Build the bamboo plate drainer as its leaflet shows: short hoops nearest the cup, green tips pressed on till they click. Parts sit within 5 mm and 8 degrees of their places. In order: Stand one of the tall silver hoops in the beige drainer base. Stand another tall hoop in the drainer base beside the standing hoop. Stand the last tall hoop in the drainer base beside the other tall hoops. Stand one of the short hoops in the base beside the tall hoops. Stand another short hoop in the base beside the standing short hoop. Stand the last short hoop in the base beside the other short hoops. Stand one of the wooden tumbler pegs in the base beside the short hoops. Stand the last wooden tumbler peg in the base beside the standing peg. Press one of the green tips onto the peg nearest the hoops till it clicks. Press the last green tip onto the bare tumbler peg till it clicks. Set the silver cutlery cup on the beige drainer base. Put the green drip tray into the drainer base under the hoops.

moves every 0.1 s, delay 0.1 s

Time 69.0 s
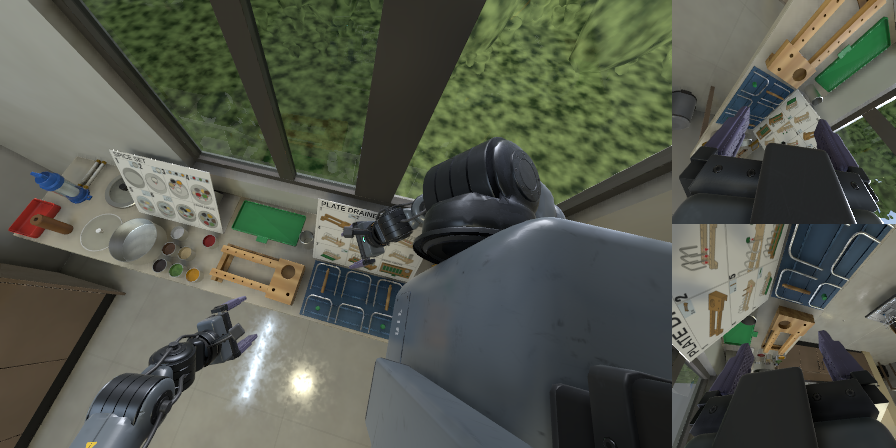C569 R508684293453588495523507403094e610617263 L439674244526588540471468590094e427562160 E425568

hold
B501501498
B502503493
B505507487
B508511480
B511514474
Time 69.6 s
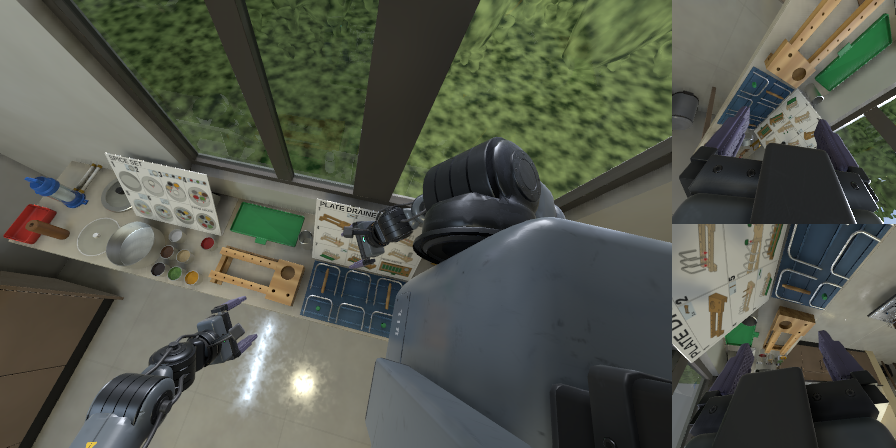C569 R508684293453588495523507403094e610617263 L439674244526588540471468590094e427562160 E425568

B513516467
B515519461
B517523456
B520526450
B522528445
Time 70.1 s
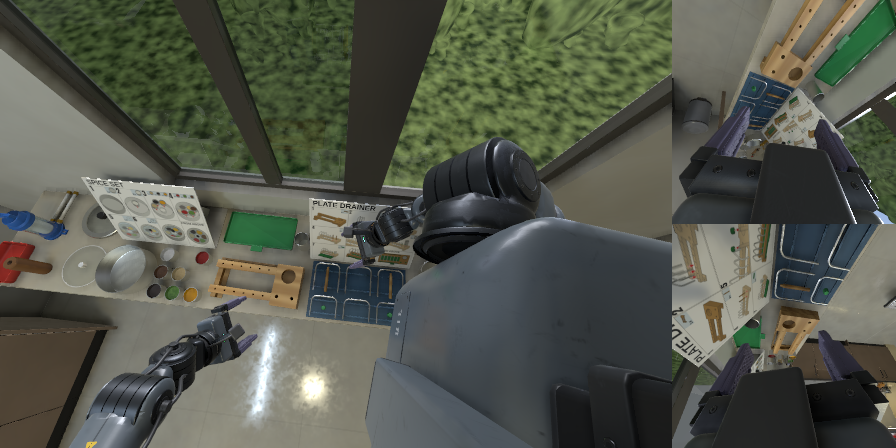C568 R510680304453588495524507403094e612614275 L441671254525588540470468590094e429558170 E425568

B524530440
B526532435
B528534431
B530535428
B531537425
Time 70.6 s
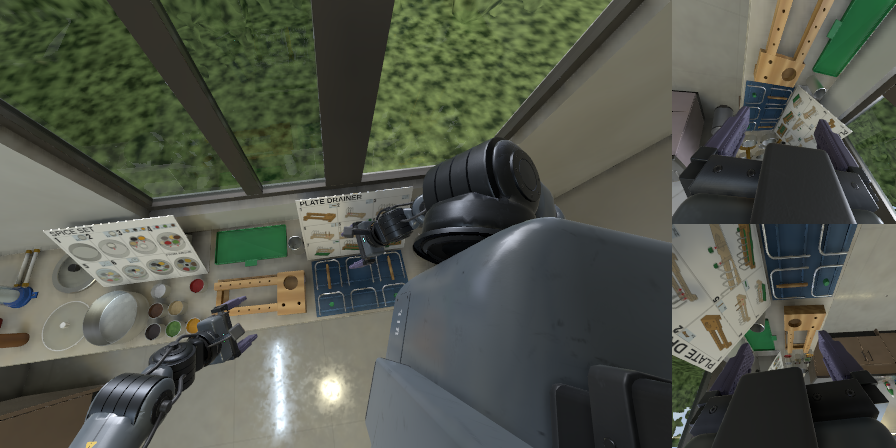C568 R510681301453588496521507403094e612614273 L440671253527588539473468591094e429559168 E425568

B532538422
B532539420
B533540419
B534540418
B535541417
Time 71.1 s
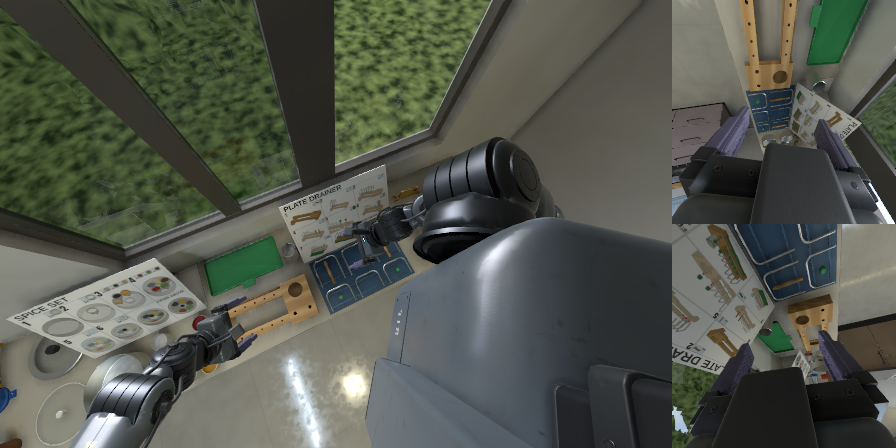C568 R509680299453588497520507402094e611614270 L438671252527588539474468591094e427558167 E425568

B534541417
B534540418
B534539419
B533539420
B531538423
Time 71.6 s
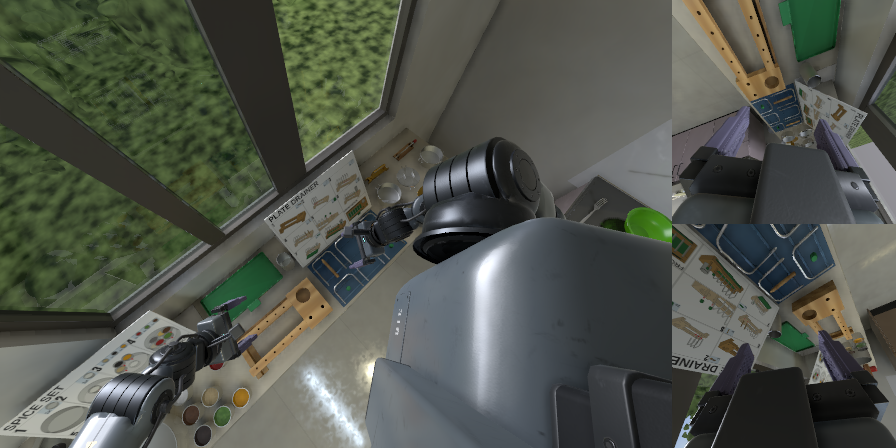C567 R509681302453588497519507402094e611615272 L437672255527588539475468591094e426559170 E425568

B530537425
B529535428
B528534432
B526532436
B524530440
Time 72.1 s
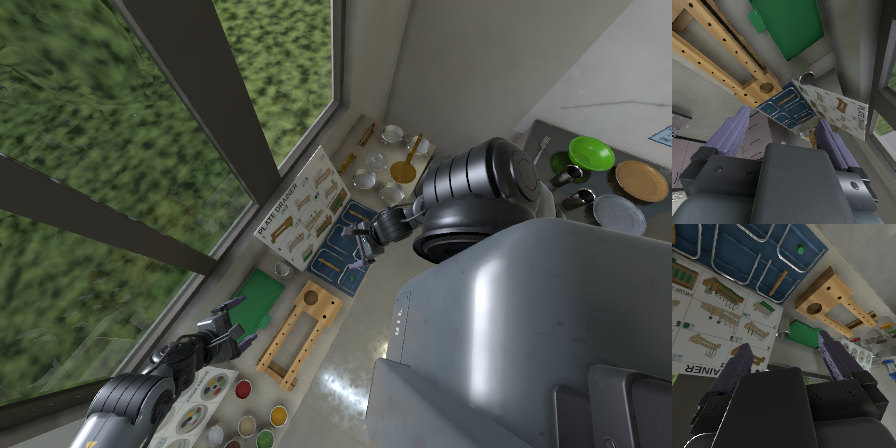C567 R510682302453588497520507402094e611615272 L439673255527588539474468591094e427560171 E425568

B522527445
B520525450
B517522456
B515520462
B513517468
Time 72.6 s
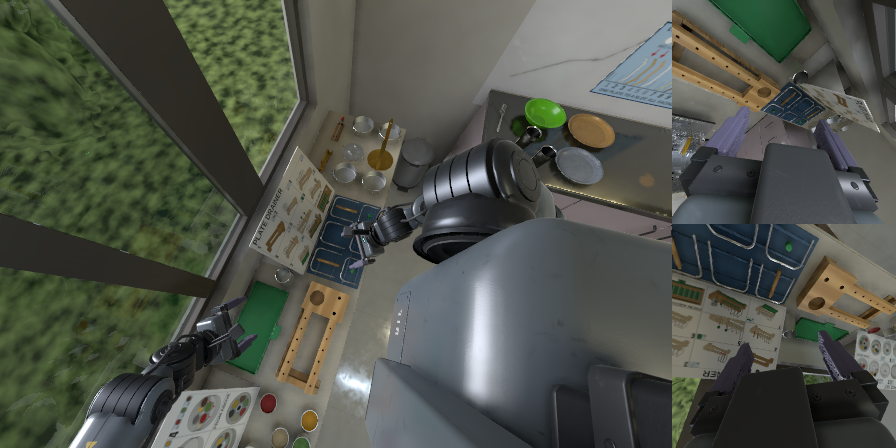C568 R508681302453588496521507403094e610615273 L438672254526588539473468591094e426559170 E425568

B510513474
B507510480
B505507487
B503503493
hold
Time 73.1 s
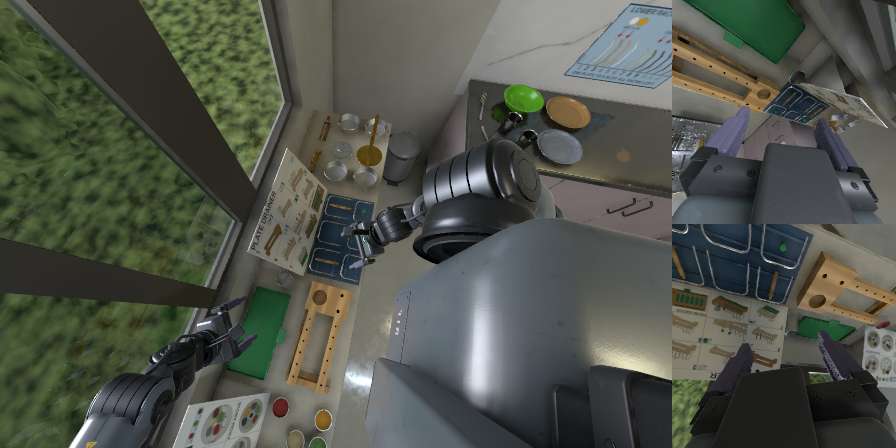C568 R509685301453588495523507403094e611619272 L440676252526588540471468590094e428563168 E425568

hold
hold
hold
hold
E503500
E518500
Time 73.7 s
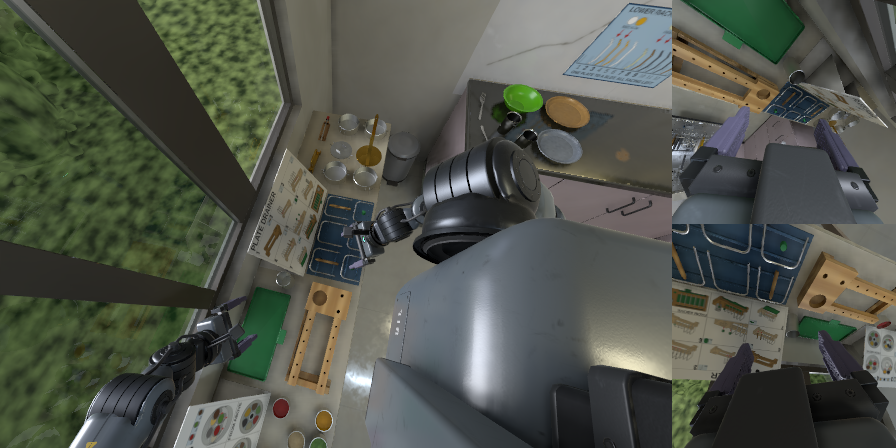C568 R509685301453588495523507403094e611619272 L440676252526588540471468590094e428563168 E425568

E545500
E579501
E610501
E632501
E644501
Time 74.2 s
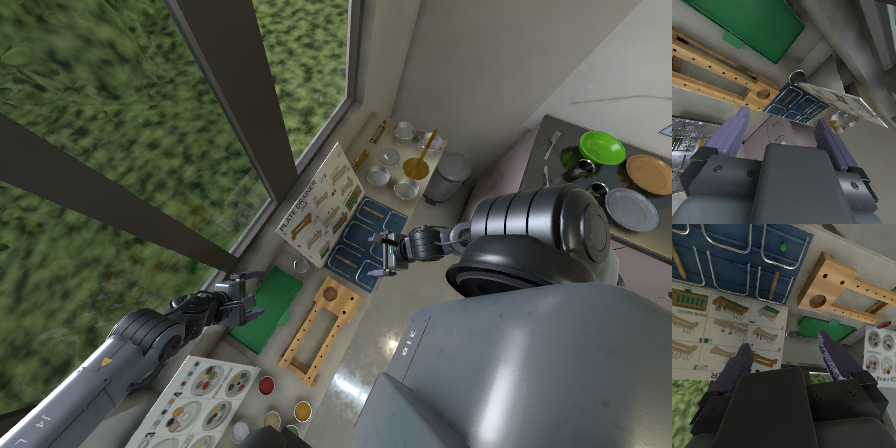C569 R529683293454588509495507400094e619617236 L449674266536588531498468595094e414562188 E446568

E643501
E630501
E606501
E573500
hold
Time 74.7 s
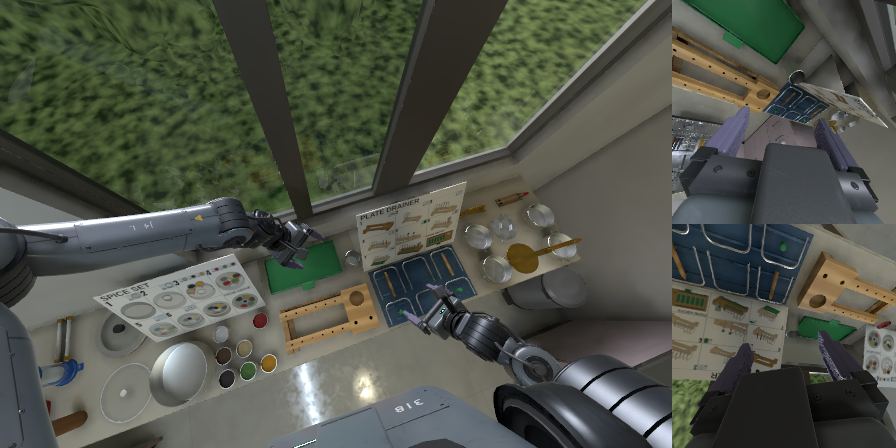C568 R564683264472588538429507430094e592616161 L486673297547588499562468572094e408561264 E486569

hold
hold
hold
hold
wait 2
R500500500497512506500 L499501498498498500500
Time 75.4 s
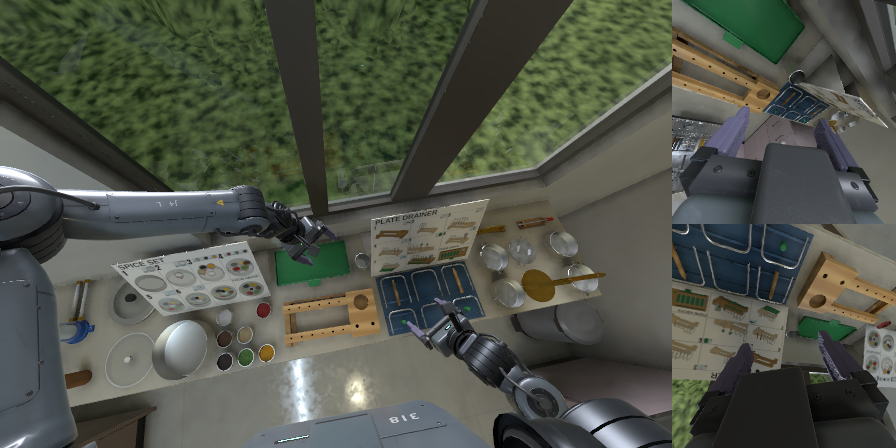C568 R565685252477588541420507440094e579618147 L492675296547588492571468563094e410563274 E491569

R500500500493526512500 L498501497496496499500
R500500500490536517500 L496502495494493498500
R500500500489543520500e488504501 L495503493492490497500
R500500500488547521500 L495503490491488497500
R499500500488547522500 L494503489490487497500
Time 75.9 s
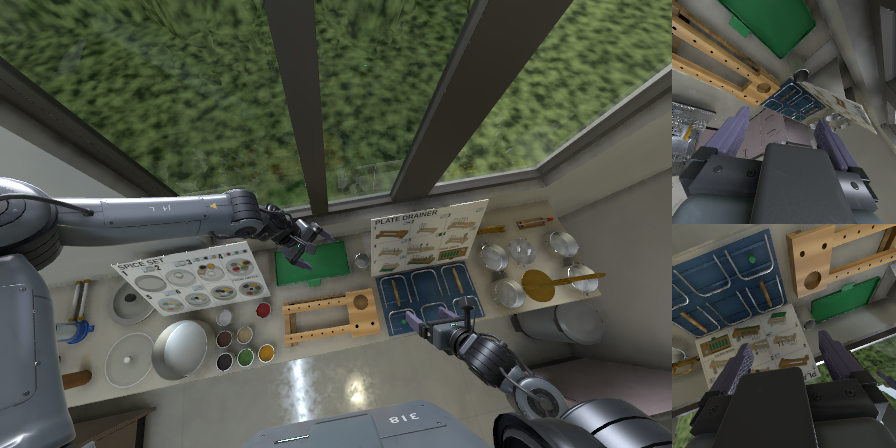C568 R565684252477588541403476497094e576619147 L490676293551586489561473574094e407565272 E491569

R500500500488547522500e489503502 L494504490488486496500
R501500500488547522500 L493504490488485496500e479519487
R500500500488547522500 L492503490489486496500e477521484
R500500500488547523500 L493504489489486496500e481519486
R500500500488547522500e492503504 L494504490488486497500
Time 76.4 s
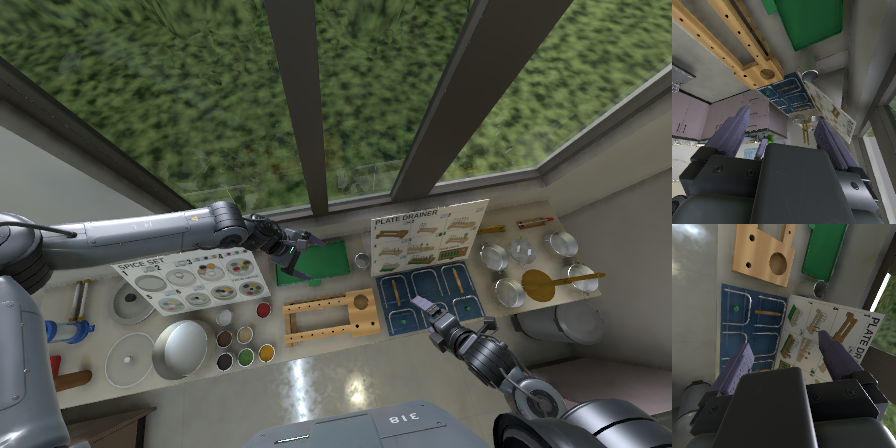C568 R565684252477588542447453571094e569621148 L487678288559580487539486591094e396574265 E491569

R500500500487547522500 L494503490488486497500
R499500500487547522500e490503504 L493504490488486497500
R500500500488546522500 L493505489488486497500
R500500500489542520500e507498498 L493504490488487497500
R500501500491535516460 L493504490488487497500
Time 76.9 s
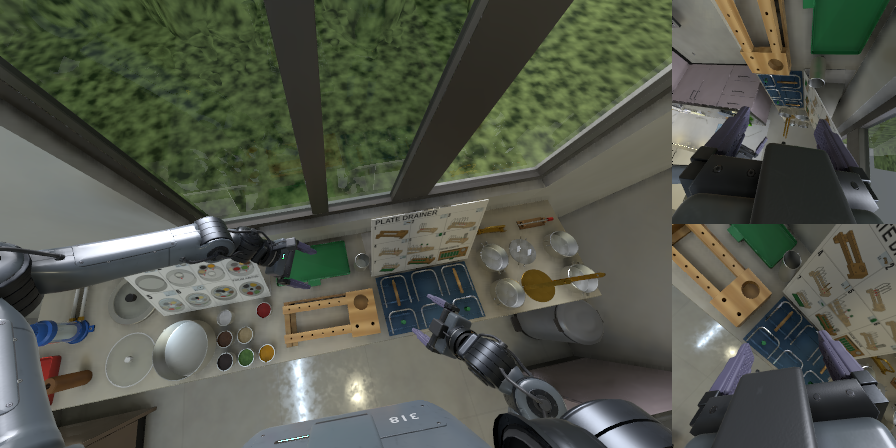C568 R565685252477588542550474583094e564623150 L483681282568572486510509599094e388580258 E491569

R500502501494520512460 L494504491488486498500
R497503501497506509460 L492504491487486498500
R497505503497500509500 L494504490487487498500
R495507503496499513500 L493505490487487498500
R494509503495500516460e543510516 L493505491487487498500
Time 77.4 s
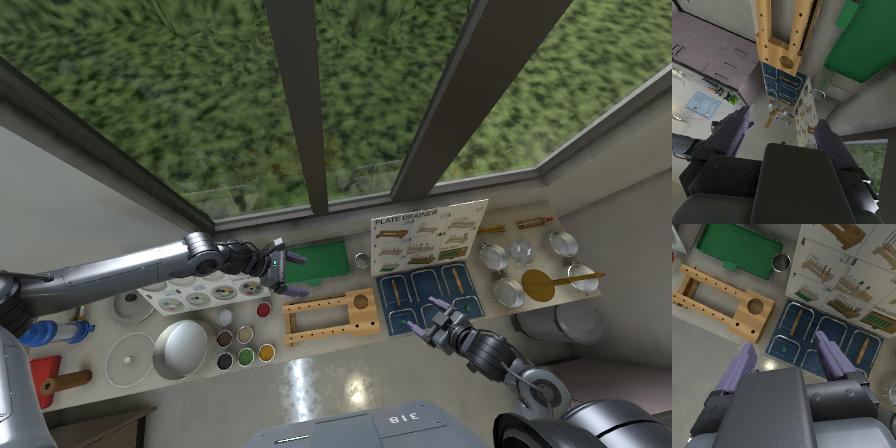C568 R564686253470587540573494569084e573625152 L480683277574567488488531594094e382586250 E491569

R493510503494500517460e546506517 L493505490487487498500
R492510503493499518466e545505520 L493505490487487498500
R492511504493498518500e546503524 L493505491487487499500
R492513504491497516500e549501530 L493505491487487499500
R493514504488496514500e549501537 L493505491487487499500
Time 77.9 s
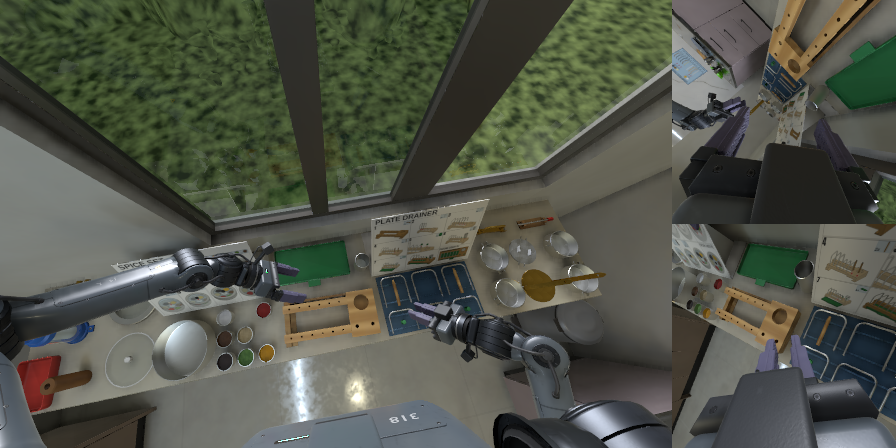C568 R559692255440575528567529568021e597628162 L475685271579561491466555576094e377590242 E491569

R493515503486494512500e547501545 L492505491487487499500
R493517503485493509500e542501550 L492505491487488499500
R494518503484493506500e536501555 L492506490487488499500
R495519503483493502500e528501558 L493506490487487499500
R496520503483493498500e521501558 L492506490486487499500
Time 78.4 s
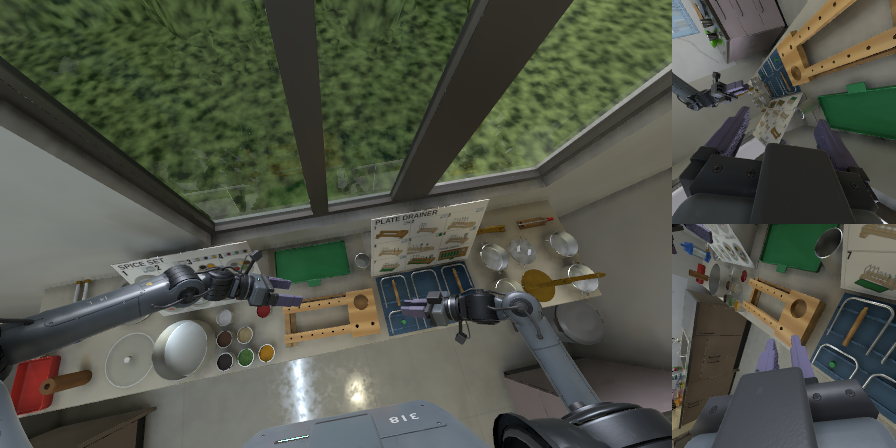C568 R555702257426567499553558562021e621629188 L471688266582558496451572549094e373593234 E491569

R497521503484493495500e513501558 L492506491486488499500
R498521503485494491500e506501554 L492506491487488500500
R499520504486495488500e499502550 L492506490487488500500
R499520503487497486500e495503545 L492507490486488499500
R498520503489499485500e493503541 L492507491486487499500
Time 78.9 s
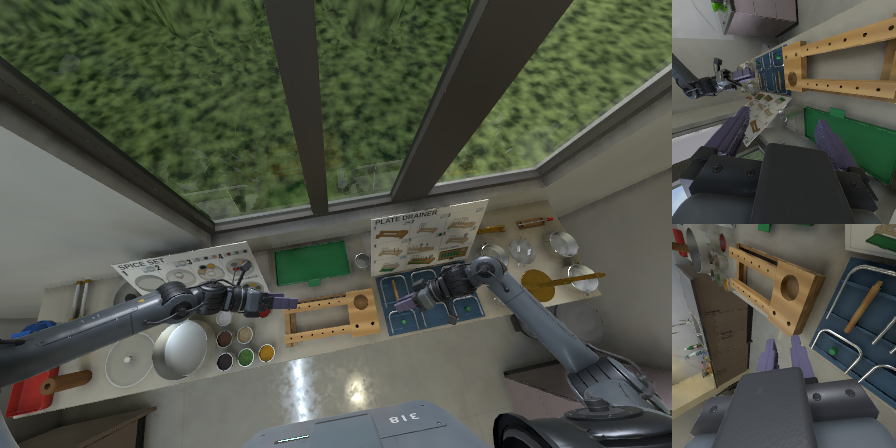C568 R554713259438573471556567549021e627630218 L467692260583556501444582516094e371595226 E491569

R499519504491500484500e491502537 L492506490486487500500
R500518504492501483500e488502535 L492506490486488500500
R500517504492502482500e486502533 L492507491487488500500
R500517504493503482500e484502532 L492508490487488500500
R500517504495504482500e483501529 L491508490486488500500
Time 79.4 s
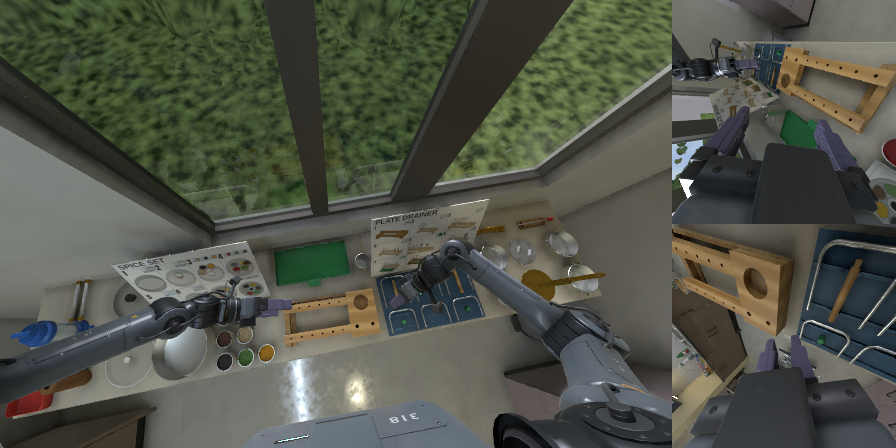C568 R554724261463583459577553537021e621631238 L463696255582556506446581480094e369596220 E491569

R500516504497504482500e483500527 L491508490486488501500
R500515504498505482500e482500526 L492507490486488501500
R500515504498507482500e481500525 L492507490486487500500
R500515504499507483500e478500525 L491508490487487500500
R500514504499506483500e476500524 L491509489487488501500
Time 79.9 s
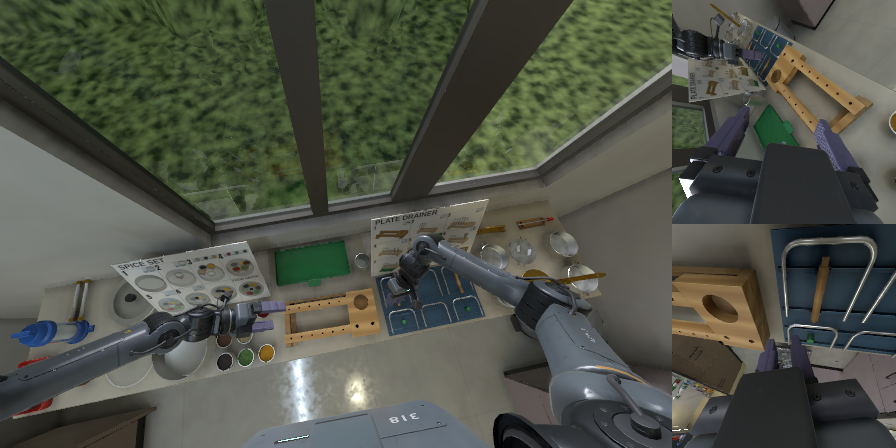C568 R554732263485589456592528526021e611631254 L458699250580559509453573450094e367596214 E491569

R500512503499506484500e475501521 L491508490486488501500
R500510503499505486500e477501517 L491508490486488501500
R501507502499503490500e482500512 L491509490487488501500
R501504502500502494500e488499508 L491509489487487501500
R500502500 L491509489486487501500
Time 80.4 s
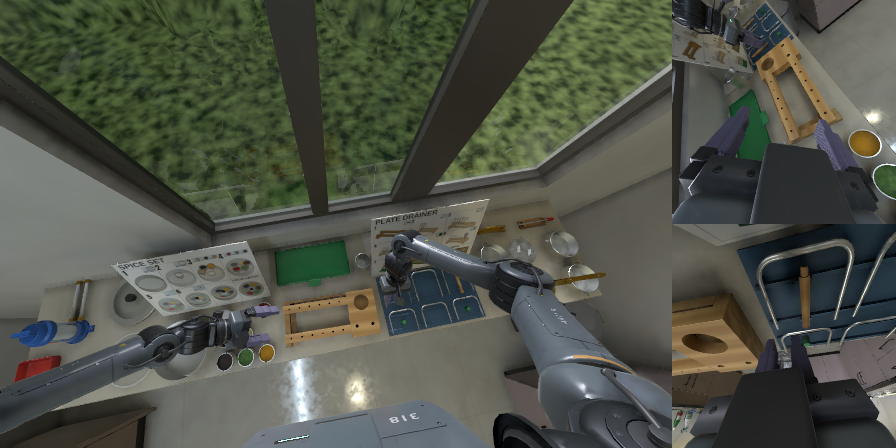C568 R554738264506589455599501516021e599632264 L453705244577563512469553421094e367596209 E491569

R500501500 L491509489486488501500
R500500500500500500500 L491509489487488501500
R500500500 L491510488487487501500
L491510489487487502500
L491510489486488502500
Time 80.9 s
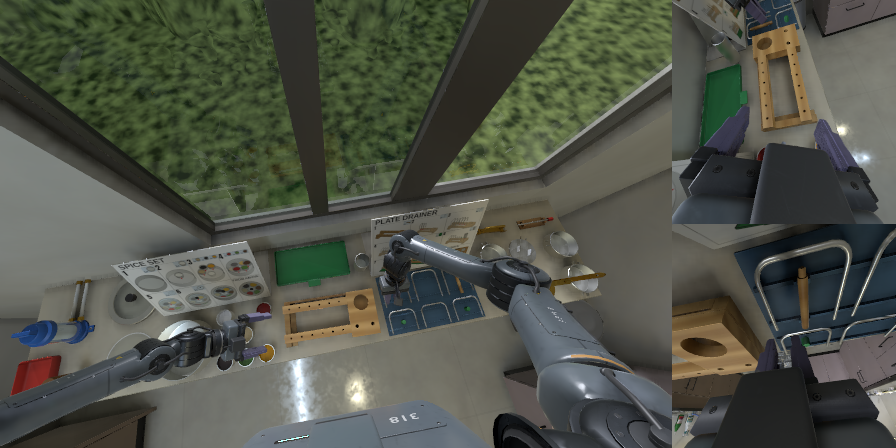C568 R554739265507589455599500515021e597632265 L448710238572568514490530405094e366596206 E491569

L490510489487488502500
L490510489487488502500
L491508489488489501500
L493507491490490501500
L495505494493493501500
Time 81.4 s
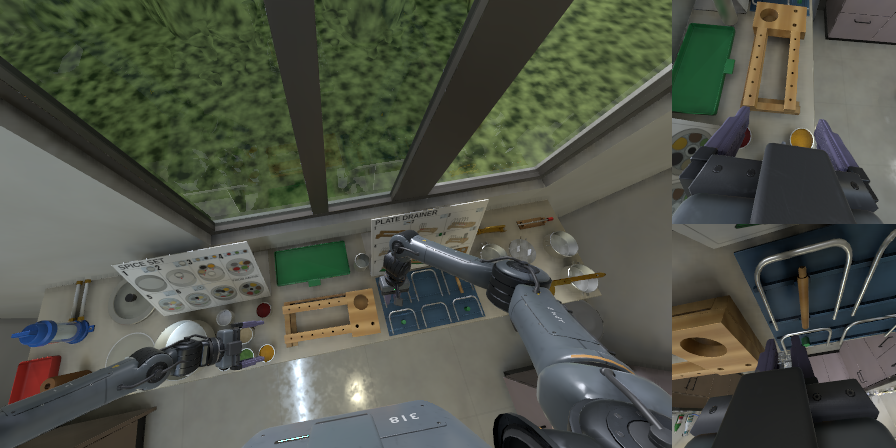C568 R554739265507589455599500516021e597632265 L443715232568573512510508401094e366597203 E491569

L498503497496496501500
L499502498498498500500
hold
hold
hold
B504500502
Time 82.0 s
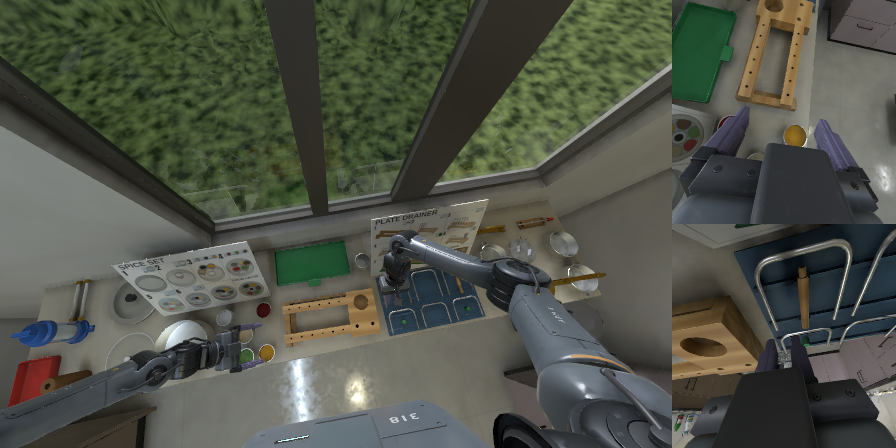C568 R554739265507589455599500516021e597632265 L442716230566574512518500402094e366597202 E491569

B515501507
B525503512
B525503513
B515502508
hold
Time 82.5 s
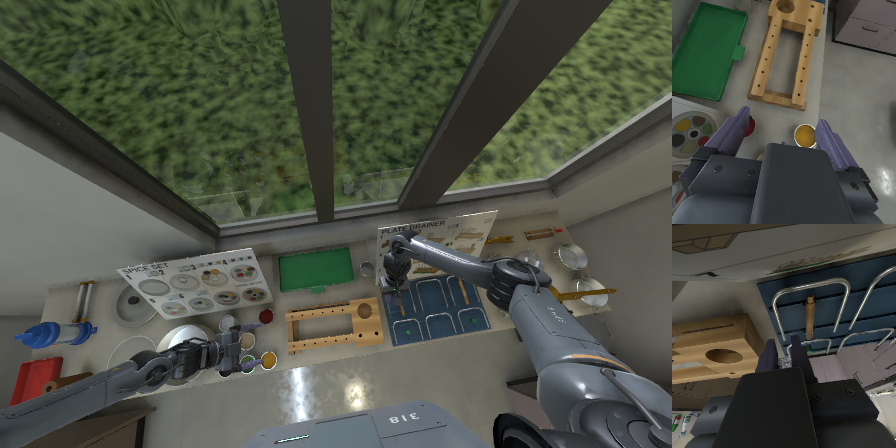C568 R549737266506589456599500515021e592630265 L436715232566574512517501401094e361595204 E491569

hold
hold
hold
hold
hold
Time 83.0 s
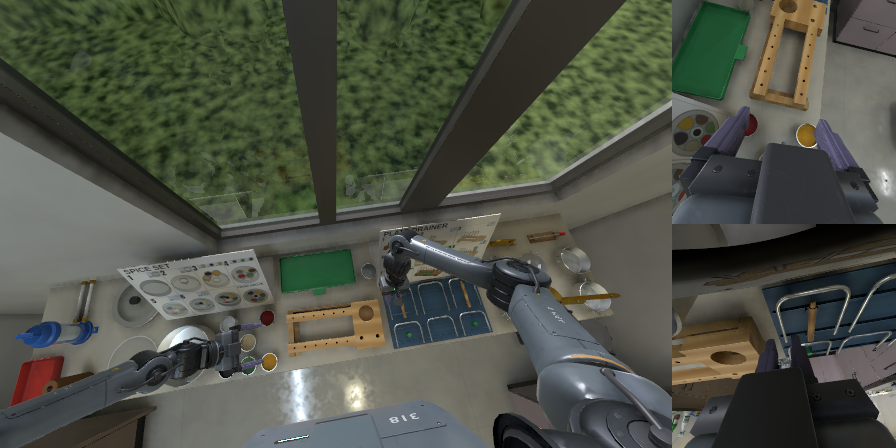C569 R554737261507589455599500516021e597630261 L441715227566574512517500402094e366595199 E491569

R500505499
R500510499
R500513498
R500515498
R500516498
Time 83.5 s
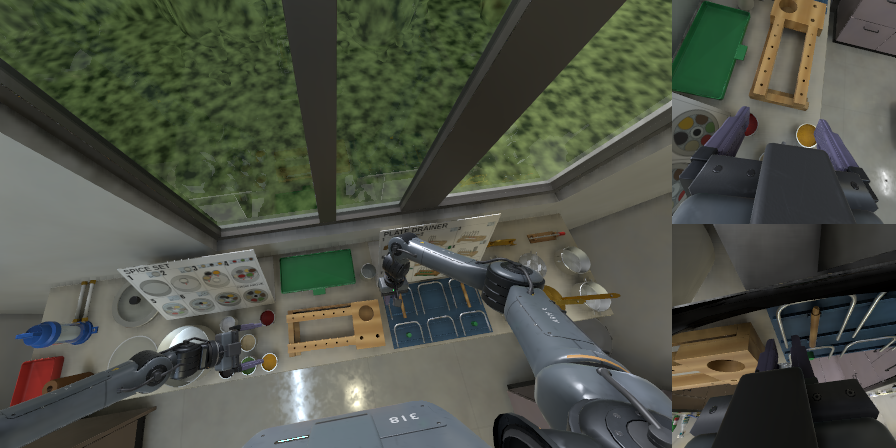C569 R554741261507589455599500516021e595631261 L441715227566574512517500402094e366595199 E491569

R499515498
R500513498
R500510498
R501506499
hold
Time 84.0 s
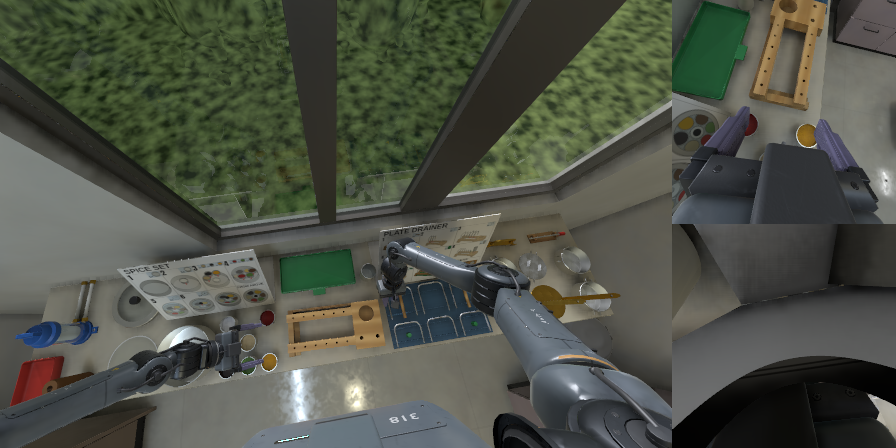C569 R554748259507589455599500516021e590634260 L441715227566574512517500402094e366595199 E491569

hold
hold
R499500500500500500478
hold
hold
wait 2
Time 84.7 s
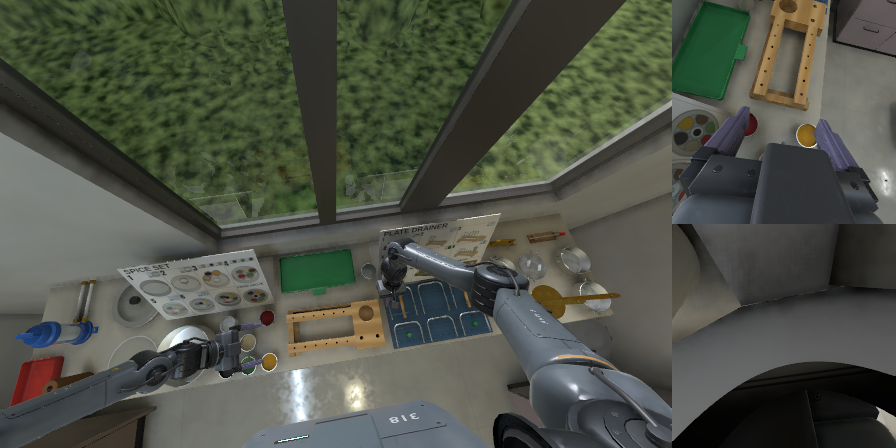C569 R554749259507589455599500516005e589634260 L441715227566574512517500402094e366595199 E491569

hold
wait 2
R500493500
R500485500501499501500
R499479498503496504500
R496476494505494507500
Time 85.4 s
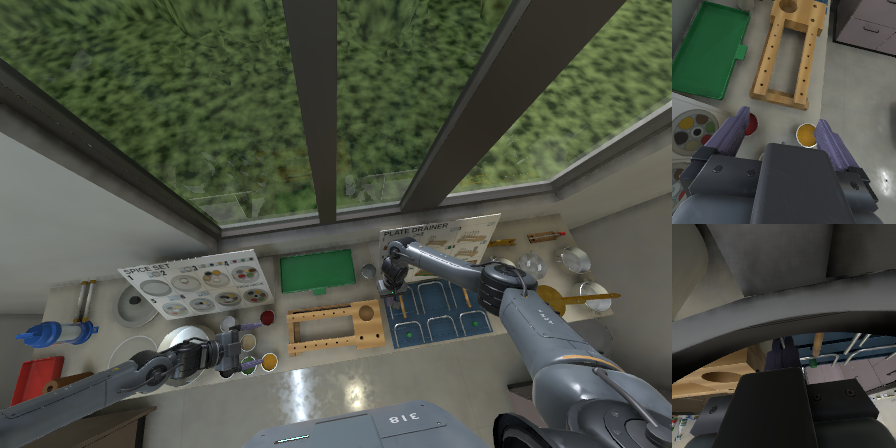C569 R553744259506590457599501517005e593633260 L441715227566574512517500402094e366595199 E491569

R494474492507492510500
R492473492508490512500
R488474490509490512500
R482477489509490512500
R477480489509489512500
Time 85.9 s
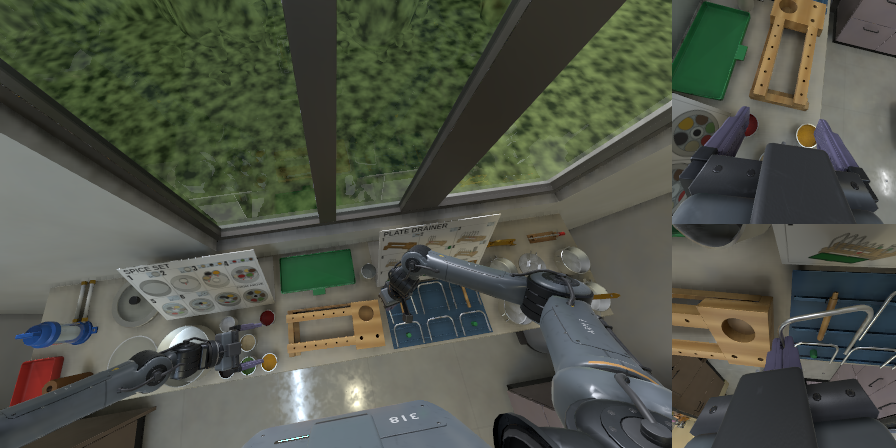C569 R548730255494596471592517535005e611626254 L441715227566574512517500402094e365595199 E491569

R474482489509489512500e513493494
R471484489509490512500e510495495
R470484489509490512500
R470485488509490512500
R469486488509490513500
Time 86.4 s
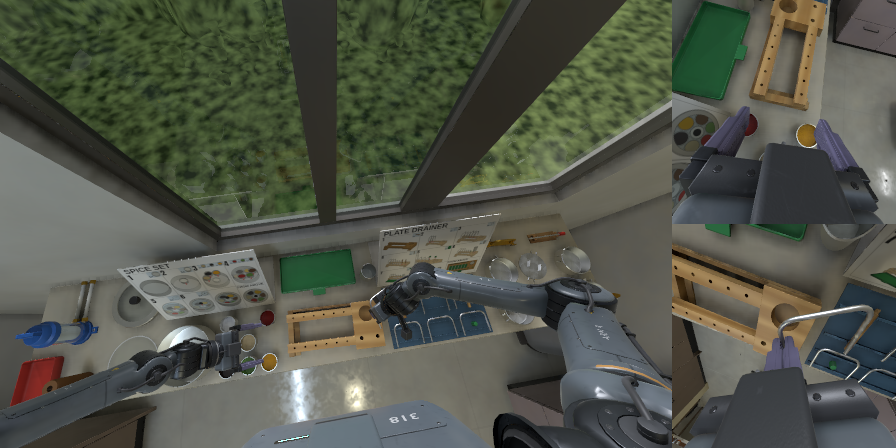C569 R535721249478596483579527555005e618623251 L441715227566574512517500402094e366595199 E491569

R468487488509489513500
R469489488509489512500
R469491488509490512500
R468492488509490512500
R468493487509490512500e495507495
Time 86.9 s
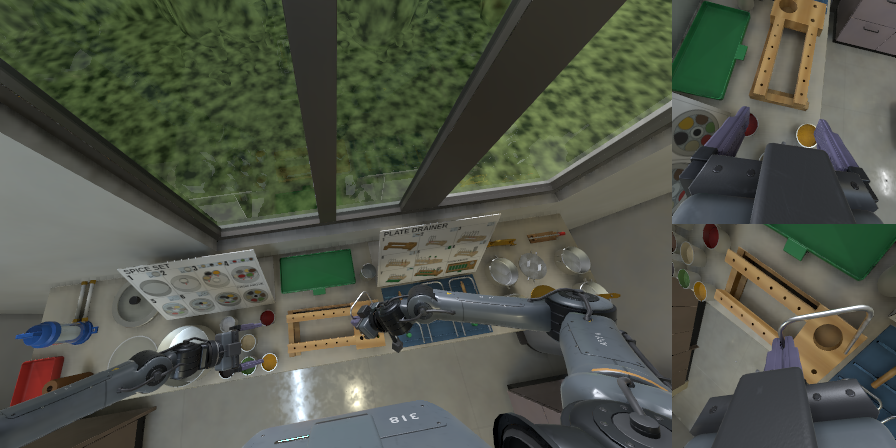C569 R516714242457590494556533576005e619625246 L441715227566574512517500402094e366595199 E491569

R468495488509490513500
R468497488510490513500
R468498487510490512500
R468499486509489512500
R468500487509489512500
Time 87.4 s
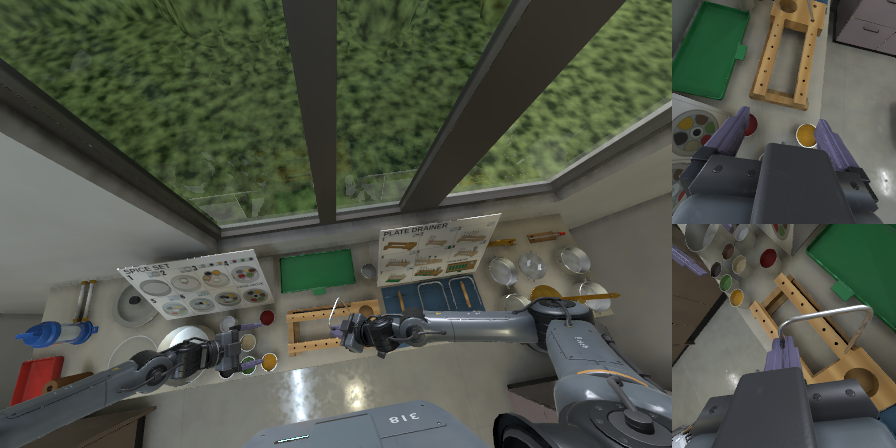C569 R500712235439579498535529589005e615631242 L441715227566574512517500402094e366595199 E491569

R468500487509490512500
R468501486509490513500e482512499
R469503486509490513500
R469505487509490512500
R469507486509490512500
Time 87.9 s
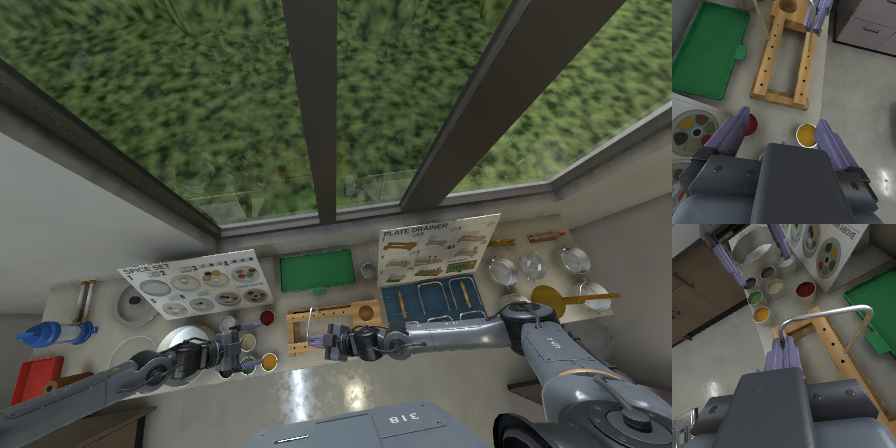C569 R480713227421561496508516598005e605638240 L441715227566574512517500402094e365595199 E491569

R470509486509490512500
R474509488508491510500
R479508490507492508500
R487510494504495505500
R493511498502498503500
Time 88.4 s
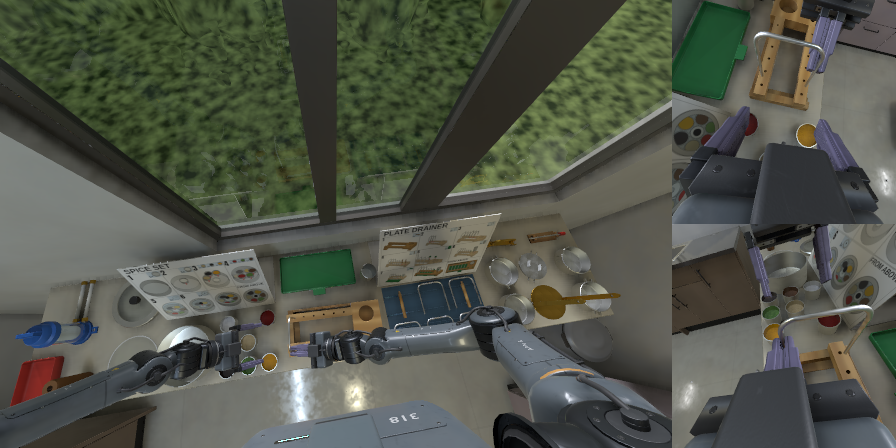C569 R466718220412546490489501599005e591644239 L441715227566574512517500402094e366595199 E491569

R498507499501499501500
hold
hold
hold
R499503500
R499507501501501501500
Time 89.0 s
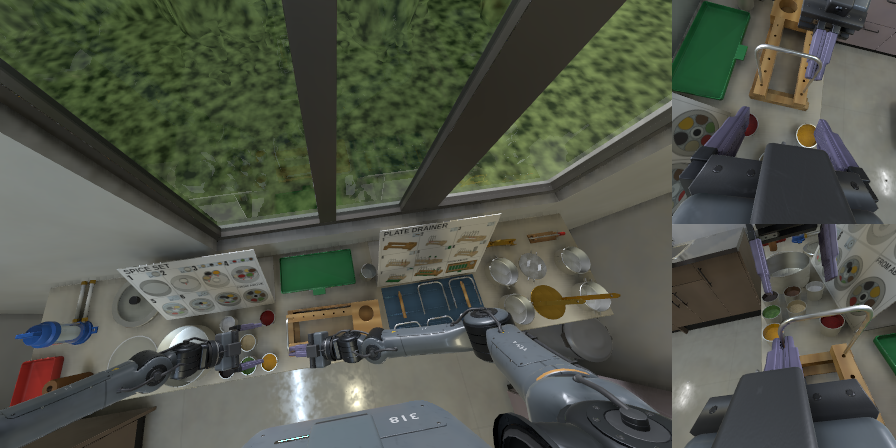C569 R465721220412545489488500599005e588646238 L441715227566574512517500402094e365595199 E491569

R499509501
R500510500
R500511500
R500510500
R500509500
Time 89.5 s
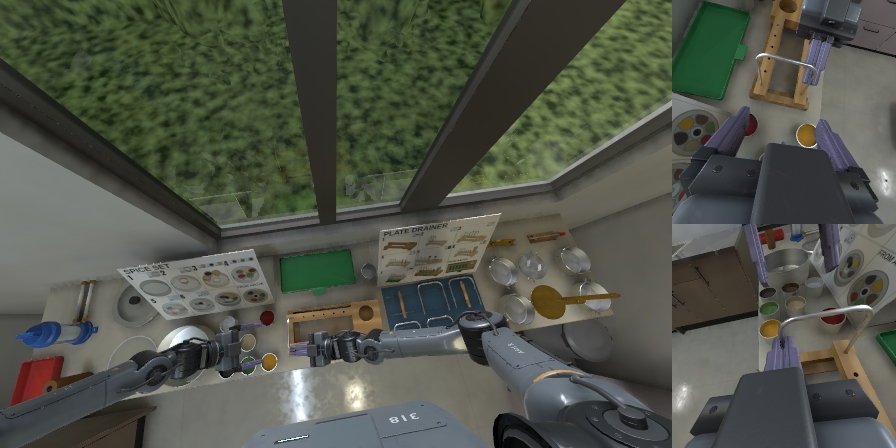C569 R465726220411545490488499599005e585647236 L441715227566574512517500402094e365595199 E491569

R500508501
R500505500
hold
hold
hold
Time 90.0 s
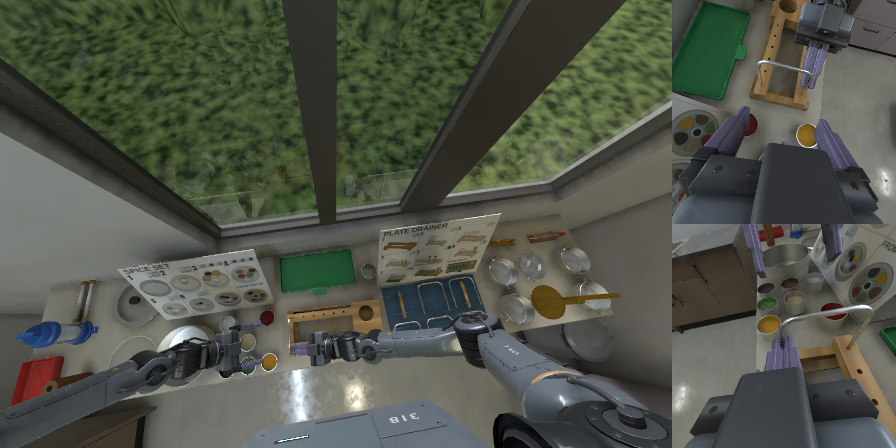C569 R464729220411545490489499599005e583648235 L441715227566574512517500402094e365595199 E491569

R500501500500500500517
hold
hold
hold
hold
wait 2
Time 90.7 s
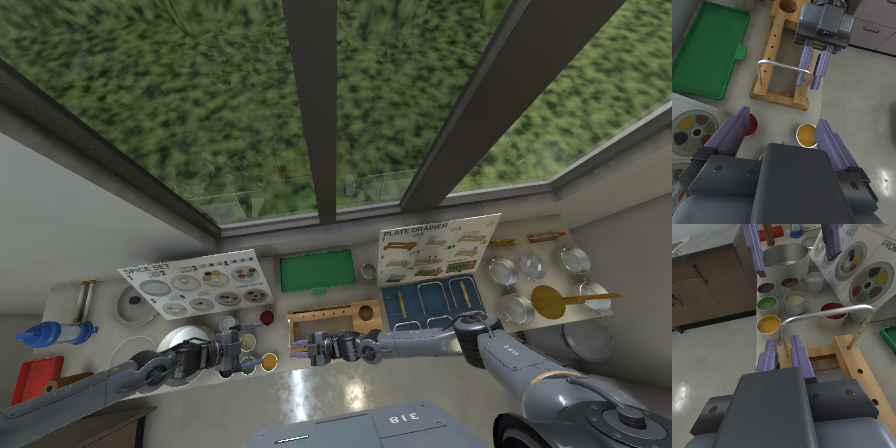C569 R464729220411545490489499599022e583648235 L441715227566574512517500402094e365595199 E491569

hold
hold
R506495501e507497506
R513492502499501499500
R521492505498502497500
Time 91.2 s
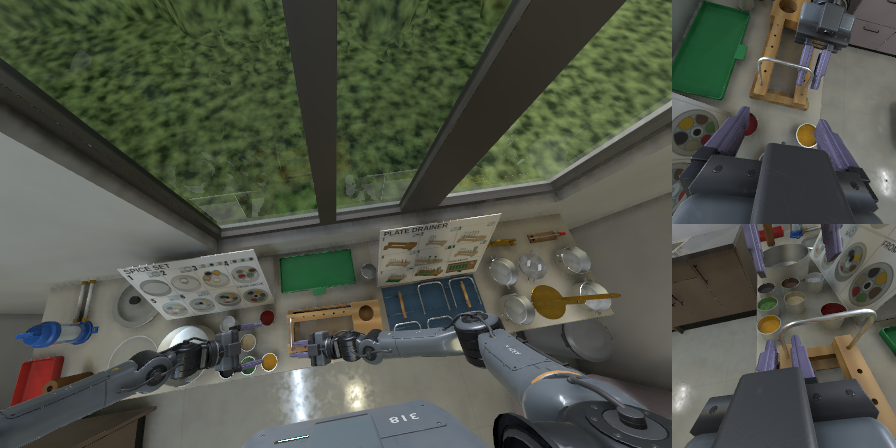C569 R465728220411545490489499599022e584647236 L441715227566574512517500402094e365595199 E491569

R526494507496504495500
R530498512494507492500
R533501514492509489500
R534502515491510488500
R535502515490511488500e525486503
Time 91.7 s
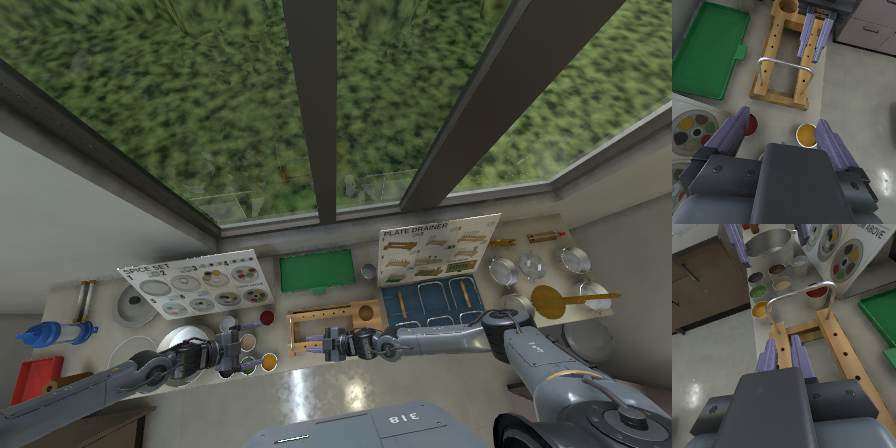C569 R478726225415553494497507600022e599642237 L441715227566574512517500402094e365595199 E491569

R536502516490511488500e523486504
R536502516491511488500e522486503
R536503515491510488500
R536503514491510488500
R536502515491511488500
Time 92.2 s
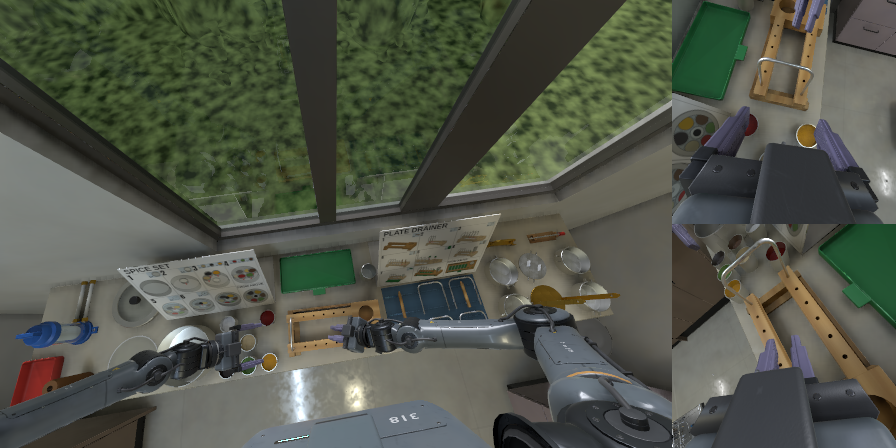C569 R498727233429571499522523595022e612635239 L441715227566574512517500402094e366595199 E491569

R536502514491511488500
R536503515491510488500
R536503515490510488500
R536503515490510488500e510487510
R536504514491510488500e507488510
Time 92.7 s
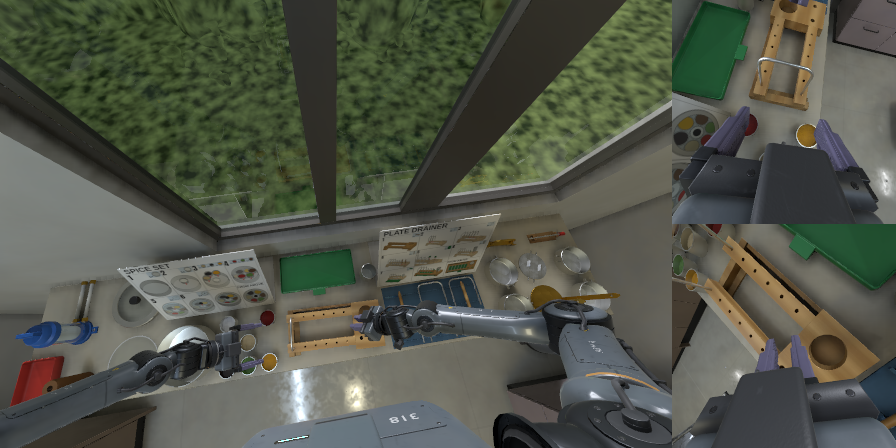C569 R520729242449586497549532581022e620627241 L441715227566574512517500402094e366595199 E491569

R537505513491511487500e506490508
R537506513490511487500
R536506514490510488500
R536506513490510488500
R536506513491510488500
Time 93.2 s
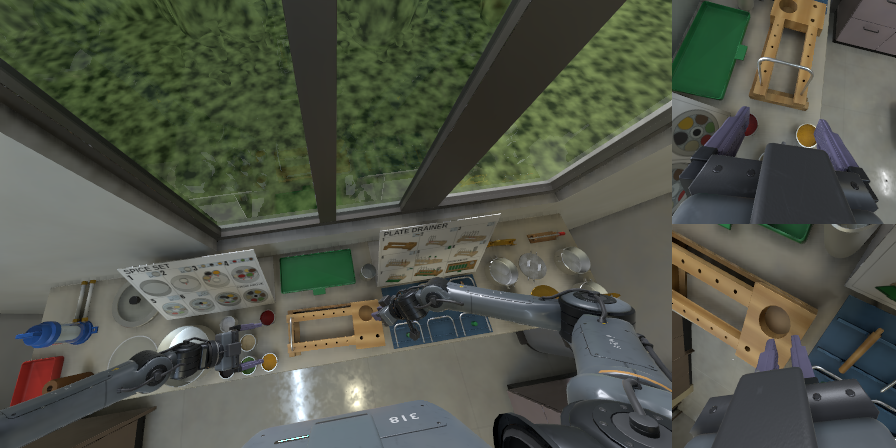C569 R541731250469594489571531563022e623622245 L441715227566574512517500402094e366595199 E491569

R536506513491510488500
R536507513490510487500
R535507513490511487500
R535507512491511488500
R536507513491510488500e490500514
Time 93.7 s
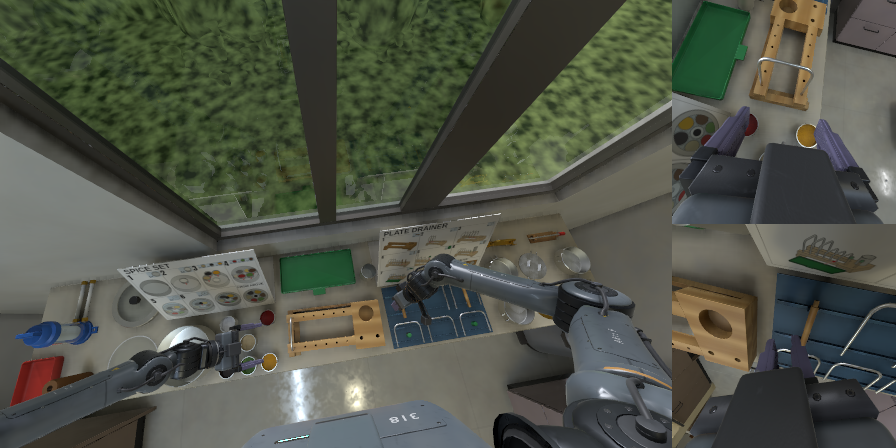C569 R559734257486596477587523545022e622621249 L441715227566574512518500402094e366595199 E491569

R536507513490510487500
R534507513491510488500
R530506510492509489500
R526505508493507491500
R518503508495505493500
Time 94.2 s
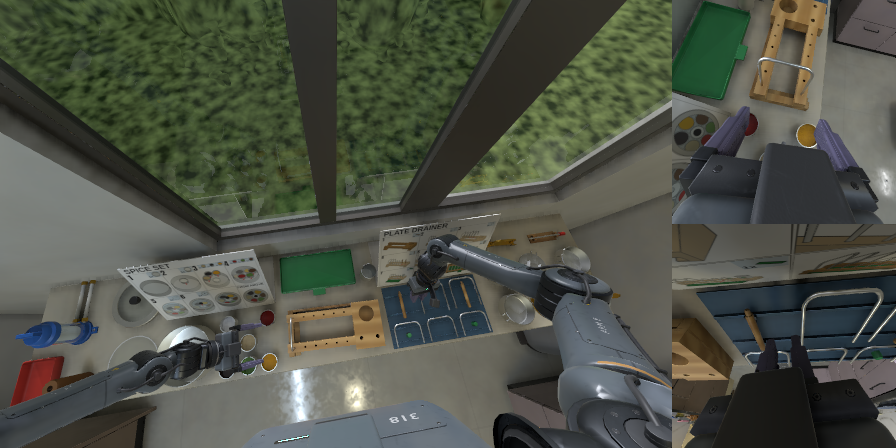C569 R580739264503592460597506521022e615622256 L441715227566574512517500402094e366595199 E491569

R512502504497503495500
R505501501499502498500
hold
R501500501
hold
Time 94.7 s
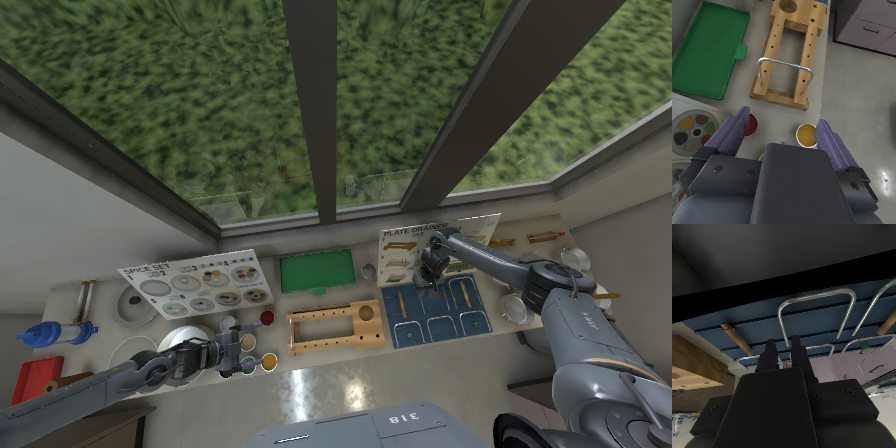C569 R585740266507589455599500515022e611623258 L441715227566574512517500402094e366595199 E491569

R500501500
R500506499
R500511498
R500515498
R501516498
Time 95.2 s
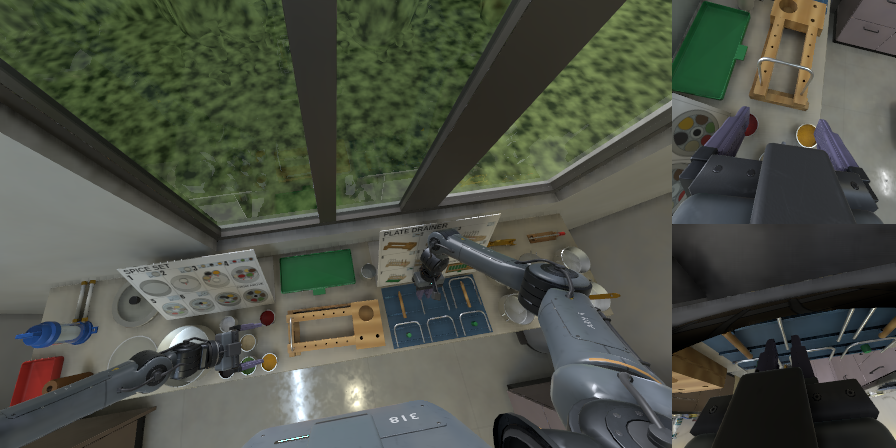C569 R585742266507589455599500515022e609625258 L441715227566574512517500402094e365595199 E491569

R500514498499499500500
R501511498
R500507499
hold
hold
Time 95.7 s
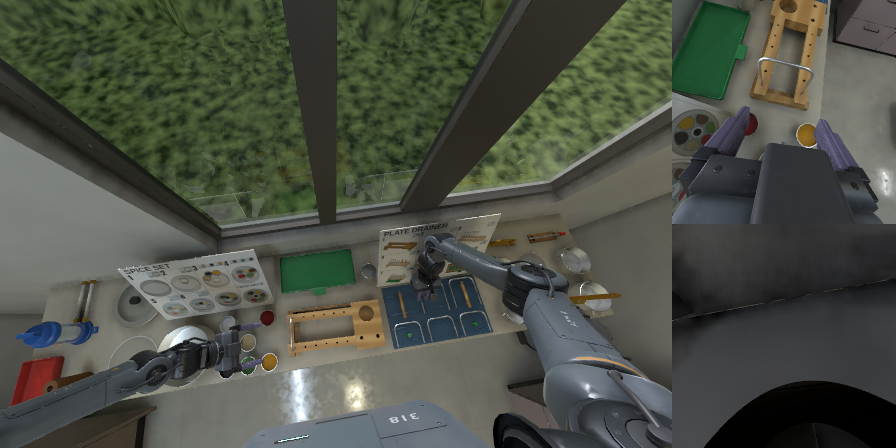C569 R586749265507589455599500516022e604628259 L441715227566574512517500402094e366595199 E491569

hold
R500500500501500500478
hold
hold
hold
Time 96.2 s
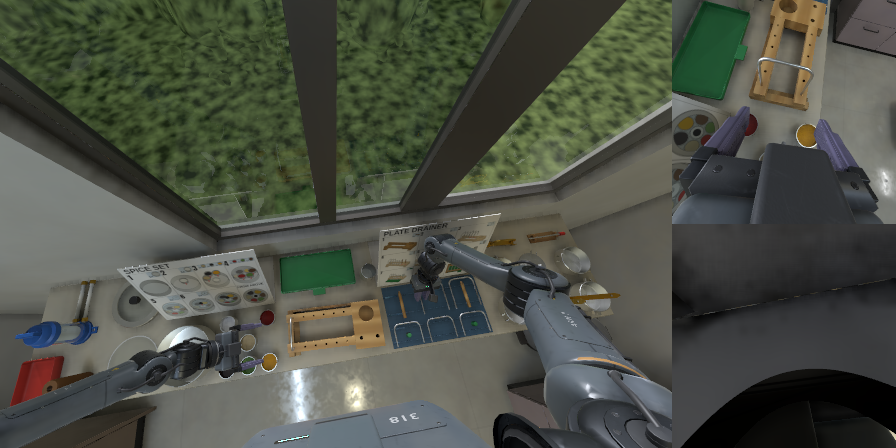C569 R586749265507589455599500516022e604628258 L441715227566574512517500402094e365595199 E491569

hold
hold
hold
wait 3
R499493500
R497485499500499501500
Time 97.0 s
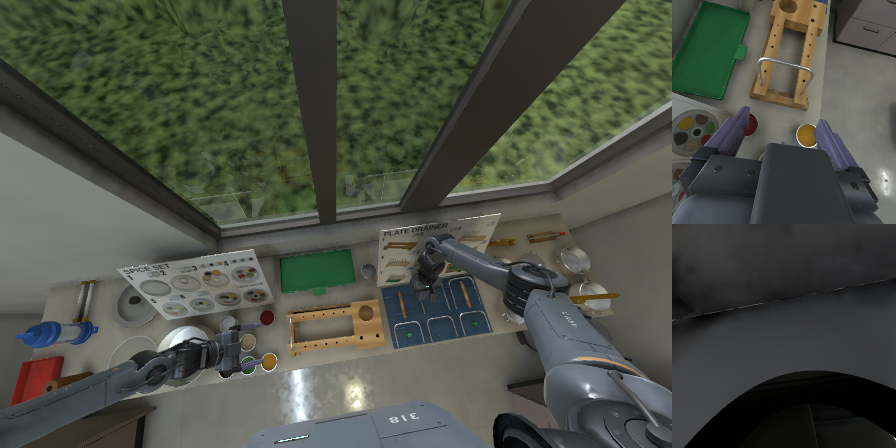C569 R586749265507589455599500516005e604628258 L441715227566574512517500402094e366595199 E491569

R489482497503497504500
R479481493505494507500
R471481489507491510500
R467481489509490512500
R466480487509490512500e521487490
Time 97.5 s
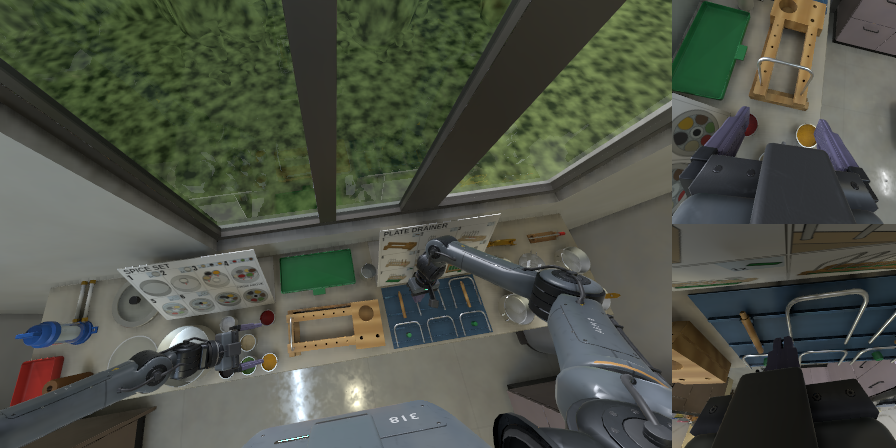C569 R579740263503592461597506523002e616623254 L441715227566574512517500402094e365595199 E491569

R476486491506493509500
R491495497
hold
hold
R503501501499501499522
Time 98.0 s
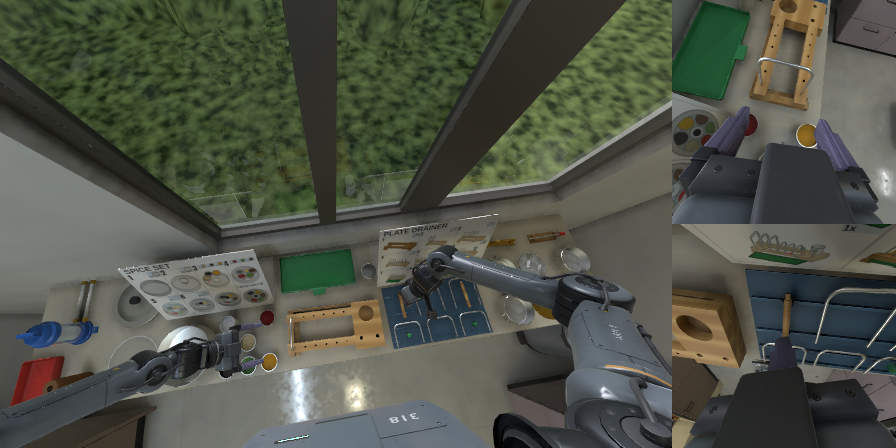C569 R567734258494596471592517536000e622620251 L441715227566574512517500402094e366595199 E491569

R506503503498502497500
R510505505497503495500
R513506506495504493500
R517508508494505492500
R519509509494505491500
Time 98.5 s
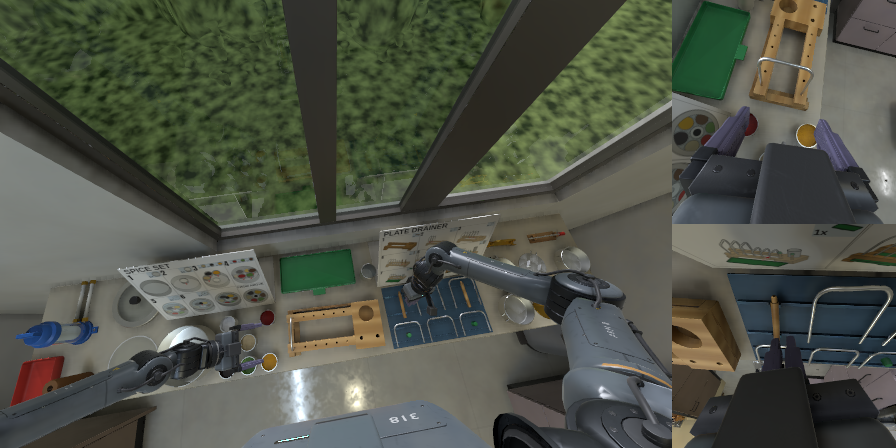C569 R572736260499594466594512531016e618621254 L441715227566574512517500402094e366595199 E491569

R518507507494505491500
R514506506495504493500
R510505505496503495500
R507503503497502496500
hold
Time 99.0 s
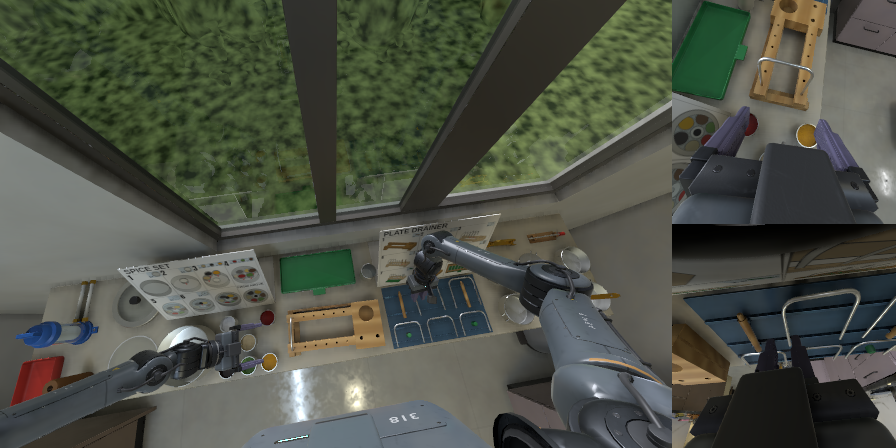C569 R580740264508590457597502522022e610625258 L441715227566574512517500402094e366595199 E491569

R501500500
hold
hold
R500505500
R501511499
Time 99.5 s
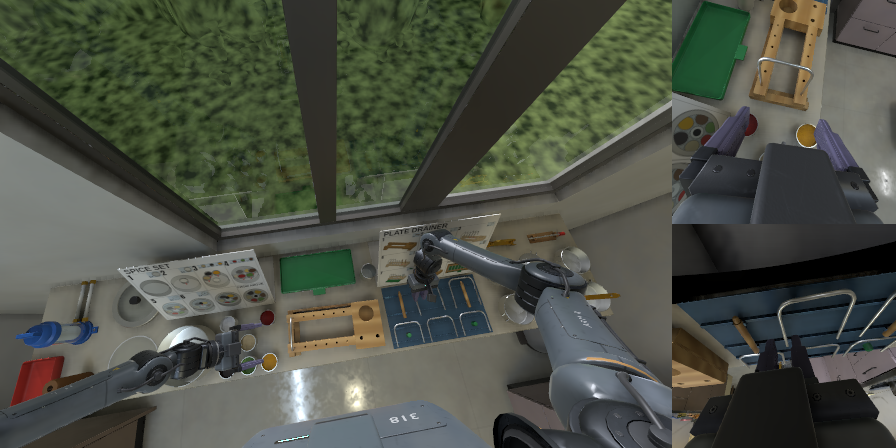C569 R581740264510589456598500522022e609625259 L441715227566574512517500402094e366595199 E491569

R500515497
R500516498
R500514498
R501511499
R501506499
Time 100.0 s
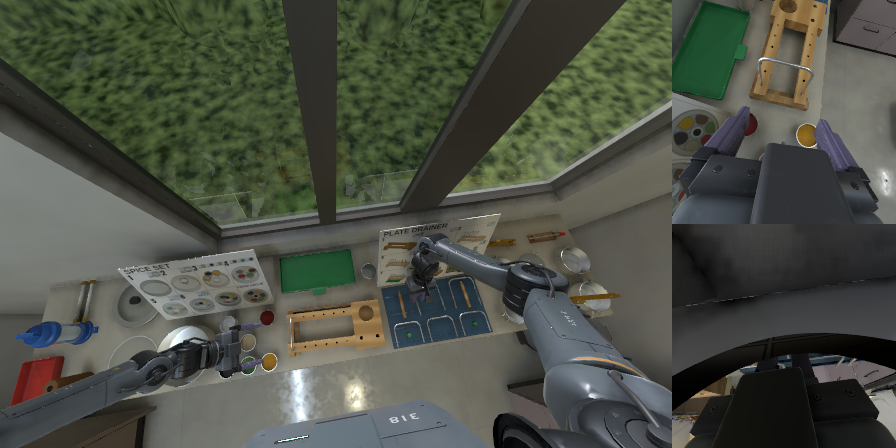C569 R581747263510589455598500522022e603628259 L441715227566574512517500402094e366595199 E491569

hold
hold
hold
R500500500501500500478
hold
hold
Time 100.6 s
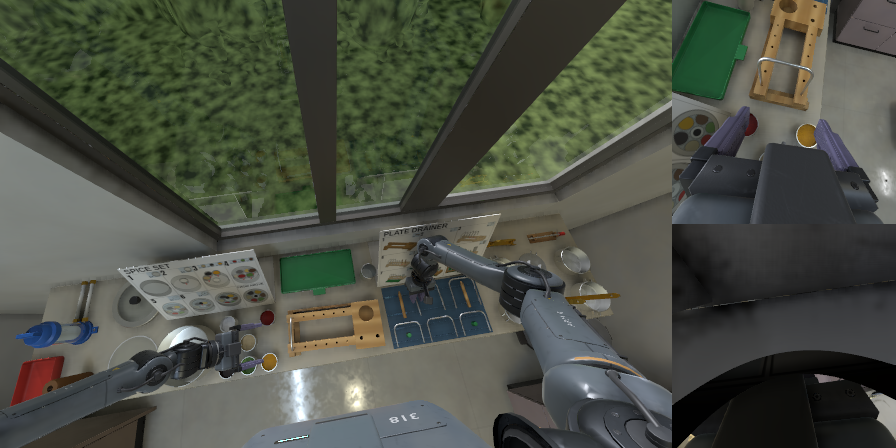C569 R581749263510589456598500522022e603629258 L441715227566574512517500402094e366595199 E491569

hold
hold
hold
hold
hold
R499493500
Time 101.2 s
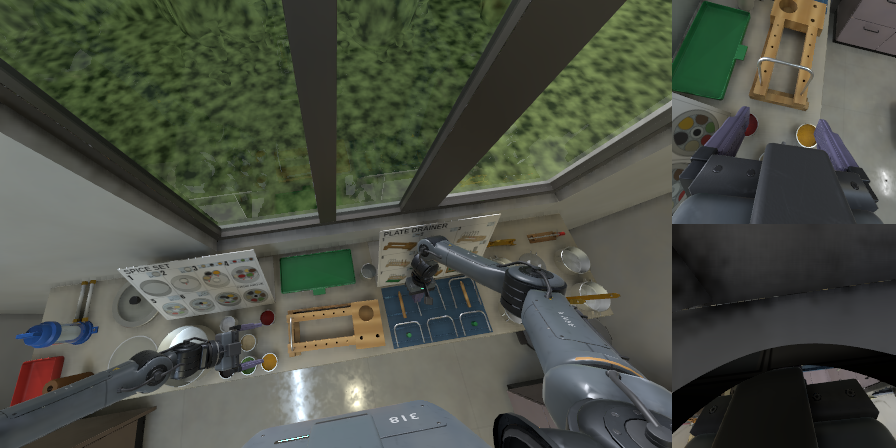C569 R581749263510589456598500522005e603629258 L441715227566574512517500402094e366595199 E491569

R497486499500499501500
R490482497503497504500
R480481493505494507500
R473481489507492510500
R468480489508491512500e522488491
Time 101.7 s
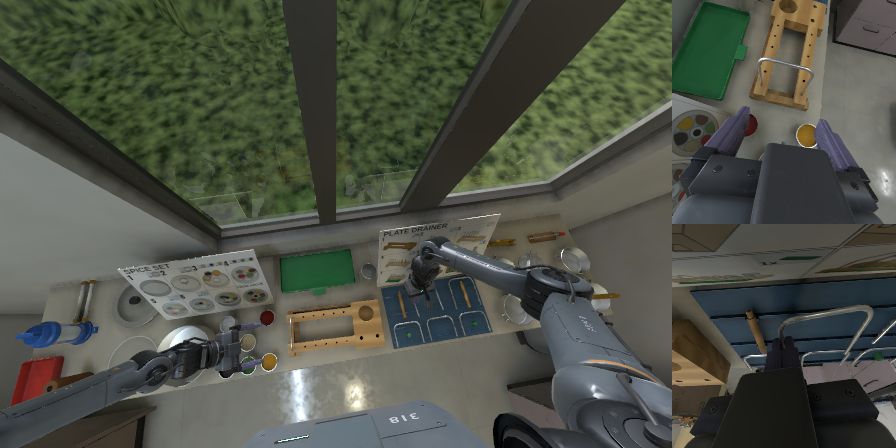C569 R575741261505592462596506528005e611625256 L441715227566574512517500402094e366595199 E491569

R467479488508490512500e520488492
R466480489508490512500
R466481488508490513500
R466481488509490513500
R467481488509490512500
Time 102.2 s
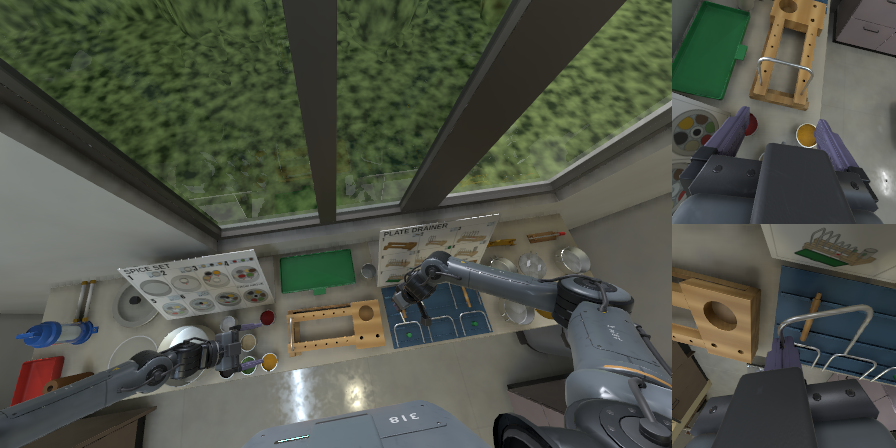C569 R558730255491596475586520546005e621620251 L441715227566574512517500402094e366595199 E491569

R466481488509490512500
R466482488509490513500
R466483488509490513500
R467484488508490512500e503500495
R466486488508490512500e501501496
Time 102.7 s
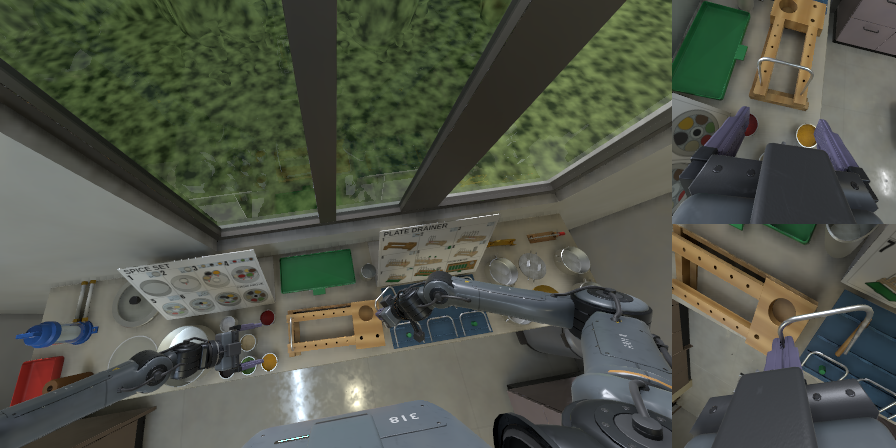C569 R537719248469595489567530568005e626619246 L441715227566574512517500402094e366595199 E491569

R466488488509490513500e500504493
R467490487509490513500e499506492
R467492487509490513500
R466493487509490513500
R466495487509490512500
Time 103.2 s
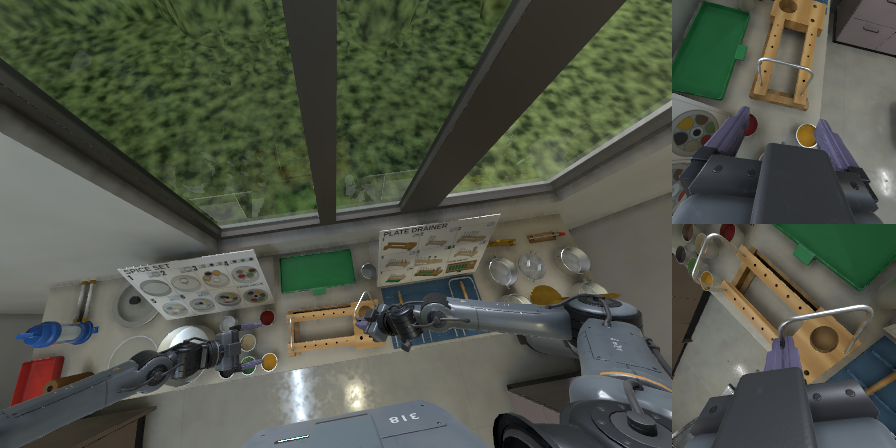C569 R521714241451587496547531583005e625621243 L441715227566574512517500402094e366595199 E491569

R467497487509490512500
R467498487509491513500
R468499486509491513500
R467500486509490512500e484514499
R467501487508490512500
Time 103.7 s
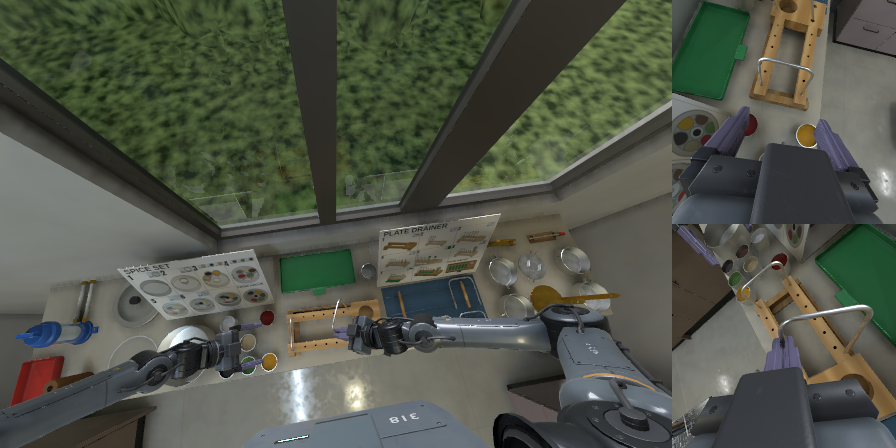C569 R500713233431572498521523595005e619629239 L441715227566574512517500402094e366595199 E491569

R468503487508490512500
R469505485509490512500
R469507485509490513500
R469509487508490512500
R473509488507491510500
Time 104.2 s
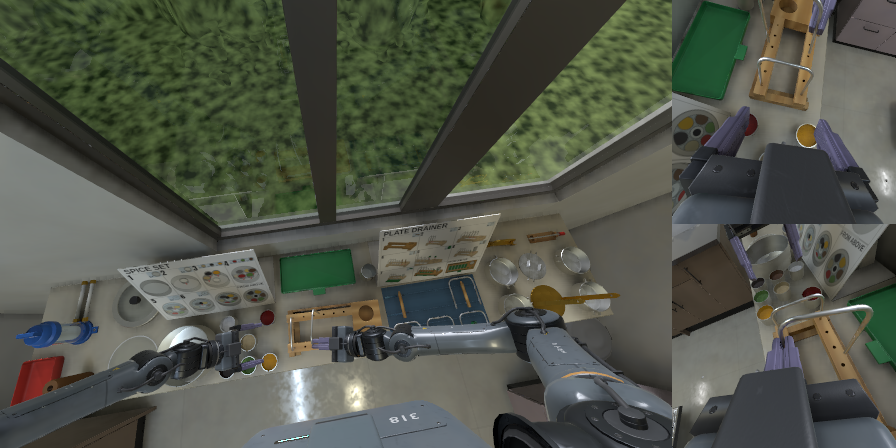C569 R483715225416554493498509600005e607638237 L441715227566574512517500402094e366595199 E491569

R478509490506493509500
R487510494504496506500
R494510497502498503500
R498507499
hold
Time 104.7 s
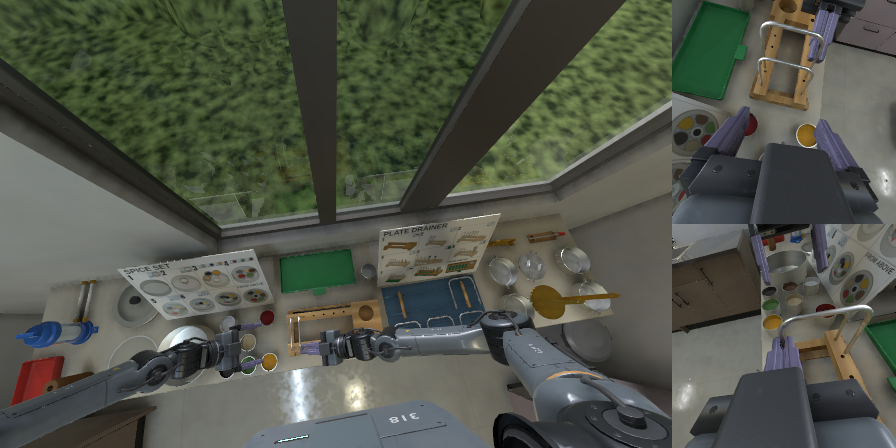C569 R474721222411545489488500599005e597643236 L441715227566574512517500402094e366595199 E491569

hold
hold
R500503499501500500500
R500507499502500500500
R500509499
R500510500
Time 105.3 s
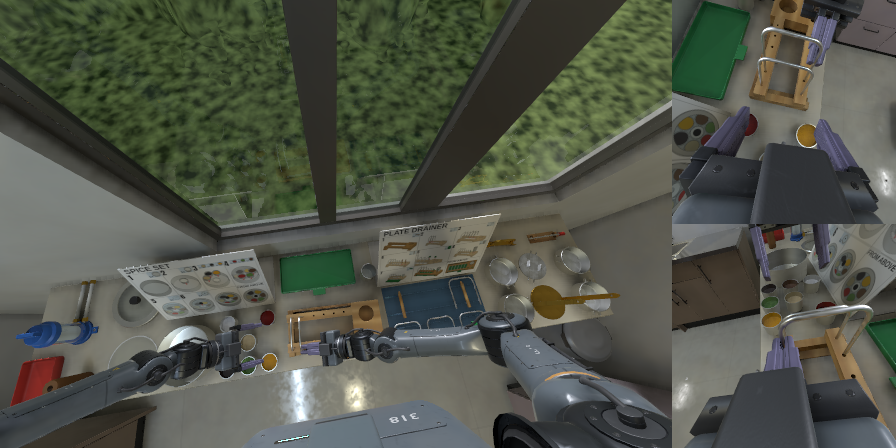C569 R474723221411545490488499599005e595644236 L441715227566574512517500402094e366595199 E491569

R500510501
R500510501
R500509500
R500508500
R500505500
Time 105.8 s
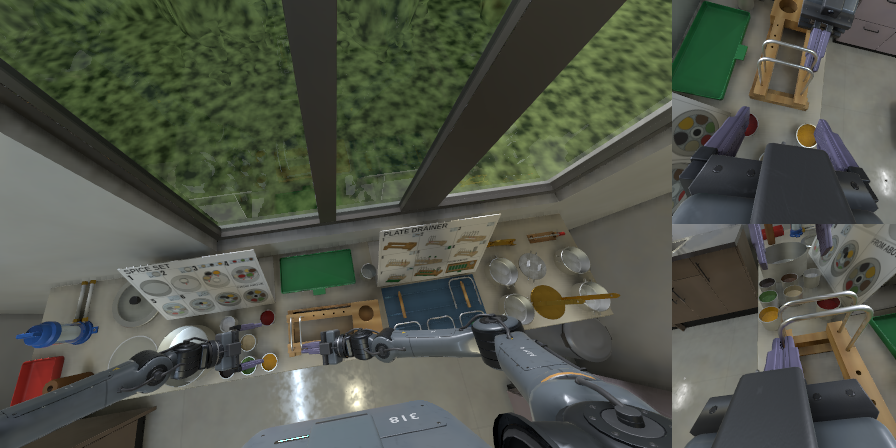C569 R474728221411545490488499599005e592645234 L441715227566574512517500402094e366595199 E491569

hold
hold
R501500500500500499517
hold
hold
hold
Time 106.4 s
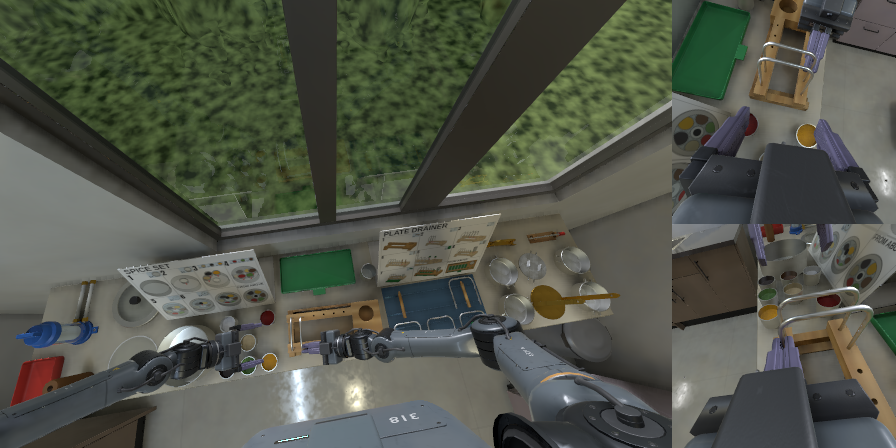C569 R474729221412546490488499599005e592646234 L441715227566574512517500402094e366595199 E491569

hold
hold
hold
hold
hold
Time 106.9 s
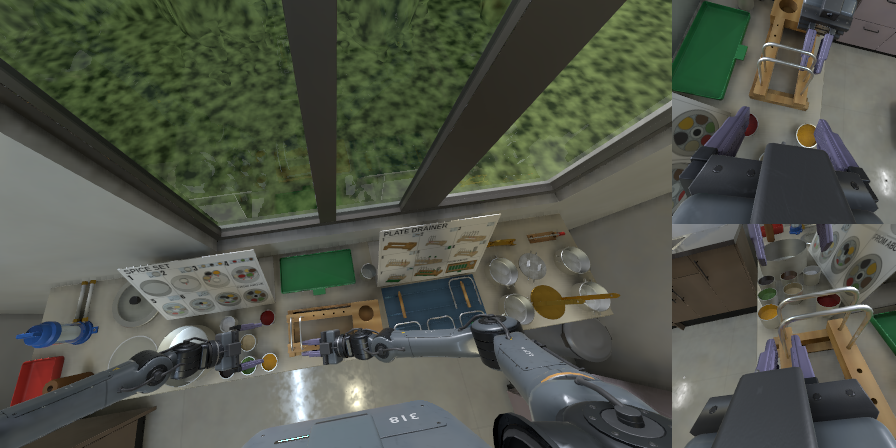C569 R474729221412546490488499599022e592646234 L441715227566574512517500402094e366595199 E491569

hold
hold
R506496501e506497504
R513492502e514494506
R522493506498502498500e521491504
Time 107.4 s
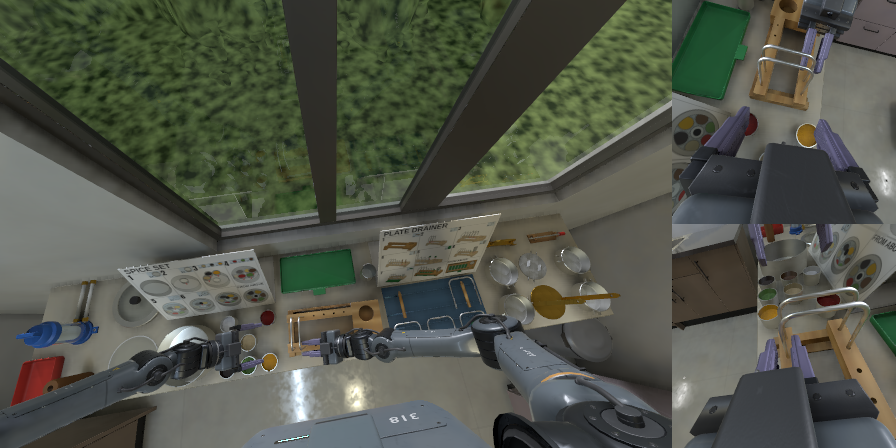C569 R475728221412546490488499599022e593645235 L441715227566574512517500402094e366595199 E491569

R528494508496505495500e526489502
R534497511494508492500
R539501515492509490500
R542503516490510489500
R542503517490511488500
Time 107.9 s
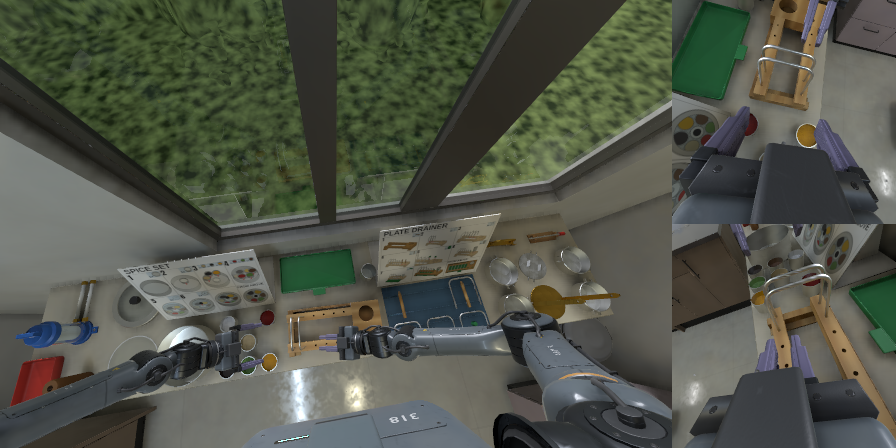C569 R489726226416553494497507600022e607638236 L441715227566574512517500402094e366595199 E491569

R543503516491511488500
R543504517491510488500
R543504517491510488500e521481506
R543504517491511488500e519480507
R543504516490511488500
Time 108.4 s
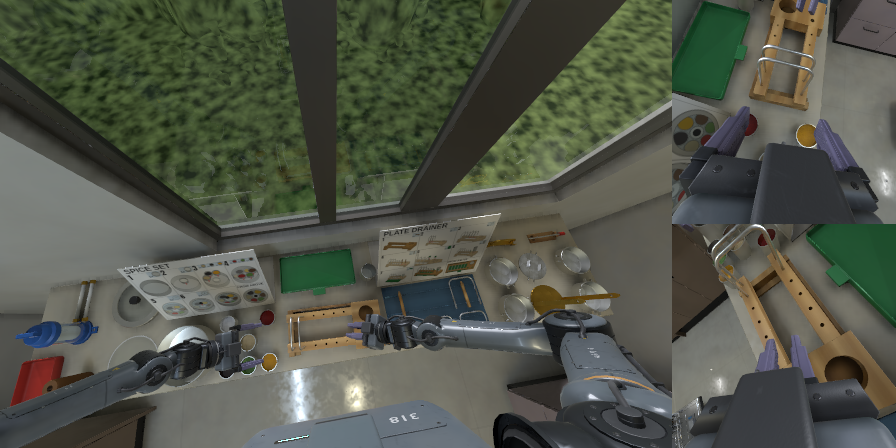C569 R515728236431572499523523594022e621628236 L441715227566574512517500402094e366595199 E491569

R543504516490510488500
R543504516491510488500
R543504515491510488500
R543505515491511487500
R543505516491511487500
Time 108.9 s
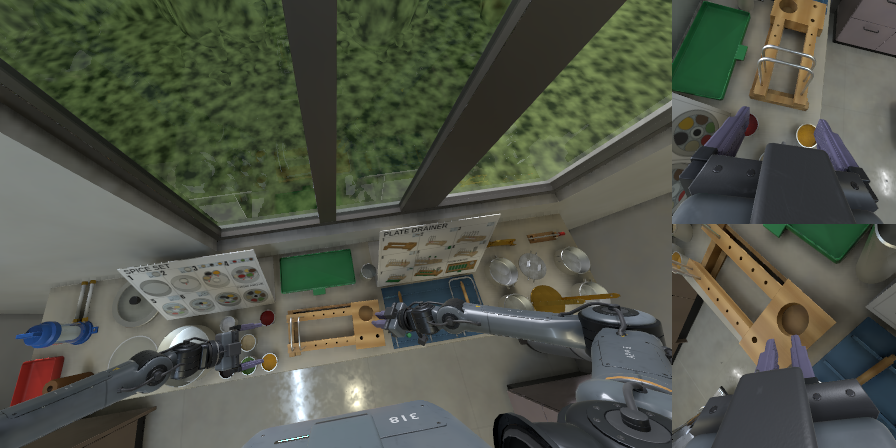C569 R540730245449586497548531582022e630618238 L441715227566574512517500402094e366595199 E491569

R543505515490510488500
R544506515490510488500
R544506515491511488500
R543506514490511488500e500493510
R543506514490510488500e498495512
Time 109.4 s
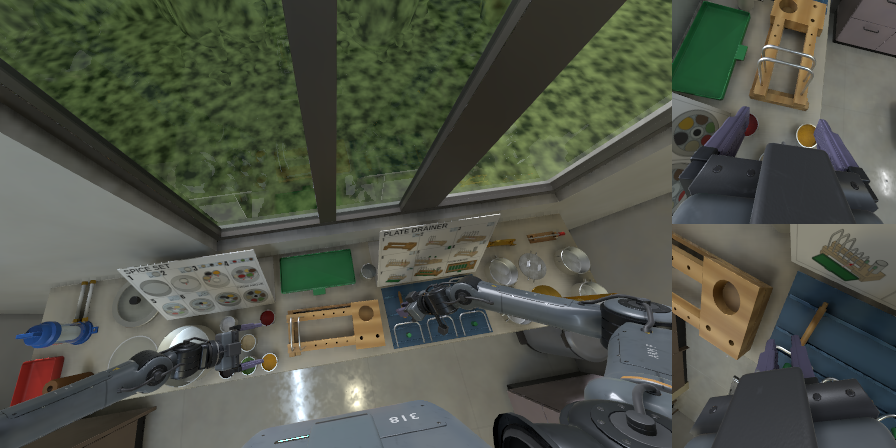C569 R564733253469594489571530564022e633612241 L441715227566574512517500402094e366595199 E491569

R543506515491510487500
R543506513491510487500
R542506514490510488500
R542506515490511488500
R542506514491511487500
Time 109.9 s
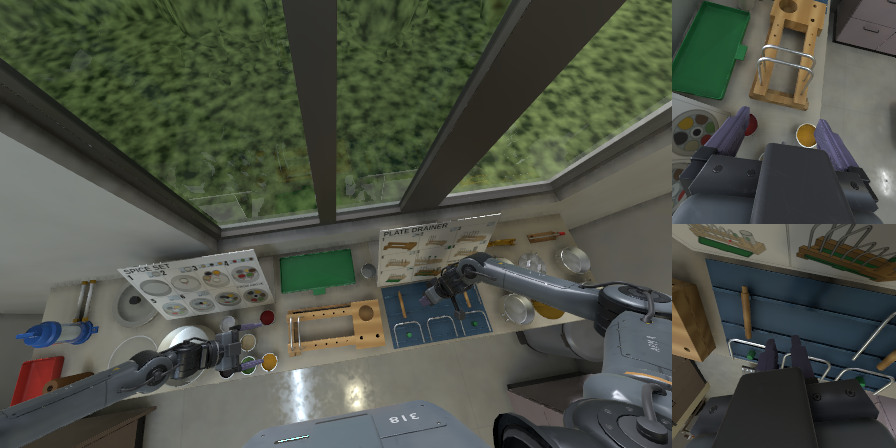C569 R588736261488596476588522543022e631611247 L441715227566574512517500402094e366595199 E491569

R543505514491510487500
R542505513491510488500
R536504512492509489500
R531504510493507491500
R522503508495505493500
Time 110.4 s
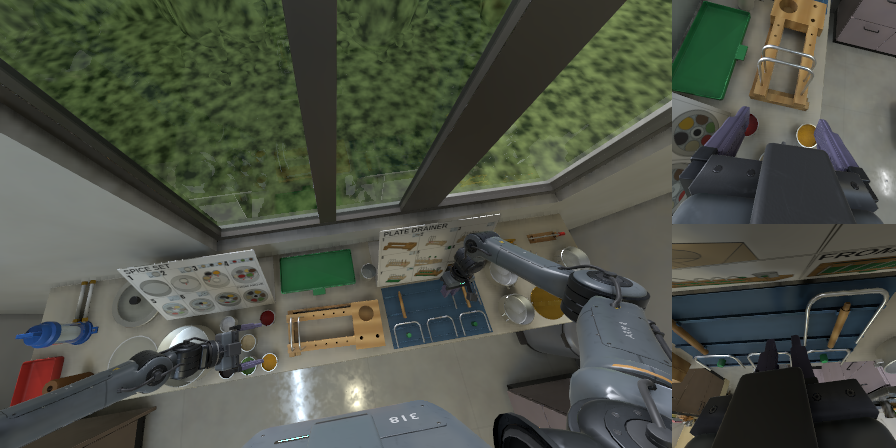C569 R611739269503592461597506521022e622616254 L441715227566574512518500402094e366595199 E491569

R514502505497503495500
R507501502498502498500
hold
hold
hold
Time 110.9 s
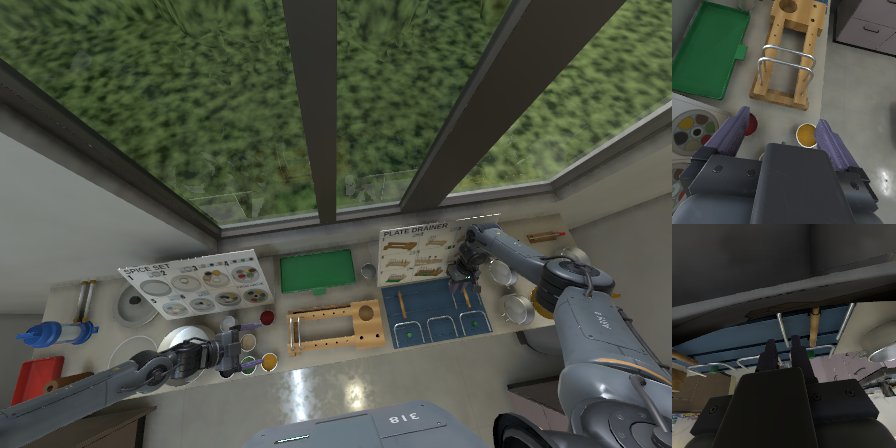C569 R618740271506589455599500515022e615619259 L441715227566574512517500402094e366595199 E491569

R500506498
R500511497500499499500
R499514497
R500515498
R500514498
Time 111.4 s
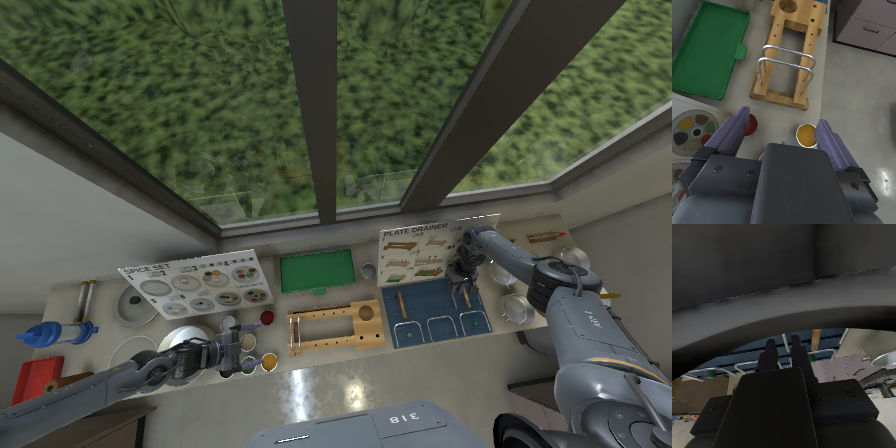C569 R618743270508589455599500516022e612622259 L441715227566574512517500402094e366595199 E491569

R500512498
R500507499
hold
hold
hold
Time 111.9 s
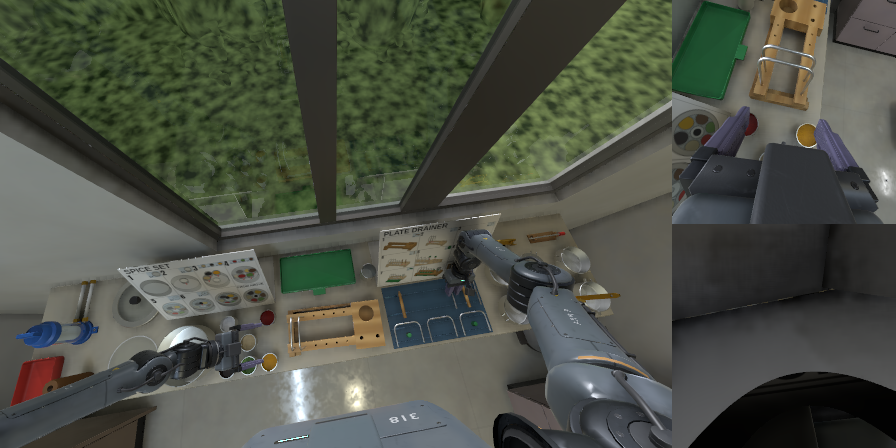C569 R617749270508589455599500516022e605626260 L441715227566574512517500402094e366595199 E491569

R500500500500500500478
hold
hold
hold
hold
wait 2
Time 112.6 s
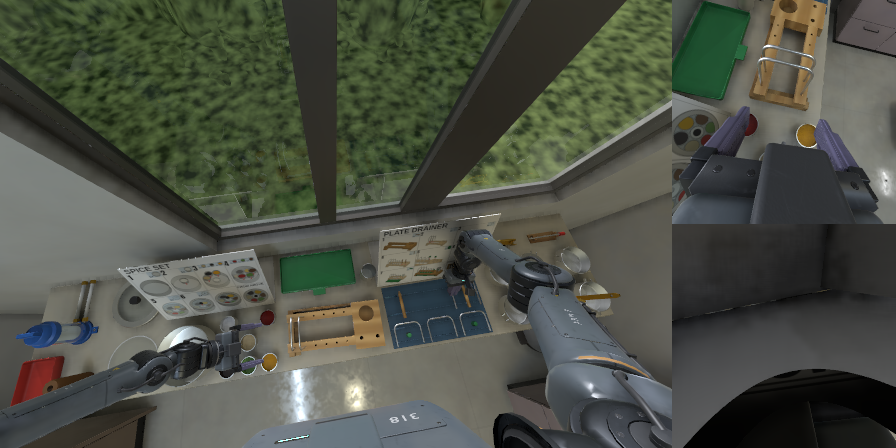C569 R618749270508589455599499516006e605626260 L441715227566574512517500402094e366595199 E491569

hold
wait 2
R499493500
R496485498501499501500
R489480495503496504500
R480477492505494508500
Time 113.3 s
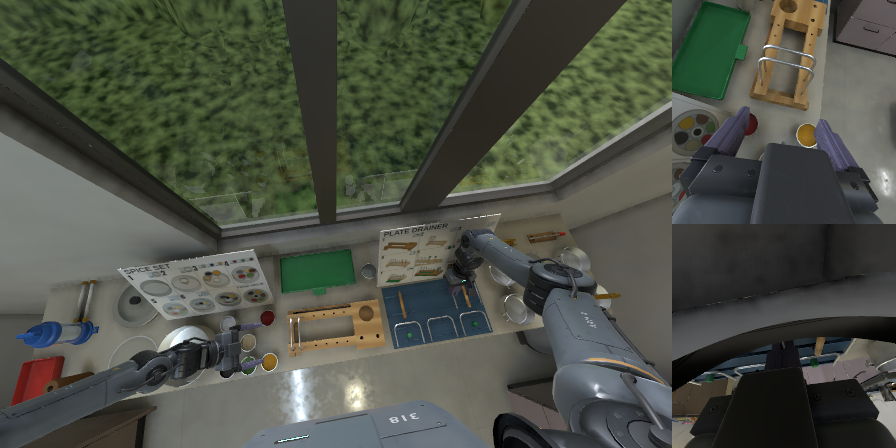C569 R616745269508590456598500518005e612623258 L441715227566574512517500402094e366595199 E491569

R470474491508492510500
R464472488509490512500
R461474487509490513500
R460478487508490513500
R459483487508489513500
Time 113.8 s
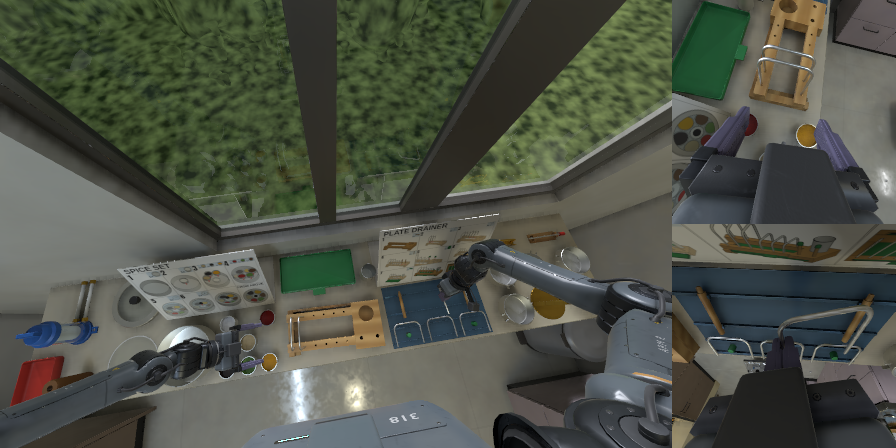C569 R599731263495596471592515535005e632609247 L441715227566574512517500402094e366595199 E491569

R459486486509489513500
R459487487510490513500
R459487487509490513500
R459488487509489512500
R459488486509489512500
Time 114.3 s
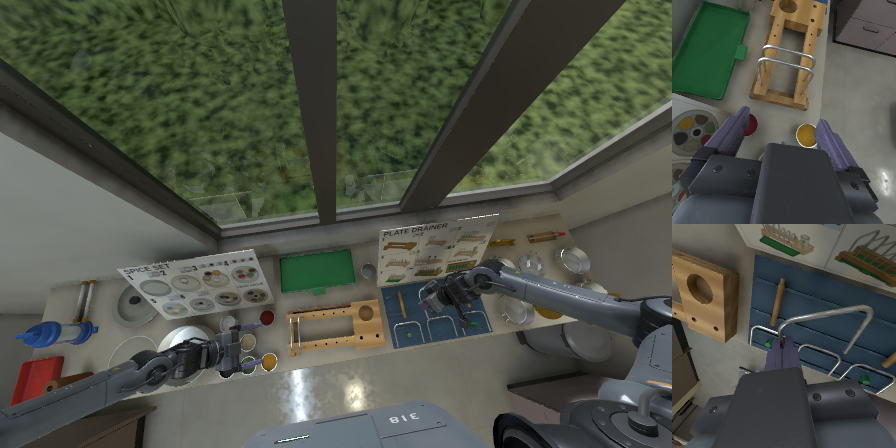C569 R576723256477596485577528557005e639604240 L441715227566574512517500402094e366595199 E491569

R459489486509490512500
R459490486509490512500
R458490486509490513500
R458491486509490513500
R458492486510489512500e495510498
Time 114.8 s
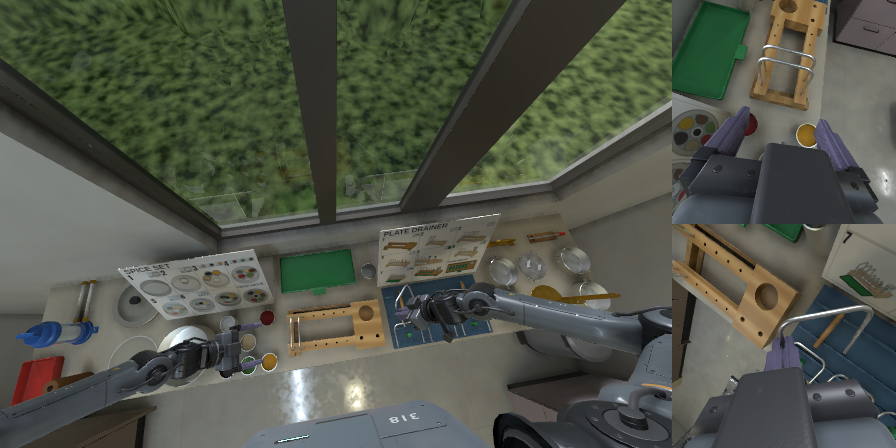C569 R553717248457590494557532576005e640605236 L441715227566574512517500402094e366595199 E491569

R457492486510489512500
R458493486509490512500
R458494485509490512500
R458495485509490512500
R457495485509490513500
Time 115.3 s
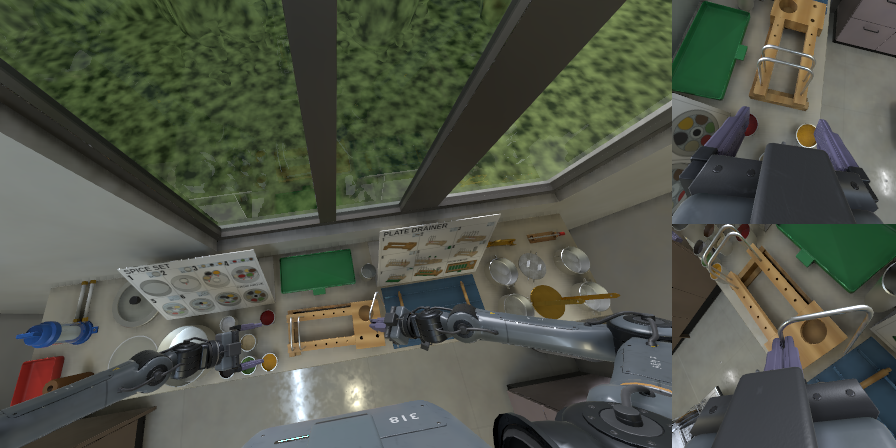C569 R530713240438579499533527591005e635613234 L441715227566574512517500402094e366595199 E491569

R457496485509489513500
R458498484509489512500
R457501484509490512500
R456504484509490512500e474526501
R456508484509490512500e469526502
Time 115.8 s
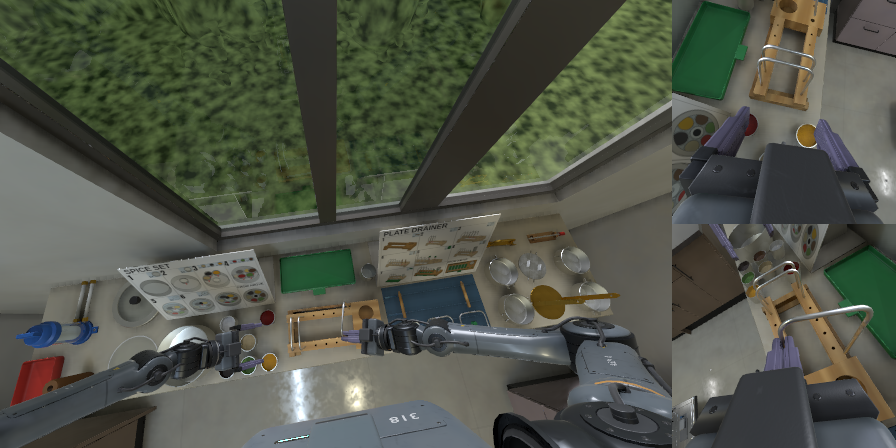C569 R506713231422562496508516598005e625626232 L441715227566574512517500402094e366595199 E491569

R456510485509490512500e466526501
R461511485508491510500
R468511488507492508500
R480511492505495505500
R491510497502498502500
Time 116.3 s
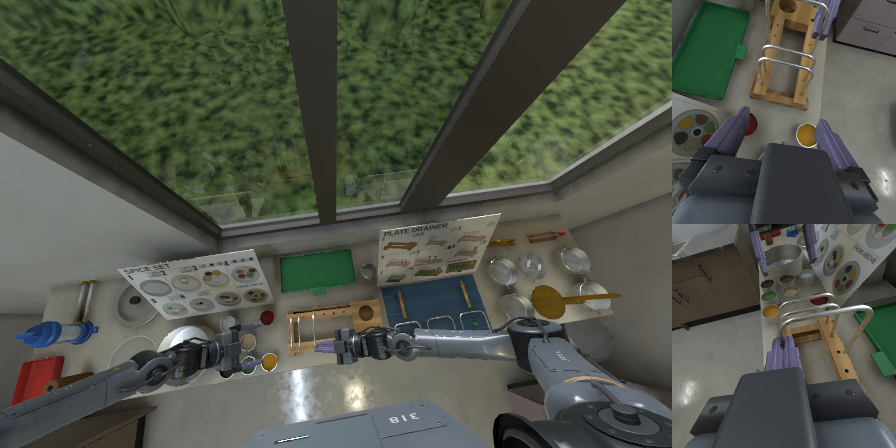C569 R485718223412547490489501599005e608639232 L441715227566574512517500402094e366595199 E491569

R498506498
R500502500
hold
hold
R501504500500501501500
R501507500
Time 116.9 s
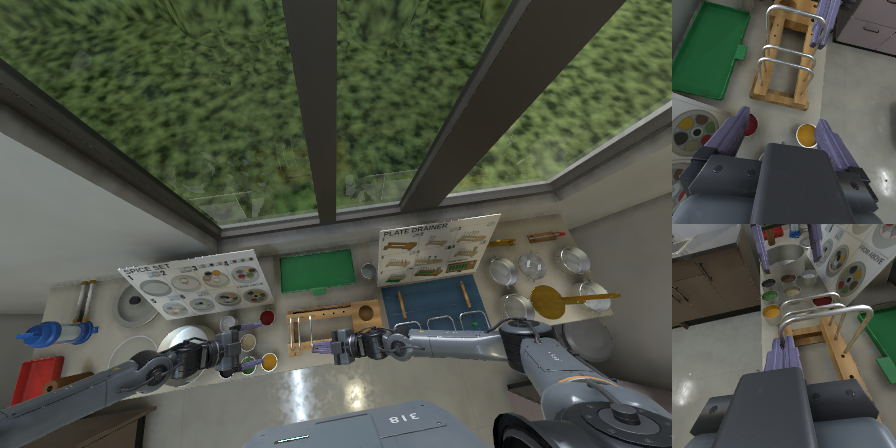C569 R483721223412546490488500599005e604641232 L441715227566574512517500402094e366595199 E491569

R500509500501501501500
R499510501
R499510500
R500510500
R501510500
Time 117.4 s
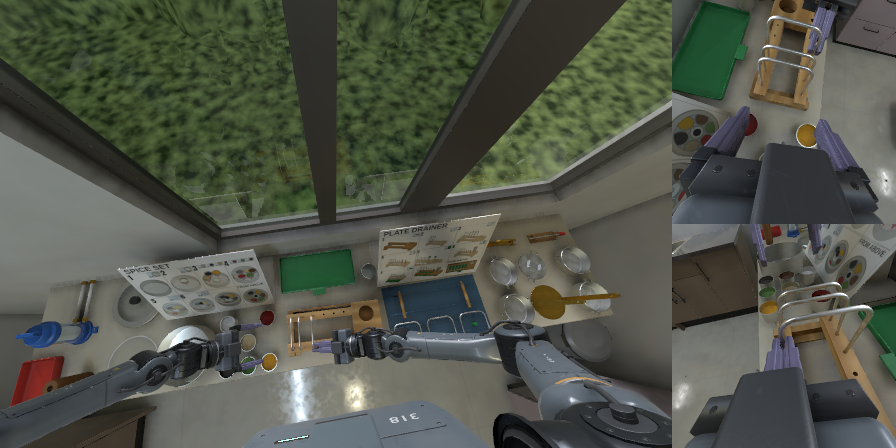C569 R483726223411545491490499599005e602643230 L441715227566574512517500402094e366595199 E491569

R500509500
hold
hold
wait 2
R501501500500500500517
hold
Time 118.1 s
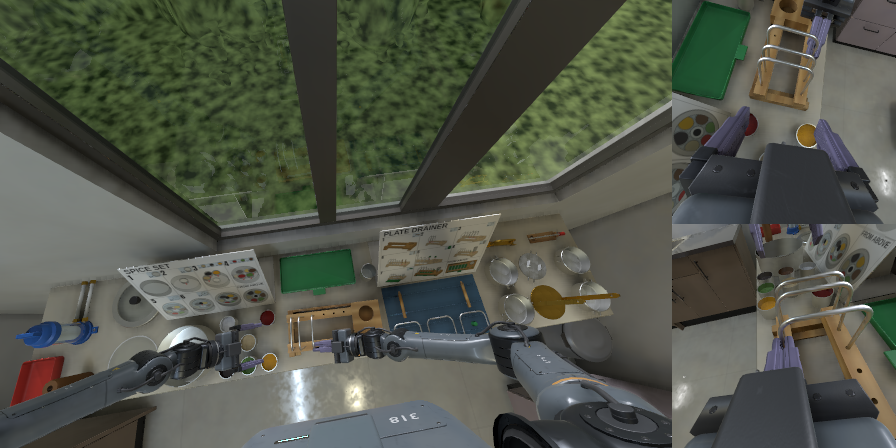C569 R483729223411545491490499599005e600644230 L441715227566574512517500402094e366595199 E491569

hold
hold
hold
hold
hold
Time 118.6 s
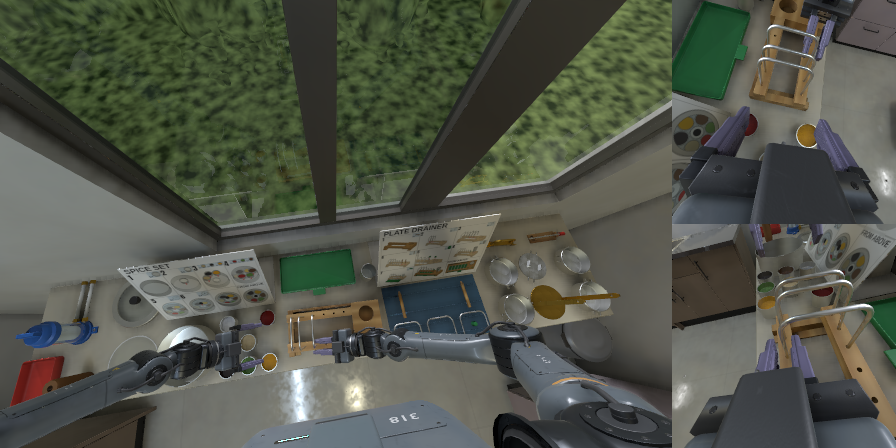C569 R484729223411545491490499599022e600644230 L441715227566574512517500402094e366595199 E491569

hold
R505496501
R512492502499500499500
R519492503498502497500
R521494503496504495500
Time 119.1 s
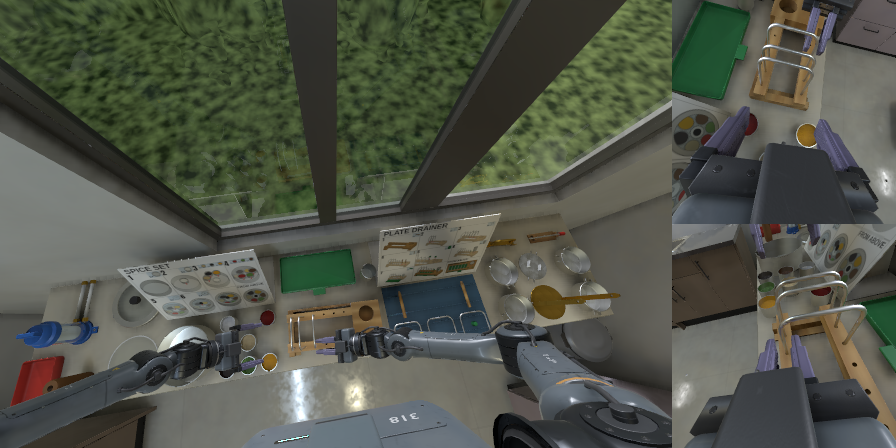C569 R487727223412546491490500600022e603642230 L441715227566574512517500402094e366595199 E491569

R521498502493506492500
R522501504491508489500
R522502505490509488500
R523503505490509487500e514490502
R523503504490509487500
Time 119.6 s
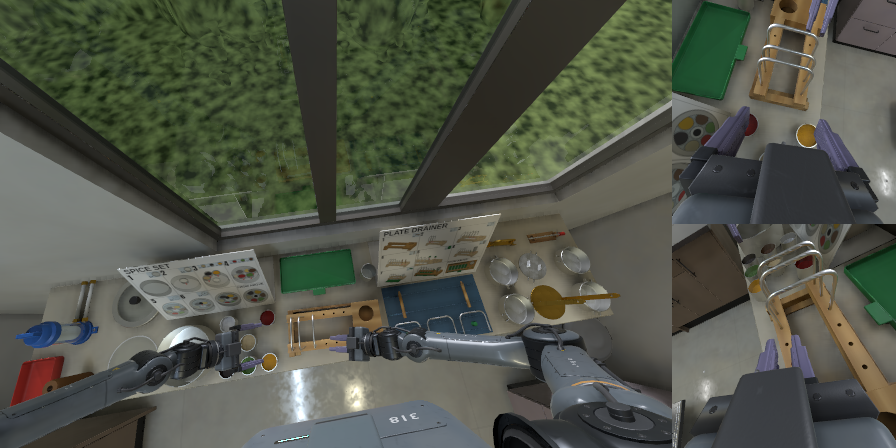C569 R499727225421561495506516599022e613637229 L441715227566574512517500402094e366595199 E491569

R523502504491509488500
R523502503491509488500
R524503503490509487500
R524502504490509487500
R524502504490509487500
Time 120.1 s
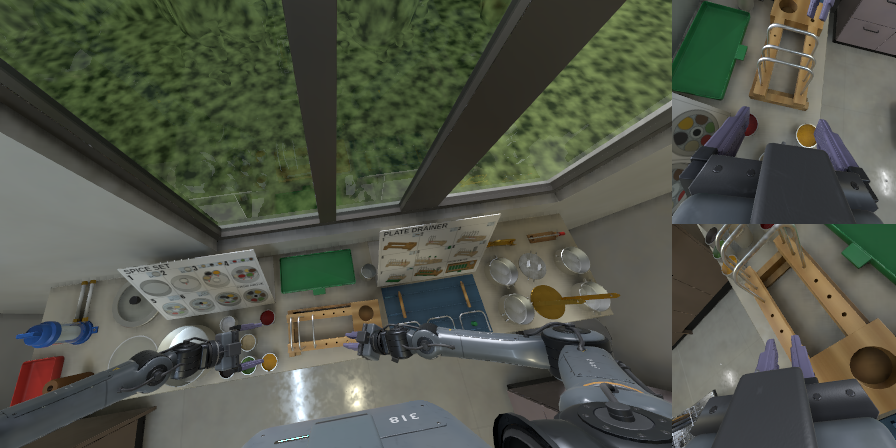C569 R513728228437577495528529591022e619632229 L441715227566574512517500402094e366595199 E491569

R523502503490508488500
R523502503490508488500
R523502504490509487500
R524502503490509487500
R524502503490509487500
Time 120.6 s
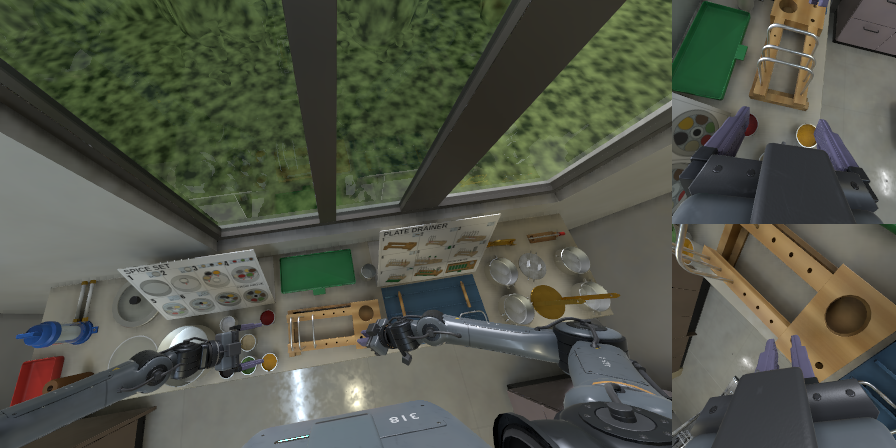C569 R526729229456589488551536578022e623629231 L441715227566574512517500402094e366595199 E491569

R524502503490509487500e499498510
R523502503490509487500e497499511
R524503502490509487500e496500509
R523503501490509488500
R523502502490509487500
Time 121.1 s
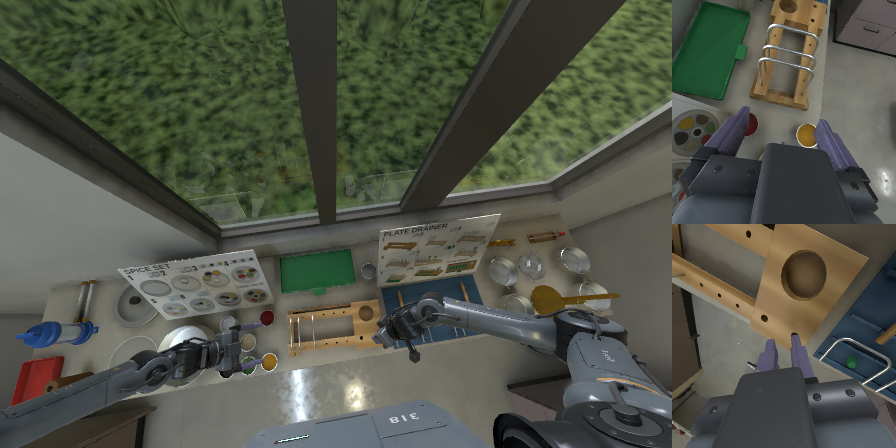C569 R538730231473594478570535562022e622628236 L441715227566574512517500402094e366595199 E491569

R522502502490508487500
R521503502490508487500
R519505502490509487500
R518506501490509487500
R515506501490509487500
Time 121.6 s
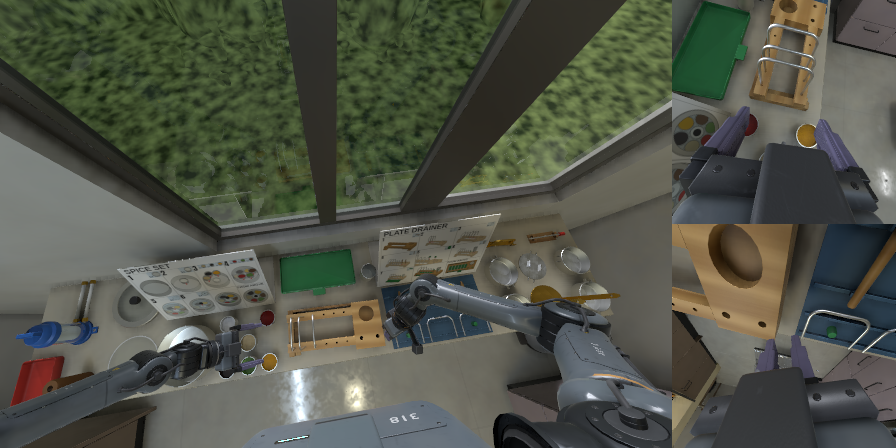C569 R551732232493592462588524541022e618630240 L441715227566574512517500402094e366595199 E491569

R513507500490509487500
R510509500490509488500e478508514
R508510500490508488500e476505520
R505509500492507489500e476504520
R503508500493507490500e478503517
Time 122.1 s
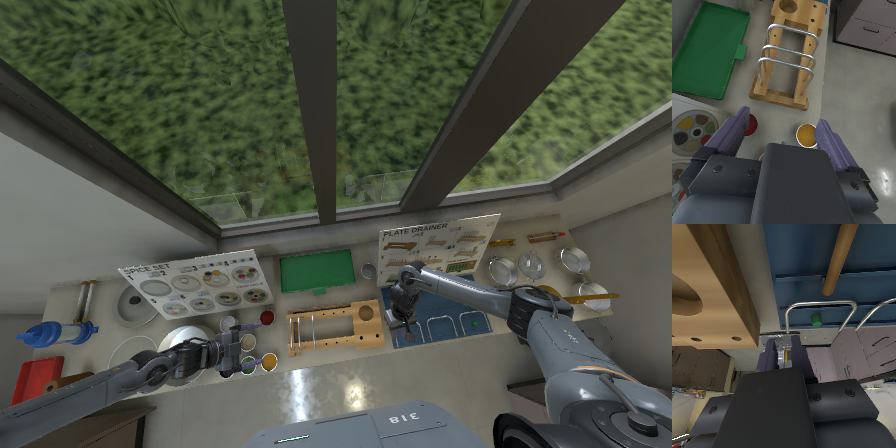C569 R557737232506584445597508522022e607634247 L441715227566574512517500402094e366595199 E491569

R502507499495505493500e483502512
R501505500497503496500e488501508
R501502500498501498500
hold
hold
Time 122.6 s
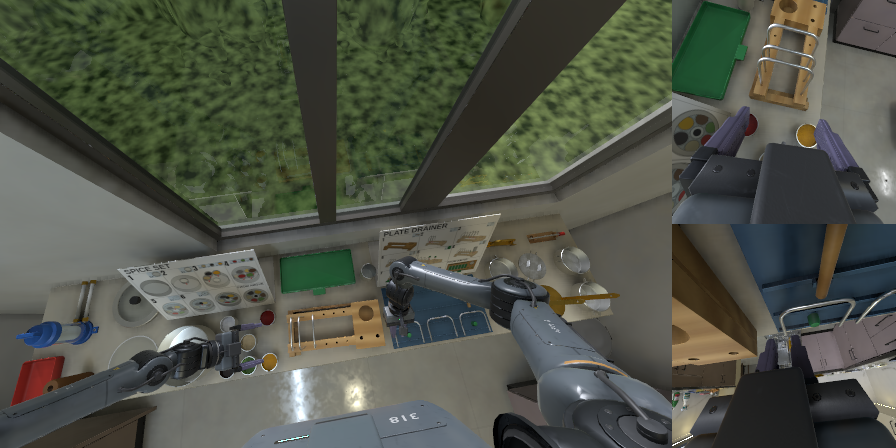C569 R557740232510579439599500515022e599635253 L441715227566574512517500402094e366595199 E491569

hold
R501506498
R501511497
R501514496
R500515496
R501514497
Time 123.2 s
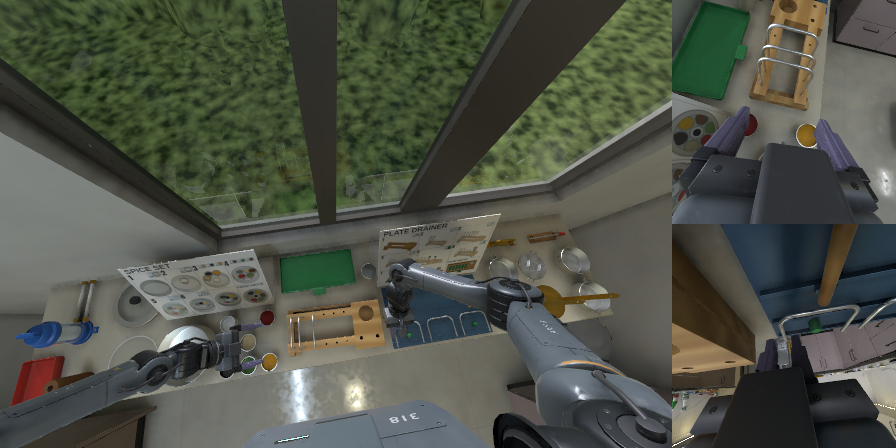C569 R558744231510579439599500516022e596636252 L441715227566574512517500402094e366595199 E491569

R501511497
R501506498
hold
hold
hold
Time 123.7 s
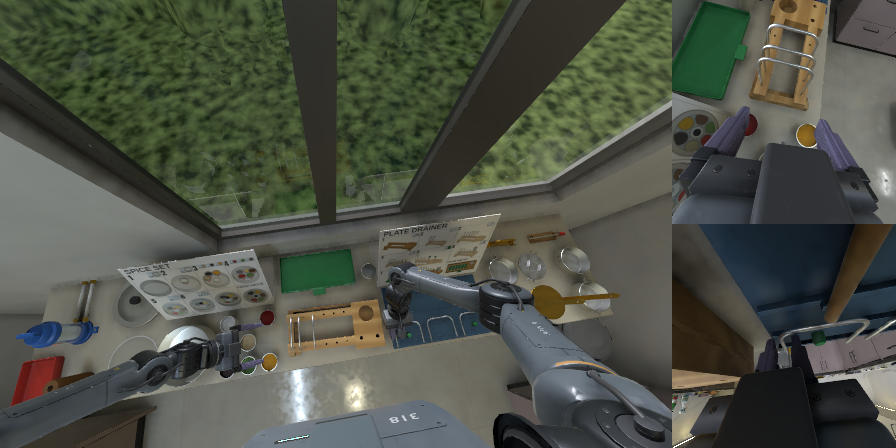C569 R558749229510579439599500516022e594638251 L441715227566574512517500402094e366595199 E491569

R500500500501500500478
hold
R500500500500500500500
hold
hold
hold
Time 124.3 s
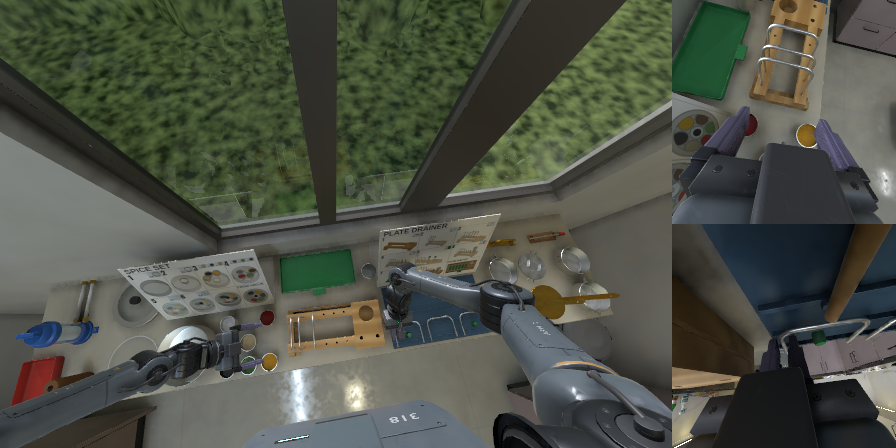C569 R558749229510579440599500516008e594638251 L441715227566574512517500402094e366595199 E491569

hold
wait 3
R500493500
R499486501501499501500
R498481501503496504500
R495479500505494508500
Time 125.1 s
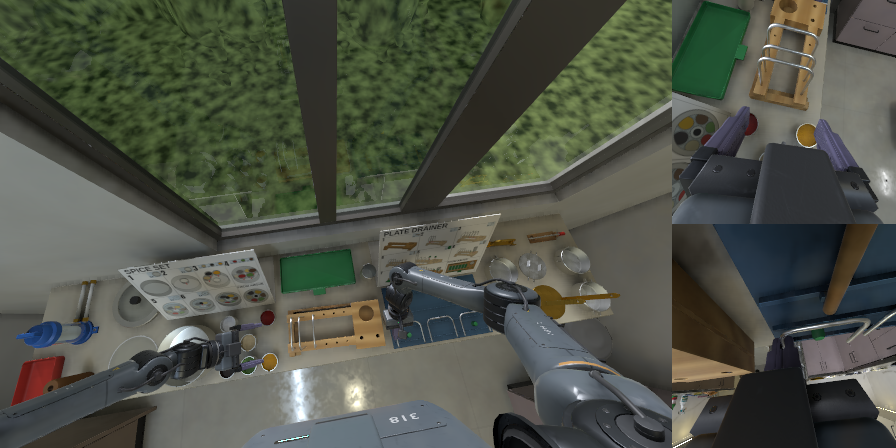C569 R558746230510580440599500516004e597637251 L441715227566574512517500402094e366595199 E491569

R493478500507492510500
R492478500508490511500
R489479500509490512500
R486481500509490512500
R483483499509490512500
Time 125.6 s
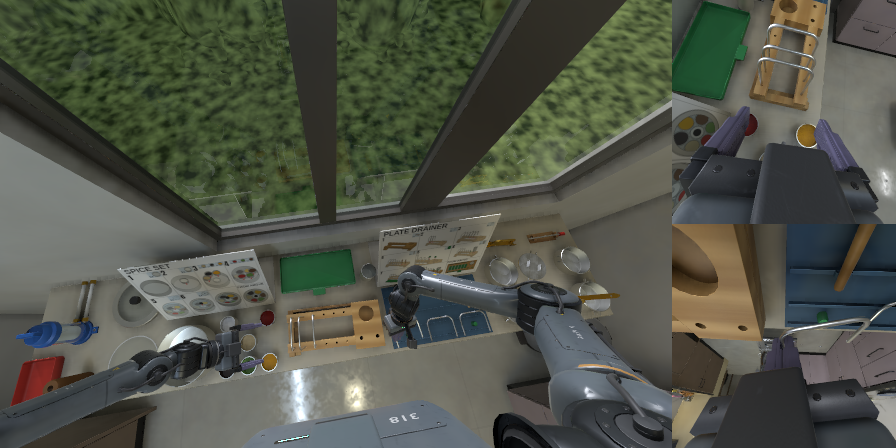C569 R554734230502588453593515533004e611630249 L441715227566574512517500402094e366595199 E491569

R481484499509490512500
R480486499509489512500
R478487499509489512500e509494498
R477487499509490512500e509494498
R478488499509490512500e509495496
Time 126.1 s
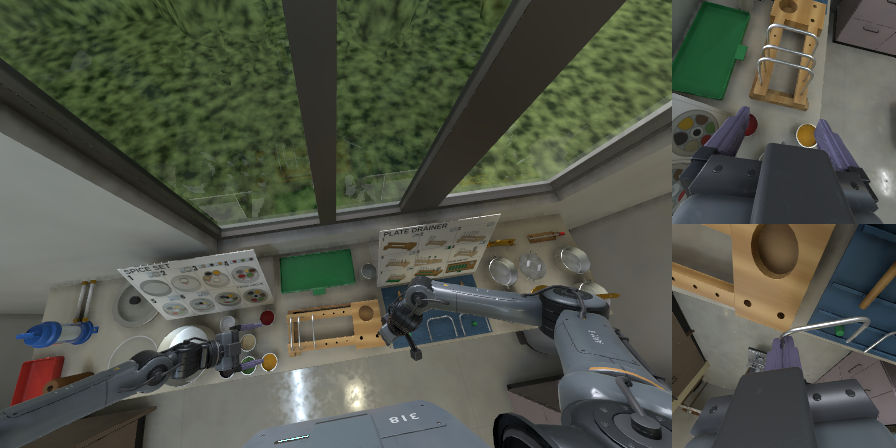C569 R543725229489594468579528555004e618626247 L441715227566574512517500402094e366595199 E491569

R478489498509490513500e508496494
R478490498509490513500
R478492499509490512500
R477494499510490512500
R477495498510490512500
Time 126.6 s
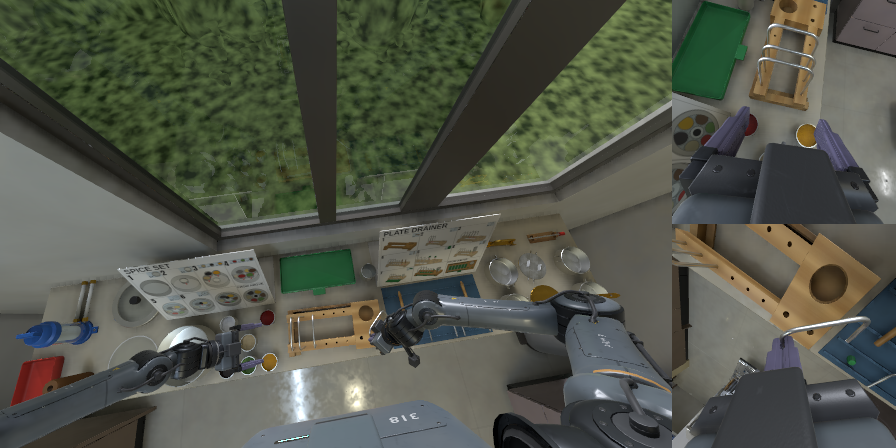C569 R531719229472594481559533574004e621624244 L441715227566574512517500402094e366595199 E491569

R478497497509490512500
R477498498509490512500
R477499498509490512500
R477500498509490513500
R477501498510490513500
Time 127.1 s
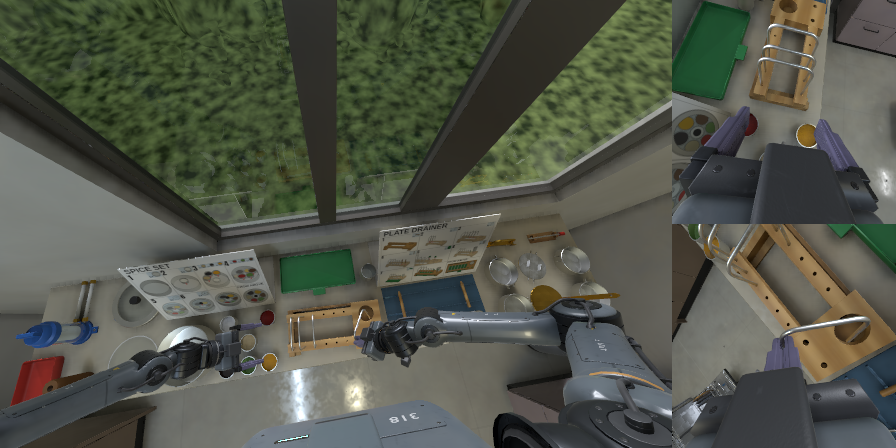C569 R518718227454588489536529589004e622626241 L441715227566574512517500402094e366595199 E491569

R477502498510490512500e493507499
R478503497509489512500
R477504498509489512500
R478506496509490512500
R477508496509490512500
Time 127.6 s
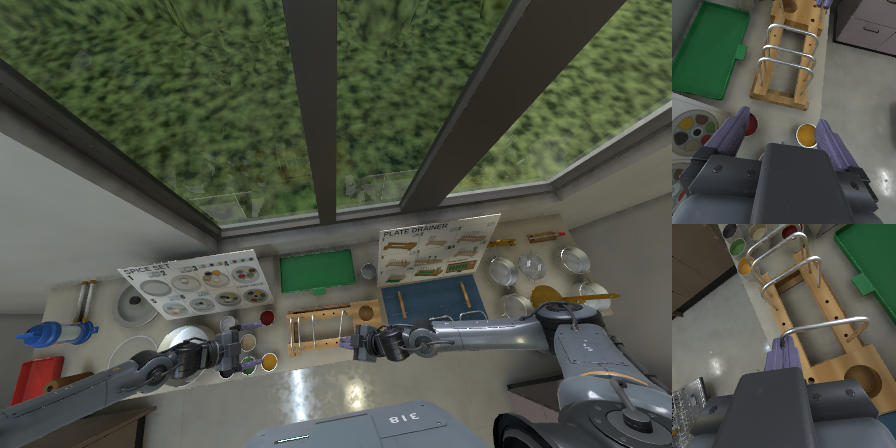C569 R506719226436577493511518598004e617630240 L441715227566574512517500402094e366595199 E491569

R478510496509490512500
R481510497508491511500
R485509498507493508500
R490510499504496505500
R495511499502498503500
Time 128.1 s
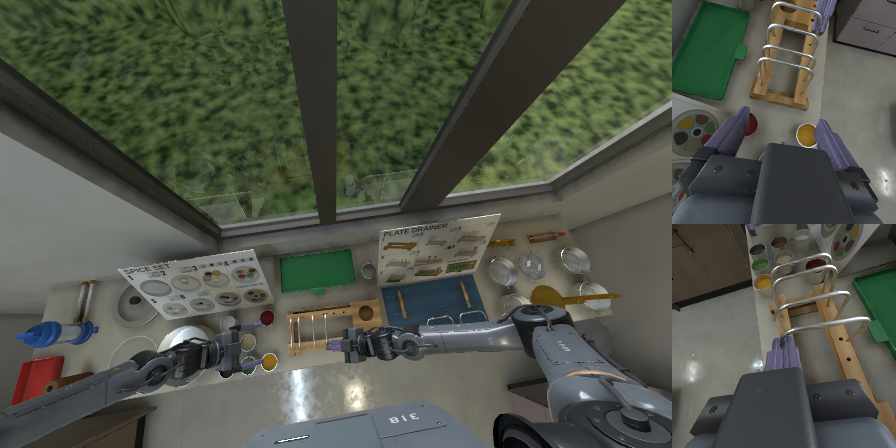C569 R494724224423563492491502600004e609636239 L441715227566574512517500402094e366595199 E491569

R499507499
hold
hold
hold
R500503500500499500500
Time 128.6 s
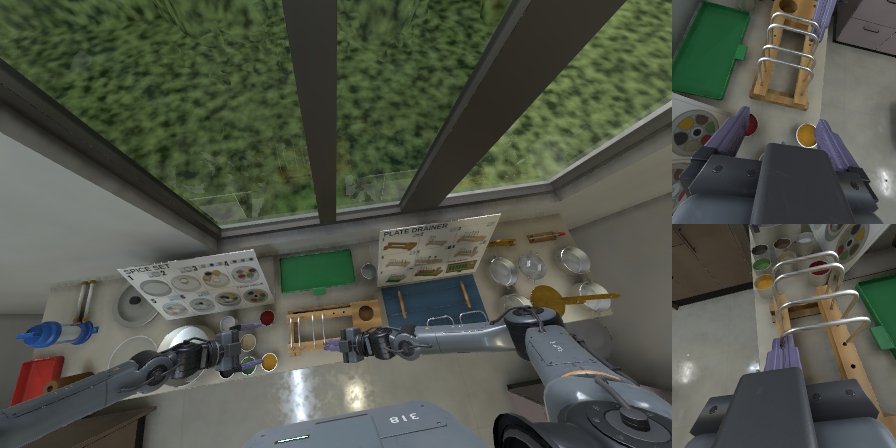C569 R493727224421561491489500599004e607638238 L441715227566574512517500402094e366595199 E491569

R500507500
R500509500501500500500
R501510500
R501510500
R499509500
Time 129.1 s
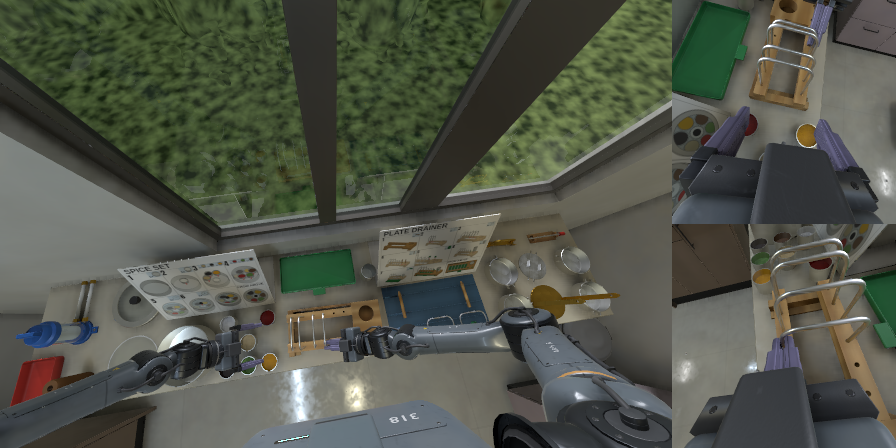C569 R493732224422561491489500599004e605639238 L441715227566574512517500402094e366595199 E491569

R499509500
R500508500
R500505500
hold
hold
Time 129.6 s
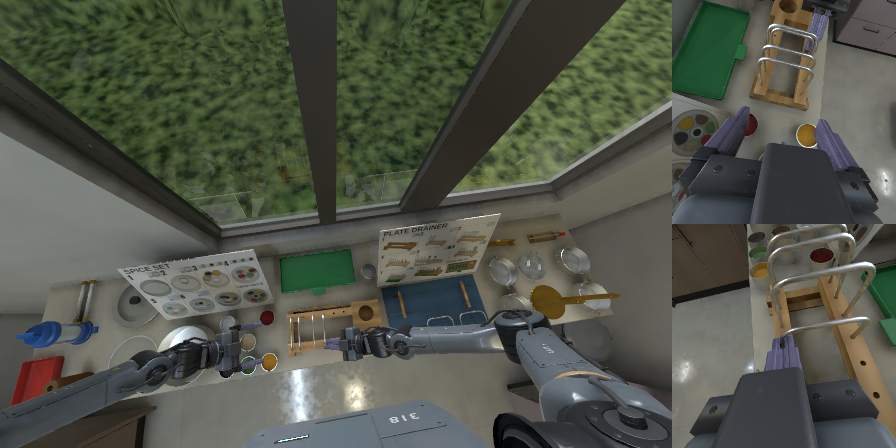C569 R493735224421561491489499599004e603640237 L441715227566574512517500402094e366595199 E491569

R500500500500500500517
hold
hold
hold
hold
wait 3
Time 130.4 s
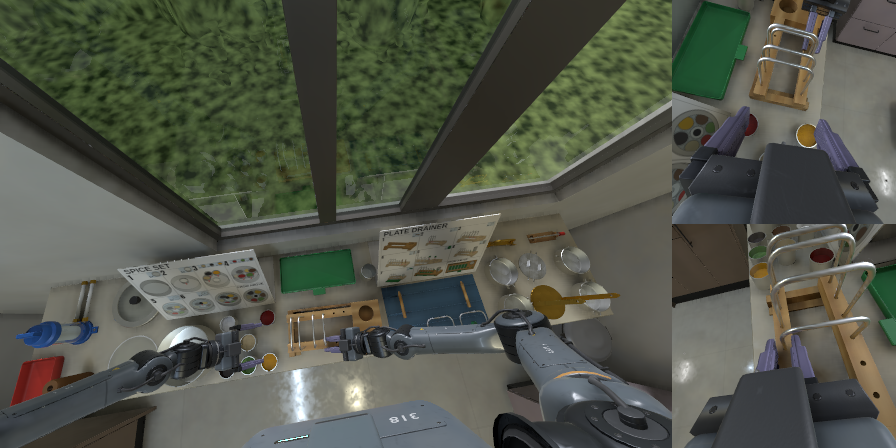C569 R493735224421561491489499599021e603640237 L441715227566574512517500402094e366595199 E491569

R505495501e505496505
R511490502
R518489503498502497500
R522490502495504494500
R524492504493507492500
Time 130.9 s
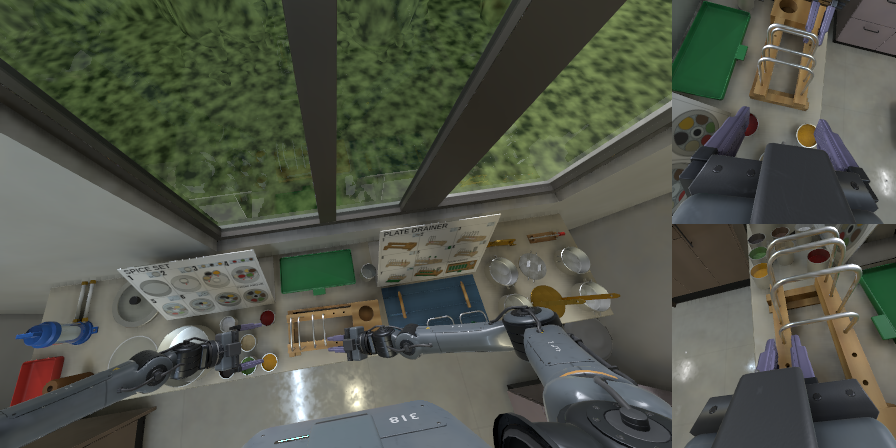C569 R498732225423563492490501599021e608637238 L441715227566574512517500402094e366595199 E491569

R526496506492510490500
R528498505491510488500
R528499504491510488500
R528499506491511488500
R529500504490511488500
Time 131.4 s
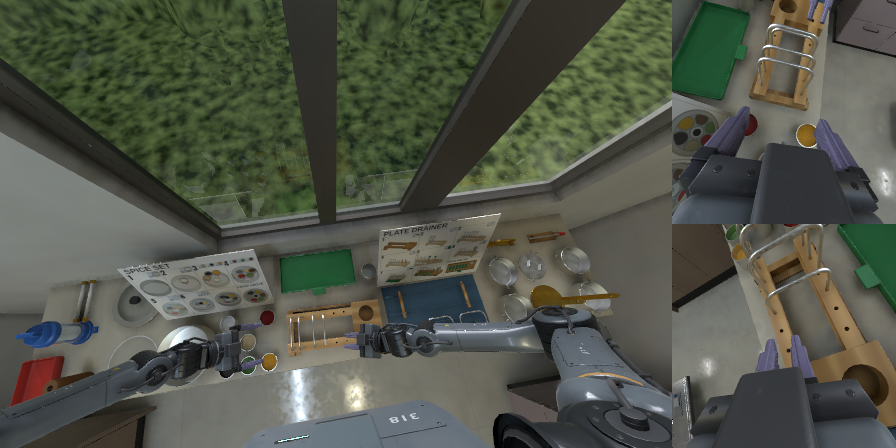C569 R511729227433574493506515599021e618630238 L441715227566574512517500402094e366595199 E491569

R529501505491510488500e511488505
R529501504491510488500
R529501504490510488500
R529502504490510488500
R528502505491511487500
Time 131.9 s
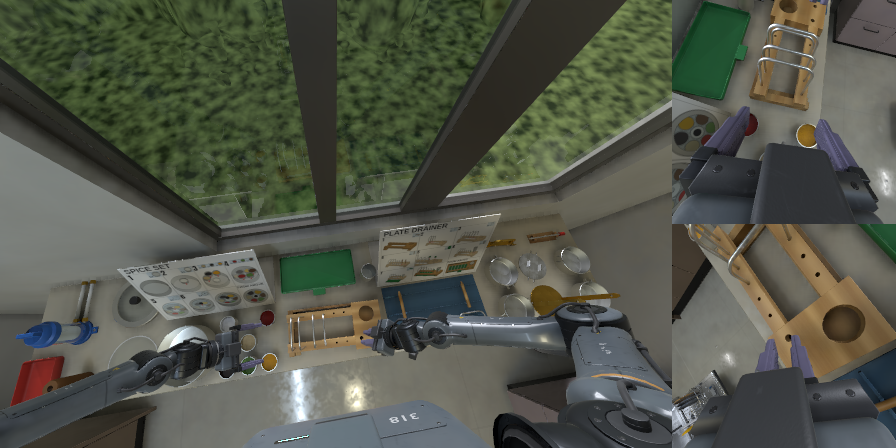C569 R527730229450586491531528591021e624624239 L441715227566574512517500402094e366595199 E491569

R529502504491511487500
R529503504491510488500
R529504504491510488500
R529504504490510488500
R529504503490510488500
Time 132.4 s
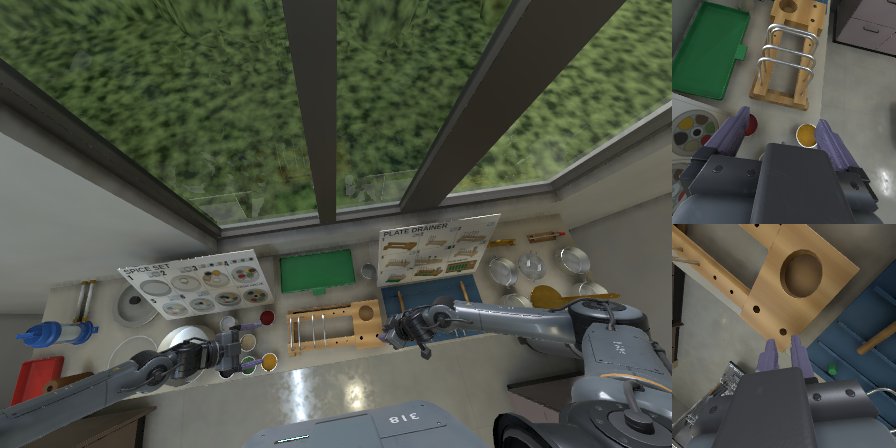C569 R543731232469594483556532577021e627621241 L441715227566574512517500402094e366595199 E491569

R530505503491511487500e497498509
R529506503491511487500
R528506504490510488500
R528506503490510488500
R529506503491510488500
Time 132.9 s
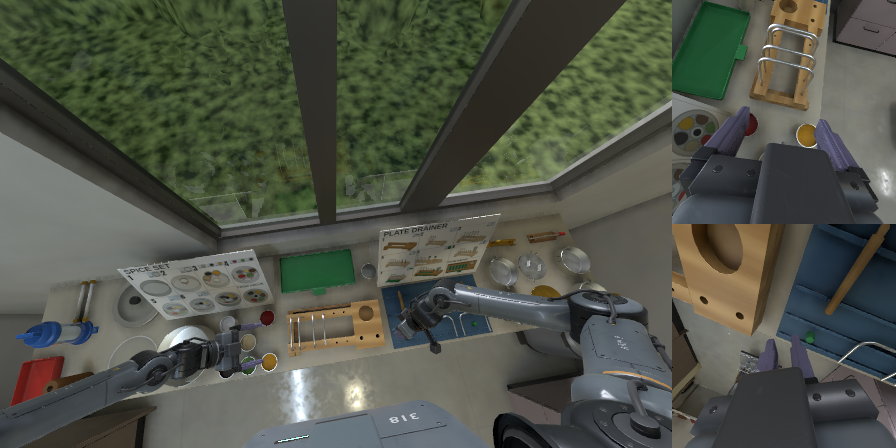C569 R561734234488594469579528555021e626620245 L441715227566574512517500402094e366595199 E491569

R529506502490510488500
R528505502490510487500
R527505504491510487500
R528506503491511488500
R528506502491510488500
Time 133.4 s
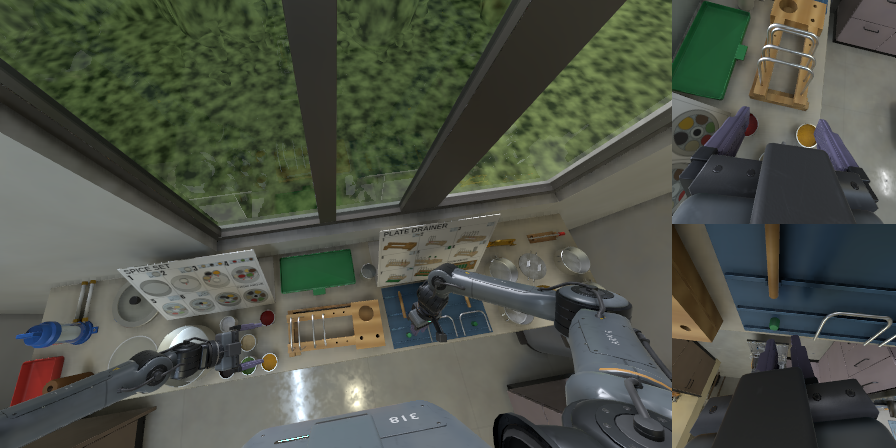C569 R577737236502588453593516534021e622622248 L441715227566574512517500402094e366595199 E491569

R524505502492509489500
R519504503493508491500
R515502502495505494500
R510501501497503496500
R504501500
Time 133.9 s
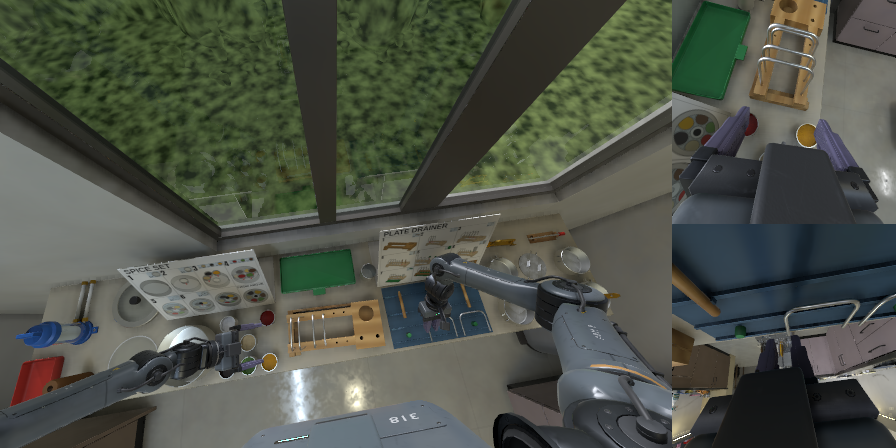C569 R589739237509580440599502517021e616625251 L441715227566574512517500402094e366595199 E491569

R501501500
hold
hold
R500505499
R501511497
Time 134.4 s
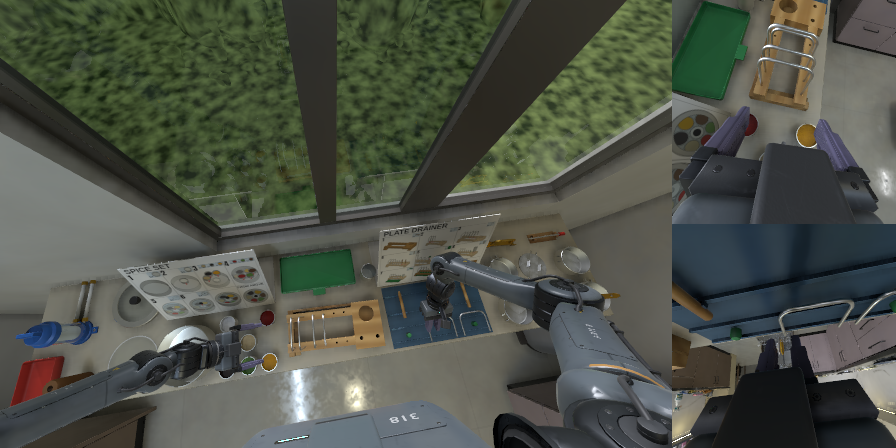C569 R590740237509579439599500516021e615626251 L441715227566574512517500402094e366595199 E491569

R500514496499500499500
R500515496
R500513497
R501510497
R500506499
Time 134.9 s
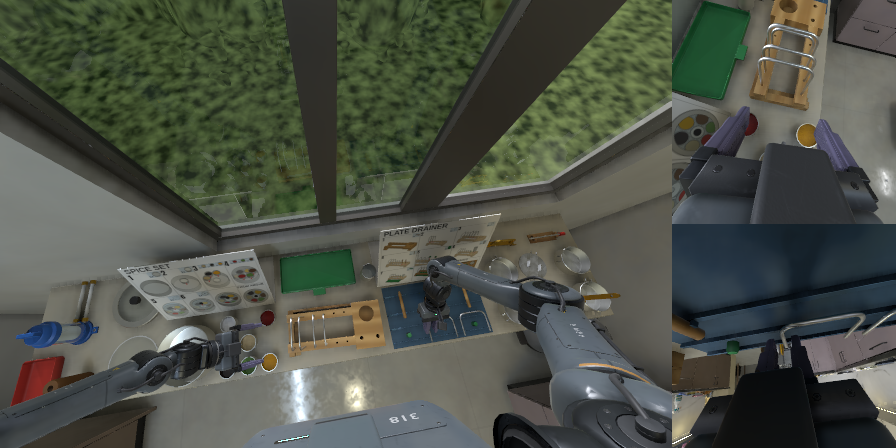C569 R590746235510578439599500516021e610630251 L441715227566574512517500402094e366595199 E491569

hold
hold
R501500500
R501500500500500500478
hold
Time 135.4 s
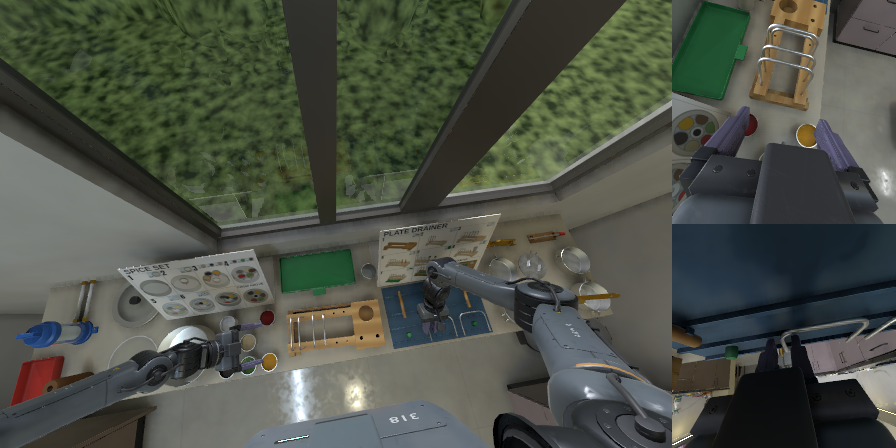C569 R590748235510578439599500516021e609631250 L441715227566574512517500402094e366595199 E491569

hold
hold
hold
hold
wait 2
R499493500
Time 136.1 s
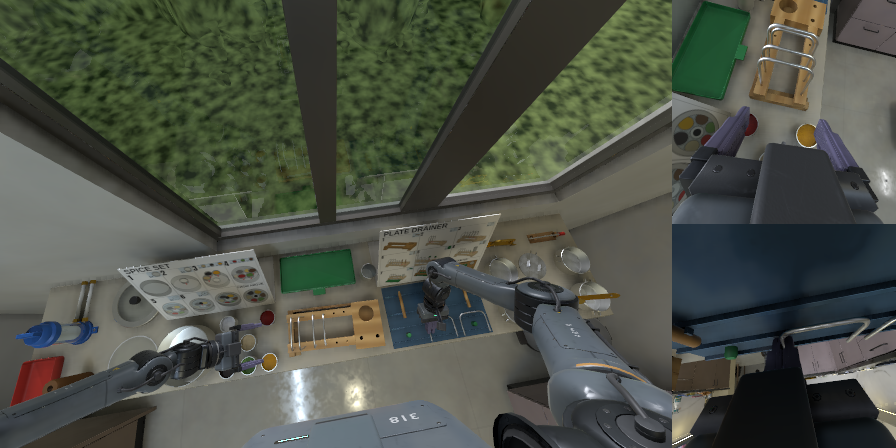C569 R591748235510578439599500516005e609631250 L441715227566574512517500402094e366595199 E491569

R497486500501499501500
R492483500504496505500
R485483499506494508500e522484497
R478483498507492510500e521484497
R474483498508490511500
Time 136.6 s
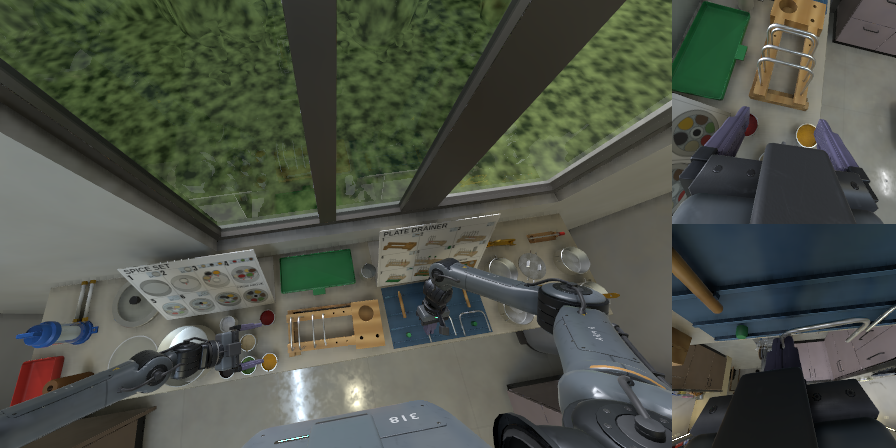C569 R586741235507583445597507523005e617625249 L441715227566574512517500402094e366595199 E491569

R474483497509490512500
R474484498509490512500
R474485498509490512500
R473485498509490512500
R473485498509490512500
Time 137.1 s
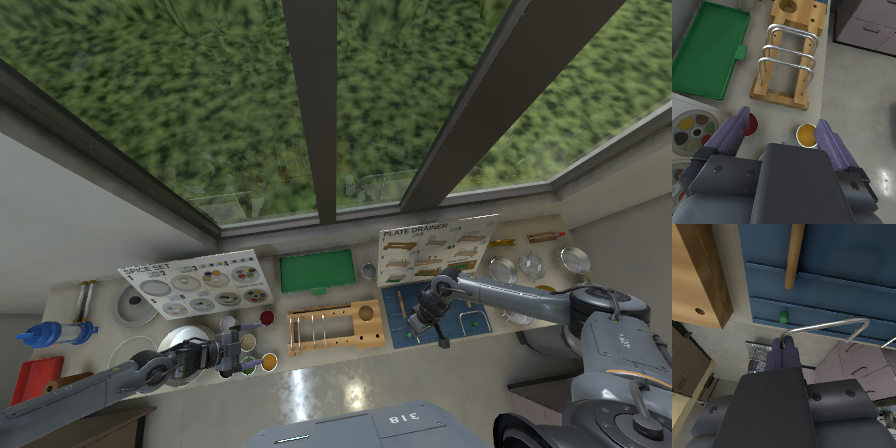C569 R571731233497592460587522544004e626619246 L441715227566574512517500402094e366595199 E491569

R473485498509489513500
R474486498509489512500
R473487497509490512500
R473488498509490512500
R473488498510490512500
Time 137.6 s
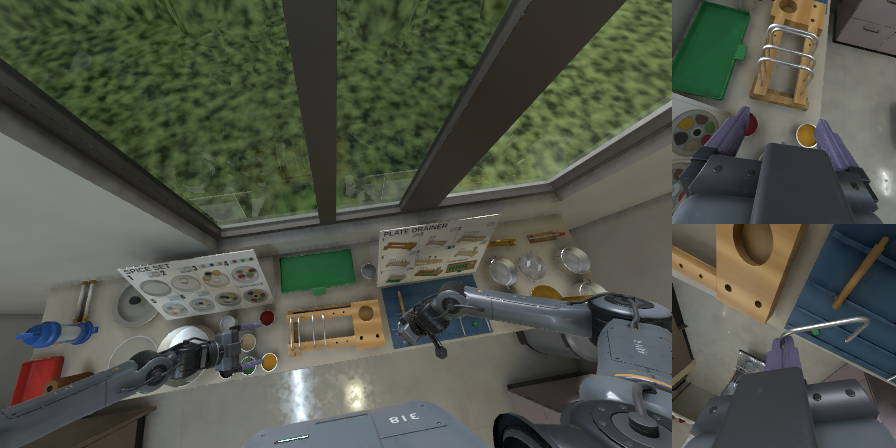C569 R556724232482595474570531565004e631615242 L441715227566574512517500402094e366595199 E491569

R473490497510490512500
R473492497509490512500
R473493497509490513500e500501497
R472494497509490513500
R473495498509490512500
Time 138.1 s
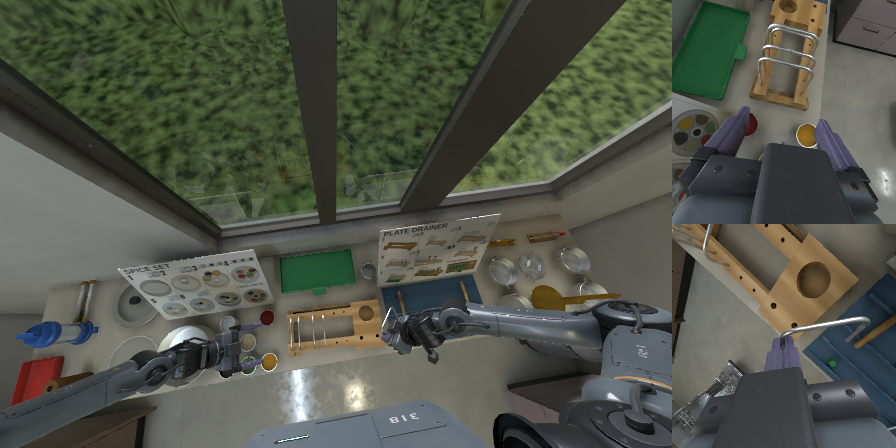C569 R541719230464592486548532582004e632615240 L441715227566574512517500402094e366595199 E491569

R472497497509490512500
R472498496510490512500
R472499496510490512500
R473499497509490512500
R473500496509489512500
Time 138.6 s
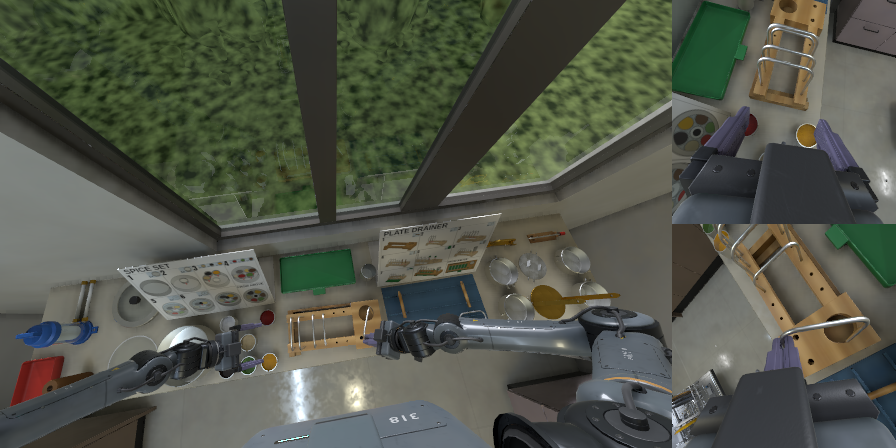C569 R525718229445583492524524594004e630619237 L441715227566574512517500402094e366595199 E491569

R473503496509489512500
R472505496509490512500
R473509496509490512500e483515501
R474511495509490512500e481516502
R476511497508491511500e482515501
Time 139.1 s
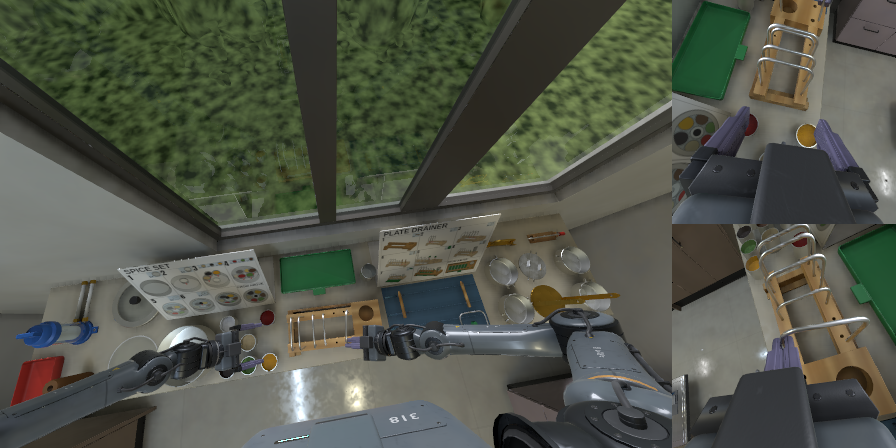C569 R510721226429570493499510600004e623627236 L441715227566574512517500402094e366595199 E491569

R481510497507493509500e484513500
R488511498505496505500
R495511499502498502500
R498507499500499501500
hold
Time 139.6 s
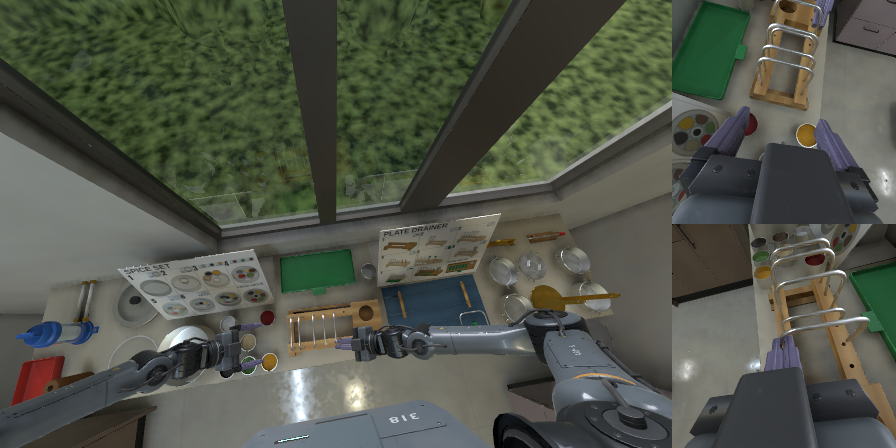C569 R503727225422562491489500599004e614634237 L441715227566574512517500402094e366595199 E491569

hold
hold
R501503500
R502507500501500499500
R501509500
R501510500
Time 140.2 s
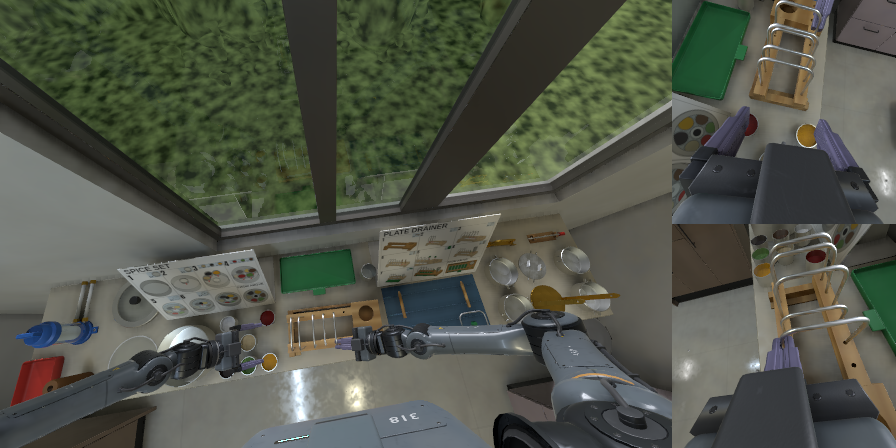C569 R503728225422562492489500599004e613634236 L441715227566574512517500402094e366595199 E491569

R500510500
R500510500
R500509500
R501508500
R500505501
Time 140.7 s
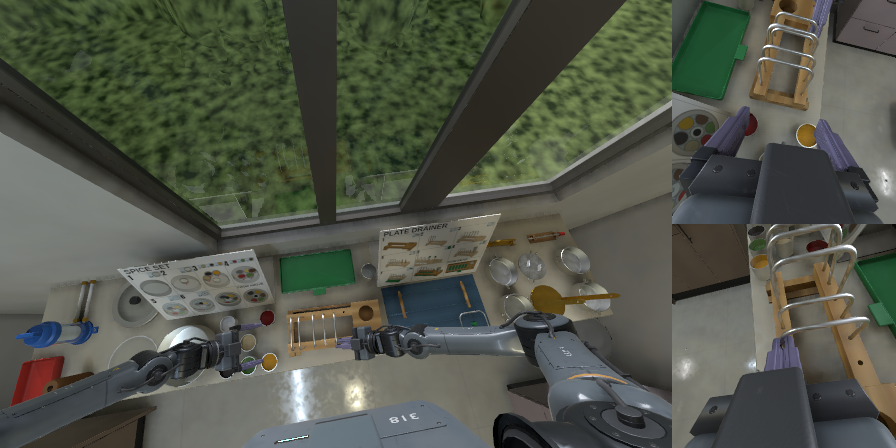C569 R503734225422563492489500599004e611637235 L441715227566574512517500402094e366595199 E491569

R500502501
hold
hold
R500500500500500500517
hold
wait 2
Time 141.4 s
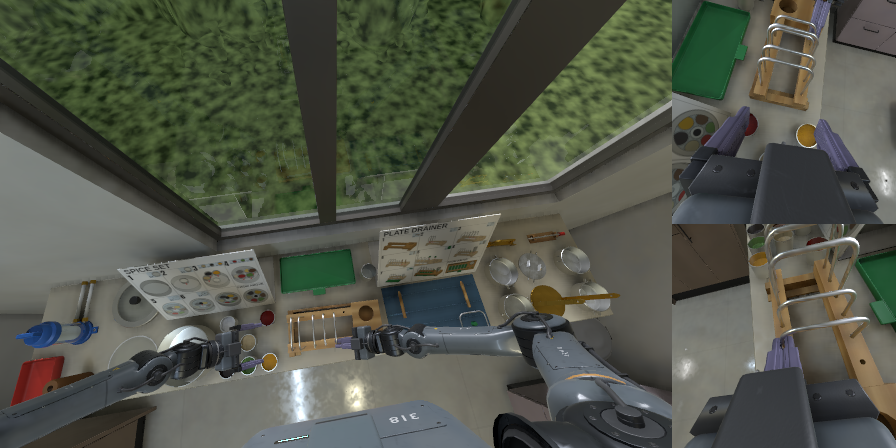C569 R503735225422562491489500599004e610637235 L441715227566574512517500402094e366595199 E491569

R500500500
hold
hold
hold
R505495501
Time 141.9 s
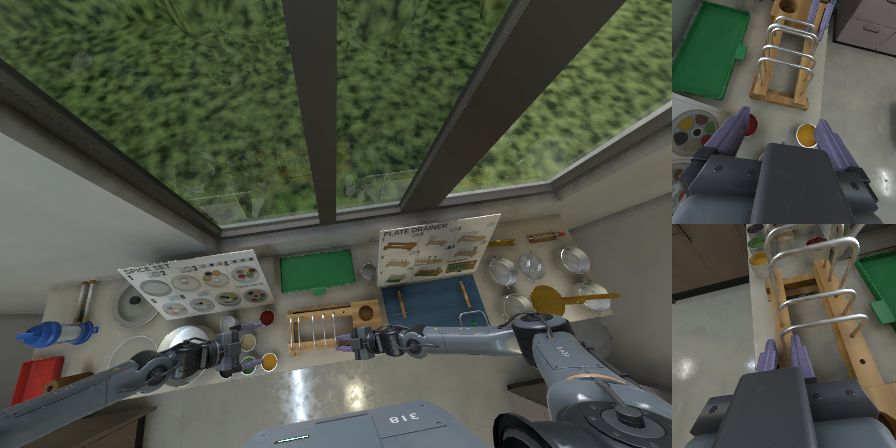C569 R503735225422562492489500599022e610637235 L441715227566574512517500402094e366595199 E491569

R511490501
R519489503498502498500
R524489504496505495500
R529492505494507492500
R533496506492509489500
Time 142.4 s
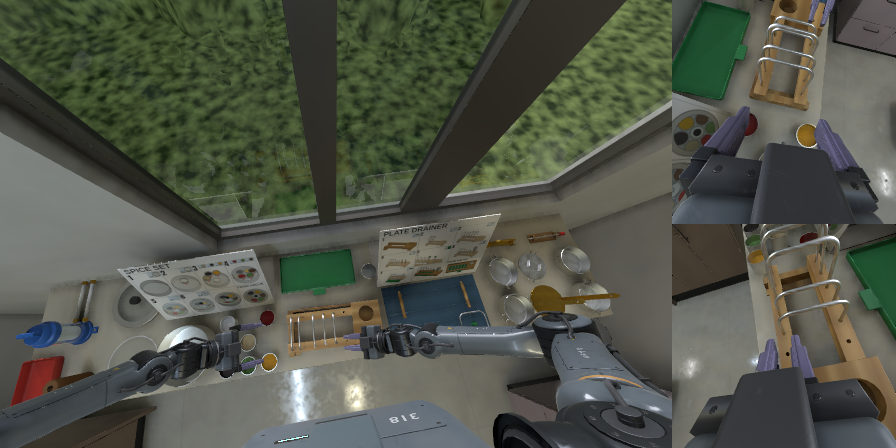C569 R512730226425566493494504600022e617632235 L441715227566574512517500402094e366595199 E491569

R535498506491510488500e519482502
R535499506491511488500e518482503
R536500507491511488500
R536501506491510488500
R536502506491510488500
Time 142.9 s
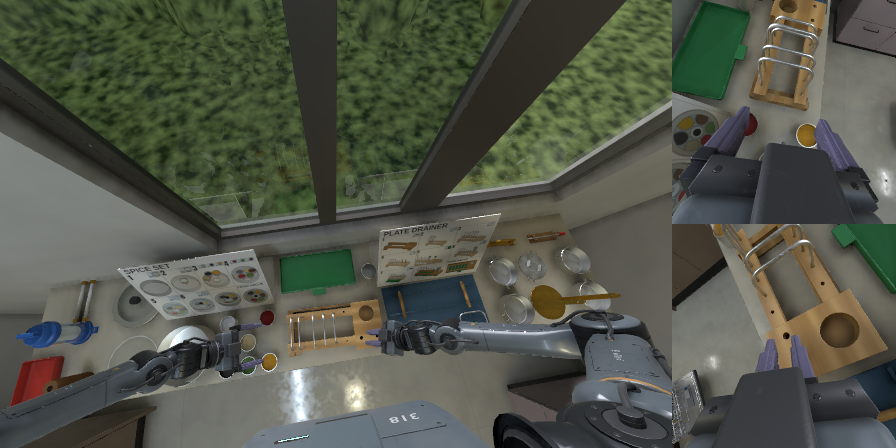C569 R532729230441581494517520597022e628622236 L441715227566574512517500402094e366595199 E491569

R535503505490511488500
R536504505490511488500
R536503506491510488500
R536503506491510488500
R536504505491510488500
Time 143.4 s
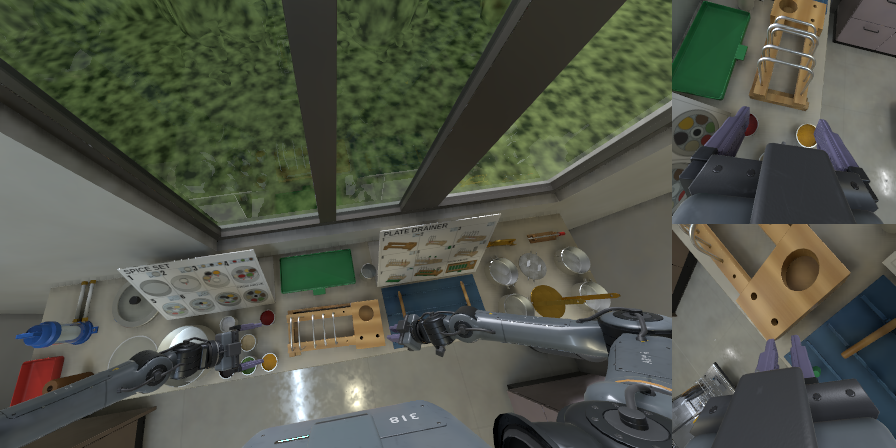C569 R552731233459590488541530586022e634614236 L441715227566574512517500402094e366595199 E491569

R537504504490510488500
R536504505490511488500
R536504505491511488500e501494508
R535504505491510488500
R536505505491510487500
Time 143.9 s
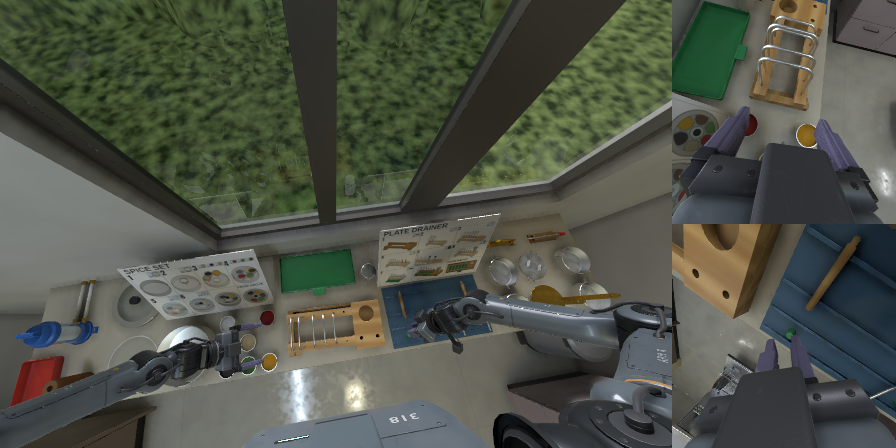C569 R572733236477595478565532569022e636610238 L441715227566574512517500402094e366595199 E491569

R536505504490510488500
R535505503490510488500
R535505504491511488500
R535505504491511488500
R536505504491510487500
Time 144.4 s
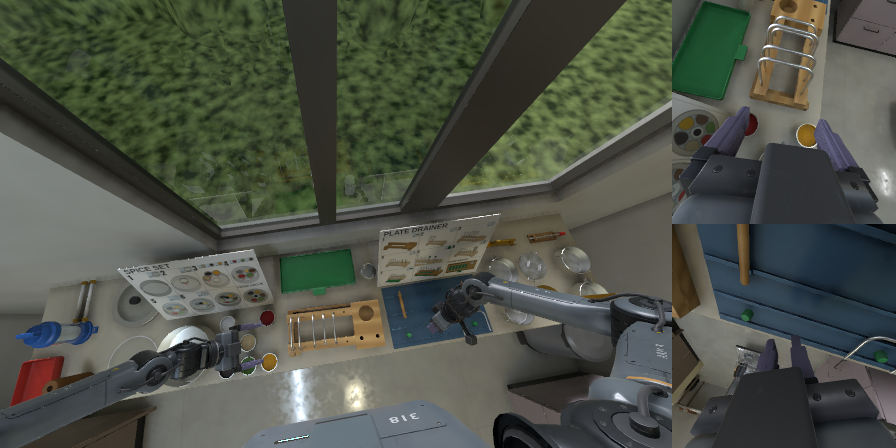C569 R590735238491594466582526551022e635610241 L441715227566574512517500402094e366595199 E491569

R535505505490510487500
R535505504490510488500
R535505504491510488500
R534504504491510488500
R530504503492509489500
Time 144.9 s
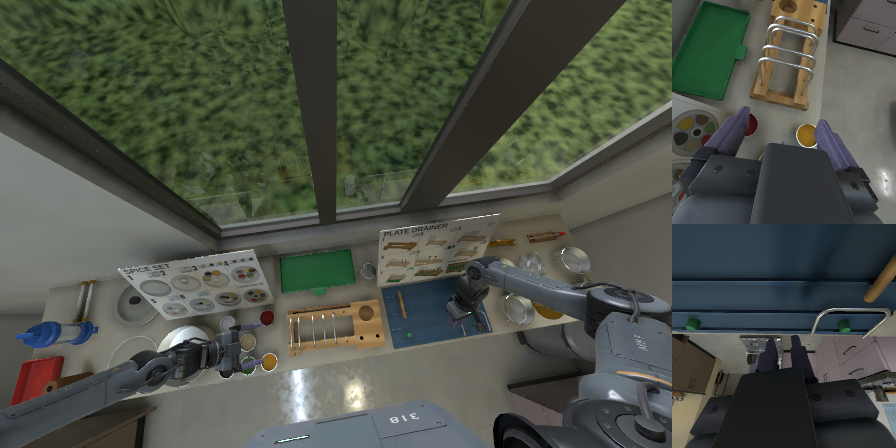C569 R611738240505585448596511527022e630614246 L441715227566574512517500402094e365595199 E491569

R525504503493507491500
R518503502495505493500
R511501501497503496500
R506500501498502498500
hold
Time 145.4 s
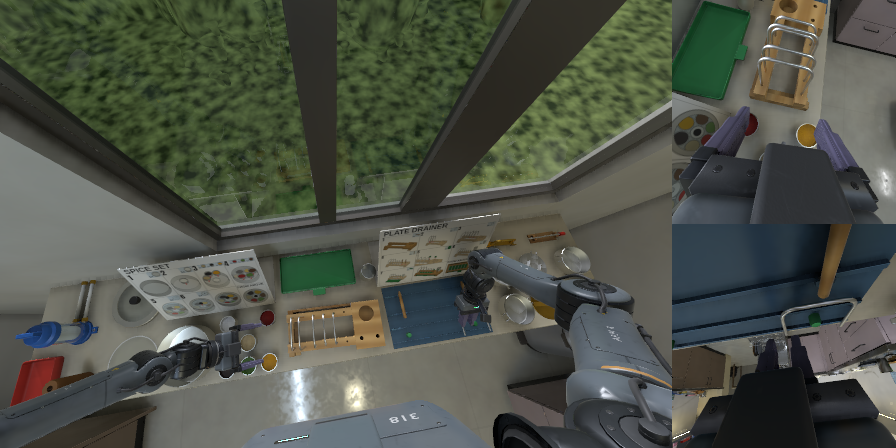C569 R622739241509579439599501516022e622620250 L441715227566574512517500402094e366595199 E491569

hold
hold
R501505498
R501511497501500500500
R500514496
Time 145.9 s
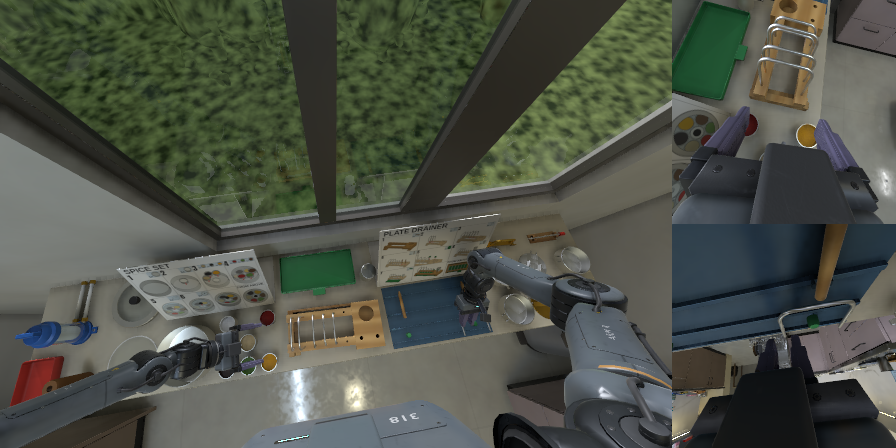C569 R622741241510579439599500516022e621621250 L441715227566574512517500402094e365595199 E491569

R500515497
R501514497
R501511497
R501506498
hold
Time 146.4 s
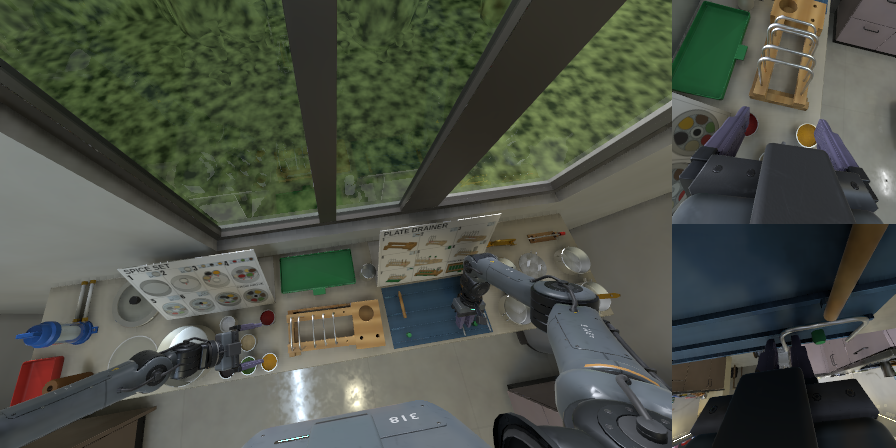C569 R623748240509579439599500515022e614627250 L441715227566574512517500402094e366595199 E491569

hold
R500500500500500500478
hold
hold
hold
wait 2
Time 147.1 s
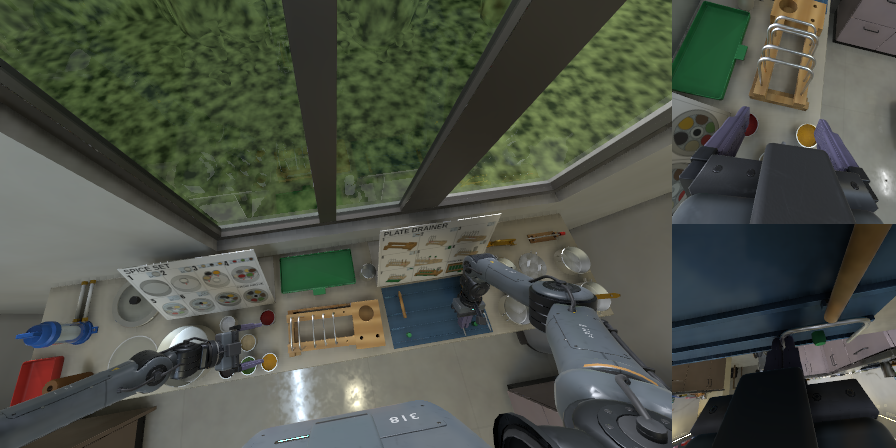C569 R623748240509579439599500516005e614627250 L441715227566574512517500402094e366595199 E491569

hold
hold
R499493500501499500500
R497485500501499501500
R492481499503497504500e527477496
R482479499505494507500
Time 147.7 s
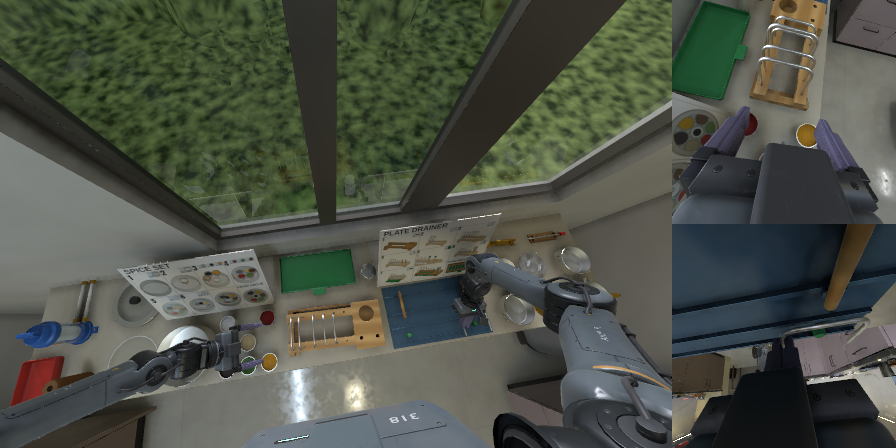C569 R622745240510580440599500517005e619624249 L441715227566574512517500402094e366595199 E491569

R474478497507491510500
R470478497509490512500
R469480496509490512500
R467483497509490512500
R466488497509490513500
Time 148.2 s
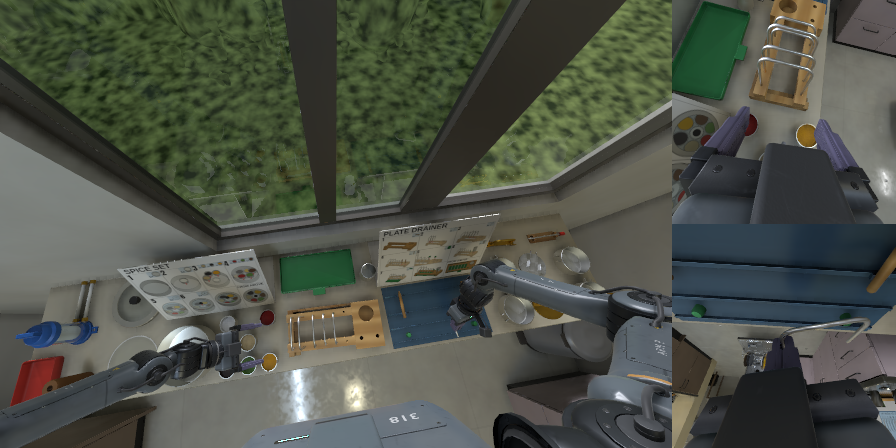C569 R606733238502589455592516536005e634609244 L441715227566574512517500402094e366595199 E491569

R467491497509490513500
R467492497509490512500
R467493497509490512500
R467493496509489512500
R467493496509490512500
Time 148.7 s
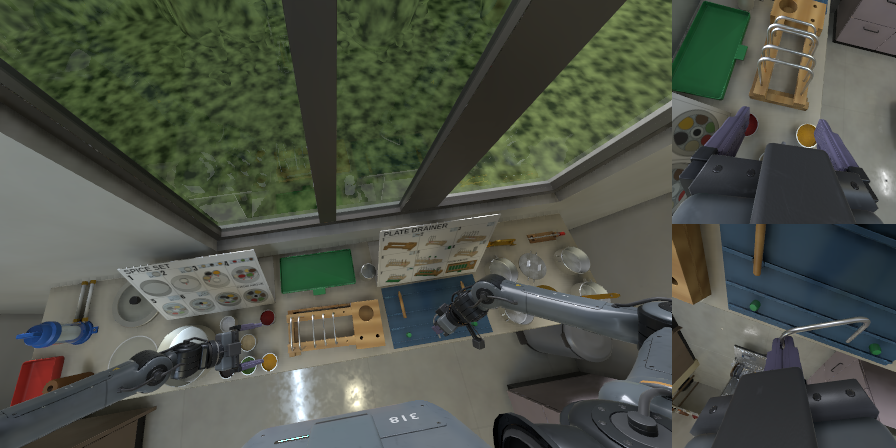C569 R590728237489594469579527555005e639604239 L441715227566574512517500402094e366595199 E491569

R466493497509490512500
R465493496509490512500
R465494497509490513500
R466494496509489513500
R466493496510489512500
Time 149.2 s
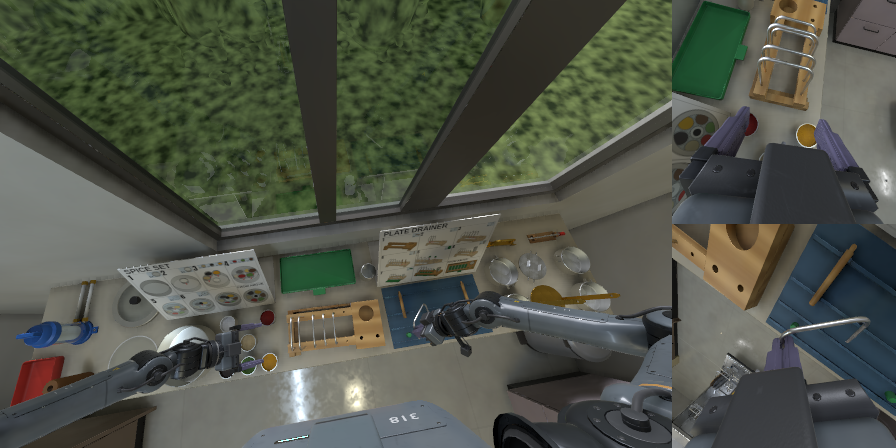C569 R569724234470594482557532576005e640604236 L441715227566574512517500402094e366595199 E491569

R466493496510490512500e498504500
R466494496509490512500
R466494497509490512500
R465494495509490512500
R465494495509490512500
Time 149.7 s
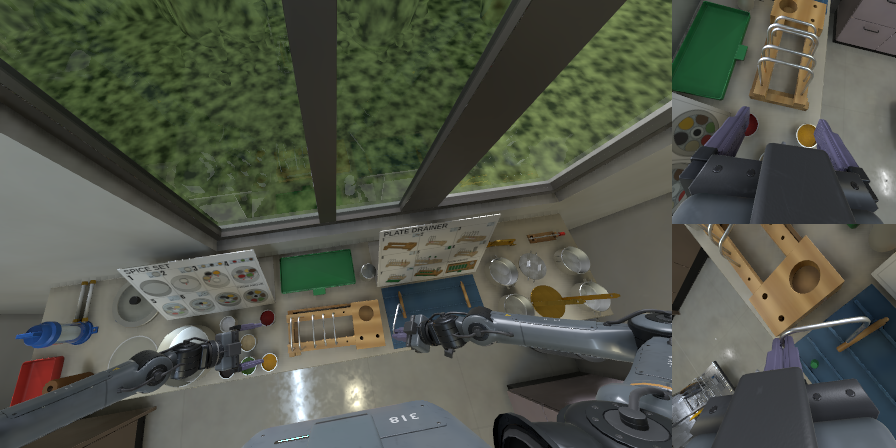C569 R550721232452587490533528590005e639607235 L441715227566574512517500402094e366595199 E491569

R465494496509490512500
R465496495509490513500
R464500494509490513500
R464503495510490512500
R464506495510490512500
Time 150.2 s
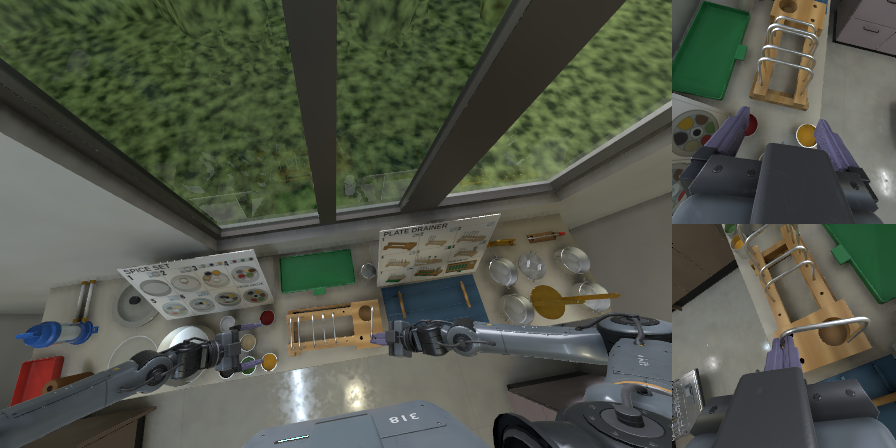C569 R530719229434575493508516598005e634615234 L441715227566574512517500402094e366595199 E491569

R465510494509490511500
R468511494508491510500
R473510496506492509500e480518505
R484511498504495505500
R492511500502498502500
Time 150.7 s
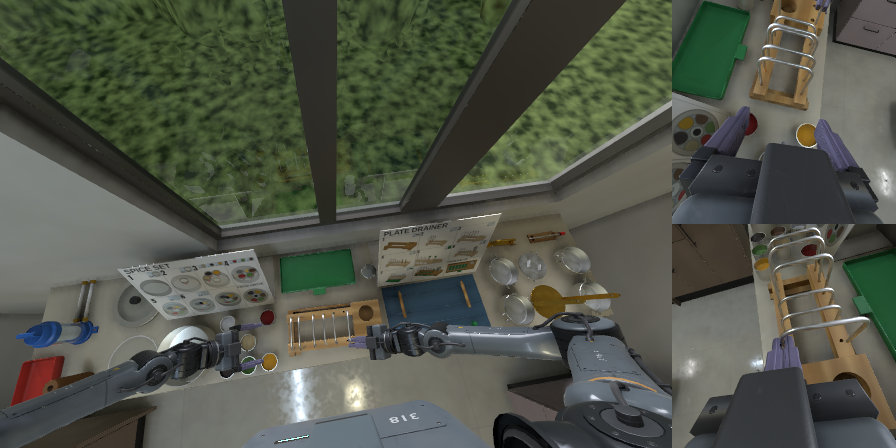C569 R514724226423563491491502600005e623628234 L441715227566574512517500402094e366595199 E491569

R498507499501499501500
hold
hold
hold
R501503500
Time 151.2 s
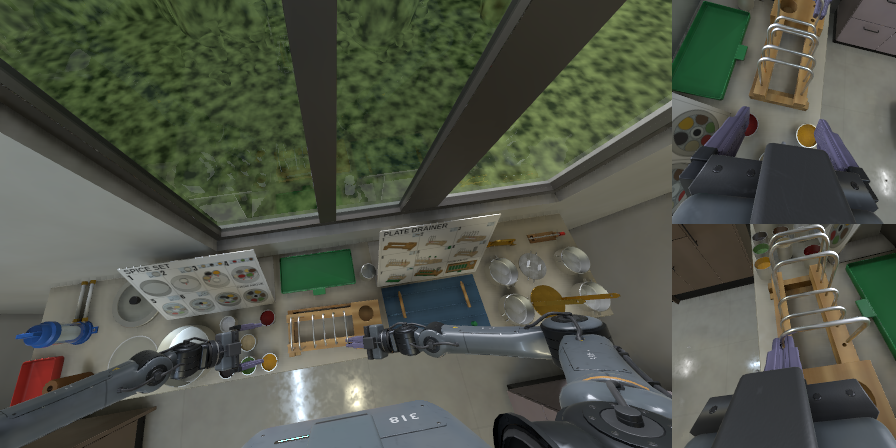C569 R512727226422562491488500599005e620630235 L441715227566574512517500402094e366595199 E491569

R501507500500501501500
R501509500
R500510499
R500510500
R500510500
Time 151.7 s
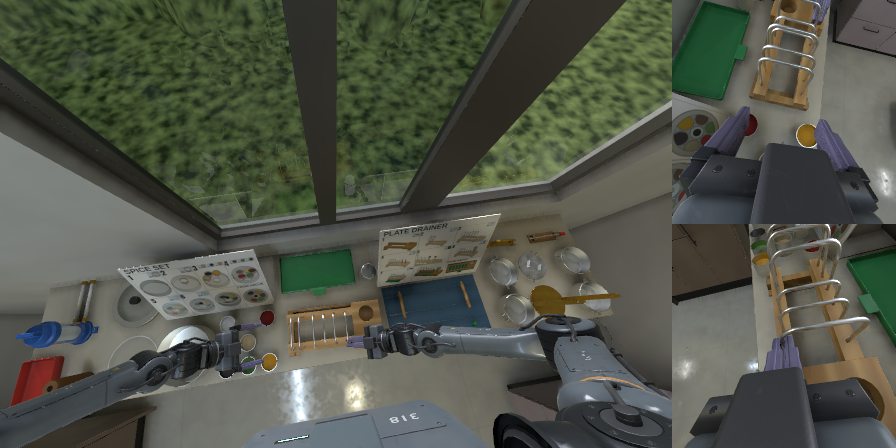C569 R512731226421561492489500599005e618632234 L441715227566574512517500402094e366595199 E491569

R500509500
R500508500
R500505500
hold
hold
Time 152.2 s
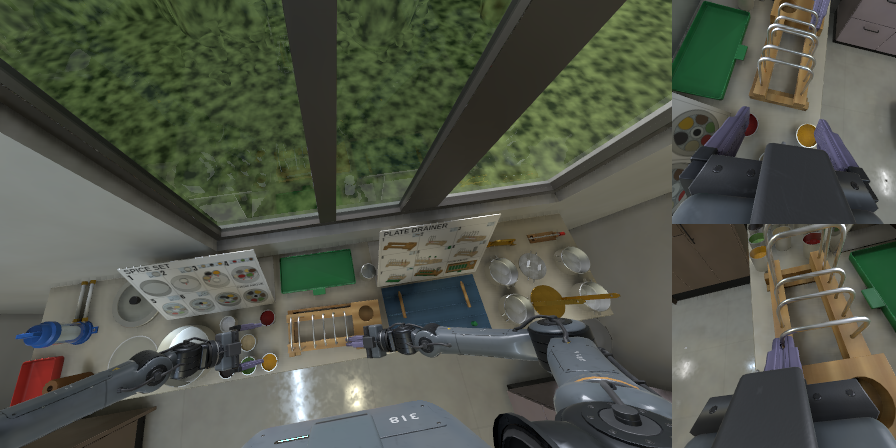C569 R512735226421561492489500599005e616634233 L441715227566574512517500402094e366595199 E491569

R500501500500500500517
hold
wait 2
R500500500
hold
hold
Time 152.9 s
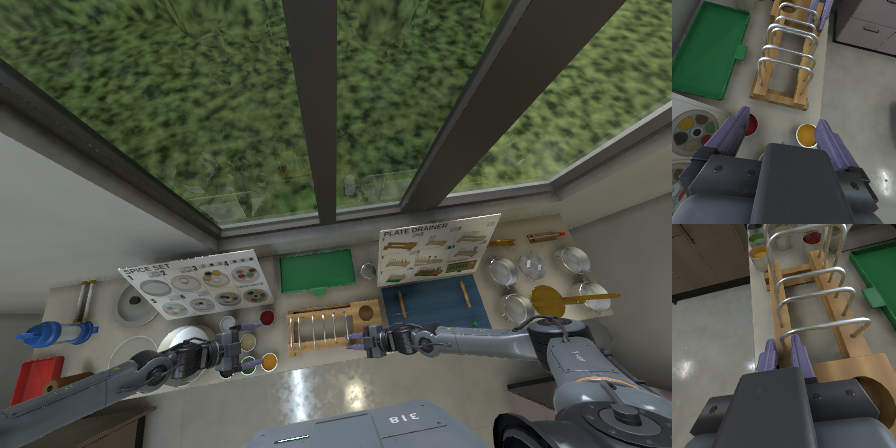C569 R512736226421561492489500599022e616634233 L441715227566574512517500402094e366595199 E491569

hold
R505494501
R511489502500500499506
R516489505498502497500
R516490507496506495500
R516492510494509492500
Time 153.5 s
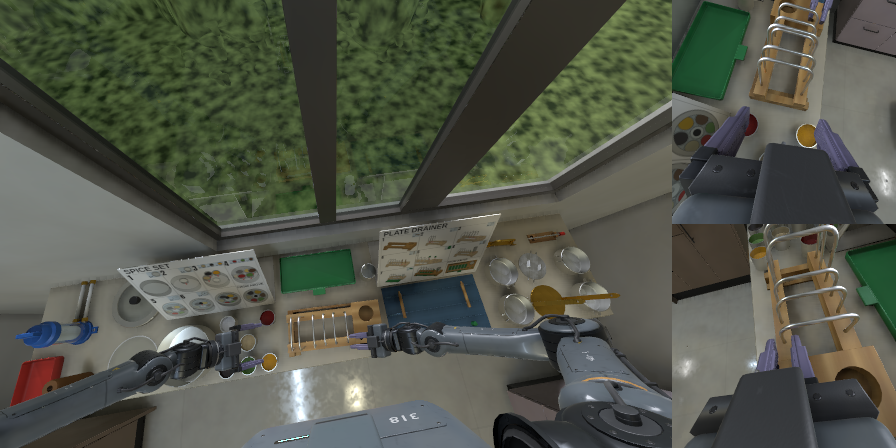C569 R517732227422562492491501600022e620630233 L441715227566574512517500402094e366595199 E491569

R516495511492510490500
R516497513492511489500
R516498513491512488500
R517499513491512488500
R517501514491512489500e505492507
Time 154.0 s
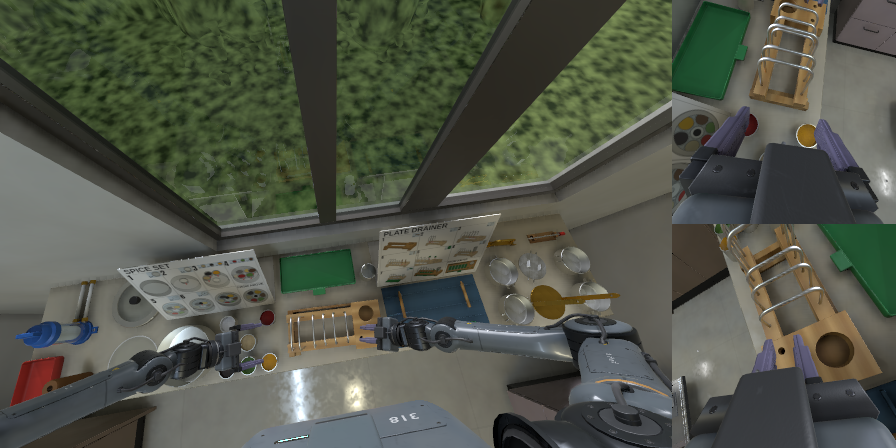C569 R526729233434575496512515598028e626624234 L441715227566574512517500402094e366595199 E491569

R517501513491512489500
R517501512491512488500
R517502512491512488500
R516502512491512489500
R517502512491512489500
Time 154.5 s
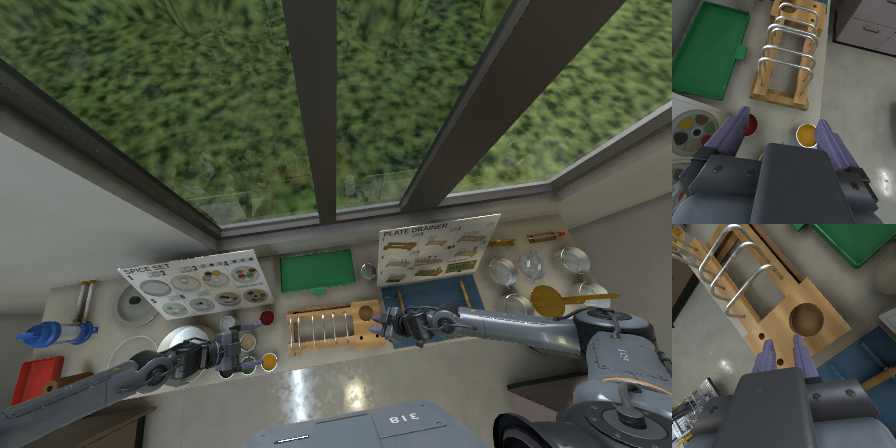C569 R535730241452587496539526588028e628621237 L441715227566574512517500402094e366595199 E491569

R517502513492512488500
R517503512491512488500
R516504511491511489500
R516505512491511489500
R517505511491512488500
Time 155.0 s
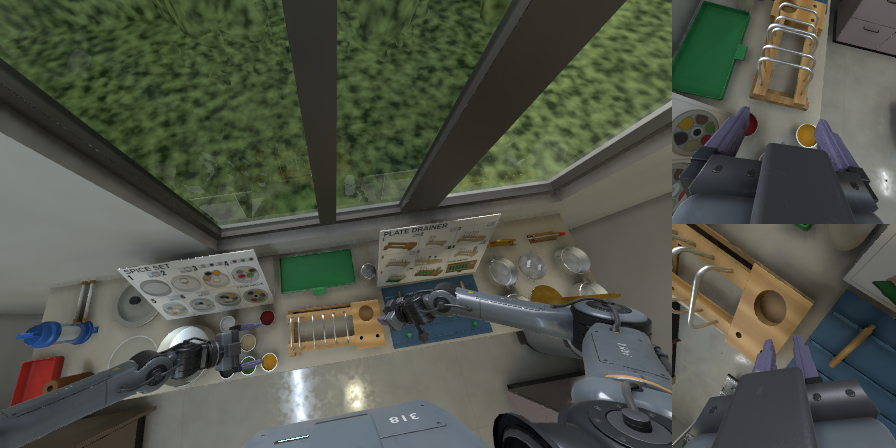C569 R544731247468594491562528574028e626621241 L441715227566574512517500402094e366595199 E491569

R516505511491512488500
R516506511491512488500
R516506511491512488500
R516506511491512488500
R515506511491512489500
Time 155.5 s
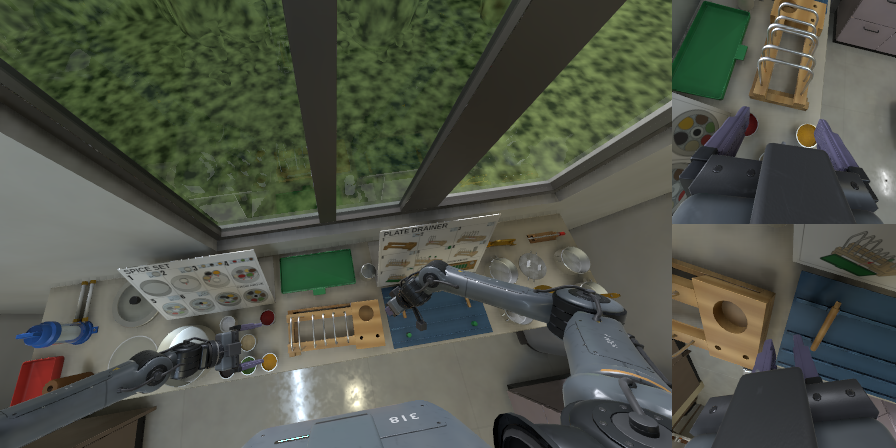C569 R554734254488597478584522550028e620624247 L441715227566574512518500402094e366595199 E491569

R515506511491512489500
R515506510491512488500
R515507510491511488500
R513507509492510490500
R511505508493509491500
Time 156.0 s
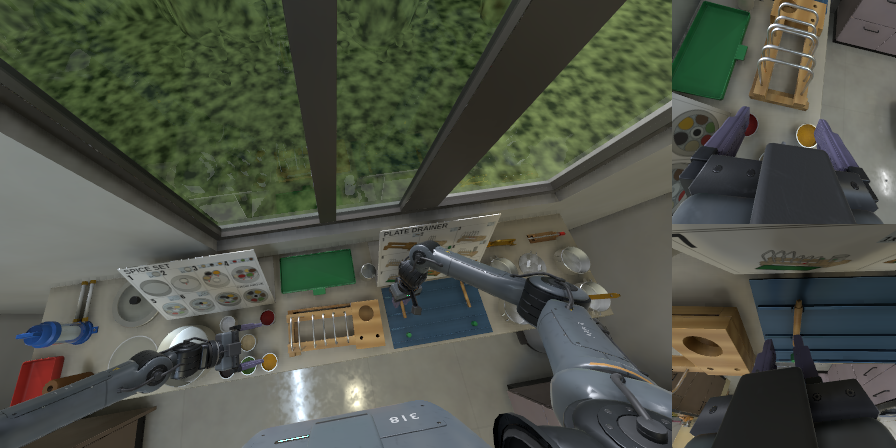C569 R562738259502593463596509527028e609629253 L441715227566574512518500402094e366595199 E491569

R508503505495506493500
R505502503497504496500
hold
hold
hold
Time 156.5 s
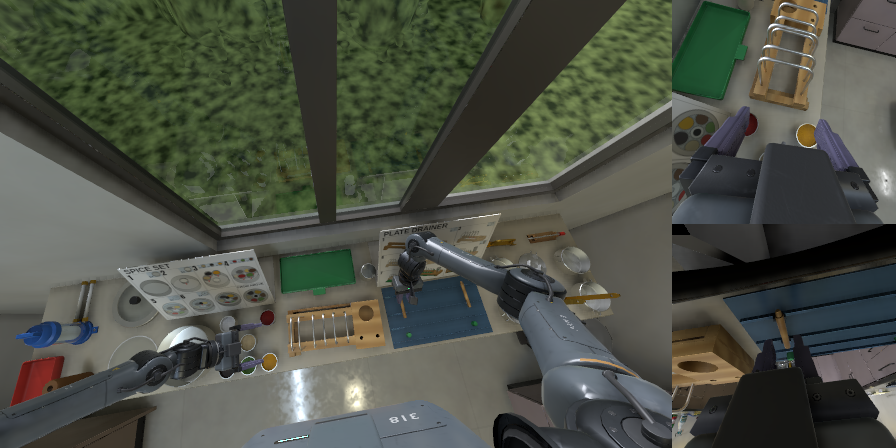C569 R566740262507589455599500515028e603630257 L441715227566574512517500402094e366595199 E491569

R500506500
R500512499
R500515498
R500516498
R500514498
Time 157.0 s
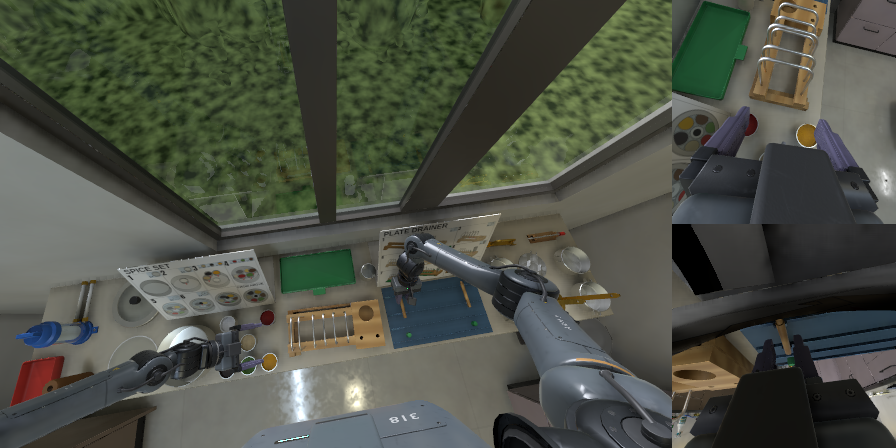C569 R566744262507589455599500516028e600632257 L441715227566574512517500402094e366595199 E491569

R500512498
hold
R500502500
R500500501501500499500
hold
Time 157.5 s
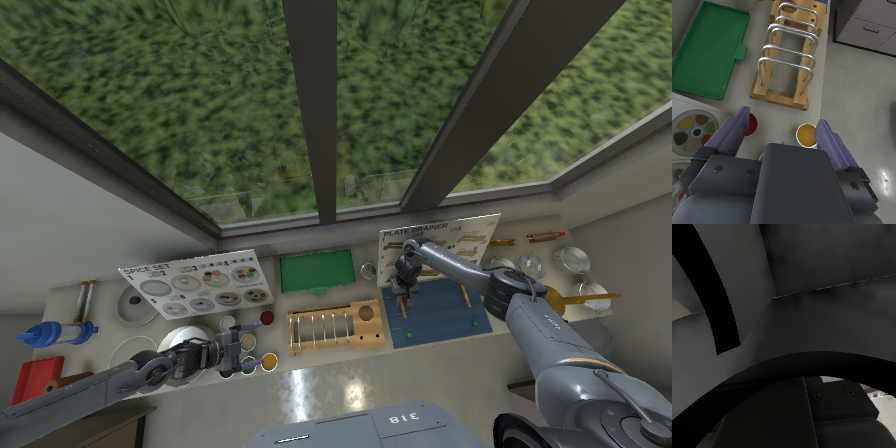C569 R566749261507589455599500516028e596634257 L441715227566574512517500402094e366595199 E491569

R500500500500500500500
hold
R500500500500500500472
hold
hold
hold
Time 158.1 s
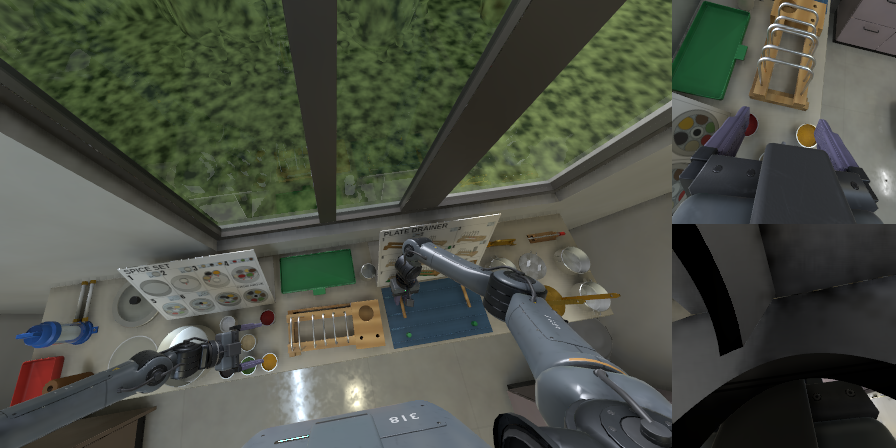C569 R566749261507589455599500516028e596634256 L441715227566574512517500402094e366595199 E491569

hold
hold
hold
hold
R500493500e507495502
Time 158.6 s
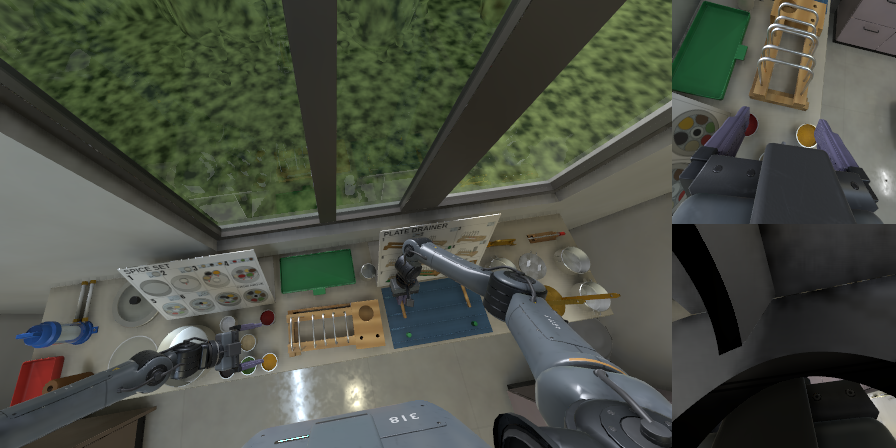C569 R566749261507589455599500516010e596634256 L441715227566574512517500402094e366595199 E491569

R498486499501499501500e515492500
R495483496506498503500e526491493
R491484492510497505500
R488484489513495507500
R485483489515494508500
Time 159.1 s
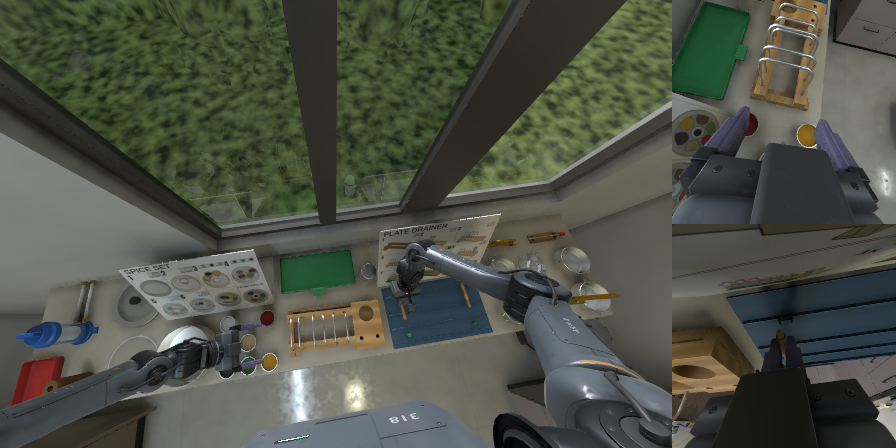C569 R564743260506592461598501518010e607630254 L441715227566574512517500402094e366595199 E491569

R485483489515494509500
R485483488515495509500
R484483489516495509500
R484483489516494509500
R484483488516494509500
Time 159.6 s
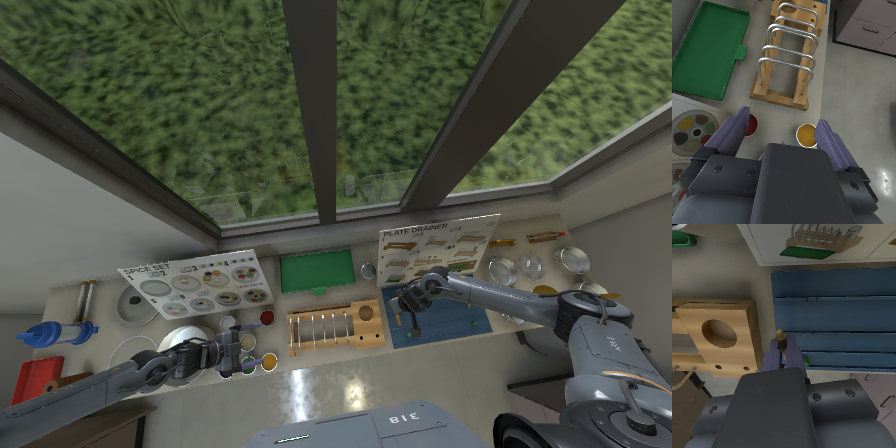C569 R556733253492599491594510531010e624623243 L441715227566574512517500402094e366595199 E491569

R484484489516494509500
R483485489516494508500
R483487489516495508500
R484489488516495509500
R484491488517494509500
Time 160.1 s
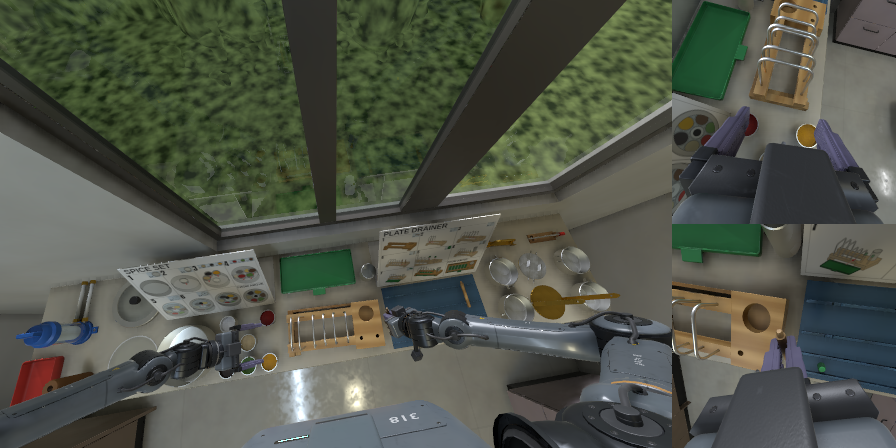C569 R546724247476595518588513545010e632618233 L441715227566574512517500402094e366595199 E491569

R484492489517494508500
R483494489517494508500e491515486
R483495489517494508500
R483495488517494508500
R482496487517494508500
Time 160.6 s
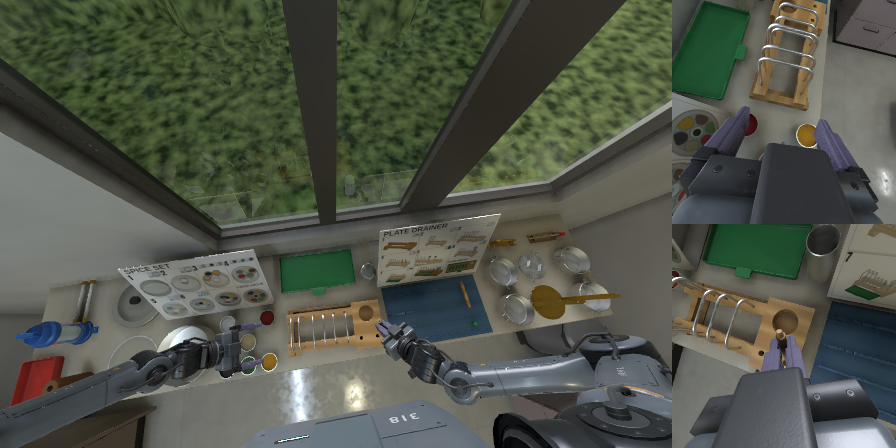C569 R538719240459581542581511558010e630623225 L441715227566574512517500402094e366595199 E491569

R482497487517494509500
R483499487516494509500
R484501487515494508500
R485502488514495507500
R487503490511496506500
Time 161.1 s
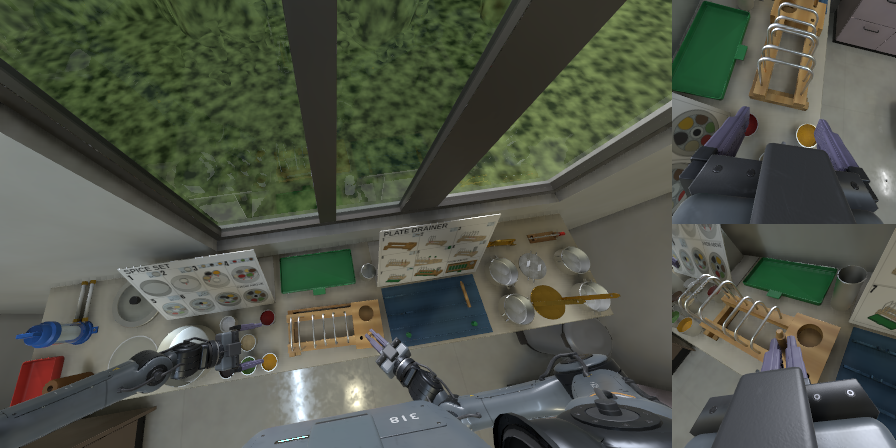C569 R528718233441557558572504569010e622632216 L441715227566574512517500402094e366595199 E491569

R492506493507497504500
R496508497504499502500
R498506499
hold
hold
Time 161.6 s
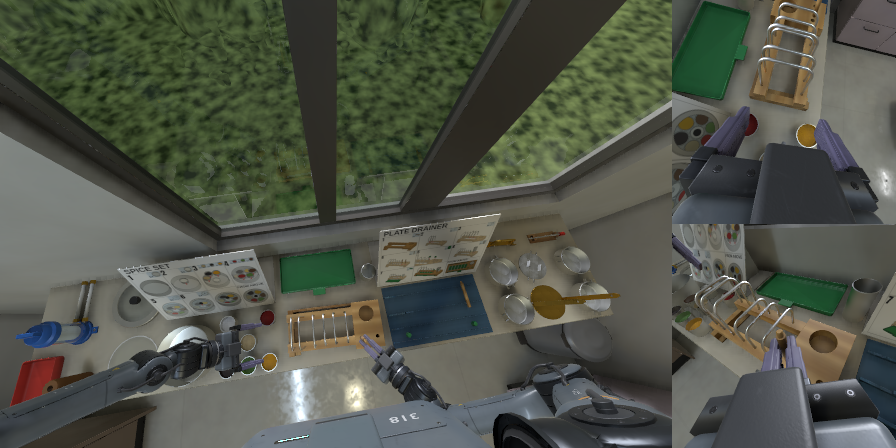C569 R524721230435545562569500572010e615637211 L441715227566574512517500402094e366595199 E491569

hold
R501504500
R502507500
R501509499
R500510500e493505501
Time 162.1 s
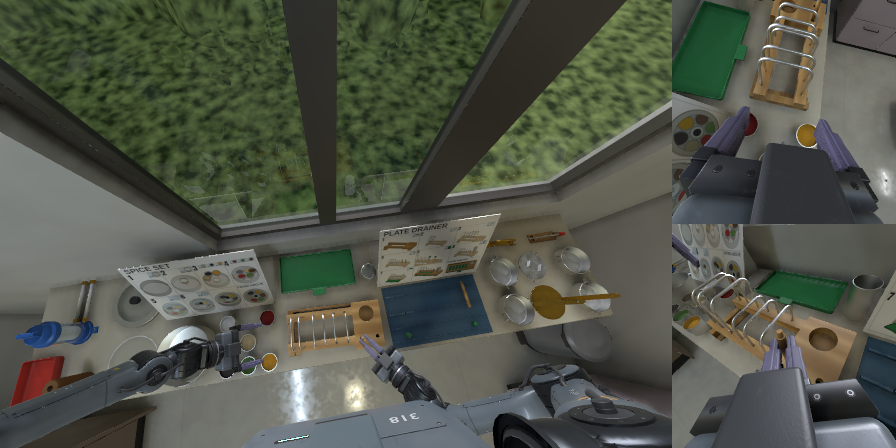C569 R524722230436546561569500572010e615638211 L441715227566574512517500402094e366595199 E491569

R500510500
R501510501
R501510500500500500500
R500509500
R500506500
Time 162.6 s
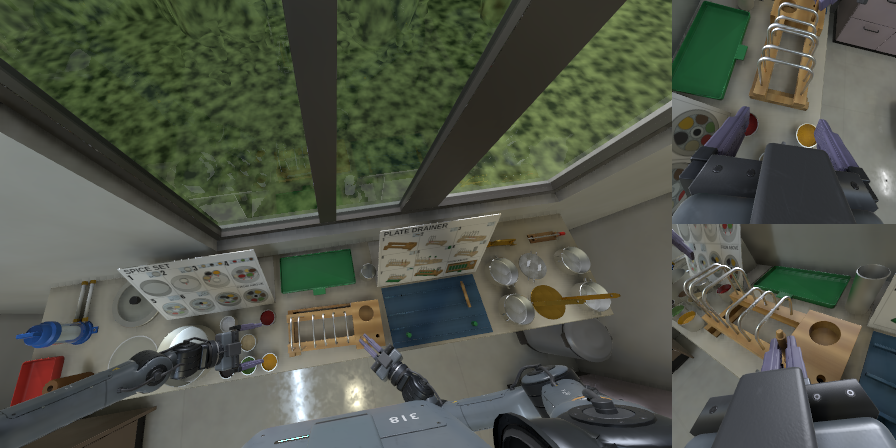C569 R524728230435545561569500573010e611640210 L441715227566574512517500402094e366595199 E491569

hold
hold
R501501500500500500517
hold
hold
R500501500499500499500
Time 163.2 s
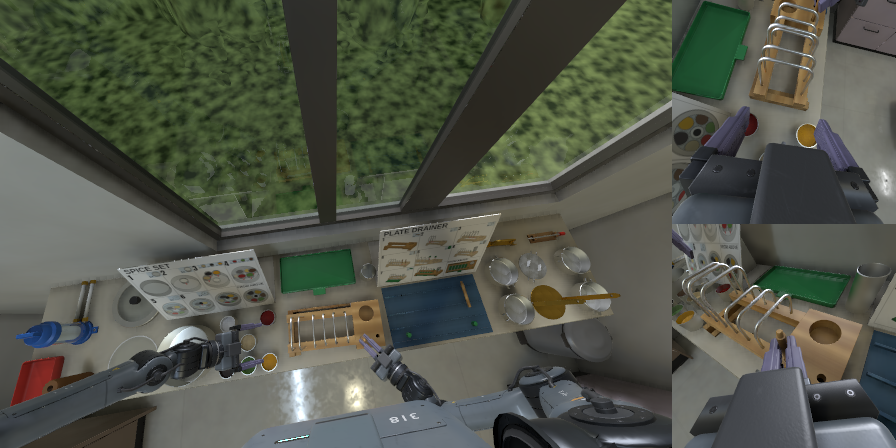C569 R525729230435544562569500572010e610641209 L441715227566574512517500402094e366595199 E491569

R500501500
hold
hold
hold
R504496496
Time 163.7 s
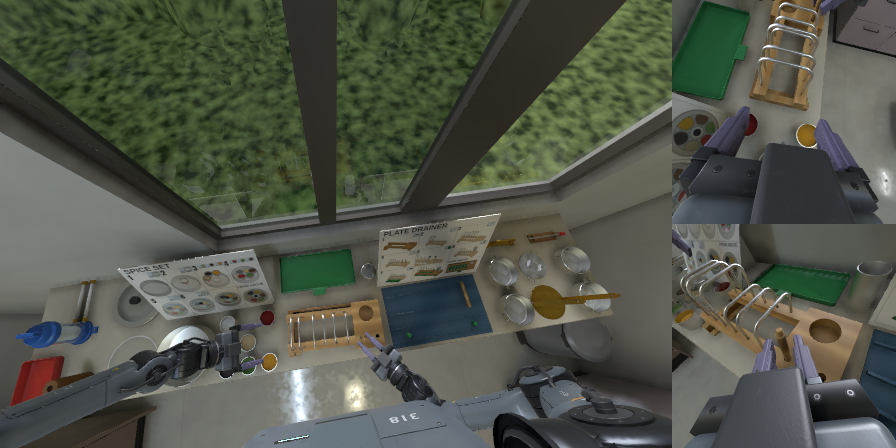C569 R525729229435545561569500572027e610641209 L441715227566574512517500402094e366595199 E491569

R510492493
R520492494497501498500
R528496500493503496500
R535501508489504494500
R540504513486505493500e529475520
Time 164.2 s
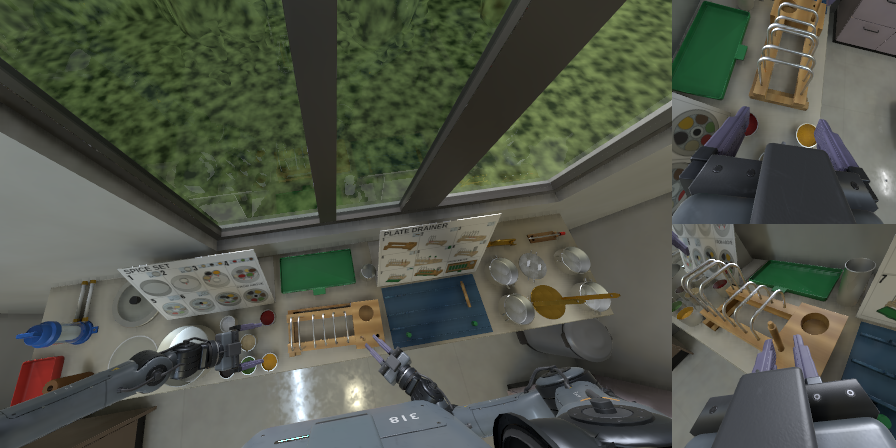C569 R533727228438551560571502571027e618636210 L441715227566574512517500402094e366595199 E491569

R542505517484506492500e529473523
R541506518484506492500e527471522
R540506518484505492500
R540506519484505492500
R540505520484506491500
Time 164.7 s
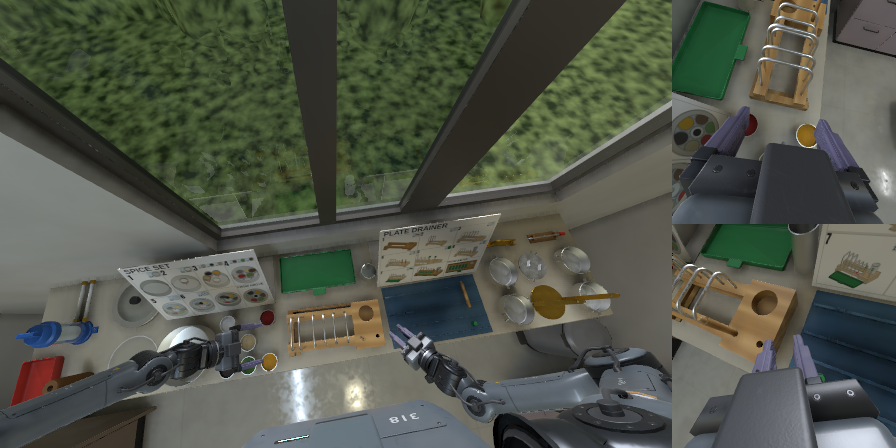C569 R553729235452572549578509562027e633621221 L441715227566574512517500402094e366595199 E491569

R539505519483506491500
R539505519483506492500
R540504519484505492500
R540504519484505492500
R539504519484506492500
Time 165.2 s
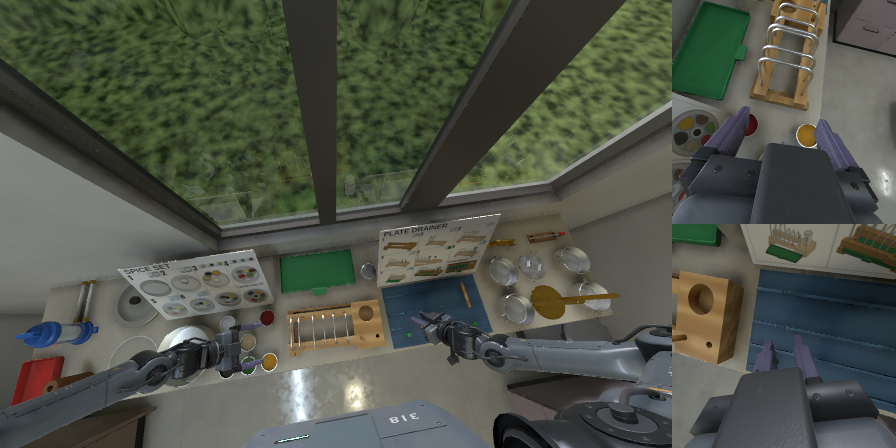C569 R577732247471592526586513548027e641605230 L441715227566574512517500402094e366595199 E491569

R539504519483506491500
R539504518483505491500
R539504518483505492500e494499519
R539504518483506492500
R538505519484506491500
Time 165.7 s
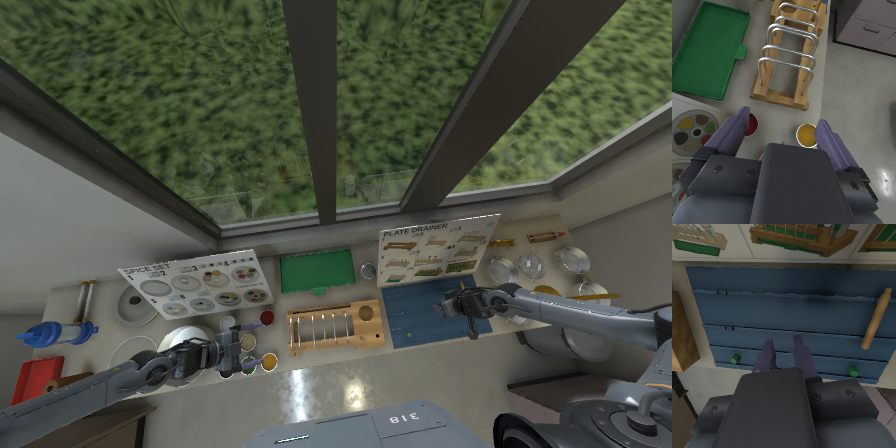C569 R599734257488599498593512535027e641600238 L441715227566574512518500402094e366595199 E491569

R538506518483506491500
R538508518483505492500
R537508518484505492500
R532508515485505493500
R526508513487504494500
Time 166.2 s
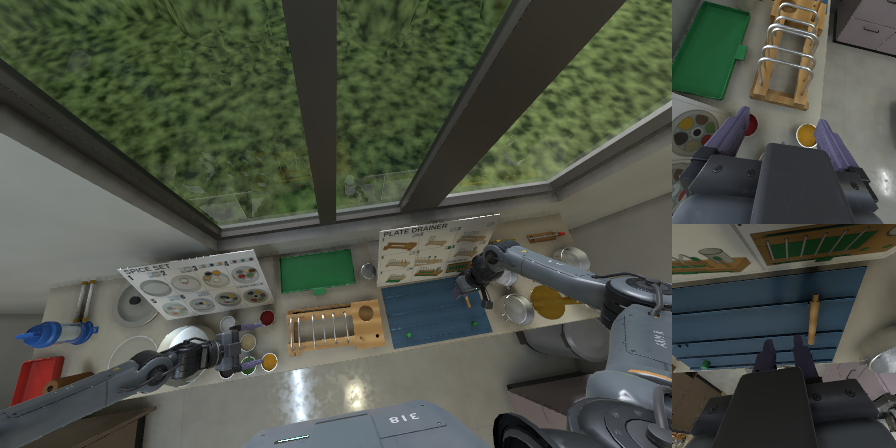C569 R621737268502595469598505521027e631609251 L441715227566574512518500402094e366595199 E491569

R518507509491503495500
R511505506495502497500
R506503503498500498500
hold
hold
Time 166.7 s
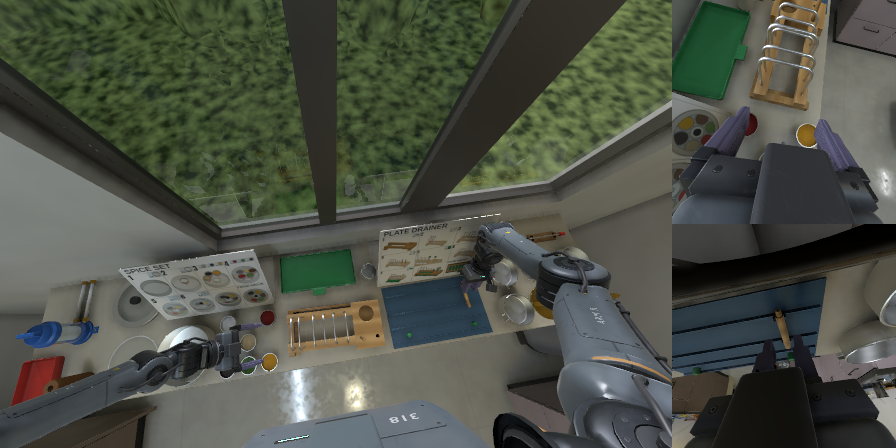C569 R630740272507589455599500515027e614619261 L441715227566574512517500402094e366595199 E491569

hold
hold
R500506499
R500512498
R499515497
R500516497499500500500e467520504
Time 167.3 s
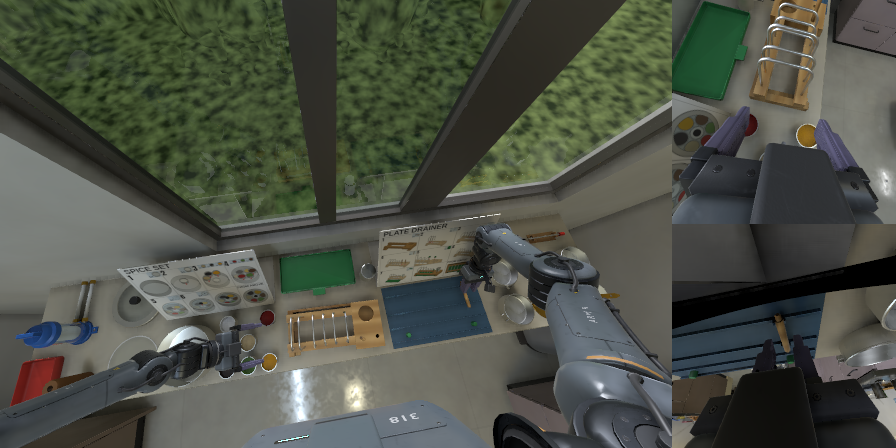C569 R630743272507589455599500516027e611621261 L441715227566574512517500402094e366595199 E491569

R501515496e465521502
R500511500e472517498
R501506501501500500500e484509497
hold
R501500500500500500500
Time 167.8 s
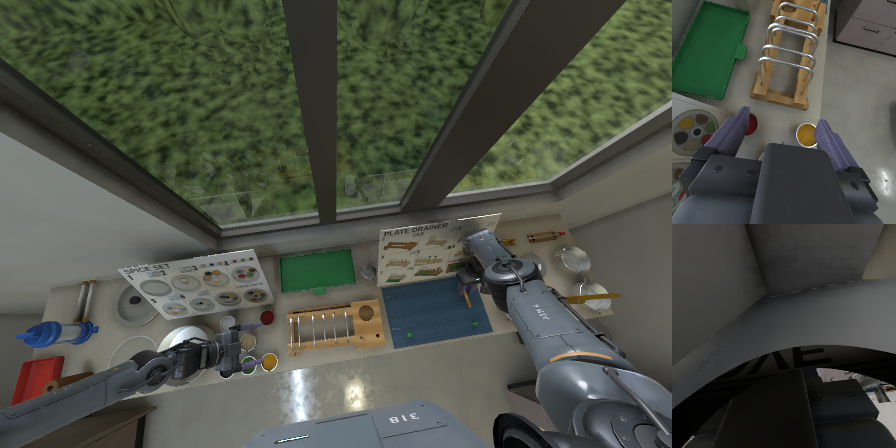C569 R630749271507589455599500516027e596630262 L441715227566574512517500402094e366595199 E491569

hold
hold
R499500500500500500472
R500500500
hold
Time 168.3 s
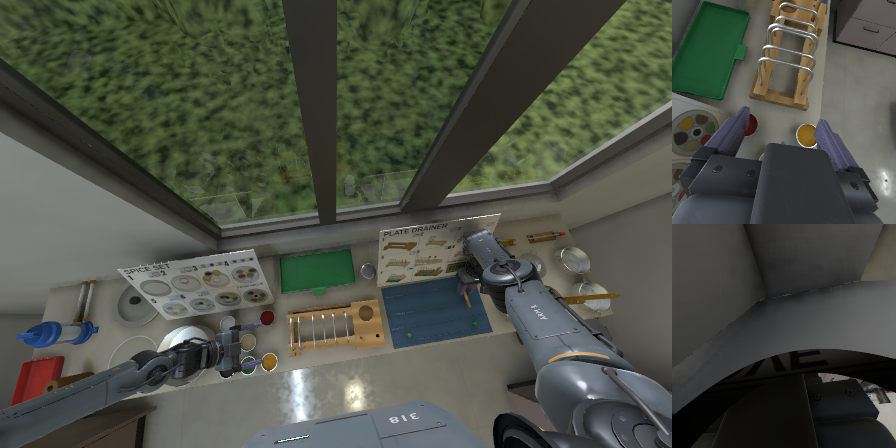C569 R630749271507589455599500516027e596630262 L441715227566574512517500402094e366595199 E491569

hold
hold
hold
hold
hold
R499496497e520489501
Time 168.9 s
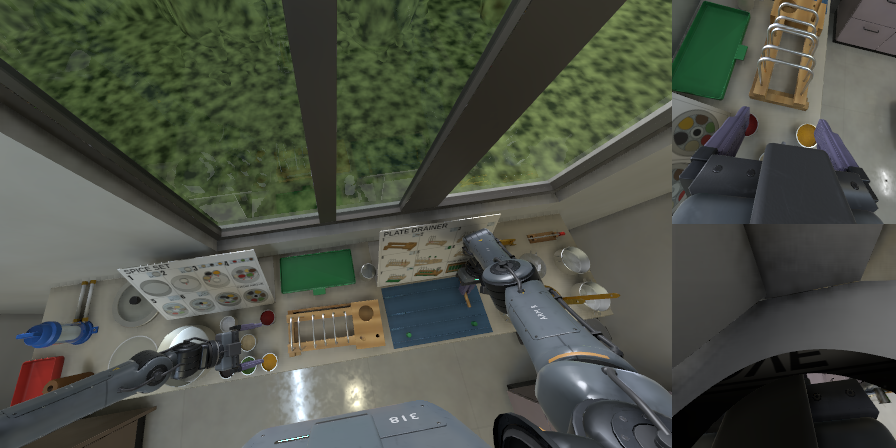C569 R630749271507589455599500516010e596630262 L441715227566574512517500402094e366595199 E491569

R499490498
R497487499502499502500
R489489496505498503500
R485490494507498504500e547478476
R481491493508497505500e539481473
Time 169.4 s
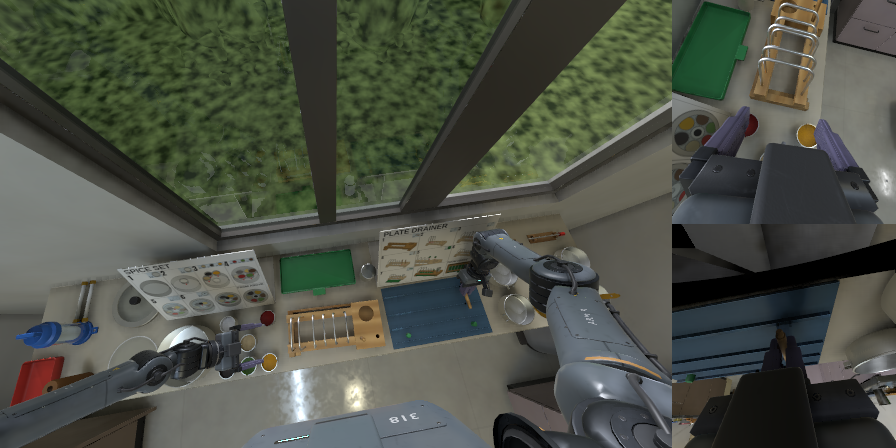C569 R628745269506591458598501517010e615620258 L441715227566574512517500402094e366595199 E491569

R474491490511496506500e538480469
R468489487514495508500e537477466
R466488485515494509500
R464489485516494509500
R462490485516495509500
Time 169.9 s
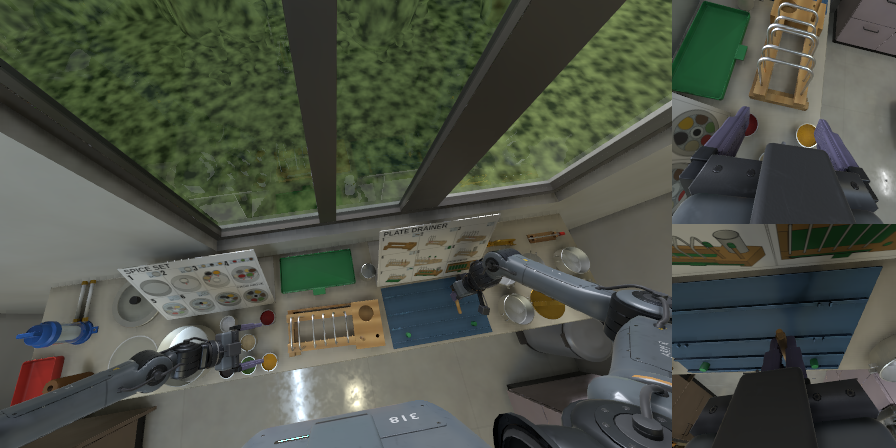C569 R616739265499597477596507525010e635608242 L441715227566574512517500402094e366595199 E491569

R462490484516495510500
R463490484516494510500
R463490484516494509500
R463489484516494509500
R463489483516494509500
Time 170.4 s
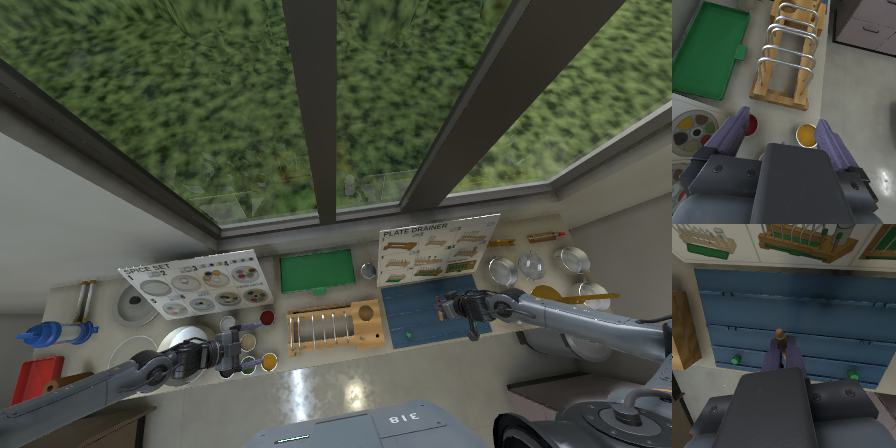C569 R594732256483598509591513540010e643600232 L441715227566574512517500402094e366595199 E491569

R463489483516494509500
R463489483516494509500
R463489484516494509500
R463488483516494509500e493518489
R463488483516494509500
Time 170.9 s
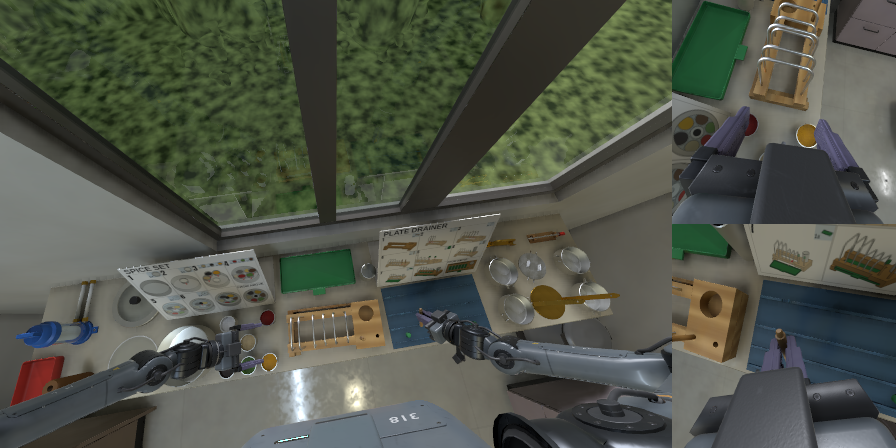C569 R576726248467589531584513552010e643603224 L441715227566574512517500402094e366595199 E491569

R463488484516494508500
R464489483516494508500
R464491483516494508500
R464495484516494508500
R465498484516495508500
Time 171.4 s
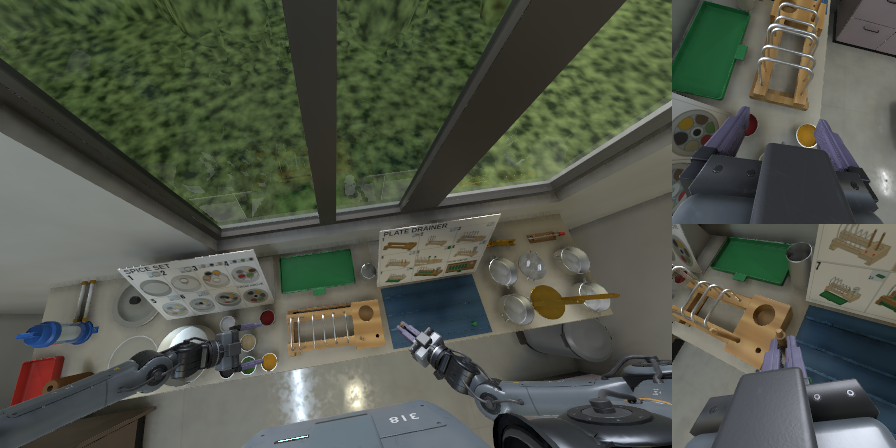C569 R556720239449570550576508565010e637615216 L441715227566574512517500402094e366595199 E491569

R470500486514495508500
R476502488511496506500
R485506493507498504500
R491508496503499502500
R497506499
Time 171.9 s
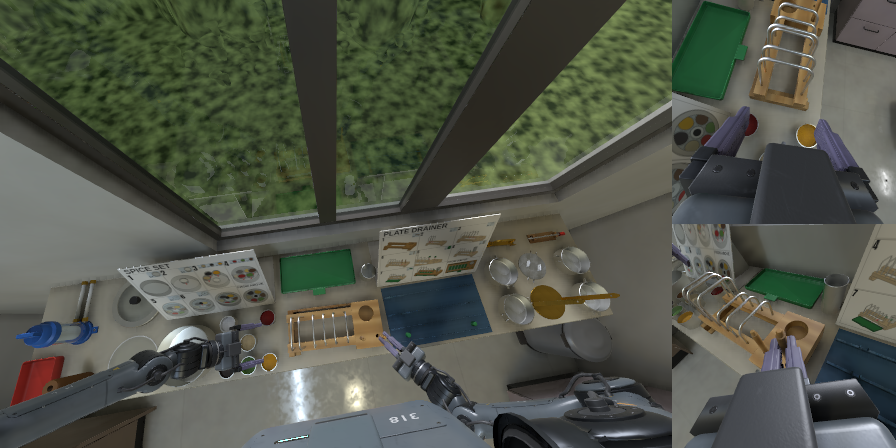C569 R540720232436547561569500572010e626628208 L441715227566574512517500402094e366595199 E491569

hold
hold
hold
R500503499
R500507499500500501500
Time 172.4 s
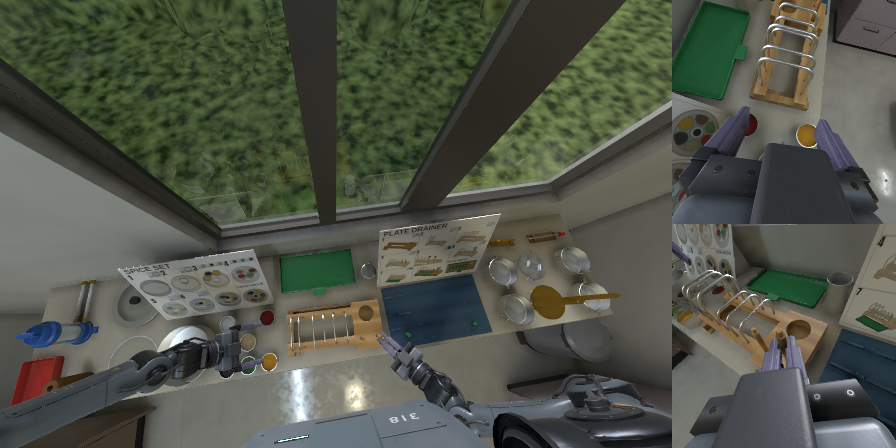C569 R539722231436546561569500573010e625630207 L441715227566574512517500402094e366595199 E491569

R500510499
R501511500
R500510500
R500510500e493506502
R500510500
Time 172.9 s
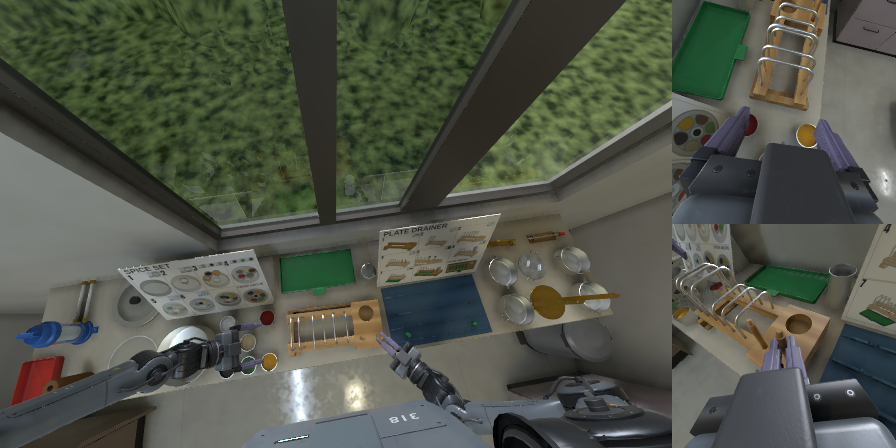C569 R539727231435546561569501573010e622632206 L441715227566574512517500402094e366595199 E491569

R500509500
hold
hold
hold
R500502500500500499518
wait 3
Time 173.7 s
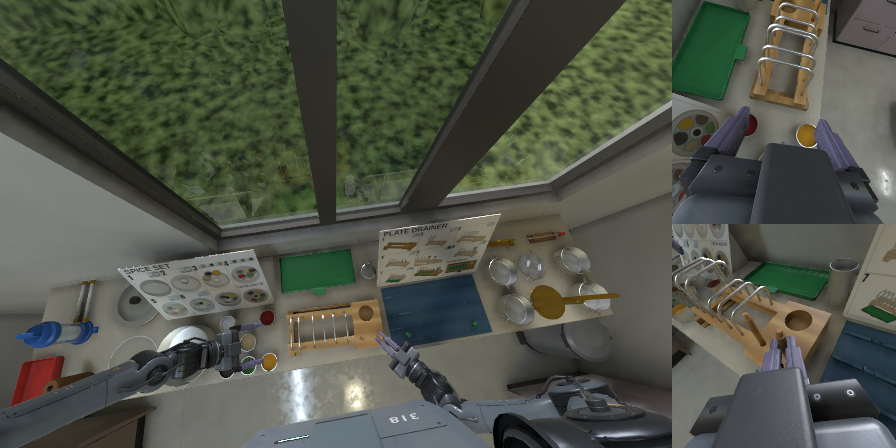C569 R539729231435545561569500573010e619634206 L441715227566574512517500402094e366595199 E491569

hold
R500500501
hold
hold
hold
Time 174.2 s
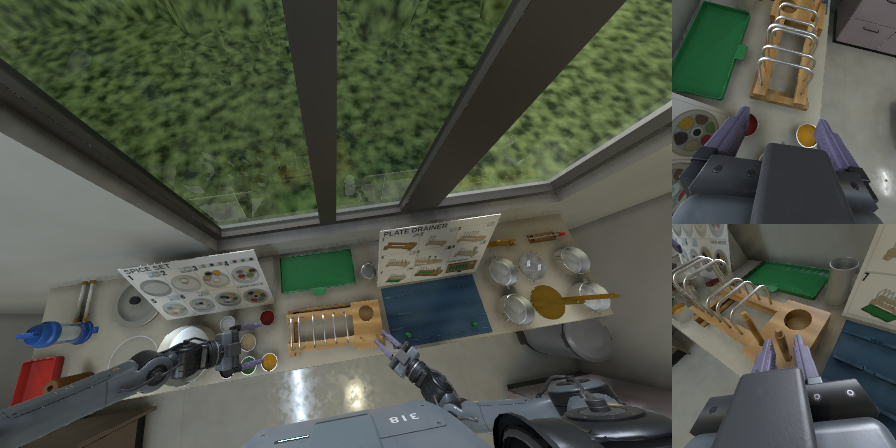C569 R539730231435546561569500573028e619634206 L441715227566574512517500402094e366595199 E491569

R504496496
R509493492500500500506
R517495491498501498500
R523499492495502496500
R530506497493504494500
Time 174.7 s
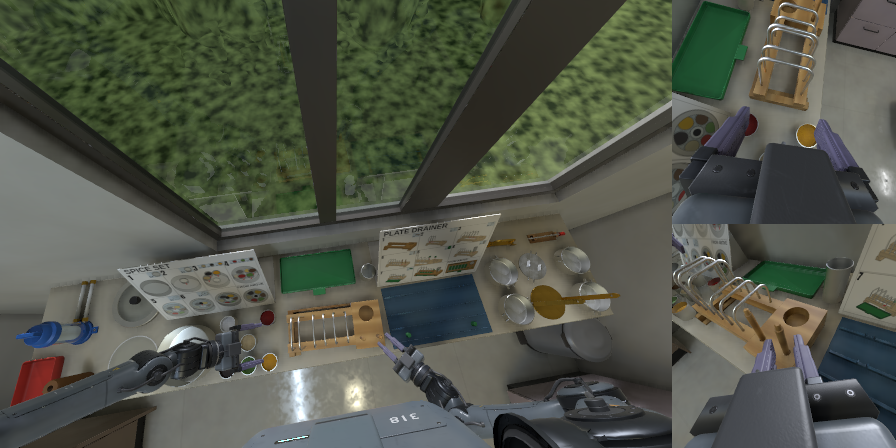C569 R543728229436547561569500572028e622632205 L441715227566574512517500402094e366595199 E491569

R534513502491506491500
R536516505489506490500
R537517506488506490500
R533516505490506491500
R527514504492505492500
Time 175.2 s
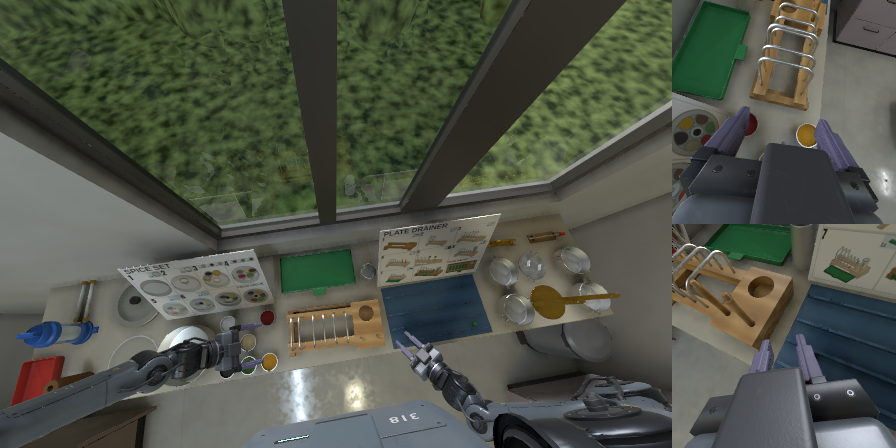C569 R562735229451567556576501565034e630624207 L441715227566574512517500402094e366595199 E491569

R518510502494504494500e504496508
R512507502496502496500
R505504501
hold
hold
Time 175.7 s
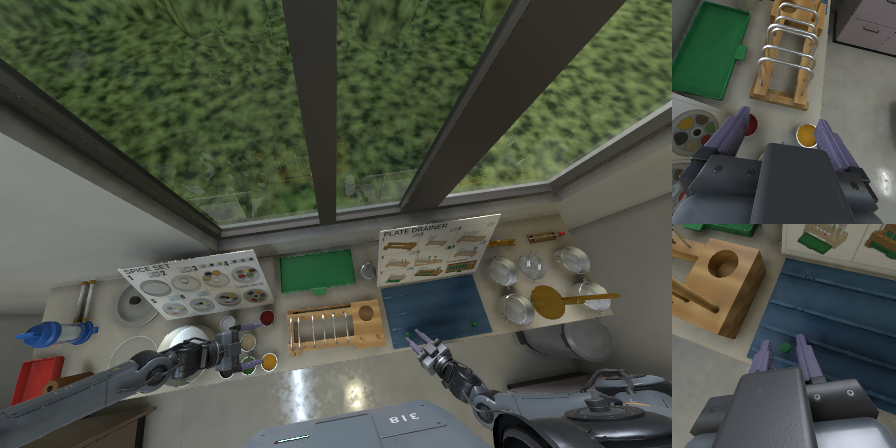C569 R571740231461577552580499560034e632622210 L441715227566574512517500402094e366595199 E491569

hold
R499505501
R498510502
R497514503
R497515503
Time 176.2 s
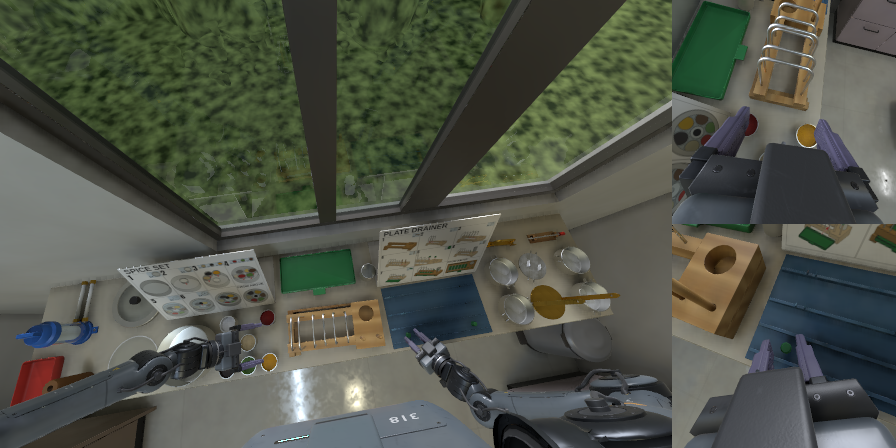C569 R570742231461577551580500560034e631624210 L441715227566574512517500402094e366595199 E491569

R497513502499501500500
R498510502
R500506501500500500500
hold
hold
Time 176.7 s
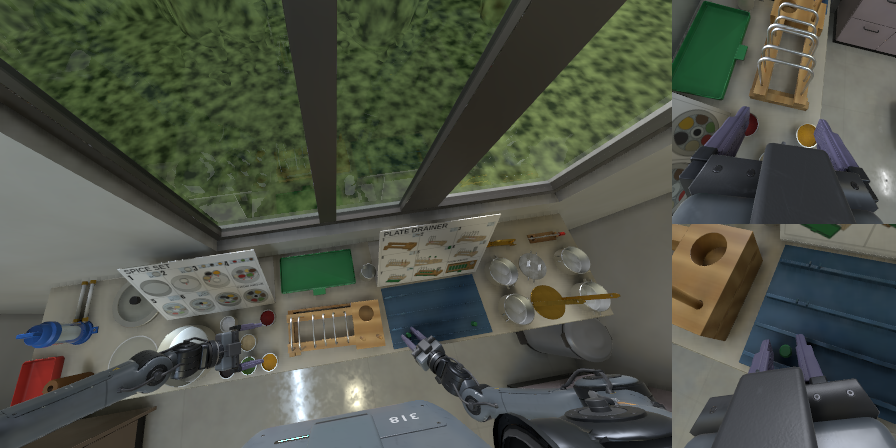C569 R569748232462577551580500560034e627628209 L441715227566574512517500402094e366595199 E491569

hold
R499500500500500500466
hold
hold
hold
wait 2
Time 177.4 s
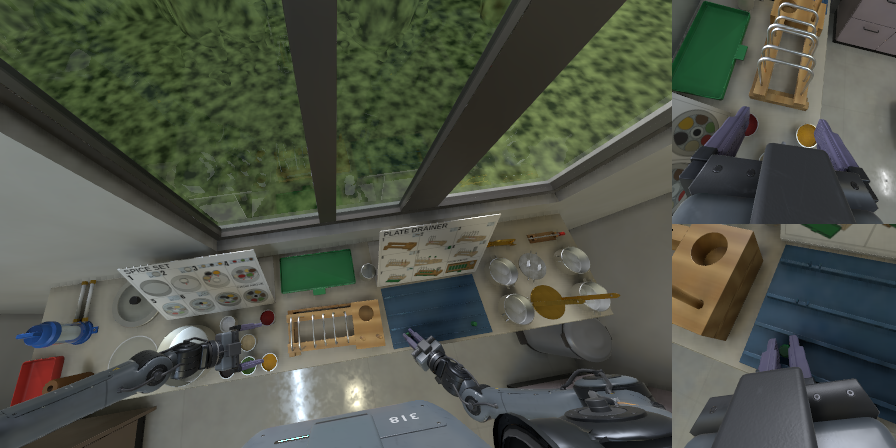C569 R569748232461577551580500560017e627628209 L441715227566574512517500402094e366595199 E491569

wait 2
R500493500
R498486499
R493479496500499500500
R484473493500498500500
R477467490500497500500
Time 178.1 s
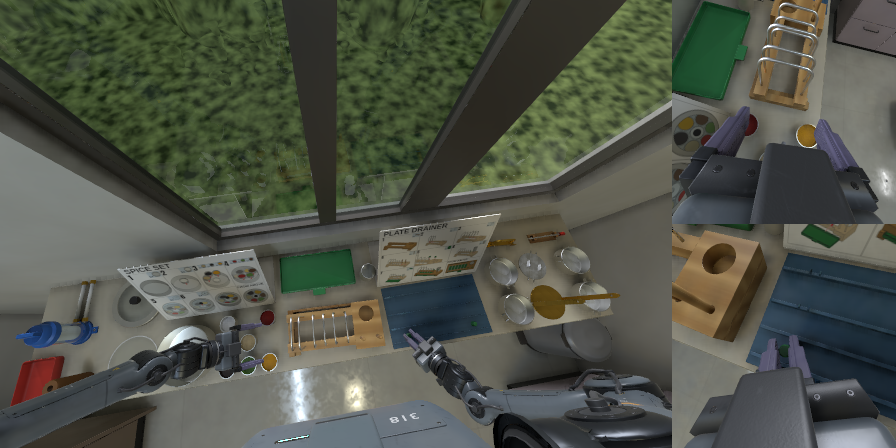C569 R568742231461577551580500560017e630625210 L441715227566574512517500402094e366595199 E491569

R472463488500496500500
R470462488500496500500
R467463489501496500500e503496501
R463466493501496501500
R459470498500496501500
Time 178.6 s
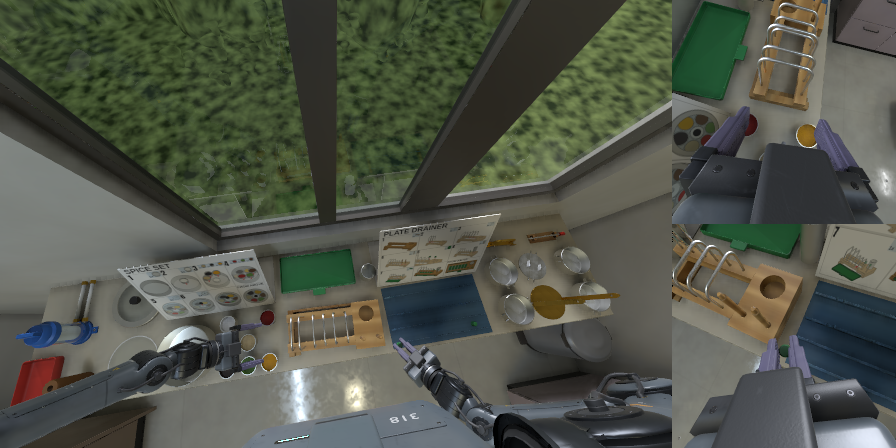C569 R552723225458577548575500566017e634619210 L441715227566574512517500402094e366595199 E491569

R456476503500495500500
R455483508501495500500
R460493512500497500500
R468501514500498500500
R481506511500498500500
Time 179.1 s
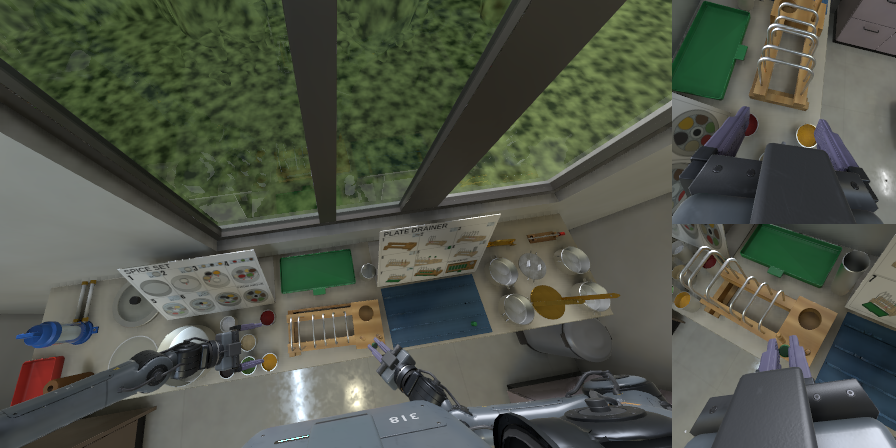C569 R529712227455577545570500571017e628627209 L441715227566574512517500402094e366595199 E491569

R491509505
R498507501
hold
hold
R500502500
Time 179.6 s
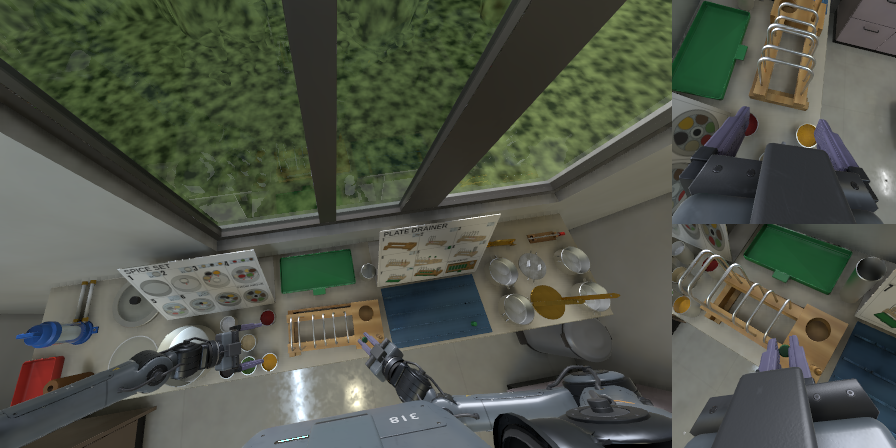C569 R524715230454577544569500573017e624630210 L441715227566574512517500402094e366595199 E491569

R500504500501500501500
R499505500e498503503
R500505499
R500505500
R500505500
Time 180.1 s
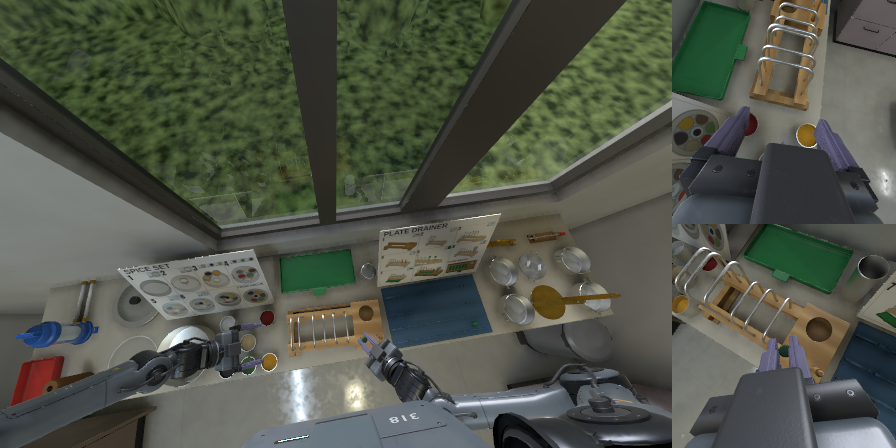C569 R524716230453576545569500573017e624631211 L441715227566574512517500402094e366595199 E491569

hold
hold
R501505500
R501508500
R502509499
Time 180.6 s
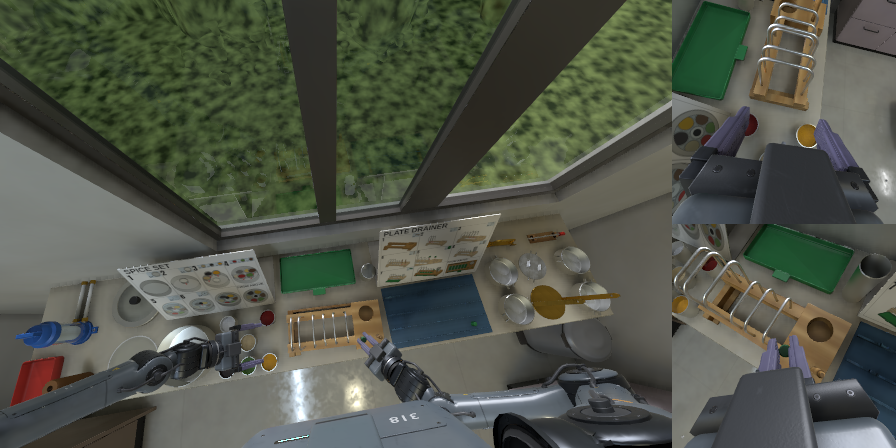C569 R523717230453576545569500573017e623631211 L441715227566574512517500402094e366595199 E491569

R502510499
hold
hold
R501503499
R501500499
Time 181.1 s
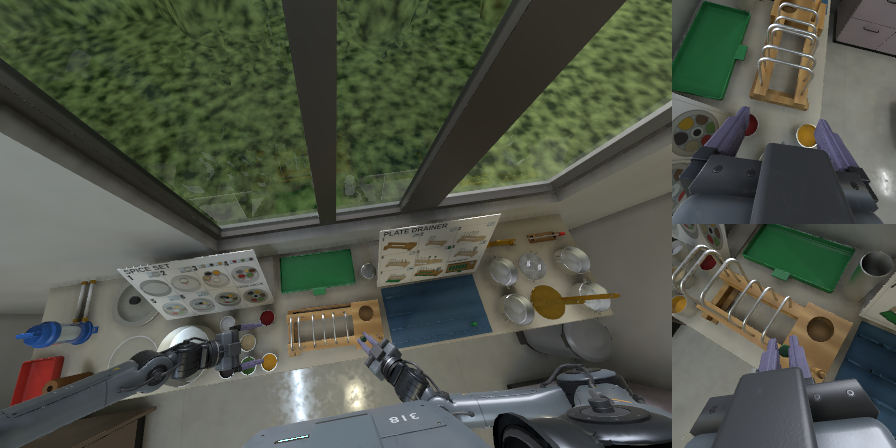C569 R523719230452575545569500573017e623632211 L441715227566574512517500402094e366595199 E491569

R501500500
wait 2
R500500500
hold
R500498500
R500496500
hold
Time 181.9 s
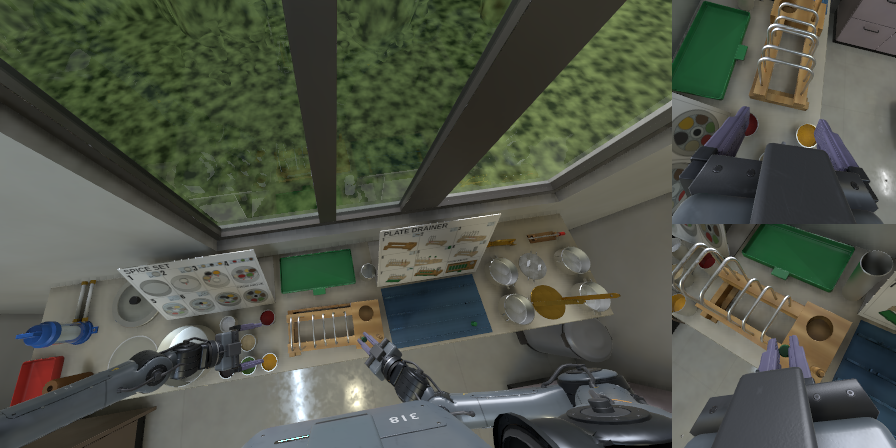C569 R524718230453576545569500573017e623631211 L441715227566574512517500402094e366595199 E491569

hold
R500500500
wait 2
R500502500
R500504500500500500517
hold
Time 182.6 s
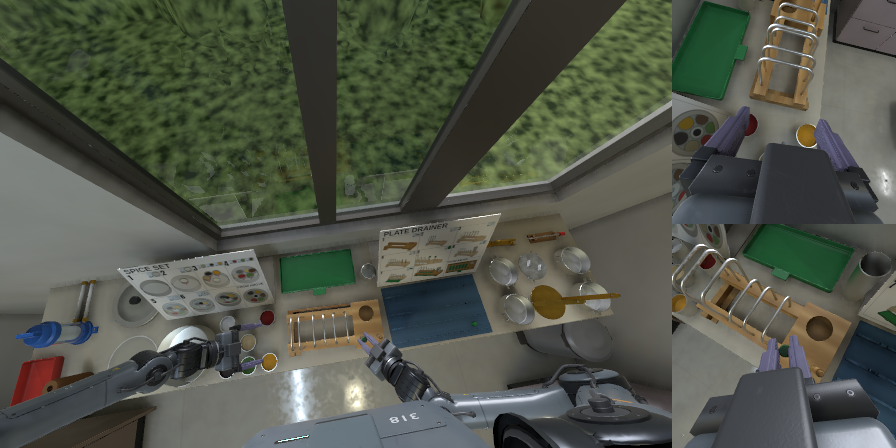C569 R524718230453576545569500573017e623631211 L441715227566574512517500402094e366595199 E491569

hold
hold
hold
hold
R503494497
R507488494500501500500
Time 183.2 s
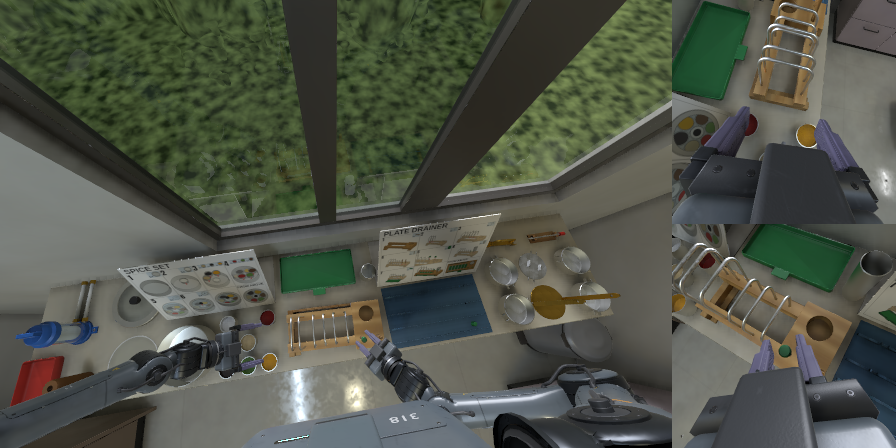C569 R524718230453576545569500573034e623632211 L441715227566574512517500402094e366595199 E491569

R516485495500503500500
R524485499500507500500
R535487505501512500500
R544492508502515500500e515483496
R550502508502517500500e513485497
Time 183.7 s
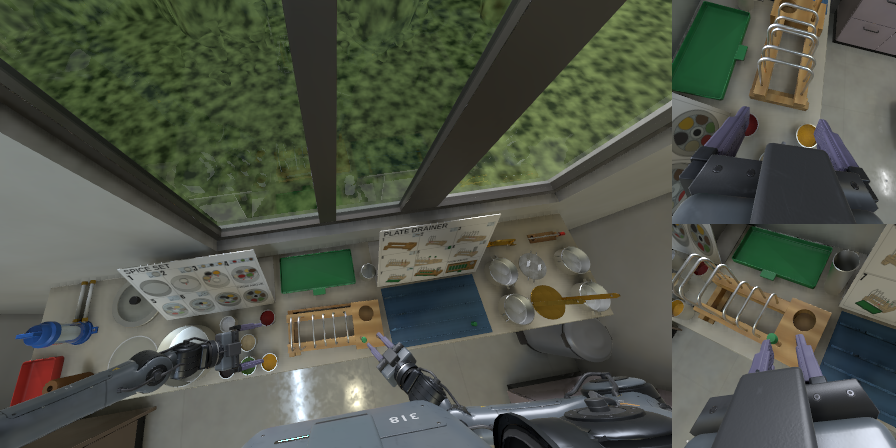C569 R535711230458576550576499565034e630625208 L441715227566574512517500402094e366595199 E491569

R552510508502517500500e510487496
R552515506501516500500e508489496
R553517506501516500500e506492496
R552517506502516501500e505494496
R552517506501516500500e503495496
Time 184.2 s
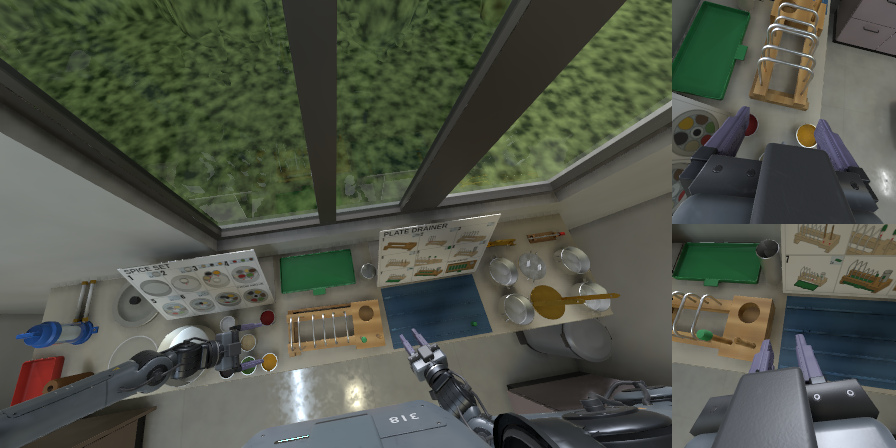C569 R563716234475574562592498538034e635618207 L441715227566574512517500402094e366595199 E491569

R552517506501516500500e502496497
R552517505501516500500e501498497
R552517504501516500500
R552517505501515500500
R552518505501515500500
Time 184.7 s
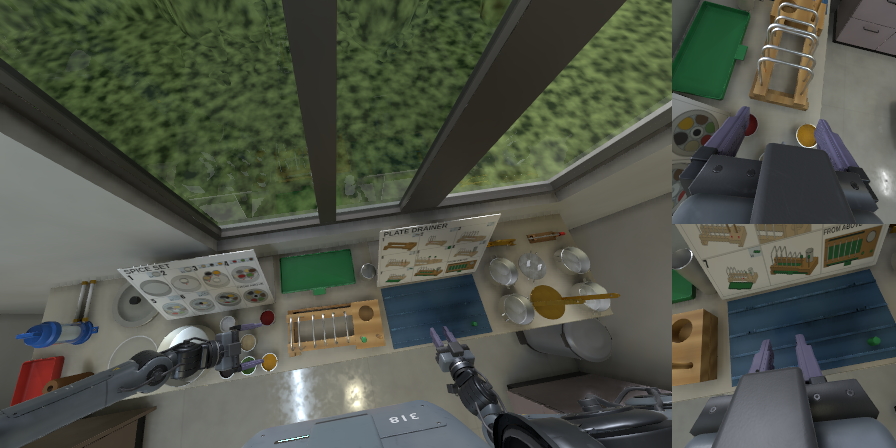C569 R592726237495573568600499509034e637616205 L441715227566574512517500402094e366595199 E491569

R553517505501516500500
R552517505501516500500
R551517504501516499500
R545514503501514500500e497505501
R538512502500511500500
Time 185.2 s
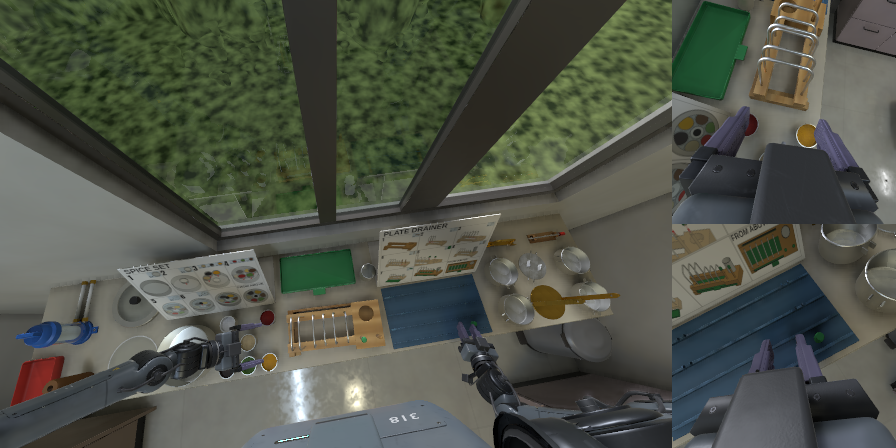C569 R621735240515571569598499479034e635617202 L441715227566574512517500402094e366595199 E491569

R528508503500508500500
R517506501500506500500
R508503500
R502501500
hold
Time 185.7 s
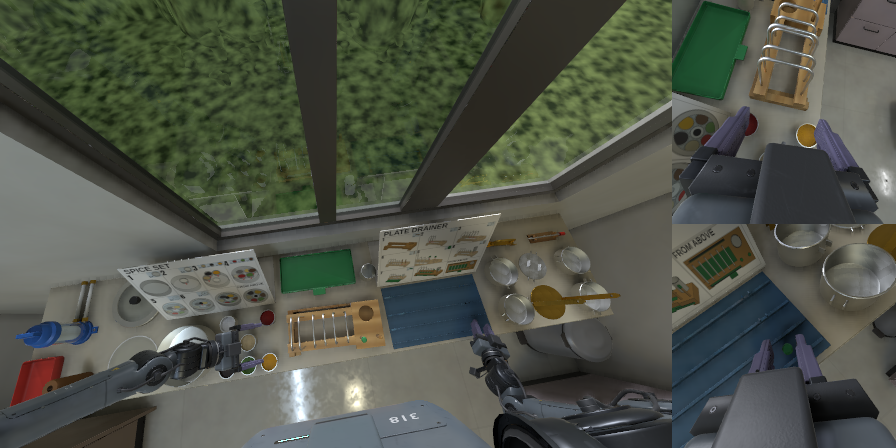C569 R634740241524570567594500466034e634619203 L441715227566574512517500402094e366595199 E491569

hold
R500505501
R501510503
R501513504
R501514504
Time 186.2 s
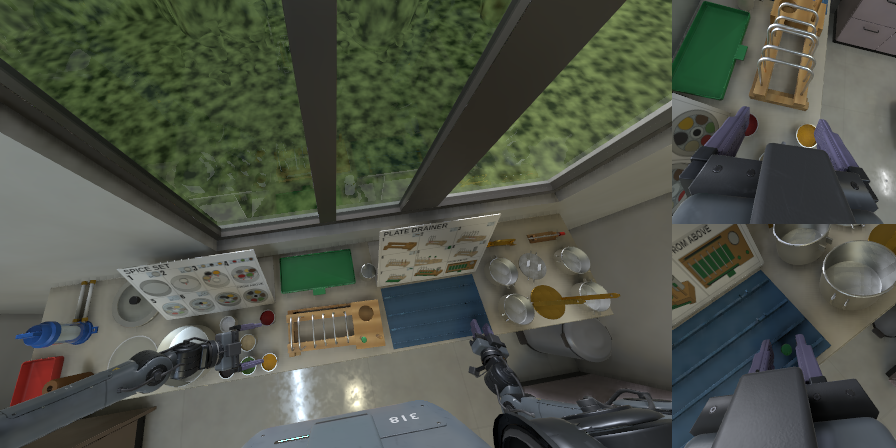C569 R635742241524570567594500466034e633620202 L441715227566574512517500402094e366595199 E491569

R501513503
R500510502
R500506501
hold
hold
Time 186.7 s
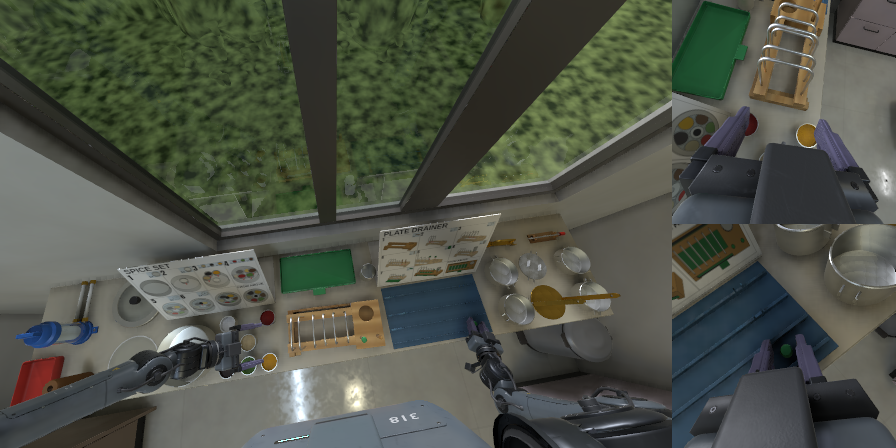C569 R635748243524571567594500466034e629625202 L441715227566574512517500402094e366595199 E491569

hold
R500500500500500500466
hold
hold
hold
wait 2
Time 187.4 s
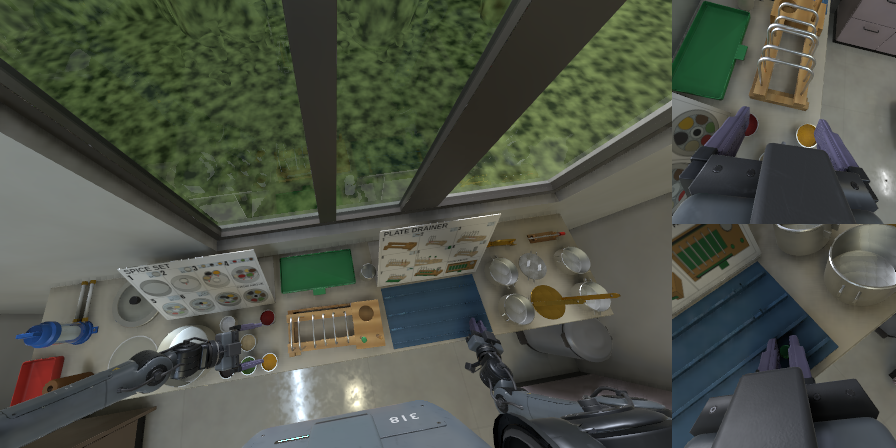C569 R635748243524571567594500466017e629625202 L441715227566574512517500402094e366595199 E491569

hold
hold
R499493500
R496486499500499500500
R485483498500494499500
R470483498500489500500
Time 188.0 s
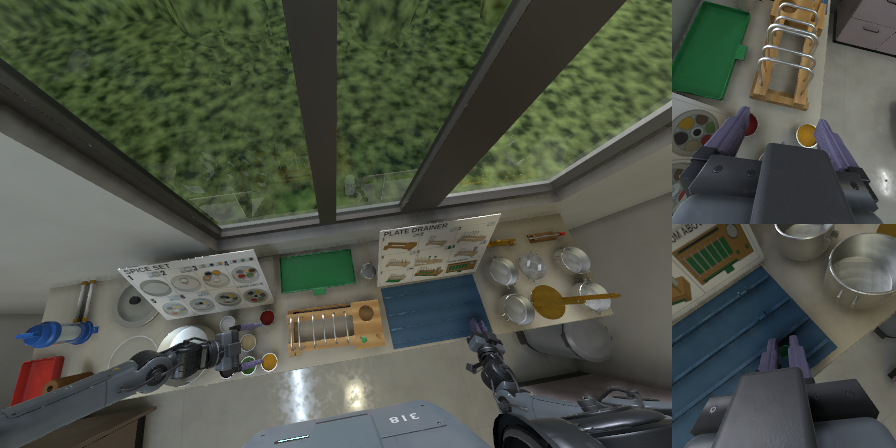C569 R634744243523571567595500468017e631623202 L441715227566574512517500402094e366595199 E491569

R458483497500486500500e506493505
R453482497501484500500e505494506
R449482497501482500500
R449482495500482500500
R449481495500482500500
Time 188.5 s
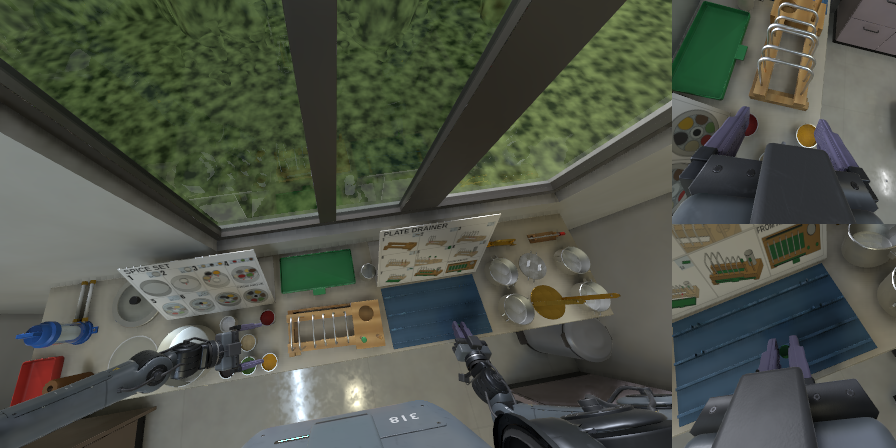C569 R609734241503571571600499496017e635618204 L441715227566574512517500402094e366595199 E491569

R449481496500482500500
R449482496500482501500
R449482495500482501500e502499508
R449482494500482500500e501500509
R449482495500482500500e500500508
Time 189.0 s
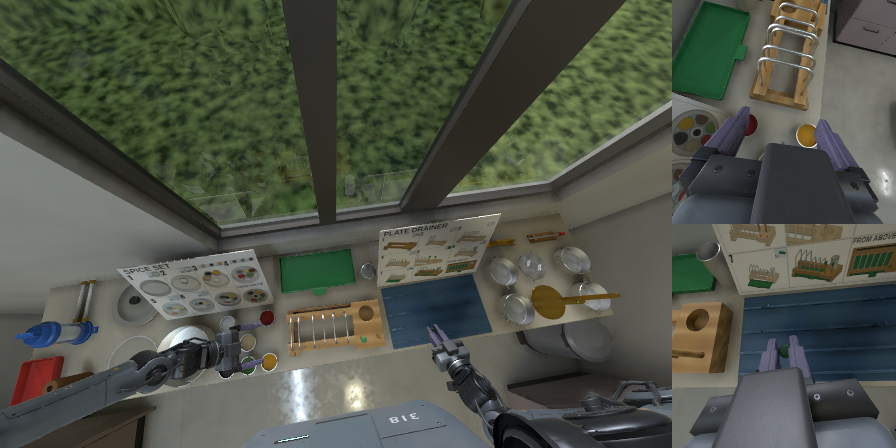C569 R581723238480571568595499530017e637616207 L441715227566574512517500402094e366595199 E491569

R449482494500482500500e500500507
R449482494500482500500e499502508
R449485494500482501500
R450487494500483501500
R455490494500485500500
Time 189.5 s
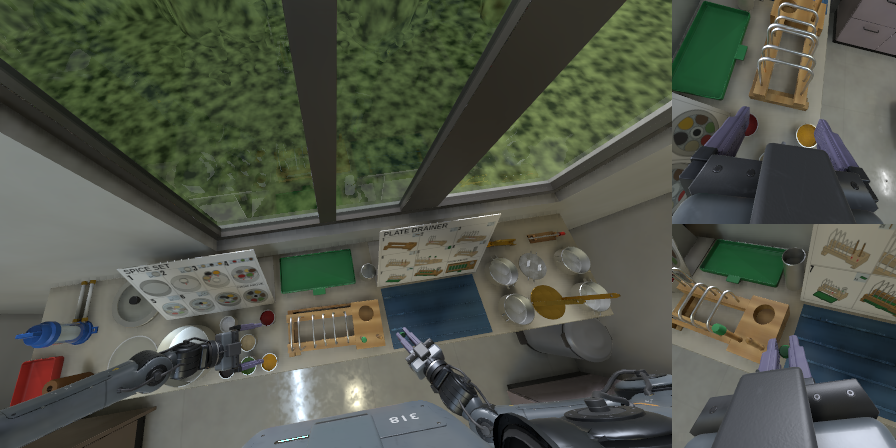C569 R555715235460571558582498558017e636617211 L441715227566574512517500402094e366595199 E491569

R463495494500487500500
R476502496500492500500
R488506498499496500500
R495505500
hold
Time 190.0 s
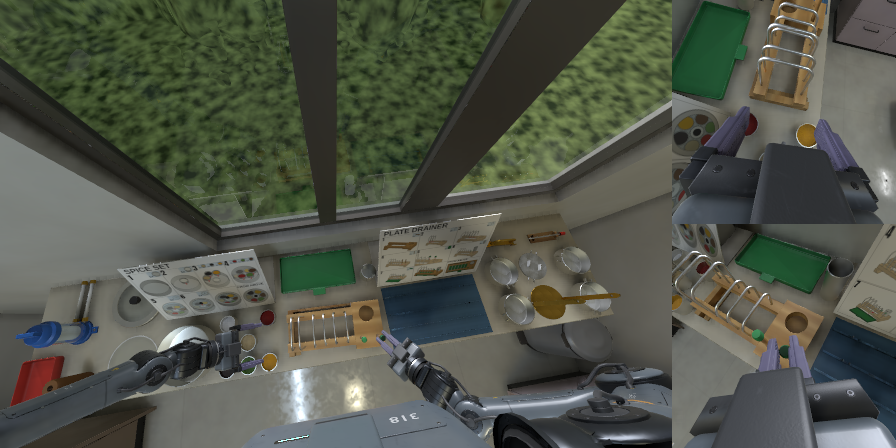C569 R538714232450571549569499573017e633621213 L441715227566574512517500402094e366595199 E491569

hold
hold
R501502499
R501504499501500501500
R500505499
R500506500
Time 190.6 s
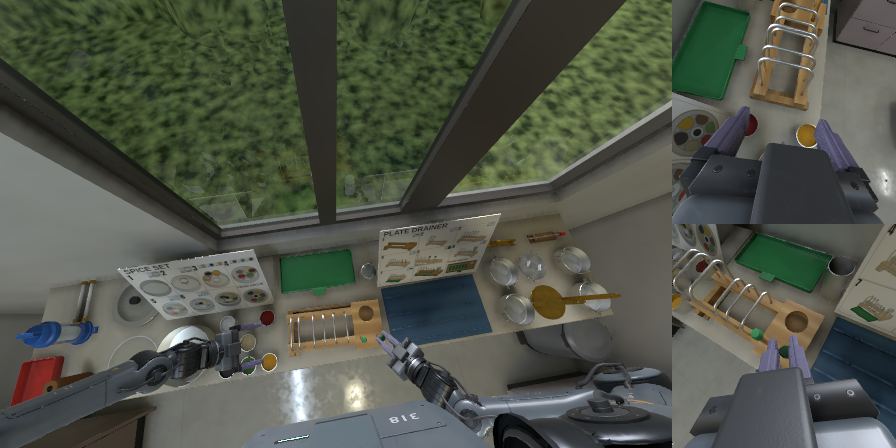C569 R538715232449571549569499573017e632622213 L441715227566574512517500402094e366595199 E491569

R500505500
R500504500
hold
R500503500
hold
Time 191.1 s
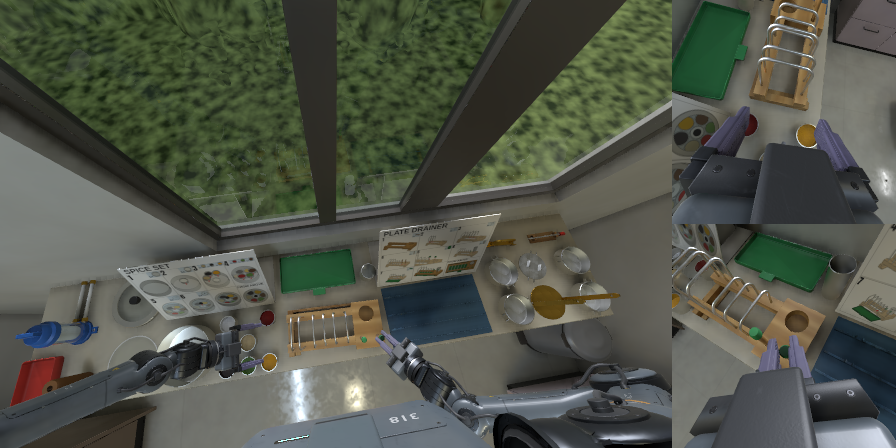C569 R538717232449570550569499573017e631623213 L441715227566574512517500402094e366595199 E491569

hold
R501505499
R501508499
R501509499
R501510499
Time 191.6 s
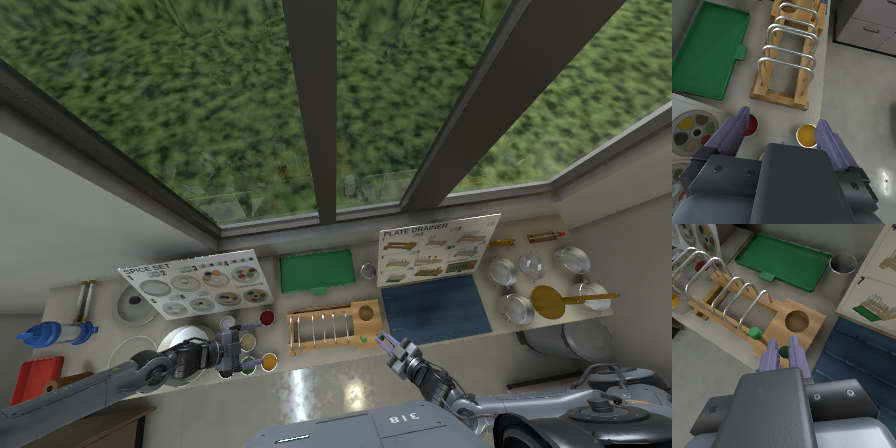C569 R538717232448569550569499572017e631624212 L441715227566574512517500402094e366595199 E491569

hold
hold
R501503499
R501501499
R501500499
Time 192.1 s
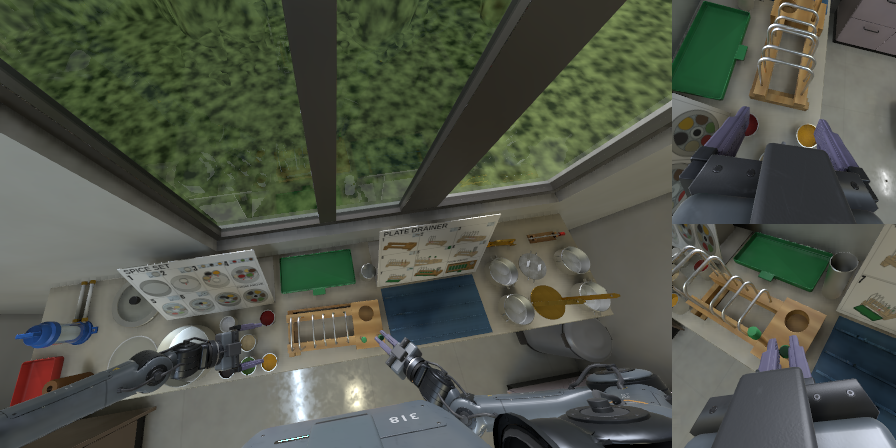C569 R538718232448569550569499572017e631624212 L441715227566574512517500402094e366595199 E491569

hold
hold
R500498500
R500496500
hold
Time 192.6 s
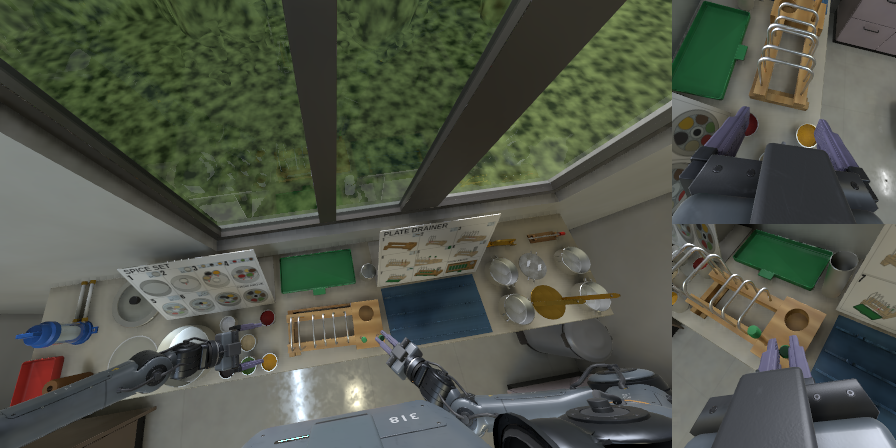C569 R538718232449570550569499573017e631623212 L441715227566574512517500402094e366595199 E491569

hold
hold
R500502500
R500504500500500500517
hold
hold
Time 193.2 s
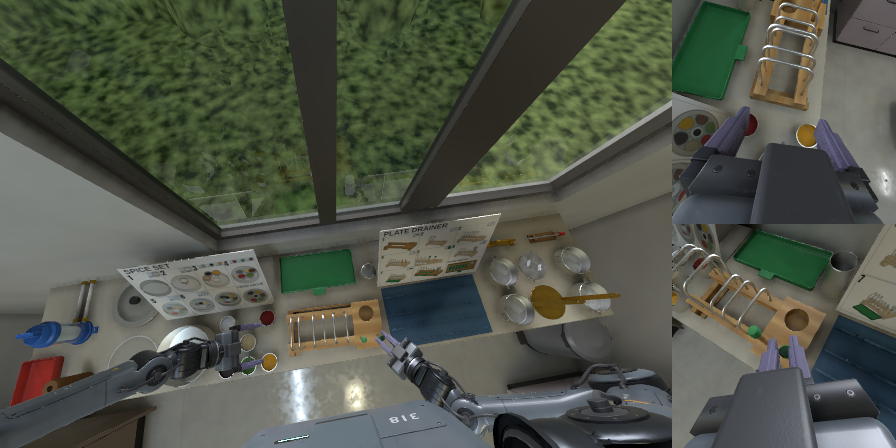C569 R538718232449570550569499573017e631624212 L441715227566574512517500402094e366595199 E491569

hold
hold
hold
hold
hold
R503495497e503496504 L506497504500499500484
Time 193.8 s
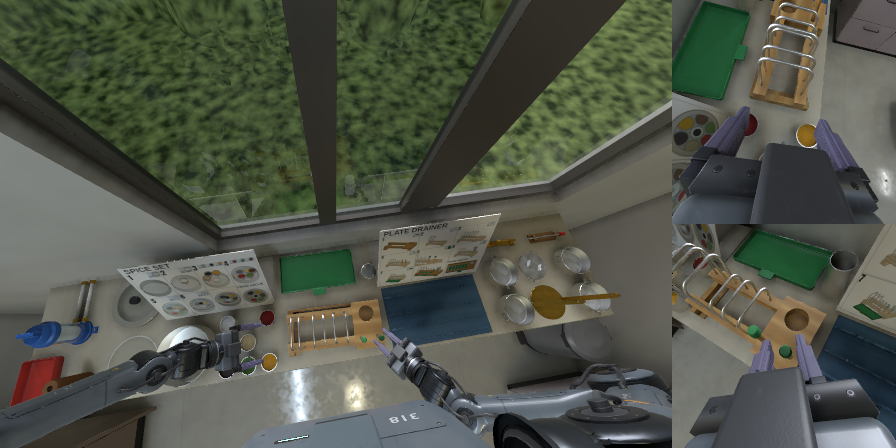C569 R538718232449570549569499573034e631624212 L441715227566574512517500402094e366595199 E491569

R507489494500499500540 L513494509500498500500
R513488495500496500540 L522490516500497500500
R515490495499491500540 L529488521500496500500
R517494500500486499540 L537487526500494499500
R517498504500483499529 L543488529500493499500
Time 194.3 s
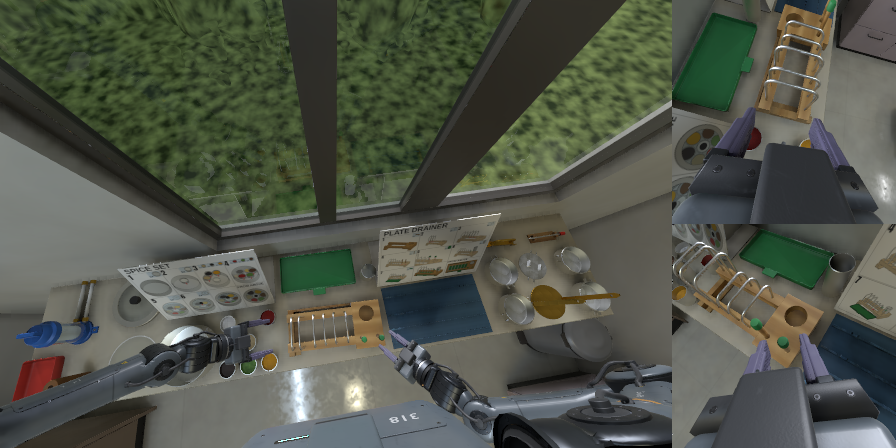C569 R543714229446571545564499577051e636617215 L450711233565574515522500402078e366597201 E491569

R518500504499482500500 L544492530500493500500
R518500503499481500500 L544495531500493500500e516523525
R519500503499481499500 L546498530500494500500e520525528
R519500504500481499500 L545501530501494500500e524527527
R520501504500481500500 L545505530501493499500e527528525
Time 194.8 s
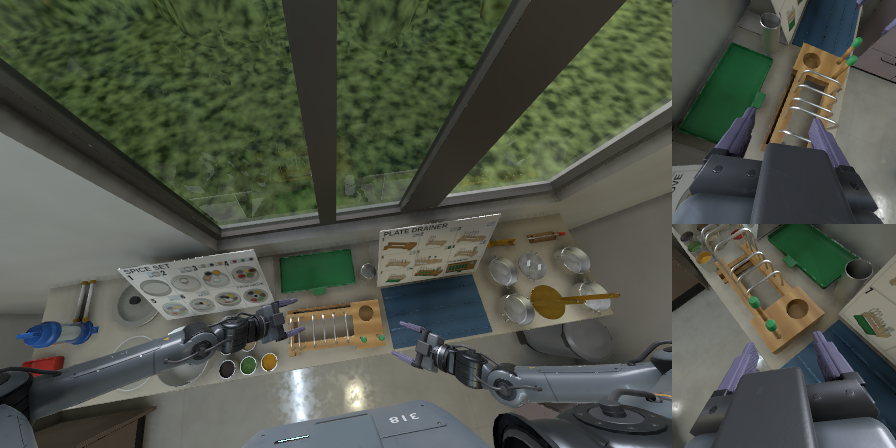C569 R553713231435572524534499594080e643603225 L474707250564574523534500406078e374608213 E491569

R520501503499481499500 L544509529500493499500e531529525
R520500503499481499500 L544512529500493500500e535529523
R519500503499481499500 L543515528500494500500e538528521
R518500503499483499500 L543517527500494500500e541526519
R515500503500486500500 L542517527500493500500e543524516
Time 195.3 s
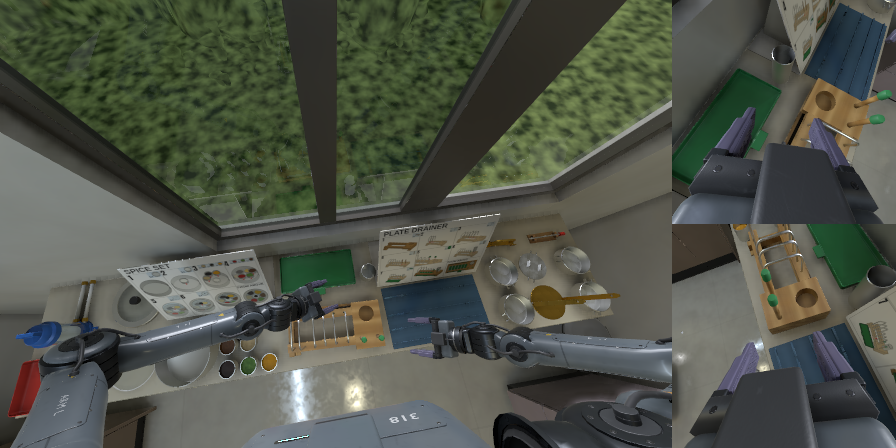C569 R564713233432573499498499600080e646594230 L499713266561573531546499411078e392624226 E491569

R511500502500490500500 L542518527500493500500e545523514
R506500501499494500500 L541519525500494500500e546521512
R503500501 L537516523501495500500e543516510
R501501501500499500500 L531513519501495500500e538512507
L522510513500496500500
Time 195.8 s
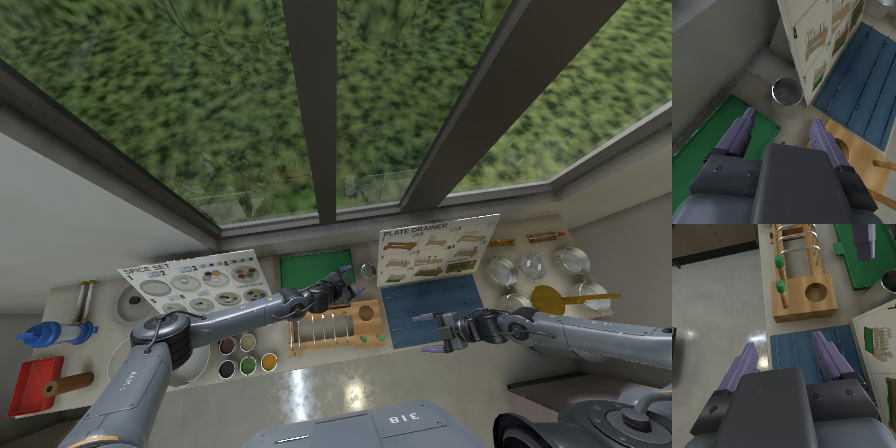C569 R569713234433573488482500598080e646592232 L520722279558572538555499417078e417636234 E491569

L514507508
L506503504500499500500
hold
hold
L503505503
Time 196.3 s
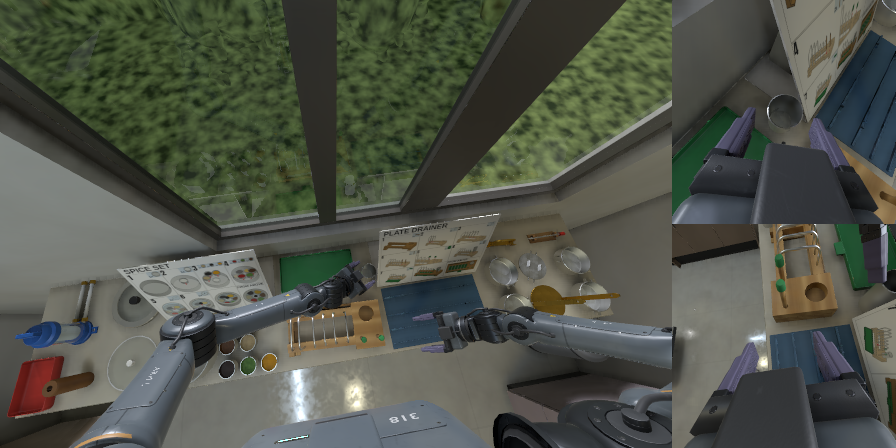C569 R569713234433573487481500598080e646593232 L529725285556572541559499419078e426638235 E491569

L506510505
L509511506
L509512506
L508511506501500500500
L506509505
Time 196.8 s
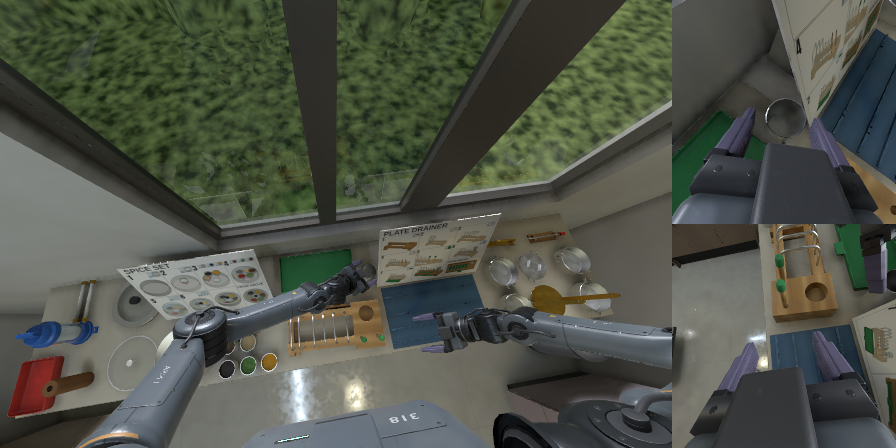C569 R569713234433573487481500598080e646593232 L532730287556572541559499419078e432640236 E491569

L504505503
hold
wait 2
L499500500500500500460
L500500500500500500460
L500500500500500500460
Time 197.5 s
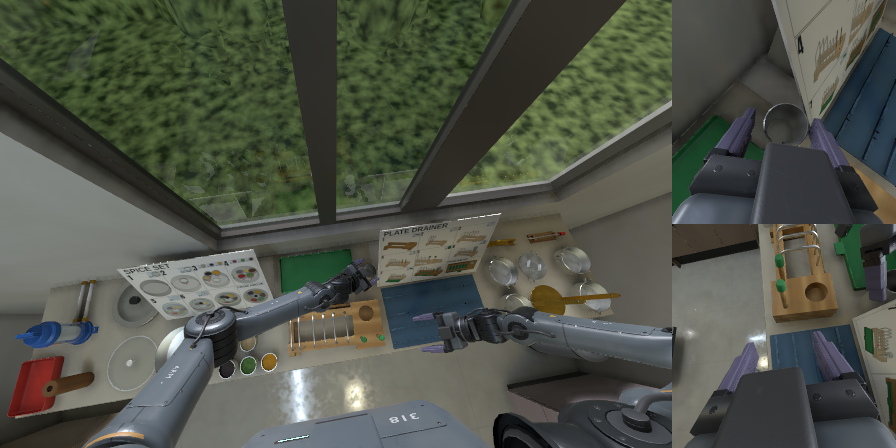C569 R569713234433573487481500598080e646593232 L534733289556572541559500419078e436640236 E491569

hold
hold
L500500500500500500460
L500500500500500500460
L500500500500500500490
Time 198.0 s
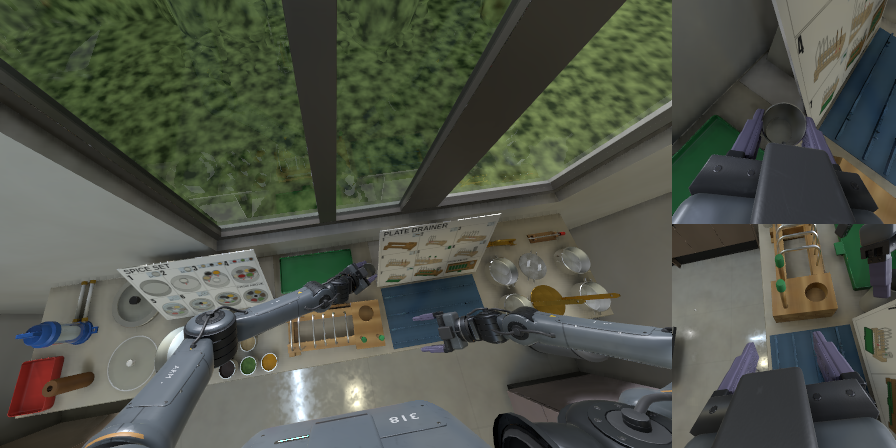C569 R569713234433573487481500598080e646593232 L534733289556572541559500419054e436640236 E491569

L500500500500500500490
L500500500500500500490
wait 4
L500493499
L500485497500501500500
L498476490500505500500
L497471480500509500500e472489507
L496469468500512500500e469487506
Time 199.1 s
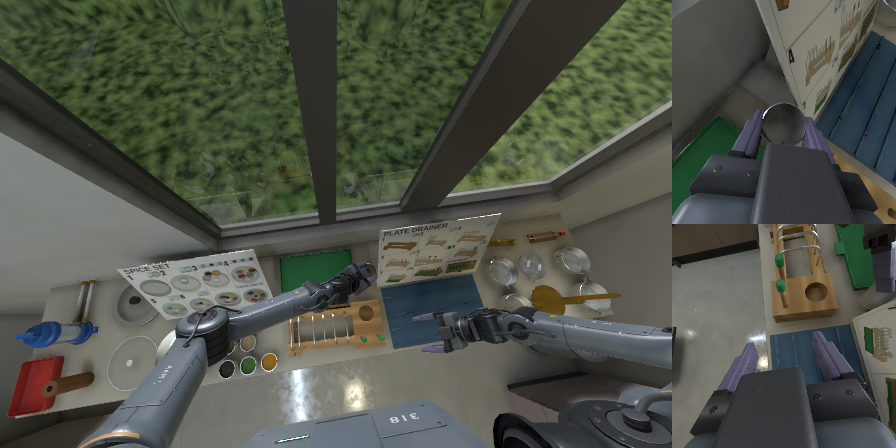C569 R569713234433573487481500598080e646592232 L534727286557572539557500418054e431639236 E491569

L497470459500514500500e469489502
L498479450500516500500e475492498
L498489448500516499500e481495497
L499499452500515499500e488498495
L499504459500512500500e494500495
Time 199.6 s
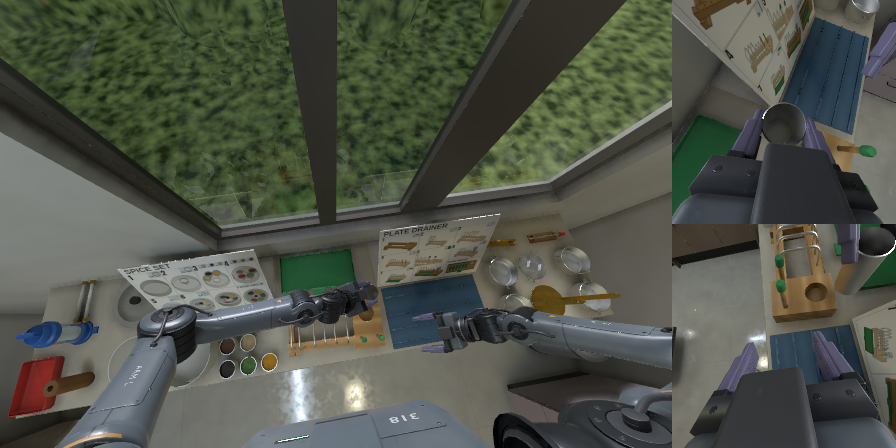C569 R569714234433573487481500598080e646593232 L532714263565572523533501406054e416634237 E491569

L500508473500508500500
R500500500 L500510487500504500500
L500507496
hold
hold
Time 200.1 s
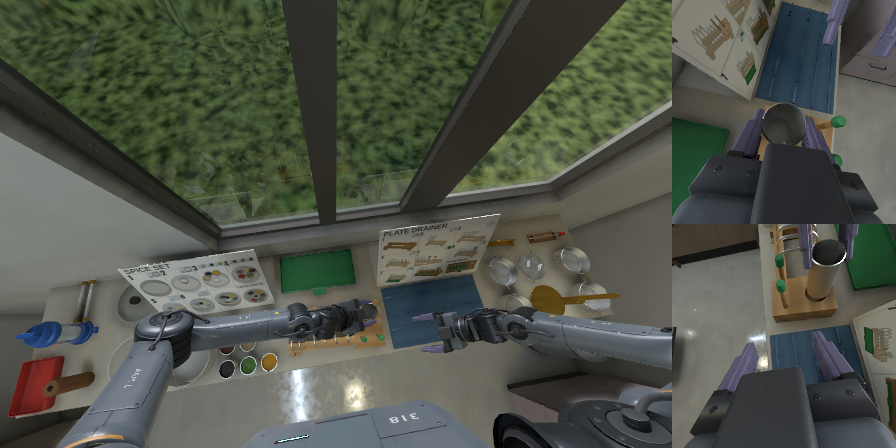C569 R569714234433573487481500598080e646593232 L532718251568572515520501402054e415635235 E491569

hold
L500503500
L500506499499500499500
L500509498
L499510500
L500510500
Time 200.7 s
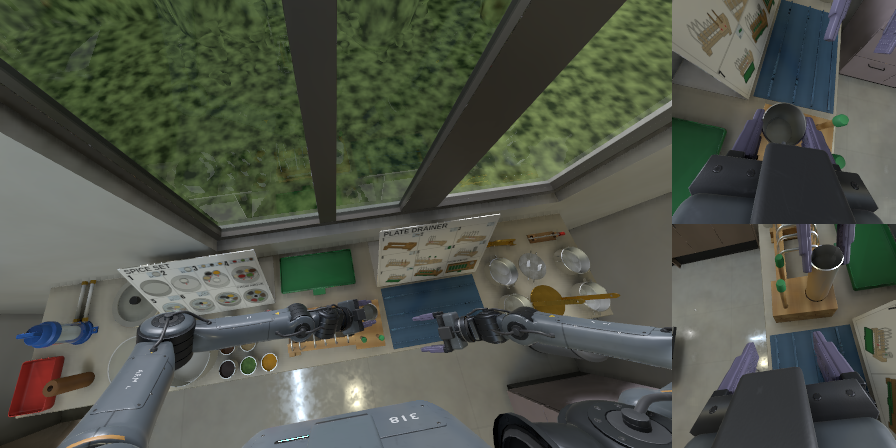C569 R569714234433573487481500598080e646593232 L532720250569571514520500402054e416636234 E491569

L500510500
L500510500
L500508500
L500504500
hold
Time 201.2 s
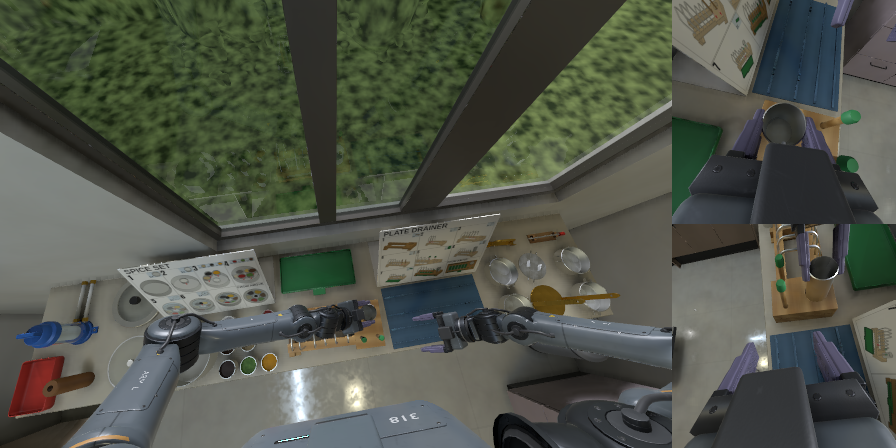C569 R569714234433573487481500598080e646593232 L532726250569571514520500402054e418637233 E491569

hold
L499501500500500501520
hold
L499501500500500500500
hold
L500501500
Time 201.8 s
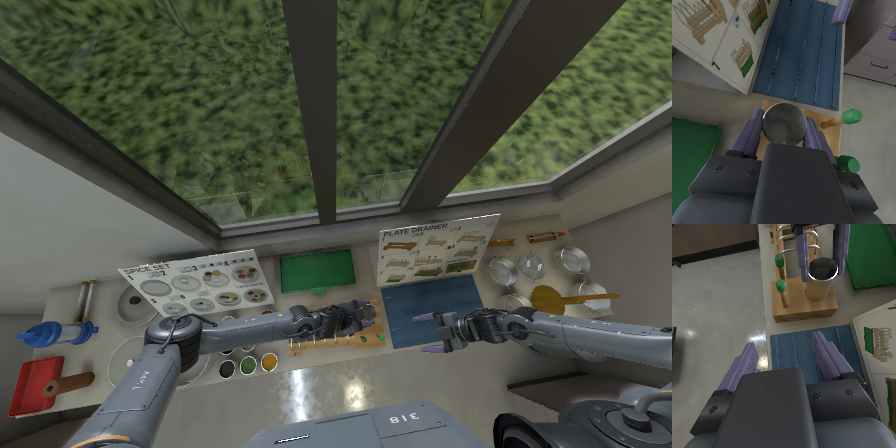C569 R569714234433573487481500598080e646593232 L531726250568572514520500402064e418637233 E491569

hold
hold
hold
L495494499
L490488498
L485484498
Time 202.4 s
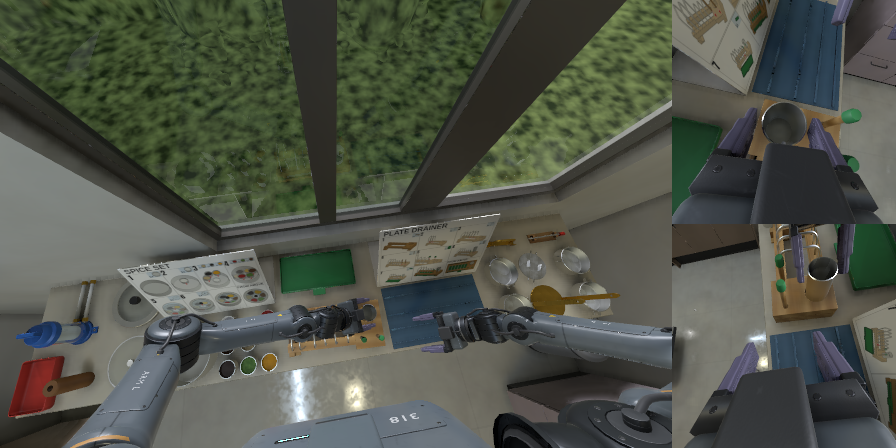C569 R569714234433573487481500598080e646593232 L531725250568572514520500402074e417637233 E491569

L483481498500501501492e479488504
L483483500502505503500e482486509
L485488504504509505500e488485513
L486492506505512506500e494484517
L486494508505514508500
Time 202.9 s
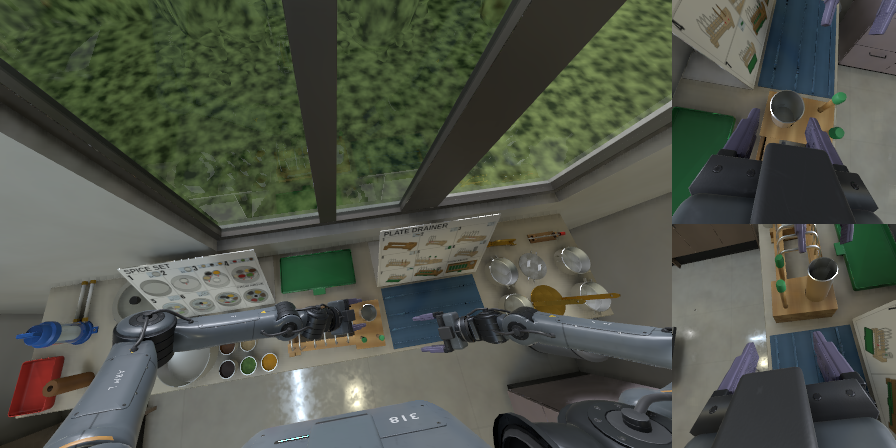C569 R569713234433573487481500598080e646593232 L522716250566574512513504401066e408630236 E491569

L486496510505515509500
L487498511506516509500
L487501511506516509500
L488502511506515509500
L488503512506515509500
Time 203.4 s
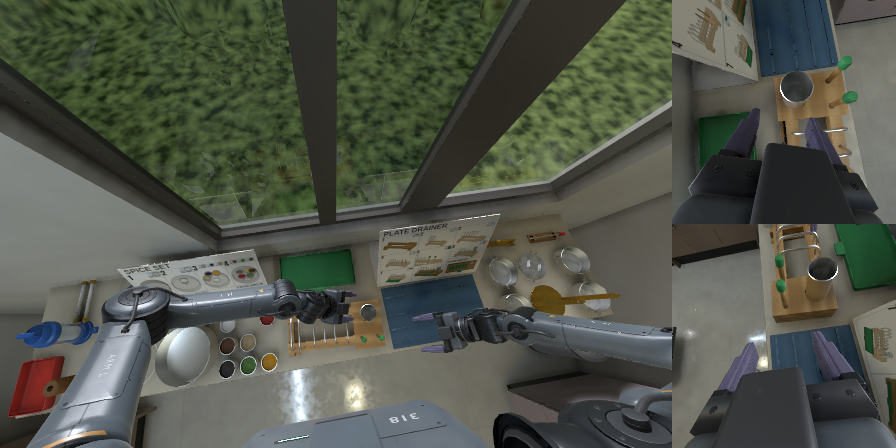C569 R569714234433573487481500598080e646593232 L514715255555583503483515403066e408622247 E491569

L487504512506515509500
L487505511506515509500
L487506510506516509500
L487507509506516509500e514488516
L487509508506515509500e514489515
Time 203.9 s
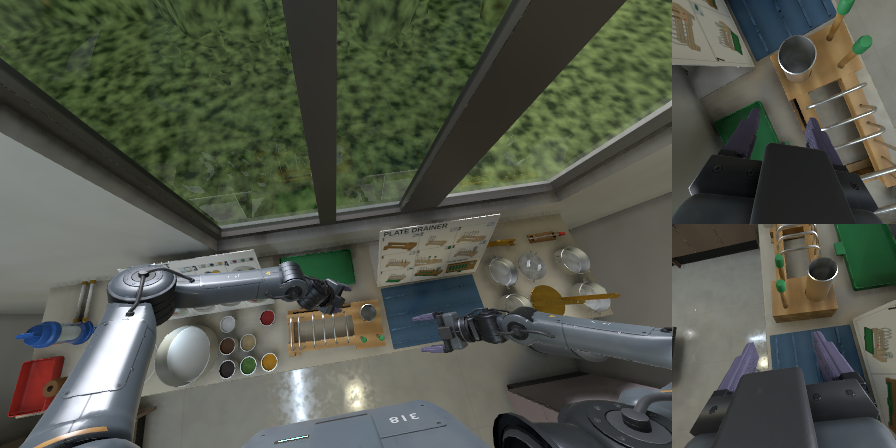C569 R569714234433573487481500598080e646593232 L507717261541591499453520414066e414615255 E491569

L486511507506515509500
L486512506506515509500
L486514505506515509500
L486516504506515509500
L486516504507515509500
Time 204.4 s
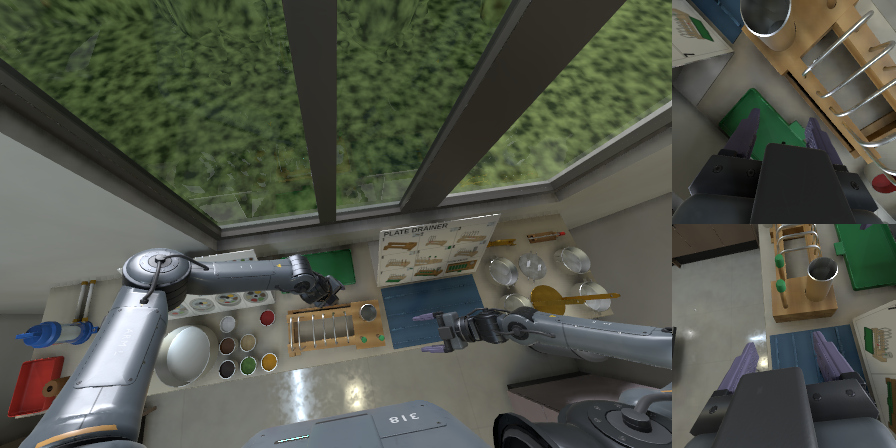C569 R569713234433573487481500598080e646593232 L500723265525597500427519434066e421611261 E491569

L486516504507515509500
L486517503506515509500e511506499
L486518503506515509500e508510495
L486518502506515509500e506512493
L487517502506515509500e506512493
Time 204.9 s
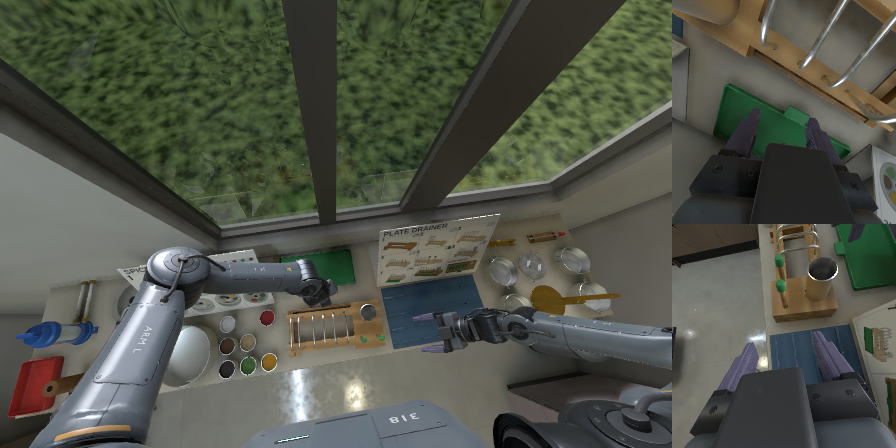C569 R569713234433573487481500598080e646593232 L492733267509599507409511461066e428614262 E491569

L488515502506514508500e505511493
L489513502505511506500e503510493
L492509502503508504500e501508494
L495506500502505503500e500506495
L498503501502502502500e500504497
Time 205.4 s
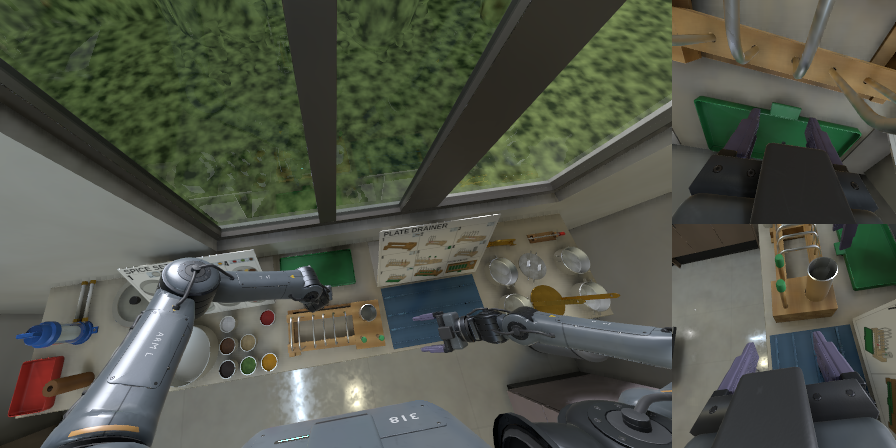C569 R569713234433573487481500598080e646593232 L486740268499599515401501484066e430620258 E491569

hold
L500500500500500500500
hold
L500501500
L500505500
L501510500
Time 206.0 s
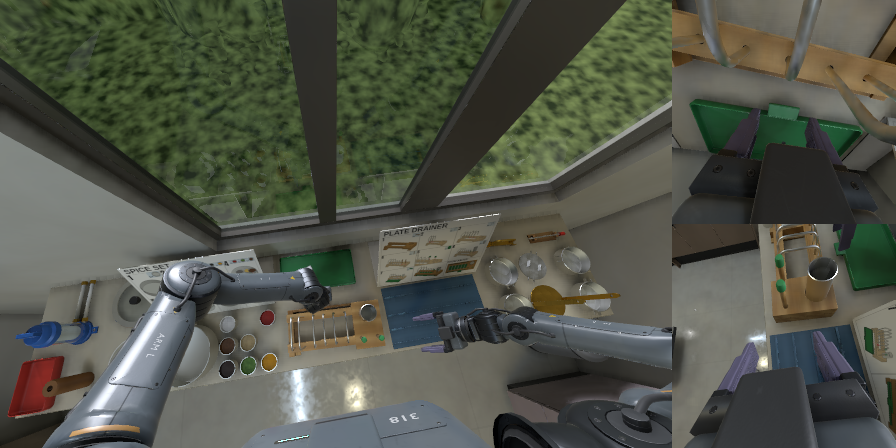C569 R569713234433573487481500598080e646593232 L485741268497598517401500486066e430621257 E491569

L501514500
L500516500e504510492
L500514500500500499500e501511490
L499511500e500509491
L500506501
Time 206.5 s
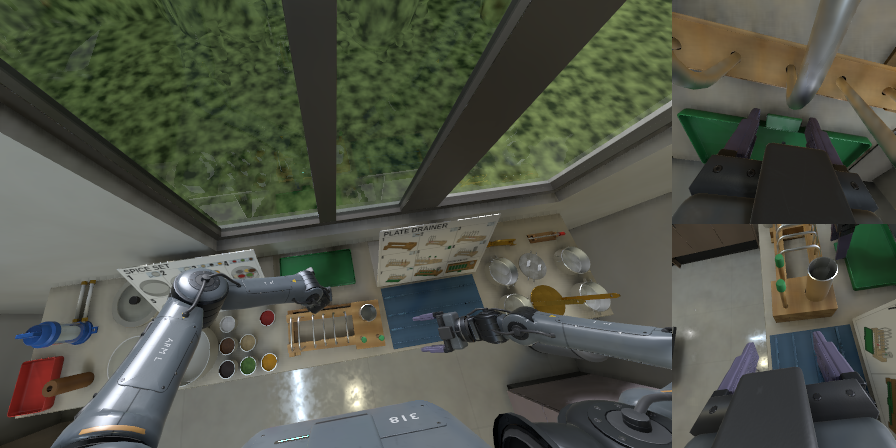C569 R569713234433573487481500598080e646592232 L485748268498599517401500486066e433625254 E491569

L500502500
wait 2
L500500500500500500460
L500500500500500500460
L500500500500500500460
hold
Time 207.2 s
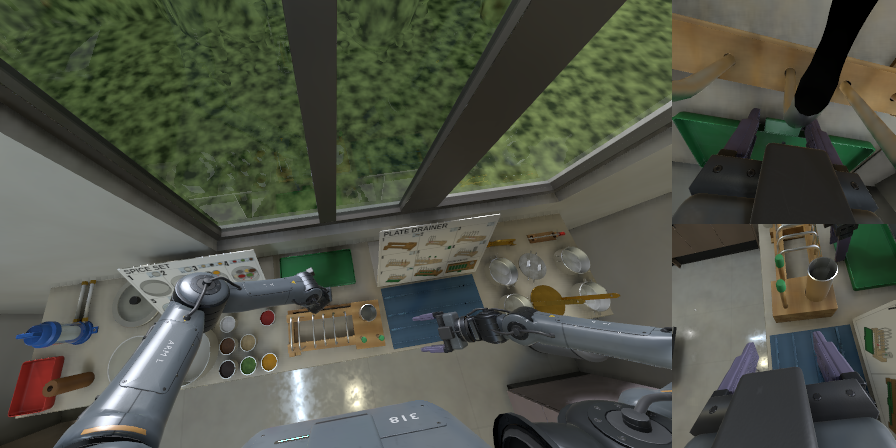C569 R569713234433573487481500598080e646593232 L485750268498599517401500486066e433626253 E491569

hold
L500500500500500500460
L500500500500500500490
L500500500500500500490
L500500500500500500490
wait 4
Le496504495
Le489511486
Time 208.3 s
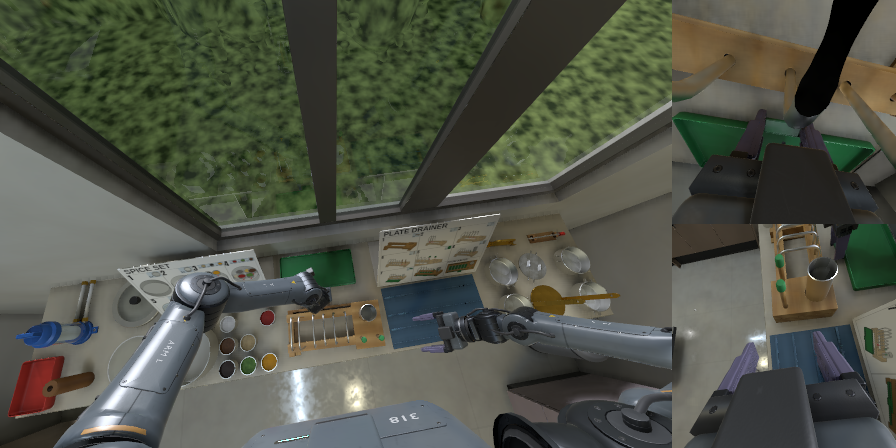C569 R569713234433573487481500598080e646593232 L485750268498599517401500486049e433626253 E491569

Le485516479
Le486517476
L500500500e488517475
Le490516474
Le492515473
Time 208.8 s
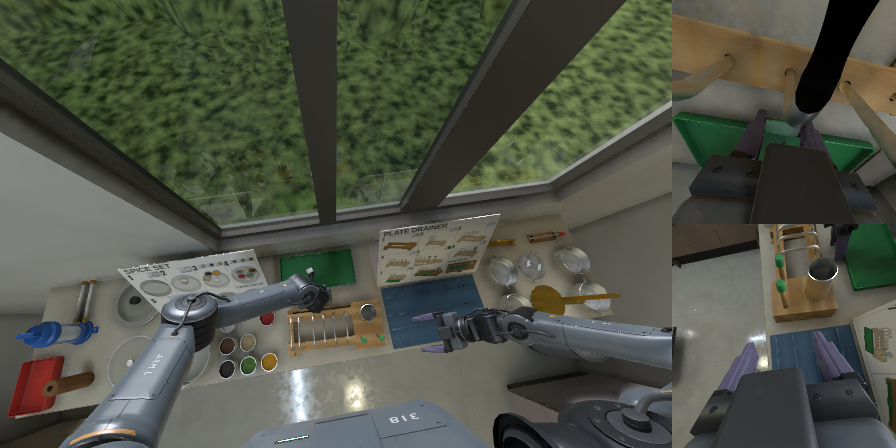C569 R569713234433573487481500598080e646593232 L485750268498599517401500486049e426634242 E491569

Le495515473
Le497514473
Le498513473
Le500512473
Le503512473
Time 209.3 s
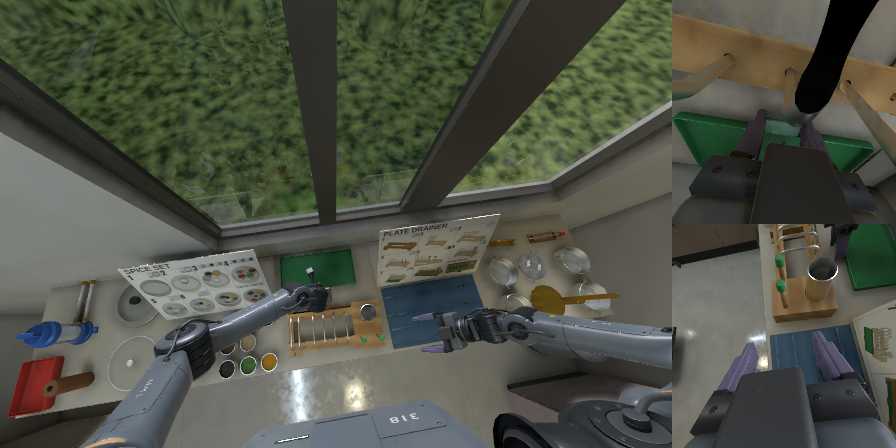C569 R569713234433573487481500598080e646593232 L485750268498599517401501486049e424642227 E491569

Le505511473
Le506510474
Le508509475
Le510508475
L500496500e507506480
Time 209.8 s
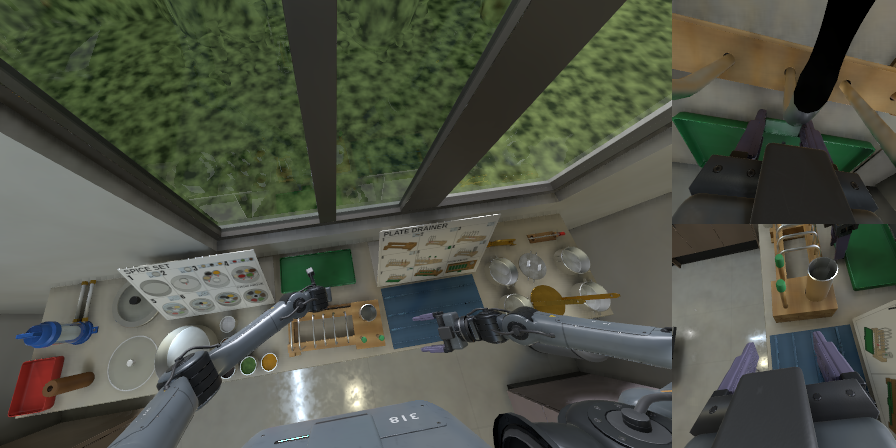C569 R569713234433573487481500598080e646593232 L485750268498599517401501486049e426648212 E491569

L500490499e499502488
L503480499e492499495
L507470497e490499496
L511462493e492500491
L515457490e496501487
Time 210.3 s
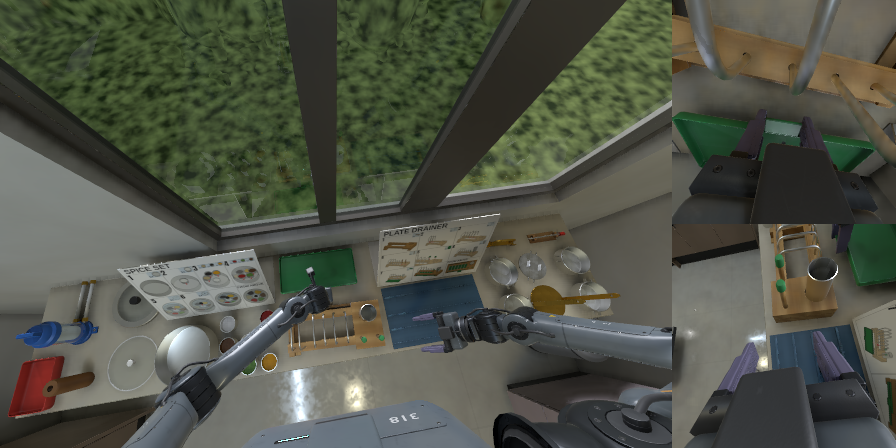C569 R569713234433573487481500598080e646593232 L487742267498599517401500486049e425649206 E491569

L516455483e497501484
L514456477500501500500e496500482
L512460470e494499482
L511464464e491498484
L510468460
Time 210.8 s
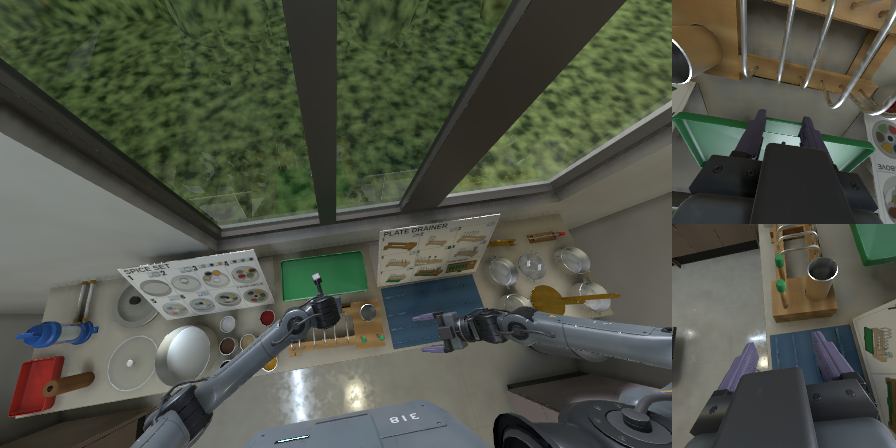C569 R569713234433573487481500598080e646593232 L494718257498599517401501486049e423649196 E491569

L509471458
L508474456
L508479453
L507485451
L506490449
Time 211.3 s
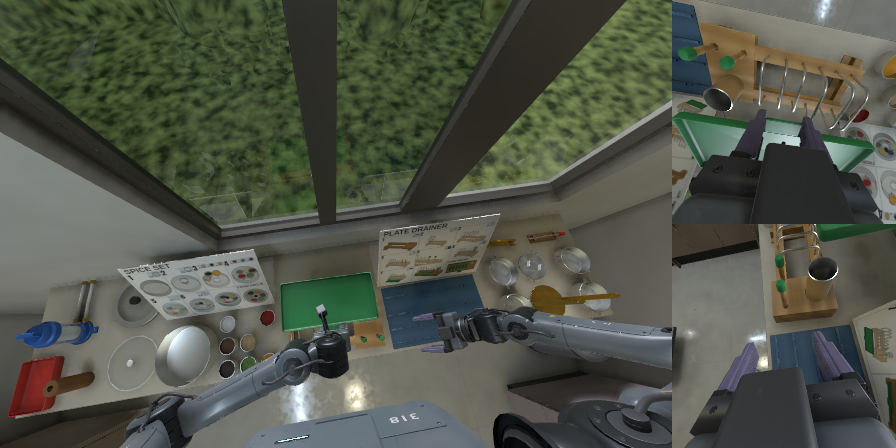C569 R569713234433573487481500598080e646593232 L499702233498599517401501486049e415647194 E491569

L505495448499501501500e495497521
L506500447e501499523
L506505447e508501521
L505509448500501500500e514502520
L505515450e520504518
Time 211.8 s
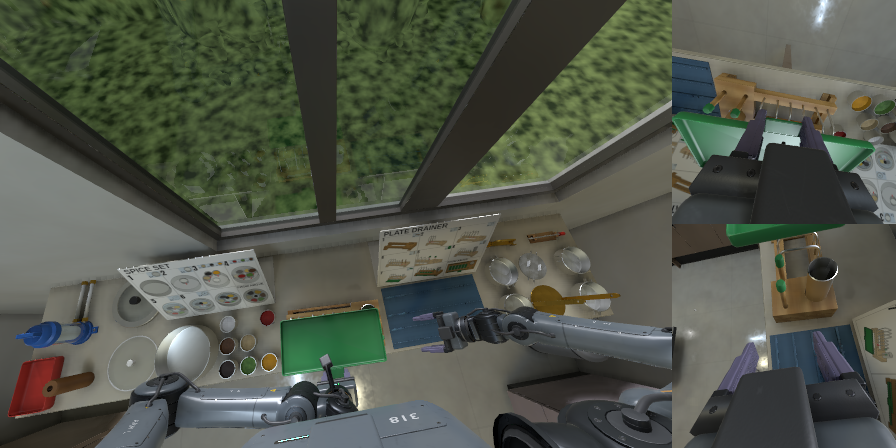C569 R569713234433573487481500598080e646593232 L502700204498599517401500487049e414645205 E491569

L505522452
L506528455
L506533459
L506539466
L506544473
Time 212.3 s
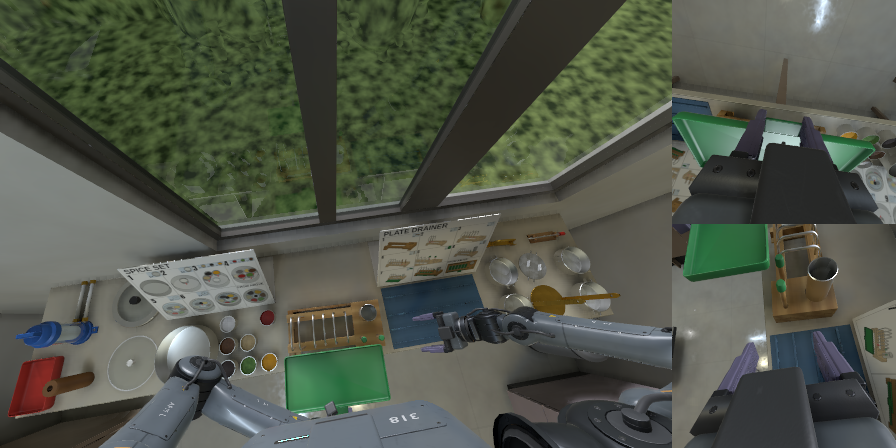C569 R569713234433573487481500598080e646593232 L505712179498599517401500488049e428648212 E491569

L505549482
L504551490
L504549496
L503543499
L502531503e512501494
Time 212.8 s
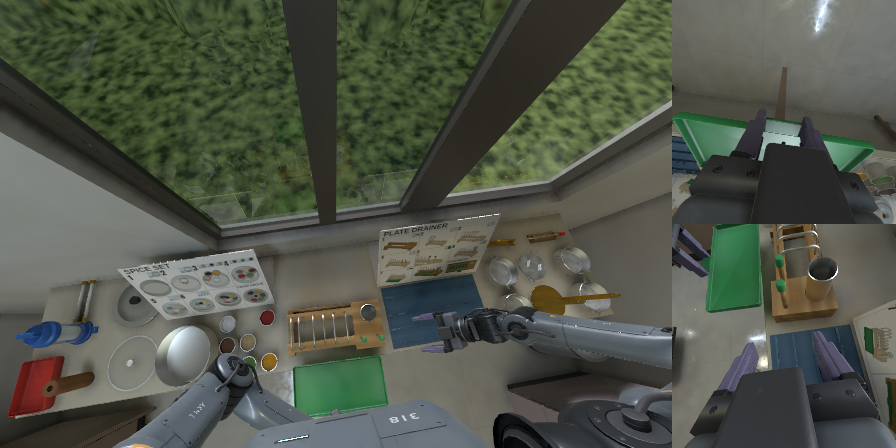C569 R569713234433573487481500598080e646593232 L508738169498599516401500488049e443650212 E491569

L500516508
L499506509
hold
hold
hold
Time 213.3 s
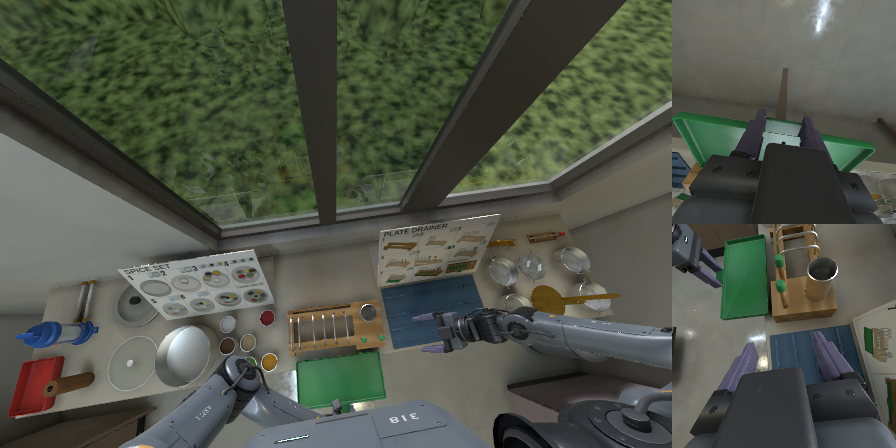C569 R569714234433573487481500598080e646593232 L508748172498599516401500488049e446650211 E491569

L499499505
L499499510
L498499512501500500500
L499499510
L499501506
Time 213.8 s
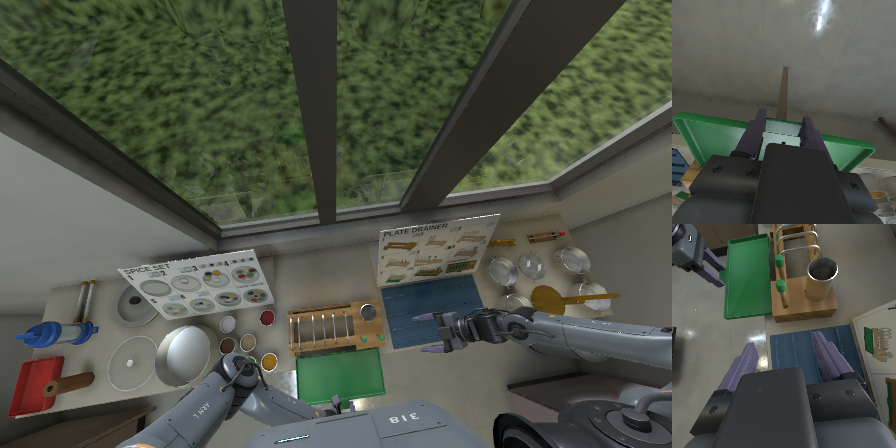C569 R569713234433573487481500598080e646593232 L508747175498599516401500488049e445650213 E491569

L499503504501500500500
L500504504
L500504505
L500502505
L499500506
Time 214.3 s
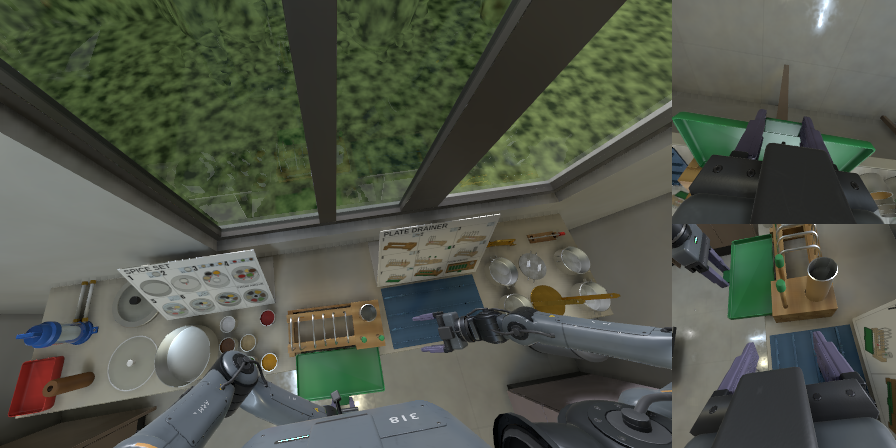C569 R569713234433573487481500598080e646593232 L508749178498599517401500488049e445650214 E491569

L499500505
hold
hold
hold
L499500506499500500500
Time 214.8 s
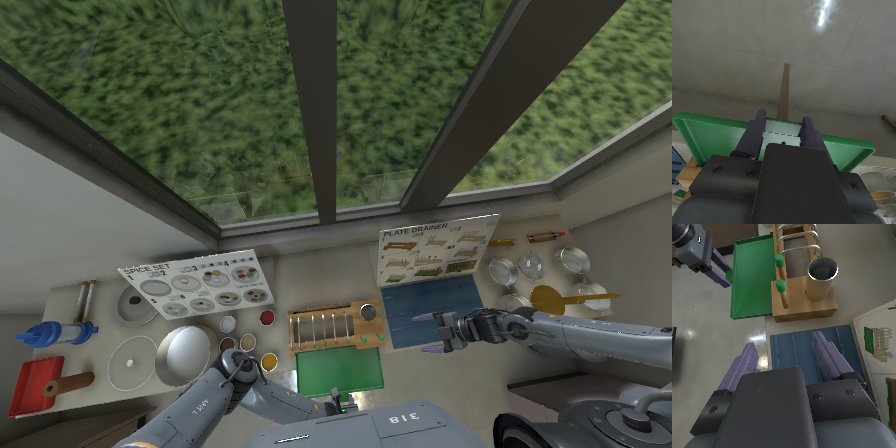C569 R569713234433573487481500598080e646593232 L508749179498598517401501488049e444649215 E491569

L498499513
L497500522
L496500528
L497500532
L496500533
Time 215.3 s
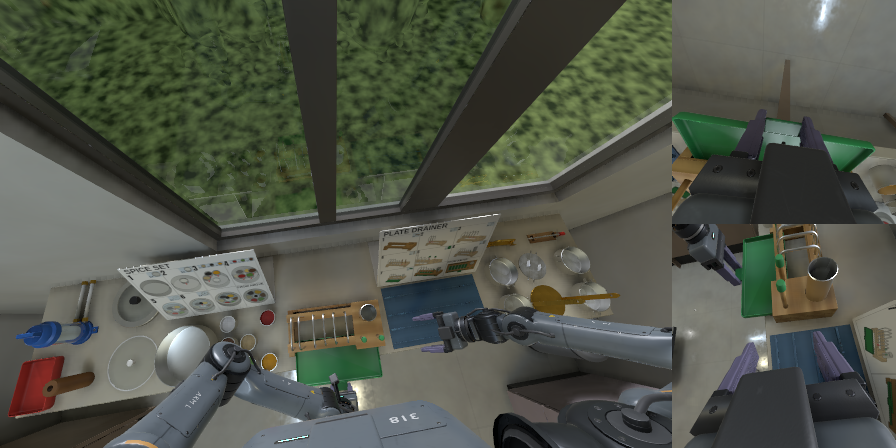C569 R569713234433573487481500598080e646593232 L506749190499599516401501488049e441648218 E491569

L496500533
L496500533
L496500530
L497499525
L498499518
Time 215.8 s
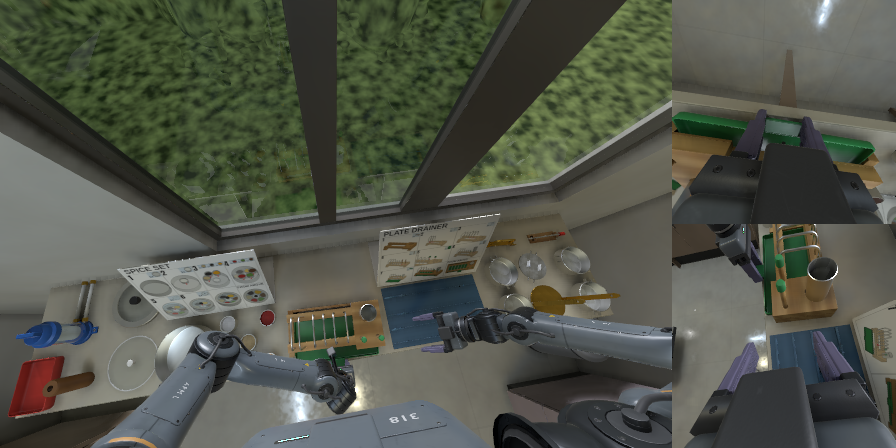C569 R569714234433573487481500598080e646593232 L504749207499599516401500488049e435646224 E491569

L499500512501500500500
L499500509
L499499508
hold
hold
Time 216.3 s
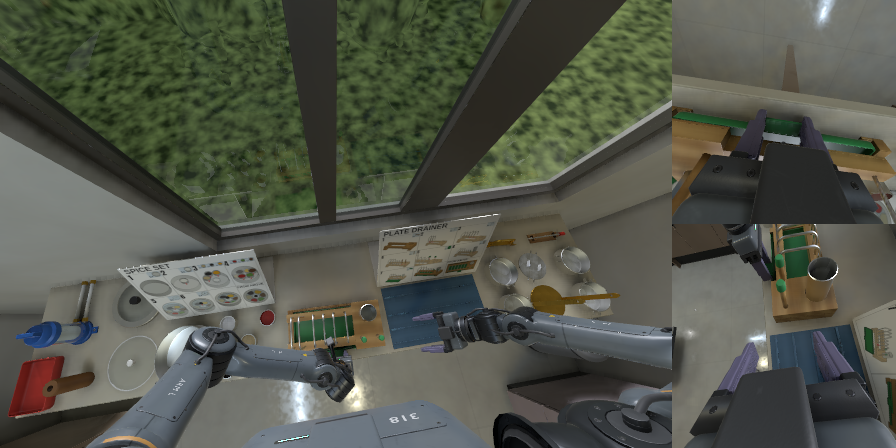C569 R569713234433573487481500598080e646593232 L503748213499599517401500488049e433644226 E491569

hold
hold
L500500501500500500517
hold
hold
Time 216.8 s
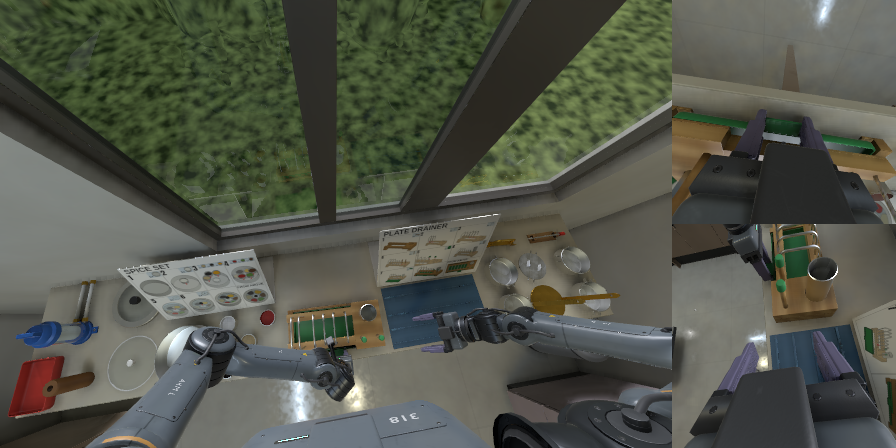C569 R569713234433573487481500598080e646593232 L503748213499599516401500488050e433644226 E491569

hold
hold
hold
L501494499
L501487497500500500514
L500481494
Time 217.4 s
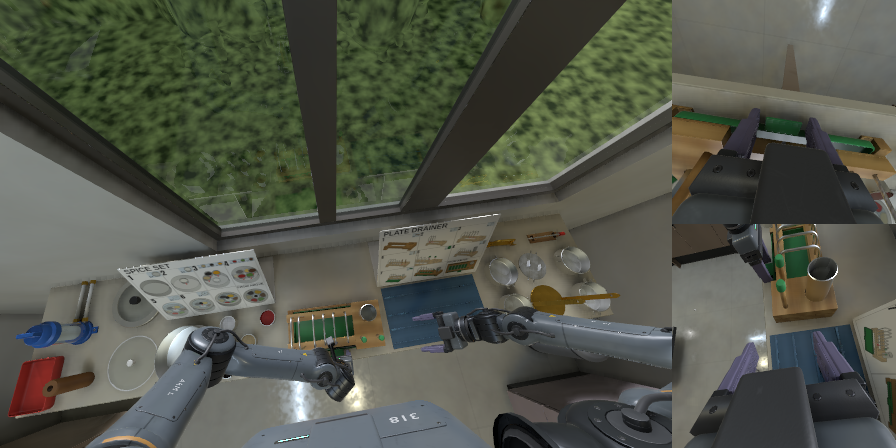C569 R569713234433573487481500598080e646593232 L503747213499599517401501488066e433644227 E491569

L500477490
L502474482
L503473475
L503475474
L503479478
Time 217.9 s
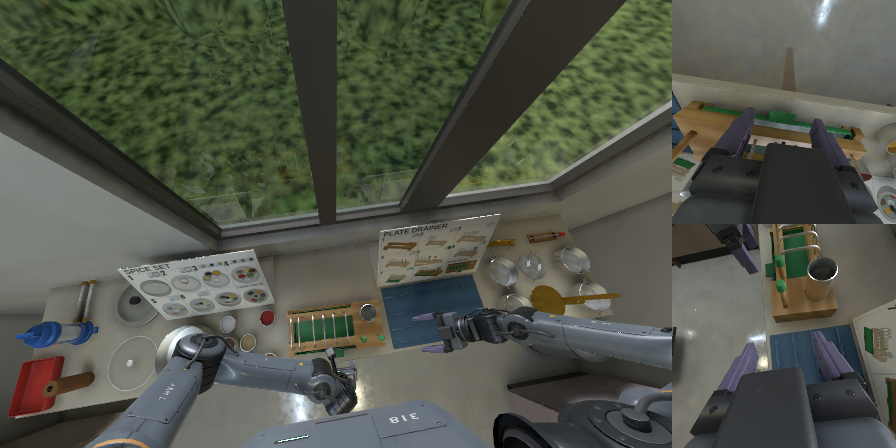C569 R569714234433573487481500598080e646593232 L504734205499599517401501488080e428645223 E491569

L502484484
L501490490
L500495495
hold
hold
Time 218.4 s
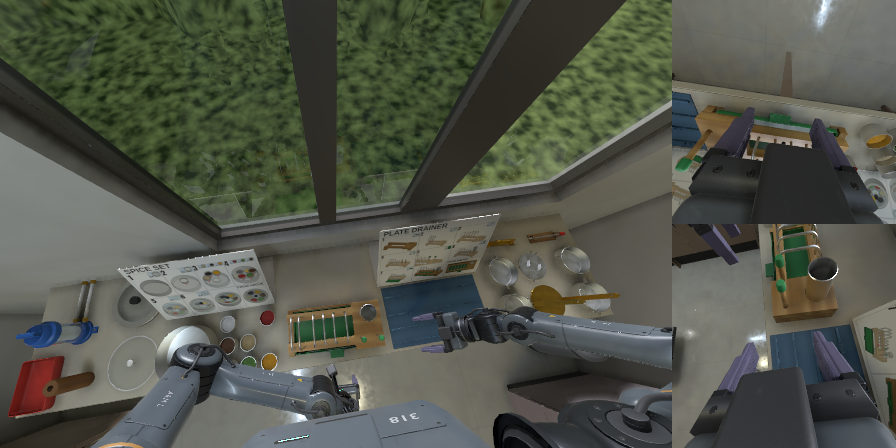C569 R569713234433573487481500598080e646593232 L505727198499599517401501488080e427646218 E491569

hold
hold
hold
hold
hold
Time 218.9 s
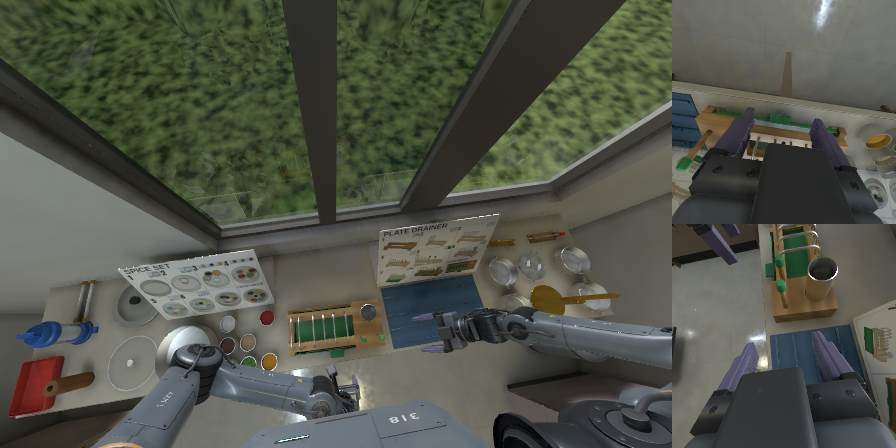C569 R569713234433573487481500598080e646593232 L505726197499599517401501488080e427646218 E491569

hold
hold
hold
hold
hold
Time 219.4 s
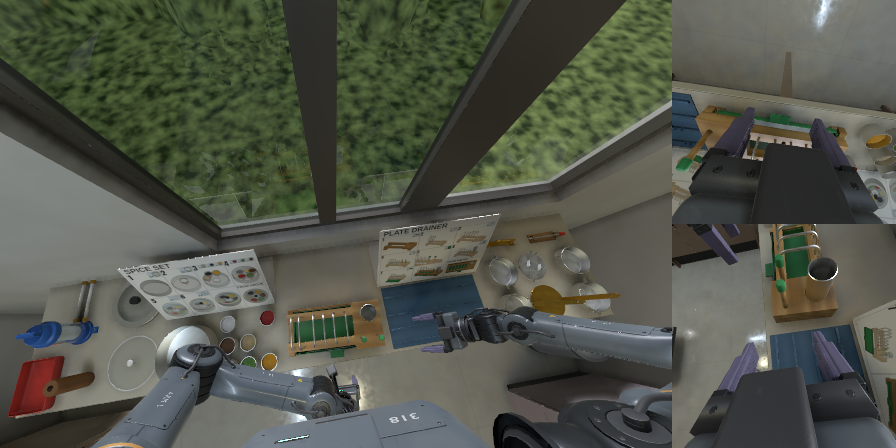C569 R569713234433573487481500598080e646593232 L505726197499599517401501488080e427646218 E491569

done
